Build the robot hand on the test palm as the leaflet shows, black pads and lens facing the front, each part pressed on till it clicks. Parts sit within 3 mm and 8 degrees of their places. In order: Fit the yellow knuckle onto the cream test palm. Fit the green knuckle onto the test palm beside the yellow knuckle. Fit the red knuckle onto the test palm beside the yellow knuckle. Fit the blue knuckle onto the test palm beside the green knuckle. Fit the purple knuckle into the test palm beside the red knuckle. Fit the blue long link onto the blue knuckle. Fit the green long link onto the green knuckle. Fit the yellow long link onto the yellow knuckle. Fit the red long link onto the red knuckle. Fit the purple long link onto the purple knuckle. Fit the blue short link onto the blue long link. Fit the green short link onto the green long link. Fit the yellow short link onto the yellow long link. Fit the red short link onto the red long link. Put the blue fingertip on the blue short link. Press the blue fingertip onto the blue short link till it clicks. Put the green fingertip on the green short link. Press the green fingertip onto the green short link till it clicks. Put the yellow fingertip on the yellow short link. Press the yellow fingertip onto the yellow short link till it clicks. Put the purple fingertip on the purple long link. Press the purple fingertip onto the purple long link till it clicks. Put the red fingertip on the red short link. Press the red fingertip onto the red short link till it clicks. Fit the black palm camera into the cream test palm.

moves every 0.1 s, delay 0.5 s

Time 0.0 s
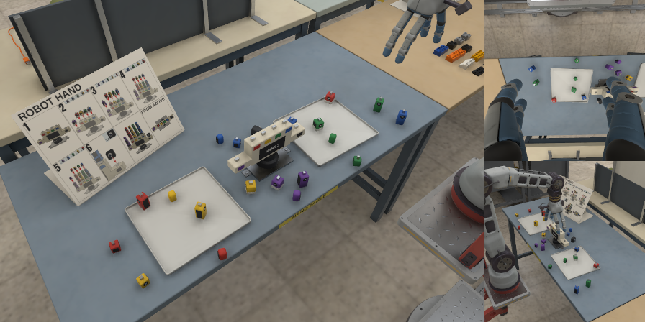C549 R606624453500600500421500439126t518426647i518574647m482574647r482426647e664542382

hold
B500504500
B500515500
B500530501
B500545501
B500555501
B500561501
B500561501
B500558500
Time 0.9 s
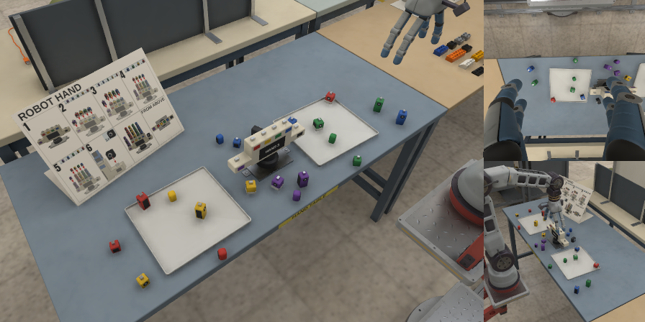C549 R603624451500600499421500439126t518426647i518574647m482574647r482426647e662542380

B500550500
B500539501
B500524501
B500510502
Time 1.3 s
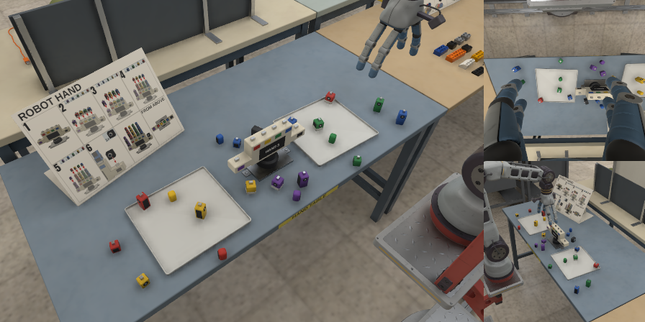C549 R584624437500600499421500439126t518426647i518574647m482574647r482426647e645542367

B500501509
B500498524
B500499542
B500500556
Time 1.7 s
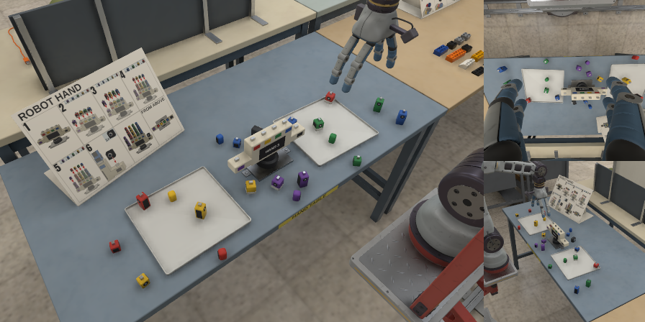C549 R568624425500600500421500439126t518426647i518574647m482574647r482426647e628542354

B500501566
B500501571
B500501571
B500500567
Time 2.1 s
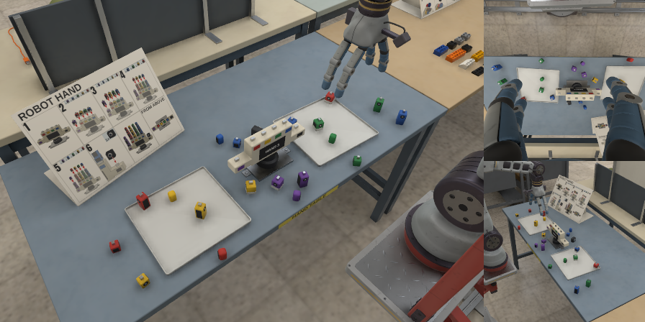C549 R562624420500600499424500435126t518426647i518574647m482574647r482426647e624542352

B500500559
B500500547
B500500531
B500500514
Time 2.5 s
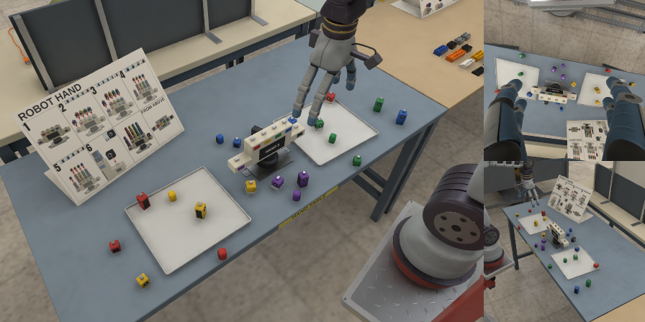C549 R541624398501600500437500422126t518426647i518574647m482574647r482426647e616542344

hold
hold
hold
hold
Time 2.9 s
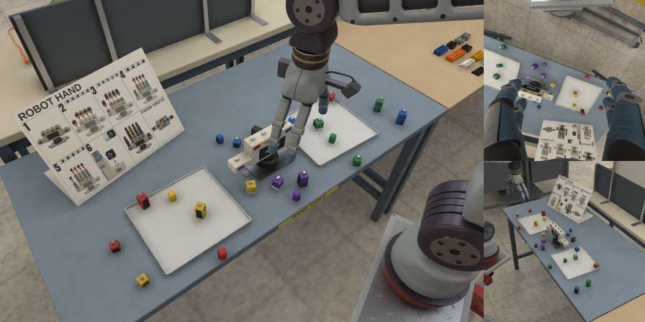C549 R528624377501600500451500413126t518426647i518574647m482574647r482426647e610542335

R498500504t500501500i500499500m500499500r500501500
R496503508500501500500t500505500i500495500m500495500r500505500
R493519514500506500500t500508500i500492500m500492500r500508500
R491536518500511500500t500510500i500490500m500490500r500510500
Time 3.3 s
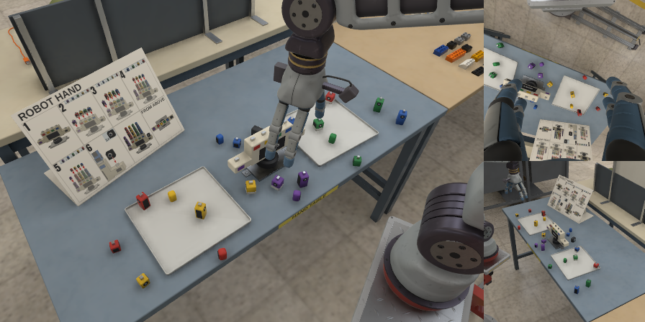C549 R527624376500600500452500412126t518426647i518574647m482574647r482426647e609542334

R489549522500516500500t500510500i500490500m500490500r500510500
R489554523500519500500t500508500i500490500m500490500r500510500
R488557524500521500500t500506500i500489500m500489500r500511500
R487557524501521501500t500505500i500489500m500489500r500511500
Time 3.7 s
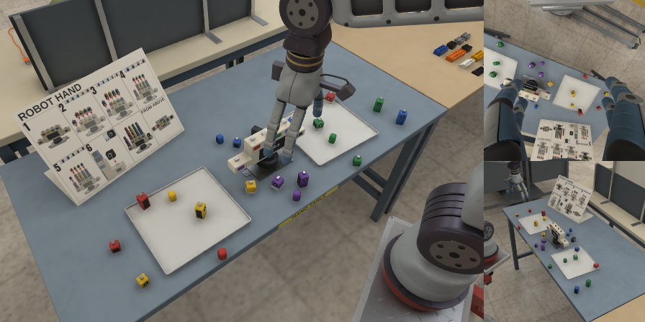C549 R526625378500600500451500413125t518429647i518570647m482570647r482430647e608541334

R488557525501521501500t500506500i500489500m500489500r500511500
R488556525501522501500t500507500i500489500m500489500r500511500
R488557525501522500500t500508500i500489500m500489500r500511500
R487557524501521500500t500508500i500489500m500489500r500511500
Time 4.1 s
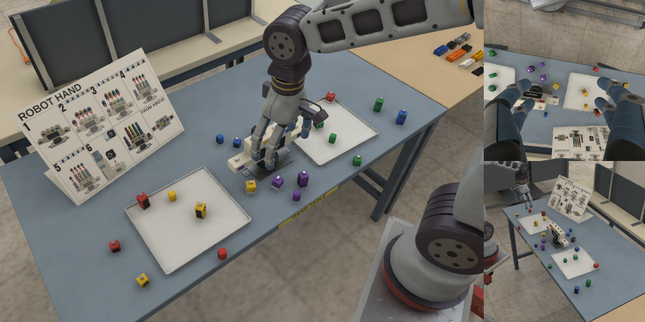C549 R521646387501600499431500427100t518441647i518558647m482558647r482442647e595541341

R487557524501521501500t500508500i500489500m500489500r500511500
R488555524501521501500t500508500i500495500m500495500r500505500
R489550522500517501500t500508500i500495500m500495500r500505500
R491542518500511501500t500509500i500496500m500496500r500504500
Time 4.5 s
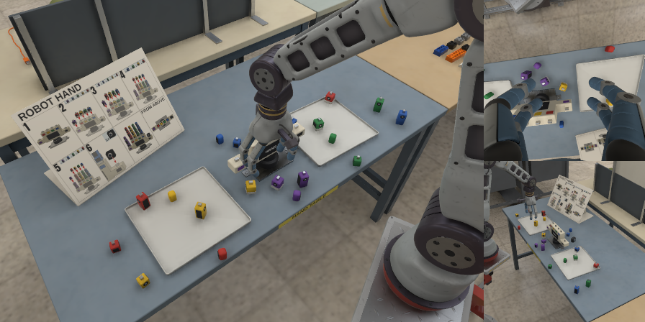C549 R516669397500600499412500452080t518449647i518545647m482545647r482455647e578545354

R495531511501505500500t500501499i500498499m500498499r500502499
R497522505501502500500t500510498i500484496m500484496r500516496
R499511501t500502500i500499500m500499500r500501500
R500504500t500504501
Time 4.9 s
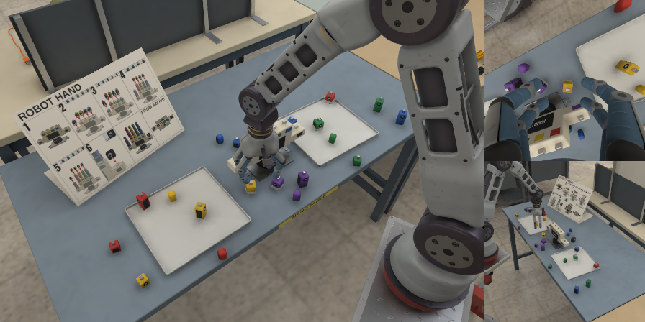C549 R511693407500600500402500480059t518459647i518534647m482534647r482466647e560554369

Rt500501501
hold
Ri500501500m500501500r500499500
hold
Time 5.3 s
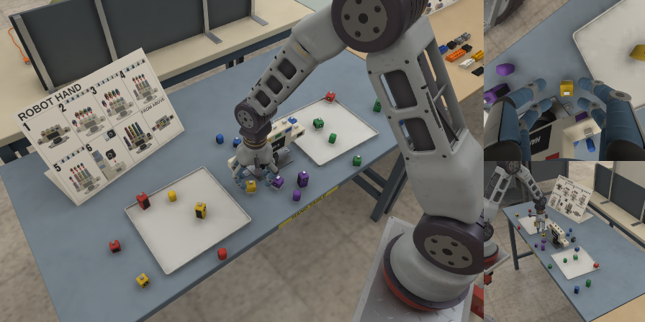C549 R509705411500600500401500487039t518469646i518524645m482524645r482476645e550563379

hold
R498506498
R496512495500501500500
R496516496
R499517498
R500517500
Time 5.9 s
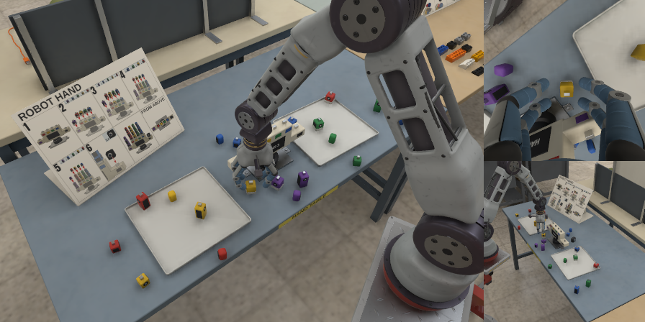C549 R509705411500600500401500487045t518470647i518530647m482530647r482470647e550563379

R500515500
R500511500
R500507500
hold
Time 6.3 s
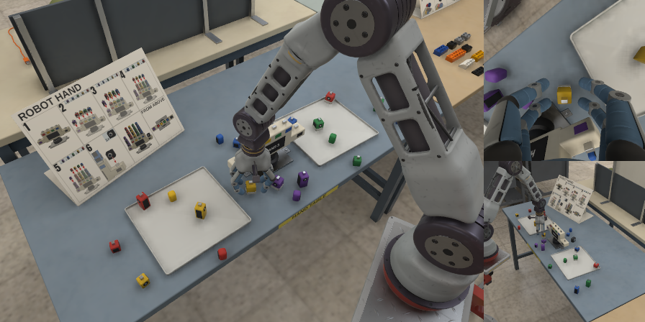C549 R508710409500600500401500488045t518470647i518530647m482530647r482470647e547565380

hold
R500500500
hold
Rm500491500r500509500
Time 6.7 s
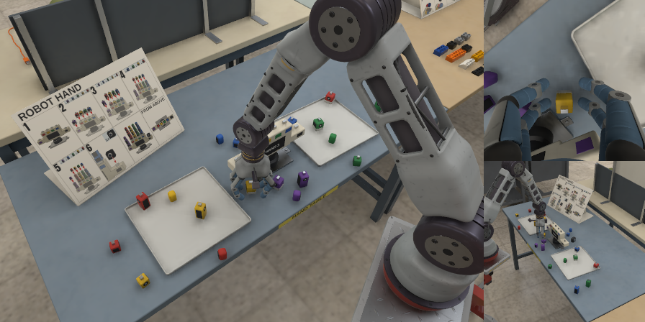C549 R508715409500600500401500488045t518470647i518530647m482530647r482470647e543569382

Rm500485499r500515499
Rm500483496r500517496
Rm500483495r500517495
Rm500481493r500519493
Rm500481493r500519493
hold
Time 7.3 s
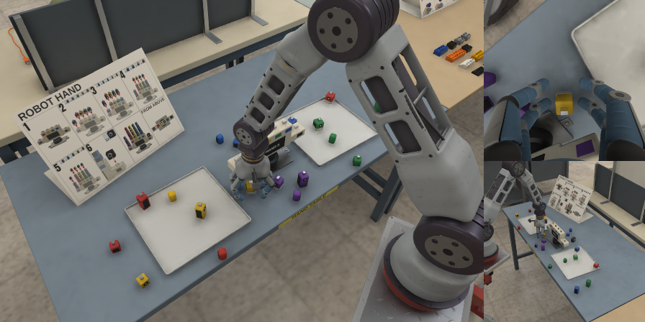C549 R508716409500600500401500488045t518470647i518530647m482529647r482471647e543570383

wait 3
R500488500
R500475500
R501461502500501500500
R501456504500504500500
R501459505500516500500
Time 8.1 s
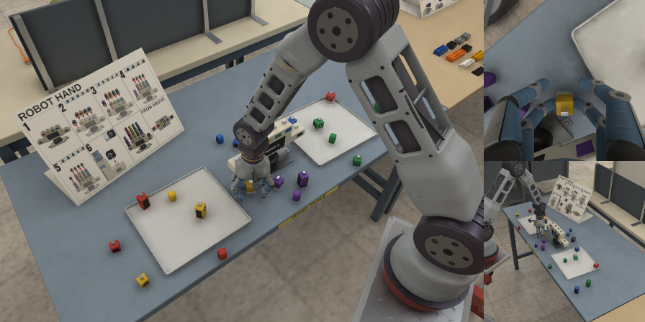C549 R508716409500600500401500488045t518470647i518530647m482519646r482481646e543570383

R501468506499529500500
R501475507499535500500
R502478508500536500500
R502480509500537499500
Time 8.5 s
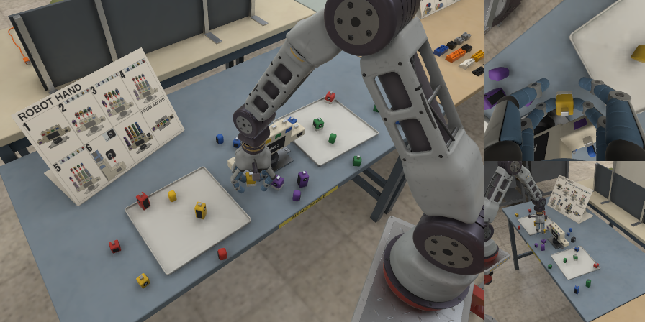C549 R508702410500600500400500490045t518470647i518530647m482519646r482481646e551561377

R502481510500537500500
R502482511500537500500
R502482512500537500500
R502483513500537500500
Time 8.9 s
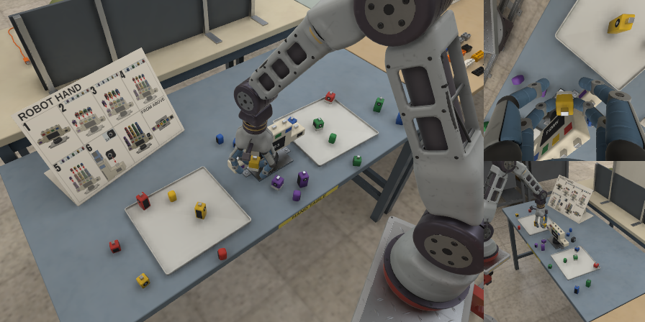C549 R508691412500600500404500529045t518470647i518530647m482519646r482481646e556557374

R503484514500536500500
R503485516500536500500
R503487517500537500500
R503488518500537500500
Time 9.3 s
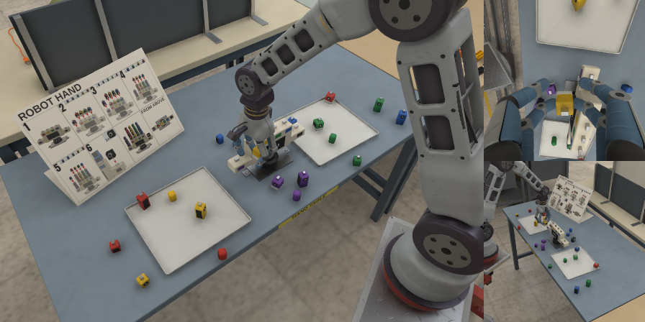C549 R509683417500600500433500574045t518470647i518530647m482519646r482481646e560555372

R504490518500536500500
R504491520500536500500
R504491520500537500500
R503492520501537500500
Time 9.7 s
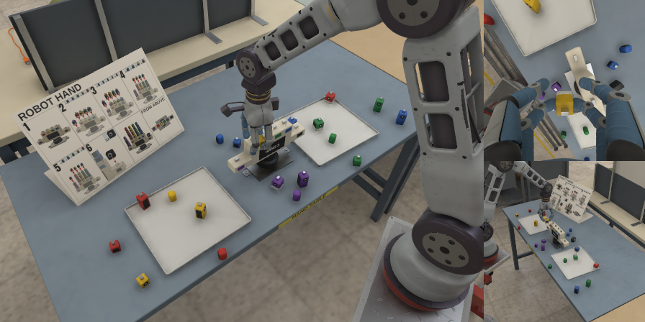C549 R510677423500600500479500598045t518470647i518530647m482519646r482481646e563554373

R504492520501536500500
R504493520500532500500
R504494520500527500500
R503499517500517500500
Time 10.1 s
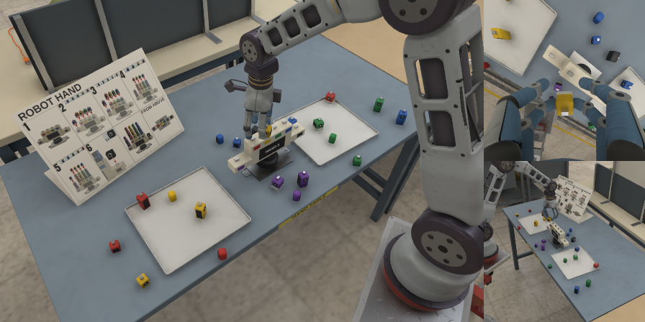C549 R512673431500600500532500595045t518470647i518530647m482519646r482481646e565554375

R502503513500507500500
R501504507
hold
R500500500
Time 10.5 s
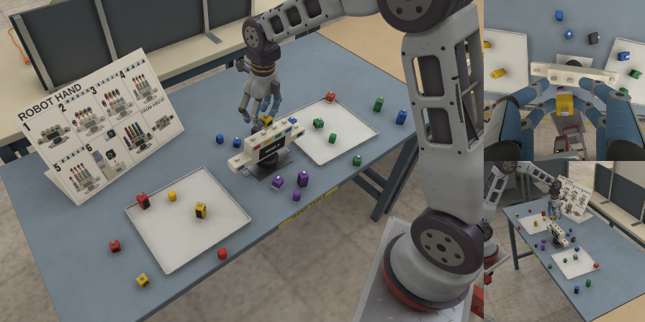C549 R513670439500600500573500569045t518470647i518530647m482519646r482481646e565555378

hold
hold
hold
hold
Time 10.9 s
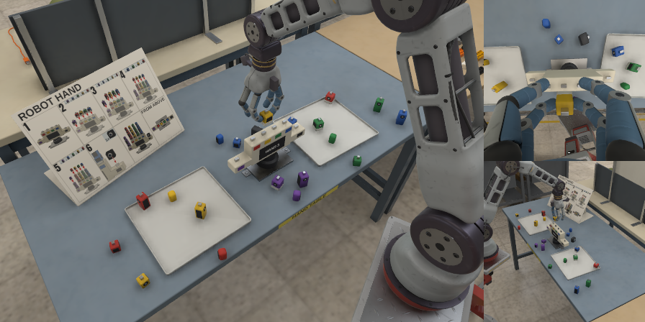C549 R514670444500600500580500560045t518470647i518530647m482519646r482481646e565557382

R498510501499501499500
R497520502498501498500
R497524502
R499519501
R500514500
R500510500
R500508500
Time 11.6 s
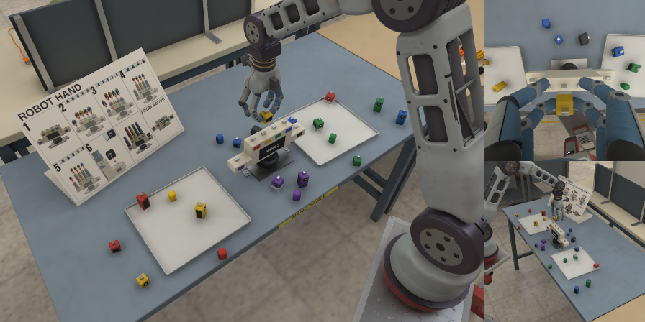C549 R514671444501600500580500560045t518470647i518530647m482519646r482481646e564558383

R500509500
R500508500
R500507500
R500506500
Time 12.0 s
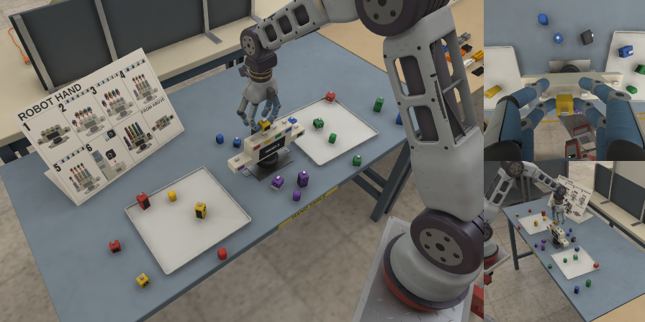C549 R513680444502600498580499560045t518470647i518530647m482519646r482481646e560562387

hold
hold
Rt500499500i500501500m500512500r500488500
hold
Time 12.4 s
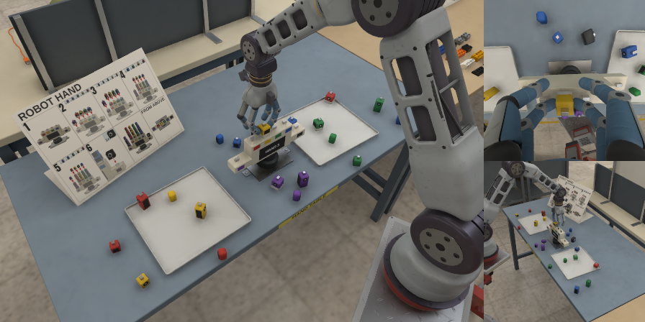C549 R513683444502600498580499560045t518470647i518530647m482519646r482481646e560563388

Rm500511499r500489499
Rm500511500r500489500
Rm500505501r500494501
Rr500494503
Rm500502503r500497503
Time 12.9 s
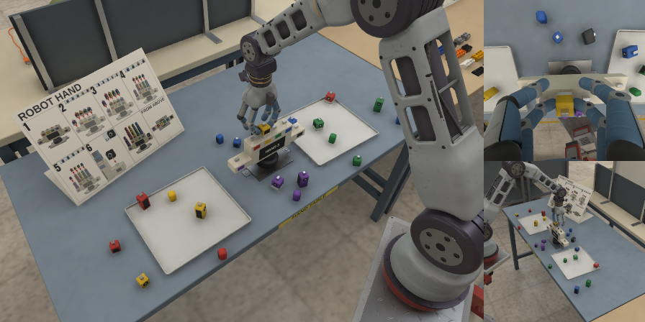C549 R513684444502600498580499560045t518469647i518531647m482522645r482478645e559563388

Rm500501503r500498503
Rm500500503r500497503
Rr500497502
Rm500500501r500497501
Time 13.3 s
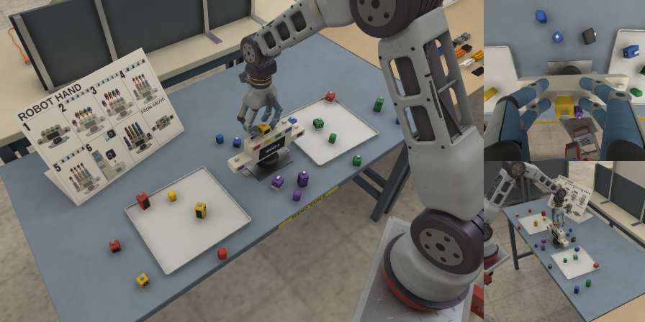C549 R513684444502600498580499560046t518469647i518531647m482531645r482469645e559563388

hold
R500501500
R500492499m500503497r500499497
R501481500m500507497r500496497
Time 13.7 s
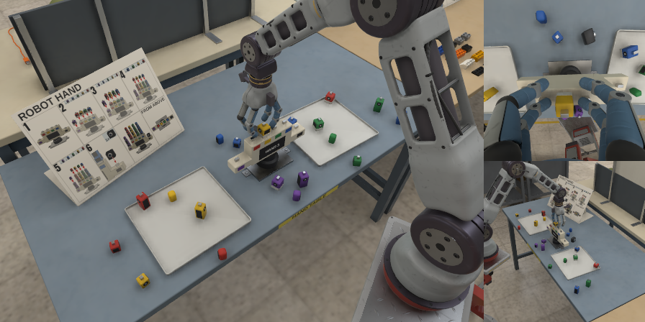C549 R513684444502600498580499560046t518469647i518531647m482530648r482470648e559563388

R506469505m500503497r500499497
R514468512m500501500r500499500
R527482521500502500500m500498501r500501501
R538502531500505500500
R543517535500507500500m500498501r500501501
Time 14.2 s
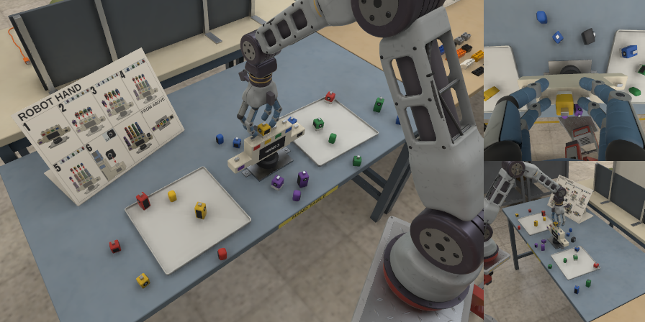C549 R513680444502600498580499560046t518469647i518531647m482532646r482469646e561561387

R543522535501508500500
R542524533501508500500
R542524534501508500500
R542525534500508500500
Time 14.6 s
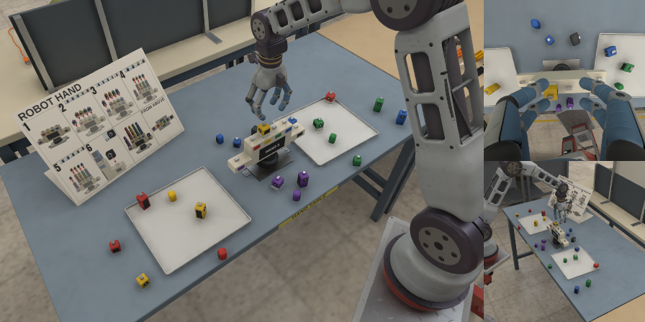C549 R523673453502600498582500557046t518469647i518531647m482532646r482468646e567559388

R542525534501508500500
R542526533501508500500
R540527531501507500500
R531530525501505500500
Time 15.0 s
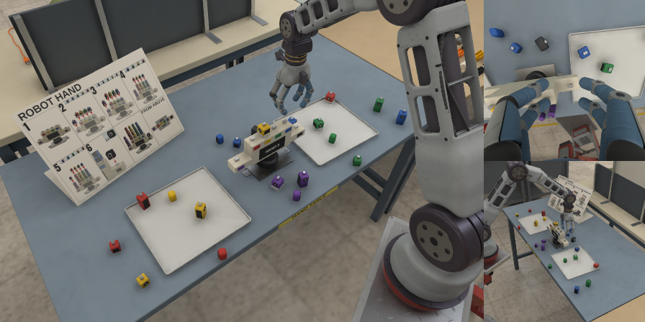C549 R538681465501600499587500549046t518469647i518531647m482531647r482469646e571563396

R521530517501503500500
R511527509
R504520503
R500511500
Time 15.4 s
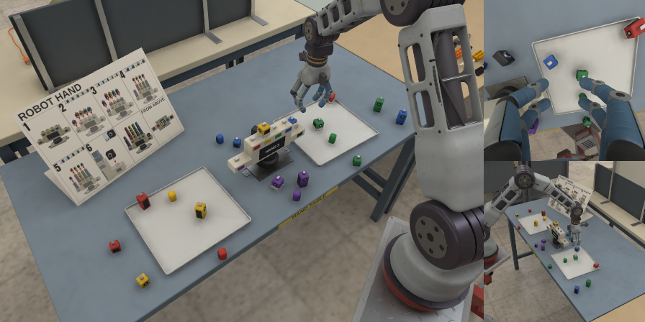C549 R556692479500600499592500538046t518469647i518531647m482531647r482469646e577570407

hold
hold
hold
hold
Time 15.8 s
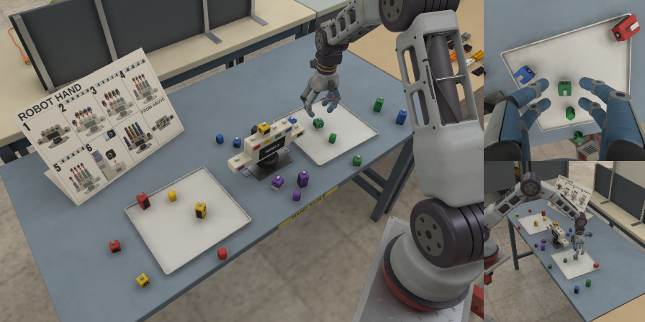C549 R564704486500600499594500535046t518469647i518531647m482531647r482469646e581578417

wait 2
R499509501
R499518501500501500500
R499523501
R500520500
R500515500
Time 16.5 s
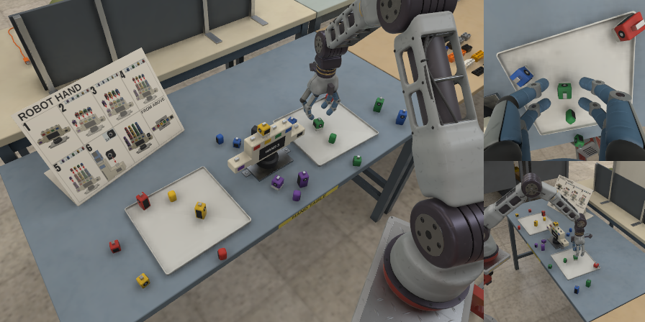C549 R564705486500600500594500535046t518469647i518531647m482531647r482469646e581579418

R500509500
R500504500
hold
hold
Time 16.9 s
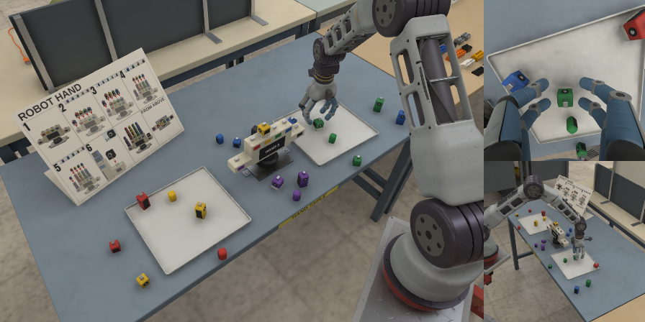C549 R563712486500600499594500534046t518469647i518531647m482531647r482469646e580583420

Rm500492500r500509500
Rm500487500r500513500
Rm500483497r500517497
Rm500483496r500517496
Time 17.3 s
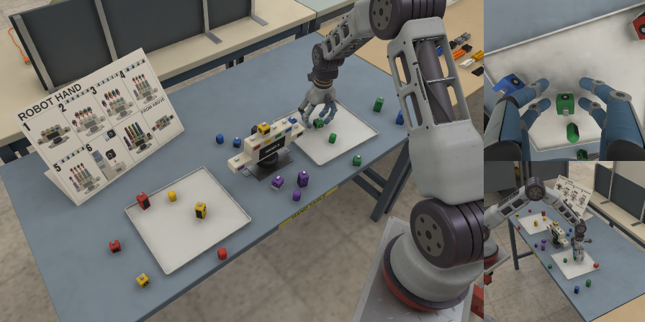C549 R563716486500600500594500534046t518469647i518531647m482531647r482469646e580585422

Rm500481493r500518494
Rm500481493r500519493
hold
hold
hold
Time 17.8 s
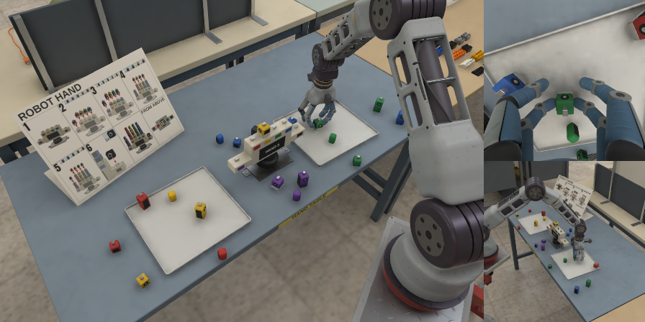C549 R563716486500600500594500534046t518469647i518531647m482520646r482480646e580585422

R500489500
R500477500
R498464497
R493459493500498500500
R486458487500488500500
R480464481499477500500
R477472478499470500500
R476478477500467500500
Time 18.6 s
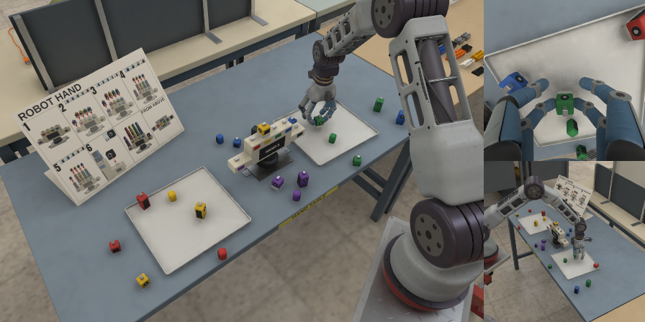C549 R563710486500600500594500534046t518469647i518531647m482520646r482480646e580581418

R476483477500465500500
R476483477500465500500
R475484477499466500500
R475484476499466500500
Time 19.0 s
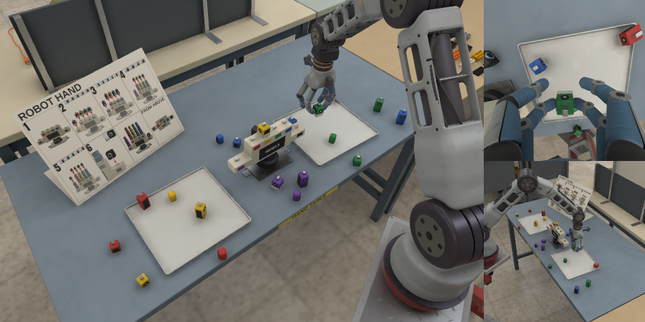C549 R558695481500600500587500549046t518469647i518531647m482520646r482480646e579573411

R475485476499466500500
R476484476500466500500
R475484476500465500500
R475484477500465500500
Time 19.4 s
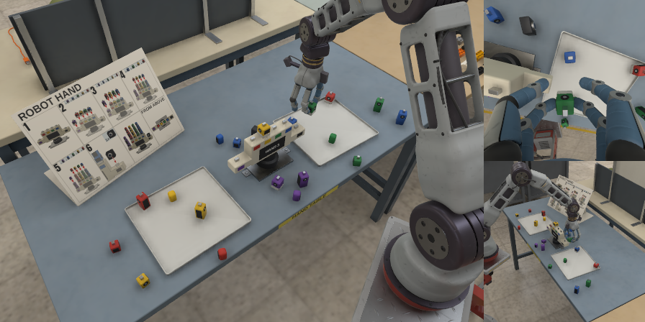C549 R548687471500600500553500585046t518469647i518531647m482520646r482480646e576566402

R475485477499466500500
R476484476499467500500
R476485477499471500500
R478486479499477500500
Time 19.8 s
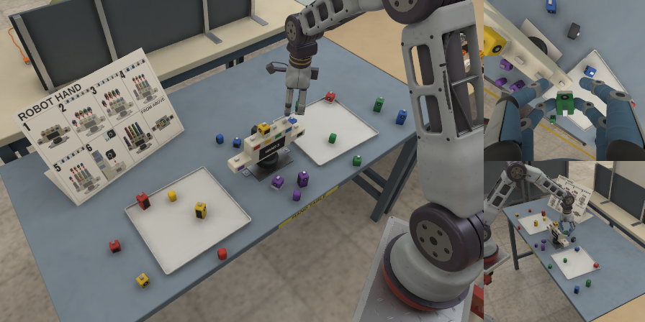C549 R538680461500600500507500600046t518469647i518531647m482520646r482480646e572561394

R483494484500487500500
R489501489
R495504495
R498502499499500500500
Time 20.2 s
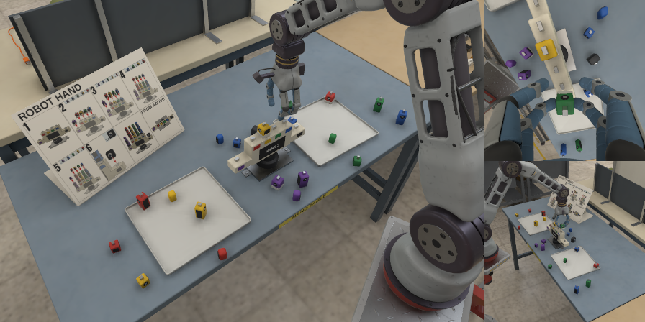C549 R528674451500600500458500591046t518469647i518531647m482520646r482480646e570557386

hold
hold
hold
hold
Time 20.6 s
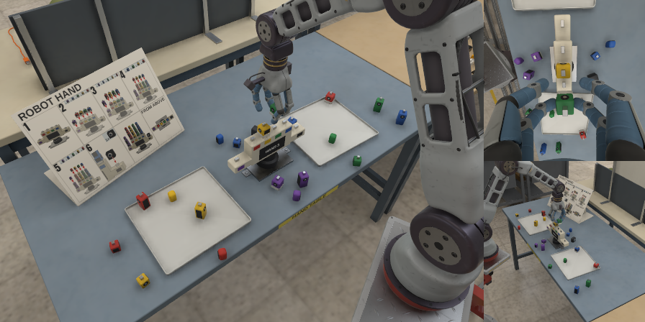C549 R520671444501600500440501580046t518469647i518531647m482520646r482480646e568556381

hold
R501509499501500501500
R501519498
R501522499
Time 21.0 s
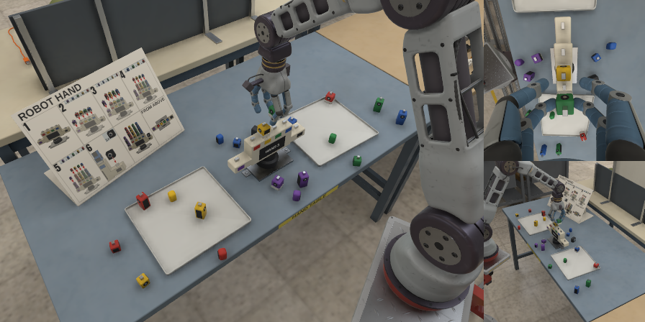C549 R520671444501600499439501580046t518469647i518531647m482520646r482480646e567556382

R500519500
R500514500
R500510499
R500508500
R500509500
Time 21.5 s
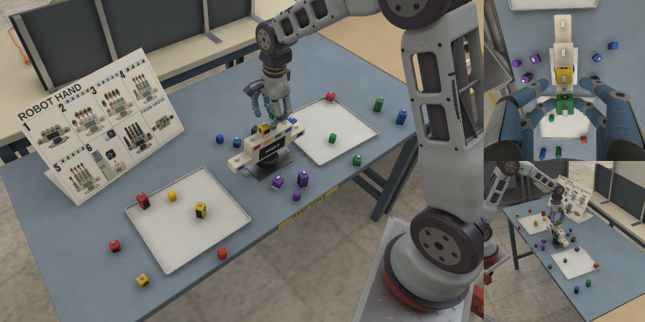C549 R520677443500600500439500580046t518469647i518531647m482520646r482480646e566557383

R500508500
R500507500
hold
hold
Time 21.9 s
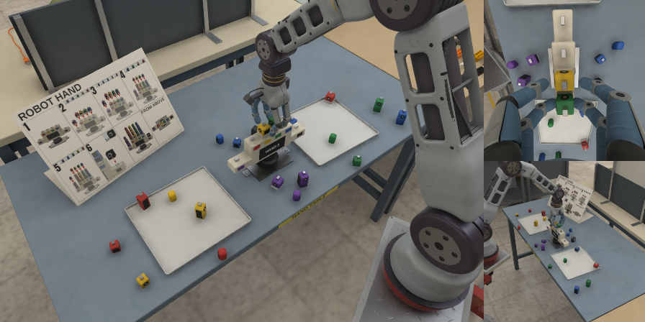C549 R520682443500600500439500580046t518469647i518531647m482520646r482480646e565559385

hold
Rm500512500r500488500
hold
Rm500511499r500489499
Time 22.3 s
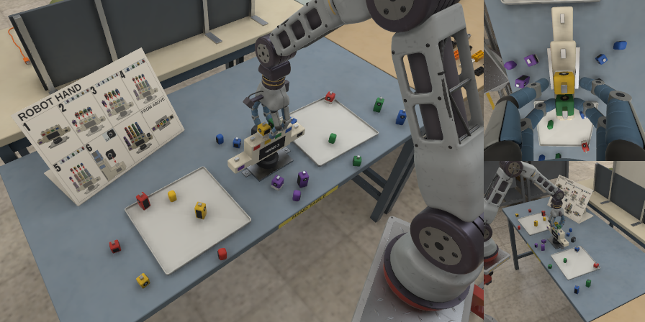C549 R520684444500600500440500580046t518469647i518531647m482519646r482480645e564560386

R500501500m500511500r500490500
Rm500504501r500497501
Rm500501502r500500502
Rm500498501
hold
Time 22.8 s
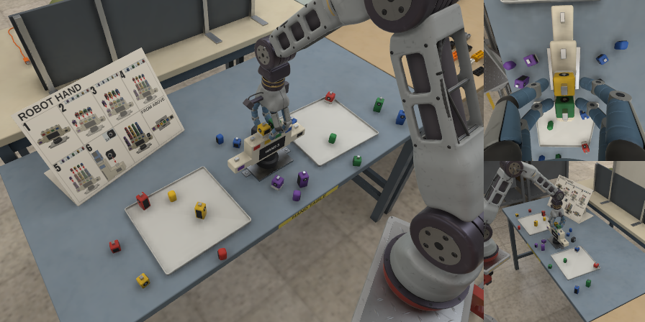C549 R520685444500600500439500580046t518469647i518531647m482529645r482470645e564560387

Rm500498500
Rr500501500
hold
hold
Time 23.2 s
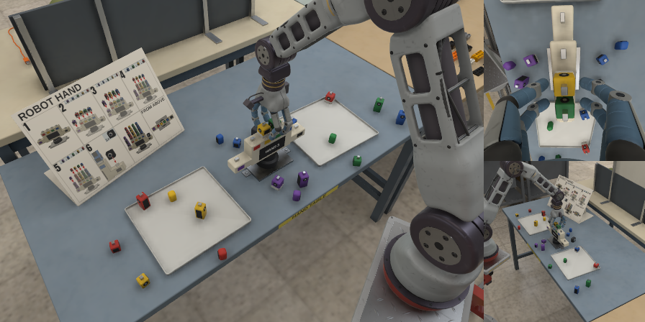C549 R520685443500600500439500580046t518469647i518531647m482533646r482467646e564560387

R501489500
R503478503500501500500
R511472513500504500500
R520476524500510500500
R526482532500521500500
R527490534500530500500
R527498534500534500500
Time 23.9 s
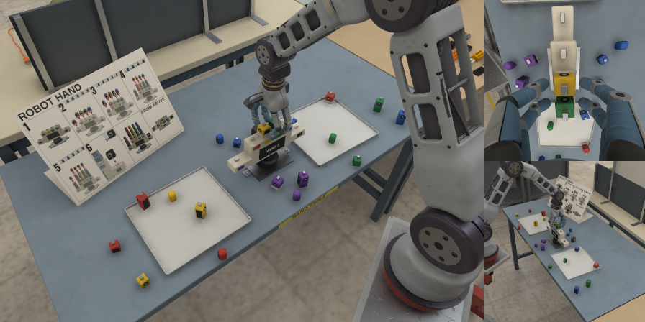C549 R520684443500600500439500580046t518469647i518531647m482531647r482469647e564560386

R527501532500535500500
R526505532500536500500
R526507531500536499500
R525510531500535499500
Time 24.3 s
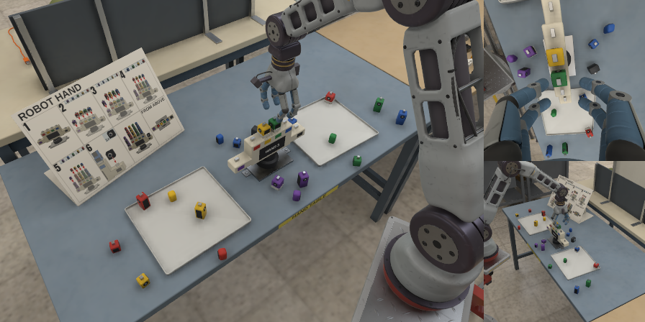C549 R529673454500600500458500591046t518469647i518531647m482531647r482469647e571558388

R525512530501535500500
R524514530501536500500
R524516529501536500500
R524517530500535500500
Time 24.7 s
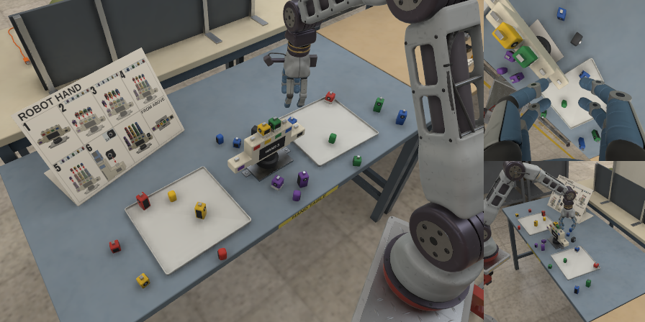C549 R538673466499600500501500600046t518469647i518531647m482531647r482469647e574561394

R524516529500535500500
R523517529500535500500
R524516529501536500500
R524517529501536499500
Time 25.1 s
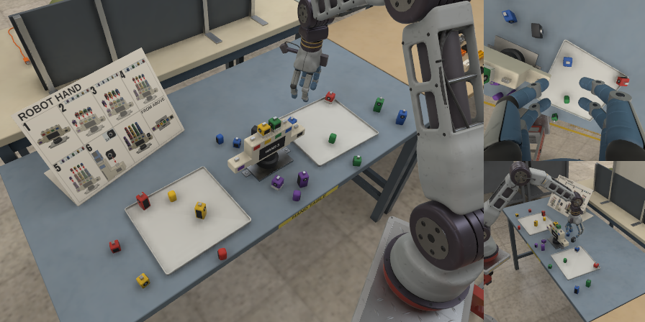C549 R549678479500600500551500586046t518469647i518531647m482531647r482469647e577566403

R524516529500535499500
R523517529500535500500
R524517529501535500500
R524517529501536500500
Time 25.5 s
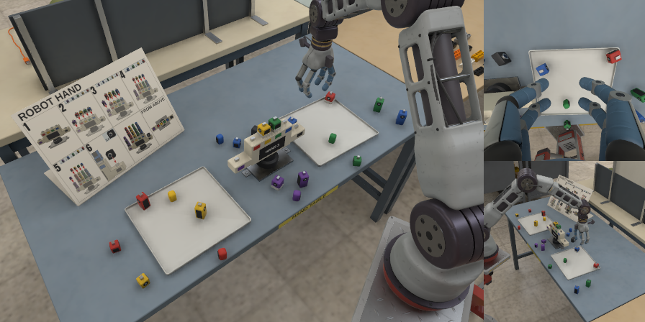C549 R558685491500600499586500550046t518469647i518531647m482531647r482469647e580574413

R524517529500534500500
R524518530500528500500
R522519528500520500500
R516518520501511500500
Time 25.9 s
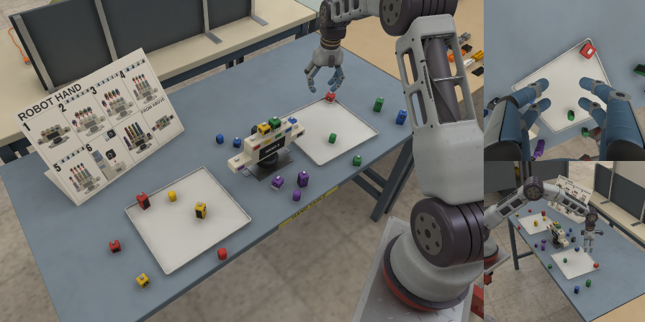C549 R569693505500600499600500495046t518469647i518531647m482531647r482469647e585587424

R509515510
R503509504
hold
hold
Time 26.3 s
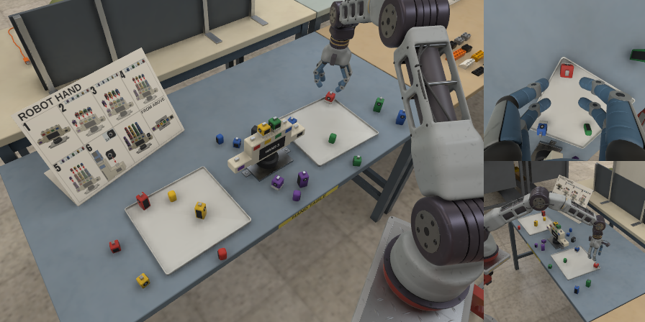C549 R578699516500600499589499455046t518469647i518531647m482531647r482469647e589597431

hold
hold
hold
hold
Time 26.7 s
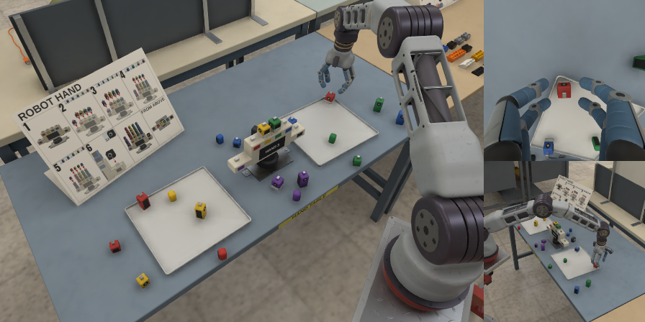C549 R583706521500600499585500447046t518469647i518531647m482531647r482469647e591605435

R501509501
R501518502
R501523502
R500520501
R500515501
R500509500
R500504500
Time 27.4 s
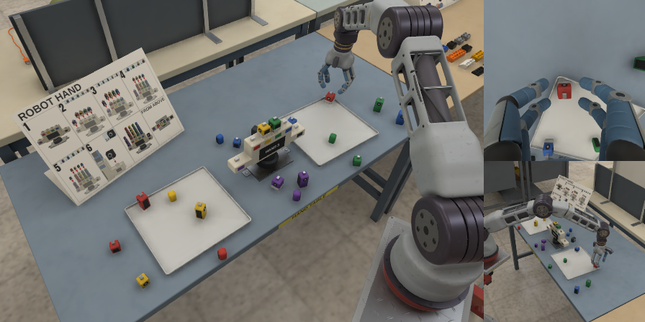C549 R583707522500600500585500447046t518469647i518531647m482531647r482469647e591606436

hold
hold
hold
Rm500489502r500512501
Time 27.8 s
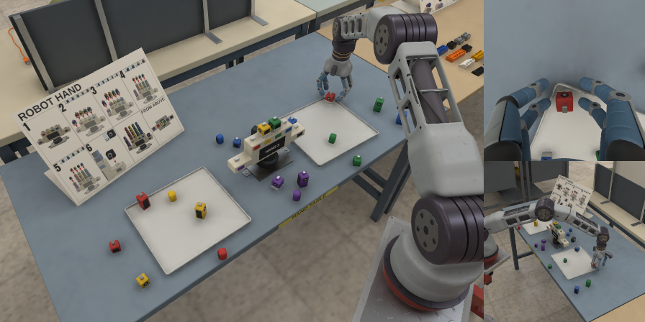C549 R583715522500600499585500447046t518469647i518531647m482531647r482469647e591611438

Rm500483497r500517497
Rm500482496r500518496
Rm500481494r500518495
Rm500481493r500519493
hold
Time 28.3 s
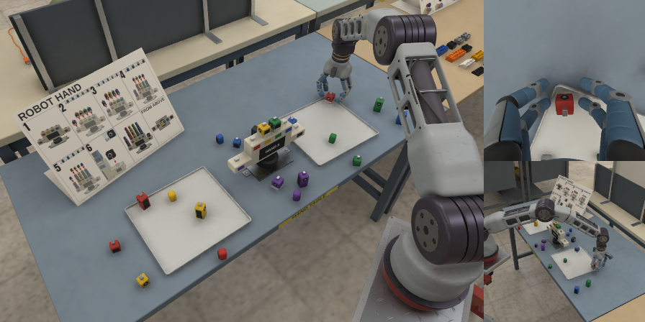C549 R583716522500600500585500447046t518469647i518531647m482531647r482469647e591611438

hold
hold
hold
R499489500
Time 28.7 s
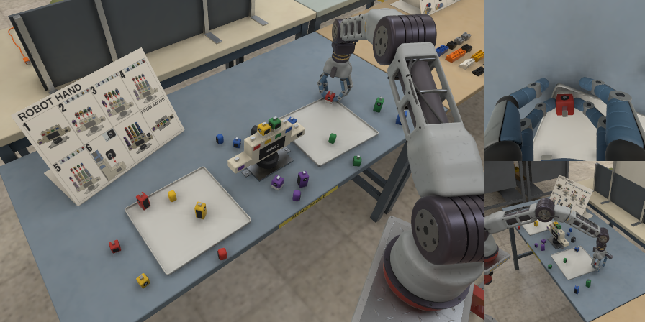C549 R583716522500600500585500447046t518469647i518531647m482520646r482480646e591611438

R498476498500499500500
R491466490500497500500
R483465480499493500500
R474467471500483500500
R469472465500472500500
R467476463500466500500
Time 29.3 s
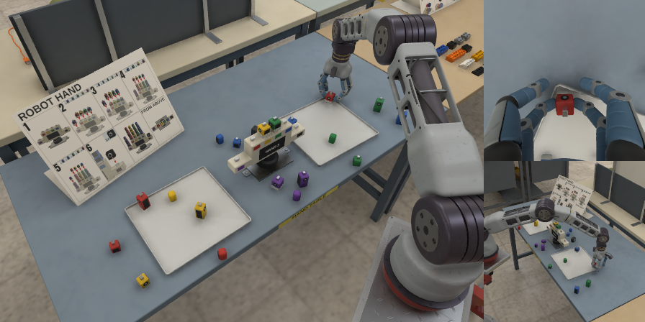C549 R583715522500600500585500447046t518469647i518531647m482520646r482480646e591610437

R469479464499464500500
R469480465499463500500
R469480465500463500500
R469479465500464500500
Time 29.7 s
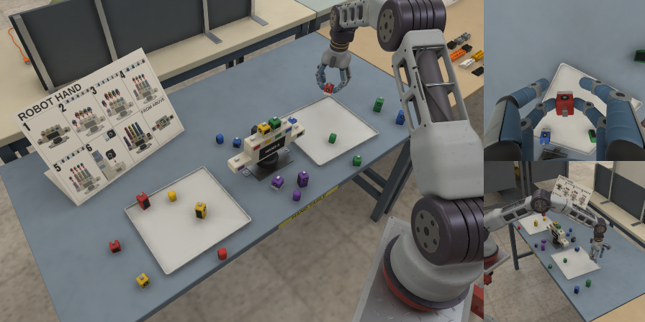C549 R576701515500600500591500458046t518469647i518531647m482520646r482480646e588596431

R469480465499464500500
R469480466499464500500
R469480465499463500500
R469480465500463500500
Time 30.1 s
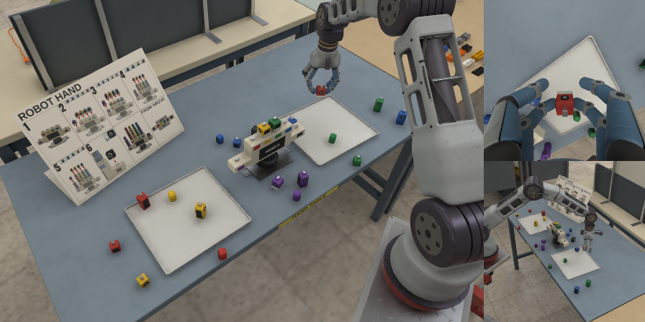C549 R563692499500600500600500508046t518469647i518531647m482520646r482480646e582581420

R469480465500464500500
R469480465499464500500
R468482464499464500500
R467485464499464500500
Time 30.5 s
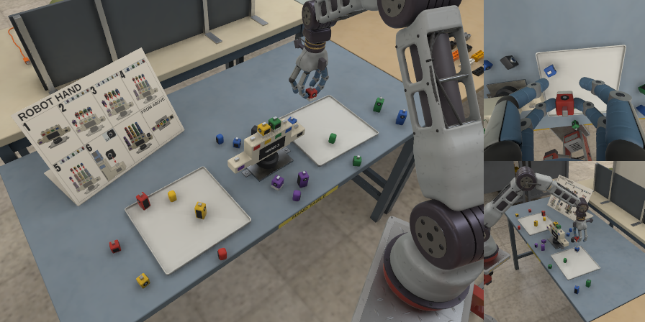C549 R549682483500600500578500562046t518469647i518531647m482520646r482480646e576569405

R467487463499464500500
R467491463499463500500
R467494462499463500500
R466497461499464500500
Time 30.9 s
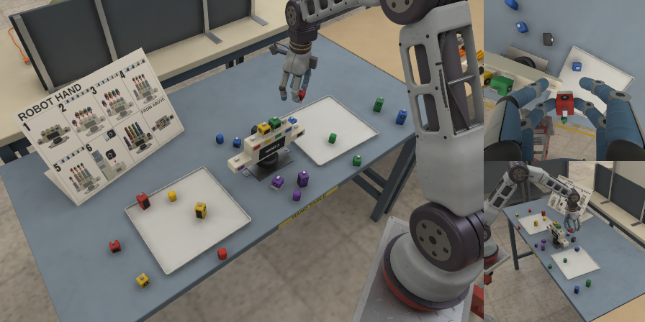C549 R536674468500600500536500593046t518469647i518531647m482520646r482480646e572561394

R466499461500466501500
R467500463500473501500
R470502467499482500500
R479505477499491500500
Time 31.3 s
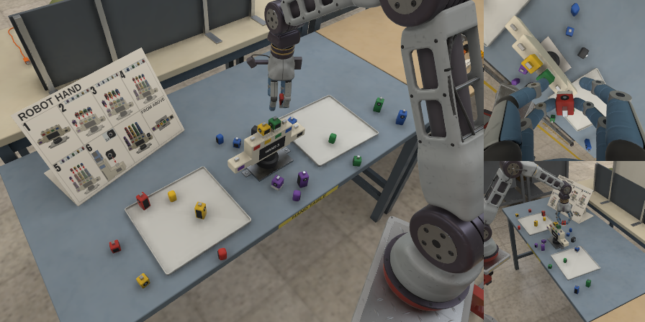C549 R524669454500600500490500600046t518469647i518531647m482520646r482480646e569558386

R488509487
R496507495
R499503498
hold
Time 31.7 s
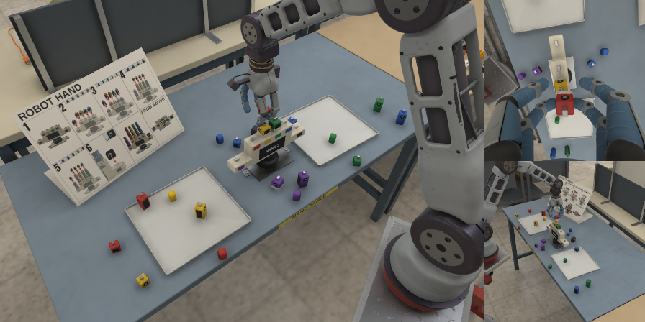C549 R510669438500600500446500584046t518469647i518531647m482520646r482480646e564556379

hold
hold
hold
hold
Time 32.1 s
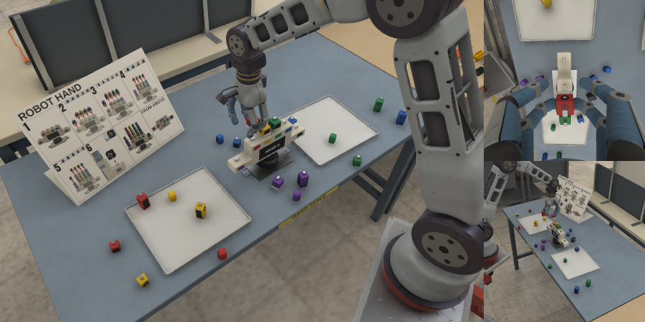C549 R504671431500600499439501579046t518469647i518531647m482520646r482480646e561556377

R500510500
R500519500501500499500
R500522500
R500517500
R500513500
R500510500
R500509500
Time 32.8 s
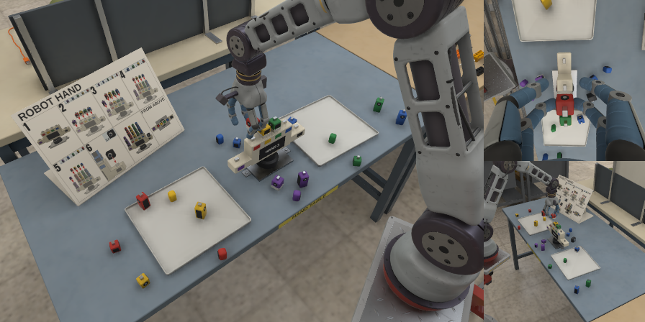C549 R504672431500600499439500580046t518469647i518531647m482520646r482480646e561557377

R500509500
R500508500
R500507500
hold
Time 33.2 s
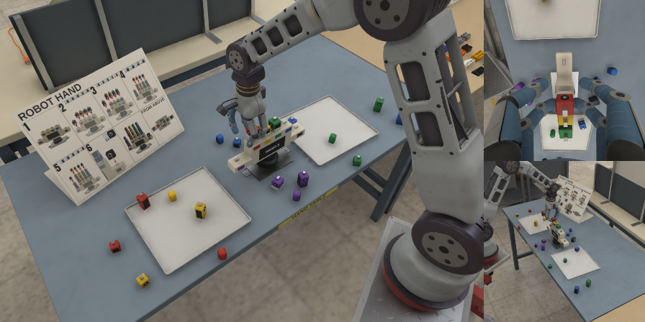C549 R504680431501600500439501580046t518469647i518531647m482520646r482480646e558559380

hold
hold
Rm500512500r500488500
Rr500489499
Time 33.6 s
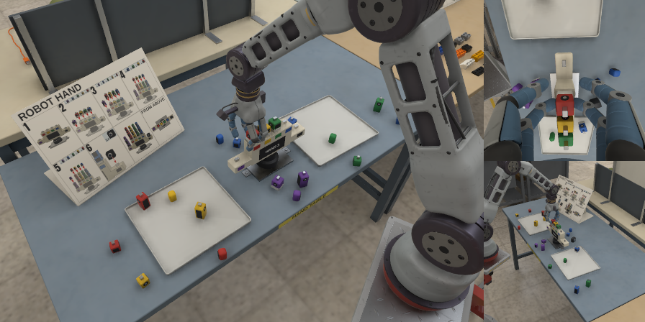C549 R504683431501600500439500580046t518469647i518531647m482520646r482480646e557560381

R500504500m500511499r500489499
Rm500511500r500489500
Rm500504501r500496501
Rm500501502r500500502
Rm500498501
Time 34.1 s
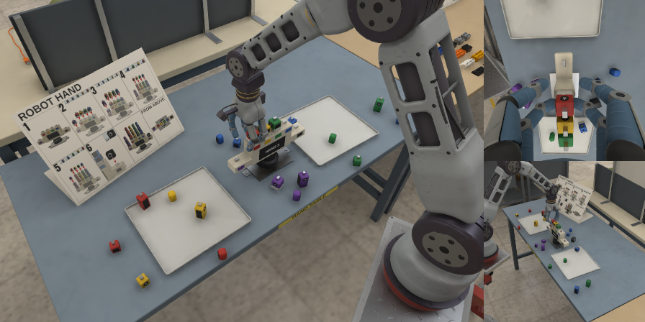C549 R504684431501600501439500580046t518469647i518531647m482520645r482479645e556560381

R500500500
hold
Rm500499500r500501500
hold
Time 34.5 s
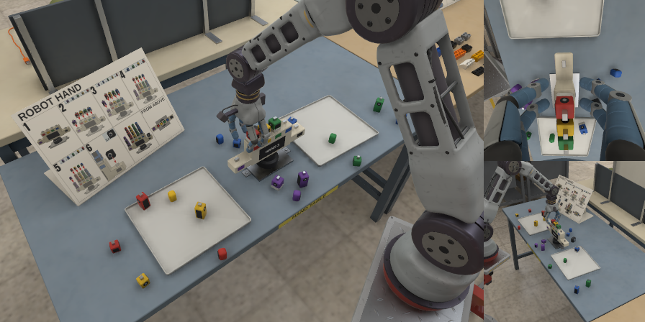C549 R504685431501600500439501580046t518469647i518531647m482534645r482466645e556561381

hold
R501488501
R503477503500501500500
R510472513500507500500
R518476525500515500500
R523483530500525500500
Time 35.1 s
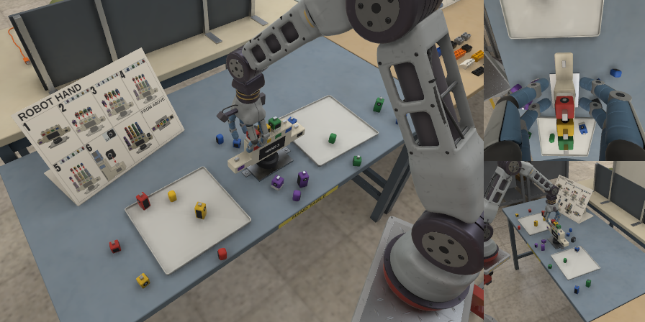C549 R504685431501600500439500580046t518469647i518531647m482531647r482469647e556561381

R522490529500533500500
R521494528500537500500
R520495528500538500500
R521497527500537500500
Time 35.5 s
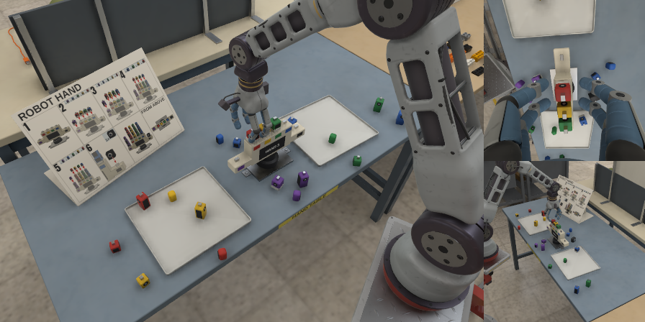C549 R507676435501600500445500583046t518469647i518531647m482531647r482469647e559558380

R520497528500537500500
R521498528500537500500
R521501528500537500500
R520505527501537500500
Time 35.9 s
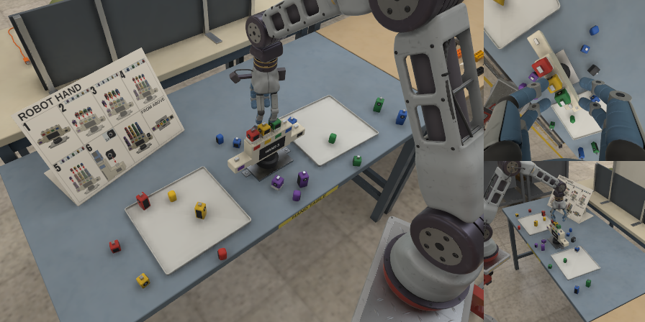C549 R517672449500600500496501600046t518469647i518531647m482531647r482469647e565559385

R519509526501537500500
R518512525501537500500
R518517524500538500500
R516521522500538500500
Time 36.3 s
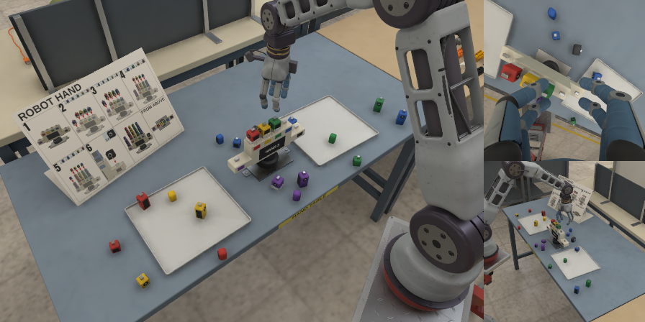C549 R525671459500600499542501591046t518469647i518531647m482531647r482469647e568560389

R515525520500537500500
R513527517500537499500
R511528516501537499500
R511529514501537500500
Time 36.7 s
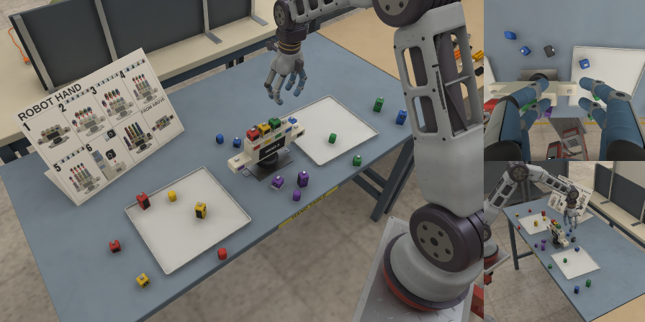C549 R532675470500600500582500557046t518469647i518531647m482531647r482469647e570564397

R511530515500536500500
R511531515500532500500
R510531514500525500500
R508526510501514500500
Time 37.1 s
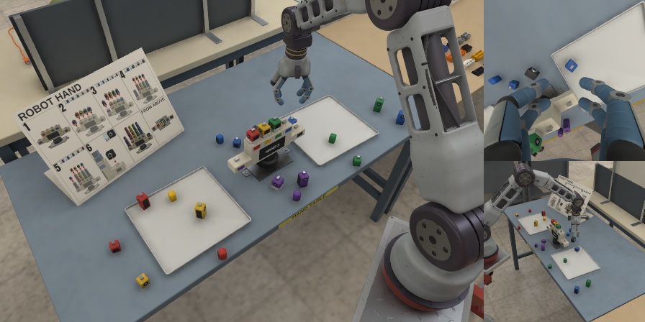C549 R538685478500600499600500506046t518469647i518531647m482531647r482469647e571570405

R504521506501505500500
R501511502
R500504500500500500500
hold
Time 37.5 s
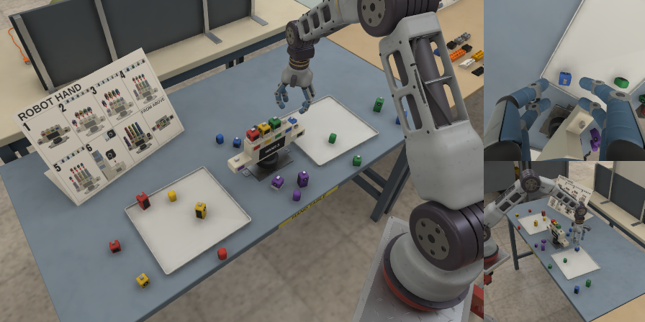C549 R543698484500600499591499458046t518469647i518531647m482531647r482469647e571578413

hold
hold
hold
hold
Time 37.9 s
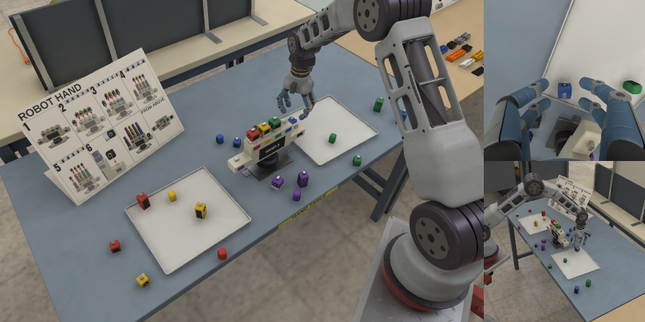C549 R544705486500600500587500451046t518469647i518531647m482531647r482469647e571583418

R501509501
R502518502500499500500
R501523502
R500520501
R500516500
R500509500
R500504500
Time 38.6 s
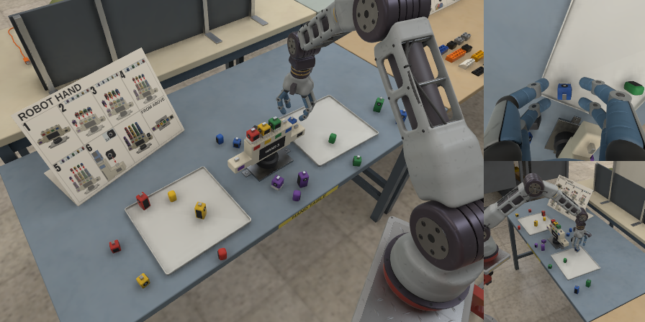C549 R544708486500600499587500451046t518469647i518531647m482531647r482469647e571584418

R500502500
hold
hold
Rm500489501r500511501
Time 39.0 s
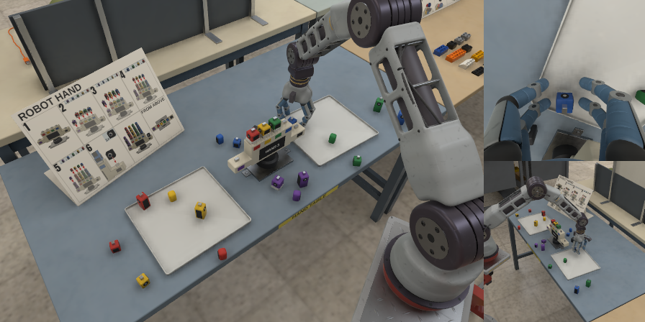C549 R545715487500600499587499452046t518469647i518531647m482531647r482469647e570589421

Rm500483497r500517497
Rm500482496r500518496
Rm500482495r500518495
Rm500482493r500518493
Rm500482493r500518493
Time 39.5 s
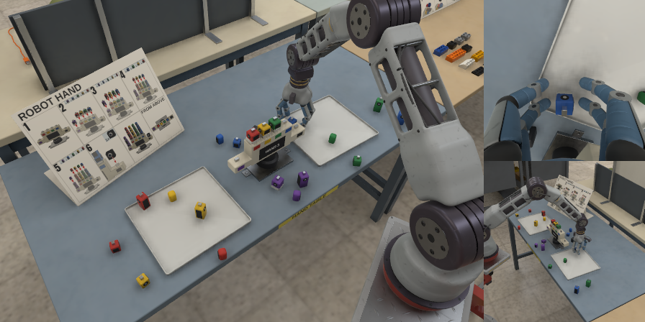C549 R545716487500600499587500452046t518469647i518531647m482531647r482469647e569589422

hold
hold
Rr500518493
hold
hold
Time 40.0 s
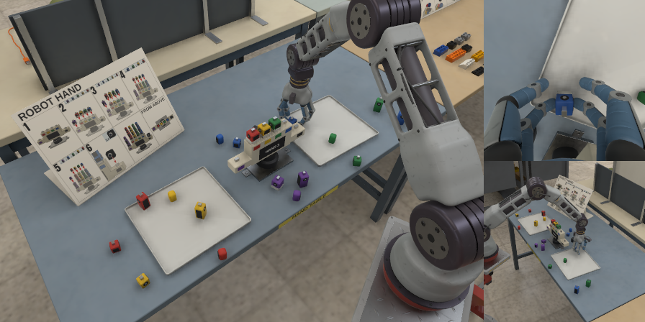C549 R545716487500600499587500452046t518469647i518531647m482520646r482480646e569589422

R500489500
R500478499
R500466497
R498460494500501500500
R495454486500504500500
R492453477500508500500
R490456468499512500500
R489459464499514500500
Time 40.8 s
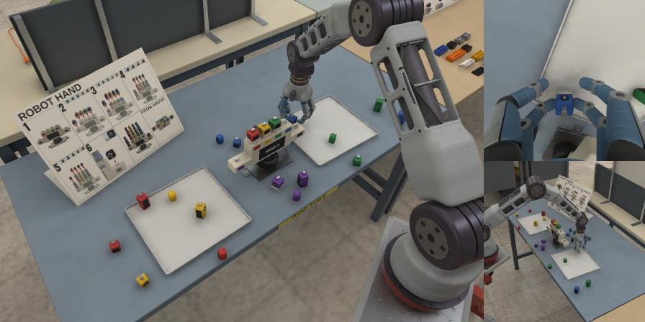C549 R545710486500600500587500451046t518469647i518531647m482520646r482480646e570585419

R488462461499514500500
R487464460500513500500
R488469464500512500500
R491474470499509500500
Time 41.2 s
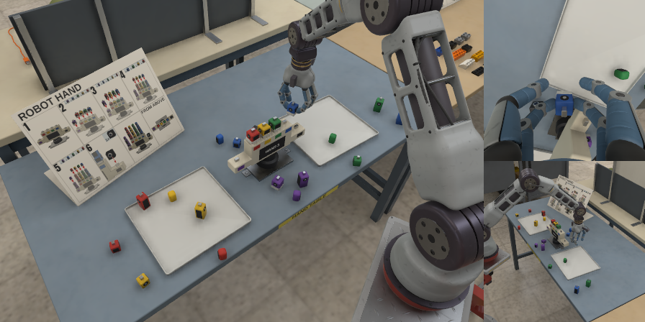C549 R543694481500600500584500447046t518469647i518531647m482520646r482480646e572575410

R494486479499505500500
R496497487
hold
hold
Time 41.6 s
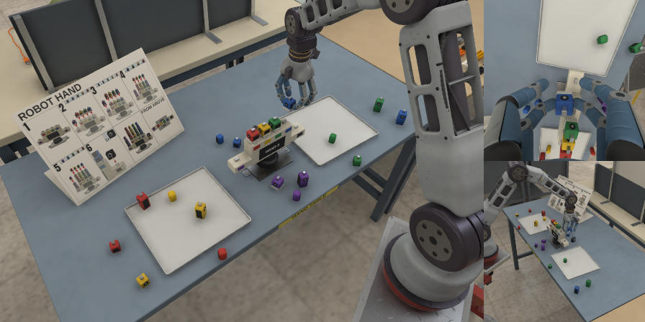C549 R538677465500600500572500431046t518469647i518531647m482520646r482480646e573562395

R500500500
hold
hold
hold
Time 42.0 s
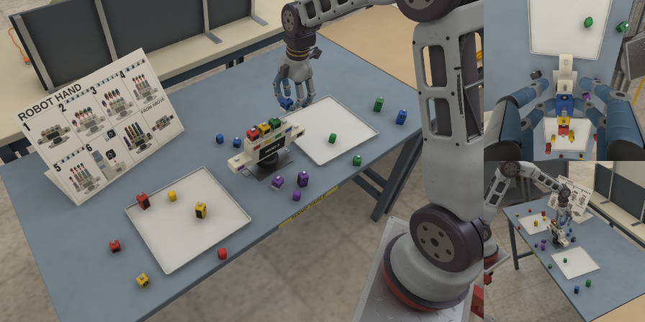C549 R535671455500600500566500425046t518469647i518531647m482520646r482480646e574556386

hold
R500510500500501500500
R500520500
R500523500500501500500
R500519500
R500514500
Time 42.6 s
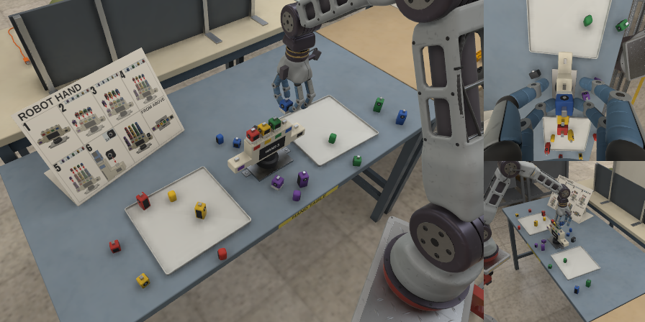C549 R535671455500600500566500425046t518469647i518531647m482520646r482480646e574556386

R500511500
R500508500
R500509500
R500508500
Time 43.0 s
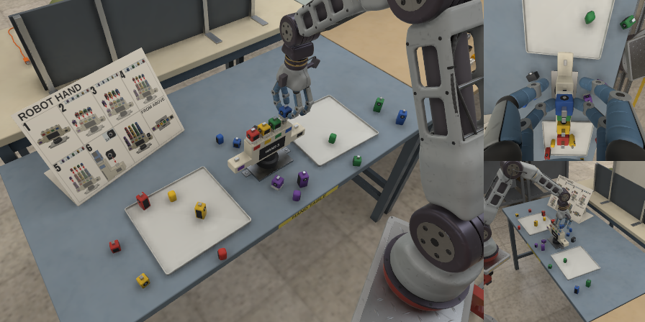C549 R535678455500600500565500424046t518469647i518531647m482520646r482480646e572558389

R500507500
R500506500
hold
hold
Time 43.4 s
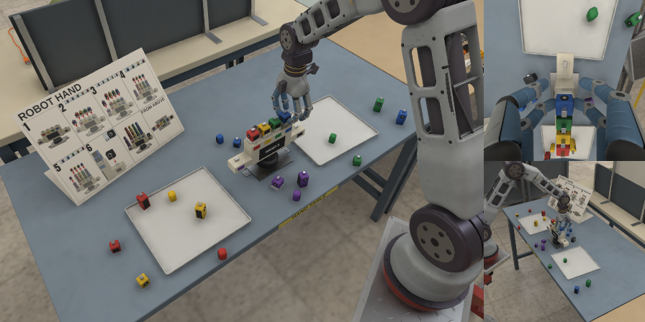C549 R535683455500600500565500424046t518469647i518531647m482520646r482480646e571560391

Rm500512500r500488500
hold
Rm500512499r500488499
R500501500500500500500m500510500r500489500
Rm500503501r500496501
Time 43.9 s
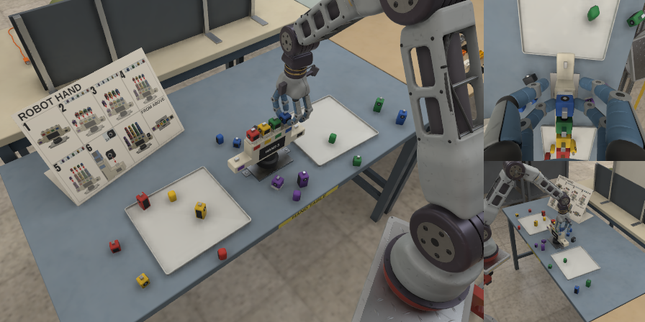C549 R535684455499600500565500424046t518469647i518531647m482520645r482481645e571561392

R500500500m500499502r500500502
hold
hold
hold
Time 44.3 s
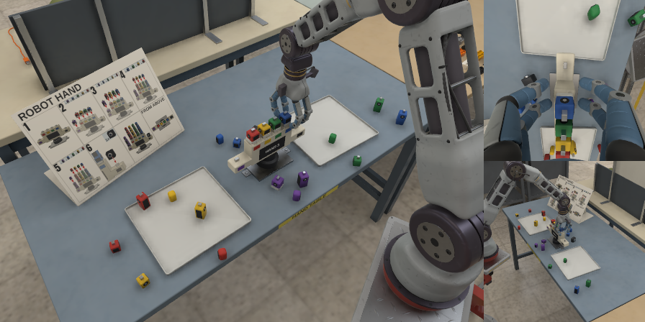C549 R535685455500600500565500424046t518469647i518531647m482531644r482470644e570561393

hold
Rt500480499i500520500
Rt500479499
Rt500483500i500518500
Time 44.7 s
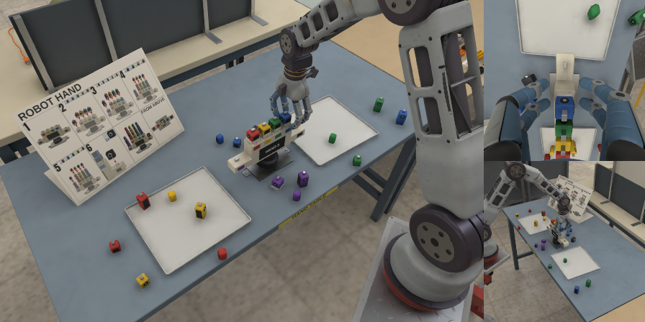C549 R535685455500600499565500424046t518469647i518531647m482532646r482468646e570561393

Ri500508499
Rt500498500
hold
hold
hold
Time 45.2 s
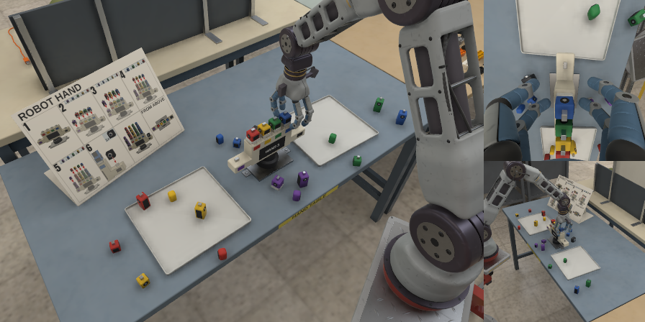C549 R535685455500600499565500424080t518451646i518547647m482532646r482469646e570561393

hold
R500488499
R499476497500498500500
R497470491500491500500
R495473485501481499500
R496479482501471499500
R496487483501465499500
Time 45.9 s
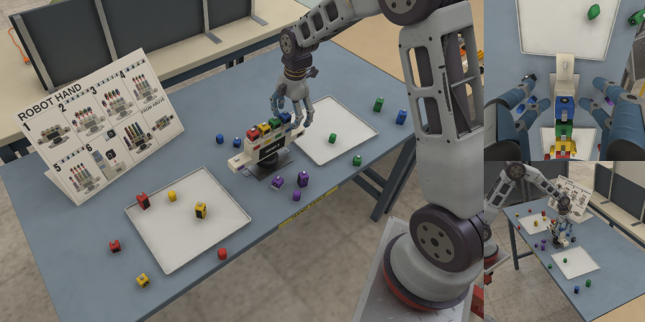C549 R535685455500600499565500424088t518448646i518552647m482532646r482469646e570561393

R496492484501463499500
R495492484501462500500
R495493483501461500500
R495495483501462500500
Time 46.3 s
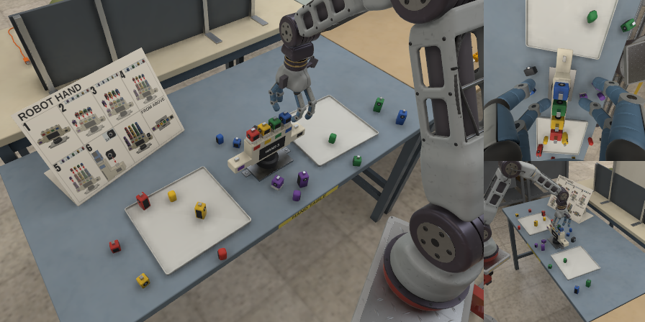C549 R534675452500600500575500433089t518448646i518552647m482532646r482469646e573556386

R495497482501462500500
R495498482501462500500
R496499482501462500500
R495502483501462500500
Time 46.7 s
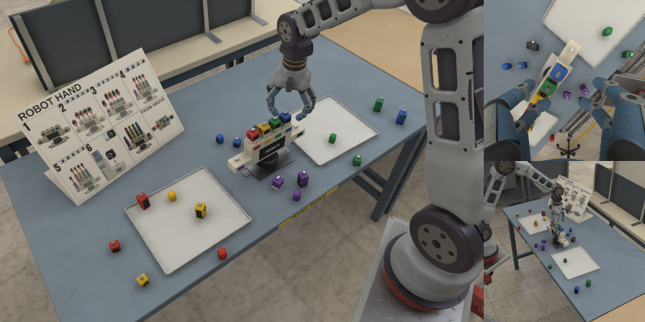C549 R532670445500600502598500480089t518448646i518552647m482532646r482469646e574553379

R495504483501461501500
R496505483500461501500
R496506483500462501500
R496508484501462501500
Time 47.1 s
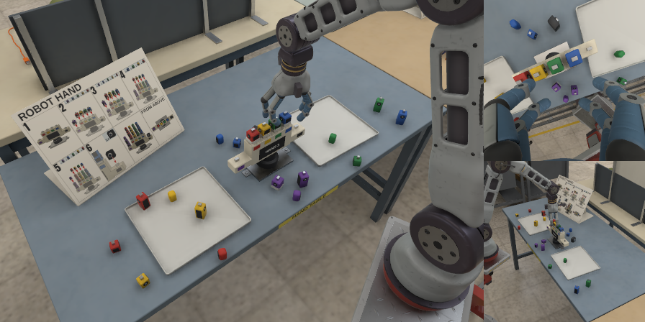C549 R530668437499600503594500534089t518448646i518552647m482532646r482469646e576550373

R496509485501462502500
R496510486500462501500
R496512486500462501500
R496513487500461501500
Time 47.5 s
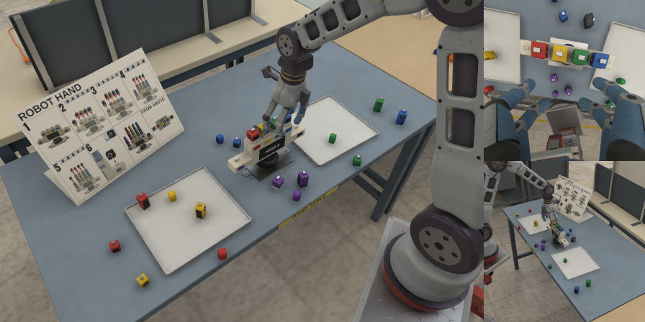C549 R528670429495600503556500583089t518448646i518552647m482532646r482469646e577548369

R497514489499461501500
R497515490499462501500
R497516491499462501500
R497518492499462501500
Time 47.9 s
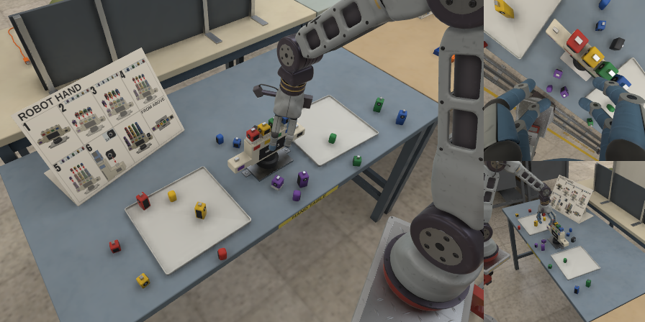C549 R527674423493600500504500600089t518448646i518552647m482532646r482469646e576548368

R498527493499465501500
R498537493499471501500
R498544496500483500500
R499544498500494500500
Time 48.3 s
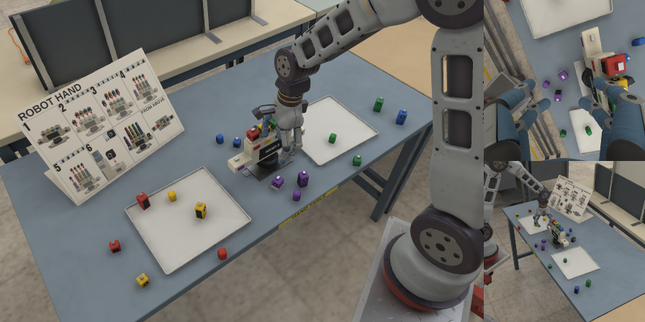C549 R525680418492600495451500587089t518448646i518552647m482532646r482469646e573550371

R500535499
R500524500
R500512500
hold
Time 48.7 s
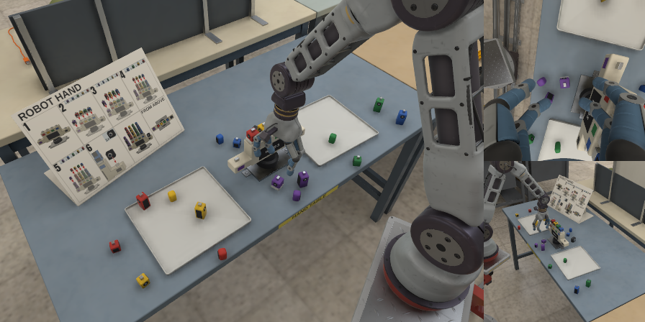C549 R525692415494599490417501556089t518447646i518552647m482532646r482469646e565556379

hold
hold
hold
hold
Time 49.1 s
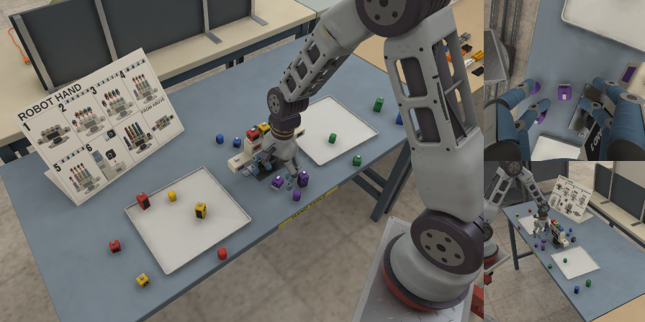C549 R524705415495599490416501554089t518447646i518552647m482532646r482469646e560561385

hold
R500509500500501500500
R500518501
R500522501500501500500
R500519500
R500515500
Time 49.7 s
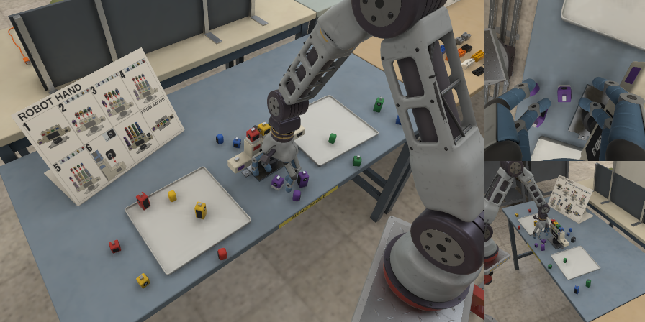C549 R524706415495599491416501554089t518447646i518552647m482532646r482469646e559561385

R500509500
R500504500
hold
hold
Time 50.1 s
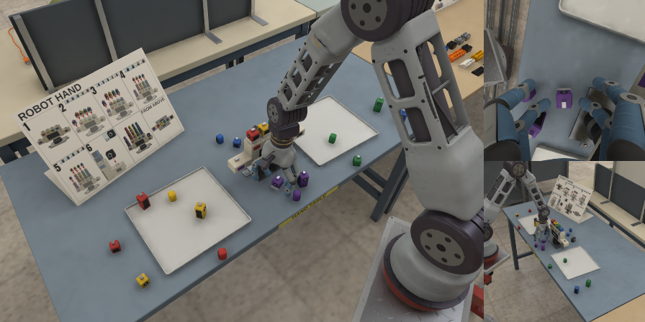C549 R524713415495599491417501556089t518447646i518552647m482532646r482469646e556565389

Rm500491500r500508500
Rm500487500r500513500
Rm500484497r500516497
Rm500483496r500517496
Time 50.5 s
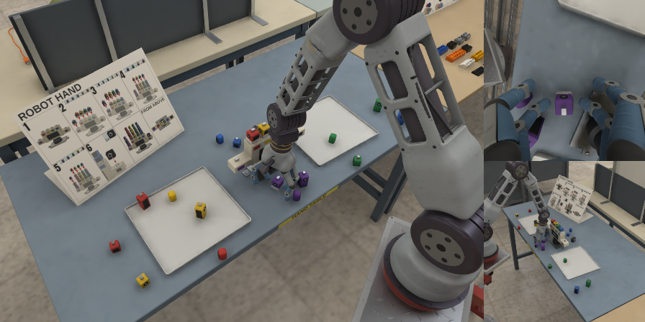C549 R525716415494599491417501556089t518447646i518552647m482532646r482469646e554568391

Rm500483494r500517494
Rm500481493r500518493
Rr500518493
hold
hold
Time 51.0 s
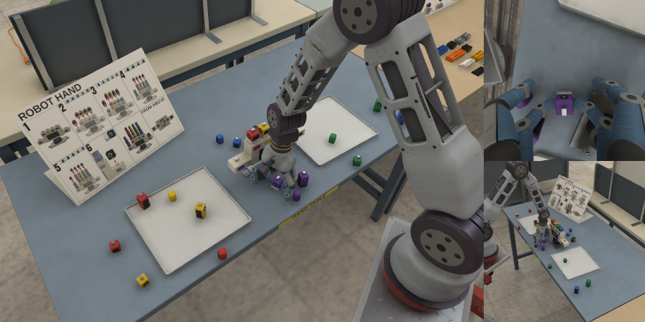C549 R525716415494599491417501556089t518447646i518552647m482521646r482479646e554568391

R499488500
R499475500500499500500
R498465501500492500500
R497464502500483500500
R496468503501472500500
R496474502500465500500
R495478502500462499500
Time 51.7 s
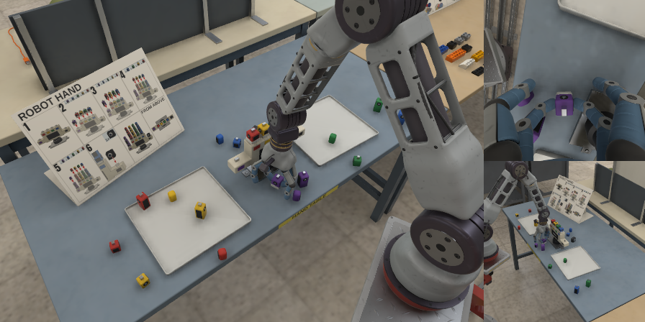C549 R524713415494599491417500556089t518447646i518552647m482520646r482480645e555567390

R496478502500462500500
R495478503500461500500
R496478503500461500500
R494479502500462500500
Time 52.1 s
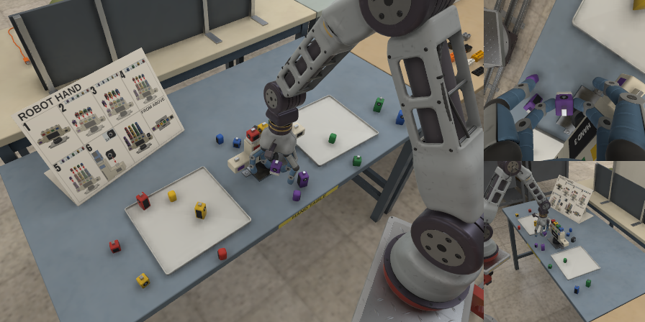C549 R523698416498599490402500522089t518447646i518552647m482520646r482480645e561558382

R495478502500462500500
R493479503500462499500
R492479504500461499500
R491480505500461500500
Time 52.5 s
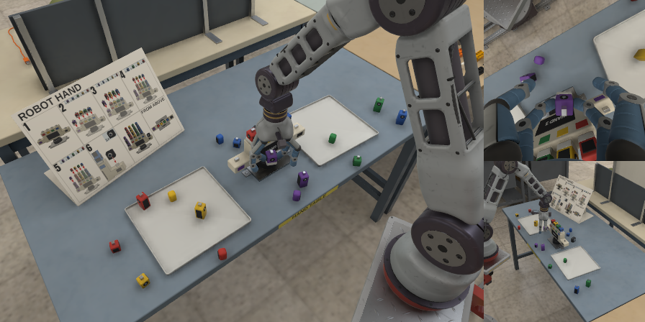C549 R521690417503599490404500473089t518447646i518552647m482520646r482480645e563556378

R490481505500462500500
R486485506500462500500
R484488508500461500500
R483493509500462500500
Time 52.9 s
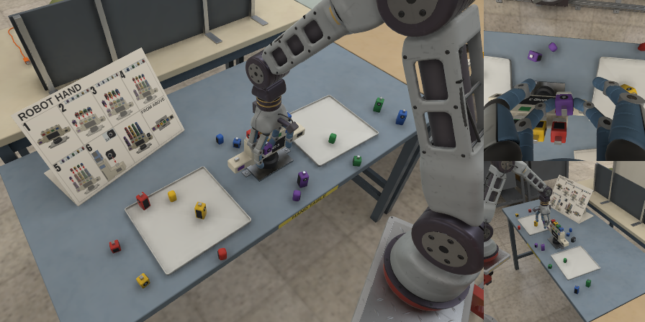C549 R519681418508599493432500427089t518447646i518552647m482520646r482480645e564554375

R482497509500462500500
R480502510500462500500
R481506510500463500500
R481514511501469500500
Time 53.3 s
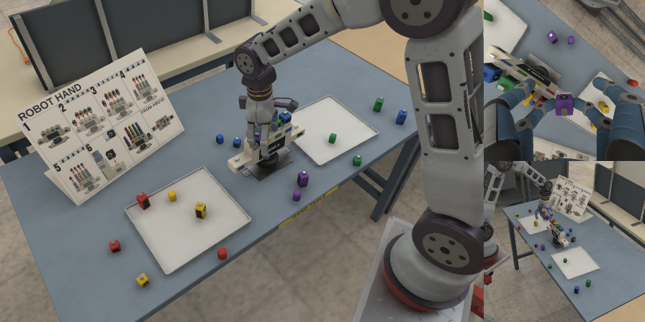C549 R514674420510599498482500402089t518447646i518552647m482520646r482480645e564553372

R482520510501477500500
R488523506500488500500
R495520502
R499511501
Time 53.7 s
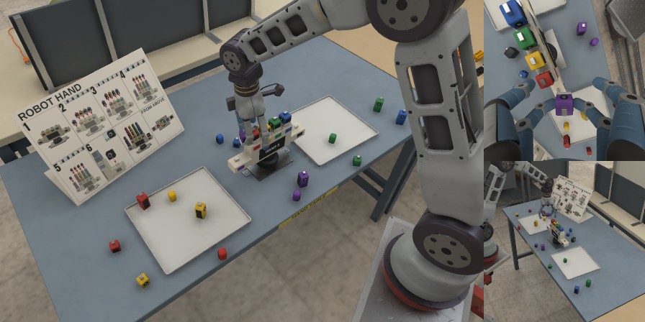C549 R505674425510599503542499409089t518447646i518552647m482520646r482480645e558556374

R500505500
hold
hold
hold
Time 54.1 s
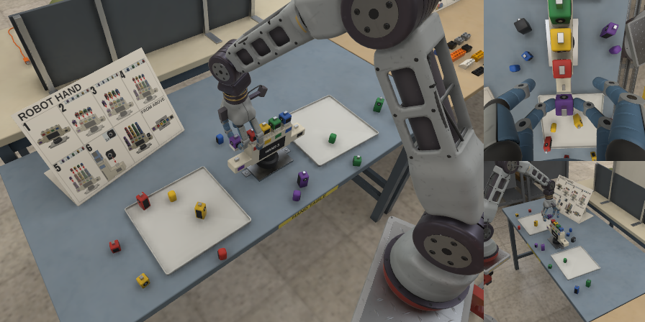C549 R500681428509599506560499420089t518447646i518552647m482520646r482480645e553560377

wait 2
R501509501500499501500
R502519502
R502522502500500501500
R501518500
R500513500
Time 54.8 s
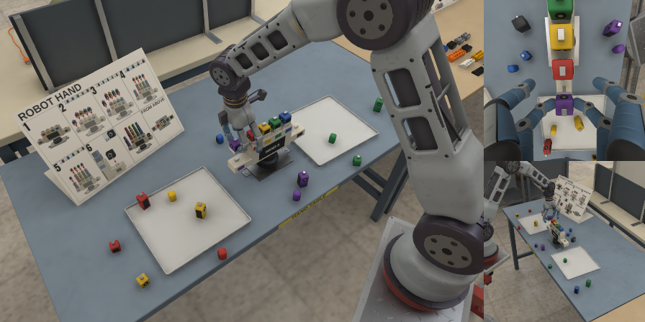C549 R500683428509599506560499420089t518447646i518552647m482520646r482480645e552561378

R500510500
R500509500
R500509500
R499508500
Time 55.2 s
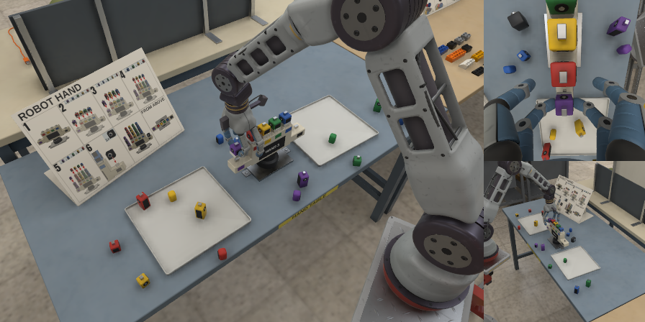C549 R501689428508600506561500421089t518447646i518552647m482520646r482480645e550563380

R499507500
hold
hold
hold
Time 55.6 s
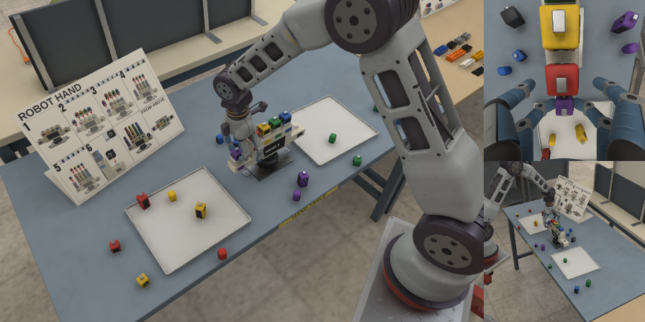C549 R501694428507600506561500420089t518447646i518552647m482520646r482480645e548565382

Rm500512500r500488500
Rm500511499r500489499
Rm500511499r500489499
Rm500511500r500489500
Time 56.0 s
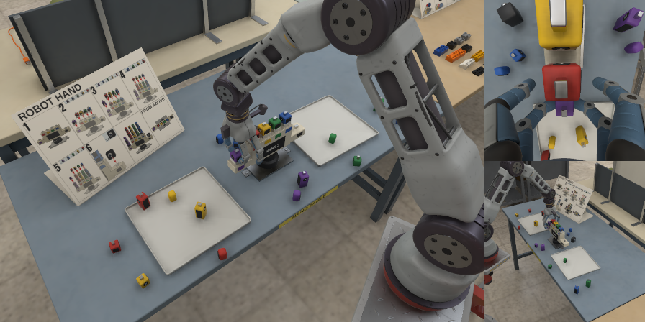C549 R501696428507600506561500421089t518447646i518552647m482520645r482481645e548566382

Rm500504501r500496502
Rm500500502r500499502
Rr500502502
Rm500497501
hold
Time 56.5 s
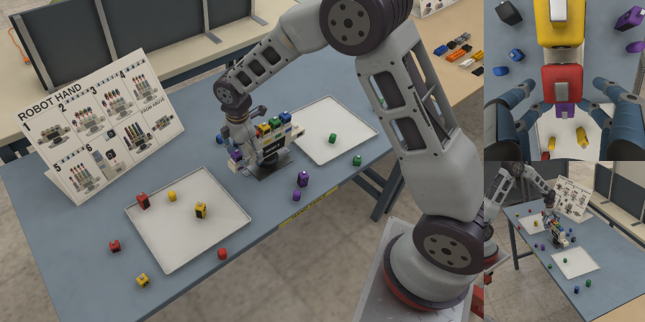C549 R500697428507600506561500420089t518447646i518552647m482529644r482472644e547567383

hold
R500489500
R501476500
R501462500
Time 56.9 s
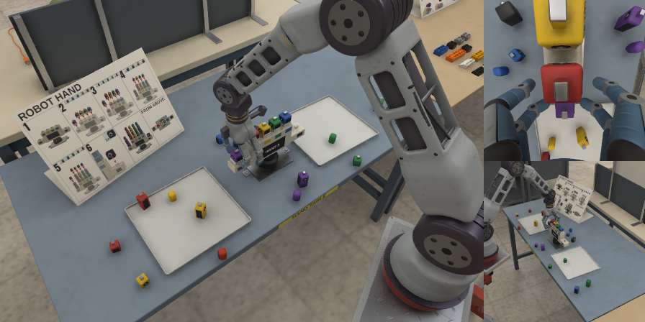C549 R500697428507600506561500420089t518447646i518552647m482533646r482468646e547567383

R504455502
R516451507500501500500
R531456513500505500500
R545472518499513500500
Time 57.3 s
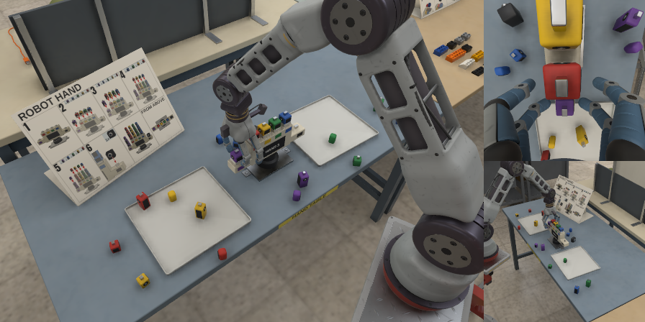C549 R500694428507600506561500420089t518447646i518552647m482531646r482469646e548566382

R554489522499521500500
R558500524499528500500
R558503524500533501500
R558506524500534501500
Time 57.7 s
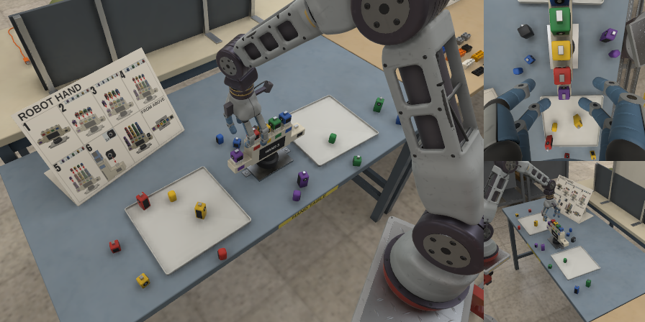C549 R507673431507600506558501419089t518447646i518552647m482531646r482469646e560556375

R559505524500534501500
R559506524500534501500
R558506524500534501500
R558508524500534500500
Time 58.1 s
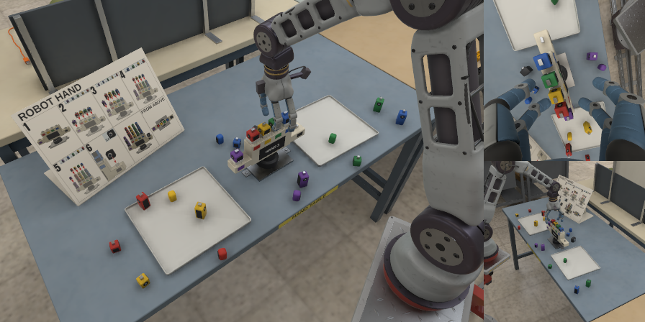C549 R527671439508600503530500405089t518447646i518552647m482531646r482469646e569553377

R558510524501534500500
R557513524501533500500
R556516523501533501500
R556519523501534501500
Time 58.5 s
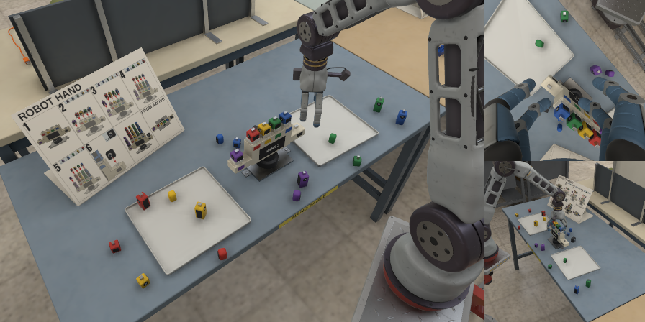C549 R551673450506600499481500402089t518447646i518552647m482531646r482469646e579553382

R556521522501534500500
R555523522501533500500
R555523522502533500500
R555523522502534500500
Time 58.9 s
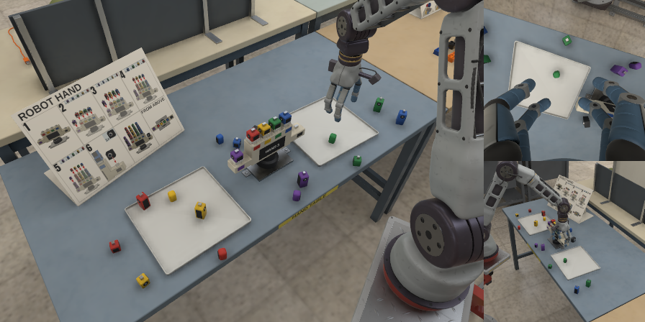C549 R575678460503600497437500422089t518447646i518552647m482531646r482469646e588555389

R554522522502534499500
R554522522501533499500
R553522522501530499500
R548520519501523500500
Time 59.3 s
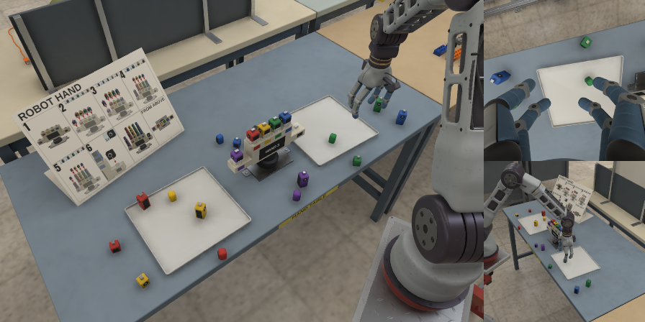C549 R598687469500600497408499461089t518447646i518552647m482531646r482469646e598560399

R540516516501514500500
R530512512501507499500
R520508508501503499500
R510504504
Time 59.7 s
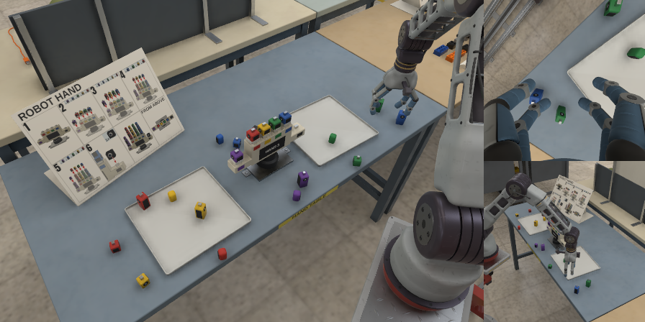C549 R621696479500600498400500509089t518447646i518552647m482531646r482469646e609569409

hold
hold
hold
Rt500521500i500481500
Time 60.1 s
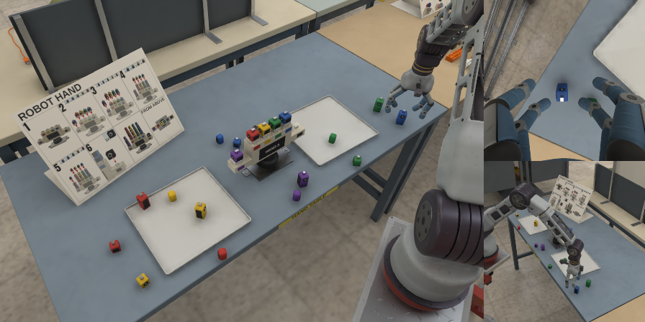C549 R636703485500600499404500528089t518447646i518552647m482531646r482469646e619577416

Ri500480500
Ri500482500
Rt500506500
hold
hold
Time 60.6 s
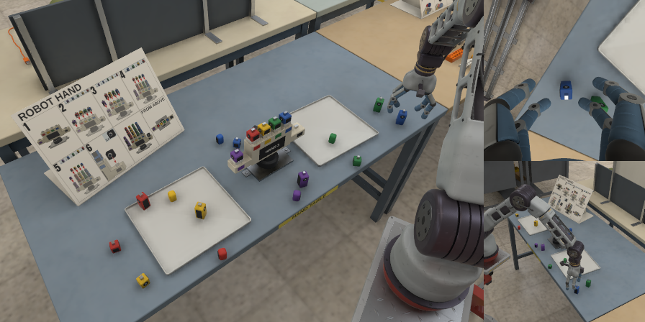C549 R637703486500600500404500528088t518448646i518552647m482531646r482469646e620578416

hold
hold
hold
R498510500
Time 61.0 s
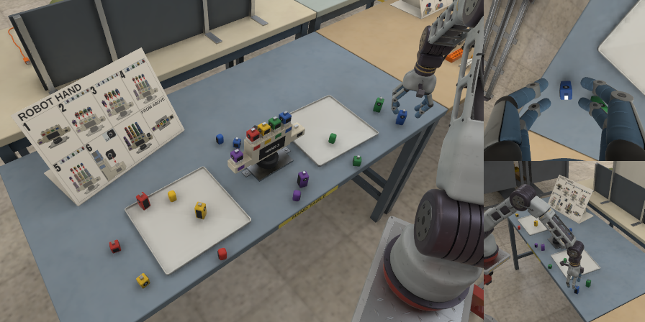C549 R637703486500600500404500528048t518468646i518533647m482531646r482469646e620578416

R497519501500501500500
R497524501
R500520501
R500516500
R500509500
hold
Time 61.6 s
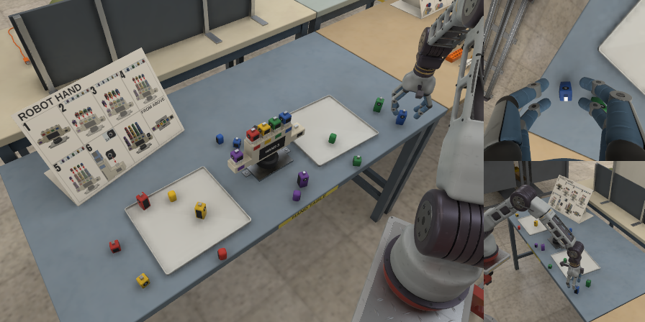C549 R637706486500600500404500528047t518469647i518532647m482531646r482469646e620579417

R500502499
hold
R500500500
hold
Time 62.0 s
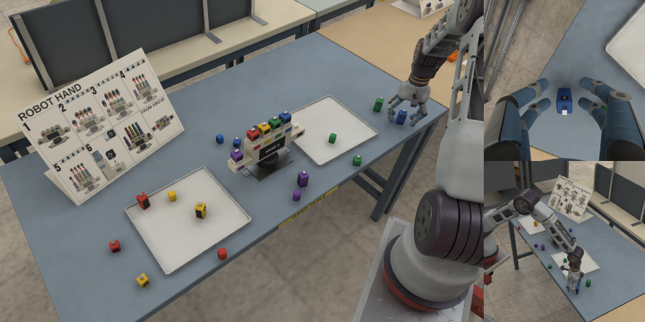C549 R637713486500600500404500529047t518469647i518532647m482531646r482469646e621584421

hold
Rm500490502r500511501
Rm500484497r500517497
Rm500483497r500517497
Rm500482495r500517495
Rm500483495r500517494
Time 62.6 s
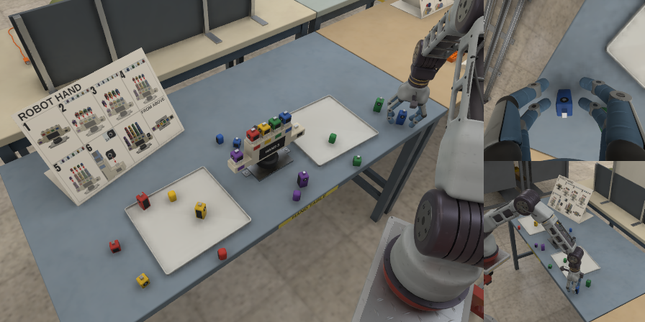C549 R636714486500600500404500529047t518469647i518532647m482531646r482469646e621584421

Rm500482493r500518493
hold
hold
hold
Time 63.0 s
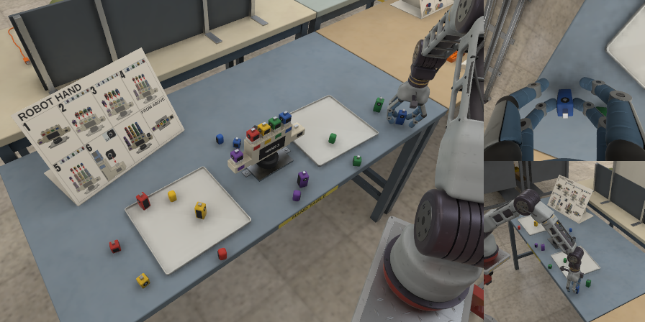C549 R636714486500600500404500529047t518469647i518532647m482519645r482481645e621584421

R497490499
R492480497
R479474493500502500500
R466476489500503500500
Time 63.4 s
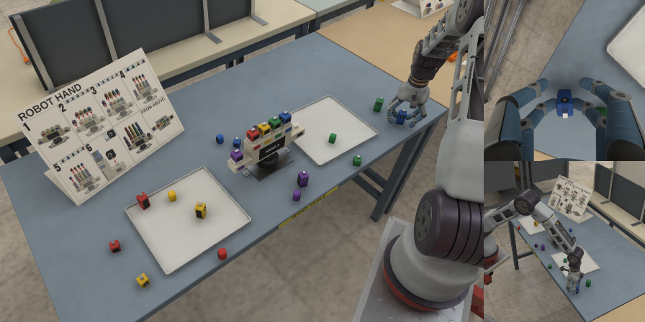C549 R636714486500600500404500529047t518469647i518532647m482518646r482481645e621584421

R455475486500506500500
R450475484500509500500
R447475483500510500500
R447475483499510501500
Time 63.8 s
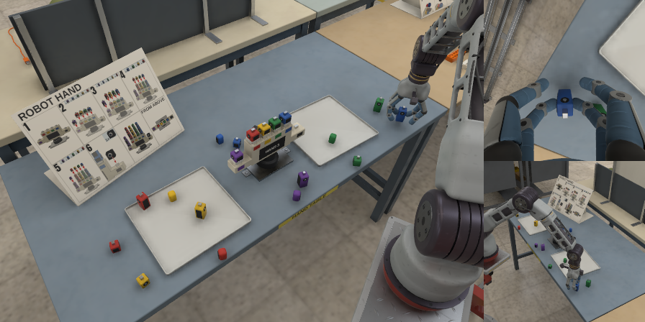C549 R634709485500600500404500529047t518469647i518532647m482518646r482481645e620581419

R447475483499510501500
R447475483500510501500
R447475483500510500500
R447475483500510500500
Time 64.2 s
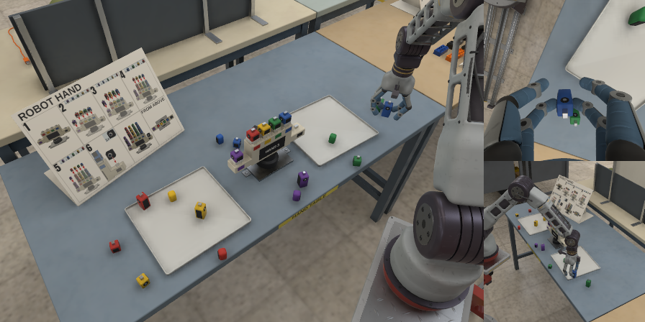C549 R615698479501600500408501539047t518469647i518532647m482518646r482481645e610571412

R447475483499510501500
R447475483499510501500
R447475483500510501500
R447475483500510501500
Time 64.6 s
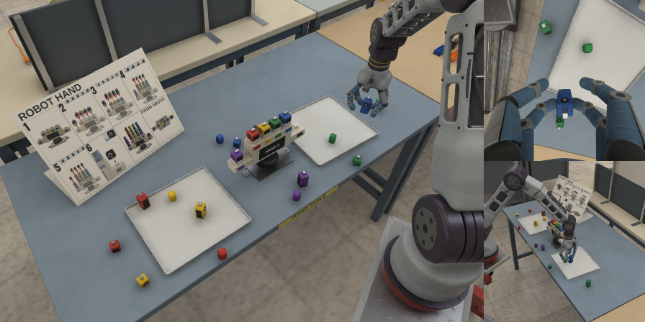C549 R593688471500600500414500552047t518469647i518532647m482518646r482481645e598563402

R448475482499510501500
R447475483499509500500
R447474483500509500500
R448476483500509501500
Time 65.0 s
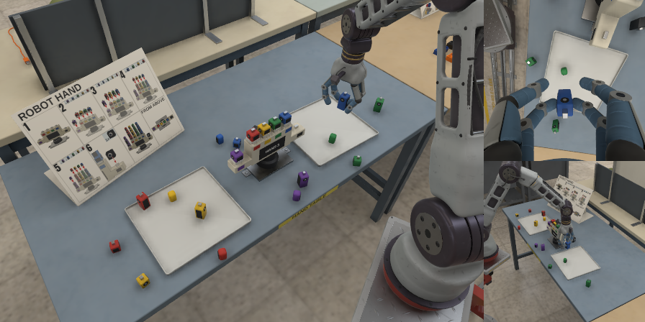C549 R571678464501600500423501564047t518469647i518532647m482518646r482481645e589557393

R454479485500507501500
R461483487500504500500
R473492492500502500500
R484500495
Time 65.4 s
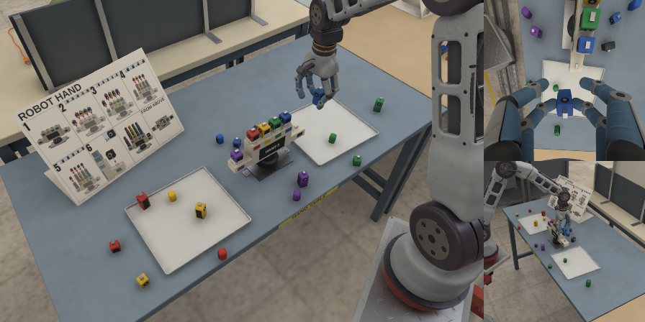C549 R549667457501600500432501574047t518469647i518532647m482518646r482481645e582554384

R493504498499500501500
hold
hold
hold
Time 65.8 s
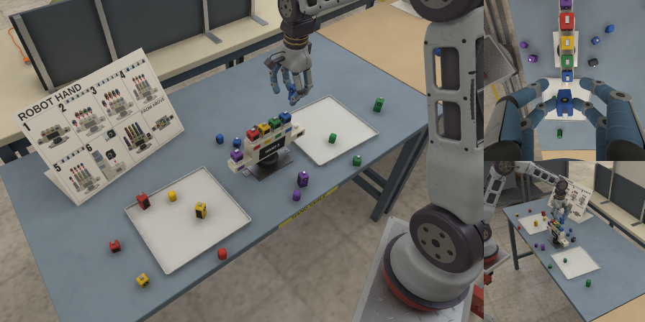C549 R531659450501600500439501579047t518469647i518532647m482518646r482481645e576552379

hold
hold
hold
R499510500501500500500
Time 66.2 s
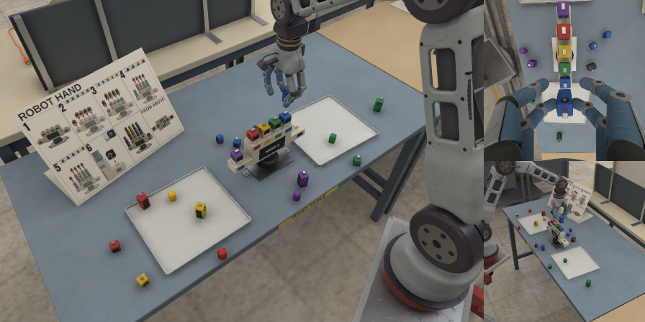C549 R529660449500600499439501580047t518469647i518532647m482518646r482481645e574553379

R498519500502499500500
R498522500
R499518500501500500500
R500514500
R500510500
R500509500
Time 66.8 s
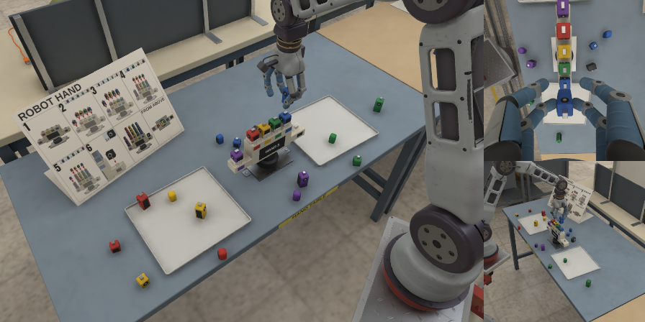C549 R528663450500600500439500579047t518469647i518532647m482518646r482481645e574553380

R500509500
R500508500
R500507500
hold
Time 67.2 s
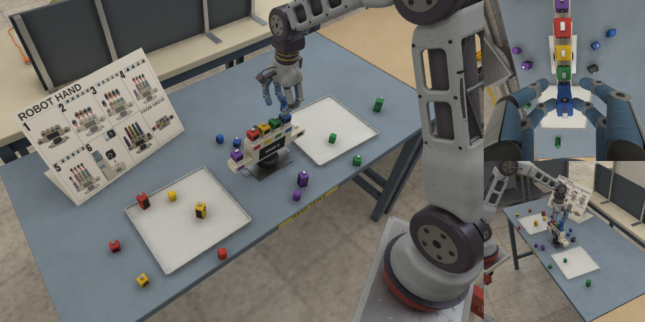C549 R528669449500600501439499579047t518469647i518532647m482518646r482481645e572555382

hold
hold
Rm500512500r500488500
Rm500511499r500489499
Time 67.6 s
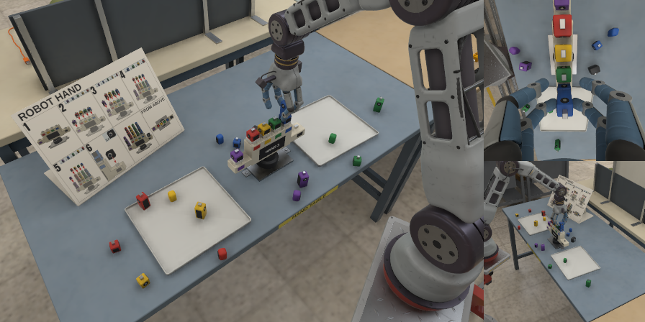C549 R528672449500600502439499579047t518469647i518532647m482518645r482481645e571556384

Rr500490499
Rm500512500r500488500
Rm500506502r500495502
R500500500m500503502r500498502
Rm500499502r500502502
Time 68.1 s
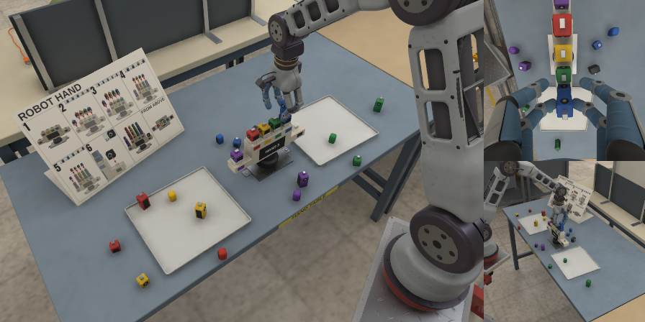C549 R528674449500600501439499579047t518469647i518532647m482524644r482476644e570556384

hold
hold
hold
R501488500
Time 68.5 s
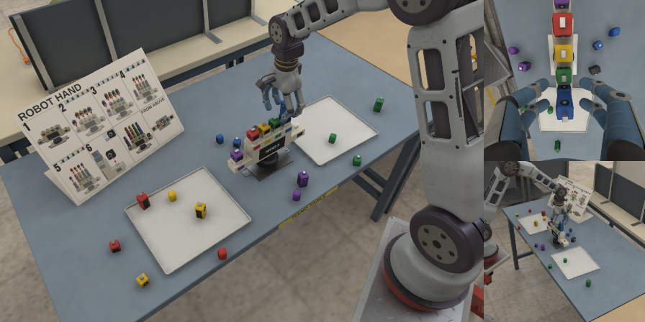C549 R528674449500600501439499579047t518469647i518532647m482533645r482466645e570556384

R504476502500501500500
R517473511500504500500
R532480520500510500500
R543487527500521500500
R546495529500531500500
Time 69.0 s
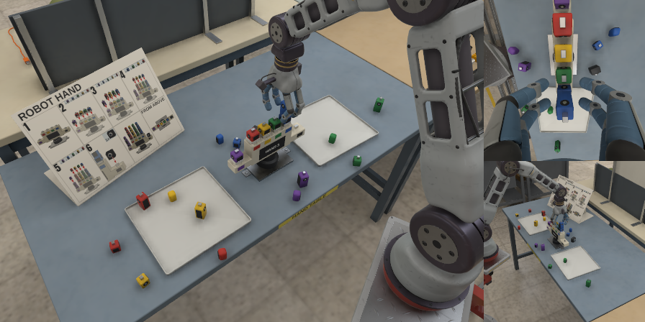C549 R528672449500600501439499579047t518469647i518532647m482532646r482469646e571556383

R546503529499537500500
R545506528500538500500
R544510528500538499500
R543514527500538499500
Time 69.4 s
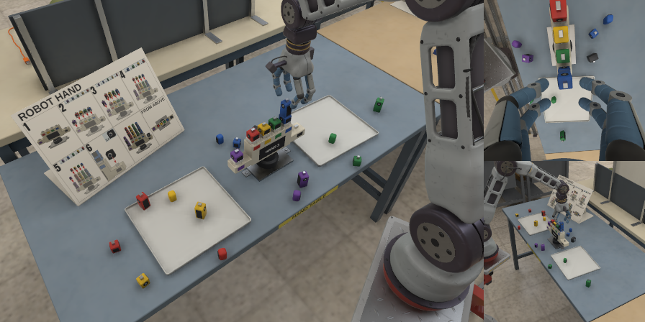C549 R537664455500600502448499585047t518469647i518532647m482531646r482469646e575554382

R542517527500538500500
R541519526501538500500
R541521526500538500500
R540522525500538500500
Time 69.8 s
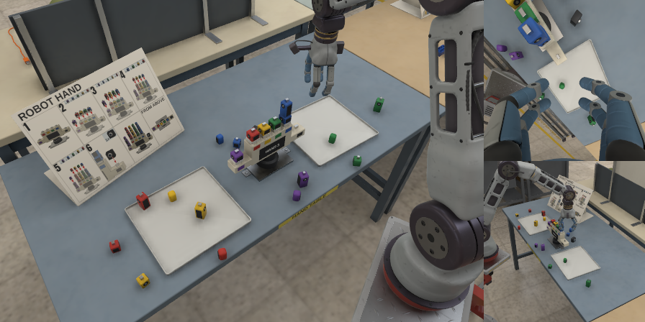C549 R556665467500600501497499600047t518469647i518532647m482531646r482469646e582555388

R541523525500538500500
R540522525501538499500
R540523525501538499500
R540522525501538500500
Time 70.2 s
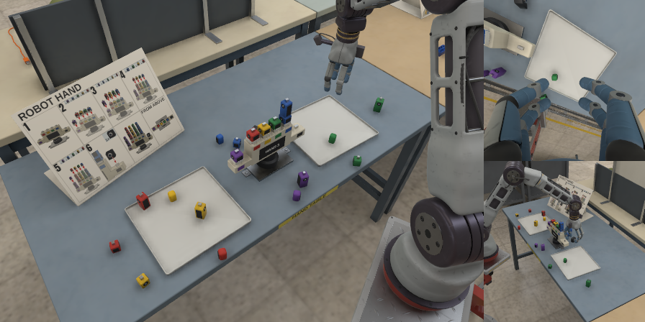C549 R573672478501600500550500586047t518469647i518532647m482531646r482469646e588560397

R541522525500538500500
R541522525500538500500
R541523526501538500500
R541523526501537500500
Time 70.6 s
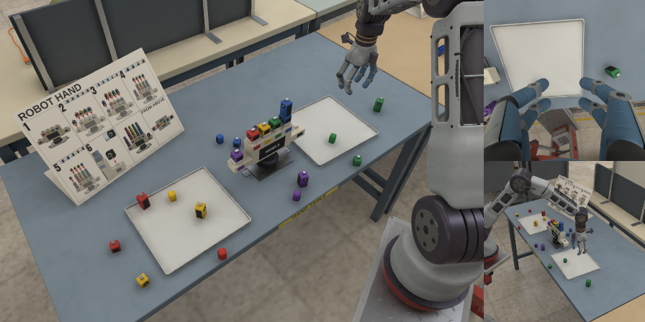C549 R590681489501600499588500547047t518469647i518532647m482531646r482469646e595568408

R538522524500529499500
R534521521500519499500
R524519515501510500500
R513517508
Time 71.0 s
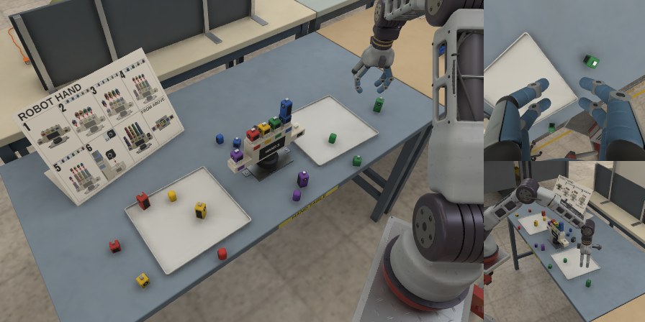C549 R607691500500600499600500493047t518469647i518532647m482531646r482469646e603578418

R504510503
hold
hold
hold
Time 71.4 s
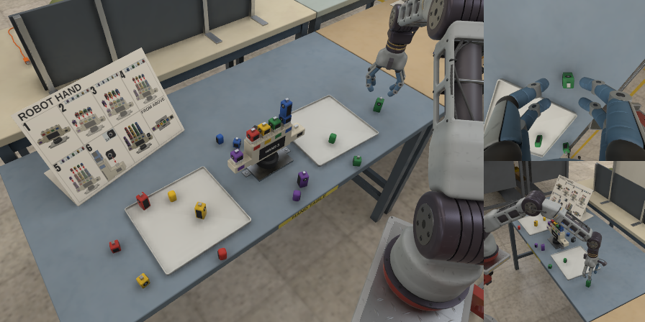C549 R622700510500600499590499457047t518469647i518532647m482531646r482469646e611590427

R500500500
hold
hold
R500509501500499500500
R501519502
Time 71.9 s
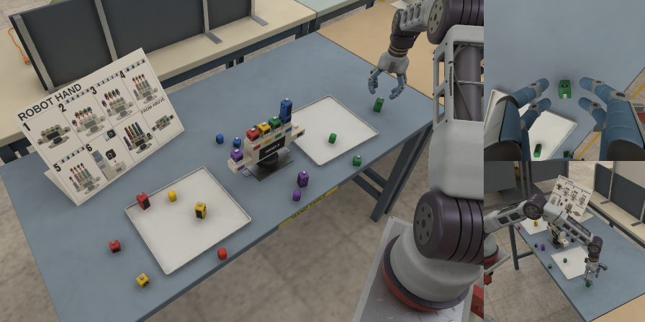C549 R624703511500600500590500456047t518469647i518532647m482531646r482469646e613594429

R501524501500499500500
R500520500
R500515500
R500510501
R500504500
hold
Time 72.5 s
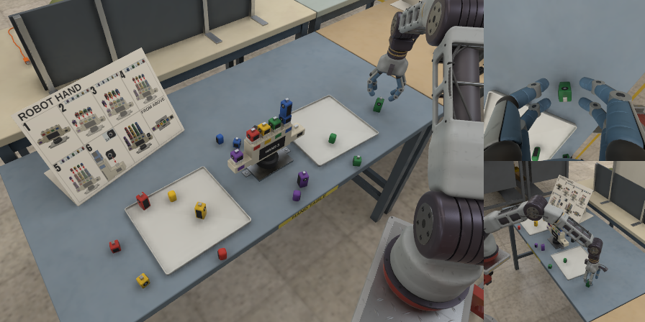C549 R624707511500600499590500457047t518469647i518532647m482531646r482469646e613597431

hold
hold
Rm500491500r500508500
Rm500487500r500513500
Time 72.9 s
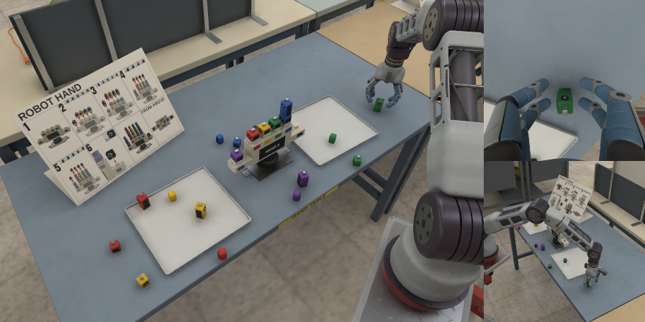C549 R624714511500600500591500458047t518469647i518532647m482531646r482469646e614600432

Rm500483497r500517497
Rm500483496r500517496
Rm500483495r500517495
Rm500481493r500519493
Rm500482492r500518492
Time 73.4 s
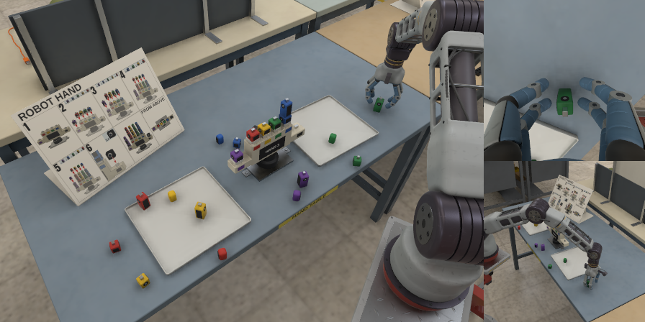C549 R624714511500600500591500458047t518469647i518532647m482528647r482472647e614600432

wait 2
R498490499
R493479496500499500500
R482472489500494500500
R472472482500488500500
R464470477500478500500
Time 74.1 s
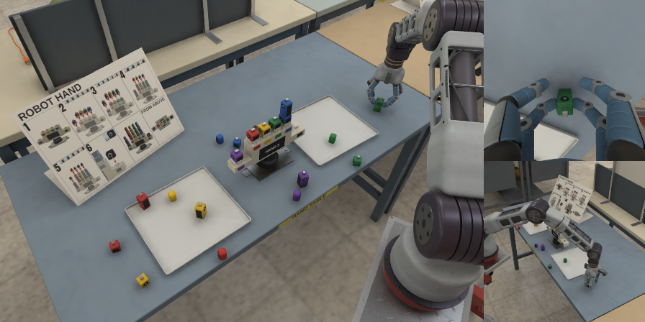C549 R624714511500600500591500458047t518469647i518532647m482518645r482482645e614600432

R460470474500470500500
R458471473499466500500
R458471474499465500500
R459471474499464500500
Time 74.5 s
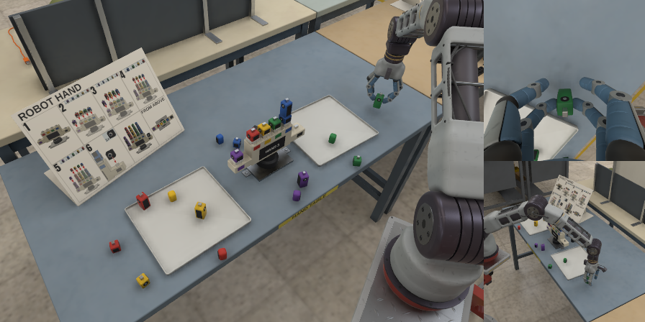C549 R621707509500600500592500460047t518469647i518532647m482518645r482482645e612594429

R459471474500464500500
R459471474500465500500
R459471474499465500500
R459471473499465500500
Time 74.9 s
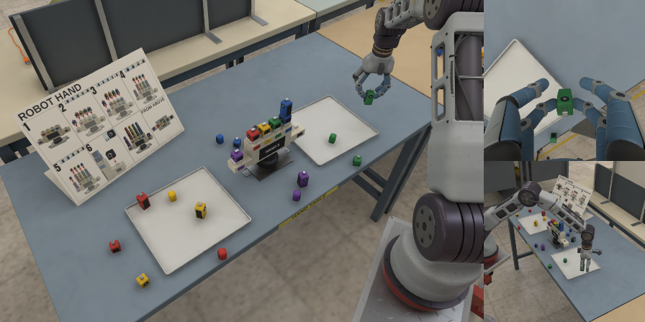C549 R605695499500600500600500498047t518469647i518532647m482518645r482482645e603579420

R459472474499465500500
R459471474499465501500
R459472474499464501500
R459472473500464500500
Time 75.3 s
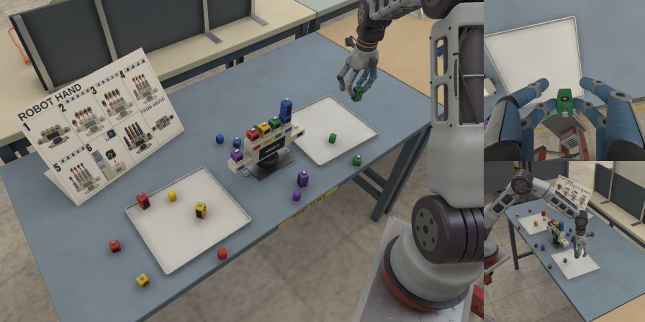C549 R588683488500600501588499548047t518469647i518532647m482518645r482482645e595568409

R457475473500465500500
R456477473499465500500
R456480472499465500500
R455483471499465500500
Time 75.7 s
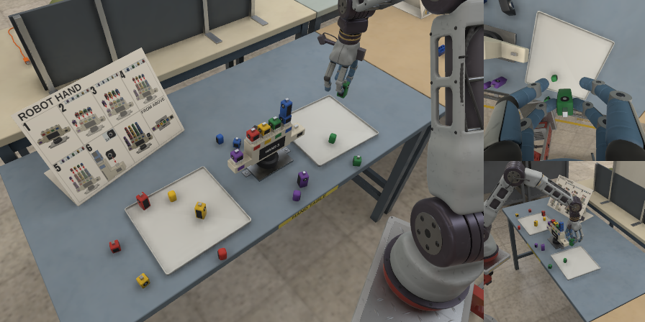C549 R571671477500600500553500585047t518469647i518532647m482518645r482482645e588560397

R454486470499465500500
R452489470499467500500
R452492469499471501500
R458502473500481501500
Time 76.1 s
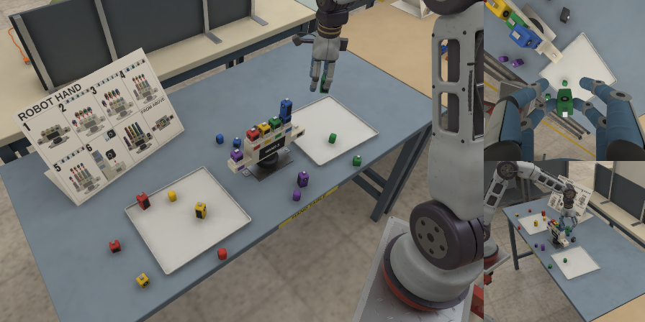C549 R553660465500600500504500600047t518469647i518532647m482518645r482482645e583554386

R467511479500491501500
R481517489500497500500
R493517496
R500511500
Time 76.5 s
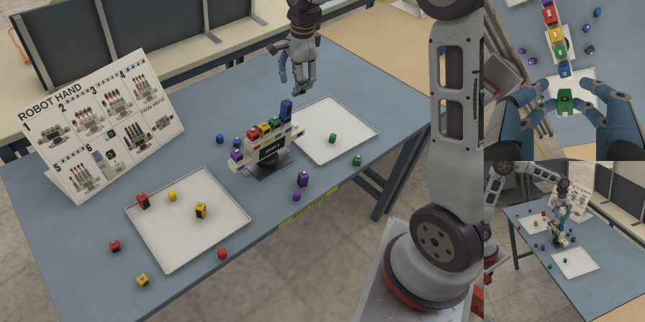C549 R534654453501600500455501589047t518469647i518532647m482518645r482482645e577552378

R501504500499500501500
hold
hold
hold
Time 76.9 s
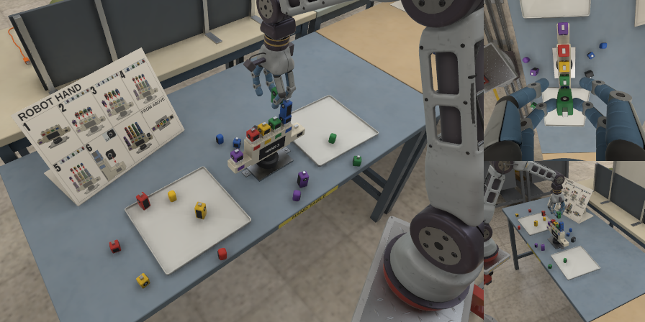C549 R520658444501600500439500580047t518469647i518532647m482518645r482482645e571553377

hold
hold
R500510500
R501519501501501500500
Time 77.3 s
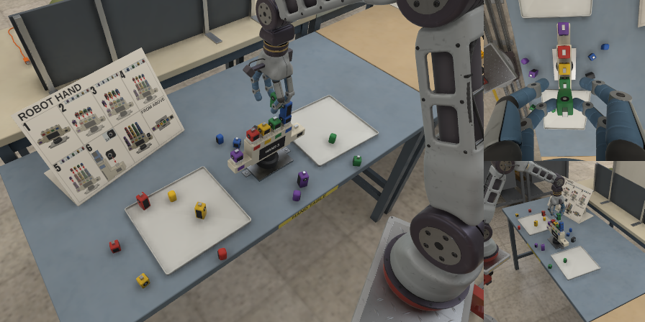C549 R520660444500600499439501579047t518469647i518532647m482518645r482482645e571553377

R501522501
R501518500
R500514500
R500510500
R500508500
R500509500
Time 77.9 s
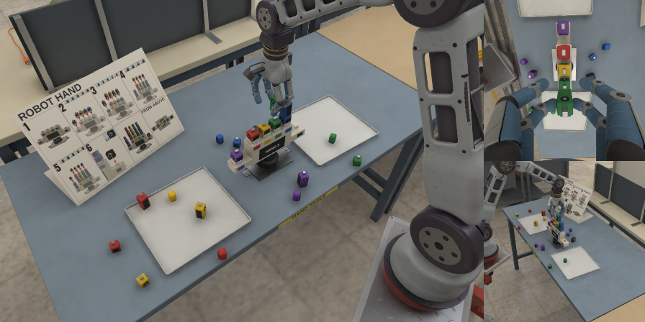C549 R520664444500600500440500580047t518469647i518532647m482518645r482482645e570554379

R500508500
R500507500
R500506500
hold
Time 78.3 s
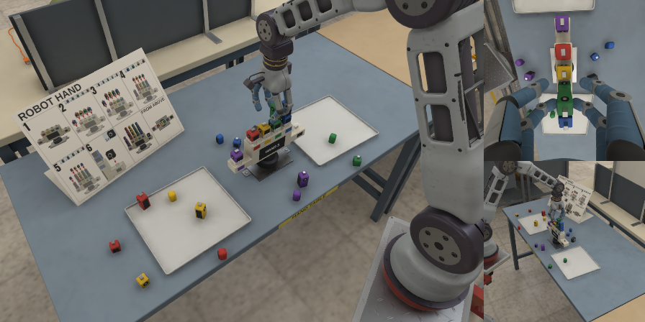C549 R521670444500600500440500580047t518469647i518532647m482518645r482482645e568555381

hold
Rm500512500r500488500
Rm500511499r500489499
hold
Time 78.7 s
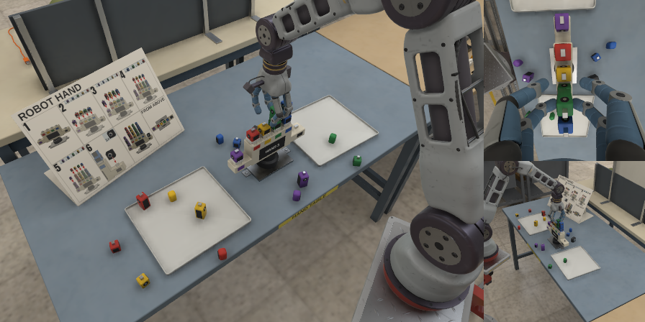C549 R520672444500600500440500580047t518469647i518532647m482518645r482482644e568556382

Rm500512500r500488500
Rm500506502r500495502
Rm500503503r500498503
Rm500499502r500502502
hold
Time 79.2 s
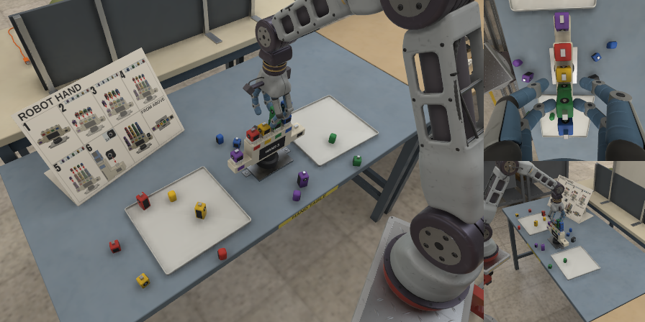C549 R520674444500600500440500580047t518469647i518532647m482526644r482474644e567556382

hold
hold
R500489500r500500501
R498477498
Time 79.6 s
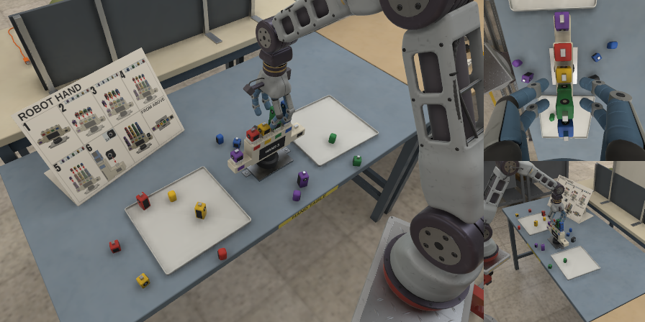C549 R520674444500600500440500580047t518469647i518532647m482533645r482467645e567556382

R488472488500502500500
R475478477499506500500
R464490467499513500500
R459503461500519500500
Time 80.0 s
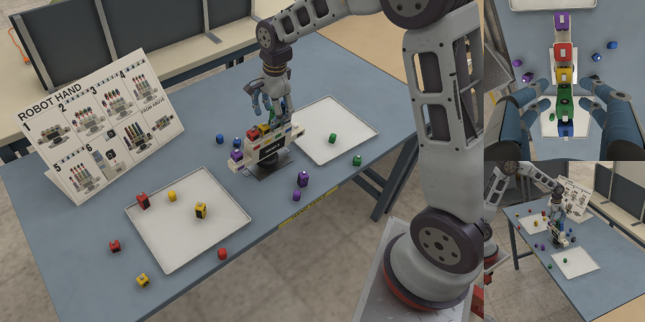C549 R520674444500600500440500580047t518469647i518532647m482532646r482469646e567556382

R457516459500522500500
R459524461500522500500
R460531464499523500500
R462534464499523501500
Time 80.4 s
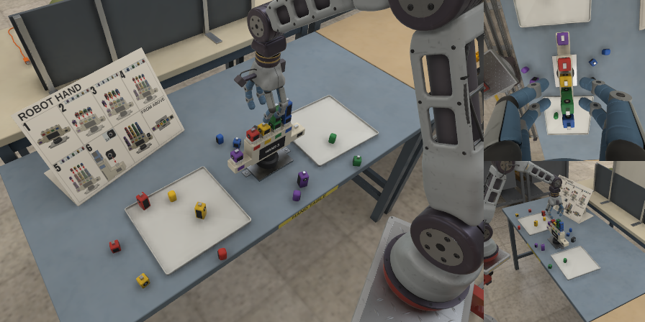C549 R514663437500600500445500583047t518469647i518532647m482532646r482468647e568554377

R462536465500523501500
R463536465500523501500
R463536465500523500500
R464535466500522501500
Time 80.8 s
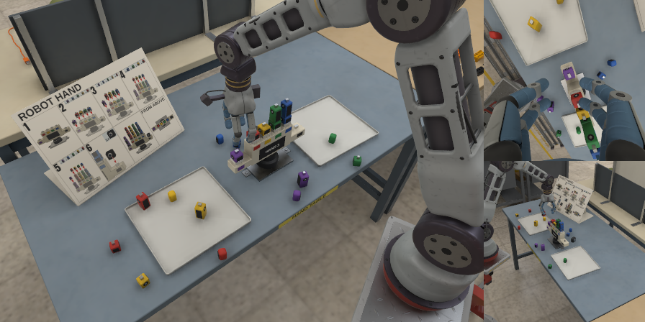C549 R497671421501600500473500596047t518469647i518532647m482532646r482469647e560555372

R468532469499517501500
R473528475499512501500
R483523484
R491518492500502500500
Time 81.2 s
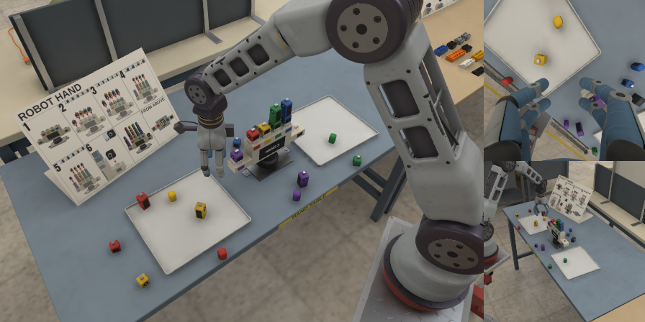C549 R481686406501600500506500600047t518469647i518532647m482532646r482469647e546562370

R497509498
R499503499
R501500500500500501500
hold
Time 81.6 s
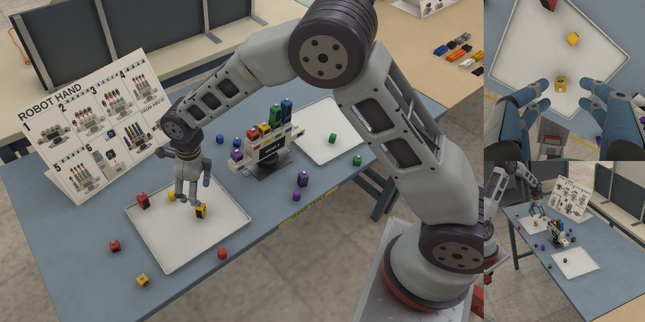C549 R469699394501600499528501596047t518469647i518532647m482532646r482469647e533570368

hold
hold
hold
R500509501
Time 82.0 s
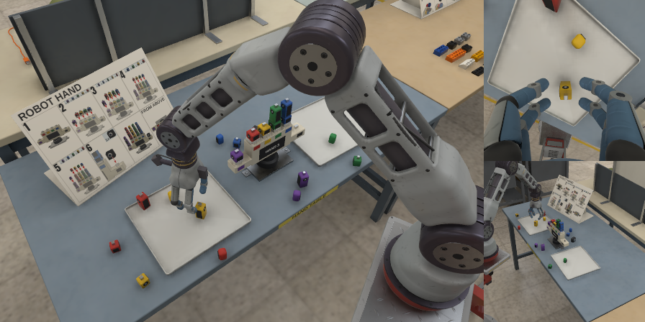C549 R467702393501600499529500596047t518469647i518532647m482532646r482469647e530573368

R501519501
R501524501
R500520500
R500516500
R500510500
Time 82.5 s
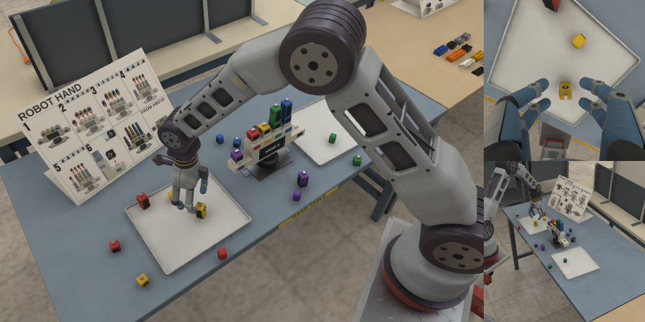C549 R467702393500600499529501596047t518469647i518532647m482532646r482469647e530573368

hold
hold
R500500500
hold
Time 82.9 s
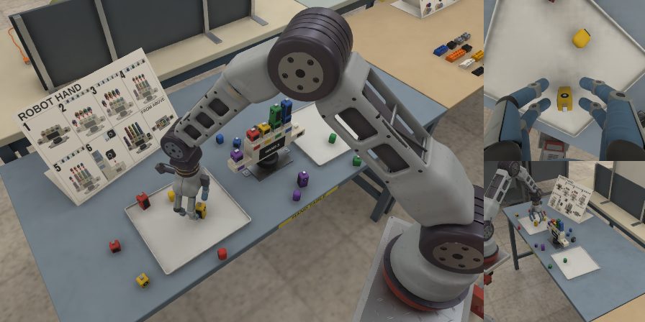C549 R468711393500600499529501596047t518469647i518532647m482532646r482469647e526577369

Rm500491501r500509500
Rm500488500r500514499
Rm500483497r500518496
Rm500483496r500518495
Rm500483495r500517495
Rm500482493r500518493
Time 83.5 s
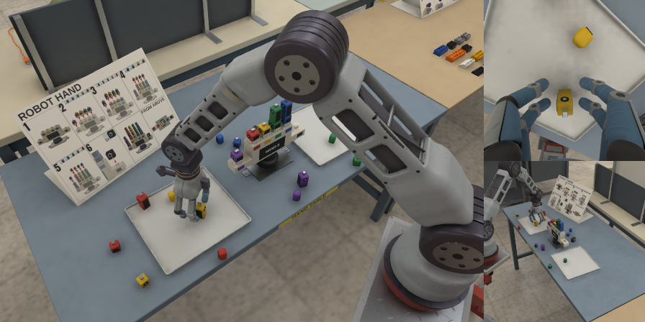C549 R468713393500600499529501596047t518469647i518532647m482531646r482469647e525579370

Rm500482492r500518492
hold
hold
hold
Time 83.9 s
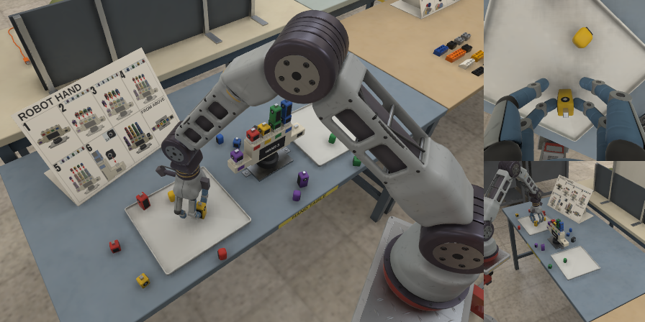C549 R468713393500600499529501596047t518469647i518532647m482520646r482482645e525579370

R500489500
R500477501
R503464503
R507458506500498500500
R515454514500492500500
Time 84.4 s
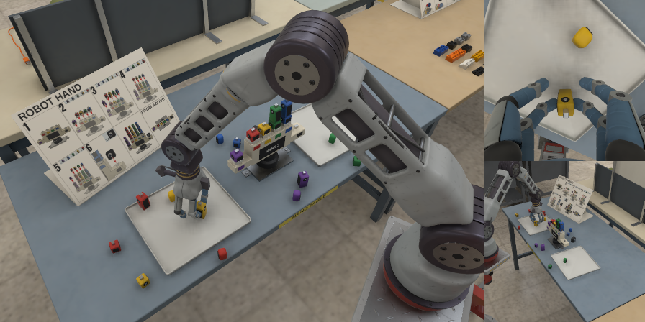C549 R468713393500600499529501596047t518469647i518532647m482519645r482482645e525579370

R524456523500486500500
R531461530500480499500
R535466534500477499500
R536469536500475499500
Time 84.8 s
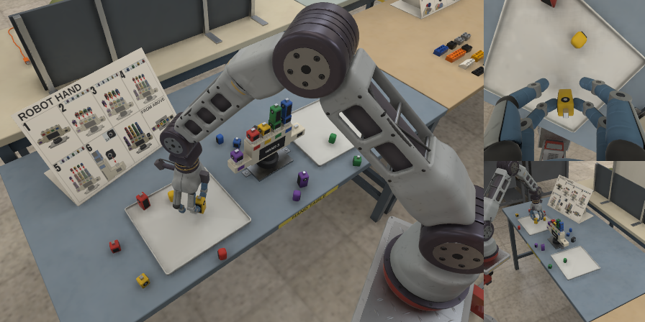C549 R468705394500600499529501596047t518469647i518532647m482519645r482482645e529574369

R537470536500475500500
R537471535500475500500
R538470536501475500500
R537470536501475499500
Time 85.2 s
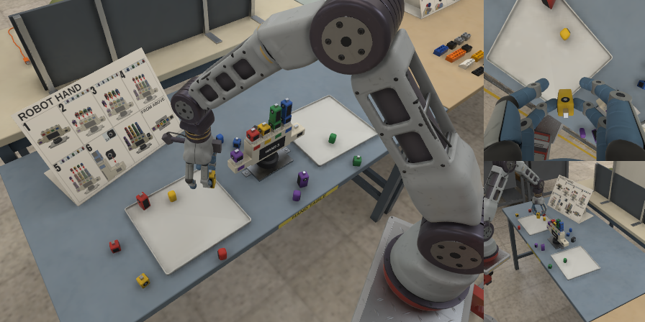C549 R477687402500600499511501599047t518469647i518532647m482519645r482482645e542564369

R536471535500476499500
R532474532500480499500
R528479527500486499500
R519490518500493499500
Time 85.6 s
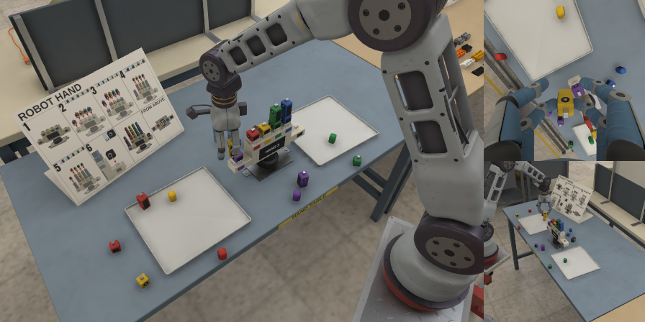C549 R492674417499600499476501597047t518469647i518532647m482519645r482482645e555557372

R511499511
R505503505501499500500
hold
hold
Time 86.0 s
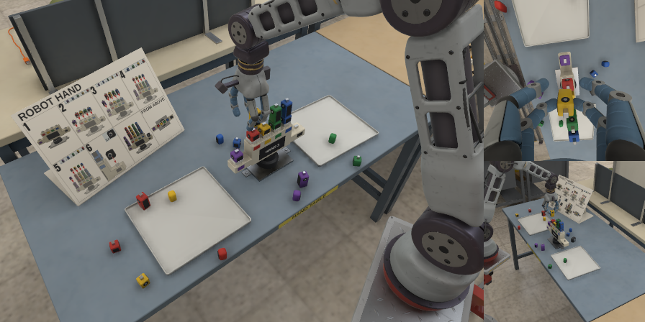C549 R507662432500600499445500584047t518469647i518532647m482519645r482482645e565553373

hold
hold
hold
hold
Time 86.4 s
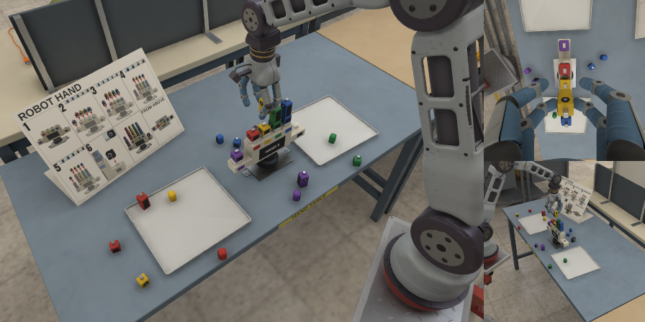C549 R512660437500600499440501580047t518469647i518532647m482519645r482482645e568553375

R499510500
R499519500
R500522500
R501518500
R500514500
R500510500
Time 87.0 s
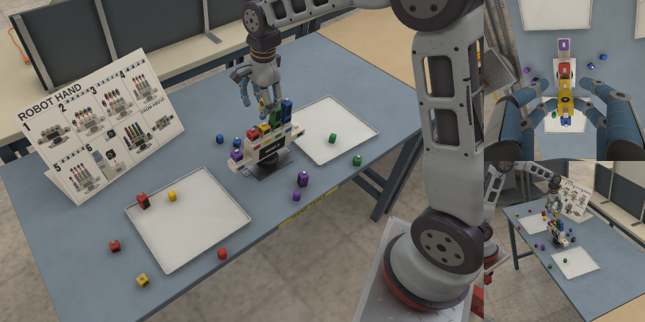C549 R512660437500600500439500579047t518469647i518532647m482519645r482482645e568553375

R500508500
R500508500
R500508500
R500507500
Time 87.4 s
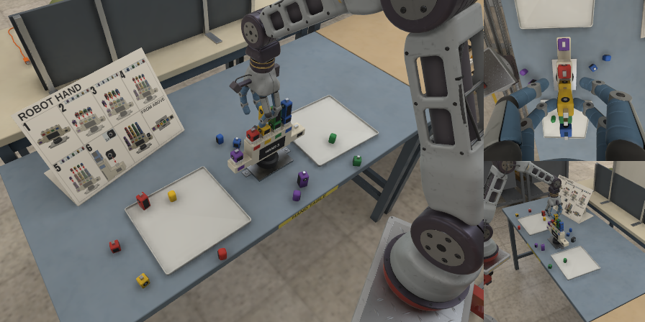C549 R512668437500600500439500579047t518469647i518532647m482519645r482482645e566555377

R500506500
hold
hold
Rm500512500r500488500
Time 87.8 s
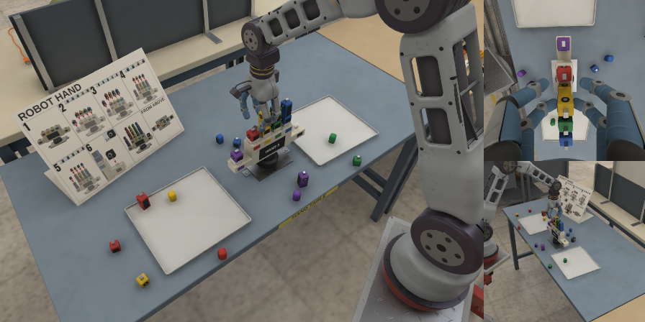C549 R512672437500600500439500580047t518469647i518532647m482519645r482482645e564556379

Rm500511499r500489499
hold
Rm500512500r500488500
Rm500505502r500494502
Rm500502503r500498503
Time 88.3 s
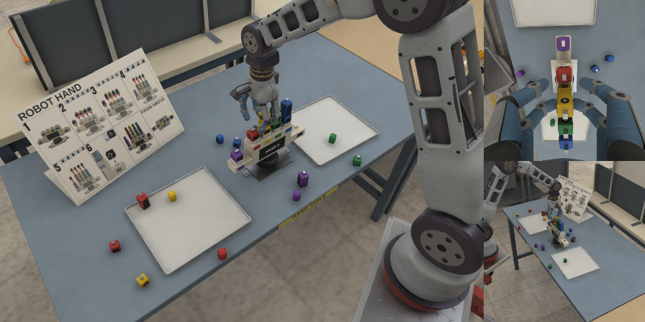C549 R512673437500600500439500580047t518469647i518532647m482518644r482482644e564556379

hold
hold
hold
hold
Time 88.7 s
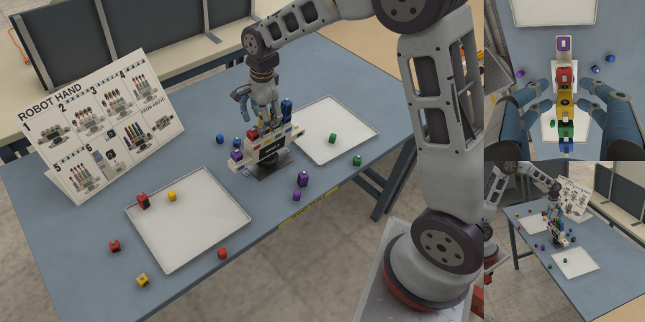C549 R512674437500600500439500580047t518469647i518532647m482530643r482471643e564556380

R500489500m500499500
R499477499
R492468496
R482469492
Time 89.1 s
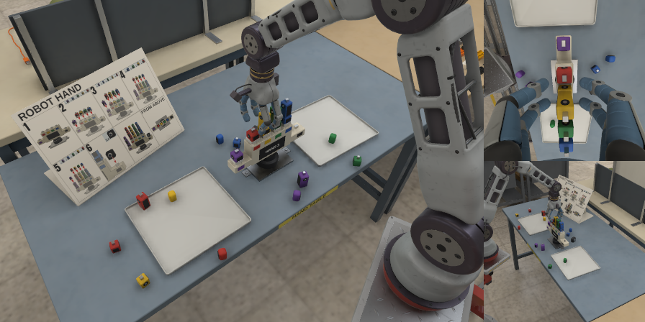C549 R512674437500600500439500580047t518469647i518532647m482532646r482468646e564556380

R468483485
R455502479499499500500
R449518476499497500500
R449524476500497500500
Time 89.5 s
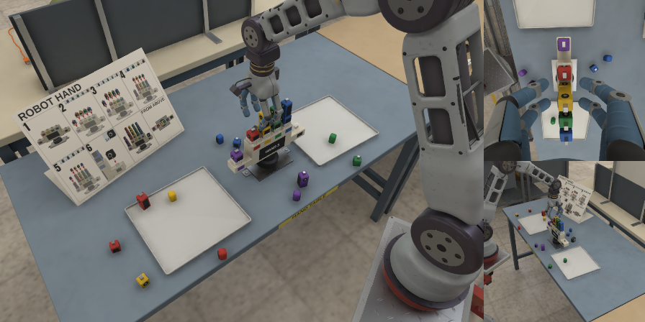C549 R511666437500600500439500579047t518469647i518532647m482531646r482469646e566554377

R450526476500497501500
R450526476500497501500
R451525476500497501500
R450525477500497500500
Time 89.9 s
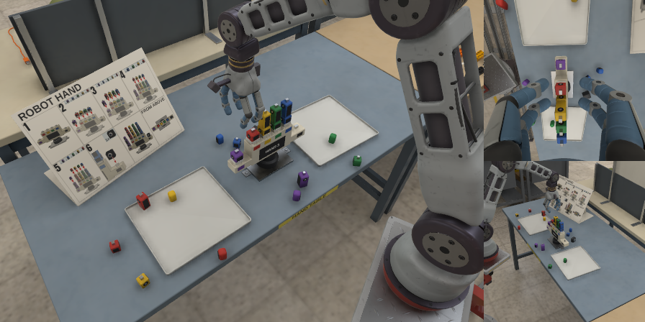C549 R497663430500600499439501579047t518469647i518532647m482531646r482469646e561555375

R451525477500497500500
R451526476500497501500
R451525476500497501500
R450525477500497500500
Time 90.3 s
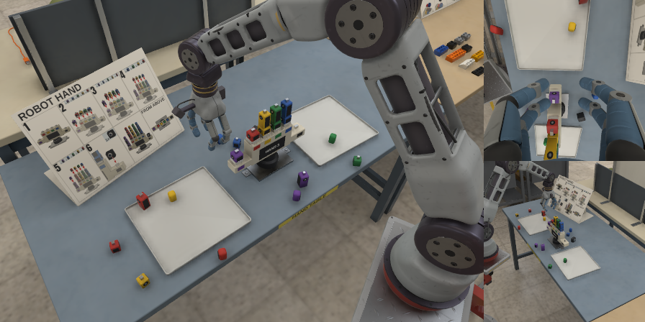C549 R474675419500600500435501576047t518469647i518532647m482531646r482469646e543565375

R450525477500497500500
R452525477500497501500
R457523479500497501500
R465520483
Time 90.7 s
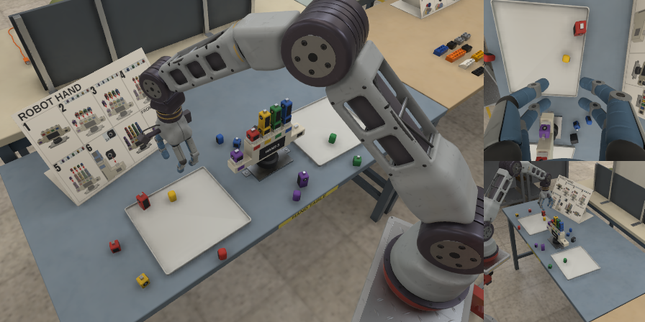C549 R456684410500600500432501573047t518469647i518532647m482531646r482469646e532574374

R477518489
R489515495
R496509498
hold
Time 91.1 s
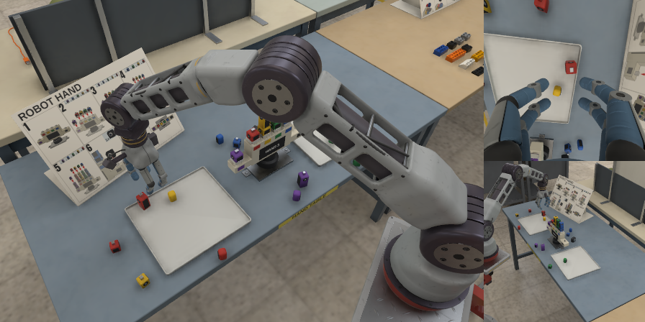C549 R436695400501600500429501570047t518469647i518532647m482531646r482469646e517590371

R500501500
hold
hold
hold
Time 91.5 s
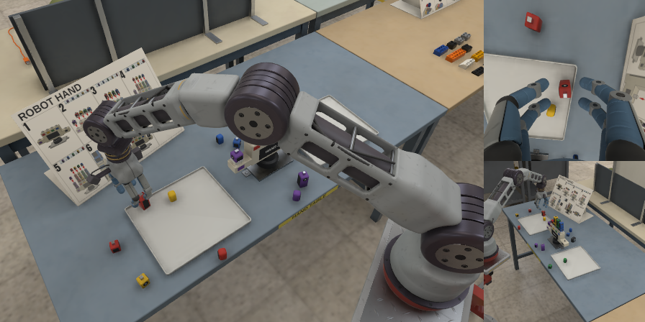C549 R428702396501600500428501569047t518469647i518532647m482531646r482469646e510601369

hold
R500509500500498500500
R501519501500497500500
R501524501500497500500
R500521500
R500517500
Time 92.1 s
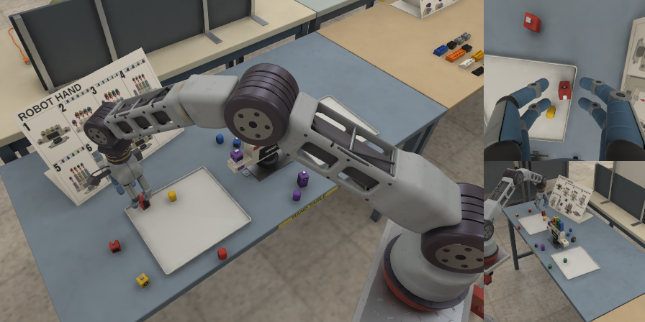C549 R427702396500600500428501569047t518469647i518532647m482531646r482469646e509601369

R500510500
R500504500
hold
hold
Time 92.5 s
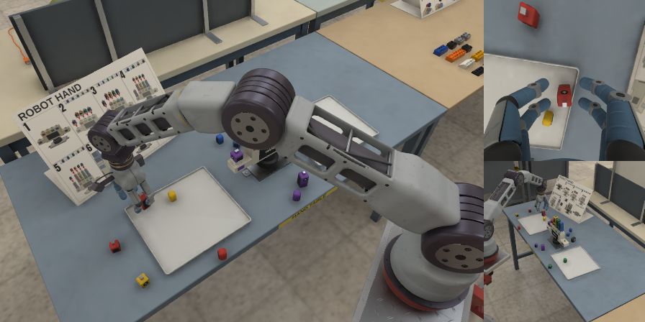C549 R428709396501600500426501567047t518469647i518532647m482531646r482469646e508604370

hold
Rm500490502r500511501
Rm500483497r500517497
Rm500483496r500517496
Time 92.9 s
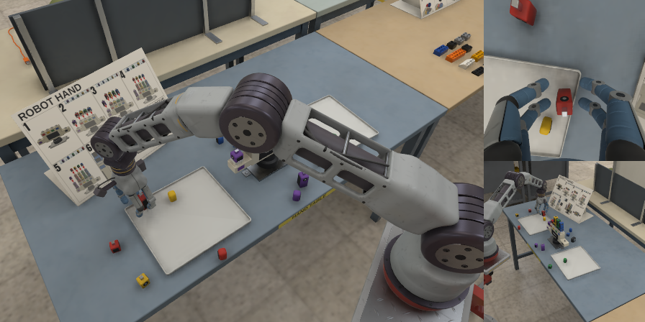C549 R428713396500600500426501567047t518469647i518532647m482531646r482469646e507607370

Rm500482494r500517495
Rm500483495r500516495
Rm500482493r500517494
hold
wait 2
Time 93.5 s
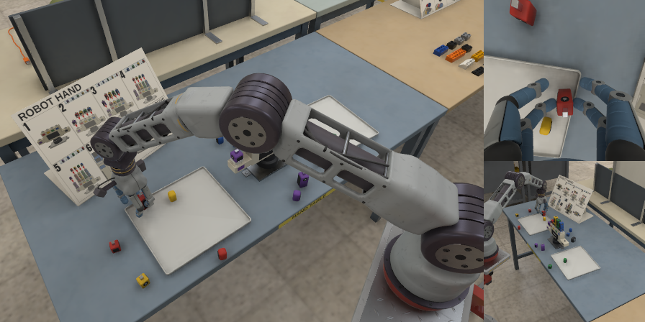C549 R428713396500600500426500567047t518469647i518532647m482519645r482481645e507607370

R503490501
R507479503
R518472509500501500500
R529472514500502500500
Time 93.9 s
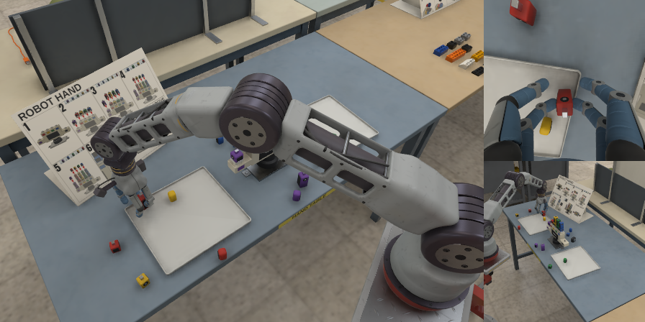C549 R428713396500600500426500567047t518469647i518532647m482518645r482481645e507607370

R540470518500503500500
R545469520500503500500
R547469522500504499500
R547469521500504499500
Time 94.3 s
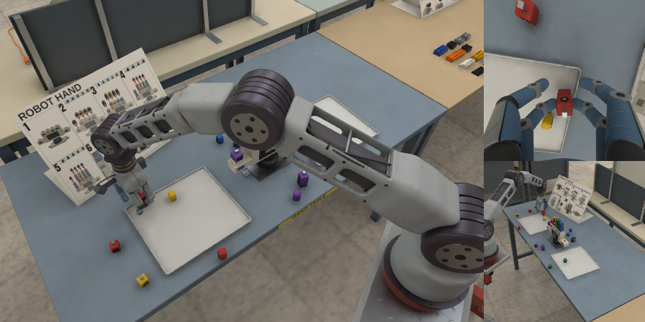C549 R430708397500600500426500567047t518469647i518532647m482518645r482481645e510600370

R547469521500504499500
R547469521500504500500
R547469522500504500500
R547469521500503499500
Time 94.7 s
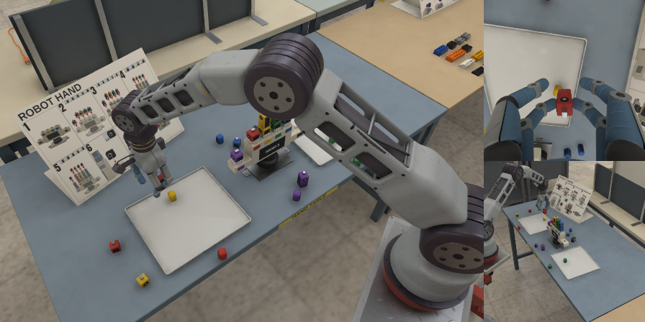C549 R444697404500600500428500569047t518469647i518532647m482518645r482481645e520587373

R547469521500503499500
R547470521500504499500
R548469522500504499500
R546470521500504499500
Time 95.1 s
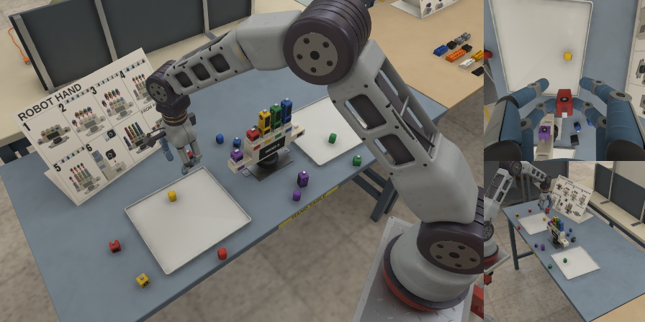C549 R463684413500600500432500573047t518469647i518532647m482518645r482481645e535572374

R541472519
R535478515500502499500
R524489511
R515499506
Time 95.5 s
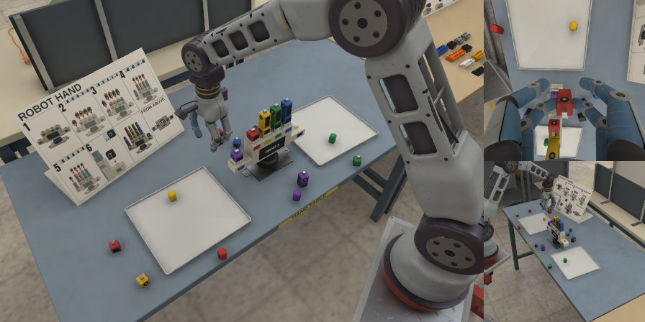C549 R483671422499600500436500577047t518469647i518532647m482518645r482481645e550561374

R506503503
R502501501
hold
hold
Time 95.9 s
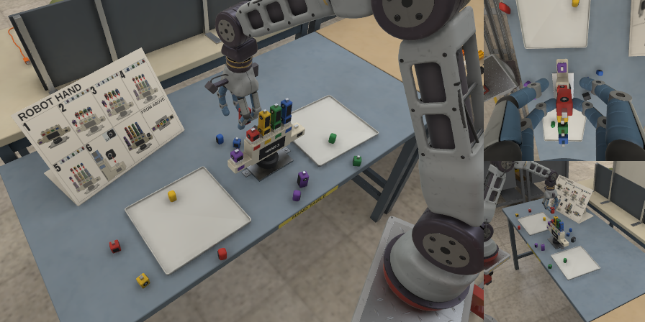C549 R500660430500600500439500579047t518469647i518532647m482518645r482481645e563554373

hold
hold
hold
R500510501499500501500
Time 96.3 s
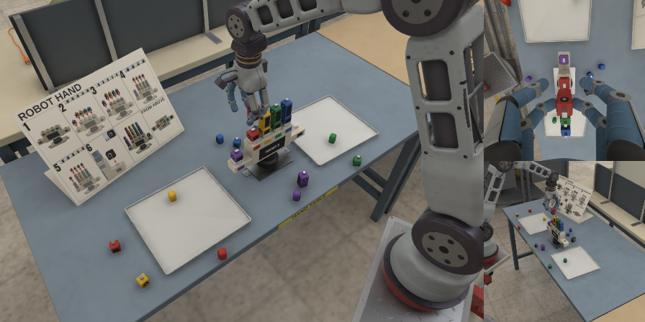C549 R504660432500600500439500580047t518469647i518532647m482518645r482481645e565554373

R500519501498500501500
R500522501
R501518500
R500514500
R500510500
R500508500
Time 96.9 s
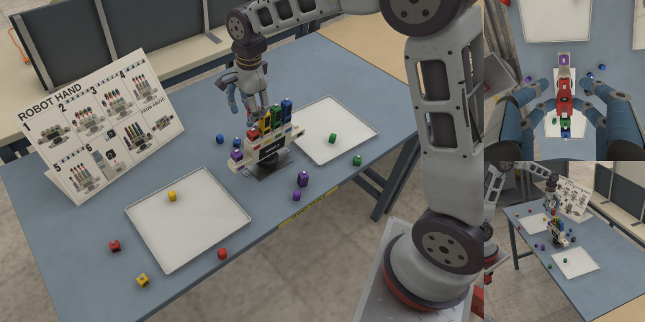C549 R504664432500600498440501580047t518469647i518532647m482518645r482481645e563555375

R500509500
R500508500
R500507500
R500506500
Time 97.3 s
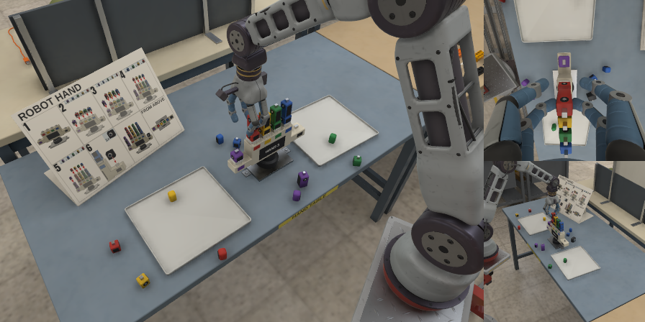C549 R504669432500600498440501580047t518469647i518532647m482518645r482481645e562556377

hold
hold
Rm500512500r500488500
Rm500510499
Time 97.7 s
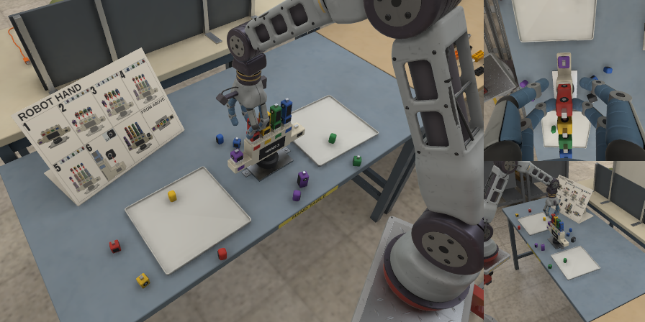C549 R504672432500600498440501580047t518469647i518532647m482517645r482481645e561557378

Rm500510498r500488499
Rm500513500r500489500
Rm500507502r500497501
Rm500504503r500500502
hold
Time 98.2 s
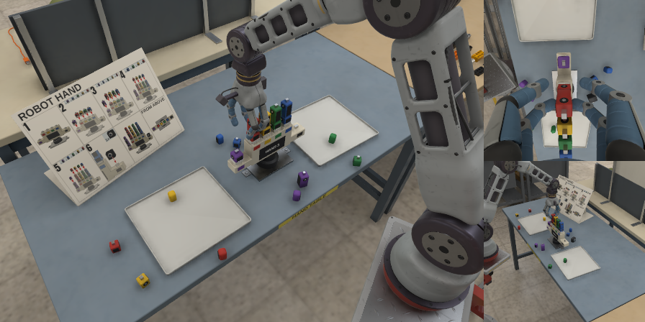C549 R504674432500600498440501580047t518469647i518532647m482523644r482475645e560557378

Rm500498502r500502501
hold
hold
hold
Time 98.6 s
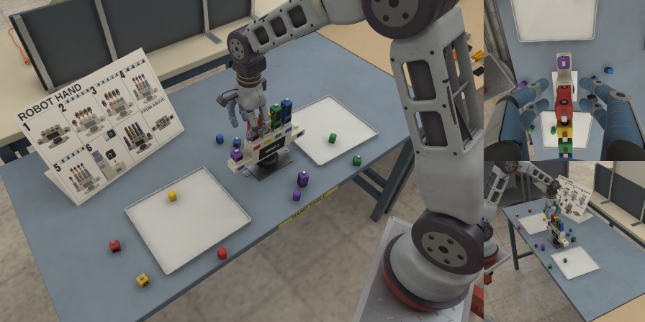C549 R504674432500600498440501580047t518469647i518532647m482533645r482467646e560557378

R500488500
R502476500500501500500
R509468498500507500500
R517469497500516500500
R525475495500525500500
R529487495500532500500
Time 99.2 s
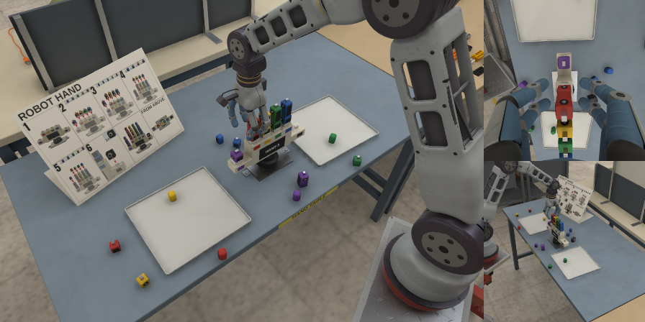C549 R504674432500600498440501580047t518469647i518532647m482531647r482468646e560557378

R531499495500536499500
R530507495500537499500
R529513495500537499500
R529515495500537500500
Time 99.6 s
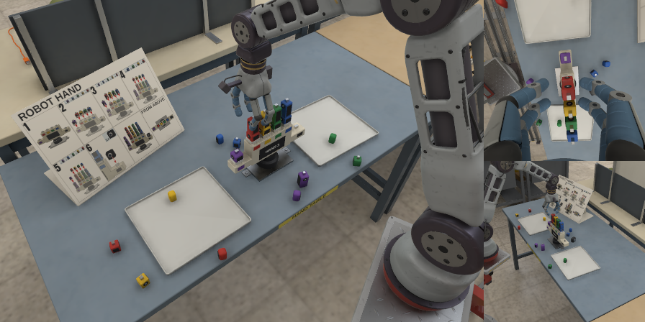C549 R508662431499600498449501586047t518469647i518532647m482531647r482469646e566553373

R527518495500536500500
R526519495500536499500
R524522496500536499500
R523523496500537499500
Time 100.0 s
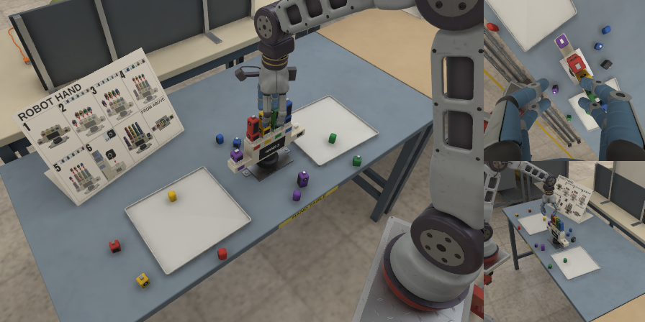C549 R520660429499600499495501600047t518469647i518532647m482531647r482469646e574549368

R520526497500537499500
R518529497500535499500
R515538497500530500500
R513545498500524500500
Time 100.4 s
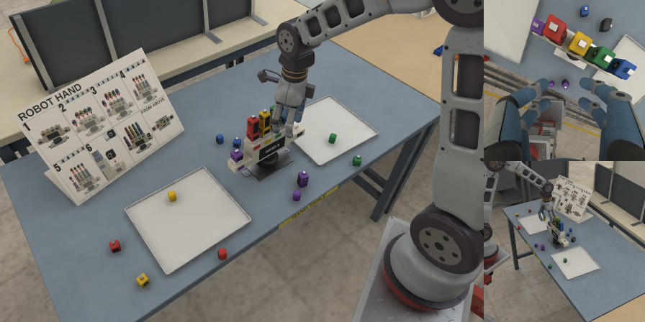C549 R532667427499600499546501589047t518469647i518532647m482531647r482469646e578548367

R508548499500514500500
R503544499
R500534500
R500523500
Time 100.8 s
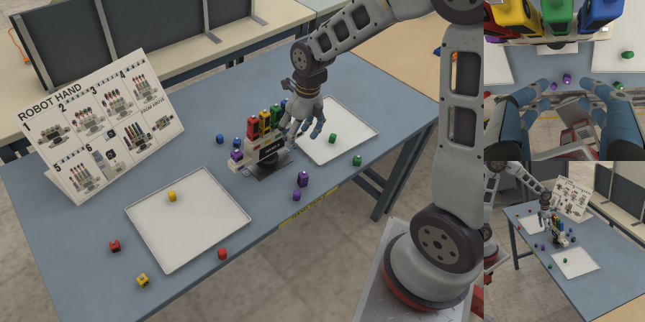C549 R540678426500600499585500553047t518469647i518532647m482531647r482469646e578549371

R500511500
R500504500
hold
hold
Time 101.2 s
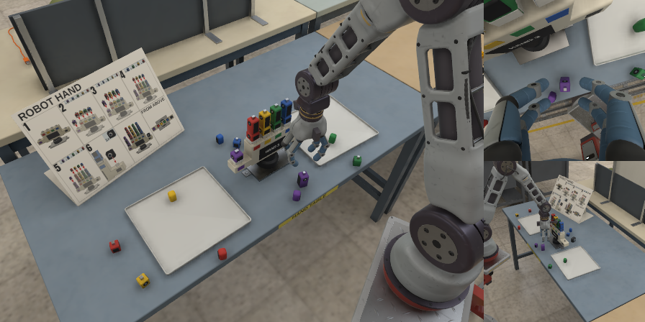C549 R544697425500600499595500533047t518469647i518532647m482531647r482469646e572555382

hold
hold
hold
R500509500500501500500
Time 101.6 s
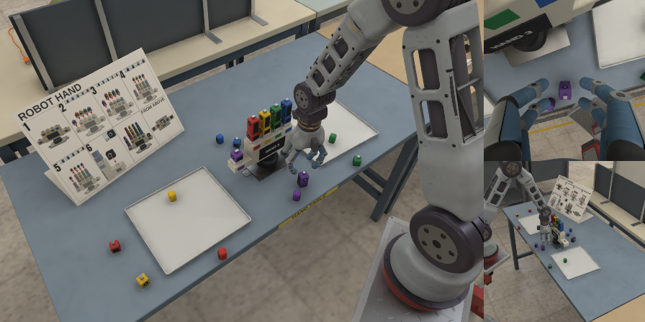C549 R544703425500600499594500533047t518469647i518532647m482531647r482469646e569558386

R501518500500502500500
R501523500
R500520500
R500516500
R500509500
R500504500
hold
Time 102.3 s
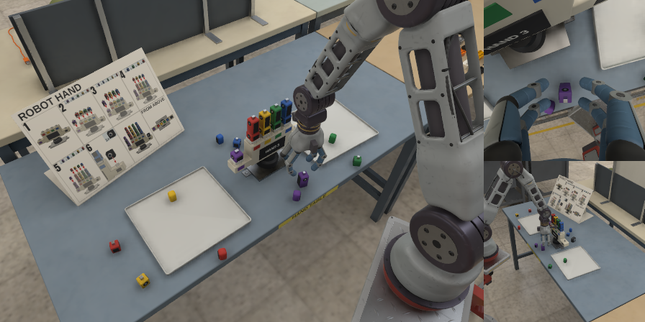C549 R544707425500600499595500532047t518469647i518532647m482531647r482469646e568560389

hold
hold
Rm500489501r500511501
Rm500482496r500517497
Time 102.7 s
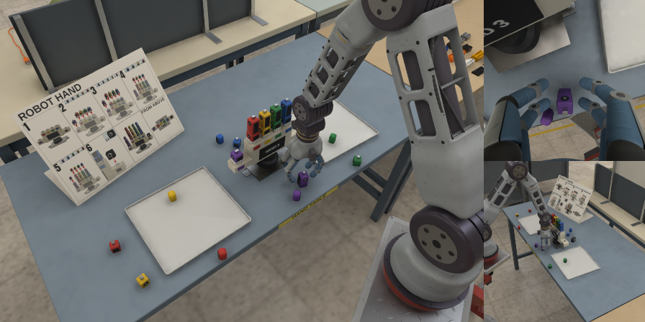C549 R544713425500600499595500531047t518469647i518532647m482531647r482469646e565564394

Rm500482496r500517497
Rm500482494r500517495
Rm500483494r500517494
Rm500482493r500518493
hold
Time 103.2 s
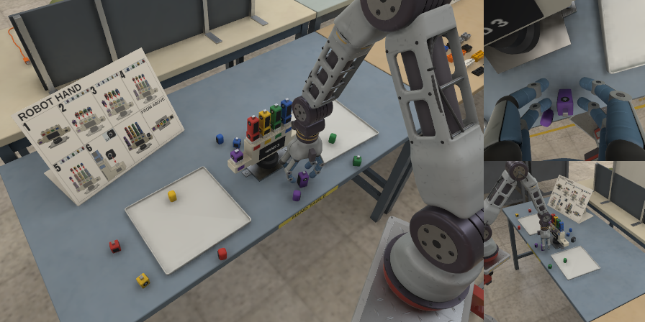C549 R544714425500600499595500531047t518469647i518532647m482527647r482473647e565564394

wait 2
R500489500
R500477500
R497464499
R493458497500498500500
R485455493500488500500
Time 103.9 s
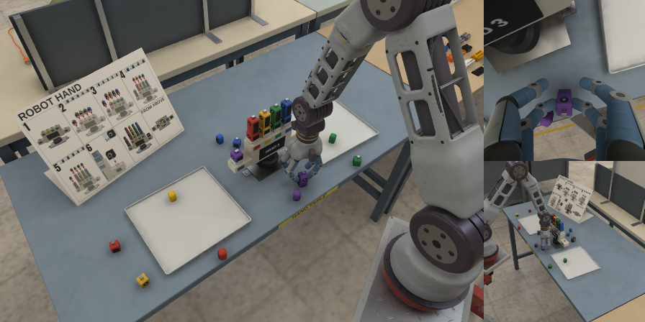C549 R544714425500600499595500531047t518469647i518532647m482518645r482481645e565564394

R478460491500476500500
R475467489500468500500
R475472489500466500500
R473475489499465500500
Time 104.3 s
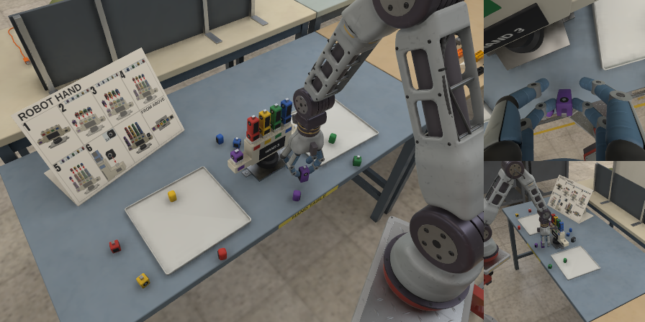C549 R543703425500600500595500531047t518469647i518532647m482518645r482481645e570556384

R472477488499465500500
R472478488500465500500
R472478489500466500500
R471478490500466500500
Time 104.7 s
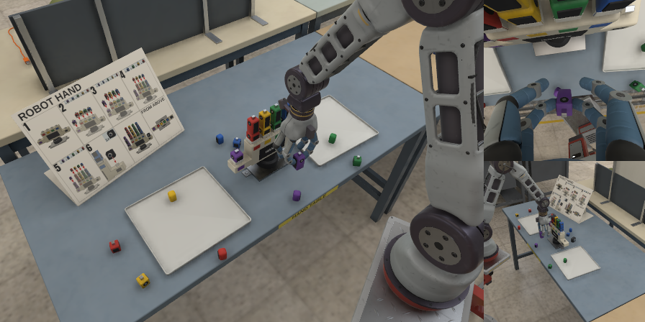C549 R536689421500600500582500557047t518469647i518532647m482518645r482481645e572552375

R470480492499465500500
R468482496499465500500
R466486501500465500500
R466492508500465500500
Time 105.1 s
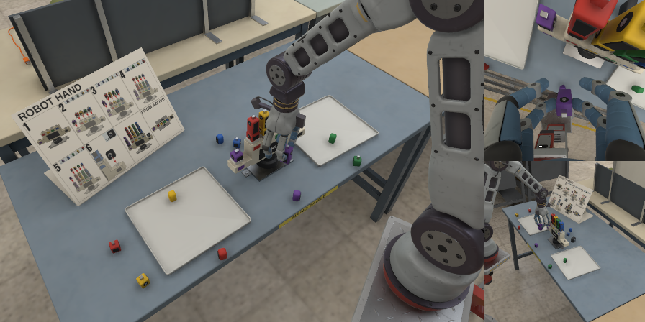C549 R523677416500600500538500593047t518469647i518532647m482518645r482481645e571549367

R468497514500466500500
R470503519499471500500
R474506520500477500500
R481510516500487500500
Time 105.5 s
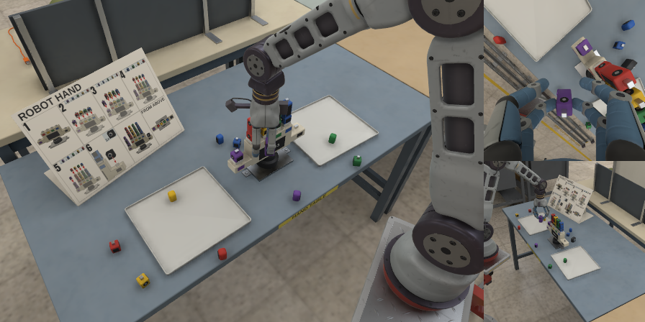C549 R512670413500600500495500600047t518469647i518532647m482518645r482481645e569549365

R489510509500495501500
R495508504
hold
hold
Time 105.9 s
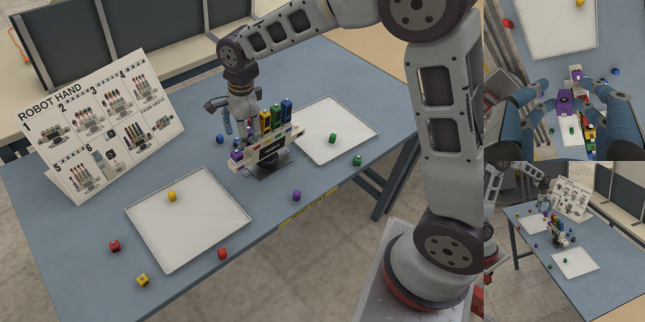C549 R497669419501600499446501584047t518469647i518532647m482518645r482481645e558556371

hold
hold
hold
hold
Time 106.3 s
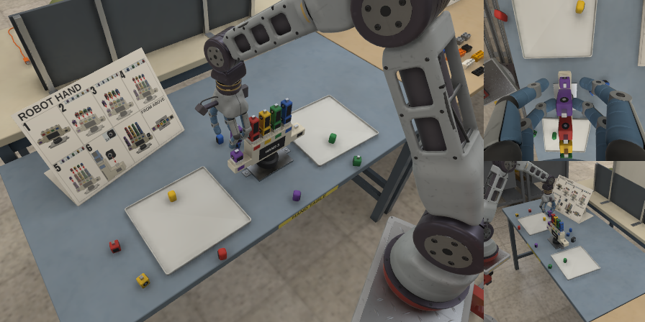C549 R493672423500600499439501579047t518469647i518532647m482518645r482481645e555558374

R500509500499500499500
R499519500
R499522501
R500518500
R500513500
R500510500
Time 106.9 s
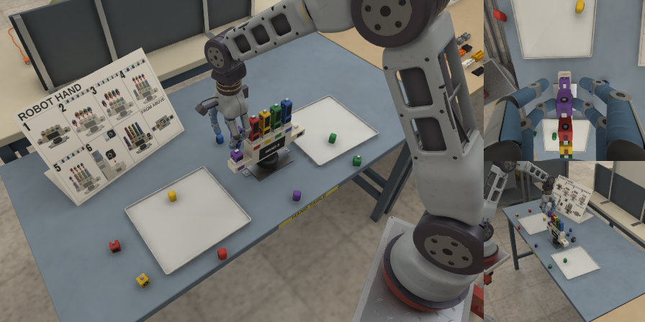C549 R493673423501600499439501580047t518469647i518532647m482518645r482481645e555558375

R500508500
R500509500
R500508500
R500507500
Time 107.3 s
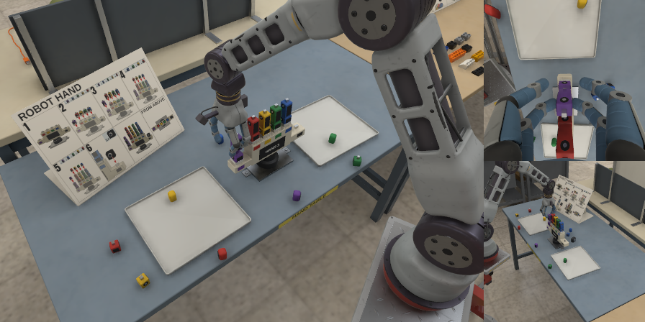C549 R493681423501600498440502580047t518469647i518532647m482518645r482481645e552561377

R500506500
hold
hold
Rm500511500r500488500
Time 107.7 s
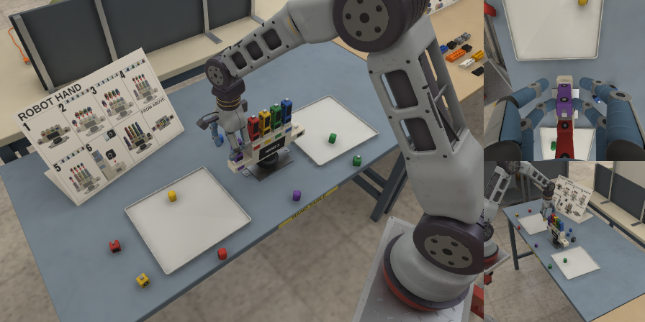C549 R493684423501600499440502580047t518469647i518532647m482518645r482481645e550562378

Rm500510499
Rm500509498r500488499
Rm500513500r500490500
Rm500508502r500497501
Rm500504503r500500502
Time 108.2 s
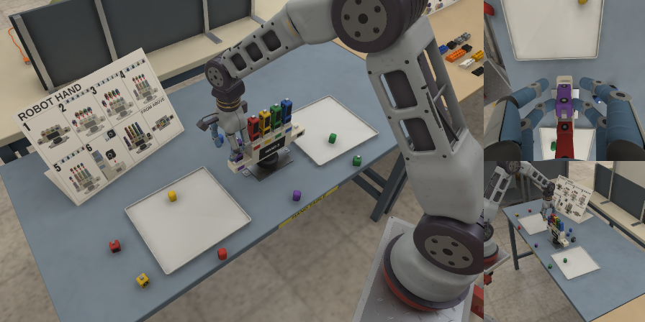C549 R493685423501600499440502580047t518469647i518532647m482517645r482480645e550563378

hold
Rr500502501
hold
hold
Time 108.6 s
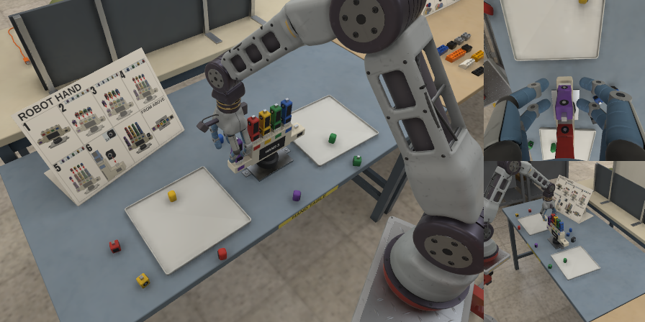C549 R493686423501600499440502580047t518469647i518532647m482532644r482467645e550563379

R500488500
R499475502
R495466510
R489469521500503499500
R481488536500515500500
R476512549500527500500
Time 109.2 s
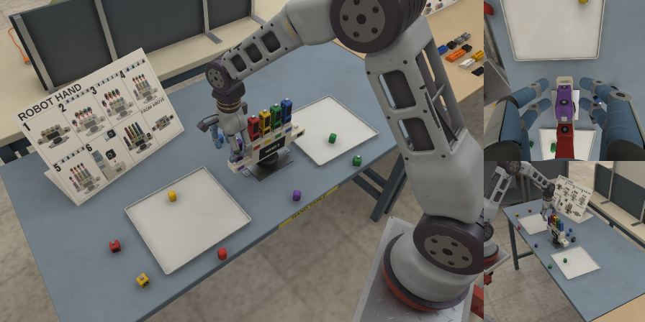C549 R493686423501600499440502580047t518469647i518532647m482531646r482469646e550563379

R479530554500533500500
R488538551501535500500
R502546545501536500500
R515550538501535501500
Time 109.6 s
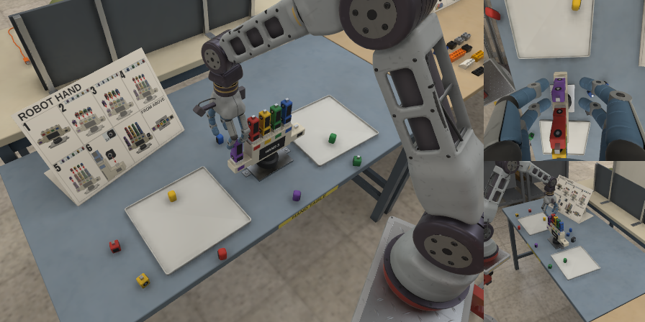C549 R490673429501600499442502582047t518469647i518532647m482531646r482469646e551563380

R521546530502530501500
R521539522501522500500
R515530513501512500500
R508522506501505500500
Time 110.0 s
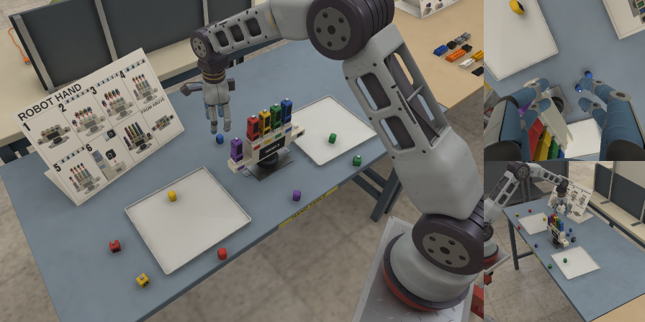C549 R482683447501600498480502598047t518469647i518532647m482531646r482469646e543576392

R503511502
R500505501
hold
hold
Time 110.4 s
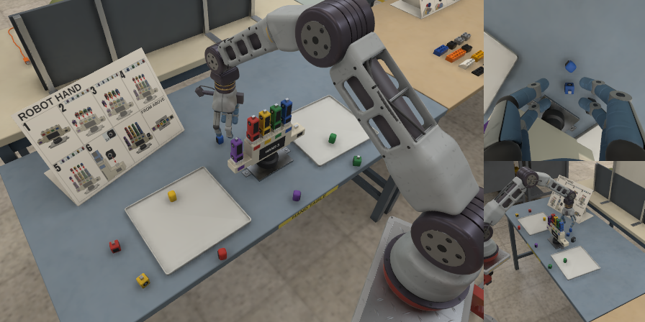C549 R489702461501600499522501597047t518469647i518532647m482531646r482469646e542586403

hold
hold
hold
R500509500
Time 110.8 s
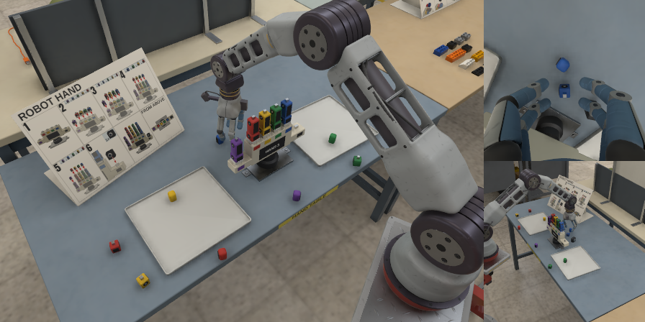C549 R491708462500600499527500596047t518469647i518532647m482531646r482469646e542589405

R500518500500499500500
R500523500
R500520500
R500516500
R500509500
R500504500
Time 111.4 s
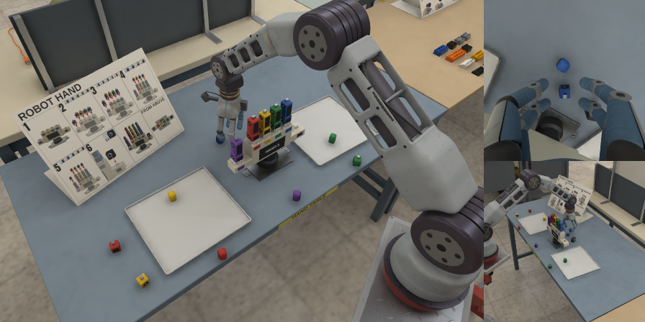C549 R491709462500600500527500596047t518469647i518532647m482531646r482469646e542590406

hold
hold
hold
Rm500490502r500510502
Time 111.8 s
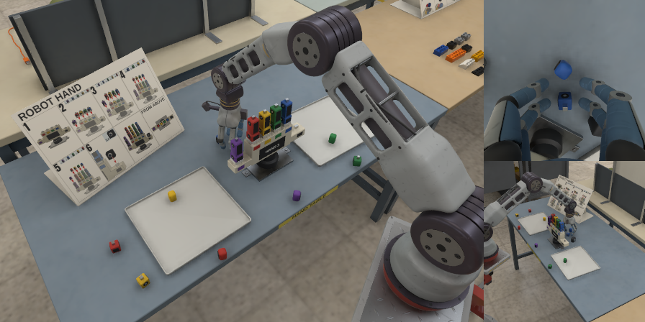C549 R491718462501600500526500597047t518469647i518532647m482531646r482469646e540595408

Rm500484497r500517497
Rm500483497r500517497
Rm500482495r500518495
Rm500484496r500516495
Rm500483494r500517493
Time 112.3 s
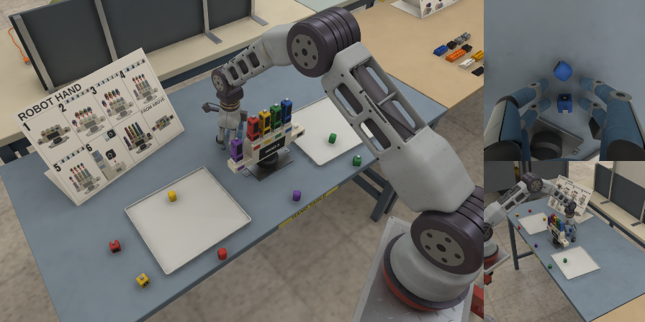C549 R491718462501600500526500597047t518469647i518532647m482531646r482469646e539595408

Rr500517493
hold
hold
R500489500
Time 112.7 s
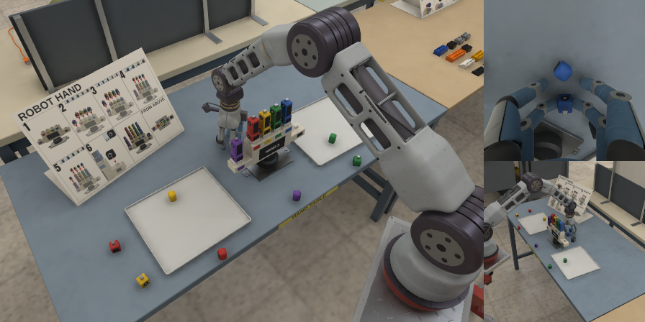C549 R491718462501600500526500597047t518469647i518532647m482518645r482482645e539595408

R500477500
R500464500
R500458500
R500449500
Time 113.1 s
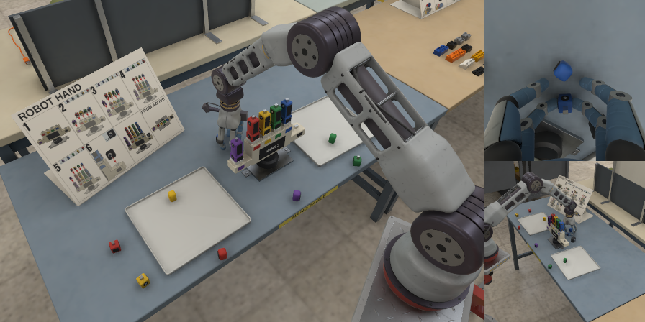C549 R491718462501600500526500597047t518469647i518532647m482518646r482483645e539595408

R501445500
R506442498500497500500
R512444496500493500500
R521448492499483500500
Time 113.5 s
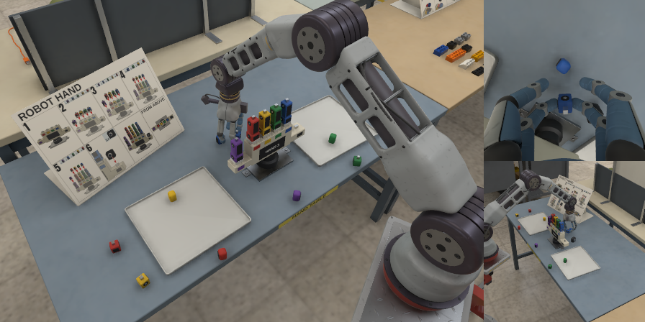C549 R491708462500600500526500597047t518469647i518532647m482518646r482483645e541590406

R528453490499473500500
R536458487500468500500
R541463485500467499500
R545466484500467499500
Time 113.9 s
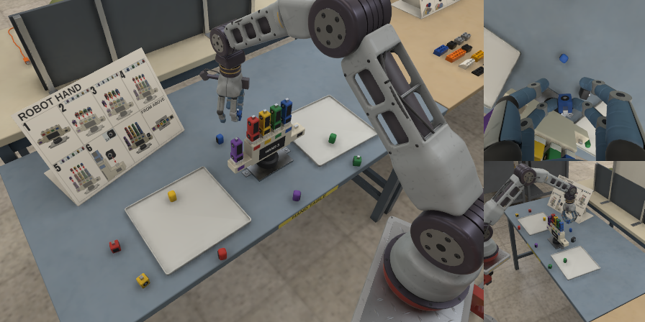C549 R493685462500600500523500597047t518469647i518532647m482518646r482483645e547579400

R545468485499467499500
R540472486499472499500
R533478488500479499500
R524489492500489500500
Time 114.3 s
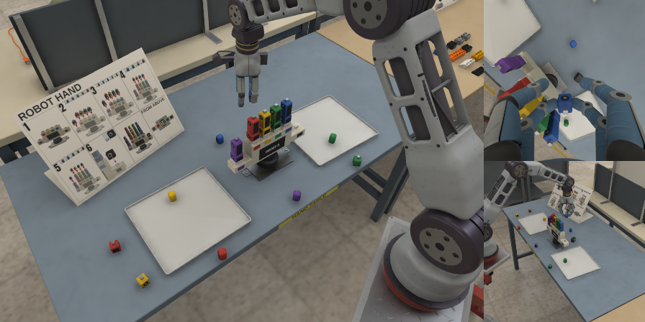C549 R505666457499600500485500599047t518469647i518532647m482518646r482483645e558566391

R514499495499496500500
R506504498499499499500
hold
hold
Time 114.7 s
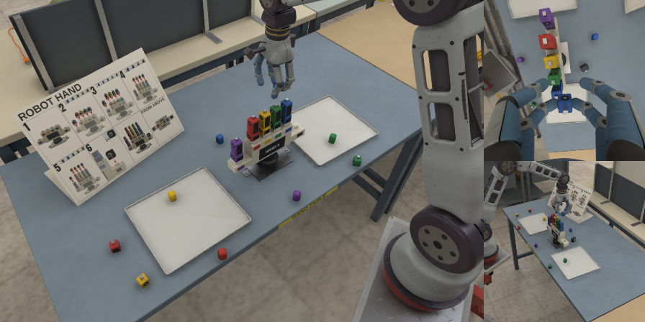C549 R524652451500600500442500582047t518469647i518532647m482518646r482483645e573553378

hold
hold
hold
hold
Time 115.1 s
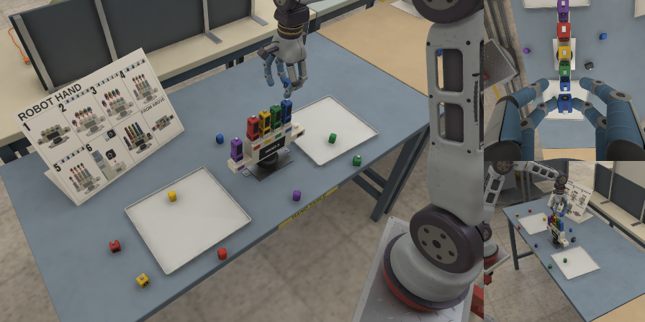C549 R528652449500600499439501579047t518469647i518532647m482518646r482483645e575552377

R499509500501500500500
R499518500501500501500
R499521500501500501500
R500517500
R500514500
R500510501
R500508500
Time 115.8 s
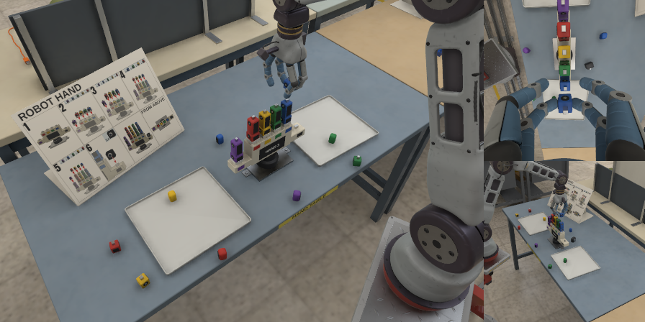C549 R528654449500600500439500579047t518469647i518532647m482518646r482483645e575552378

R500508500
R500509500
R500508500
hold
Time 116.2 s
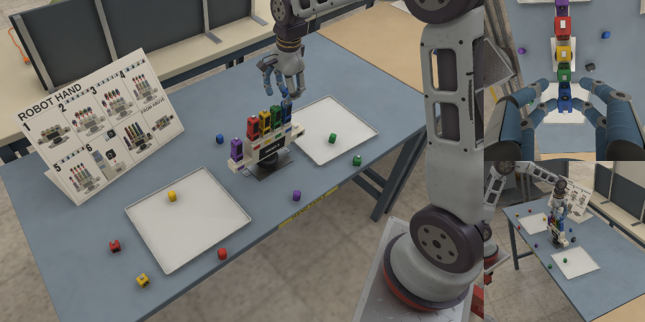C549 R528661449500600501439499580047t518469647i518532647m482518646r482483645e574553379

hold
hold
Rm500511500r500489500
Rm500510499r500490499
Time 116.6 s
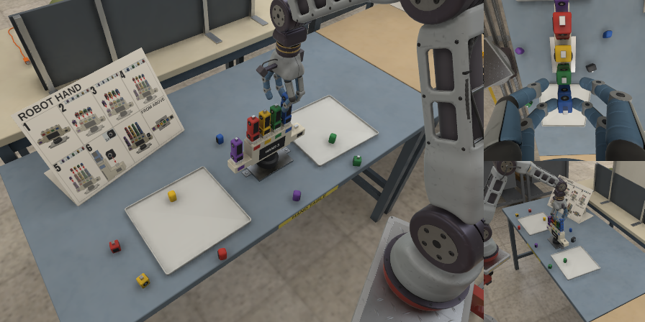C549 R528664450500600501439499580047t518469647i518532647m482517645r482483645e573554380

Rm500509498r500491498
R500501500m500513500r500487500
Rm500508502r500492502
Rm500504503r500496503
hold
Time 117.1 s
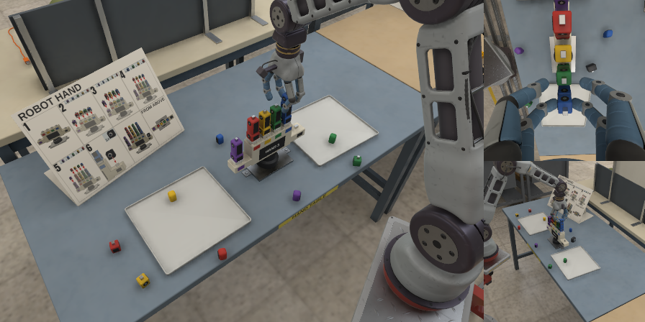C549 R528665450500600501439499580047t518469647i518532647m482518645r482482645e573554381

Rr500502501
hold
Rm500499500
hold
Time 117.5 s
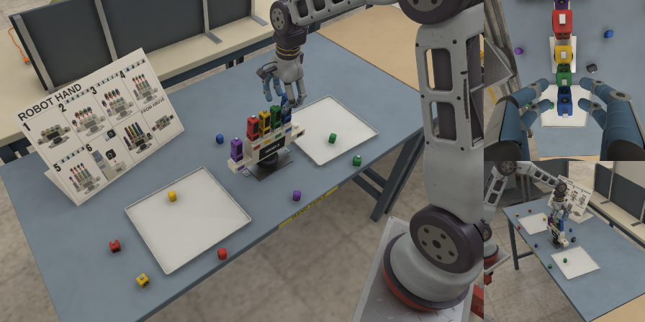C549 R528666449500600501439499580047t518469647i518532647m482532645r482468644e573554381

hold
R501488500
R504476499500499500500
R518472497500493500500
R532478496500485500500
R541489495500475500500
R541501495500467499500
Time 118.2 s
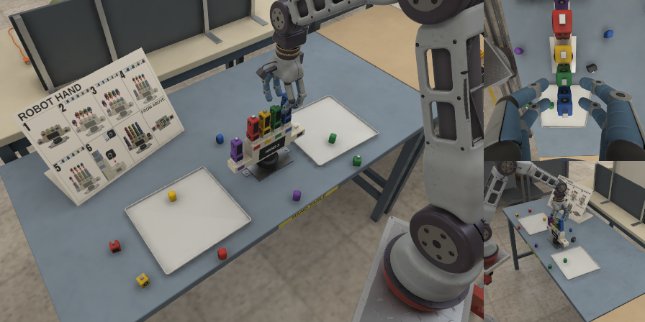C549 R528666449500600501439499580047t518469647i518532647m482531647r482469647e573554381

R539510495500462499500
R537515495500461499500
R536520496500461499500
R535522496500461499500
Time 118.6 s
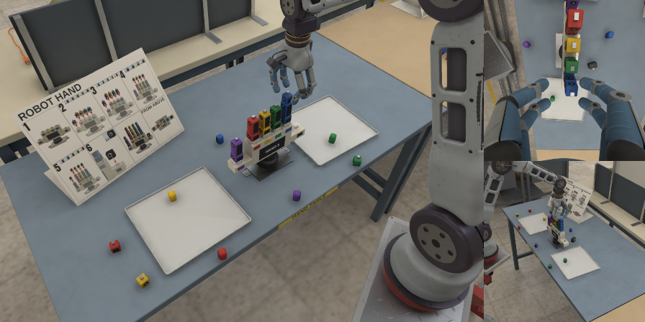C549 R535656449499600501431499573047t518469647i518532647m482531647r482469647e579550375

R534523496500462499500
R533524496500462499500
R532525496500461499500
R532526495500461499500
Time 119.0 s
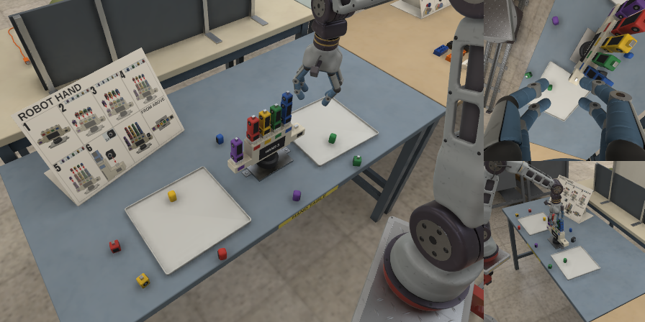C549 R553660446499600500403499523047t518469647i518532647m482531647r482469647e586548372

R532526495500461499500
R532525496500461499500
R532526496500462500500
R531528496500462500500
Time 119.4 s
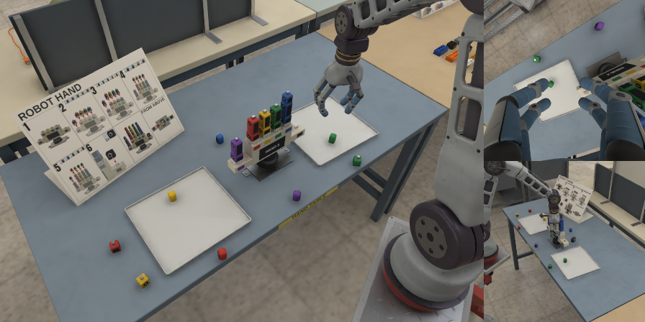C549 R566668445499600500403499475047t518469647i518532647m482531647r482469647e589548373

R530533496500462499500
R528537497501465499500
R521542497500477499500
R512542498500490499500
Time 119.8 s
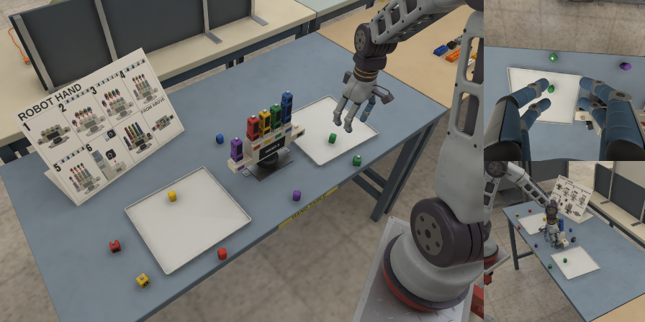C549 R579679443500600499431499427047t518469647i518532647m482531647r482469647e593549378

R505535499500497500500
R502524500
R500512501
hold
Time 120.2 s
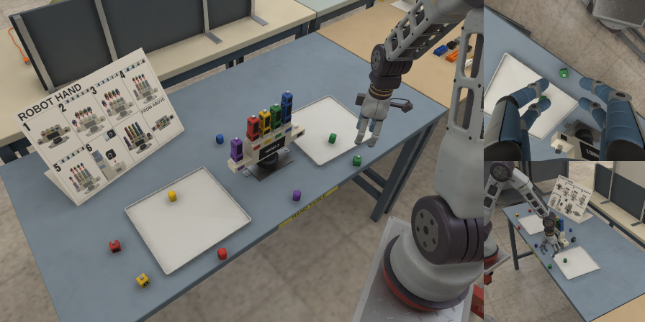C549 R592692442500600499478499403047t518469647i518532647m482531647r482469647e596553387

R500500500
hold
hold
hold
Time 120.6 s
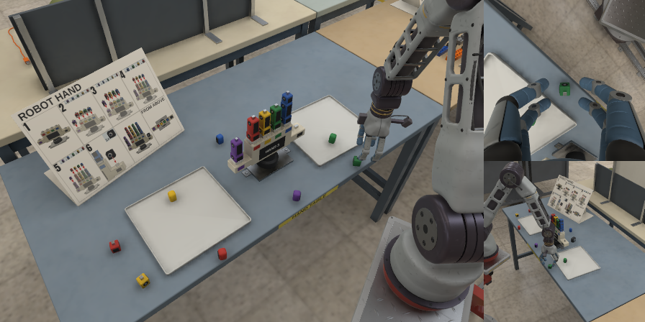C549 R595708441500600499487499401047t518469647i518532647m482531647r482469647e598561399

hold
R500509499
R501518498500501500500
R501522499
R501520499
R500515500
R500509500
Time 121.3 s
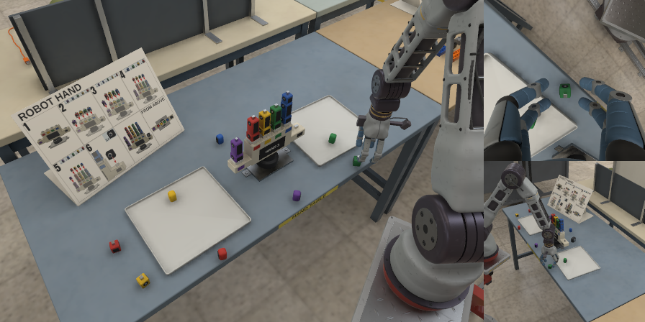C549 R595708441500600499487499401047t518469647i518532647m482531647r482469647e597561399

R500504500
hold
hold
hold
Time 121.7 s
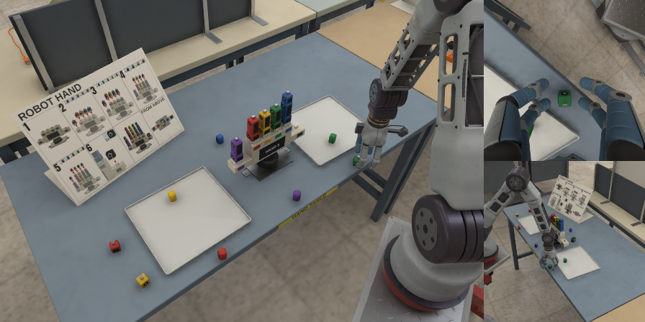C549 R595717441500600499486499401047t518469647i518532647m482531647r482469647e597566407

Rm500489501r500511501
Rm500483497r500517497
Rm500483496r500518496
Rm500482495r500518495
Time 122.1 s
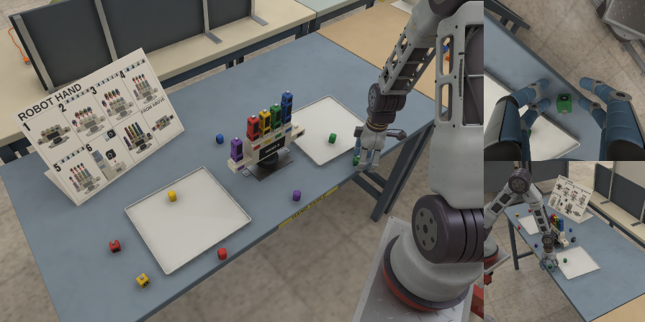C549 R595718441500600499486499401047t518469647i518532647m482531647r482469647e597567408

Rm500484495r500516495
Rm500483494r500517494
Rm500483493r500517493
hold
hold
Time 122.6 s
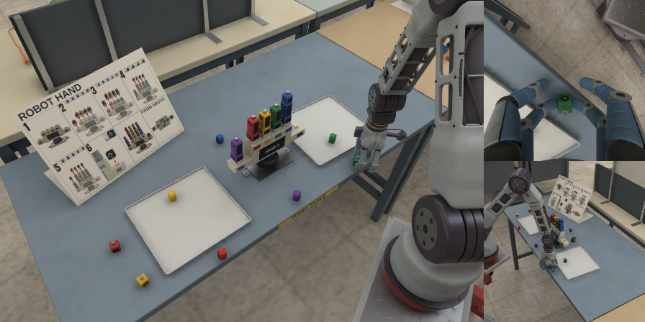C549 R595718441500600499486499401047t518469647i518532647m482518645r482482645e597567408

R498489500
R494477500500502500500
R484468501501509500500
R475466501500517500500
R470465501500526500500
R469466501500533500500
R468466501500535500500
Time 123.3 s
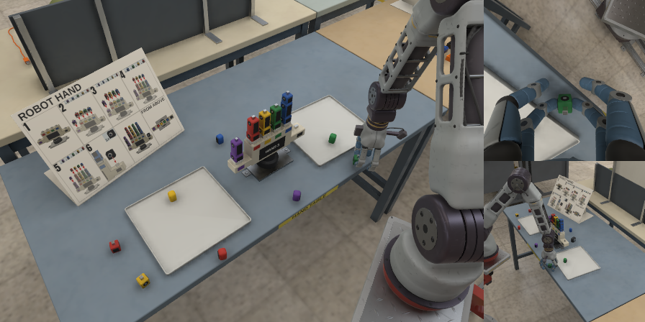C549 R595715441500600499486499401047t518469647i518532647m482517645r482483645e597566406

R468466502500536501500
R468467502500536501500
R468467501499536501500
R468467501499536500500
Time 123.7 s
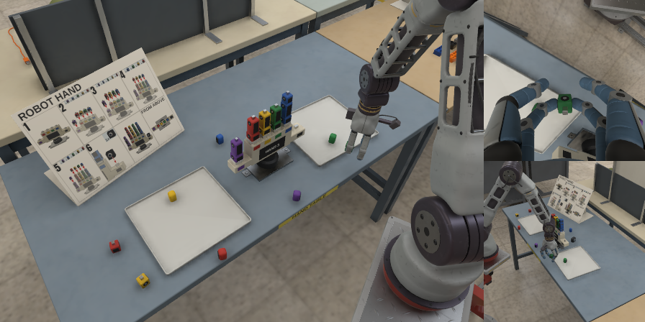C549 R585701441500600500458500409047t518469647i518531647m482517645r482483645e593558395

R468466502500536500500
R468466502500536501500
R468466501500535501500
R467468501500535500500
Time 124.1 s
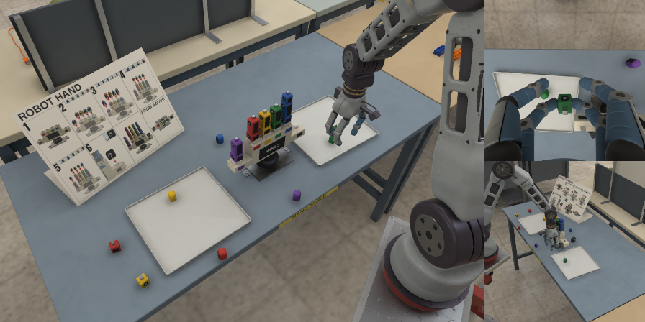C549 R571687442500600500419500442047t518469647i518531647m482517645r482483645e588552384

R467469501500536500500
R466470502500536501500
R464472502499536501500
R461476502499536501500
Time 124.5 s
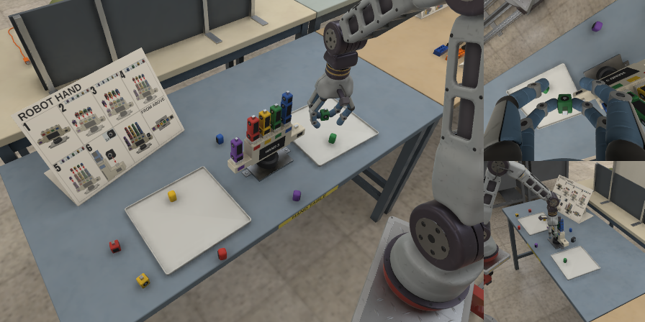C549 R558673442500600500401500490047t518469647i518531647m482517645r482483645e585549376

R459479501500535500500
R458482501500528500500
R461487502500520501500
R471496502500511501500
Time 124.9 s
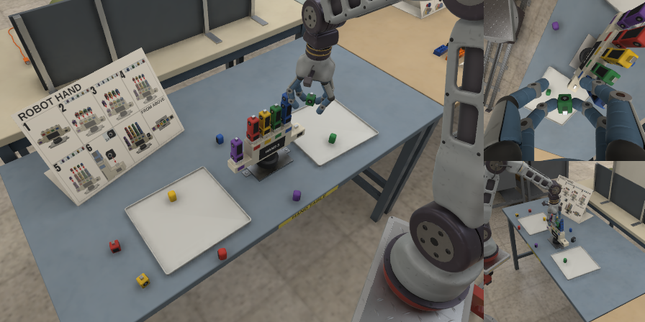C549 R544660443500600500408500540047t518469647i518531647m482517645r482483645e583548372

R483503500
R492505500
hold
hold
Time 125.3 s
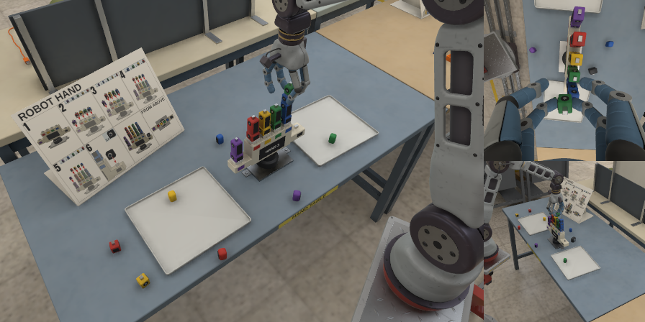C549 R527652443501600500434501575047t518469647i518532647m482517645r482483645e577549372

hold
hold
hold
hold
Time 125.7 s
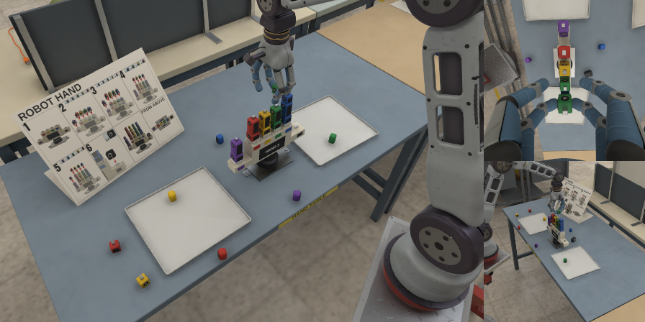C549 R520652443500600500440500580047t518469647i518531647m482517645r482483645e573551375

R500509500
R500519501
R500522501
R500518500
R500513500
R500510500
R500509500
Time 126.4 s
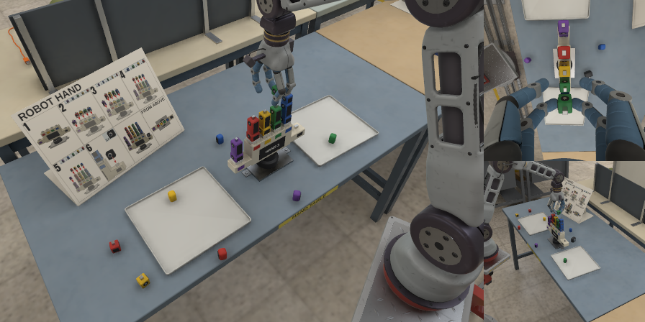C549 R520654443500600500439500579047t518469647i518531647m482517645r482483645e573552375

R500509500
R500508500
R500507500
hold
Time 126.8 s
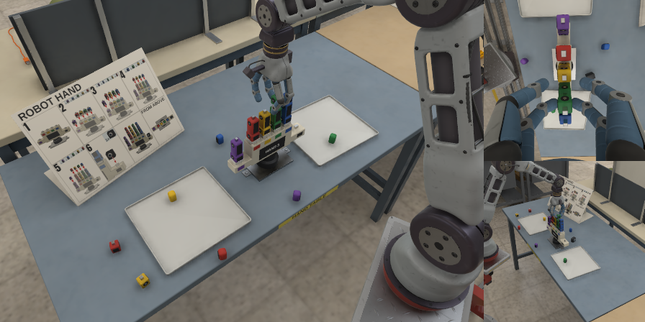C549 R520661444500600500439500579047t518469647i518531647m482517645r482483645e571553377

hold
hold
Rm500511500r500488500
Rm500510499r500489499
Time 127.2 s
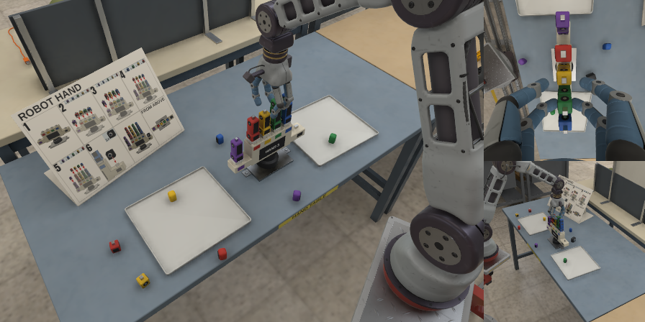C549 R520665444500600500439500579047t518469647i518531647m482517645r482483645e570554379

Rm500509498
R500501500m500513500r500488500
Rm500508502r500494502
Rm500505503r500497502
Rm500500502r500501502
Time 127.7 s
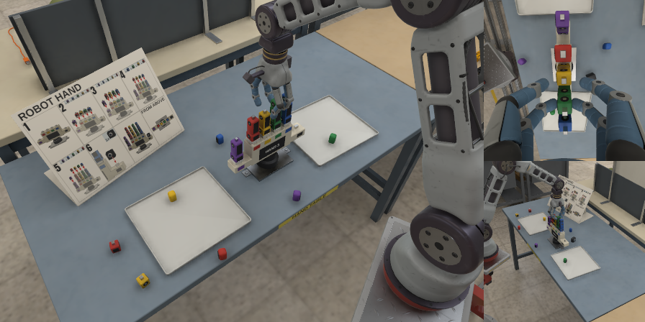C549 R520665444500600500439500580047t518469647i518531647m482519644r482479645e570554379

hold
hold
hold
R500488499
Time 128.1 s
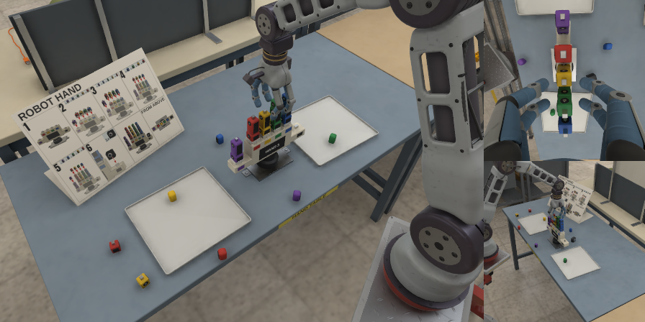C549 R520666444500600500439500579047t518469647i518531647m482533646r482467646e569554379

R498478496
R488477484500499500500
R477487471499496499500
R468497459500489500500
R465507453500482500500
R463512450500477500500
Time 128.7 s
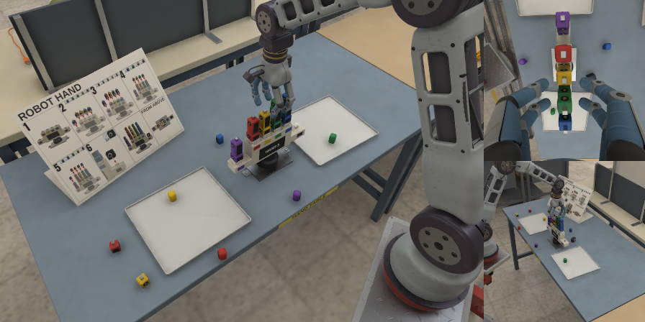C549 R520663443500600500439500579047t518469647i518531647m482532646r482469647e570554378

R462513450499475500500
R462513450499474500500
R463513451500474501500
R464515451500475501500
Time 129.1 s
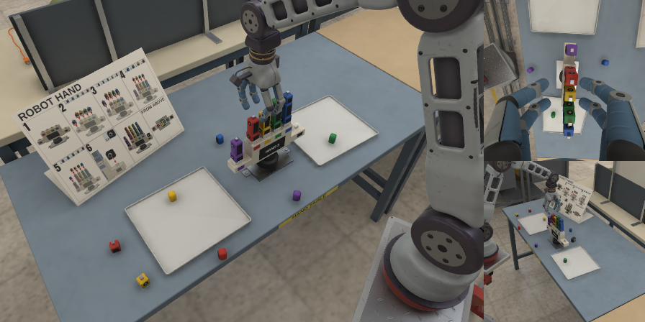C549 R510659430500600500431500572047t518469647i518531647m482532646r482469647e569551372

R464517451499475501500
R464521452499475500500
R464523453499475500500
R465526454499474501500
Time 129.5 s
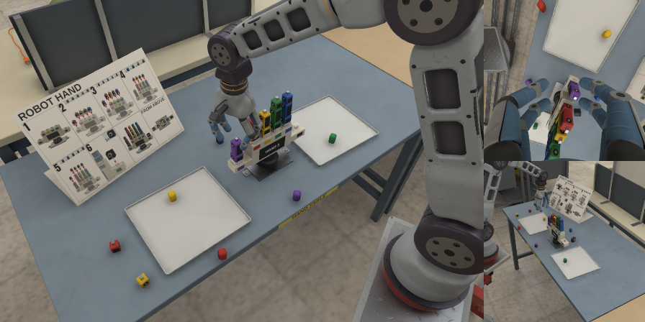C549 R495664409501600500410501543047t518469647i518531647m482532646r482469647e562552365

R466528455500474501500
R466530456500475501500
R466531456499475500500
R467530456499475500500
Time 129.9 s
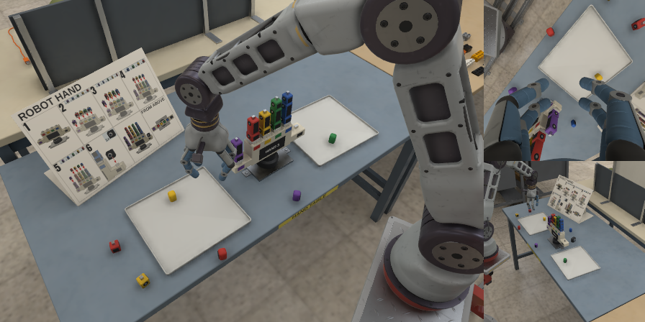C549 R480672389501600500400501508047t518469647i518531647m482532646r482469647e553554359

R467531455500475501500
R467530456500475501500
R467530457499477501500
R471527462499483501500
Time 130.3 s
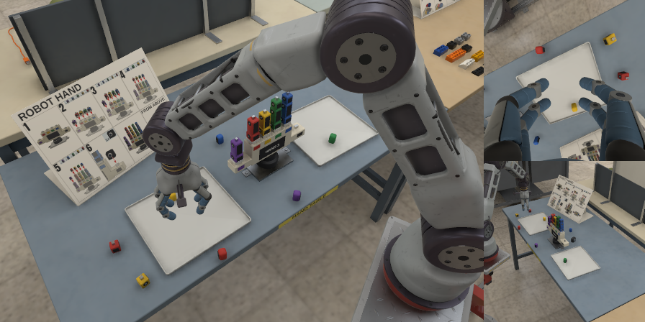C549 R466683370500600500404501472047t518469647i518531647m482532646r482469647e540561354

R476524468500490501500
R485520479500496500500
R492517489
R497510497
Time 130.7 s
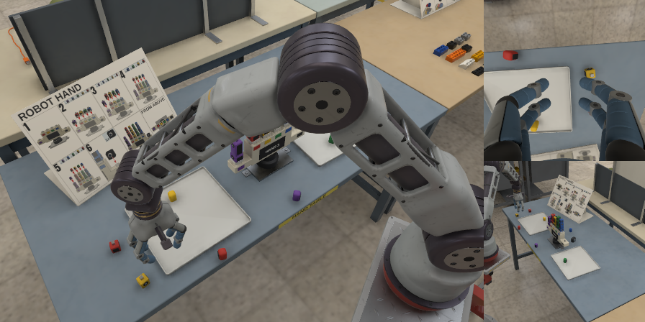C549 R452696351501600500421501439047t518469647i518531647m482532646r482469647e526571346

hold
hold
hold
hold
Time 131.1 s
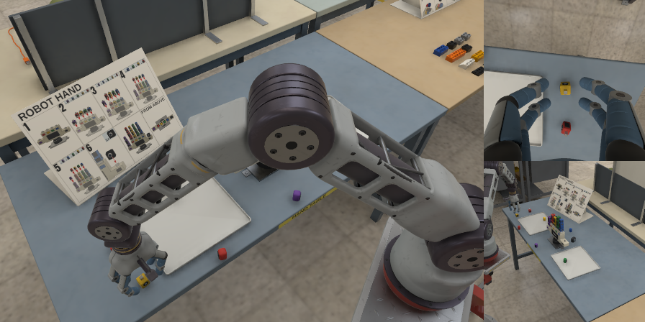C549 R444706340501600500429501429047t518469647i518531647m482532646r482469647e516582340

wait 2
R501509501500499500500
R502518501500498500500
R502523501500498500500
R501520500
R500516500
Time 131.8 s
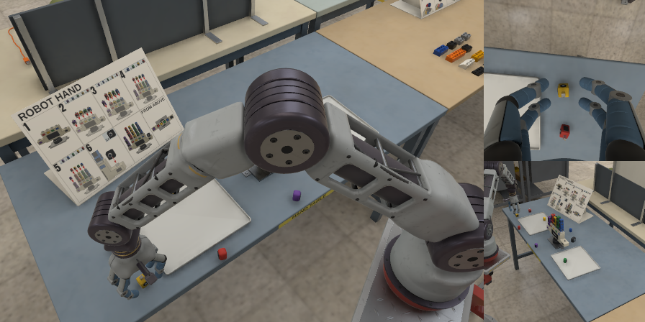C549 R443707339501600500429500430047t518469647i518531647m482532646r482469647e515583339

R500510500
hold
hold
R500500500
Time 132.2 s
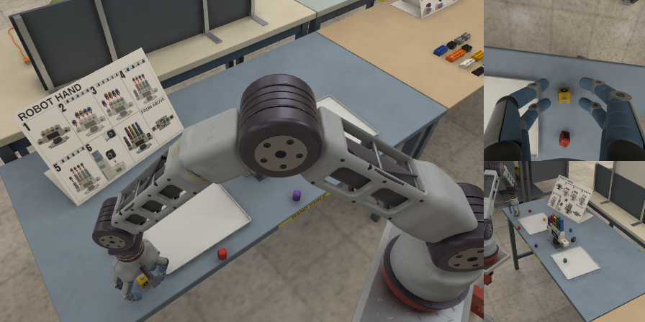C549 R444714340501600500431500428047t518469647i518531647m482532646r482469647e512587340

hold
Rm500491500r500508500
Rm500487500r500514500
Rm500484497r500517496
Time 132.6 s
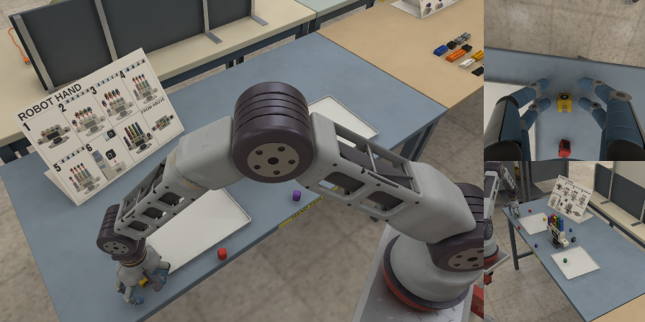C549 R444718340501600500431500428047t518469647i518531647m482532646r482469647e511589340

Rm500483496r500518495
Rm500484496r500517495
Rm500483494r500517494
Rm500482493r500517493
hold
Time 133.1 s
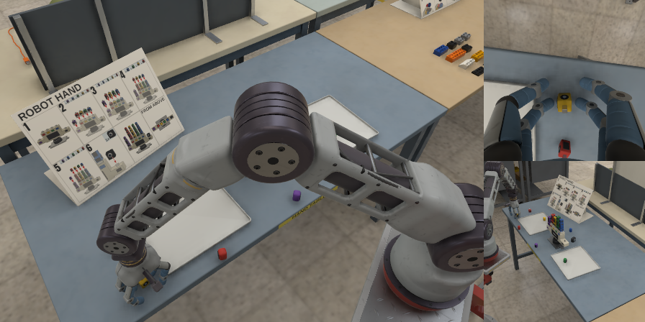C549 R444718340500600500431500428047t518469647i518531647m482521646r482480646e511589340

hold
hold
R502489503
R506478508500501500500
R513471519500505500500
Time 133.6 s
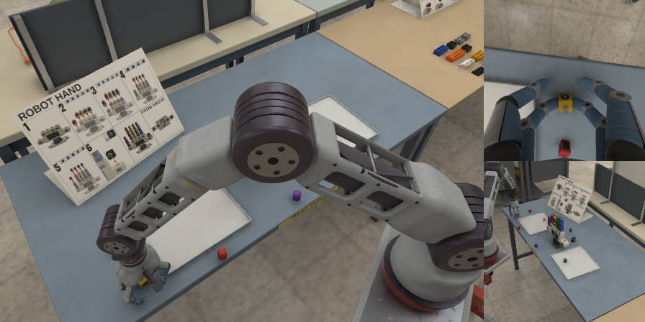C549 R444718340500600500431500428047t518469647i518531647m482518646r482483645e511589340

R522473531500510500500
R529471541500517500500
R532470545500523500500
R533469547500526500500
R534469547500527499500
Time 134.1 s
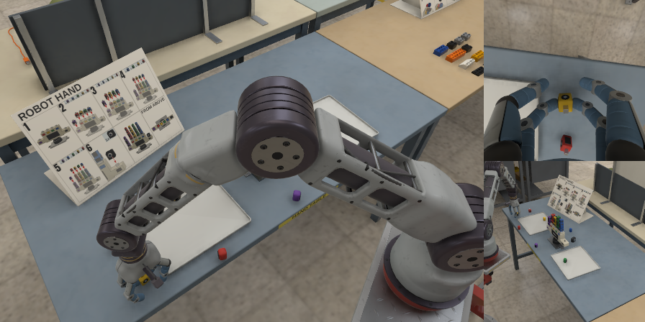C549 R445714341500600500430500428047t518469647i518531647m482518646r482483645e513586340

R534469548500528499500
R534470548500528499500
R534470547500527499500
R534469547501527499500
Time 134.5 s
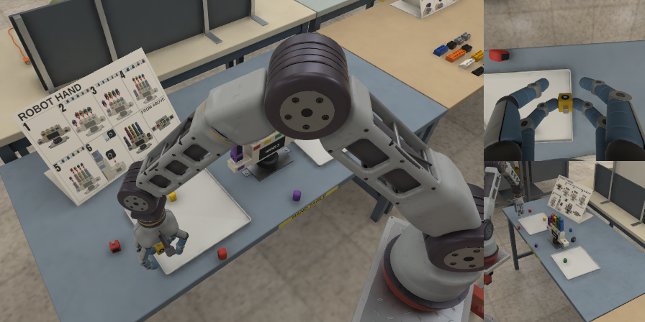C549 R456702357500600499416499446047t518469647i518531647m482518646r482483645e524574348

R534469547501527499500
R534469547500528499500
R534470547500528500500
R534469548501527500500
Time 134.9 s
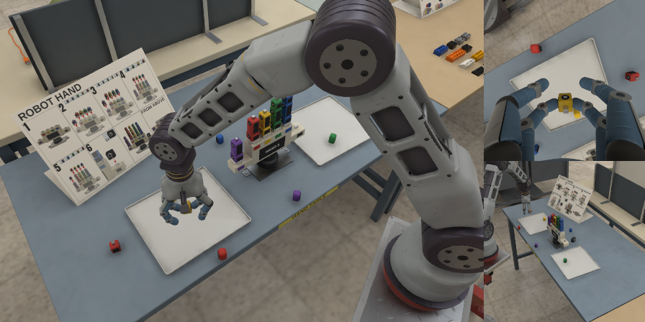C549 R469689376500600499401499483047t518469647i518531647m482518646r482483645e538563357

R534469548501527499500
R533469547500527499500
R533470547500527499500
R533470546500525499500
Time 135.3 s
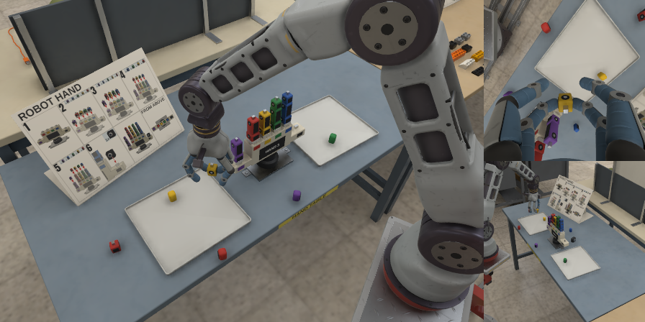C549 R484676396500600499403500522047t518469647i518531647m482518646r482483645e551556363

R530474541500519499500
R525478534500512500500
R517489524
R511499515501501499500
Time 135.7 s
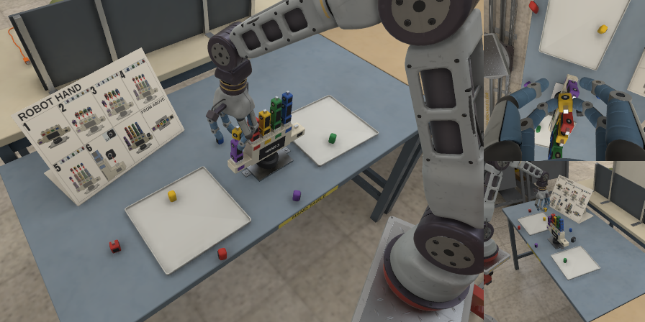C549 R497663416500600499419500558047t518469647i518531647m482518646r482483645e563552367

R505503507501500499500
hold
hold
hold
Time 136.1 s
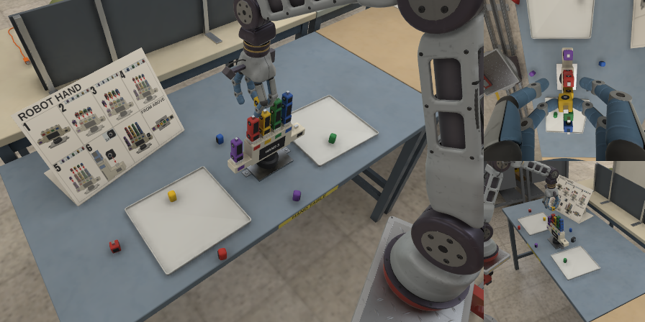C549 R509652433500600499438501579047t518469647i518531647m482518646r482483645e569551371

hold
hold
hold
R500510500501500501500
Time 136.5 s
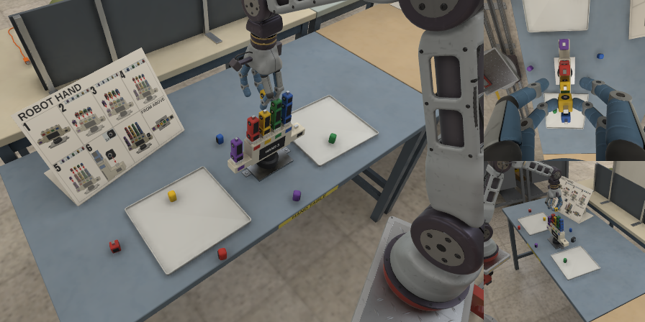C549 R512652438500600500439501580047t518469647i518531647m482518646r482483645e570551373

R500520500
R500523500
R500518500
R500513500
R500510500
R500509500
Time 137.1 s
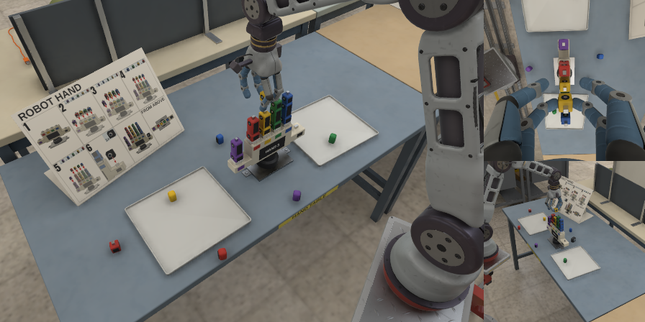C549 R512654437500600500439499580047t518469647i518531647m482518646r482483645e570552373

R500509500
R500508500
R500507500
R500506500
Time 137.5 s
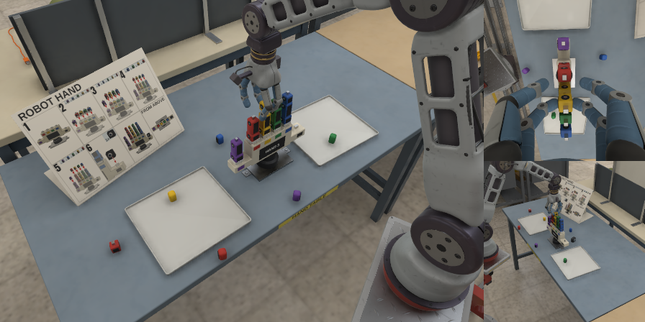C549 R512661437500600500439499580047t518469647i518531647m482518646r482483645e568553375

hold
hold
Rm500511500r500489500
Rm500510499r500490499
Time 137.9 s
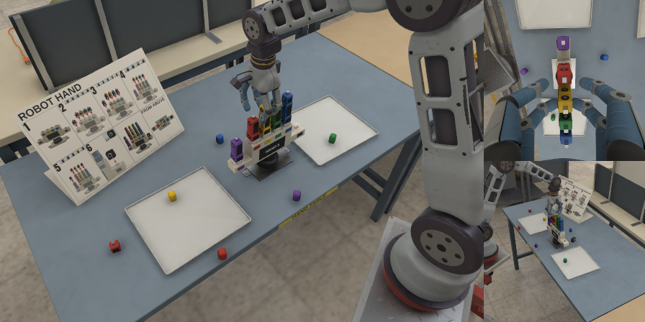C549 R512664438499600501439499580047t518469647i518531647m482518645r482483645e567554376

Rm500509498r500491498
Rm500513500r500487500
Rm500508502r500492502
Rm500504503r500496503
hold
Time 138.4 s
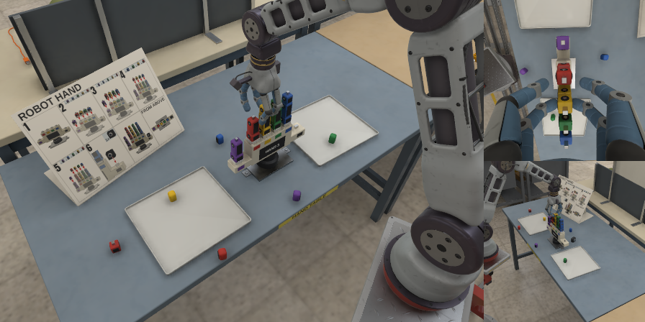C549 R512665437500600501439499580047t518469647i518531647m482520644r482480644e567554376

hold
Rr500501501
hold
hold
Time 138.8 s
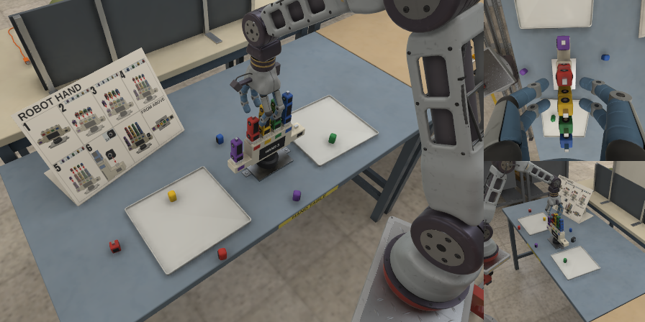C549 R513666437500600500439499580047t518469647i518531647m482533645r482467645e567554376

R499488499
R496478497
R483481487
R468496477
R456509468500501500500
R452519465500503500500
R450524464500504500500
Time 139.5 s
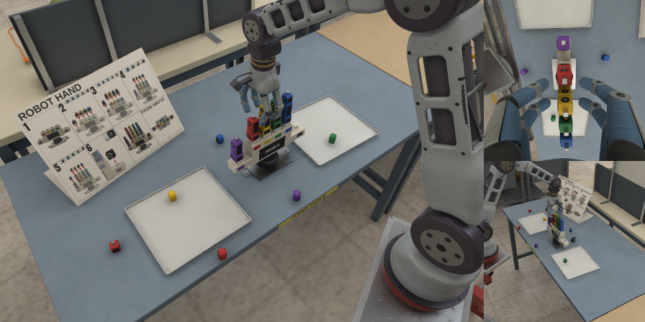C549 R512664437500600500439499580047t518469647i518531647m482532646r482468647e567554376

R450525464500504500500
R450525464499504501500
R451525464499504501500
R451524464499503501500
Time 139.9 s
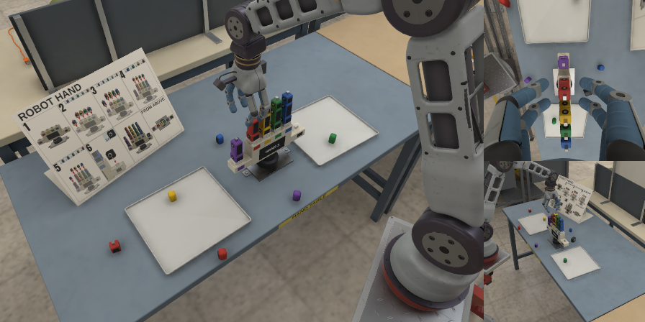C549 R498662427500600501440499580047t518469647i518531647m482532646r482468647e560555372

R450525464500503500500
R451525464500504500500
R451525464500504501500
R451524464499504501500
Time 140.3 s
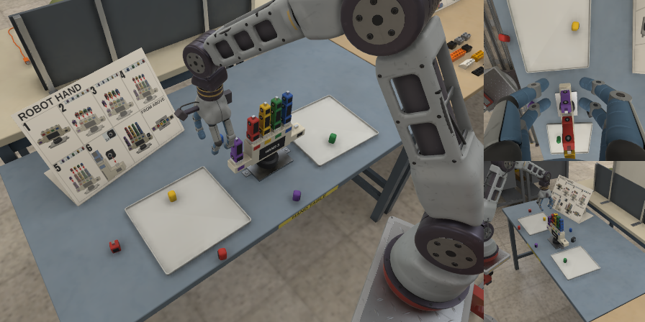C549 R480671414500600501445500583047t518469647i518531647m482532646r482468647e549560370

R450524464499504501500
R450525464499504500500
R451525464500503500500
R451525464500503501500
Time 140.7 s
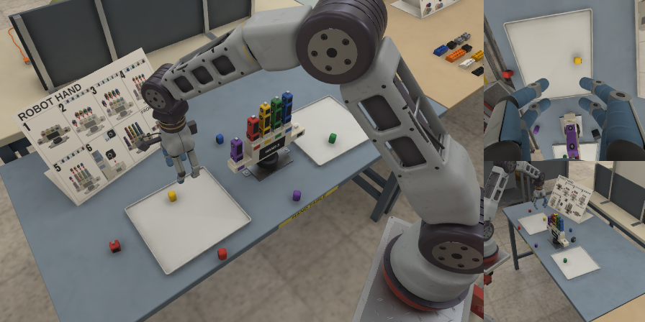C549 R460681398501600501449500586047t518469647i518531647m482532646r482468647e534569367

R452523465500503501500
R457522469499503501500
R465520474
R477517483500501501500
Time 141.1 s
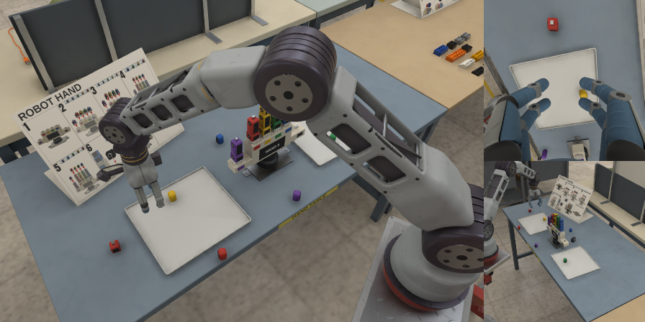C549 R439691383501600500454501589047t518469647i518531647m482532646r482468647e519583361

R487516491
R495510497
hold
hold
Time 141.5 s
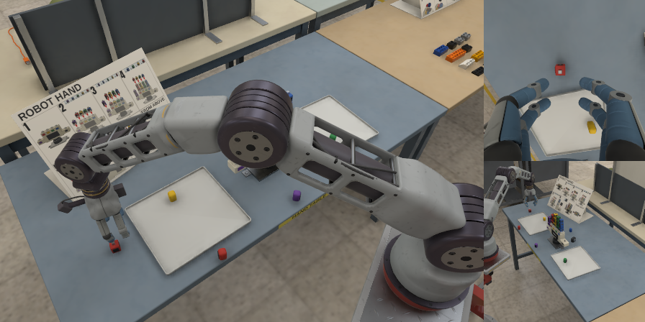C549 R420702369501600500458501591047t518469647i518531647m482532646r482468647e505602355

hold
hold
hold
hold
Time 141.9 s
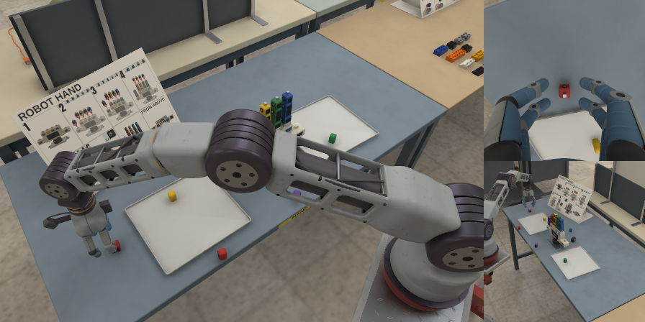C549 R413708364501600500459501591047t518469647i518531647m482532646r482468647e501612352

R500509501
R501518501
R501523500
R500520500
R499515500
R500509500
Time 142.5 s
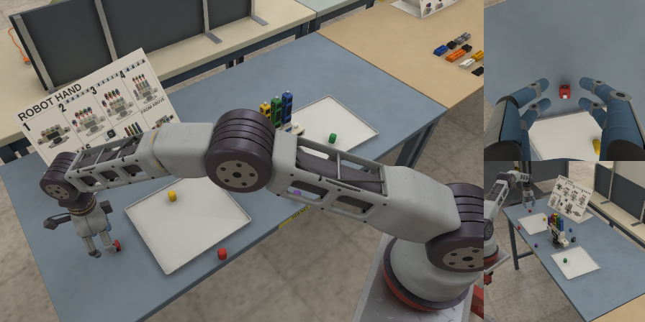C549 R413708364500600500459501591047t518469647i518531647m482532646r482468647e501612352

R500504500
hold
R500500500
hold
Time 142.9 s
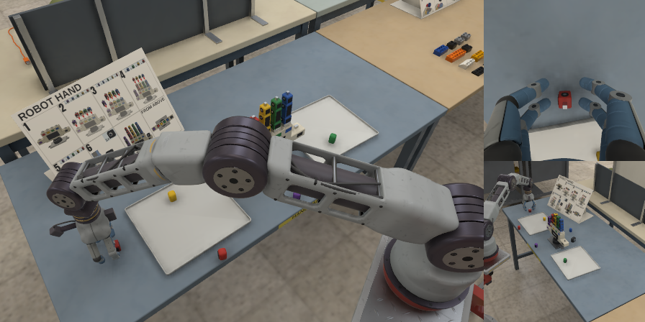C549 R413717364500600499459501591047t518469647i518531647m482532646r482468647e499617353

Rm500491500r500509500
Rm500487500r500514500
Rm500483497r500517496
Rm500483496r500518495
Rm500484495r500517494
Rm500483494r500517494
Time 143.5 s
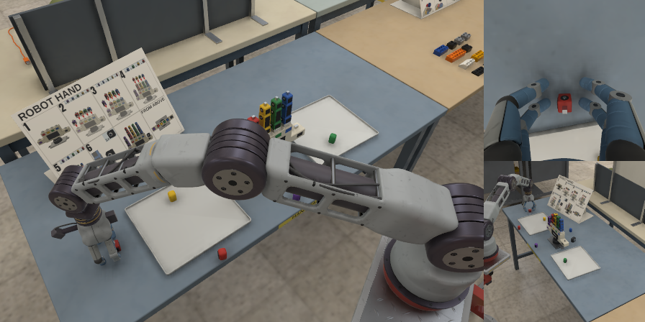C549 R413718364500600500459501591047t518469647i518531647m482531646r482469647e499617353

Rm500482493r500518493
hold
hold
hold
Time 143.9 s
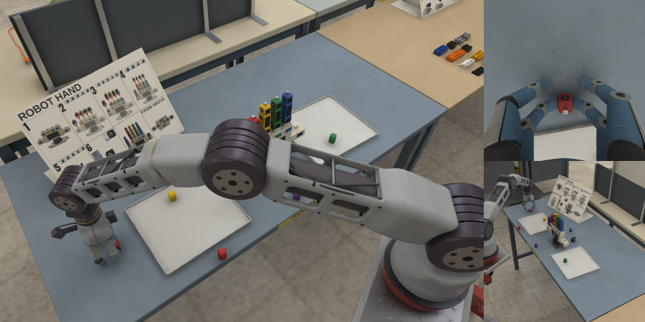C549 R413718364500600500459501591047t518469647i518531647m482518645r482482645e499617353

R503489502
R507479505
R517472513
R528473521500499500500
R538470528500498500500
R543470531500497499500
R545469533500496499500
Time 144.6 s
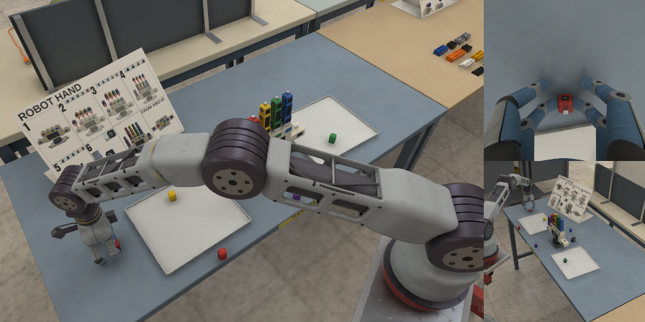C549 R414717364500600499459501591047t518469647i518531647m482518645r482483645e499616353

R544469533500496500500
R544469532500496500500
R545469532500497499500
R545469533500497499500
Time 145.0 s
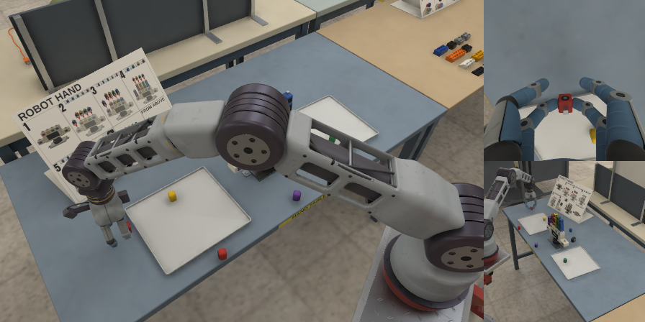C549 R424705372500600500458500591047t518469647i518531647m482518645r482483645e507599357

R545469533500496499500
R544469533500496499500
R544469532500496499500
R544470532500497499500
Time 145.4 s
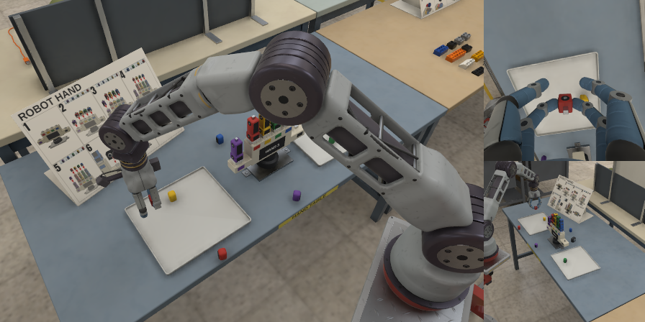C549 R443692386499600499453500588047t518469647i518531647m482518645r482483645e521581363

R545469532500497499500
R545469533501496499500
R545469533501496499500
R544470532500497499500
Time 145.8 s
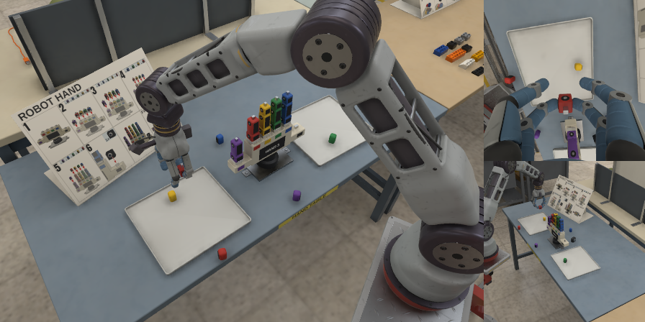C549 R461679400500600499448500585047t518469647i518531647m482518645r482483645e536568367

R543470532500497500500
R539473528
R533479524500498499500
R523490517
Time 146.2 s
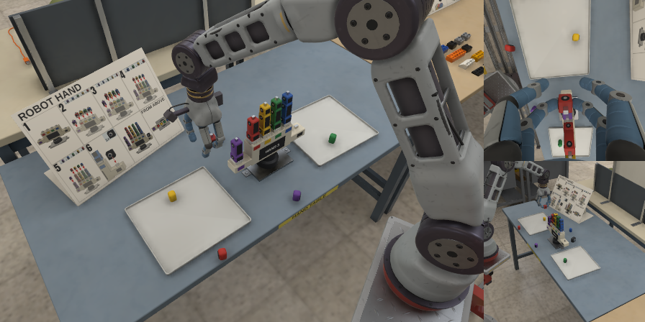C549 R482665415500600500443500582047t518469647i518531647m482518645r482483645e554557370

R514499510
R506502504
hold
hold
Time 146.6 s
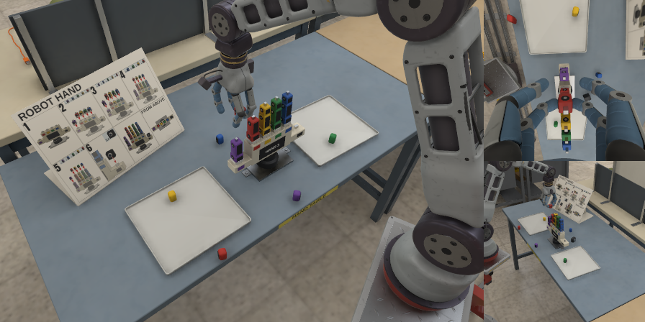C549 R498654426499600499440500580047t518469647i518531647m482518645r482483645e563553370

hold
hold
hold
hold
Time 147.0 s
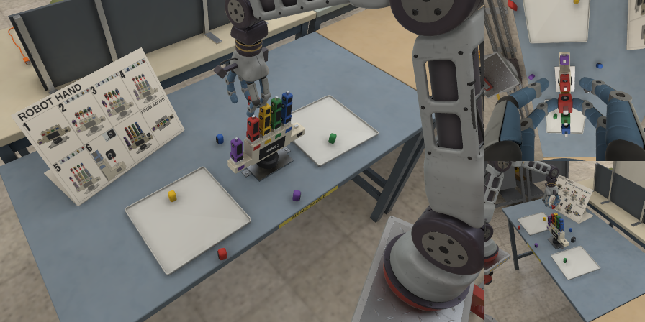C549 R504652431500600499439501579047t518469647i518531647m482518645r482483645e567552371

R500510500501501500500
R500520500502501501500
R500522500
R500517499
R499513500
R500511500
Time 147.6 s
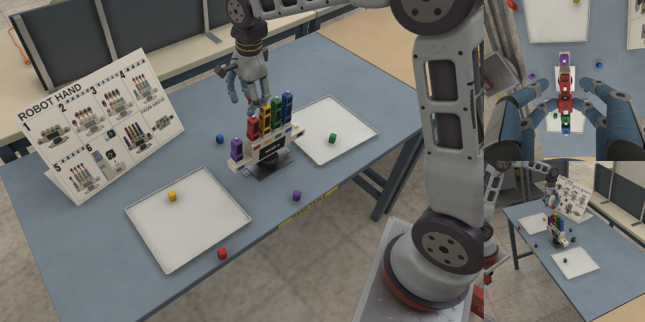C549 R504652431500600500439501580047t518469647i518531647m482518645r482483645e567552371

R500509500
R500509500
R500508500
R500507500
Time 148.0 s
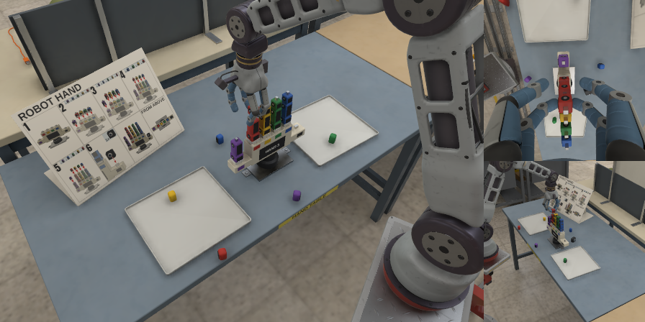C549 R504660431500600501440499580047t518469647i518531647m482518645r482483645e565553372

hold
R500505500
hold
hold
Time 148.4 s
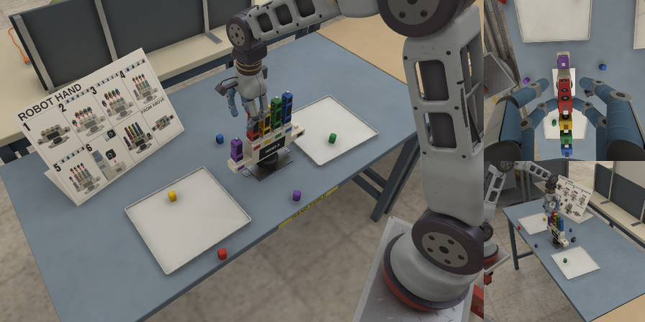C549 R504664431500600501440499580047t518469647i518531647m482518645r482483645e564554374

Rm500511500r500489500
Rm500510499r500490499
Rm500509498r500491498
Rm500513500r500487500
Rm500508502r500492502
Rm500504503r500496503
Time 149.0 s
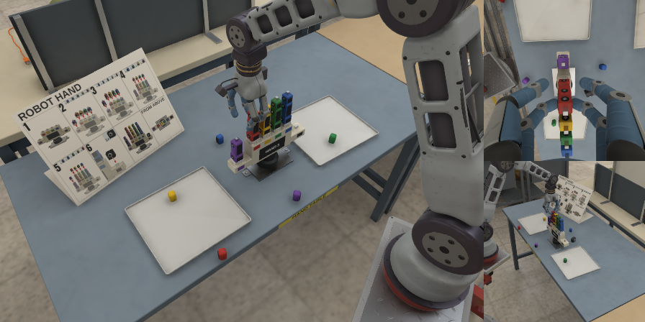C549 R504665431500600502440499580047t518469647i518531647m482517645r482483645e563554374

hold
Rm500498501
hold
hold
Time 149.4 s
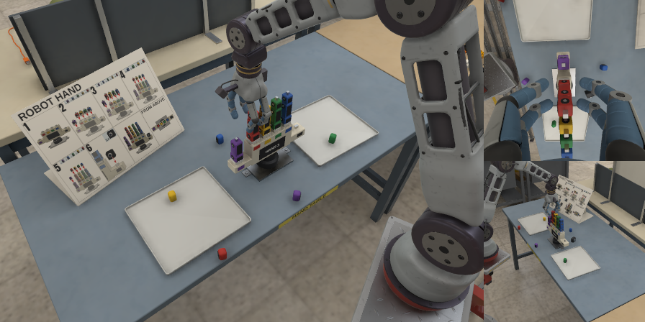C549 R504666431500600501440499580047t518469647i518531647m482530644r482470644e563555374

R499488500
R496478500500501500500
R482476503500505500500
R467485507500512500500
R460501513500523500500
R462517518500532500500
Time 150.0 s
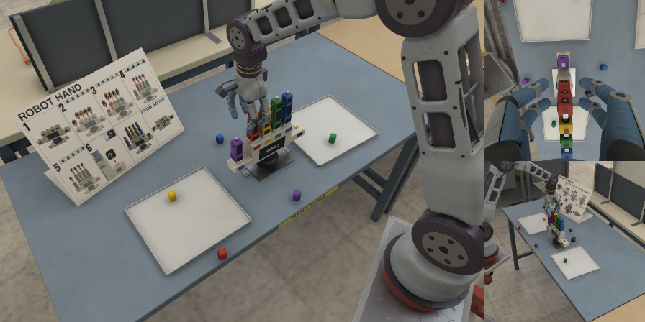C549 R504666431500600501440499580047t518469647i518531647m482531646r482469646e564554374

R470531524499536500500
R480536528500537500500
R488540531500537501500
R491541530500537501500
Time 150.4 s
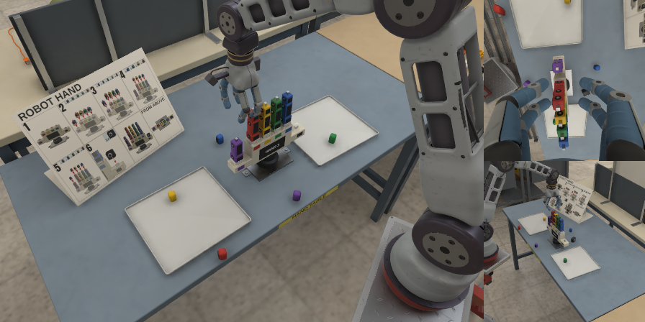C549 R497658433500600501447499585047t518469647i518531647m482531646r482469646e561555374

R494541531500537501500
R495541531500537500500
R495541531500536500500
R494541530501535501500
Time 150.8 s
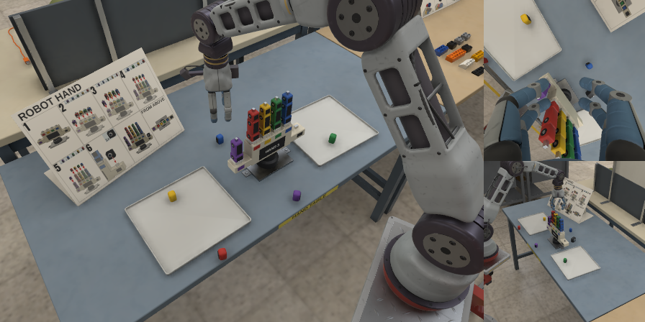C549 R485668442501600500493500600047t518469647i518531647m482531646r482469646e549567384

R494538528501530501500
R495534524500523500500
R497528516500513500500
R499521509
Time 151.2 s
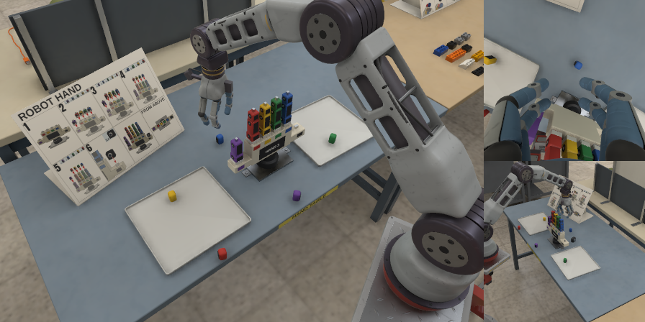C549 R481685455501600499545500589047t518469647i518531647m482531646r482469646e542580396

R499510503
R500504501
hold
hold
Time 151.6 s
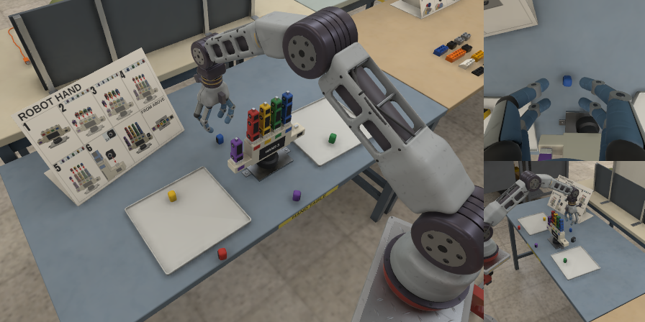C549 R479701466501600499578500562047t518469647i518531647m482531646r482469646e537595406

hold
hold
hold
R500509500500497500500
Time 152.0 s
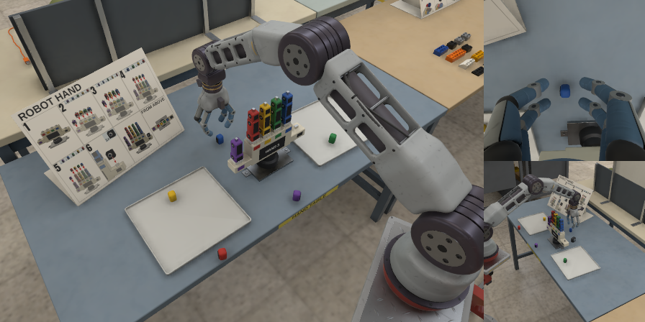C549 R478706468501600499581500559047t518469647i518531647m482531646r482469646e536600408

R500518500500494500500
R500523500500495500500
R500520500
R500515500
R500510500
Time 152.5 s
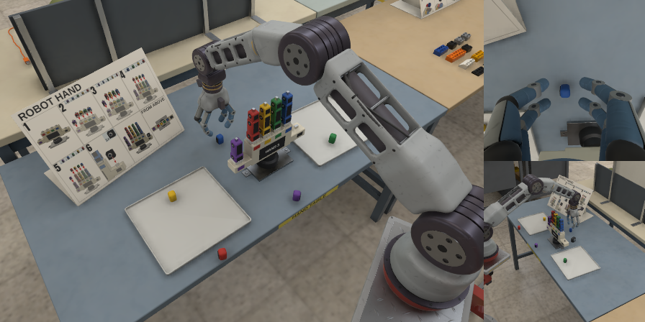C549 R479707468501600499581500559047t518469647i518531647m482531646r482469646e536600408

hold
hold
R500500500
hold
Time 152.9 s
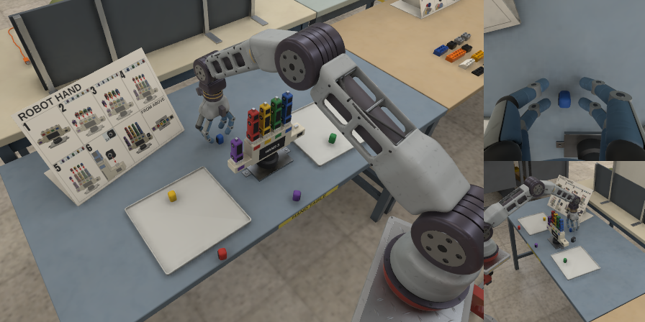C549 R479716468501600499577500564047t518469647i518531647m482531646r482469646e534605410

Rm500492501r500509501
Rm500487500r500513500
Rm500483497r500517497
Rm500482495r500518495
Rm500483495r500517495
Rm500483494r500517494
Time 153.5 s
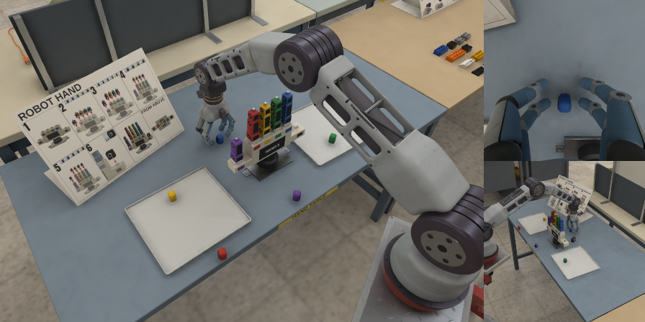C549 R479717468501600499577500564047t518469647i518531647m482531646r482469646e534605410

Rm500482493r500518493
hold
hold
hold
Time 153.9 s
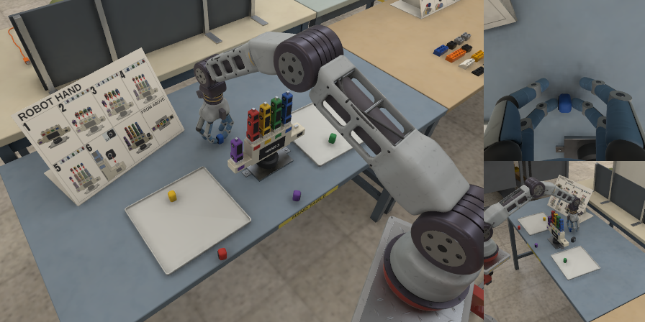C549 R479717468501600499577500564047t518469647i518531647m482517645r482483645e534605410

R500489500
R501477500
R503464499
R506458497500498500500
R514451494500490500500
R521451492500481500500
R528454489500473500500
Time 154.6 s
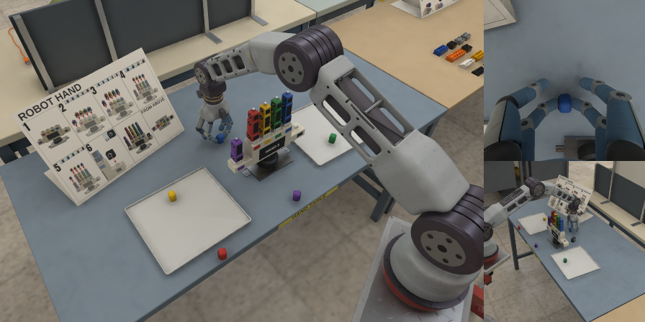C549 R479716468501600499577500564047t518469647i518531647m482517645r482484645e534605410

R531458488500468500500
R534460487500466499500
R534461487499466499500
R534461487499466499500
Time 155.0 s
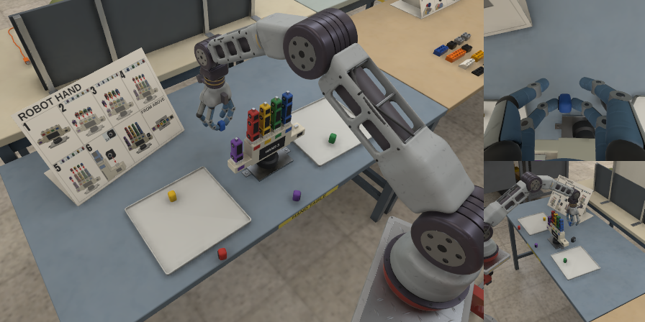C549 R481699467500600500573500568047t518469647i518531647m482517645r482484645e539593406

R535461487499466500500
R534461486500466500500
R534461487500466499500
R534461487500466499500
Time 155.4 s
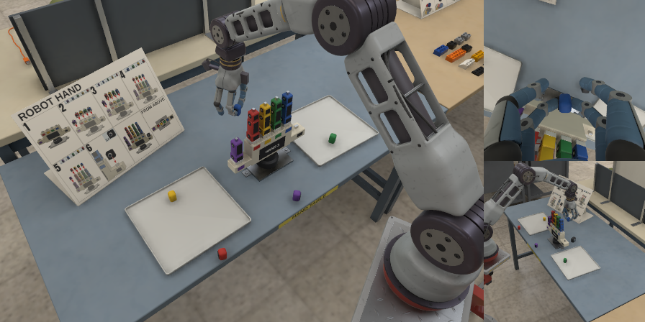C549 R494681463500600500538500592047t518469647i518531647m482517645r482484645e549576398

R534462487499467499500
R531465488499473499500
R526471490499481499500
R520483493500490500500
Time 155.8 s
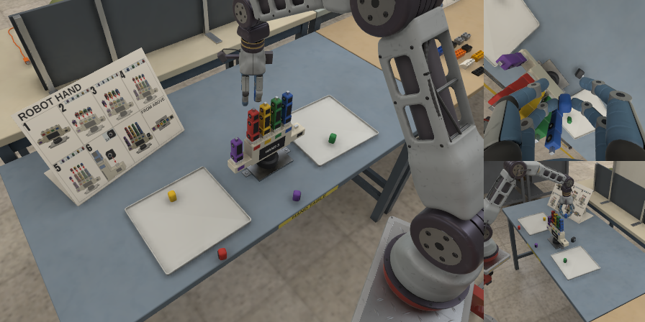C549 R510662456499600500484500599047t518469647i518531647m482517645r482484645e564560386

R513494495500496500500
hold
R502501499
R500501500
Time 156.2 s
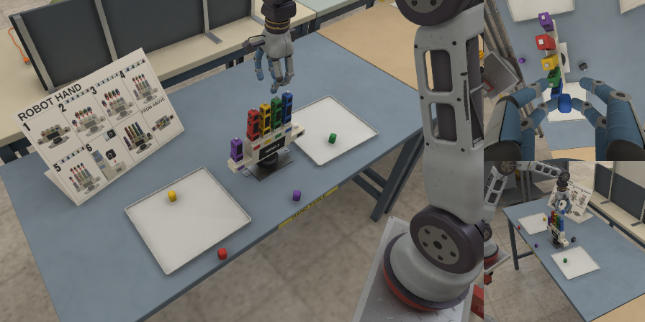C549 R522649452500600500447500585047t518469647i518531647m482517645r482484645e573553379

hold
hold
hold
hold
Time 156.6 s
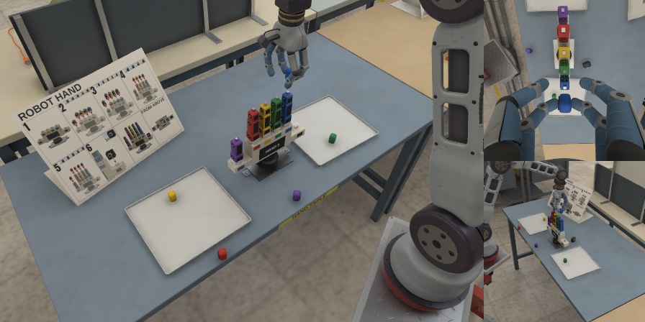C549 R528644449500600500439500579047t518469647i518531647m482517645r482484645e577550375

R500510500501498500500
R499519500501497500500
R499522500
R500518500500499500500
R500514500
R500511500
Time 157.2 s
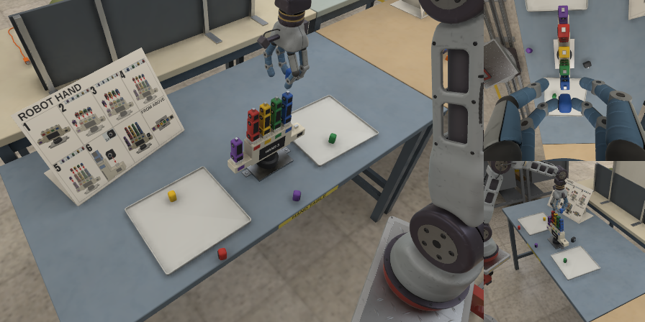C549 R528644449500600500439500580047t518469647i518531647m482517645r482484645e577550375

R500510500
R500509500
R500508500
hold
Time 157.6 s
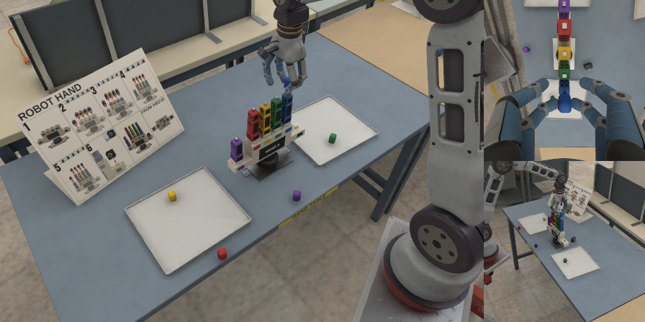C549 R528652450500600500437500578047t518469647i518531647m482517645r482484645e575551377

R500505500500500500500
hold
hold
Rm500504500r500497500
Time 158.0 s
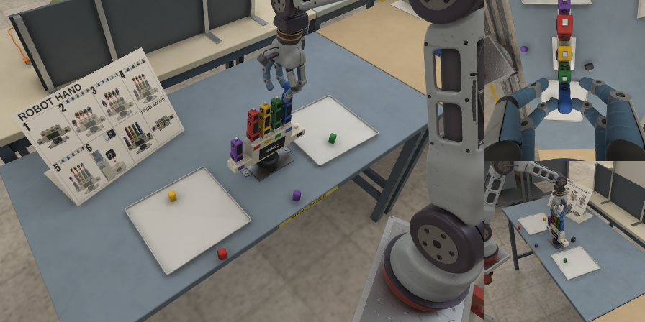C549 R528656449500600501437500578047t518469647i518531647m482516645r482484645e575552378

Rm500511499r500489499
R500503500m500509498r500491498
Rm500511499r500490499
Rm500510501r500490501
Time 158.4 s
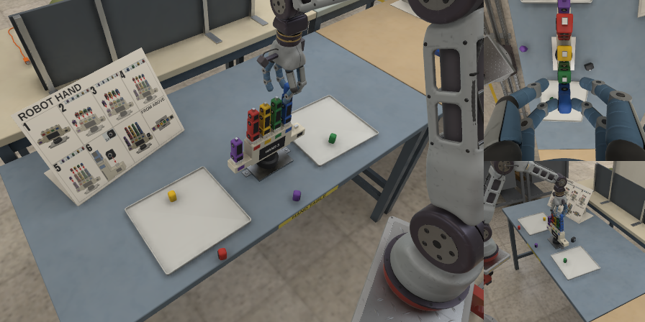C549 R528656450500600501437499578047t518469647i518531647m482516645r482484645e575552378

Rm500506503r500494503
hold
hold
hold
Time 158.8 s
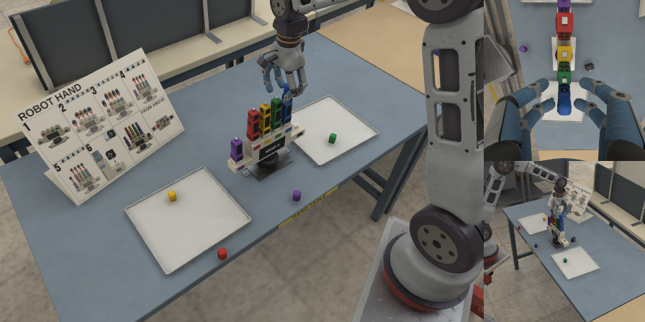C549 R528657450500600501437499578047t518469647i518531647m482524643r482476644e574552378

R500492500
R500484500
R500480500
R500482501
R500488501
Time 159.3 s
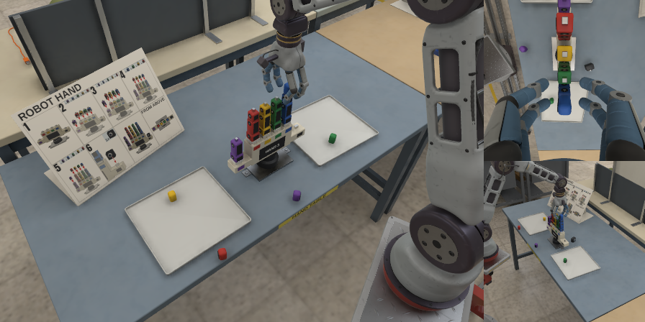C549 R528657450500600501437499578047t518469647i518531647m482532646r482468646e574552378

hold
hold
hold
Rm500489501r500511501
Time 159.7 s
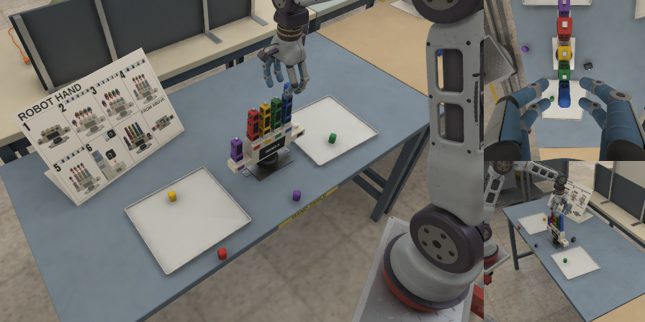C549 R528652450500600501437499578047t518469647i518531647m482531646r482468646e575551376

Rm500490502r500510502
Rm500489501r500511501
Rm500487499r500513499
Rm500486498r500514498
Rm500487498r500513498
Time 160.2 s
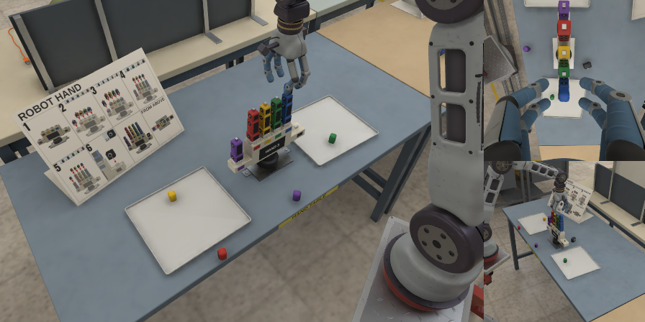C549 R528649450500600501437499578047t518469647i518531647m482531646r482469646e576551376

hold
hold
hold
R500503500
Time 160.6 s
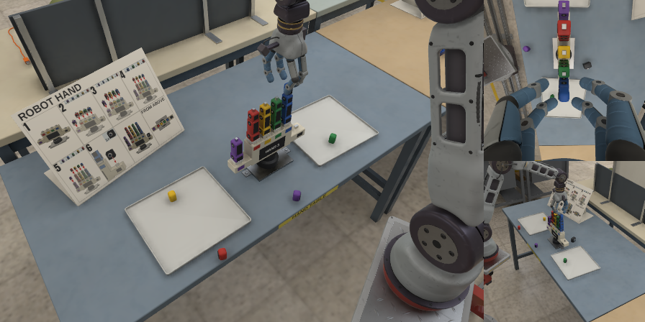C549 R528649450500600501437499578047t518469647i518531647m482517647r482483647e576551376

R500507500
R500509500
R500510499r500501500
Rm500497499r500502500
R500508500
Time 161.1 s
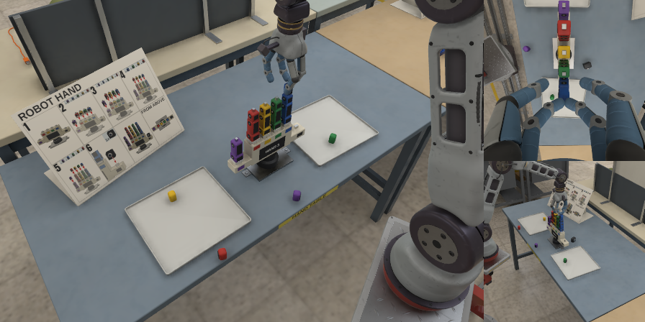C549 R528649450500600501437499578047t518469647i518531647m482507646r482493646e576551376

R500508500m500496500r500503501
Rm500495500r500504501
Rm500495500
Rm500495500
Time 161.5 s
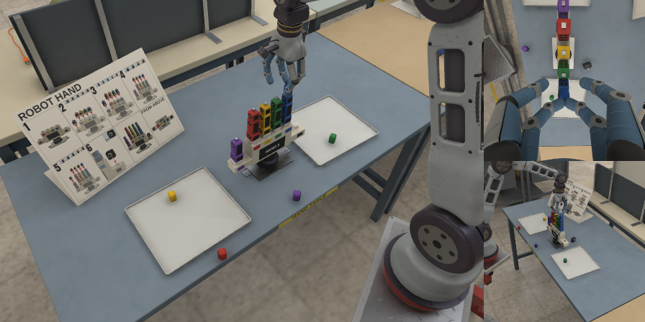C549 R528651450500600501437499578047t518469647i518531647m482507645r482493645e576551376

Rm500500499r500499500
Rm500500499r500498500
hold
R502504500t500505500i500495500m500520502r500477502
R507496501499499501500t500501500i500498500m500527502r500469502
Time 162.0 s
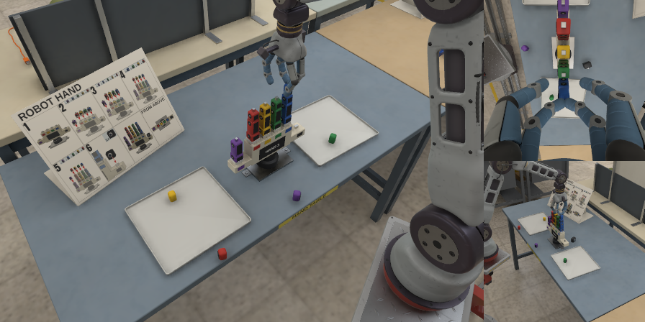C549 R528651450501600502437499578047t518469647i518531647m482506646r482494646e576551376

R515491503499495501500i500499500m500530502r500465501
R528491506499487500500m500517501r500480500
R537496509500478500500i500501500m500503500r500498500
R541501511500471500500i500501500m500497500r500507501
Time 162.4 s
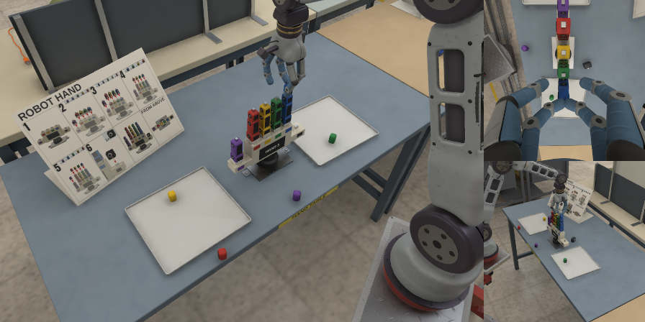C549 R528651450501600502437499578046t518469647i518531647m482506644r482494644e575551376

R540506511500467500500
R537515510500466499500
R534522508500465499500
R530529507500465499500
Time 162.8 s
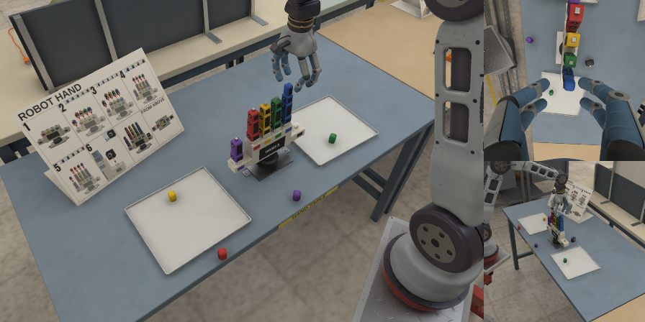C549 R536648452500600501428500569043t518470647i518529647m482534646r482462646e579550375

R526533507500465499500
R522536506500465499500
R521538506500466500500
R520538505500466500500
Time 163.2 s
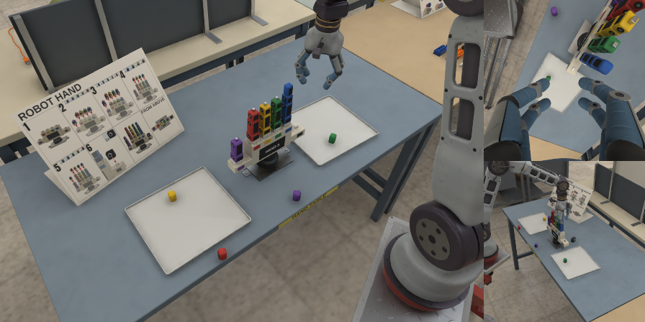C549 R552652456499600501404499529044t518470647i518530647m482531646r482469647e585549376

R520538505500465499500
R519537505501465499500
R519538505501466500500
R519540505500466500500
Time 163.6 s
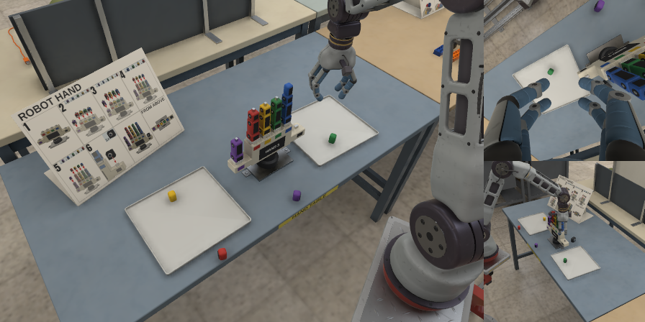C549 R564668459499600500404499473044t518470647i518530647m482531646r482469647e587553384

R518541505500469499500
R514541504500479499500
R509537502501489500500
R504528501
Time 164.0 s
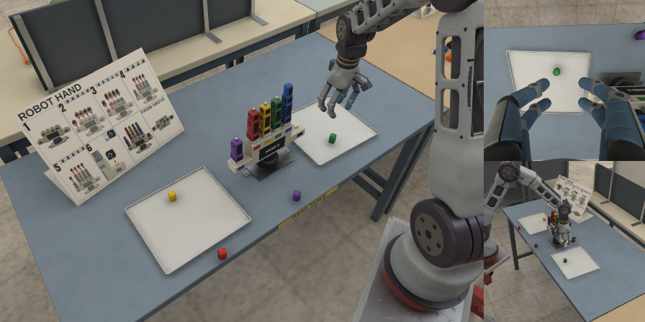C549 R571682461500600499424499435044t518470647i518530647m482531646r482469647e588556391

R501518500
hold
R500502500
hold
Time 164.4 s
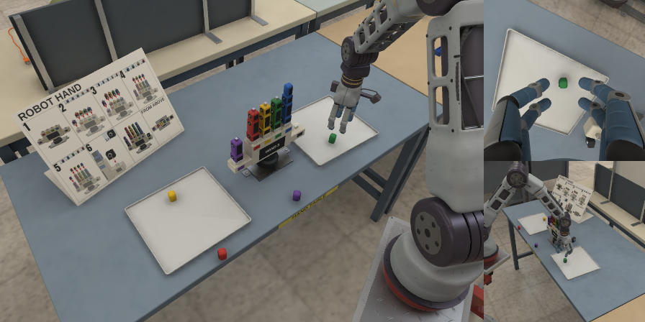C549 R578701463500600499454499411044t518470647i518530647m482531646r482469647e589565404

hold
R500500500
hold
hold
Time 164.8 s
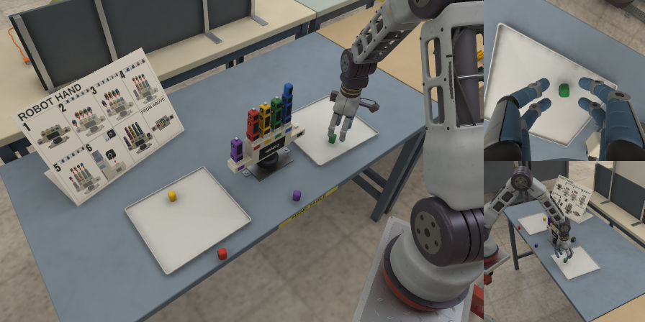C549 R578706463500600500455500411044t518470647i518530647m482531646r482469647e589567407

R501509500500497500500
R502518500500495500500
R502522500
R501519499
R500514500
R500510500
hold
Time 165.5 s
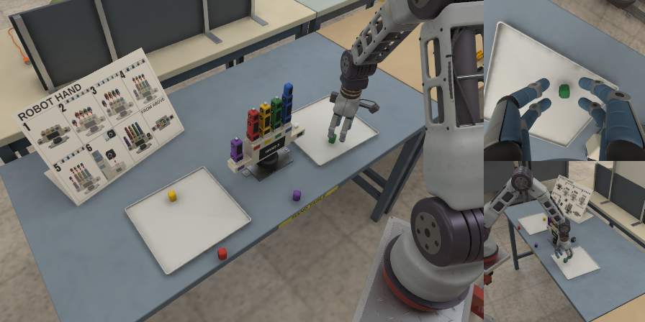C549 R579709463500600500458500409044t518470647i518530647m482531646r482469647e588569409

hold
hold
Rm500490501r500511501
Rm500483497r500517497
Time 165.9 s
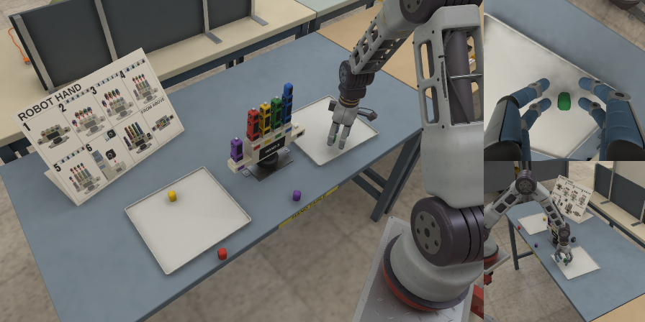C549 R579715463500600500459500409044t518470647i518530647m482531646r482469647e588572412

Rm500483496r500518496
Rm500483495r500518494
Rm500484495r500516494
Rm500484495r500517493
Rm500484494
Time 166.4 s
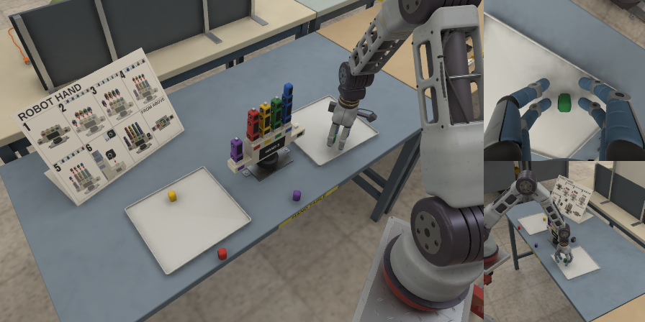C549 R579716463500600500459500409044t518470647i518530647m482527647r482474647e588573413

Rr500517493
hold
hold
R500488500
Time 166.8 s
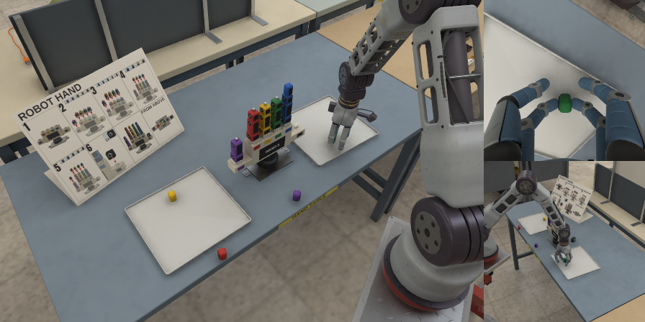C549 R579716463500600500459500409044t518470647i518530647m482517645r482484645e588573413

R498476499
R493463495500503500500
R487458490499509500500
R480454485500520500500
R476456483500530500500
R474458482500536500500
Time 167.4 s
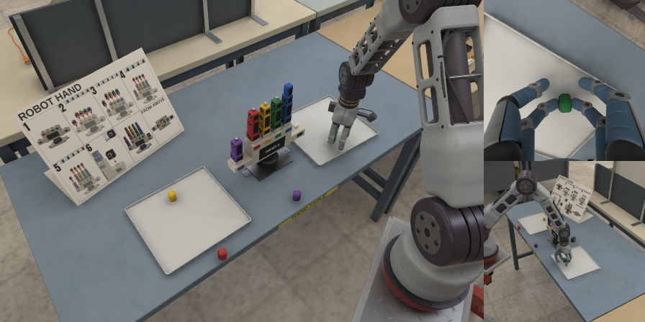C549 R579714463500600500459500409044t518470647i518530647m482517645r482484645e588572412

R473460481499537500500
R473461481499537501500
R473461481500537501500
R473461481500537500500
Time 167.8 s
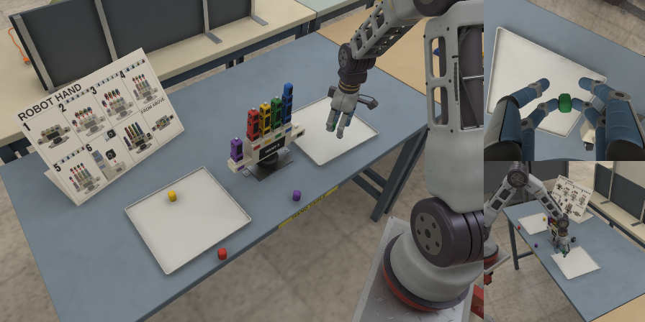C549 R574698459500600500446500416044t518470647i518530647m482517645r482484645e587562400

R473460481499537500500
R473460482499537501500
R471461483499537501500
R468463486499537500500
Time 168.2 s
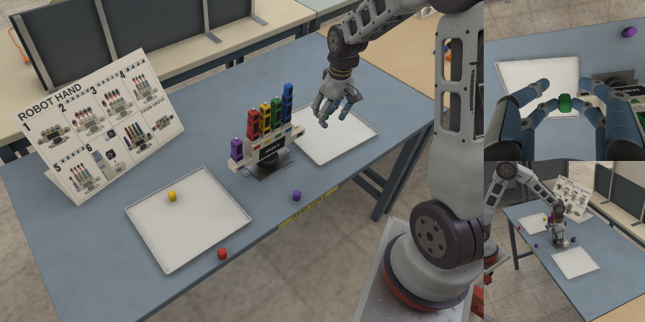C549 R562678450500600500408500460044t518470647i518530647m482517645r482484645e585552382

R466465490499537500500
R461469497500537500500
R458474503500536501500
R458481509499529501500
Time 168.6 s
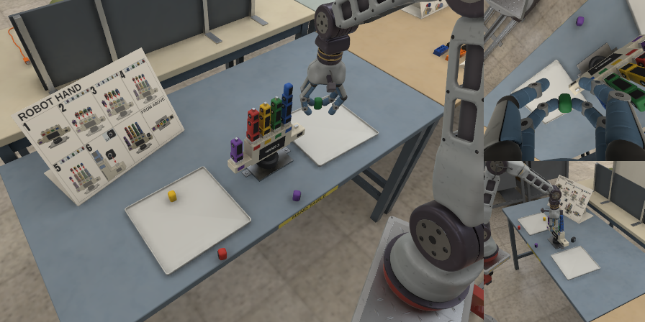C549 R552664443500600500400500505044t518470647i518530647m482517645r482484645e585548372

R462486511499521501500
R471496510500512500500
R483503506
R493505503
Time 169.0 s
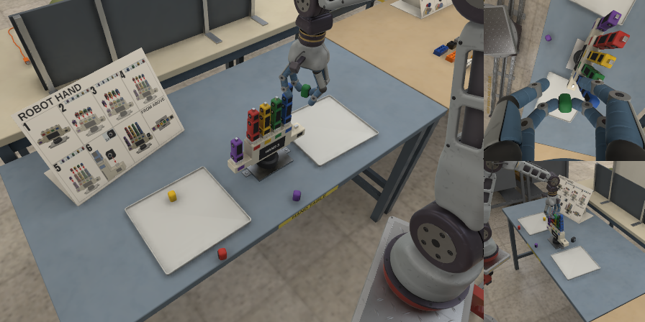C549 R538649439501600500417501555044t518470647i518530647m482517645r482484645e583546366

hold
hold
R500500500
hold
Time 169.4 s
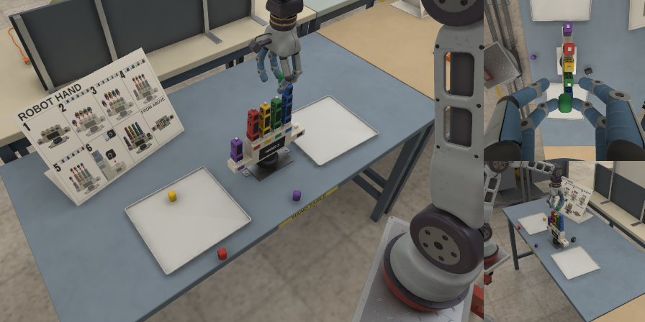C549 R522643443500600499439501579044t518470647i518530647m482517645r482484645e575550372

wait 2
R500510499501499501500
R500519499502497502500
R500521499502497501500
R500517500
R500514500
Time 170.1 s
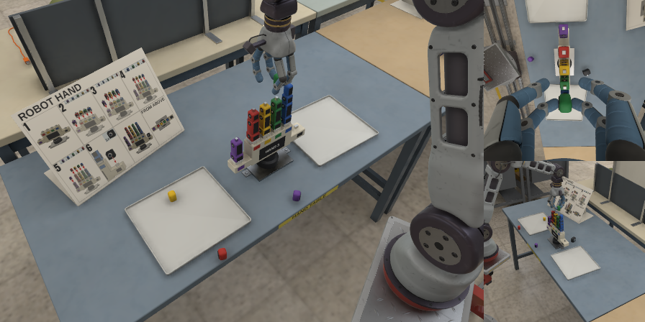C549 R520644444500600500439500579044t518470647i518530647m482517645r482484645e574550373

R500511500
R500509500
R500509500
R500507500
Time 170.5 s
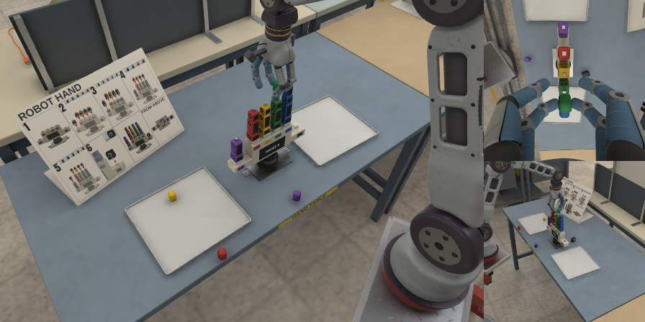C549 R520650443499600502437498578044t518470647i518530647m482517645r482484645e574550373

R500505500
hold
hold
Rt500499500i500501500m500511500r500489500
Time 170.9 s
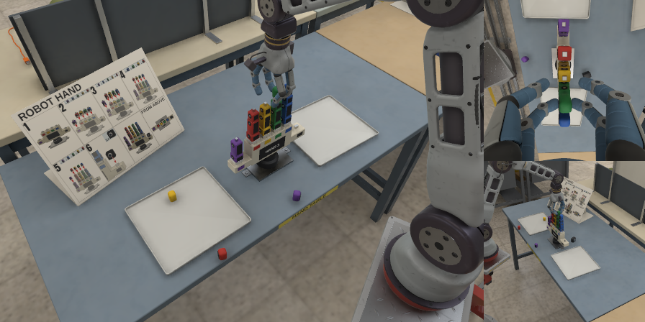C549 R520655443499600502437498577044t518470647i518530647m482517645r482484645e573551374

Rm500510499r500491498
Rm500509498r500492498
Rm500513500r500487500
R500500500m500508502r500490503
Rm500504503r500493504
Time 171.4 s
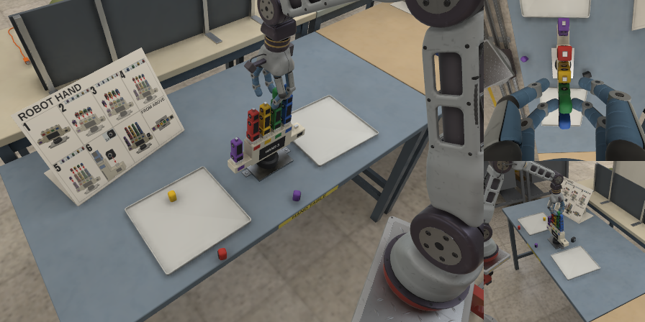C549 R520656443499600502437498577044t518470647i518530647m482517645r482484644e573551375

Rr500499503
hold
hold
hold
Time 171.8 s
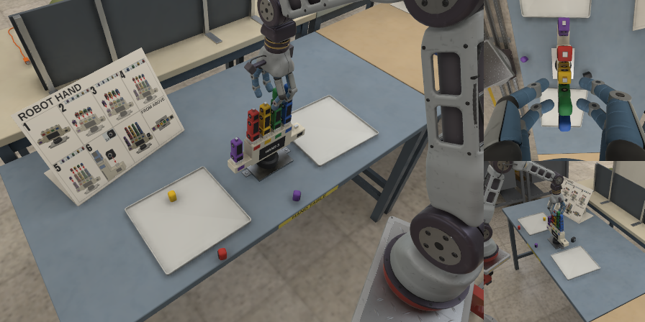C549 R520657443499600502437498577046t518469647i518531647m482530644r482472643e572552375

R500492500
R500483500
R500478501
R500481501
R500488500
R500496500
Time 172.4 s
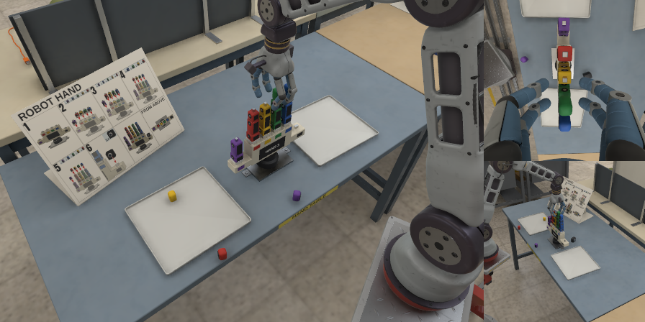C549 R520657443499600502437498577046t518469647i518531647m482531646r482469647e573551375

hold
hold
hold
Rm500491500r500510500
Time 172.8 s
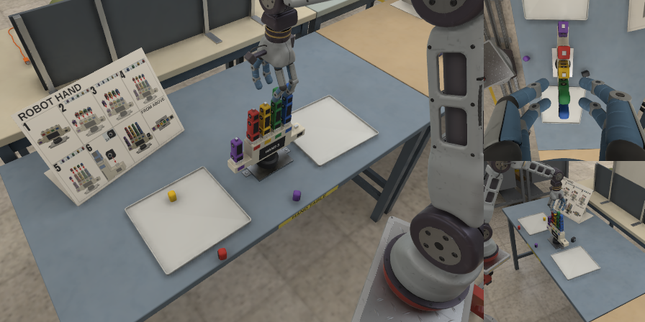C549 R520649444499600502437498577046t518469647i518531647m482531646r482469647e574550373

Rm500490502r500511502
Rm500490501r500511501
Rm500488500r500512500
Rm500487499r500514498
Rm500486498r500513498
hold
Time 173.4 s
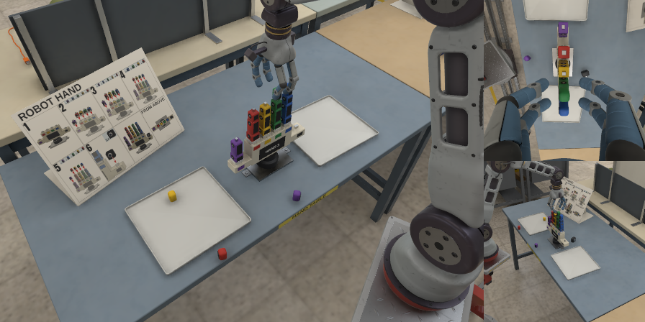C549 R520648444499600502437498577046t518469647i518531647m482530646r482470647e574550373

hold
hold
R500504500
R500508500
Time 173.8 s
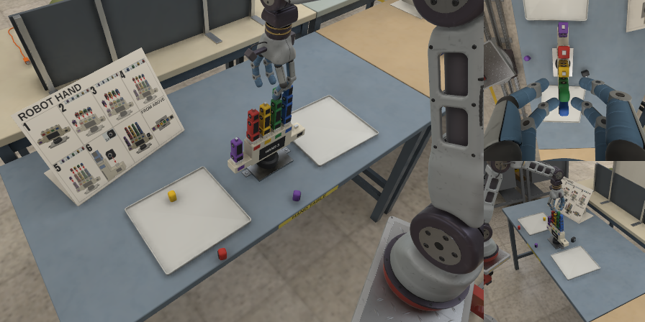C549 R520648444499600502437498577046t518469647i518531647m482514647r482488647e574550373

R500511500
R500511500
R499511500m500497499
Rm500496499
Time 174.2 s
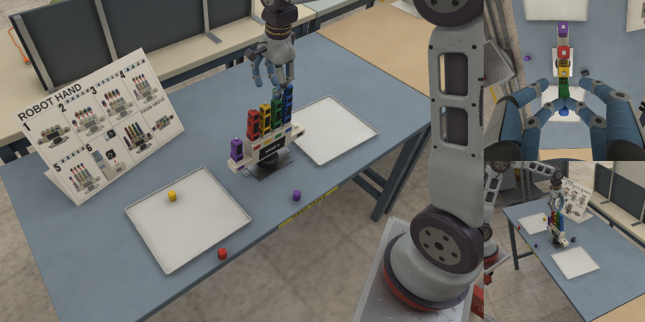C549 R520648444499600502437498577046t518469647i518531647m482508646r482493646e574550373

Rm500495499
Rm500494500
R499506499m500496500
R497501494m500499500
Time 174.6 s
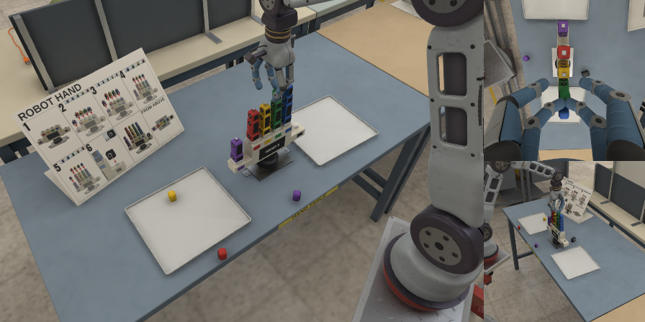C549 R520651444499600502437498577046t518469647i518531647m482507645r482494645e574551373

R493496488499497501500m500502500r500501500
R487497478499488501500t500498500i500502500m500504500r500497500
R482501470500479500500t500495500i500505500m500511500r500489500
R479506467500471500500t500494500i500506500m500516501r500484501
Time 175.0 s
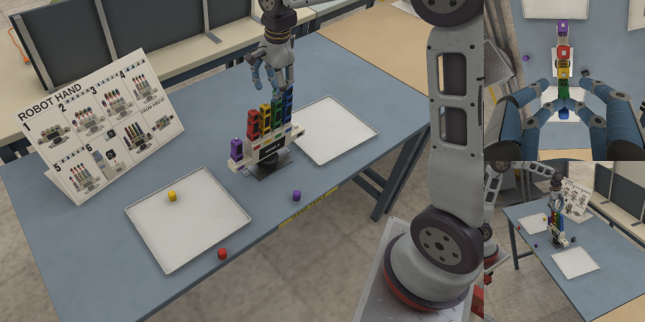C549 R520651444499600503437497578046t518469647i518531647m482506646r482493645e574551373

R478509470500466500500t500497500i500503500m500518501r500482501
R478513474499464500500t500500499m500515501r500486501
R476515477499464500500t500502500i500498500m500509500r500491500
R475518481500464500500t500503500
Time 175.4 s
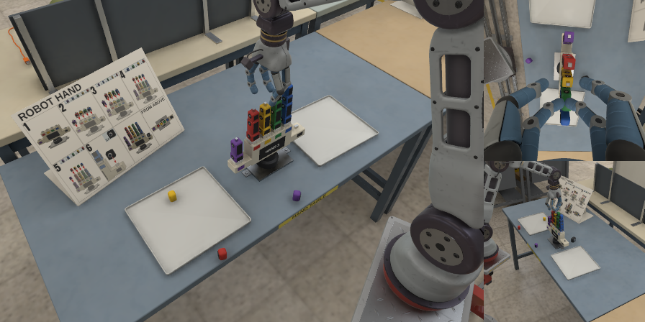C549 R516650437498600502429498570047t518468647i518532647m482508646r482492646e574550371

R474520484500464500500i500497500
R474522487500464500500t500503500i500497500m500501500
R473523490500464500500t500503500i500497500
R473523492500464500500i500497500
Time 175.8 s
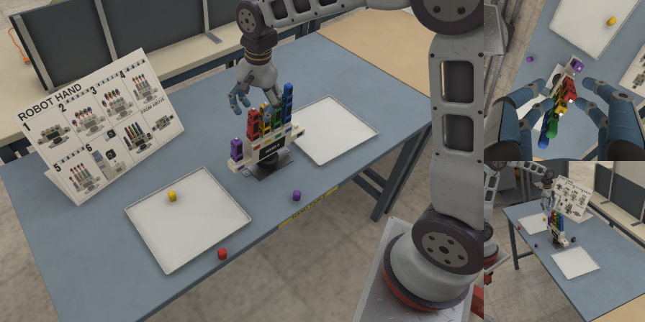C549 R507654425498600501404498529055t518465646i518536647m482527647r482473647e571549366

R473524494500464500500
R474525494500464500500
R473525494500464500500
R473524494501464500500
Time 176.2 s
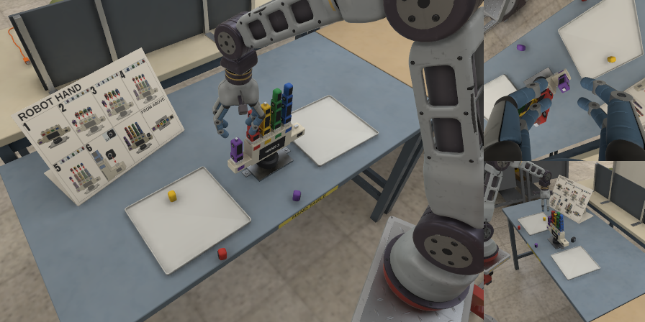C549 R497663418498600500403498477049t518468647i518533647m482530647r482470647e563552368

R473524494501464500500
R474524493500464500500
R474525493500464500500
R474524494500464501500
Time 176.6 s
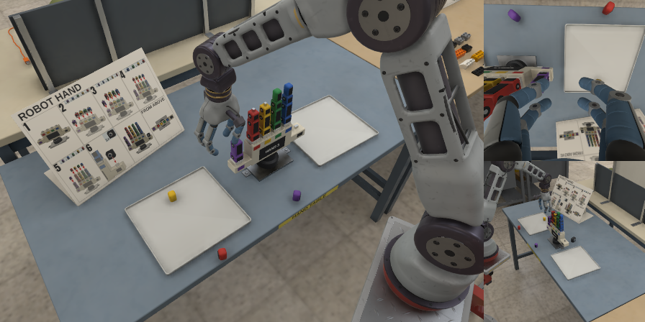C549 R484674415499600499432499427045t518469647i518531647m482530647r482470647e550560372

R473524494500464501500
R473525494501464500500
R473526493501465500500
R473526493500471500500
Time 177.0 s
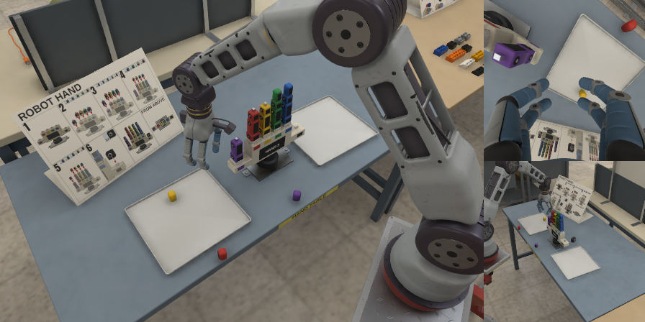C549 R473684412500600499478499402045t518469647i518531647m482530647r482470647e540567374

R473526494500478501500
R480524495500487501500
R490519498
R497510499
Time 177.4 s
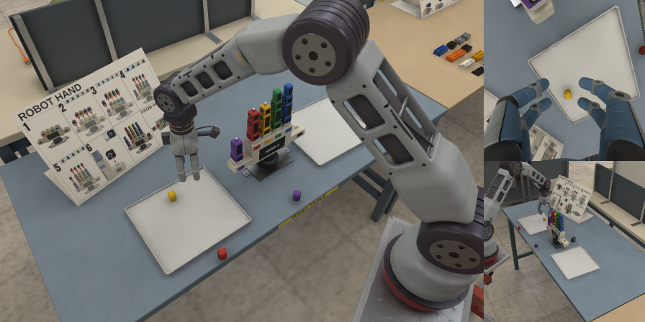C549 R463694410501600499523499403045t518469647i518531647m482530647r482470647e532574375

hold
hold
hold
hold
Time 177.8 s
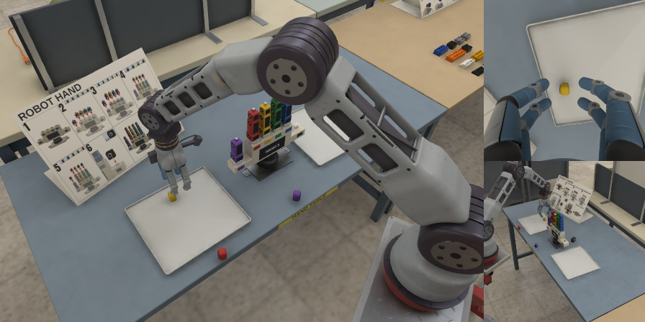C549 R454704408501600499549499413045t518469647i518531647m482530647r482470647e523584376

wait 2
R501510500
R502519500500501500500
R502523500
R501519500
R500515500
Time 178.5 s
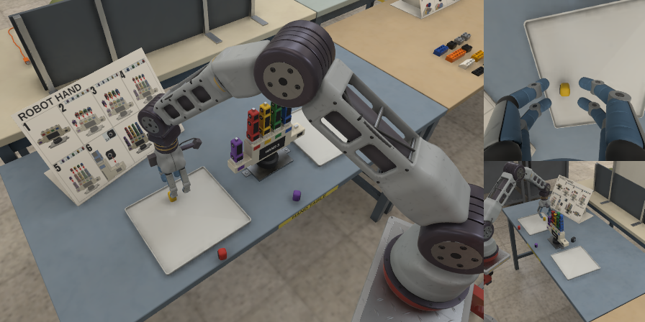C549 R454705408500600499549499413045t518469647i518531647m482530647r482470647e522586376

R500510500
R499504500
hold
R500500500
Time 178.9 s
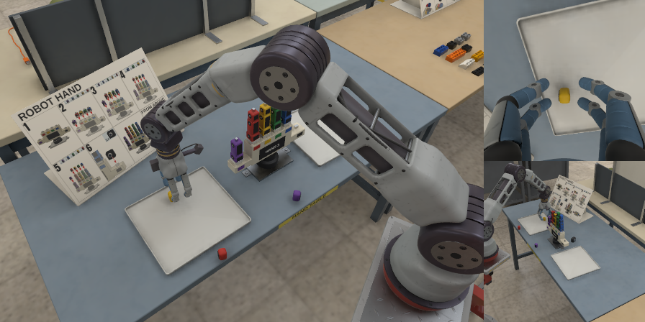C549 R454711408500600499548499412045t518469647i518531647m482530647r482470647e520589377

hold
Rm500491500r500509500
Rm500485498r500515499
Rm500482496r500517496
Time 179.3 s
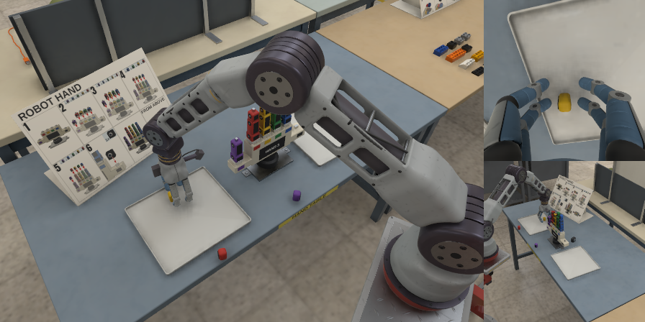C549 R454716408500600499548499412045t518469647i518531647m482530647r482470647e519591378

Rm500483495r500517495
Rm500484495r500517494
Rm500483493r500518493
Rm500482493r500518492
Rm500482492
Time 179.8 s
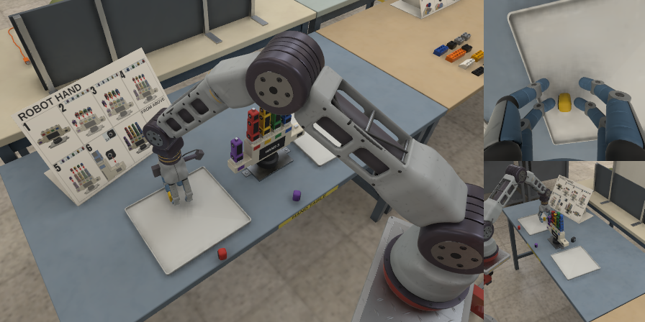C549 R454716408500600499548499412045t518469647i518531647m482520646r482479646e519591378

hold
hold
R502489501500501500500
R504477502500503500500
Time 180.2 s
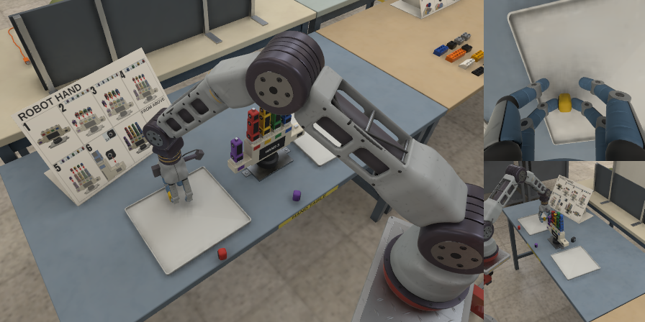C549 R454716408500600499548499412045t518469647i518531647m482517645r482484645e519591378

R510467505500511500500
R517467508500520500500
R520467510500529500500
R519469510500534500500
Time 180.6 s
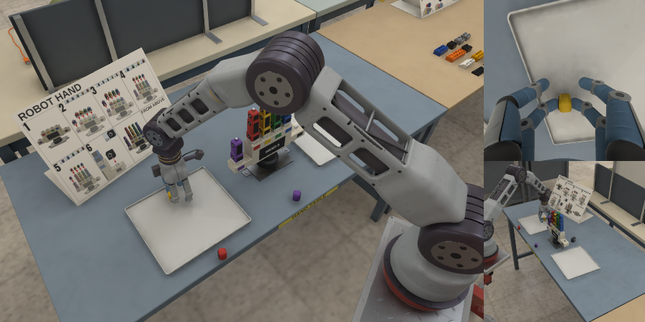C549 R454716408500600499548499412045t518469647i518531647m482516645r482484645e519591378

R518471509500536499500
R519471509500536499500
R519471510500536500500
R519470510500536500500
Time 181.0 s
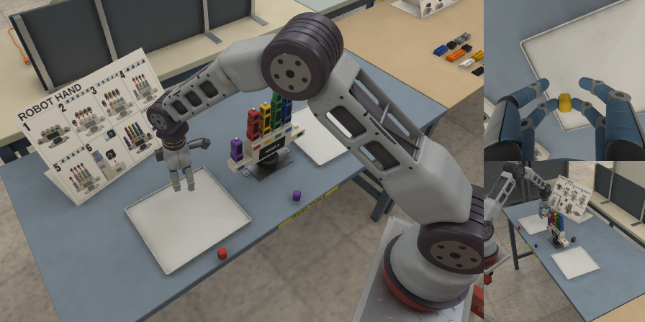C549 R459703410499600500529500404045t518469647i518531647m482516645r482484645e525583377

R518471510500537500500
R519472509499537500500
R520472509499536500500
R520472510500536499500
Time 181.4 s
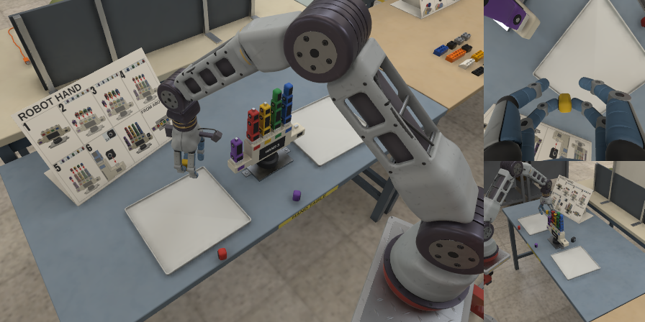C549 R467690414500600500478500403045t518469647i518531647m482516645r482484645e533574376

R520472510500536499500
R521474511500536500500
R522475511500537500500
R523475511500537499500
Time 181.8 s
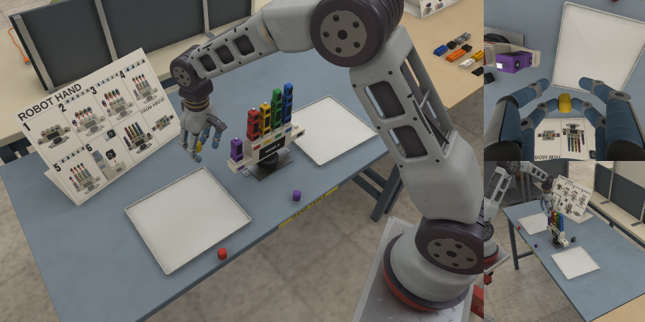C549 R475678418499600500431499427045t518469647i518531647m482516645r482484645e542566375

R523475512500536500500
R524477513499536500500
R525478513499536500500
R526479513500536499500
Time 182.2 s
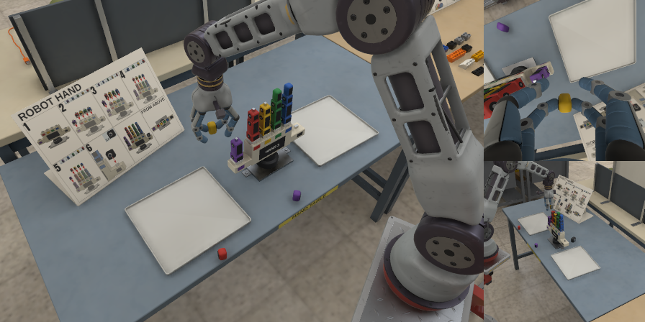C549 R483667423500600500404500471045t518469647i518531647m482516645r482484645e551560374

R526479513500536499500
R526479513500536500500
R528478514500531500500
R528479513500523500500
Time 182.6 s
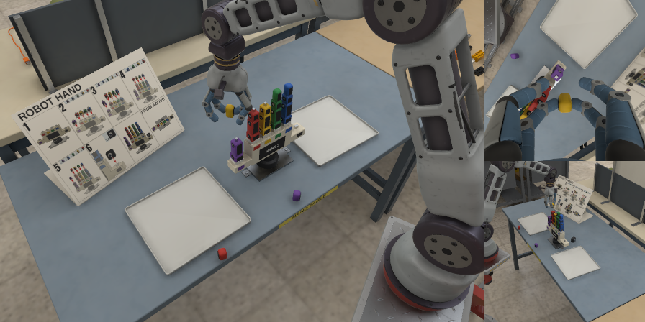C549 R493657428500600500403500524045t518469647i518531647m482516645r482484645e559556373

R521489511500513499500
R514497507
R506502504
R503501501500500500500
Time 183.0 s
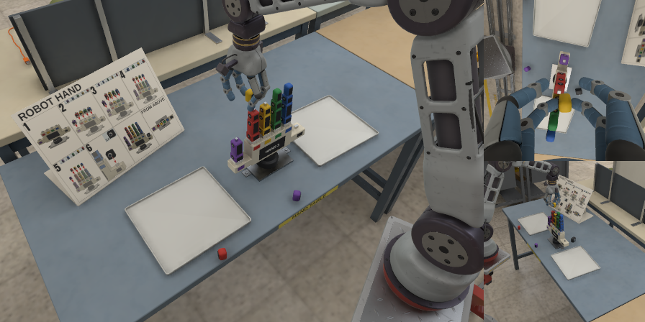C549 R504648433500600500427500569045t518469647i518531647m482516645r482484645e566552371

hold
hold
hold
hold
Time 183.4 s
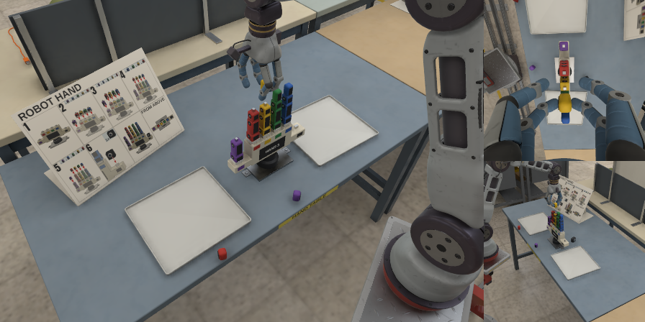C549 R512644437501600500440501580045t518469647i518531647m482516645r482484645e571550371

hold
R499510500501499500500
R499519501501499501500
R500522500
R501518500
R500514500501500500500
R500511500
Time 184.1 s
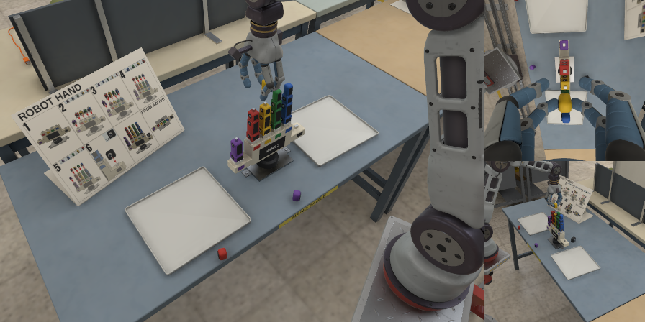C549 R512644437500600500440501580045t518469647i518531647m482516645r482484645e571550371

R500509500
R500509500
R500508500
hold
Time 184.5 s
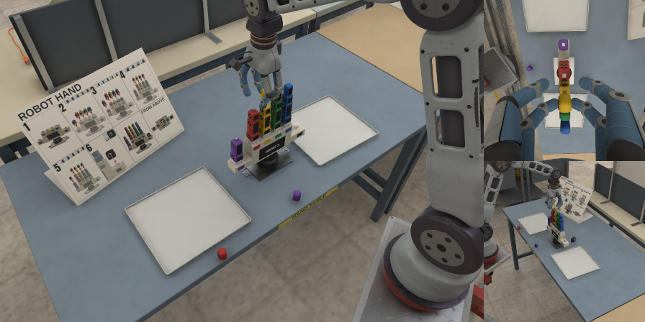C549 R512652438500600500439500579045t518469647i518531647m482516645r482484645e570551372

hold
R500504500
hold
hold
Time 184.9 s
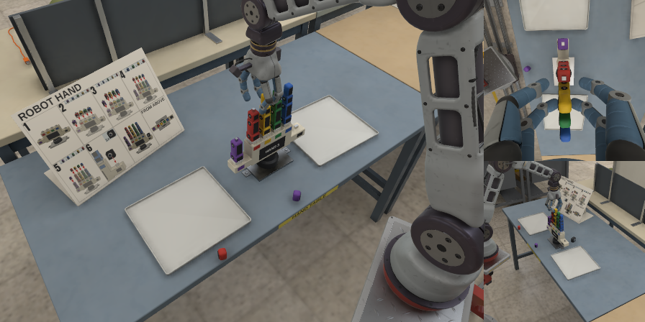C549 R512656438500600501439499579045t518469647i518531647m482516645r482484644e569552373

Rt500499500i500501500m500511500r500489500
Rm500509498r500490499
Rm500508497r500491498
Rm500513500r500487500
Rm500510503r500492502
Rm500506504r500495504
Rr500500503
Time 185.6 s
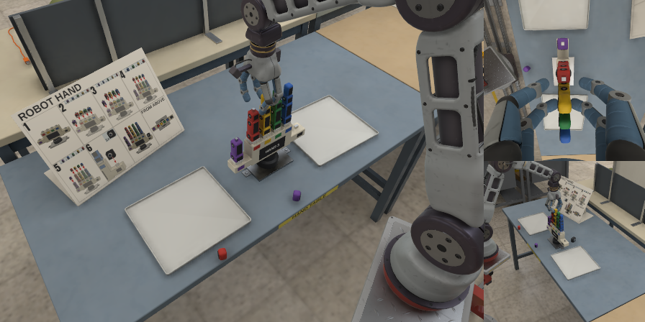C549 R512656438500600501439499579045t518469647i518531647m482518644r482481644e569552374

hold
Rm500499501
hold
hold
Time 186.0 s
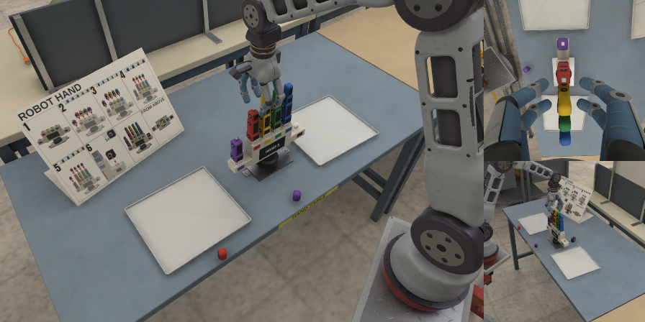C549 R512657438500600501439499579046t518469647i518531647m482530643r482469644e569552374

R500492500
R500483500
R500479500
R499481500
R500488500
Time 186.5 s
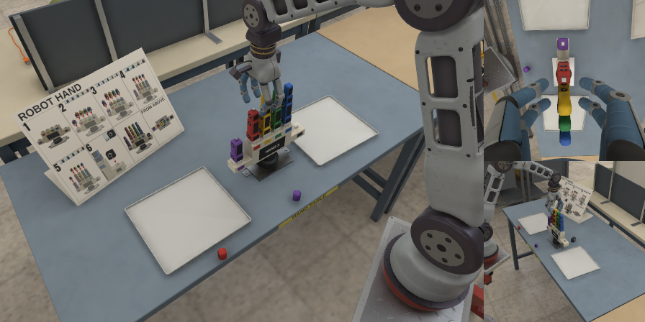C549 R512657438500600501439499579047t518469647i518531647m482531647r482469647e569552374

R500495500
hold
hold
Rm500492500r500508500
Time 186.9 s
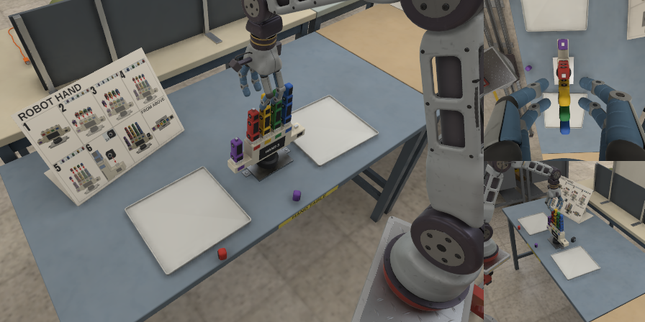C549 R512651438500600501439499579047t518469647i518531647m482531647r482469647e570551372

Rm500489501r500511501
Rm500489501r500511501
Rm500488500r500511500
Rm500487499r500513499
Rm500487498r500513498
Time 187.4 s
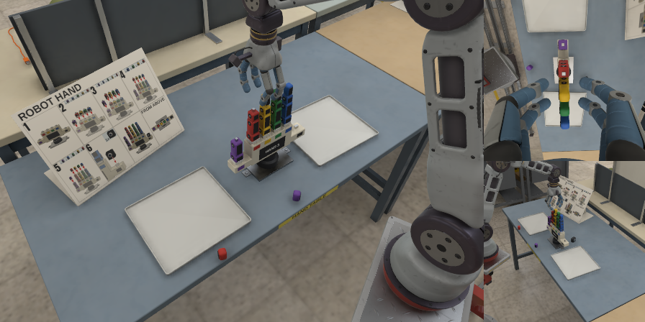C549 R512648438500600501439499579047t518469647i518531647m482531647r482469647e571551371

Rr500510498
hold
hold
R500504500
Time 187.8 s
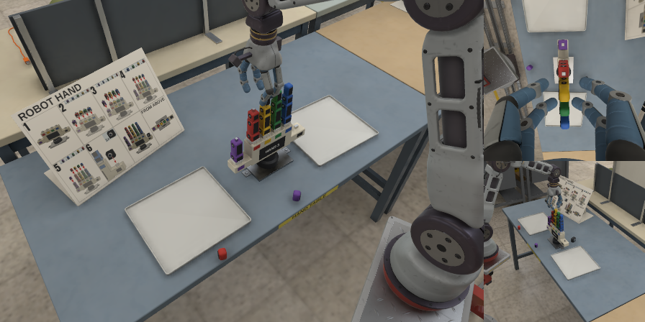C549 R512648438500600501439499579047t518469647i518531647m482518647r482482647e571551371

R500508500r500501500
R500511500
R500511500m500498500r500501500
R500511500r500501501
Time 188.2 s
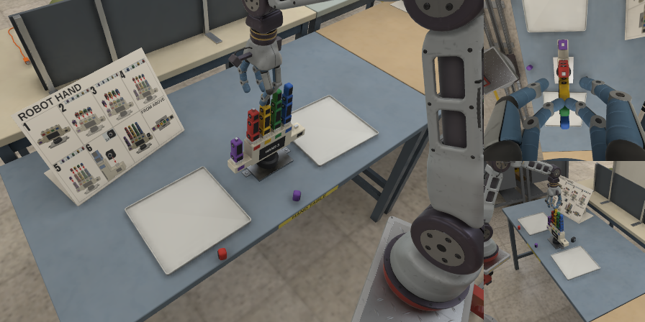C549 R512648438500600501439499579047t518469647i518531647m482507646r482493646e571551371

Rm500498501
Rm500497501r500502502
Rr500503502
R501507499
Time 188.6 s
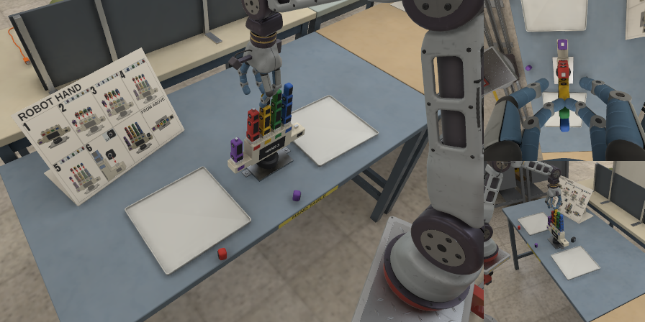C549 R512651438500600502439499579047t518469647i518531647m482507645r482494645e570551372

R504500495m500499500r500501500
R509493488498498501500m500500499r500499499
R519492476498494501500t500499500i500501500m500501499r500497499
R527497466498489501500t500495500i500505500m500509500r500489500
R530513459498484502500t500494500m500515501r500484501
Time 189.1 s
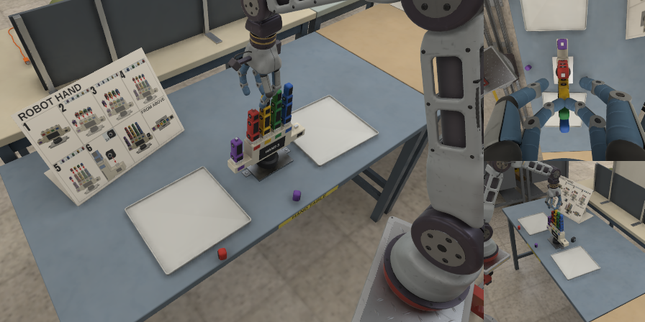C549 R512651438500600502439498579047t518469647i518531647m482506646r482494646e570551372

R530530460498481502500t500496500m500517501r500482501
R526544466497480501500t500499500i500501500m500516500r500485500
R521553473497480501500t500502500i500499500
R517558477497479501500t500503500i500498500r500495500
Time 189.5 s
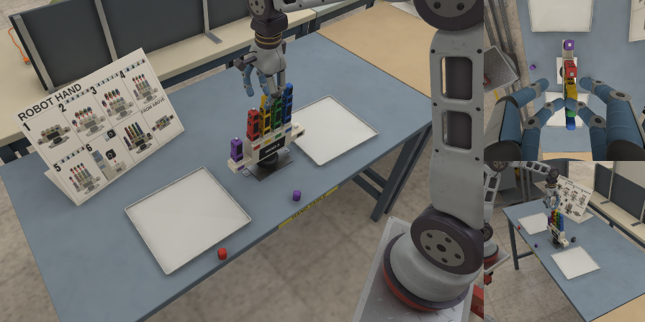C549 R518649431499600500434499576047t518468647i518532647m482508646r482492646e577547364

R516559478497479501500t500503500i500497500m500503500
R515560480496480501500t500503500i500496500
R514559482497481500500t500503500r500499500
R511553486498486500500t500503500i500497500
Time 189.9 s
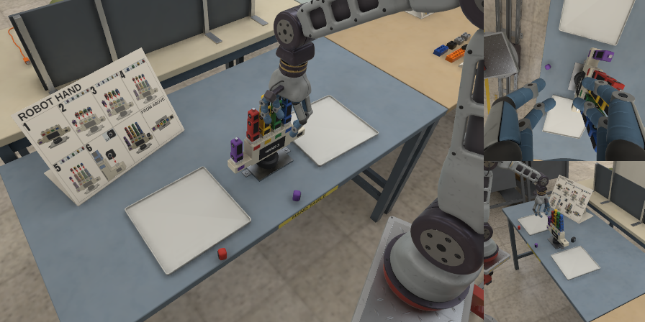C549 R528659417497600497419499558056t518463647i518536647m482524647r482475647e582545359

R508545490499492500500
R504534495
R501524498
R500512499
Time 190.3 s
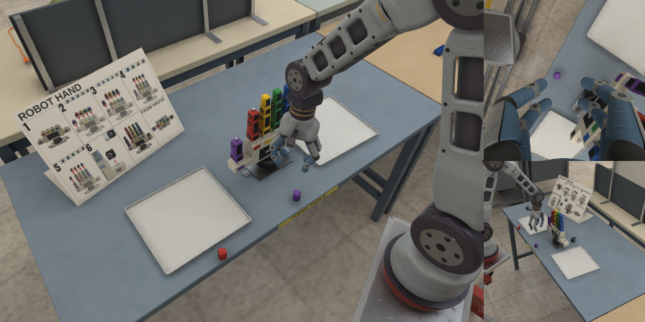C549 R535684407497600491405500532050t518467647i518533647m482530647r482470647e576548367

hold
hold
hold
hold
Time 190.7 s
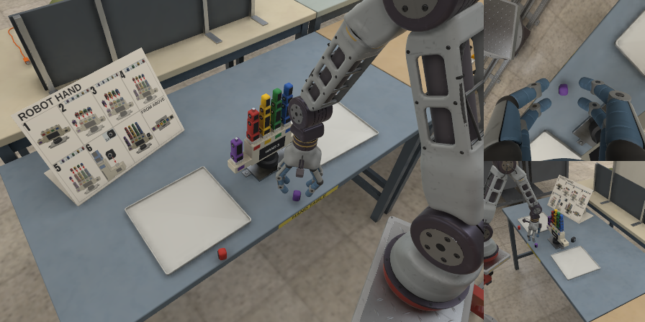C549 R539703403499599489402501518045t518469647i518531647m482530647r482470647e566555379

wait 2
R501509500
R502518500500499501500
R502522500
R501519500
R500515500
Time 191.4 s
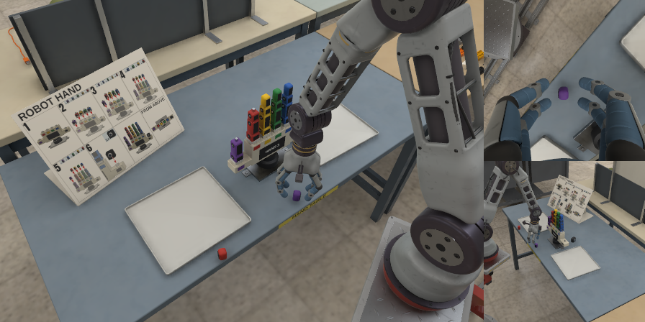C549 R539706403499599489402501519045t518469647i518530647m482530647r482470647e564557381

R500509499
R500504500
hold
hold
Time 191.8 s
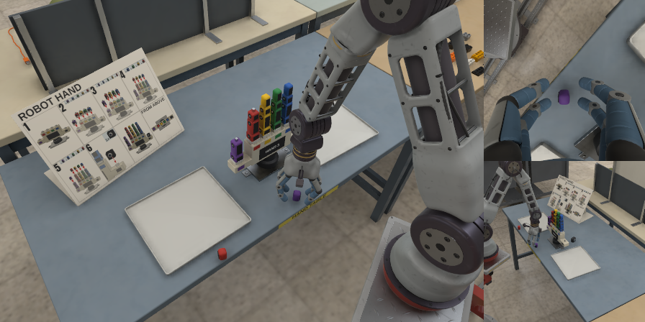C549 R539713403498599489402500518045t518469647i518530647m482530647r482470647e560562387

hold
Rm500489501r500511501
Rm500483497r500517497
Rm500482496r500517496
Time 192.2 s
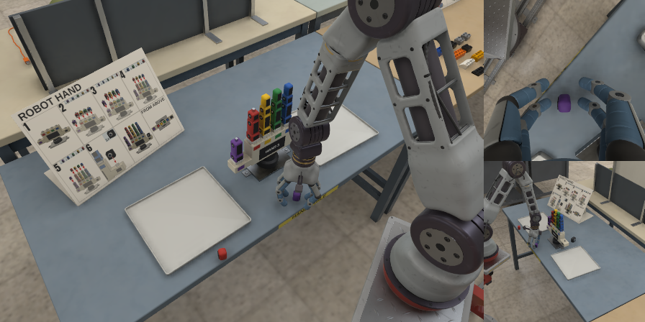C549 R539716403498599489402500518045t518469647i518530647m482530647r482470647e559563388

Rm500482495r500518495
Rm500484494r500516495
Rm500482493r500517493
Rr500517492
hold
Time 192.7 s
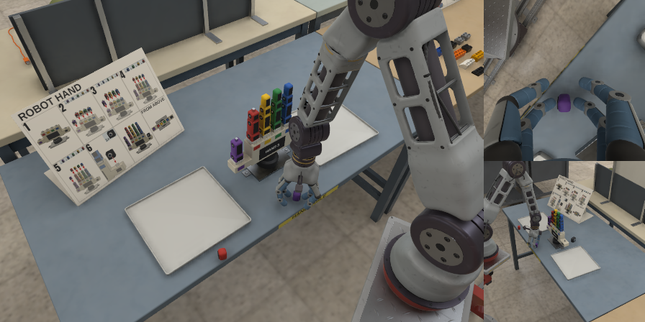C549 R539716403498599489402500518045t518469647i518530647m482519646r482481646e559563388

Rm500482492
hold
hold
R497489499
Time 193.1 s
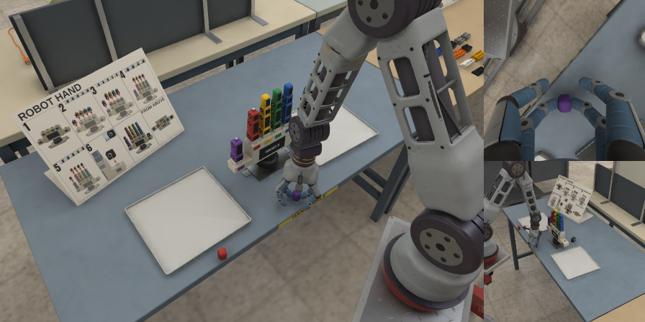C549 R539716403498599489402500518045t518469647i518530647m482516645r482484645e559563388

R493478499500501500500
R483469499500505500500
R471467498500510499500
R461462497500515500500
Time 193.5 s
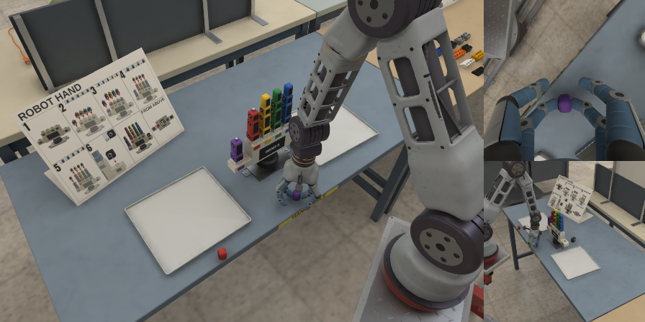C549 R539716403498599489402500518045t518469647i518530647m482516645r482483645e559563388

R456460498500518500500
R456458502500520500500
R457458508499520500500
R460457515499520501500
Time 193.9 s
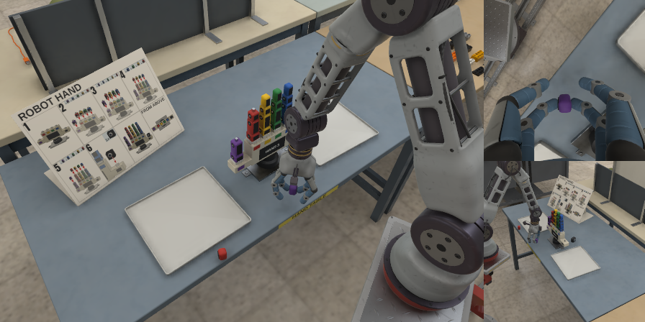C549 R534707402498599489403500523045t518469647i518530647m482516645r482483645e562559382

R463457522500520501500
R467458529500520500500
R470460533500519500500
R475465532500516500500
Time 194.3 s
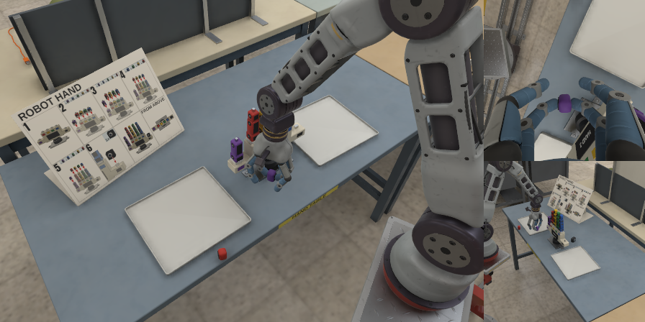C549 R514688403495599491413501550045t518469647i518530647m482516645r482483645e564553370

R480471527500511500500
R486484519500506500500
R491495512
R495501506
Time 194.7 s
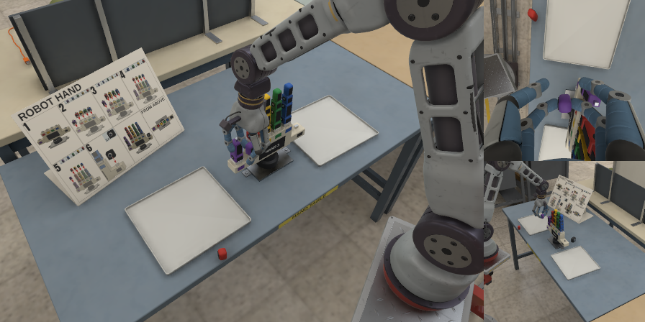C549 R501672412493599492429501570045t518469647i518530647m482516645r482483645e564552369

hold
hold
hold
hold
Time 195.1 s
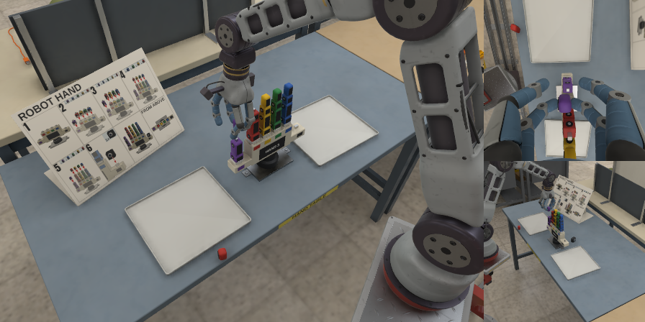C549 R494662422492599493439501580045t518469647i518530647m482516645r482483645e562554372

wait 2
R501510500501500501500
R501519500502500501500
R501523500
R500519500
R500514500
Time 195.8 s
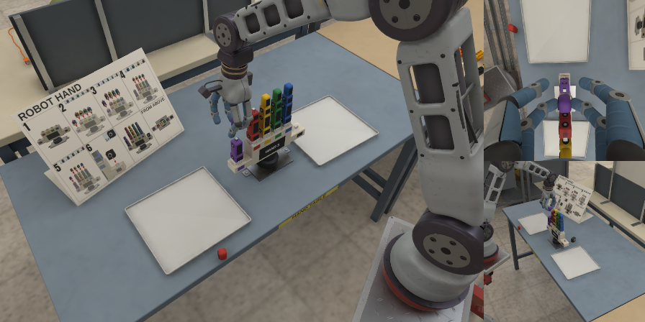C549 R493663423492599493439501579045t518469647i518530647m482516645r482483645e561555373

R500511500
R500510500
R500509500
R500507500
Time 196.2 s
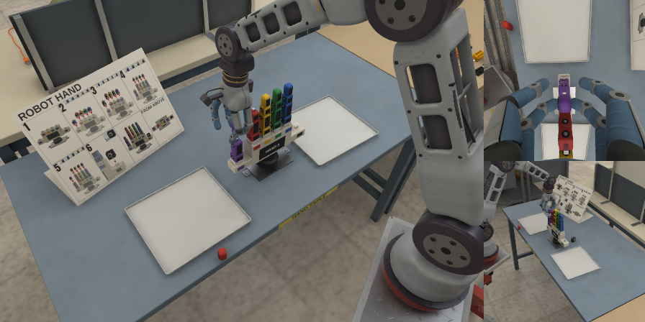C549 R493670423491600495439499579045t518469647i518530647m482516645r482483645e559557375

hold
hold
hold
Rt500499500i500501500m500511500r500489500
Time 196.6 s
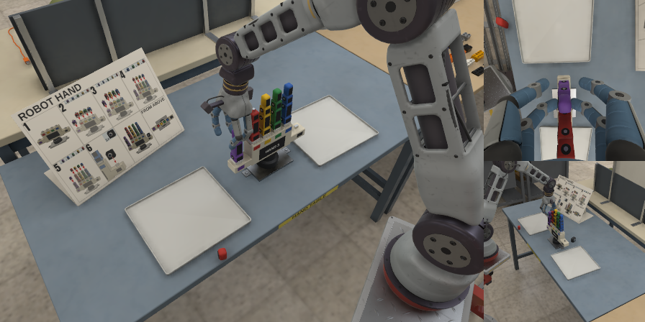C549 R493674423491600495439499579045t518469647i518530647m482516645r482483645e557557375

Rm500509498r500490499
Rm500508498r500491498
R500501500m500513500r500487500
Rm500510503r500493502
Rm500507504r500496503
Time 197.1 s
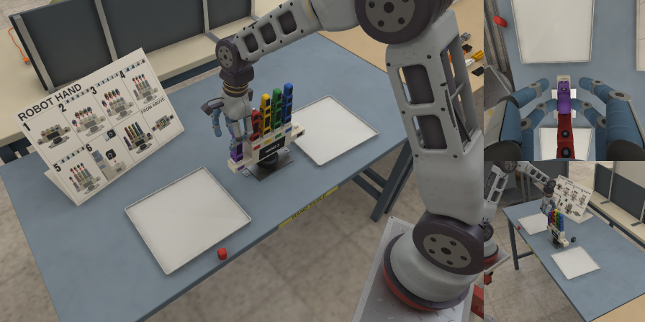C549 R493675423492600495439499579045t518469647i518530647m482515644r482483644e557558376

Rr500500503
hold
Rm500499501r500501501
hold
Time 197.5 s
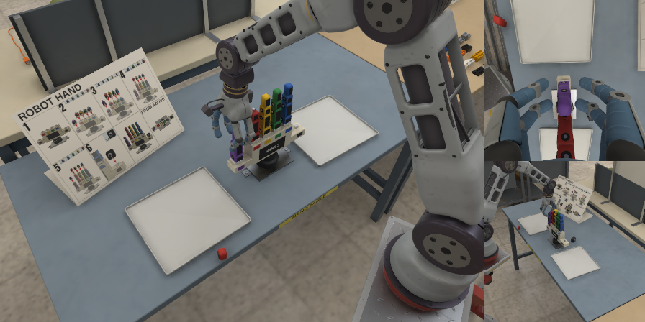C549 R493676423491600495439499579046t518469647i518531647m482530643r482468644e557558376

hold
R500491500
R499482500
R499477500
R500480500
R500487500
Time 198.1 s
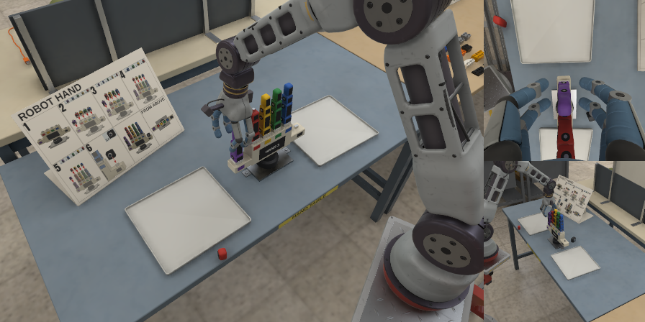C549 R493676423491600495439499579046t518469647i518531647m482532647r482468647e557558376

R500495500
hold
hold
Rm500492500r500509500
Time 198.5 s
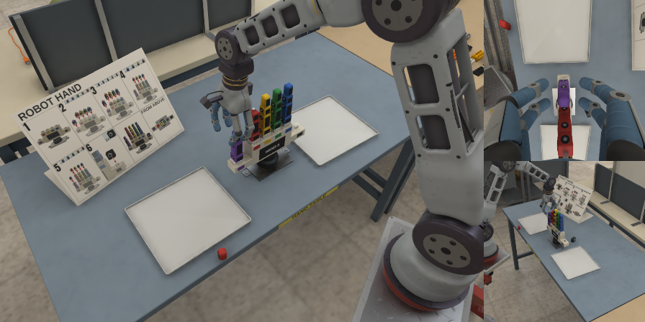C549 R493669423491599495439499579046t518469647i518531647m482531647r482469647e559556374

Rm500489501r500511502
Rm500489501r500511501
Rm500488500r500512500
Rm500487499r500514498
Rm500486498r500513498
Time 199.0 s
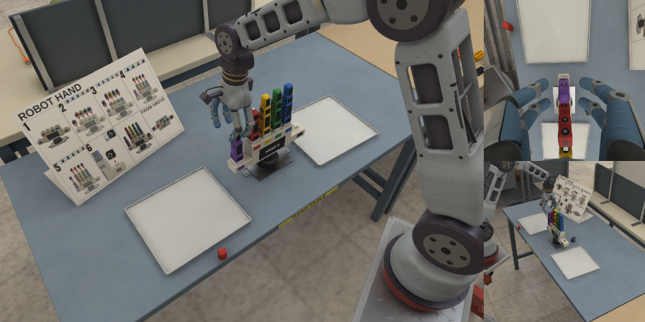C549 R493667423491600495439499579046t518469647i518531647m482531647r482469647e560555373

Rr500509498
hold
Rm500498499
hold
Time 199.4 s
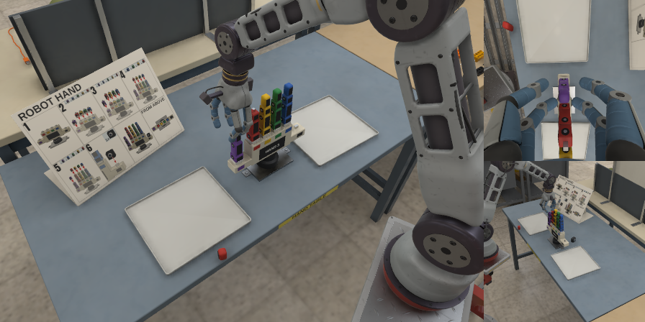C549 R493667423491600495439499579046t518469647i518531647m482518648r482482648e560555373

hold
R500504500
R500508500
R500511500
R500511500r500501500
R500511499m500498500r500502501
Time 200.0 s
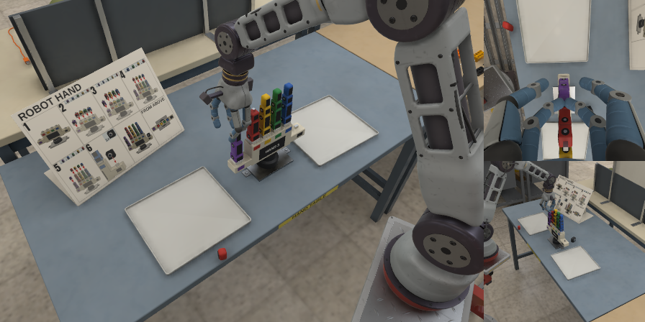C549 R493667423491600495439499579046t518469647i518531647m482507646r482492646e560555373

R500508499
Rm500497501r500503502
Rr500504502
R500506499r500503501
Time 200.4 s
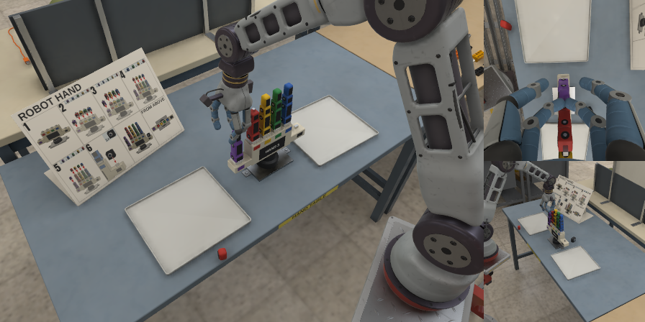C549 R493669423491600495439498579046t518469647i518531647m482507645r482493645e559556374

R500497499m500499500r500501500
R500488495499499501500m500500499r500499499
R499490479499495502500t500498500i500502500m500504499r500495499
R497502461499489501500t500494500i500505500m500512500r500487500
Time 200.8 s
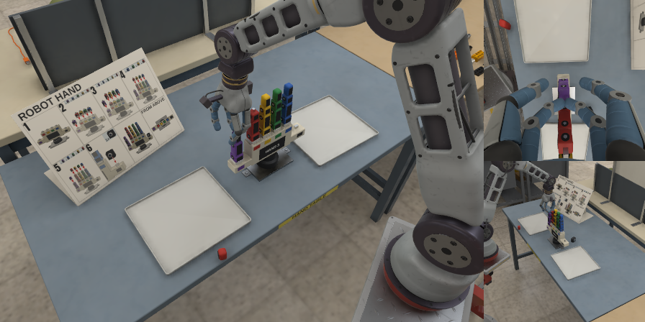C549 R493669423492600496439498580046t518469647i518531647m482507646r482494645e559556374

R496520450498478501500t500495500m500516501r500483501
R496530446497469502500t500497500i500503500m500517501r500483501
R496535445497465502500t500501500i500500499m500514500r500486500
R496535444497465501500t500502500i500498500
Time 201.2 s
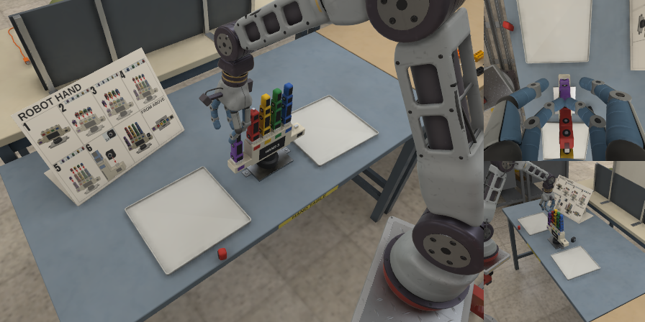C549 R493666422491600495439498579047t518469647i518531647m482507646r482493646e560555373

R496535445496465500500t500503500i500497500
R495535445496465500500t500503500i500497500
R495535445496465500500t500503500i500497500
R495534446496466500500t500503500
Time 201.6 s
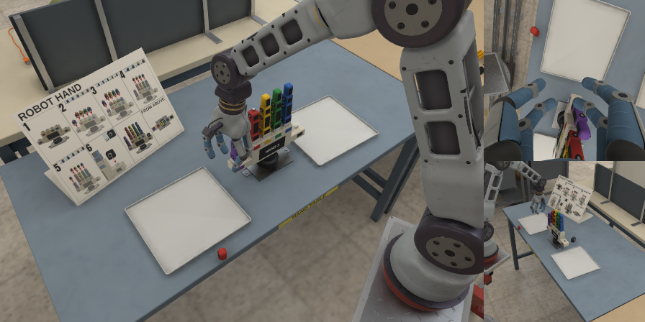C549 R491677398492599489412499548055t518464647i518535647m482526647r482474647e558554366

R496531452497472500500i500498500
R497527460498480500500
R498522474499489500500
R499518486
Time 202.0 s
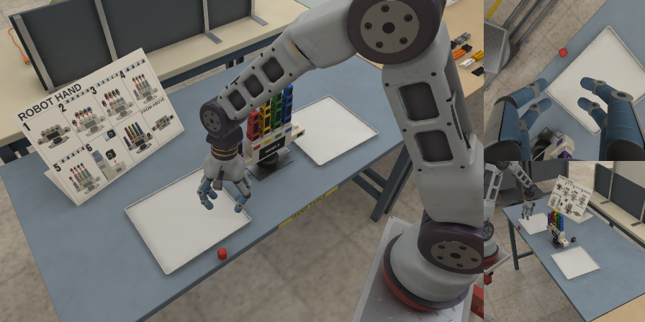C549 R490691374500598482400500499049t518467647i518532647m482530647r482470646e547558361

R500511495
hold
hold
hold
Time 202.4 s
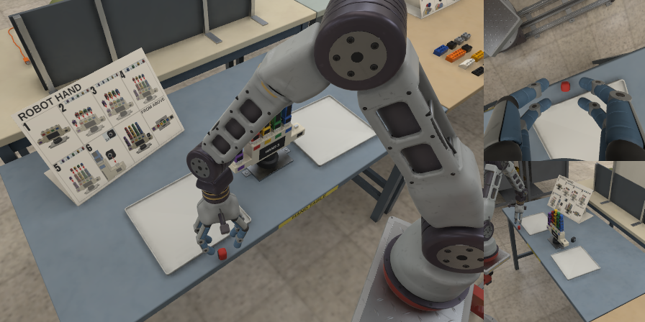C549 R489702358506598480405500469045t518469647i518531647m482530647r482470646e539562357

hold
hold
hold
R501509500500501500500
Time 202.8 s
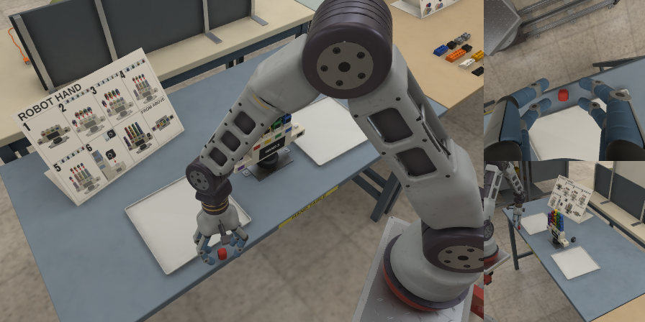C549 R489706356507598480405500468045t518469647i518531647m482530647r482470646e535565356

R501518501500503500500
R501523501
R501520500
R500515500
R500509500
R500504500
R500502500
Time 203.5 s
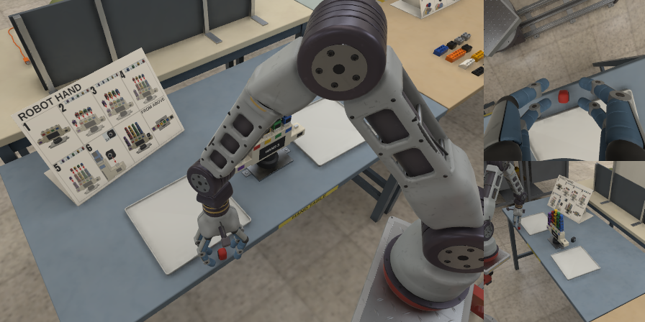C549 R490710357506598480404500471045t518469647i518531647m482530647r482470646e532568357

hold
hold
Rm500491500r500509500
Rm500486499r500514499
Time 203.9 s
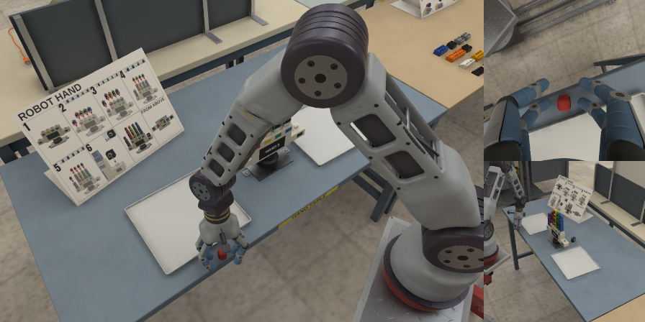C549 R490716357506598480404500471045t518469647i518531647m482530647r482470646e529571358

Rm500483497r500517497
Rm500483495r500517496
Rm500484495r500516495
Rm500482493r500517494
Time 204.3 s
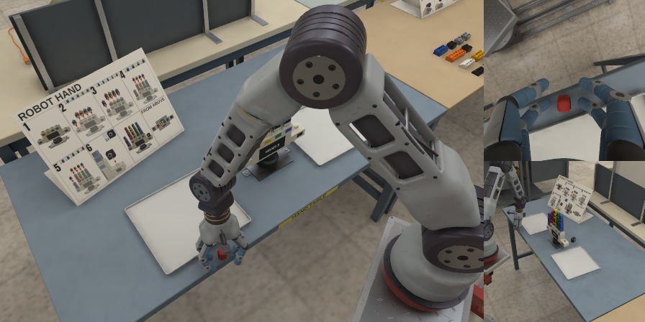C549 R490716357506598480404500471045t518469647i518531647m482530647r482470646e529571358

Rm500482492r500517493
hold
hold
R501488503
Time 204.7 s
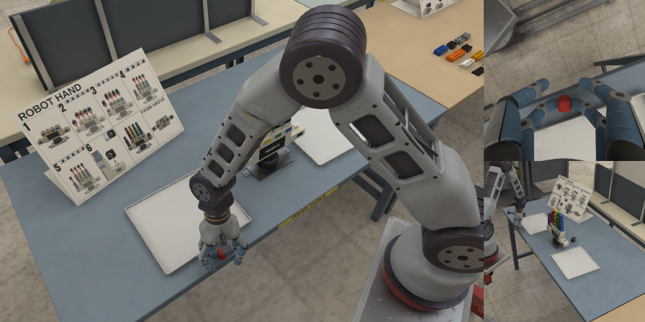C549 R490716357506598480404500471045t518469647i518531647m482517645r482483645e529571358

R502476508500498500500
R505467519500492500500
R508465531500484499500
R511461541500474500500
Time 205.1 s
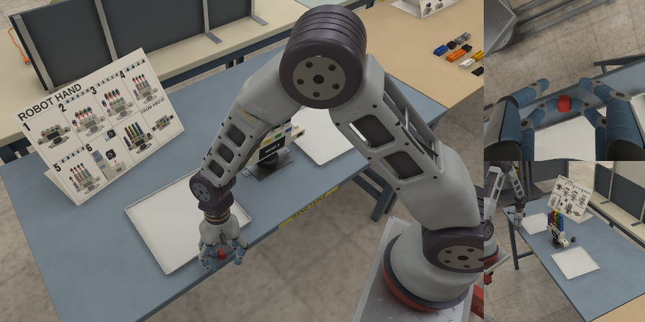C549 R490716357506598480404500471045t518469647i518531647m482516645r482483645e529571358

R512459547500466500500
R514458549501462500500
R513458548501461499500
R513457548501461499500
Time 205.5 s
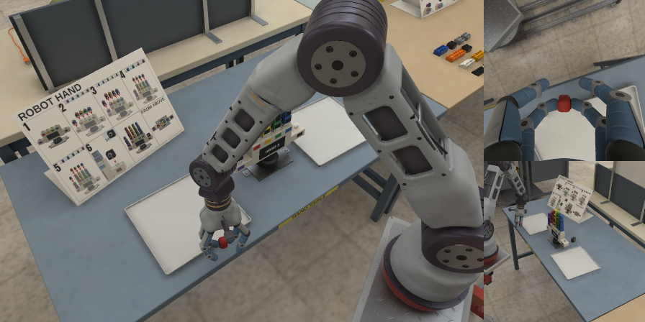C549 R491706362508598480407500463045t518469647i518531647m482516645r482483645e534566358

R513457549501461499500
R514457548500461500500
R513458548500461500500
R513457548501461500500
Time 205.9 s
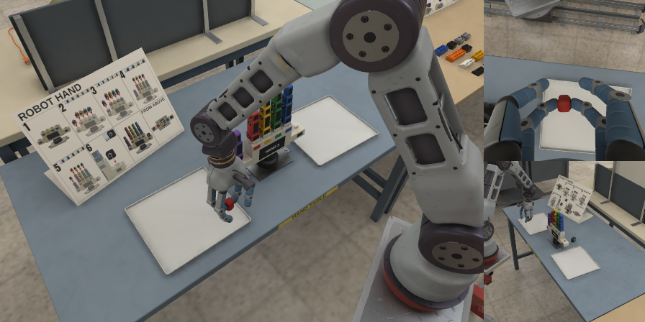C549 R497687384516598487440499420045t518469647i518531647m482516645r482483645e548559363

R513457548501461499500
R514458548501461499500
R514459547501463499500
R513462542501471500500
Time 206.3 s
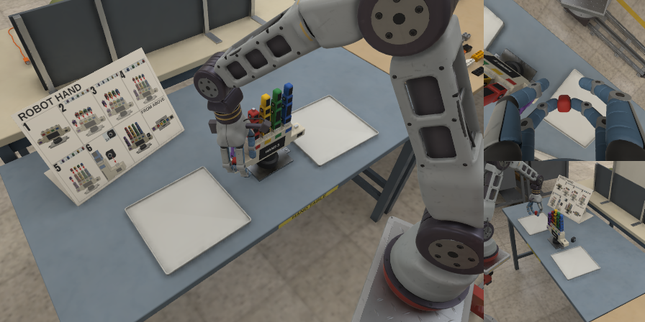C549 R502671401520598496485499401045t518469647i518531647m482516645r482483645e554555365

R510469536500481500500
R507483526500491499500
R504496516501497499500
R502501507501499500500
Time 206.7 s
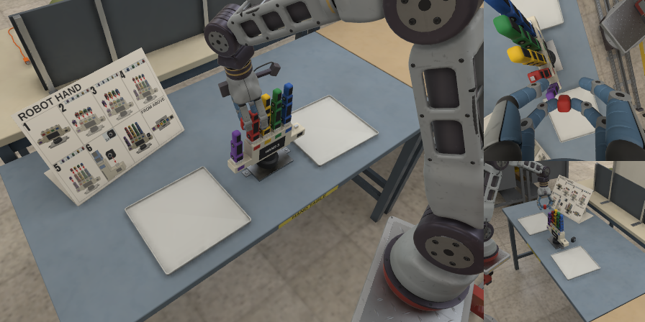C549 R508651424519598508545499411045t518469647i518531647m482516645r482483645e565551366

hold
hold
hold
hold
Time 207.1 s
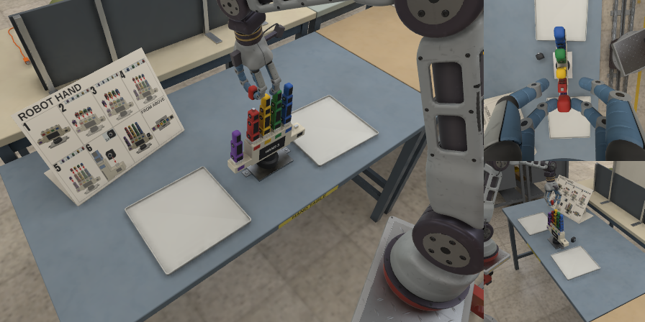C549 R511643436517598512560499420045t518469647i518531647m482516645r482483645e567551369

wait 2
R501510501
R501519501501500500500
R501522501
R500518500
R500515500
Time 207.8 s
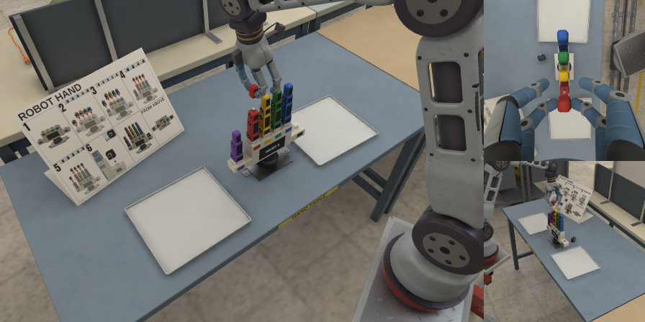C549 R511643437517598512561500420045t518469647i518531647m482516645r482483645e567551369

R500512500
R500509500
R500509500
R500507500
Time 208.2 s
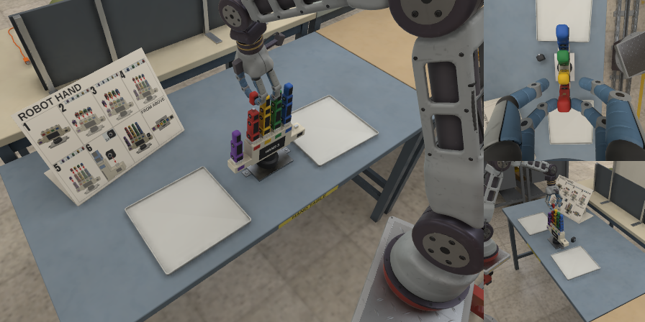C549 R511650437517598513561500420045t518469647i518531647m482516645r482483645e566552370

hold
R500504500500500500500
hold
hold
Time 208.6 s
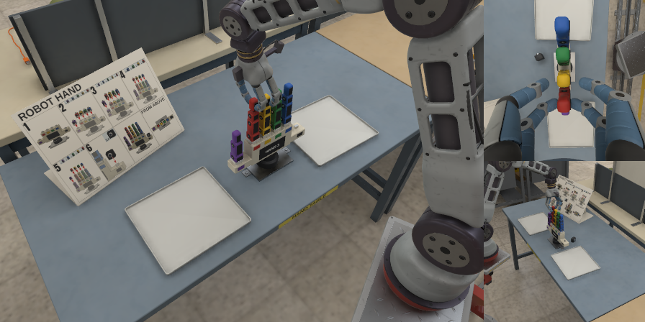C549 R511655437517598513561500420045t518469647i518531647m482516644r482483645e564553371

Ri500501500m500503499r500496500
Rm500510499r500489499
Rm500509498r500490499
Rm500510499r500489499
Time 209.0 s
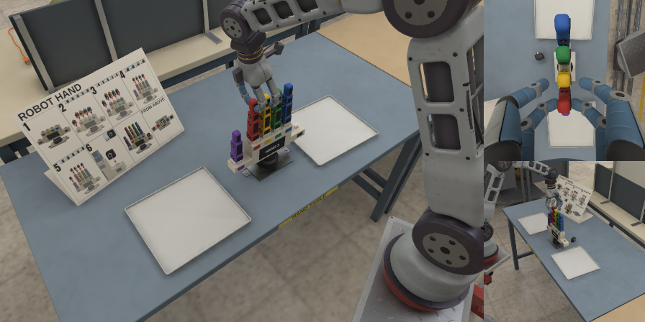C549 R511655437516598513561501421045t518469647i518531647m482516644r482483645e564553371

Rm500511502r500490501
Rm500507503r500494502
Rm500504503r500498502
Rm500500502r500501502
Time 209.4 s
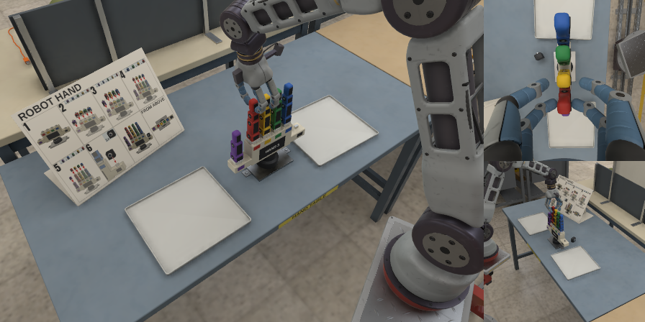C549 R511656437516598513561500420046t518469647i518531647m482521643r482478644e564553371

hold
Rm500499501
hold
hold
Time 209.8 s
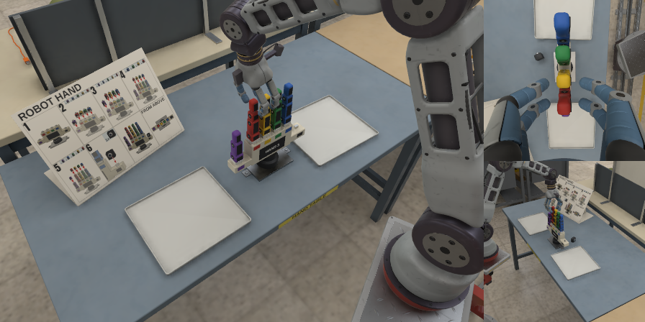C549 R511656437516598513561500420046t518469647i518531647m482532645r482468646e564553371

R500491500
R500483500
R500478500
R500480501
R500487500
R500496500
hold
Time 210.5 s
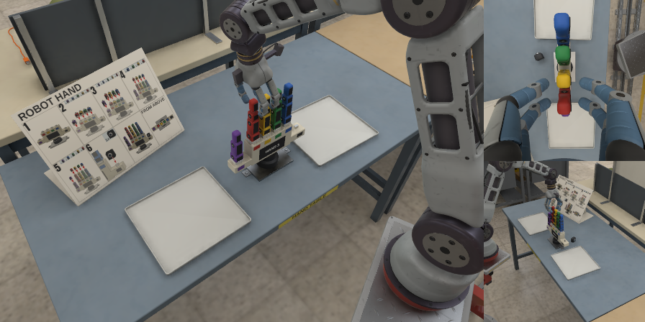C549 R511655437516598513561500420046t518469647i518531647m482531647r482469647e564553371

hold
Rm500490500r500510500
Rm500489501r500511501
Rm500489501r500511501
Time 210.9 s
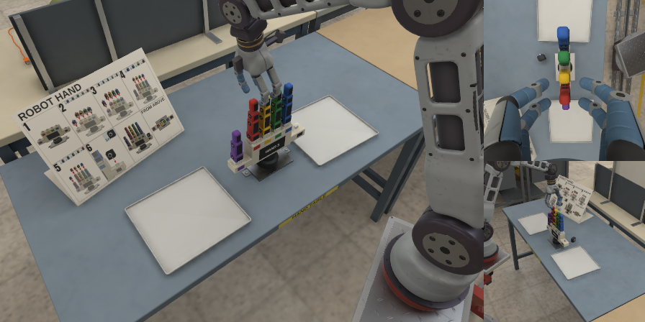C549 R511647437516598513561500420046t518469647i518531647m482531647r482469647e566552369

Rm500488500r500512500
Rm500487499r500513498
Rm500487498r500513498
hold
hold
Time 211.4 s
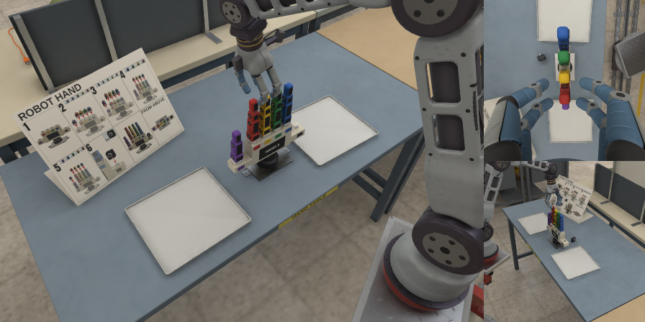C549 R511647437516598513561500420046t518469647i518531647m482523647r482477647e566552369

hold
R500504500
R500508500
R500511500
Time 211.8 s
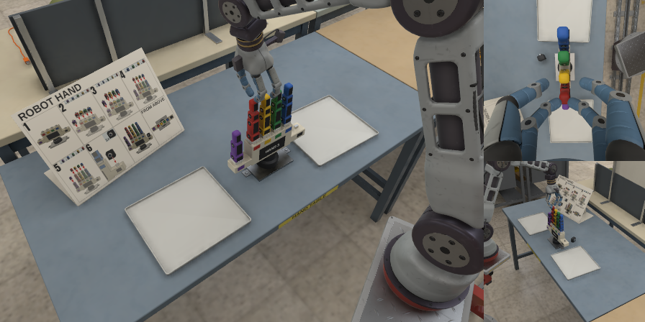C549 R511647437516598513561500420046t518469647i518531647m482511647r482489646e566552369

R500513500
R501512500m500498500r500502499
R501509500r500502499
Rm500496501r500503500
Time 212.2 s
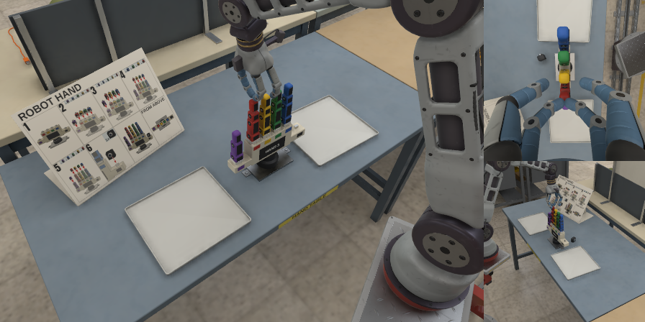C549 R511648437516598513561501420046t518469647i518531647m482507646r482493646e566552369

R500509500
R500507501
R500500505500502499500m500499500r500501500
R500493511500506499500m500501499r500500499
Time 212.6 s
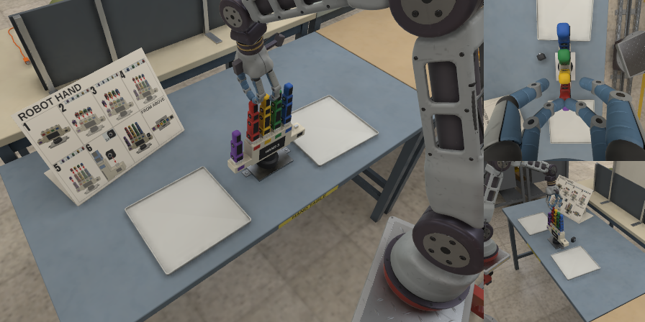C549 R511650437515598513561501421046t518469647i518531647m482507645r482493645e566552370

R499490518500515500500t500499500i500501500m500502499r500498499
R499490521500524501500t500495500i500505500m500510500r500490500
R499494522500531501500t500494500i500506500m500516501r500484501
R499496521500535501500t500496500i500504500m500518501r500482501
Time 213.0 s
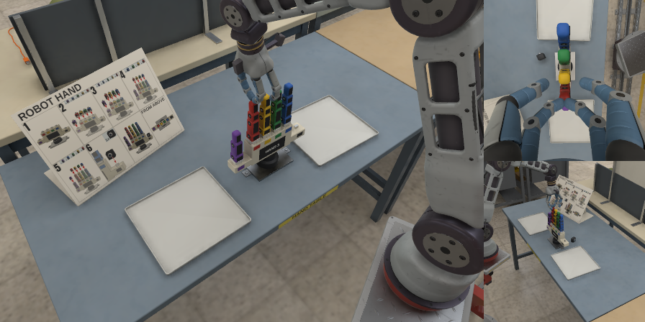C549 R511649437515598513561501421046t518469647i518531647m482507646r482493646e566552370

R498500520499537502500t500499500i500501500m500516501r500485501
R499503519500537502500t500502500i500499500r500490500
R499507518500537502500t500503500i500498500
R500509517500537502500t500503500i500497500
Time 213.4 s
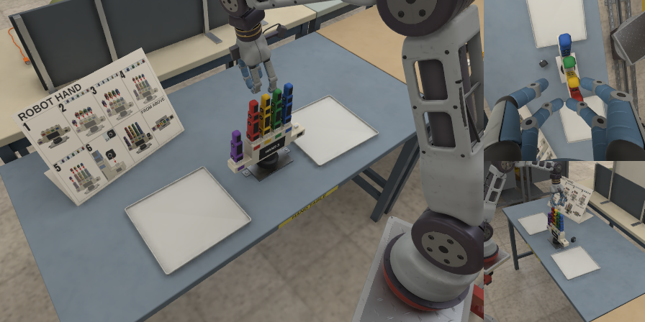C549 R511646445518598507533501406053t518466647i518535647m482515646r482485646e563556377

R500512515501537502500t500503500i500497500r500499500
R500513514501537502500t500503500i500497500
R499515512501536502500i500497500
R500516512501536502500
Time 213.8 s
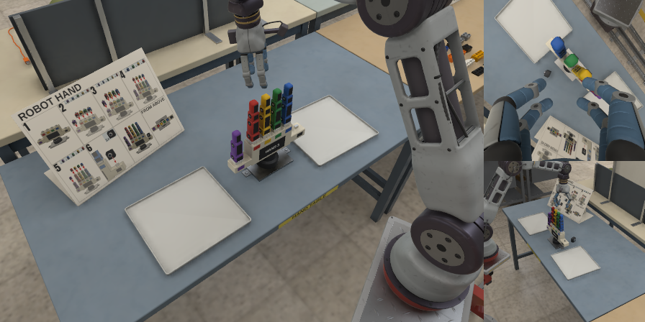C549 R510646452517599498487501401054t518465647i518536647m482529647r482471646e560560384

R500515510502537501500
R500516509502537501500
R500517508502537501500
R500517508502537501500
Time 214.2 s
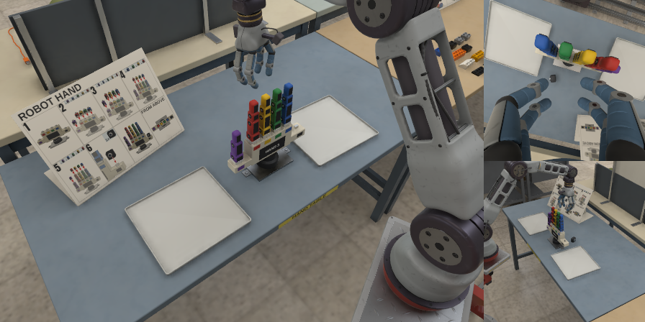C549 R510651458511599491438500422048t518469647i518533647m482530647r482470646e559565391

R500517507502537501500
R500517507502536501500
R500518507501536500500
R500518507501537500500
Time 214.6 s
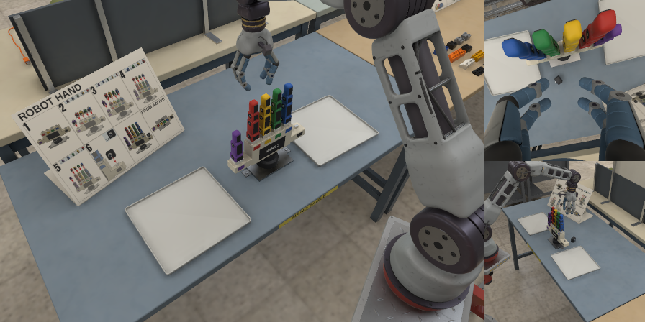C549 R510659463504599489404501471046t518469647i518531647m482530647r482470646e560568396

R500518507502537499500
R500516507502537499500
R499517507502537499500
R500517507502537499500
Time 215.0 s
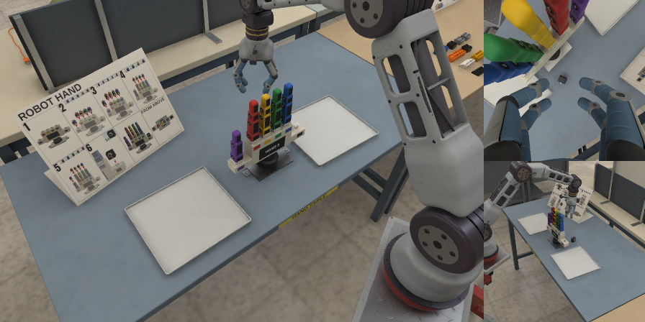C549 R509665465499600491401500516045t518469647i518531647m482530647r482470646e560569398

R499518507501537499500
R499518506501537499500
R499518506501537499500
R500518506501537498500
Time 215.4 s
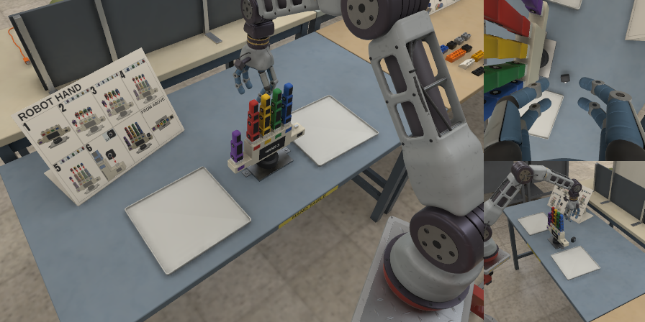C549 R509673469496600495428500570045t518469647i518531647m482530647r482470646e559571400

R500518506500537498500
R499518505500536498500
R499522506500536498500
R499527506500535499500
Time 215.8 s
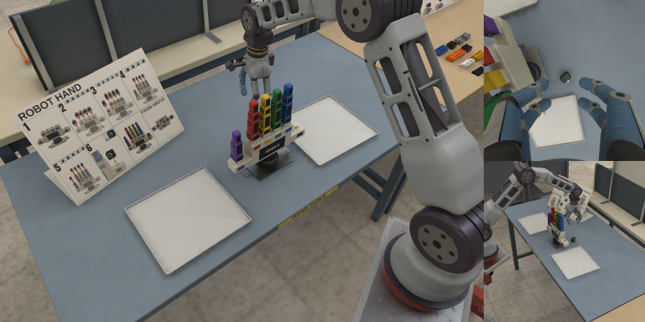C549 R509680471496600498468500595045t518469647i518531647m482530647r482470646e558574402

R500535505500524499500
R500539504500511500500
R499534503500503500500
R500523501
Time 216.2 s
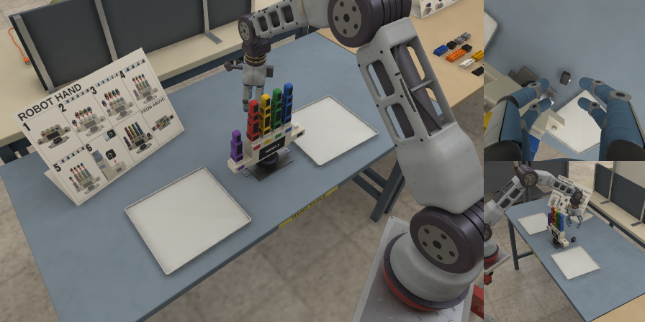C549 R509688474499600500520500598045t518469647i518531647m482530647r482470646e556578405

R500511499
R500504499
hold
hold
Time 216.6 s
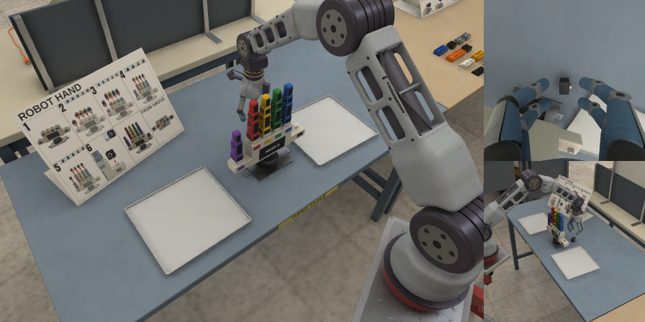C549 R509704476500600499547500588045t518469647i518531647m482530647r482470646e552587411

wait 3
R500509501500504500500
R501519502500507500500
R501524502
R500520501
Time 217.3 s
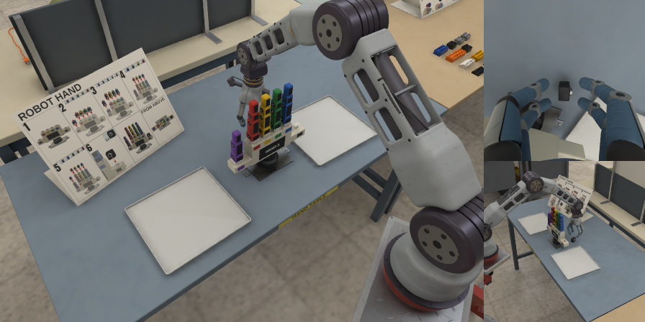C549 R509707476500600500547500588045t518469647i518531647m482530647r482470646e551589412

R500515500
R500510500
hold
R500502500
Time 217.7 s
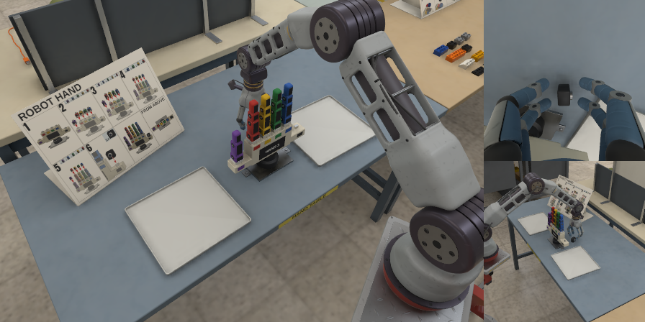C549 R509712476501600499552500585045t518469647i518531647m482530647r482470646e551591413

hold
hold
Rm500489501r500510502
Rm500483497r500516497
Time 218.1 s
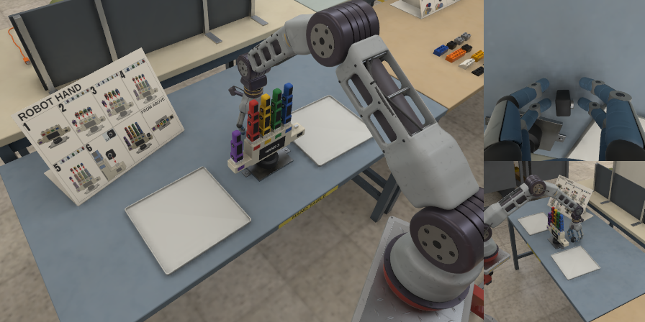C549 R509717476500600499552500585045t518469647i518531647m482530647r482470646e550595415

Rm500482496r500517496
Rm500482494r500518494
Rm500481493r500518493
Rr500519493
hold
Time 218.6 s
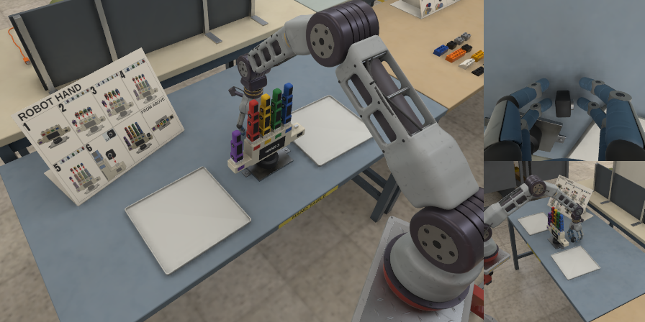C549 R509717476500600500552500585045t518469647i518531647m482526647r482473647e550595416

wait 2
R502489500500501500500
R505478500500503500500
R512472501500512500500
R518473502500522500500
R522474503500530500500
R523475503500534500500
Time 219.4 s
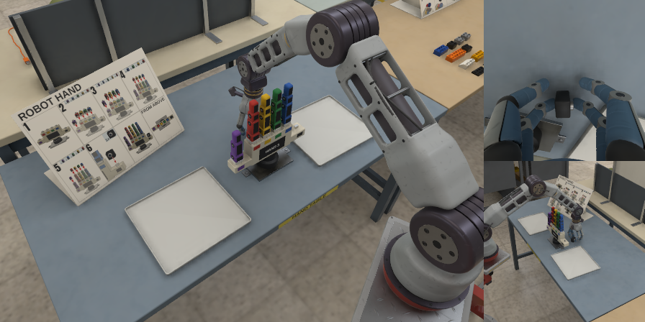C549 R509717476500600500552500585045t518469647i518531647m482519646r482480646e550595416

R523476503500536500500
R524475503500536500500
R523476502500535500500
R524476502500535500500
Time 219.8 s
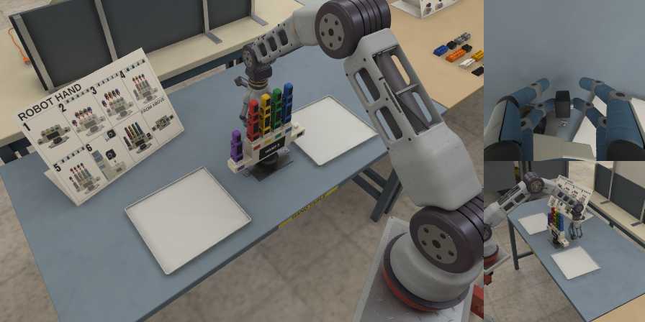C549 R513708477500600500566500575045t518469647i518531647m482519646r482480646e554588413

R523476501499535500500
R524477499499536500500
R524478495500536499500
R525480491500536499500
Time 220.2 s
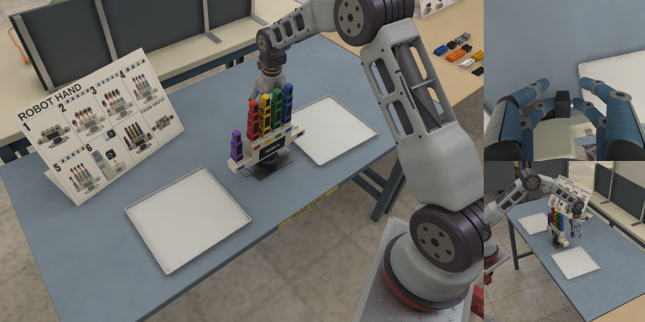C549 R523697478500600500594500534045t518469647i518531647m482519646r482480646e561580410

R523486485500535500500
R520492478500535500500
R516498473499531500500
R513502473499525499500
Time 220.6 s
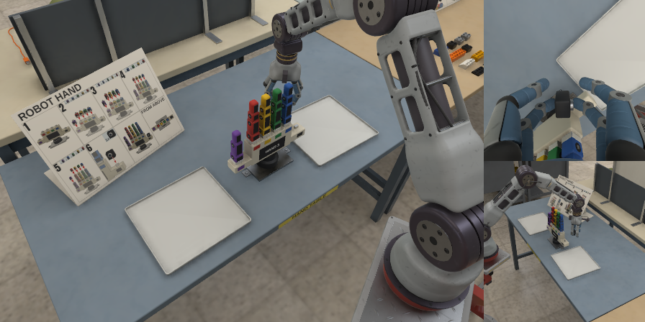C549 R533687478499600500599500483045t518469647i518531647m482519646r482480646e568573407

R508507479500514499500
R504510486500505500500
R502508494
hold
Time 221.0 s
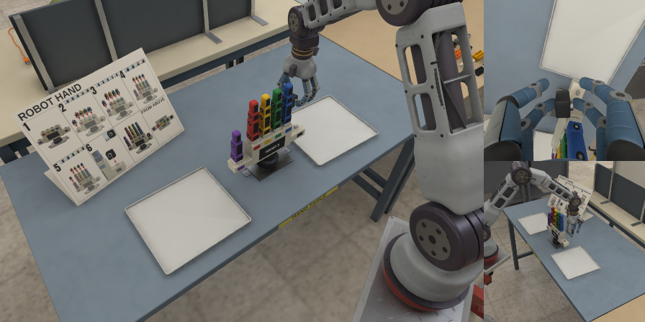C549 R543681471500600500574500432045t518469647i518531647m482519646r482480646e575564398

hold
hold
hold
hold
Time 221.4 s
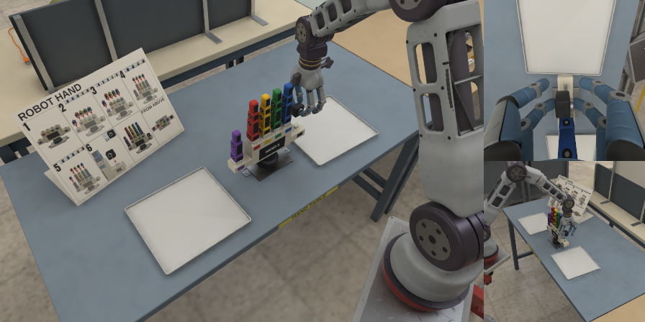C549 R546684463500600500561500420045t518469647i518531647m482519646r482480646e576562396

hold
R501510500
R501519500500500499500
R501522500
R500518499
R500514500
R500511500
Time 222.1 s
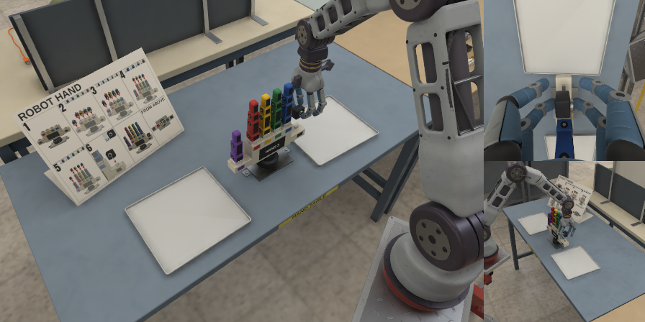C549 R547685463500600500561500421045t518469647i518531647m482519646r482480646e575562397

R500508500
R500508500
R500508500
R500506500
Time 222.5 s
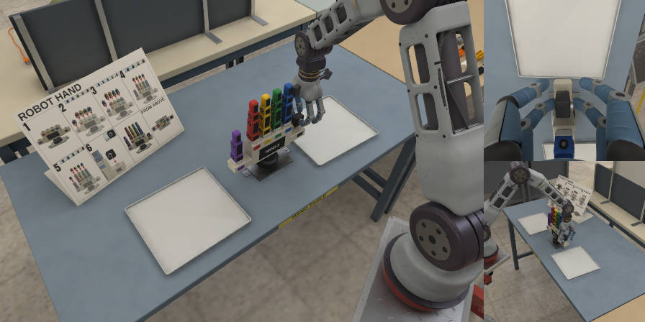C549 R547693463501600499561499421045t518469647i518531647m482519646r482480646e574565400

R500505500
hold
hold
Rt500499500m500512500r500488500
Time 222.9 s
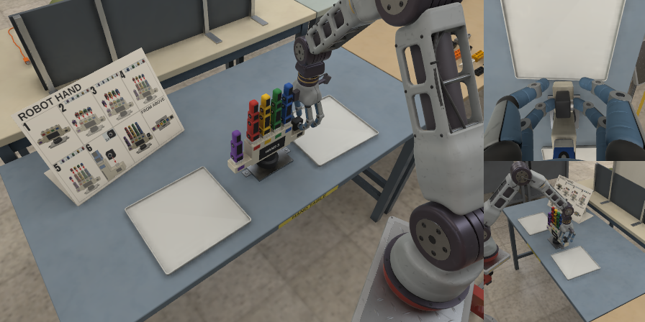C549 R547696463501600500561499421045t518469647i518531647m482519646r482480645e573567402

hold
Rm500512499r500489499
Rm500511500r500489500
Rm500503501r500496501
Rm500500502r500500502
Rm500497501
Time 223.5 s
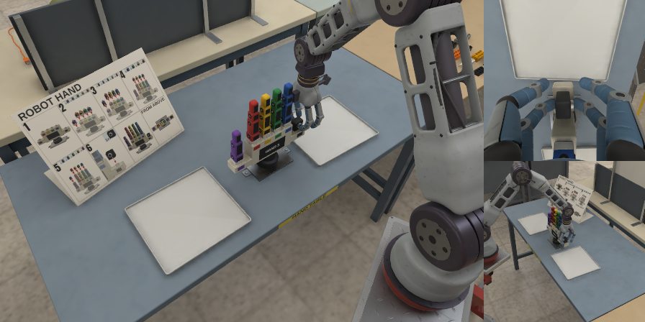C549 R547697463501600499561499421046t518469647i518531647m482520645r482480645e573567402

hold
hold
hold
R500491501
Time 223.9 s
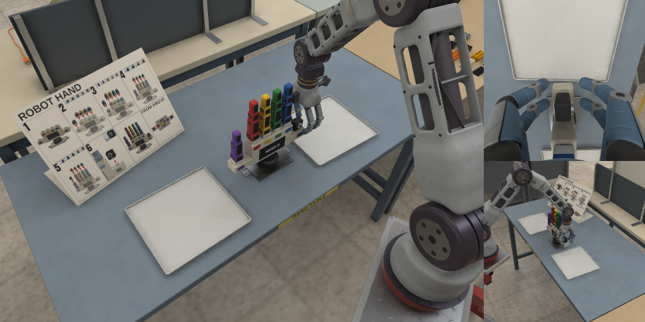C549 R547698463501600500561499421046t518469647i518531647m482534645r482466645e573567402

R499481501
R499476501
R499479501
R499487500
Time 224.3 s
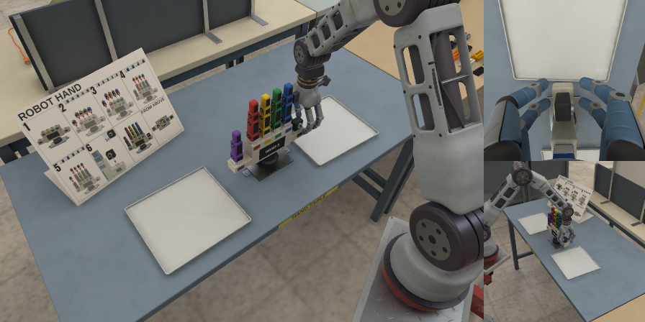C549 R547698463501600500561499421046t518469647i518531647m482531646r482469646e573567402

hold
R500500500
hold
hold
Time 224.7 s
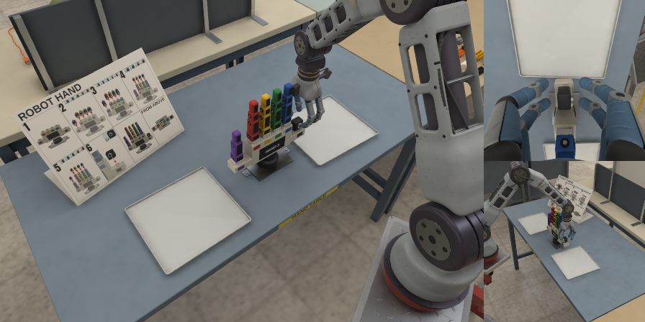C549 R546690463501600500561499421046t518469647i518531647m482531646r482469646e574565400

hold
Rm500489501r500511501
Rr500510502
Rm500489501r500511501
Rm500487499r500513499
Rm500487499r500514498
Rm500487498r500513498
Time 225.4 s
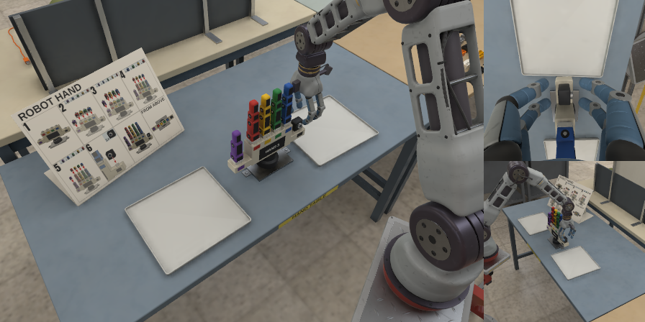C549 R546688463501600500561499421046t518469647i518531647m482531646r482469646e574563398

hold
hold
hold
R500503500
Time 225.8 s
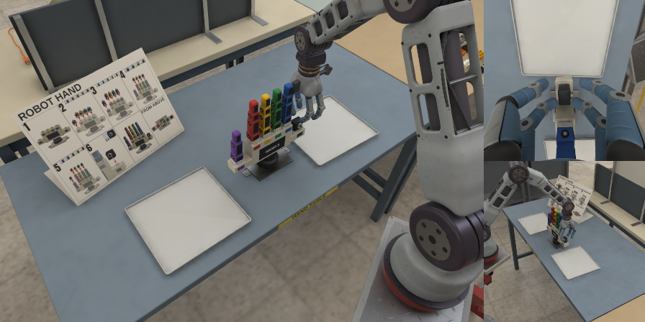C549 R546688463501600500561499421046t518469647i518531647m482514647r482485647e574563398

R500507500
R500510500
R500509500
R500508500r500502500
Rm500497500r500502500
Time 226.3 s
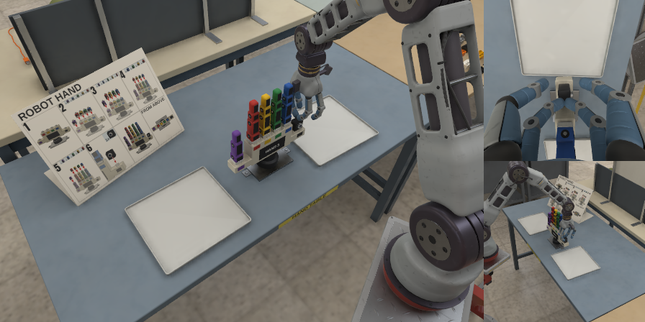C549 R546688463501600500561499421046t518469647i518531647m482507646r482493646e574563398

R500508499m500496500
Rm500494500r500503500
R500506499m500495500r500502500
R500498499m500499500r500501500
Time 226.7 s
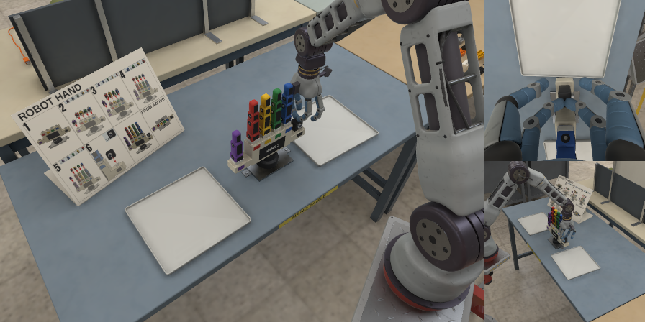C549 R546690463501600500561499421046t518469647i518531647m482507645r482493645e574564399

R500487500m500501500r500500499
R502472504t500498500i500502500m500506500r500496500
R505461510t500494500i500506500m500513500r500488500
R508455517t500491500i500509500m500519501r500481501
R509453522t500490500i500511500m500523501r500477501
R511453524t500489500i500511500m500522501r500477501
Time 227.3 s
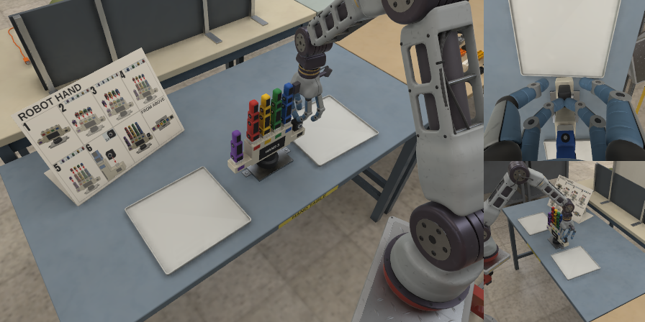C549 R546690463500600499561499421046t518469647i518531647m482507646r482493646e574564399

R511454525t500489500i500512500m500519500r500480500
R510459523t500489500i500512500m500516500r500483500
R509466520t500489500i500512500m500514500r500486500
R506475515t500489500i500512500m500513500r500487500
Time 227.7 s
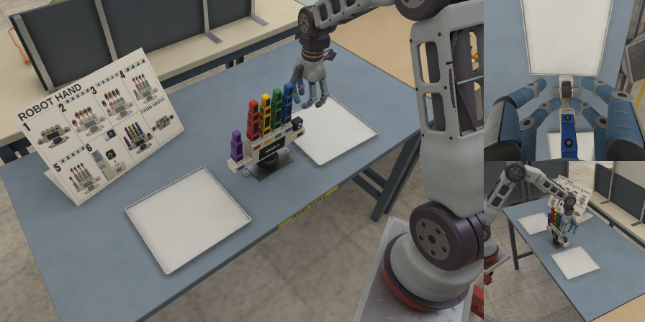C549 R548675467501600500561499421056t518463647i518536647m482518646r482483646e577560394

R504483510t500488500i500512500m500512500r500488500
R502492505t500488499i500511499m500511499r500489499
Rt500493499i500506499
Rt500498500
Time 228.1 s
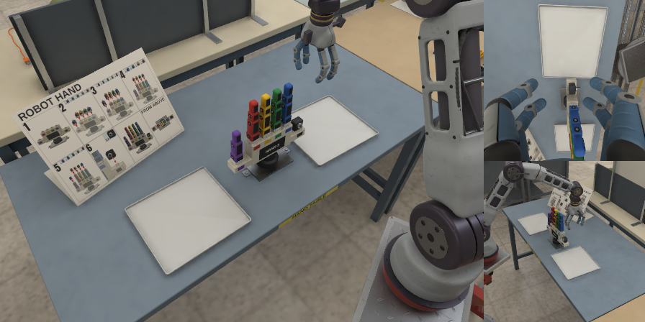C549 R552657477501600500561499421083t518450647i518549647m482542647r482458647e581559394

Rt500502500i500499500r500498500
Rt500503500i500498500
Rt500503500i500497500
Rt500503500i500497500
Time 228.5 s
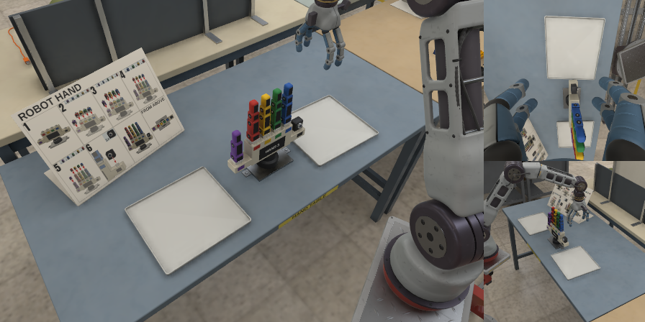C549 R554649482501600499561499421115t518433646i518565647m482558647r482442647e582560396

Rt500503500i500497500
Rt500503500
hold
Ri500499500
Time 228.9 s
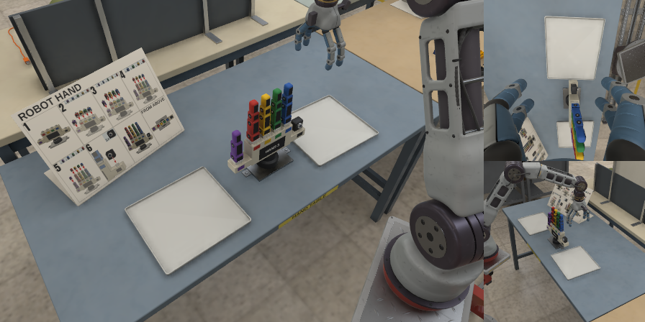C549 R554649482501600500561499421115t518434646i518565646m482560646r482439646e582560396

hold
hold
hold
hold
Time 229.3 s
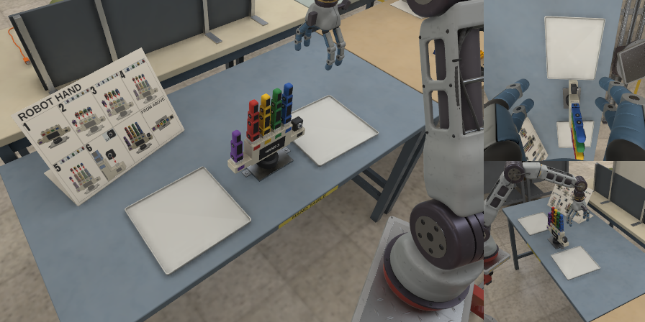C549 R554649482501600500561499421107t518438646i518562646m482560646r482439646e582560396

done
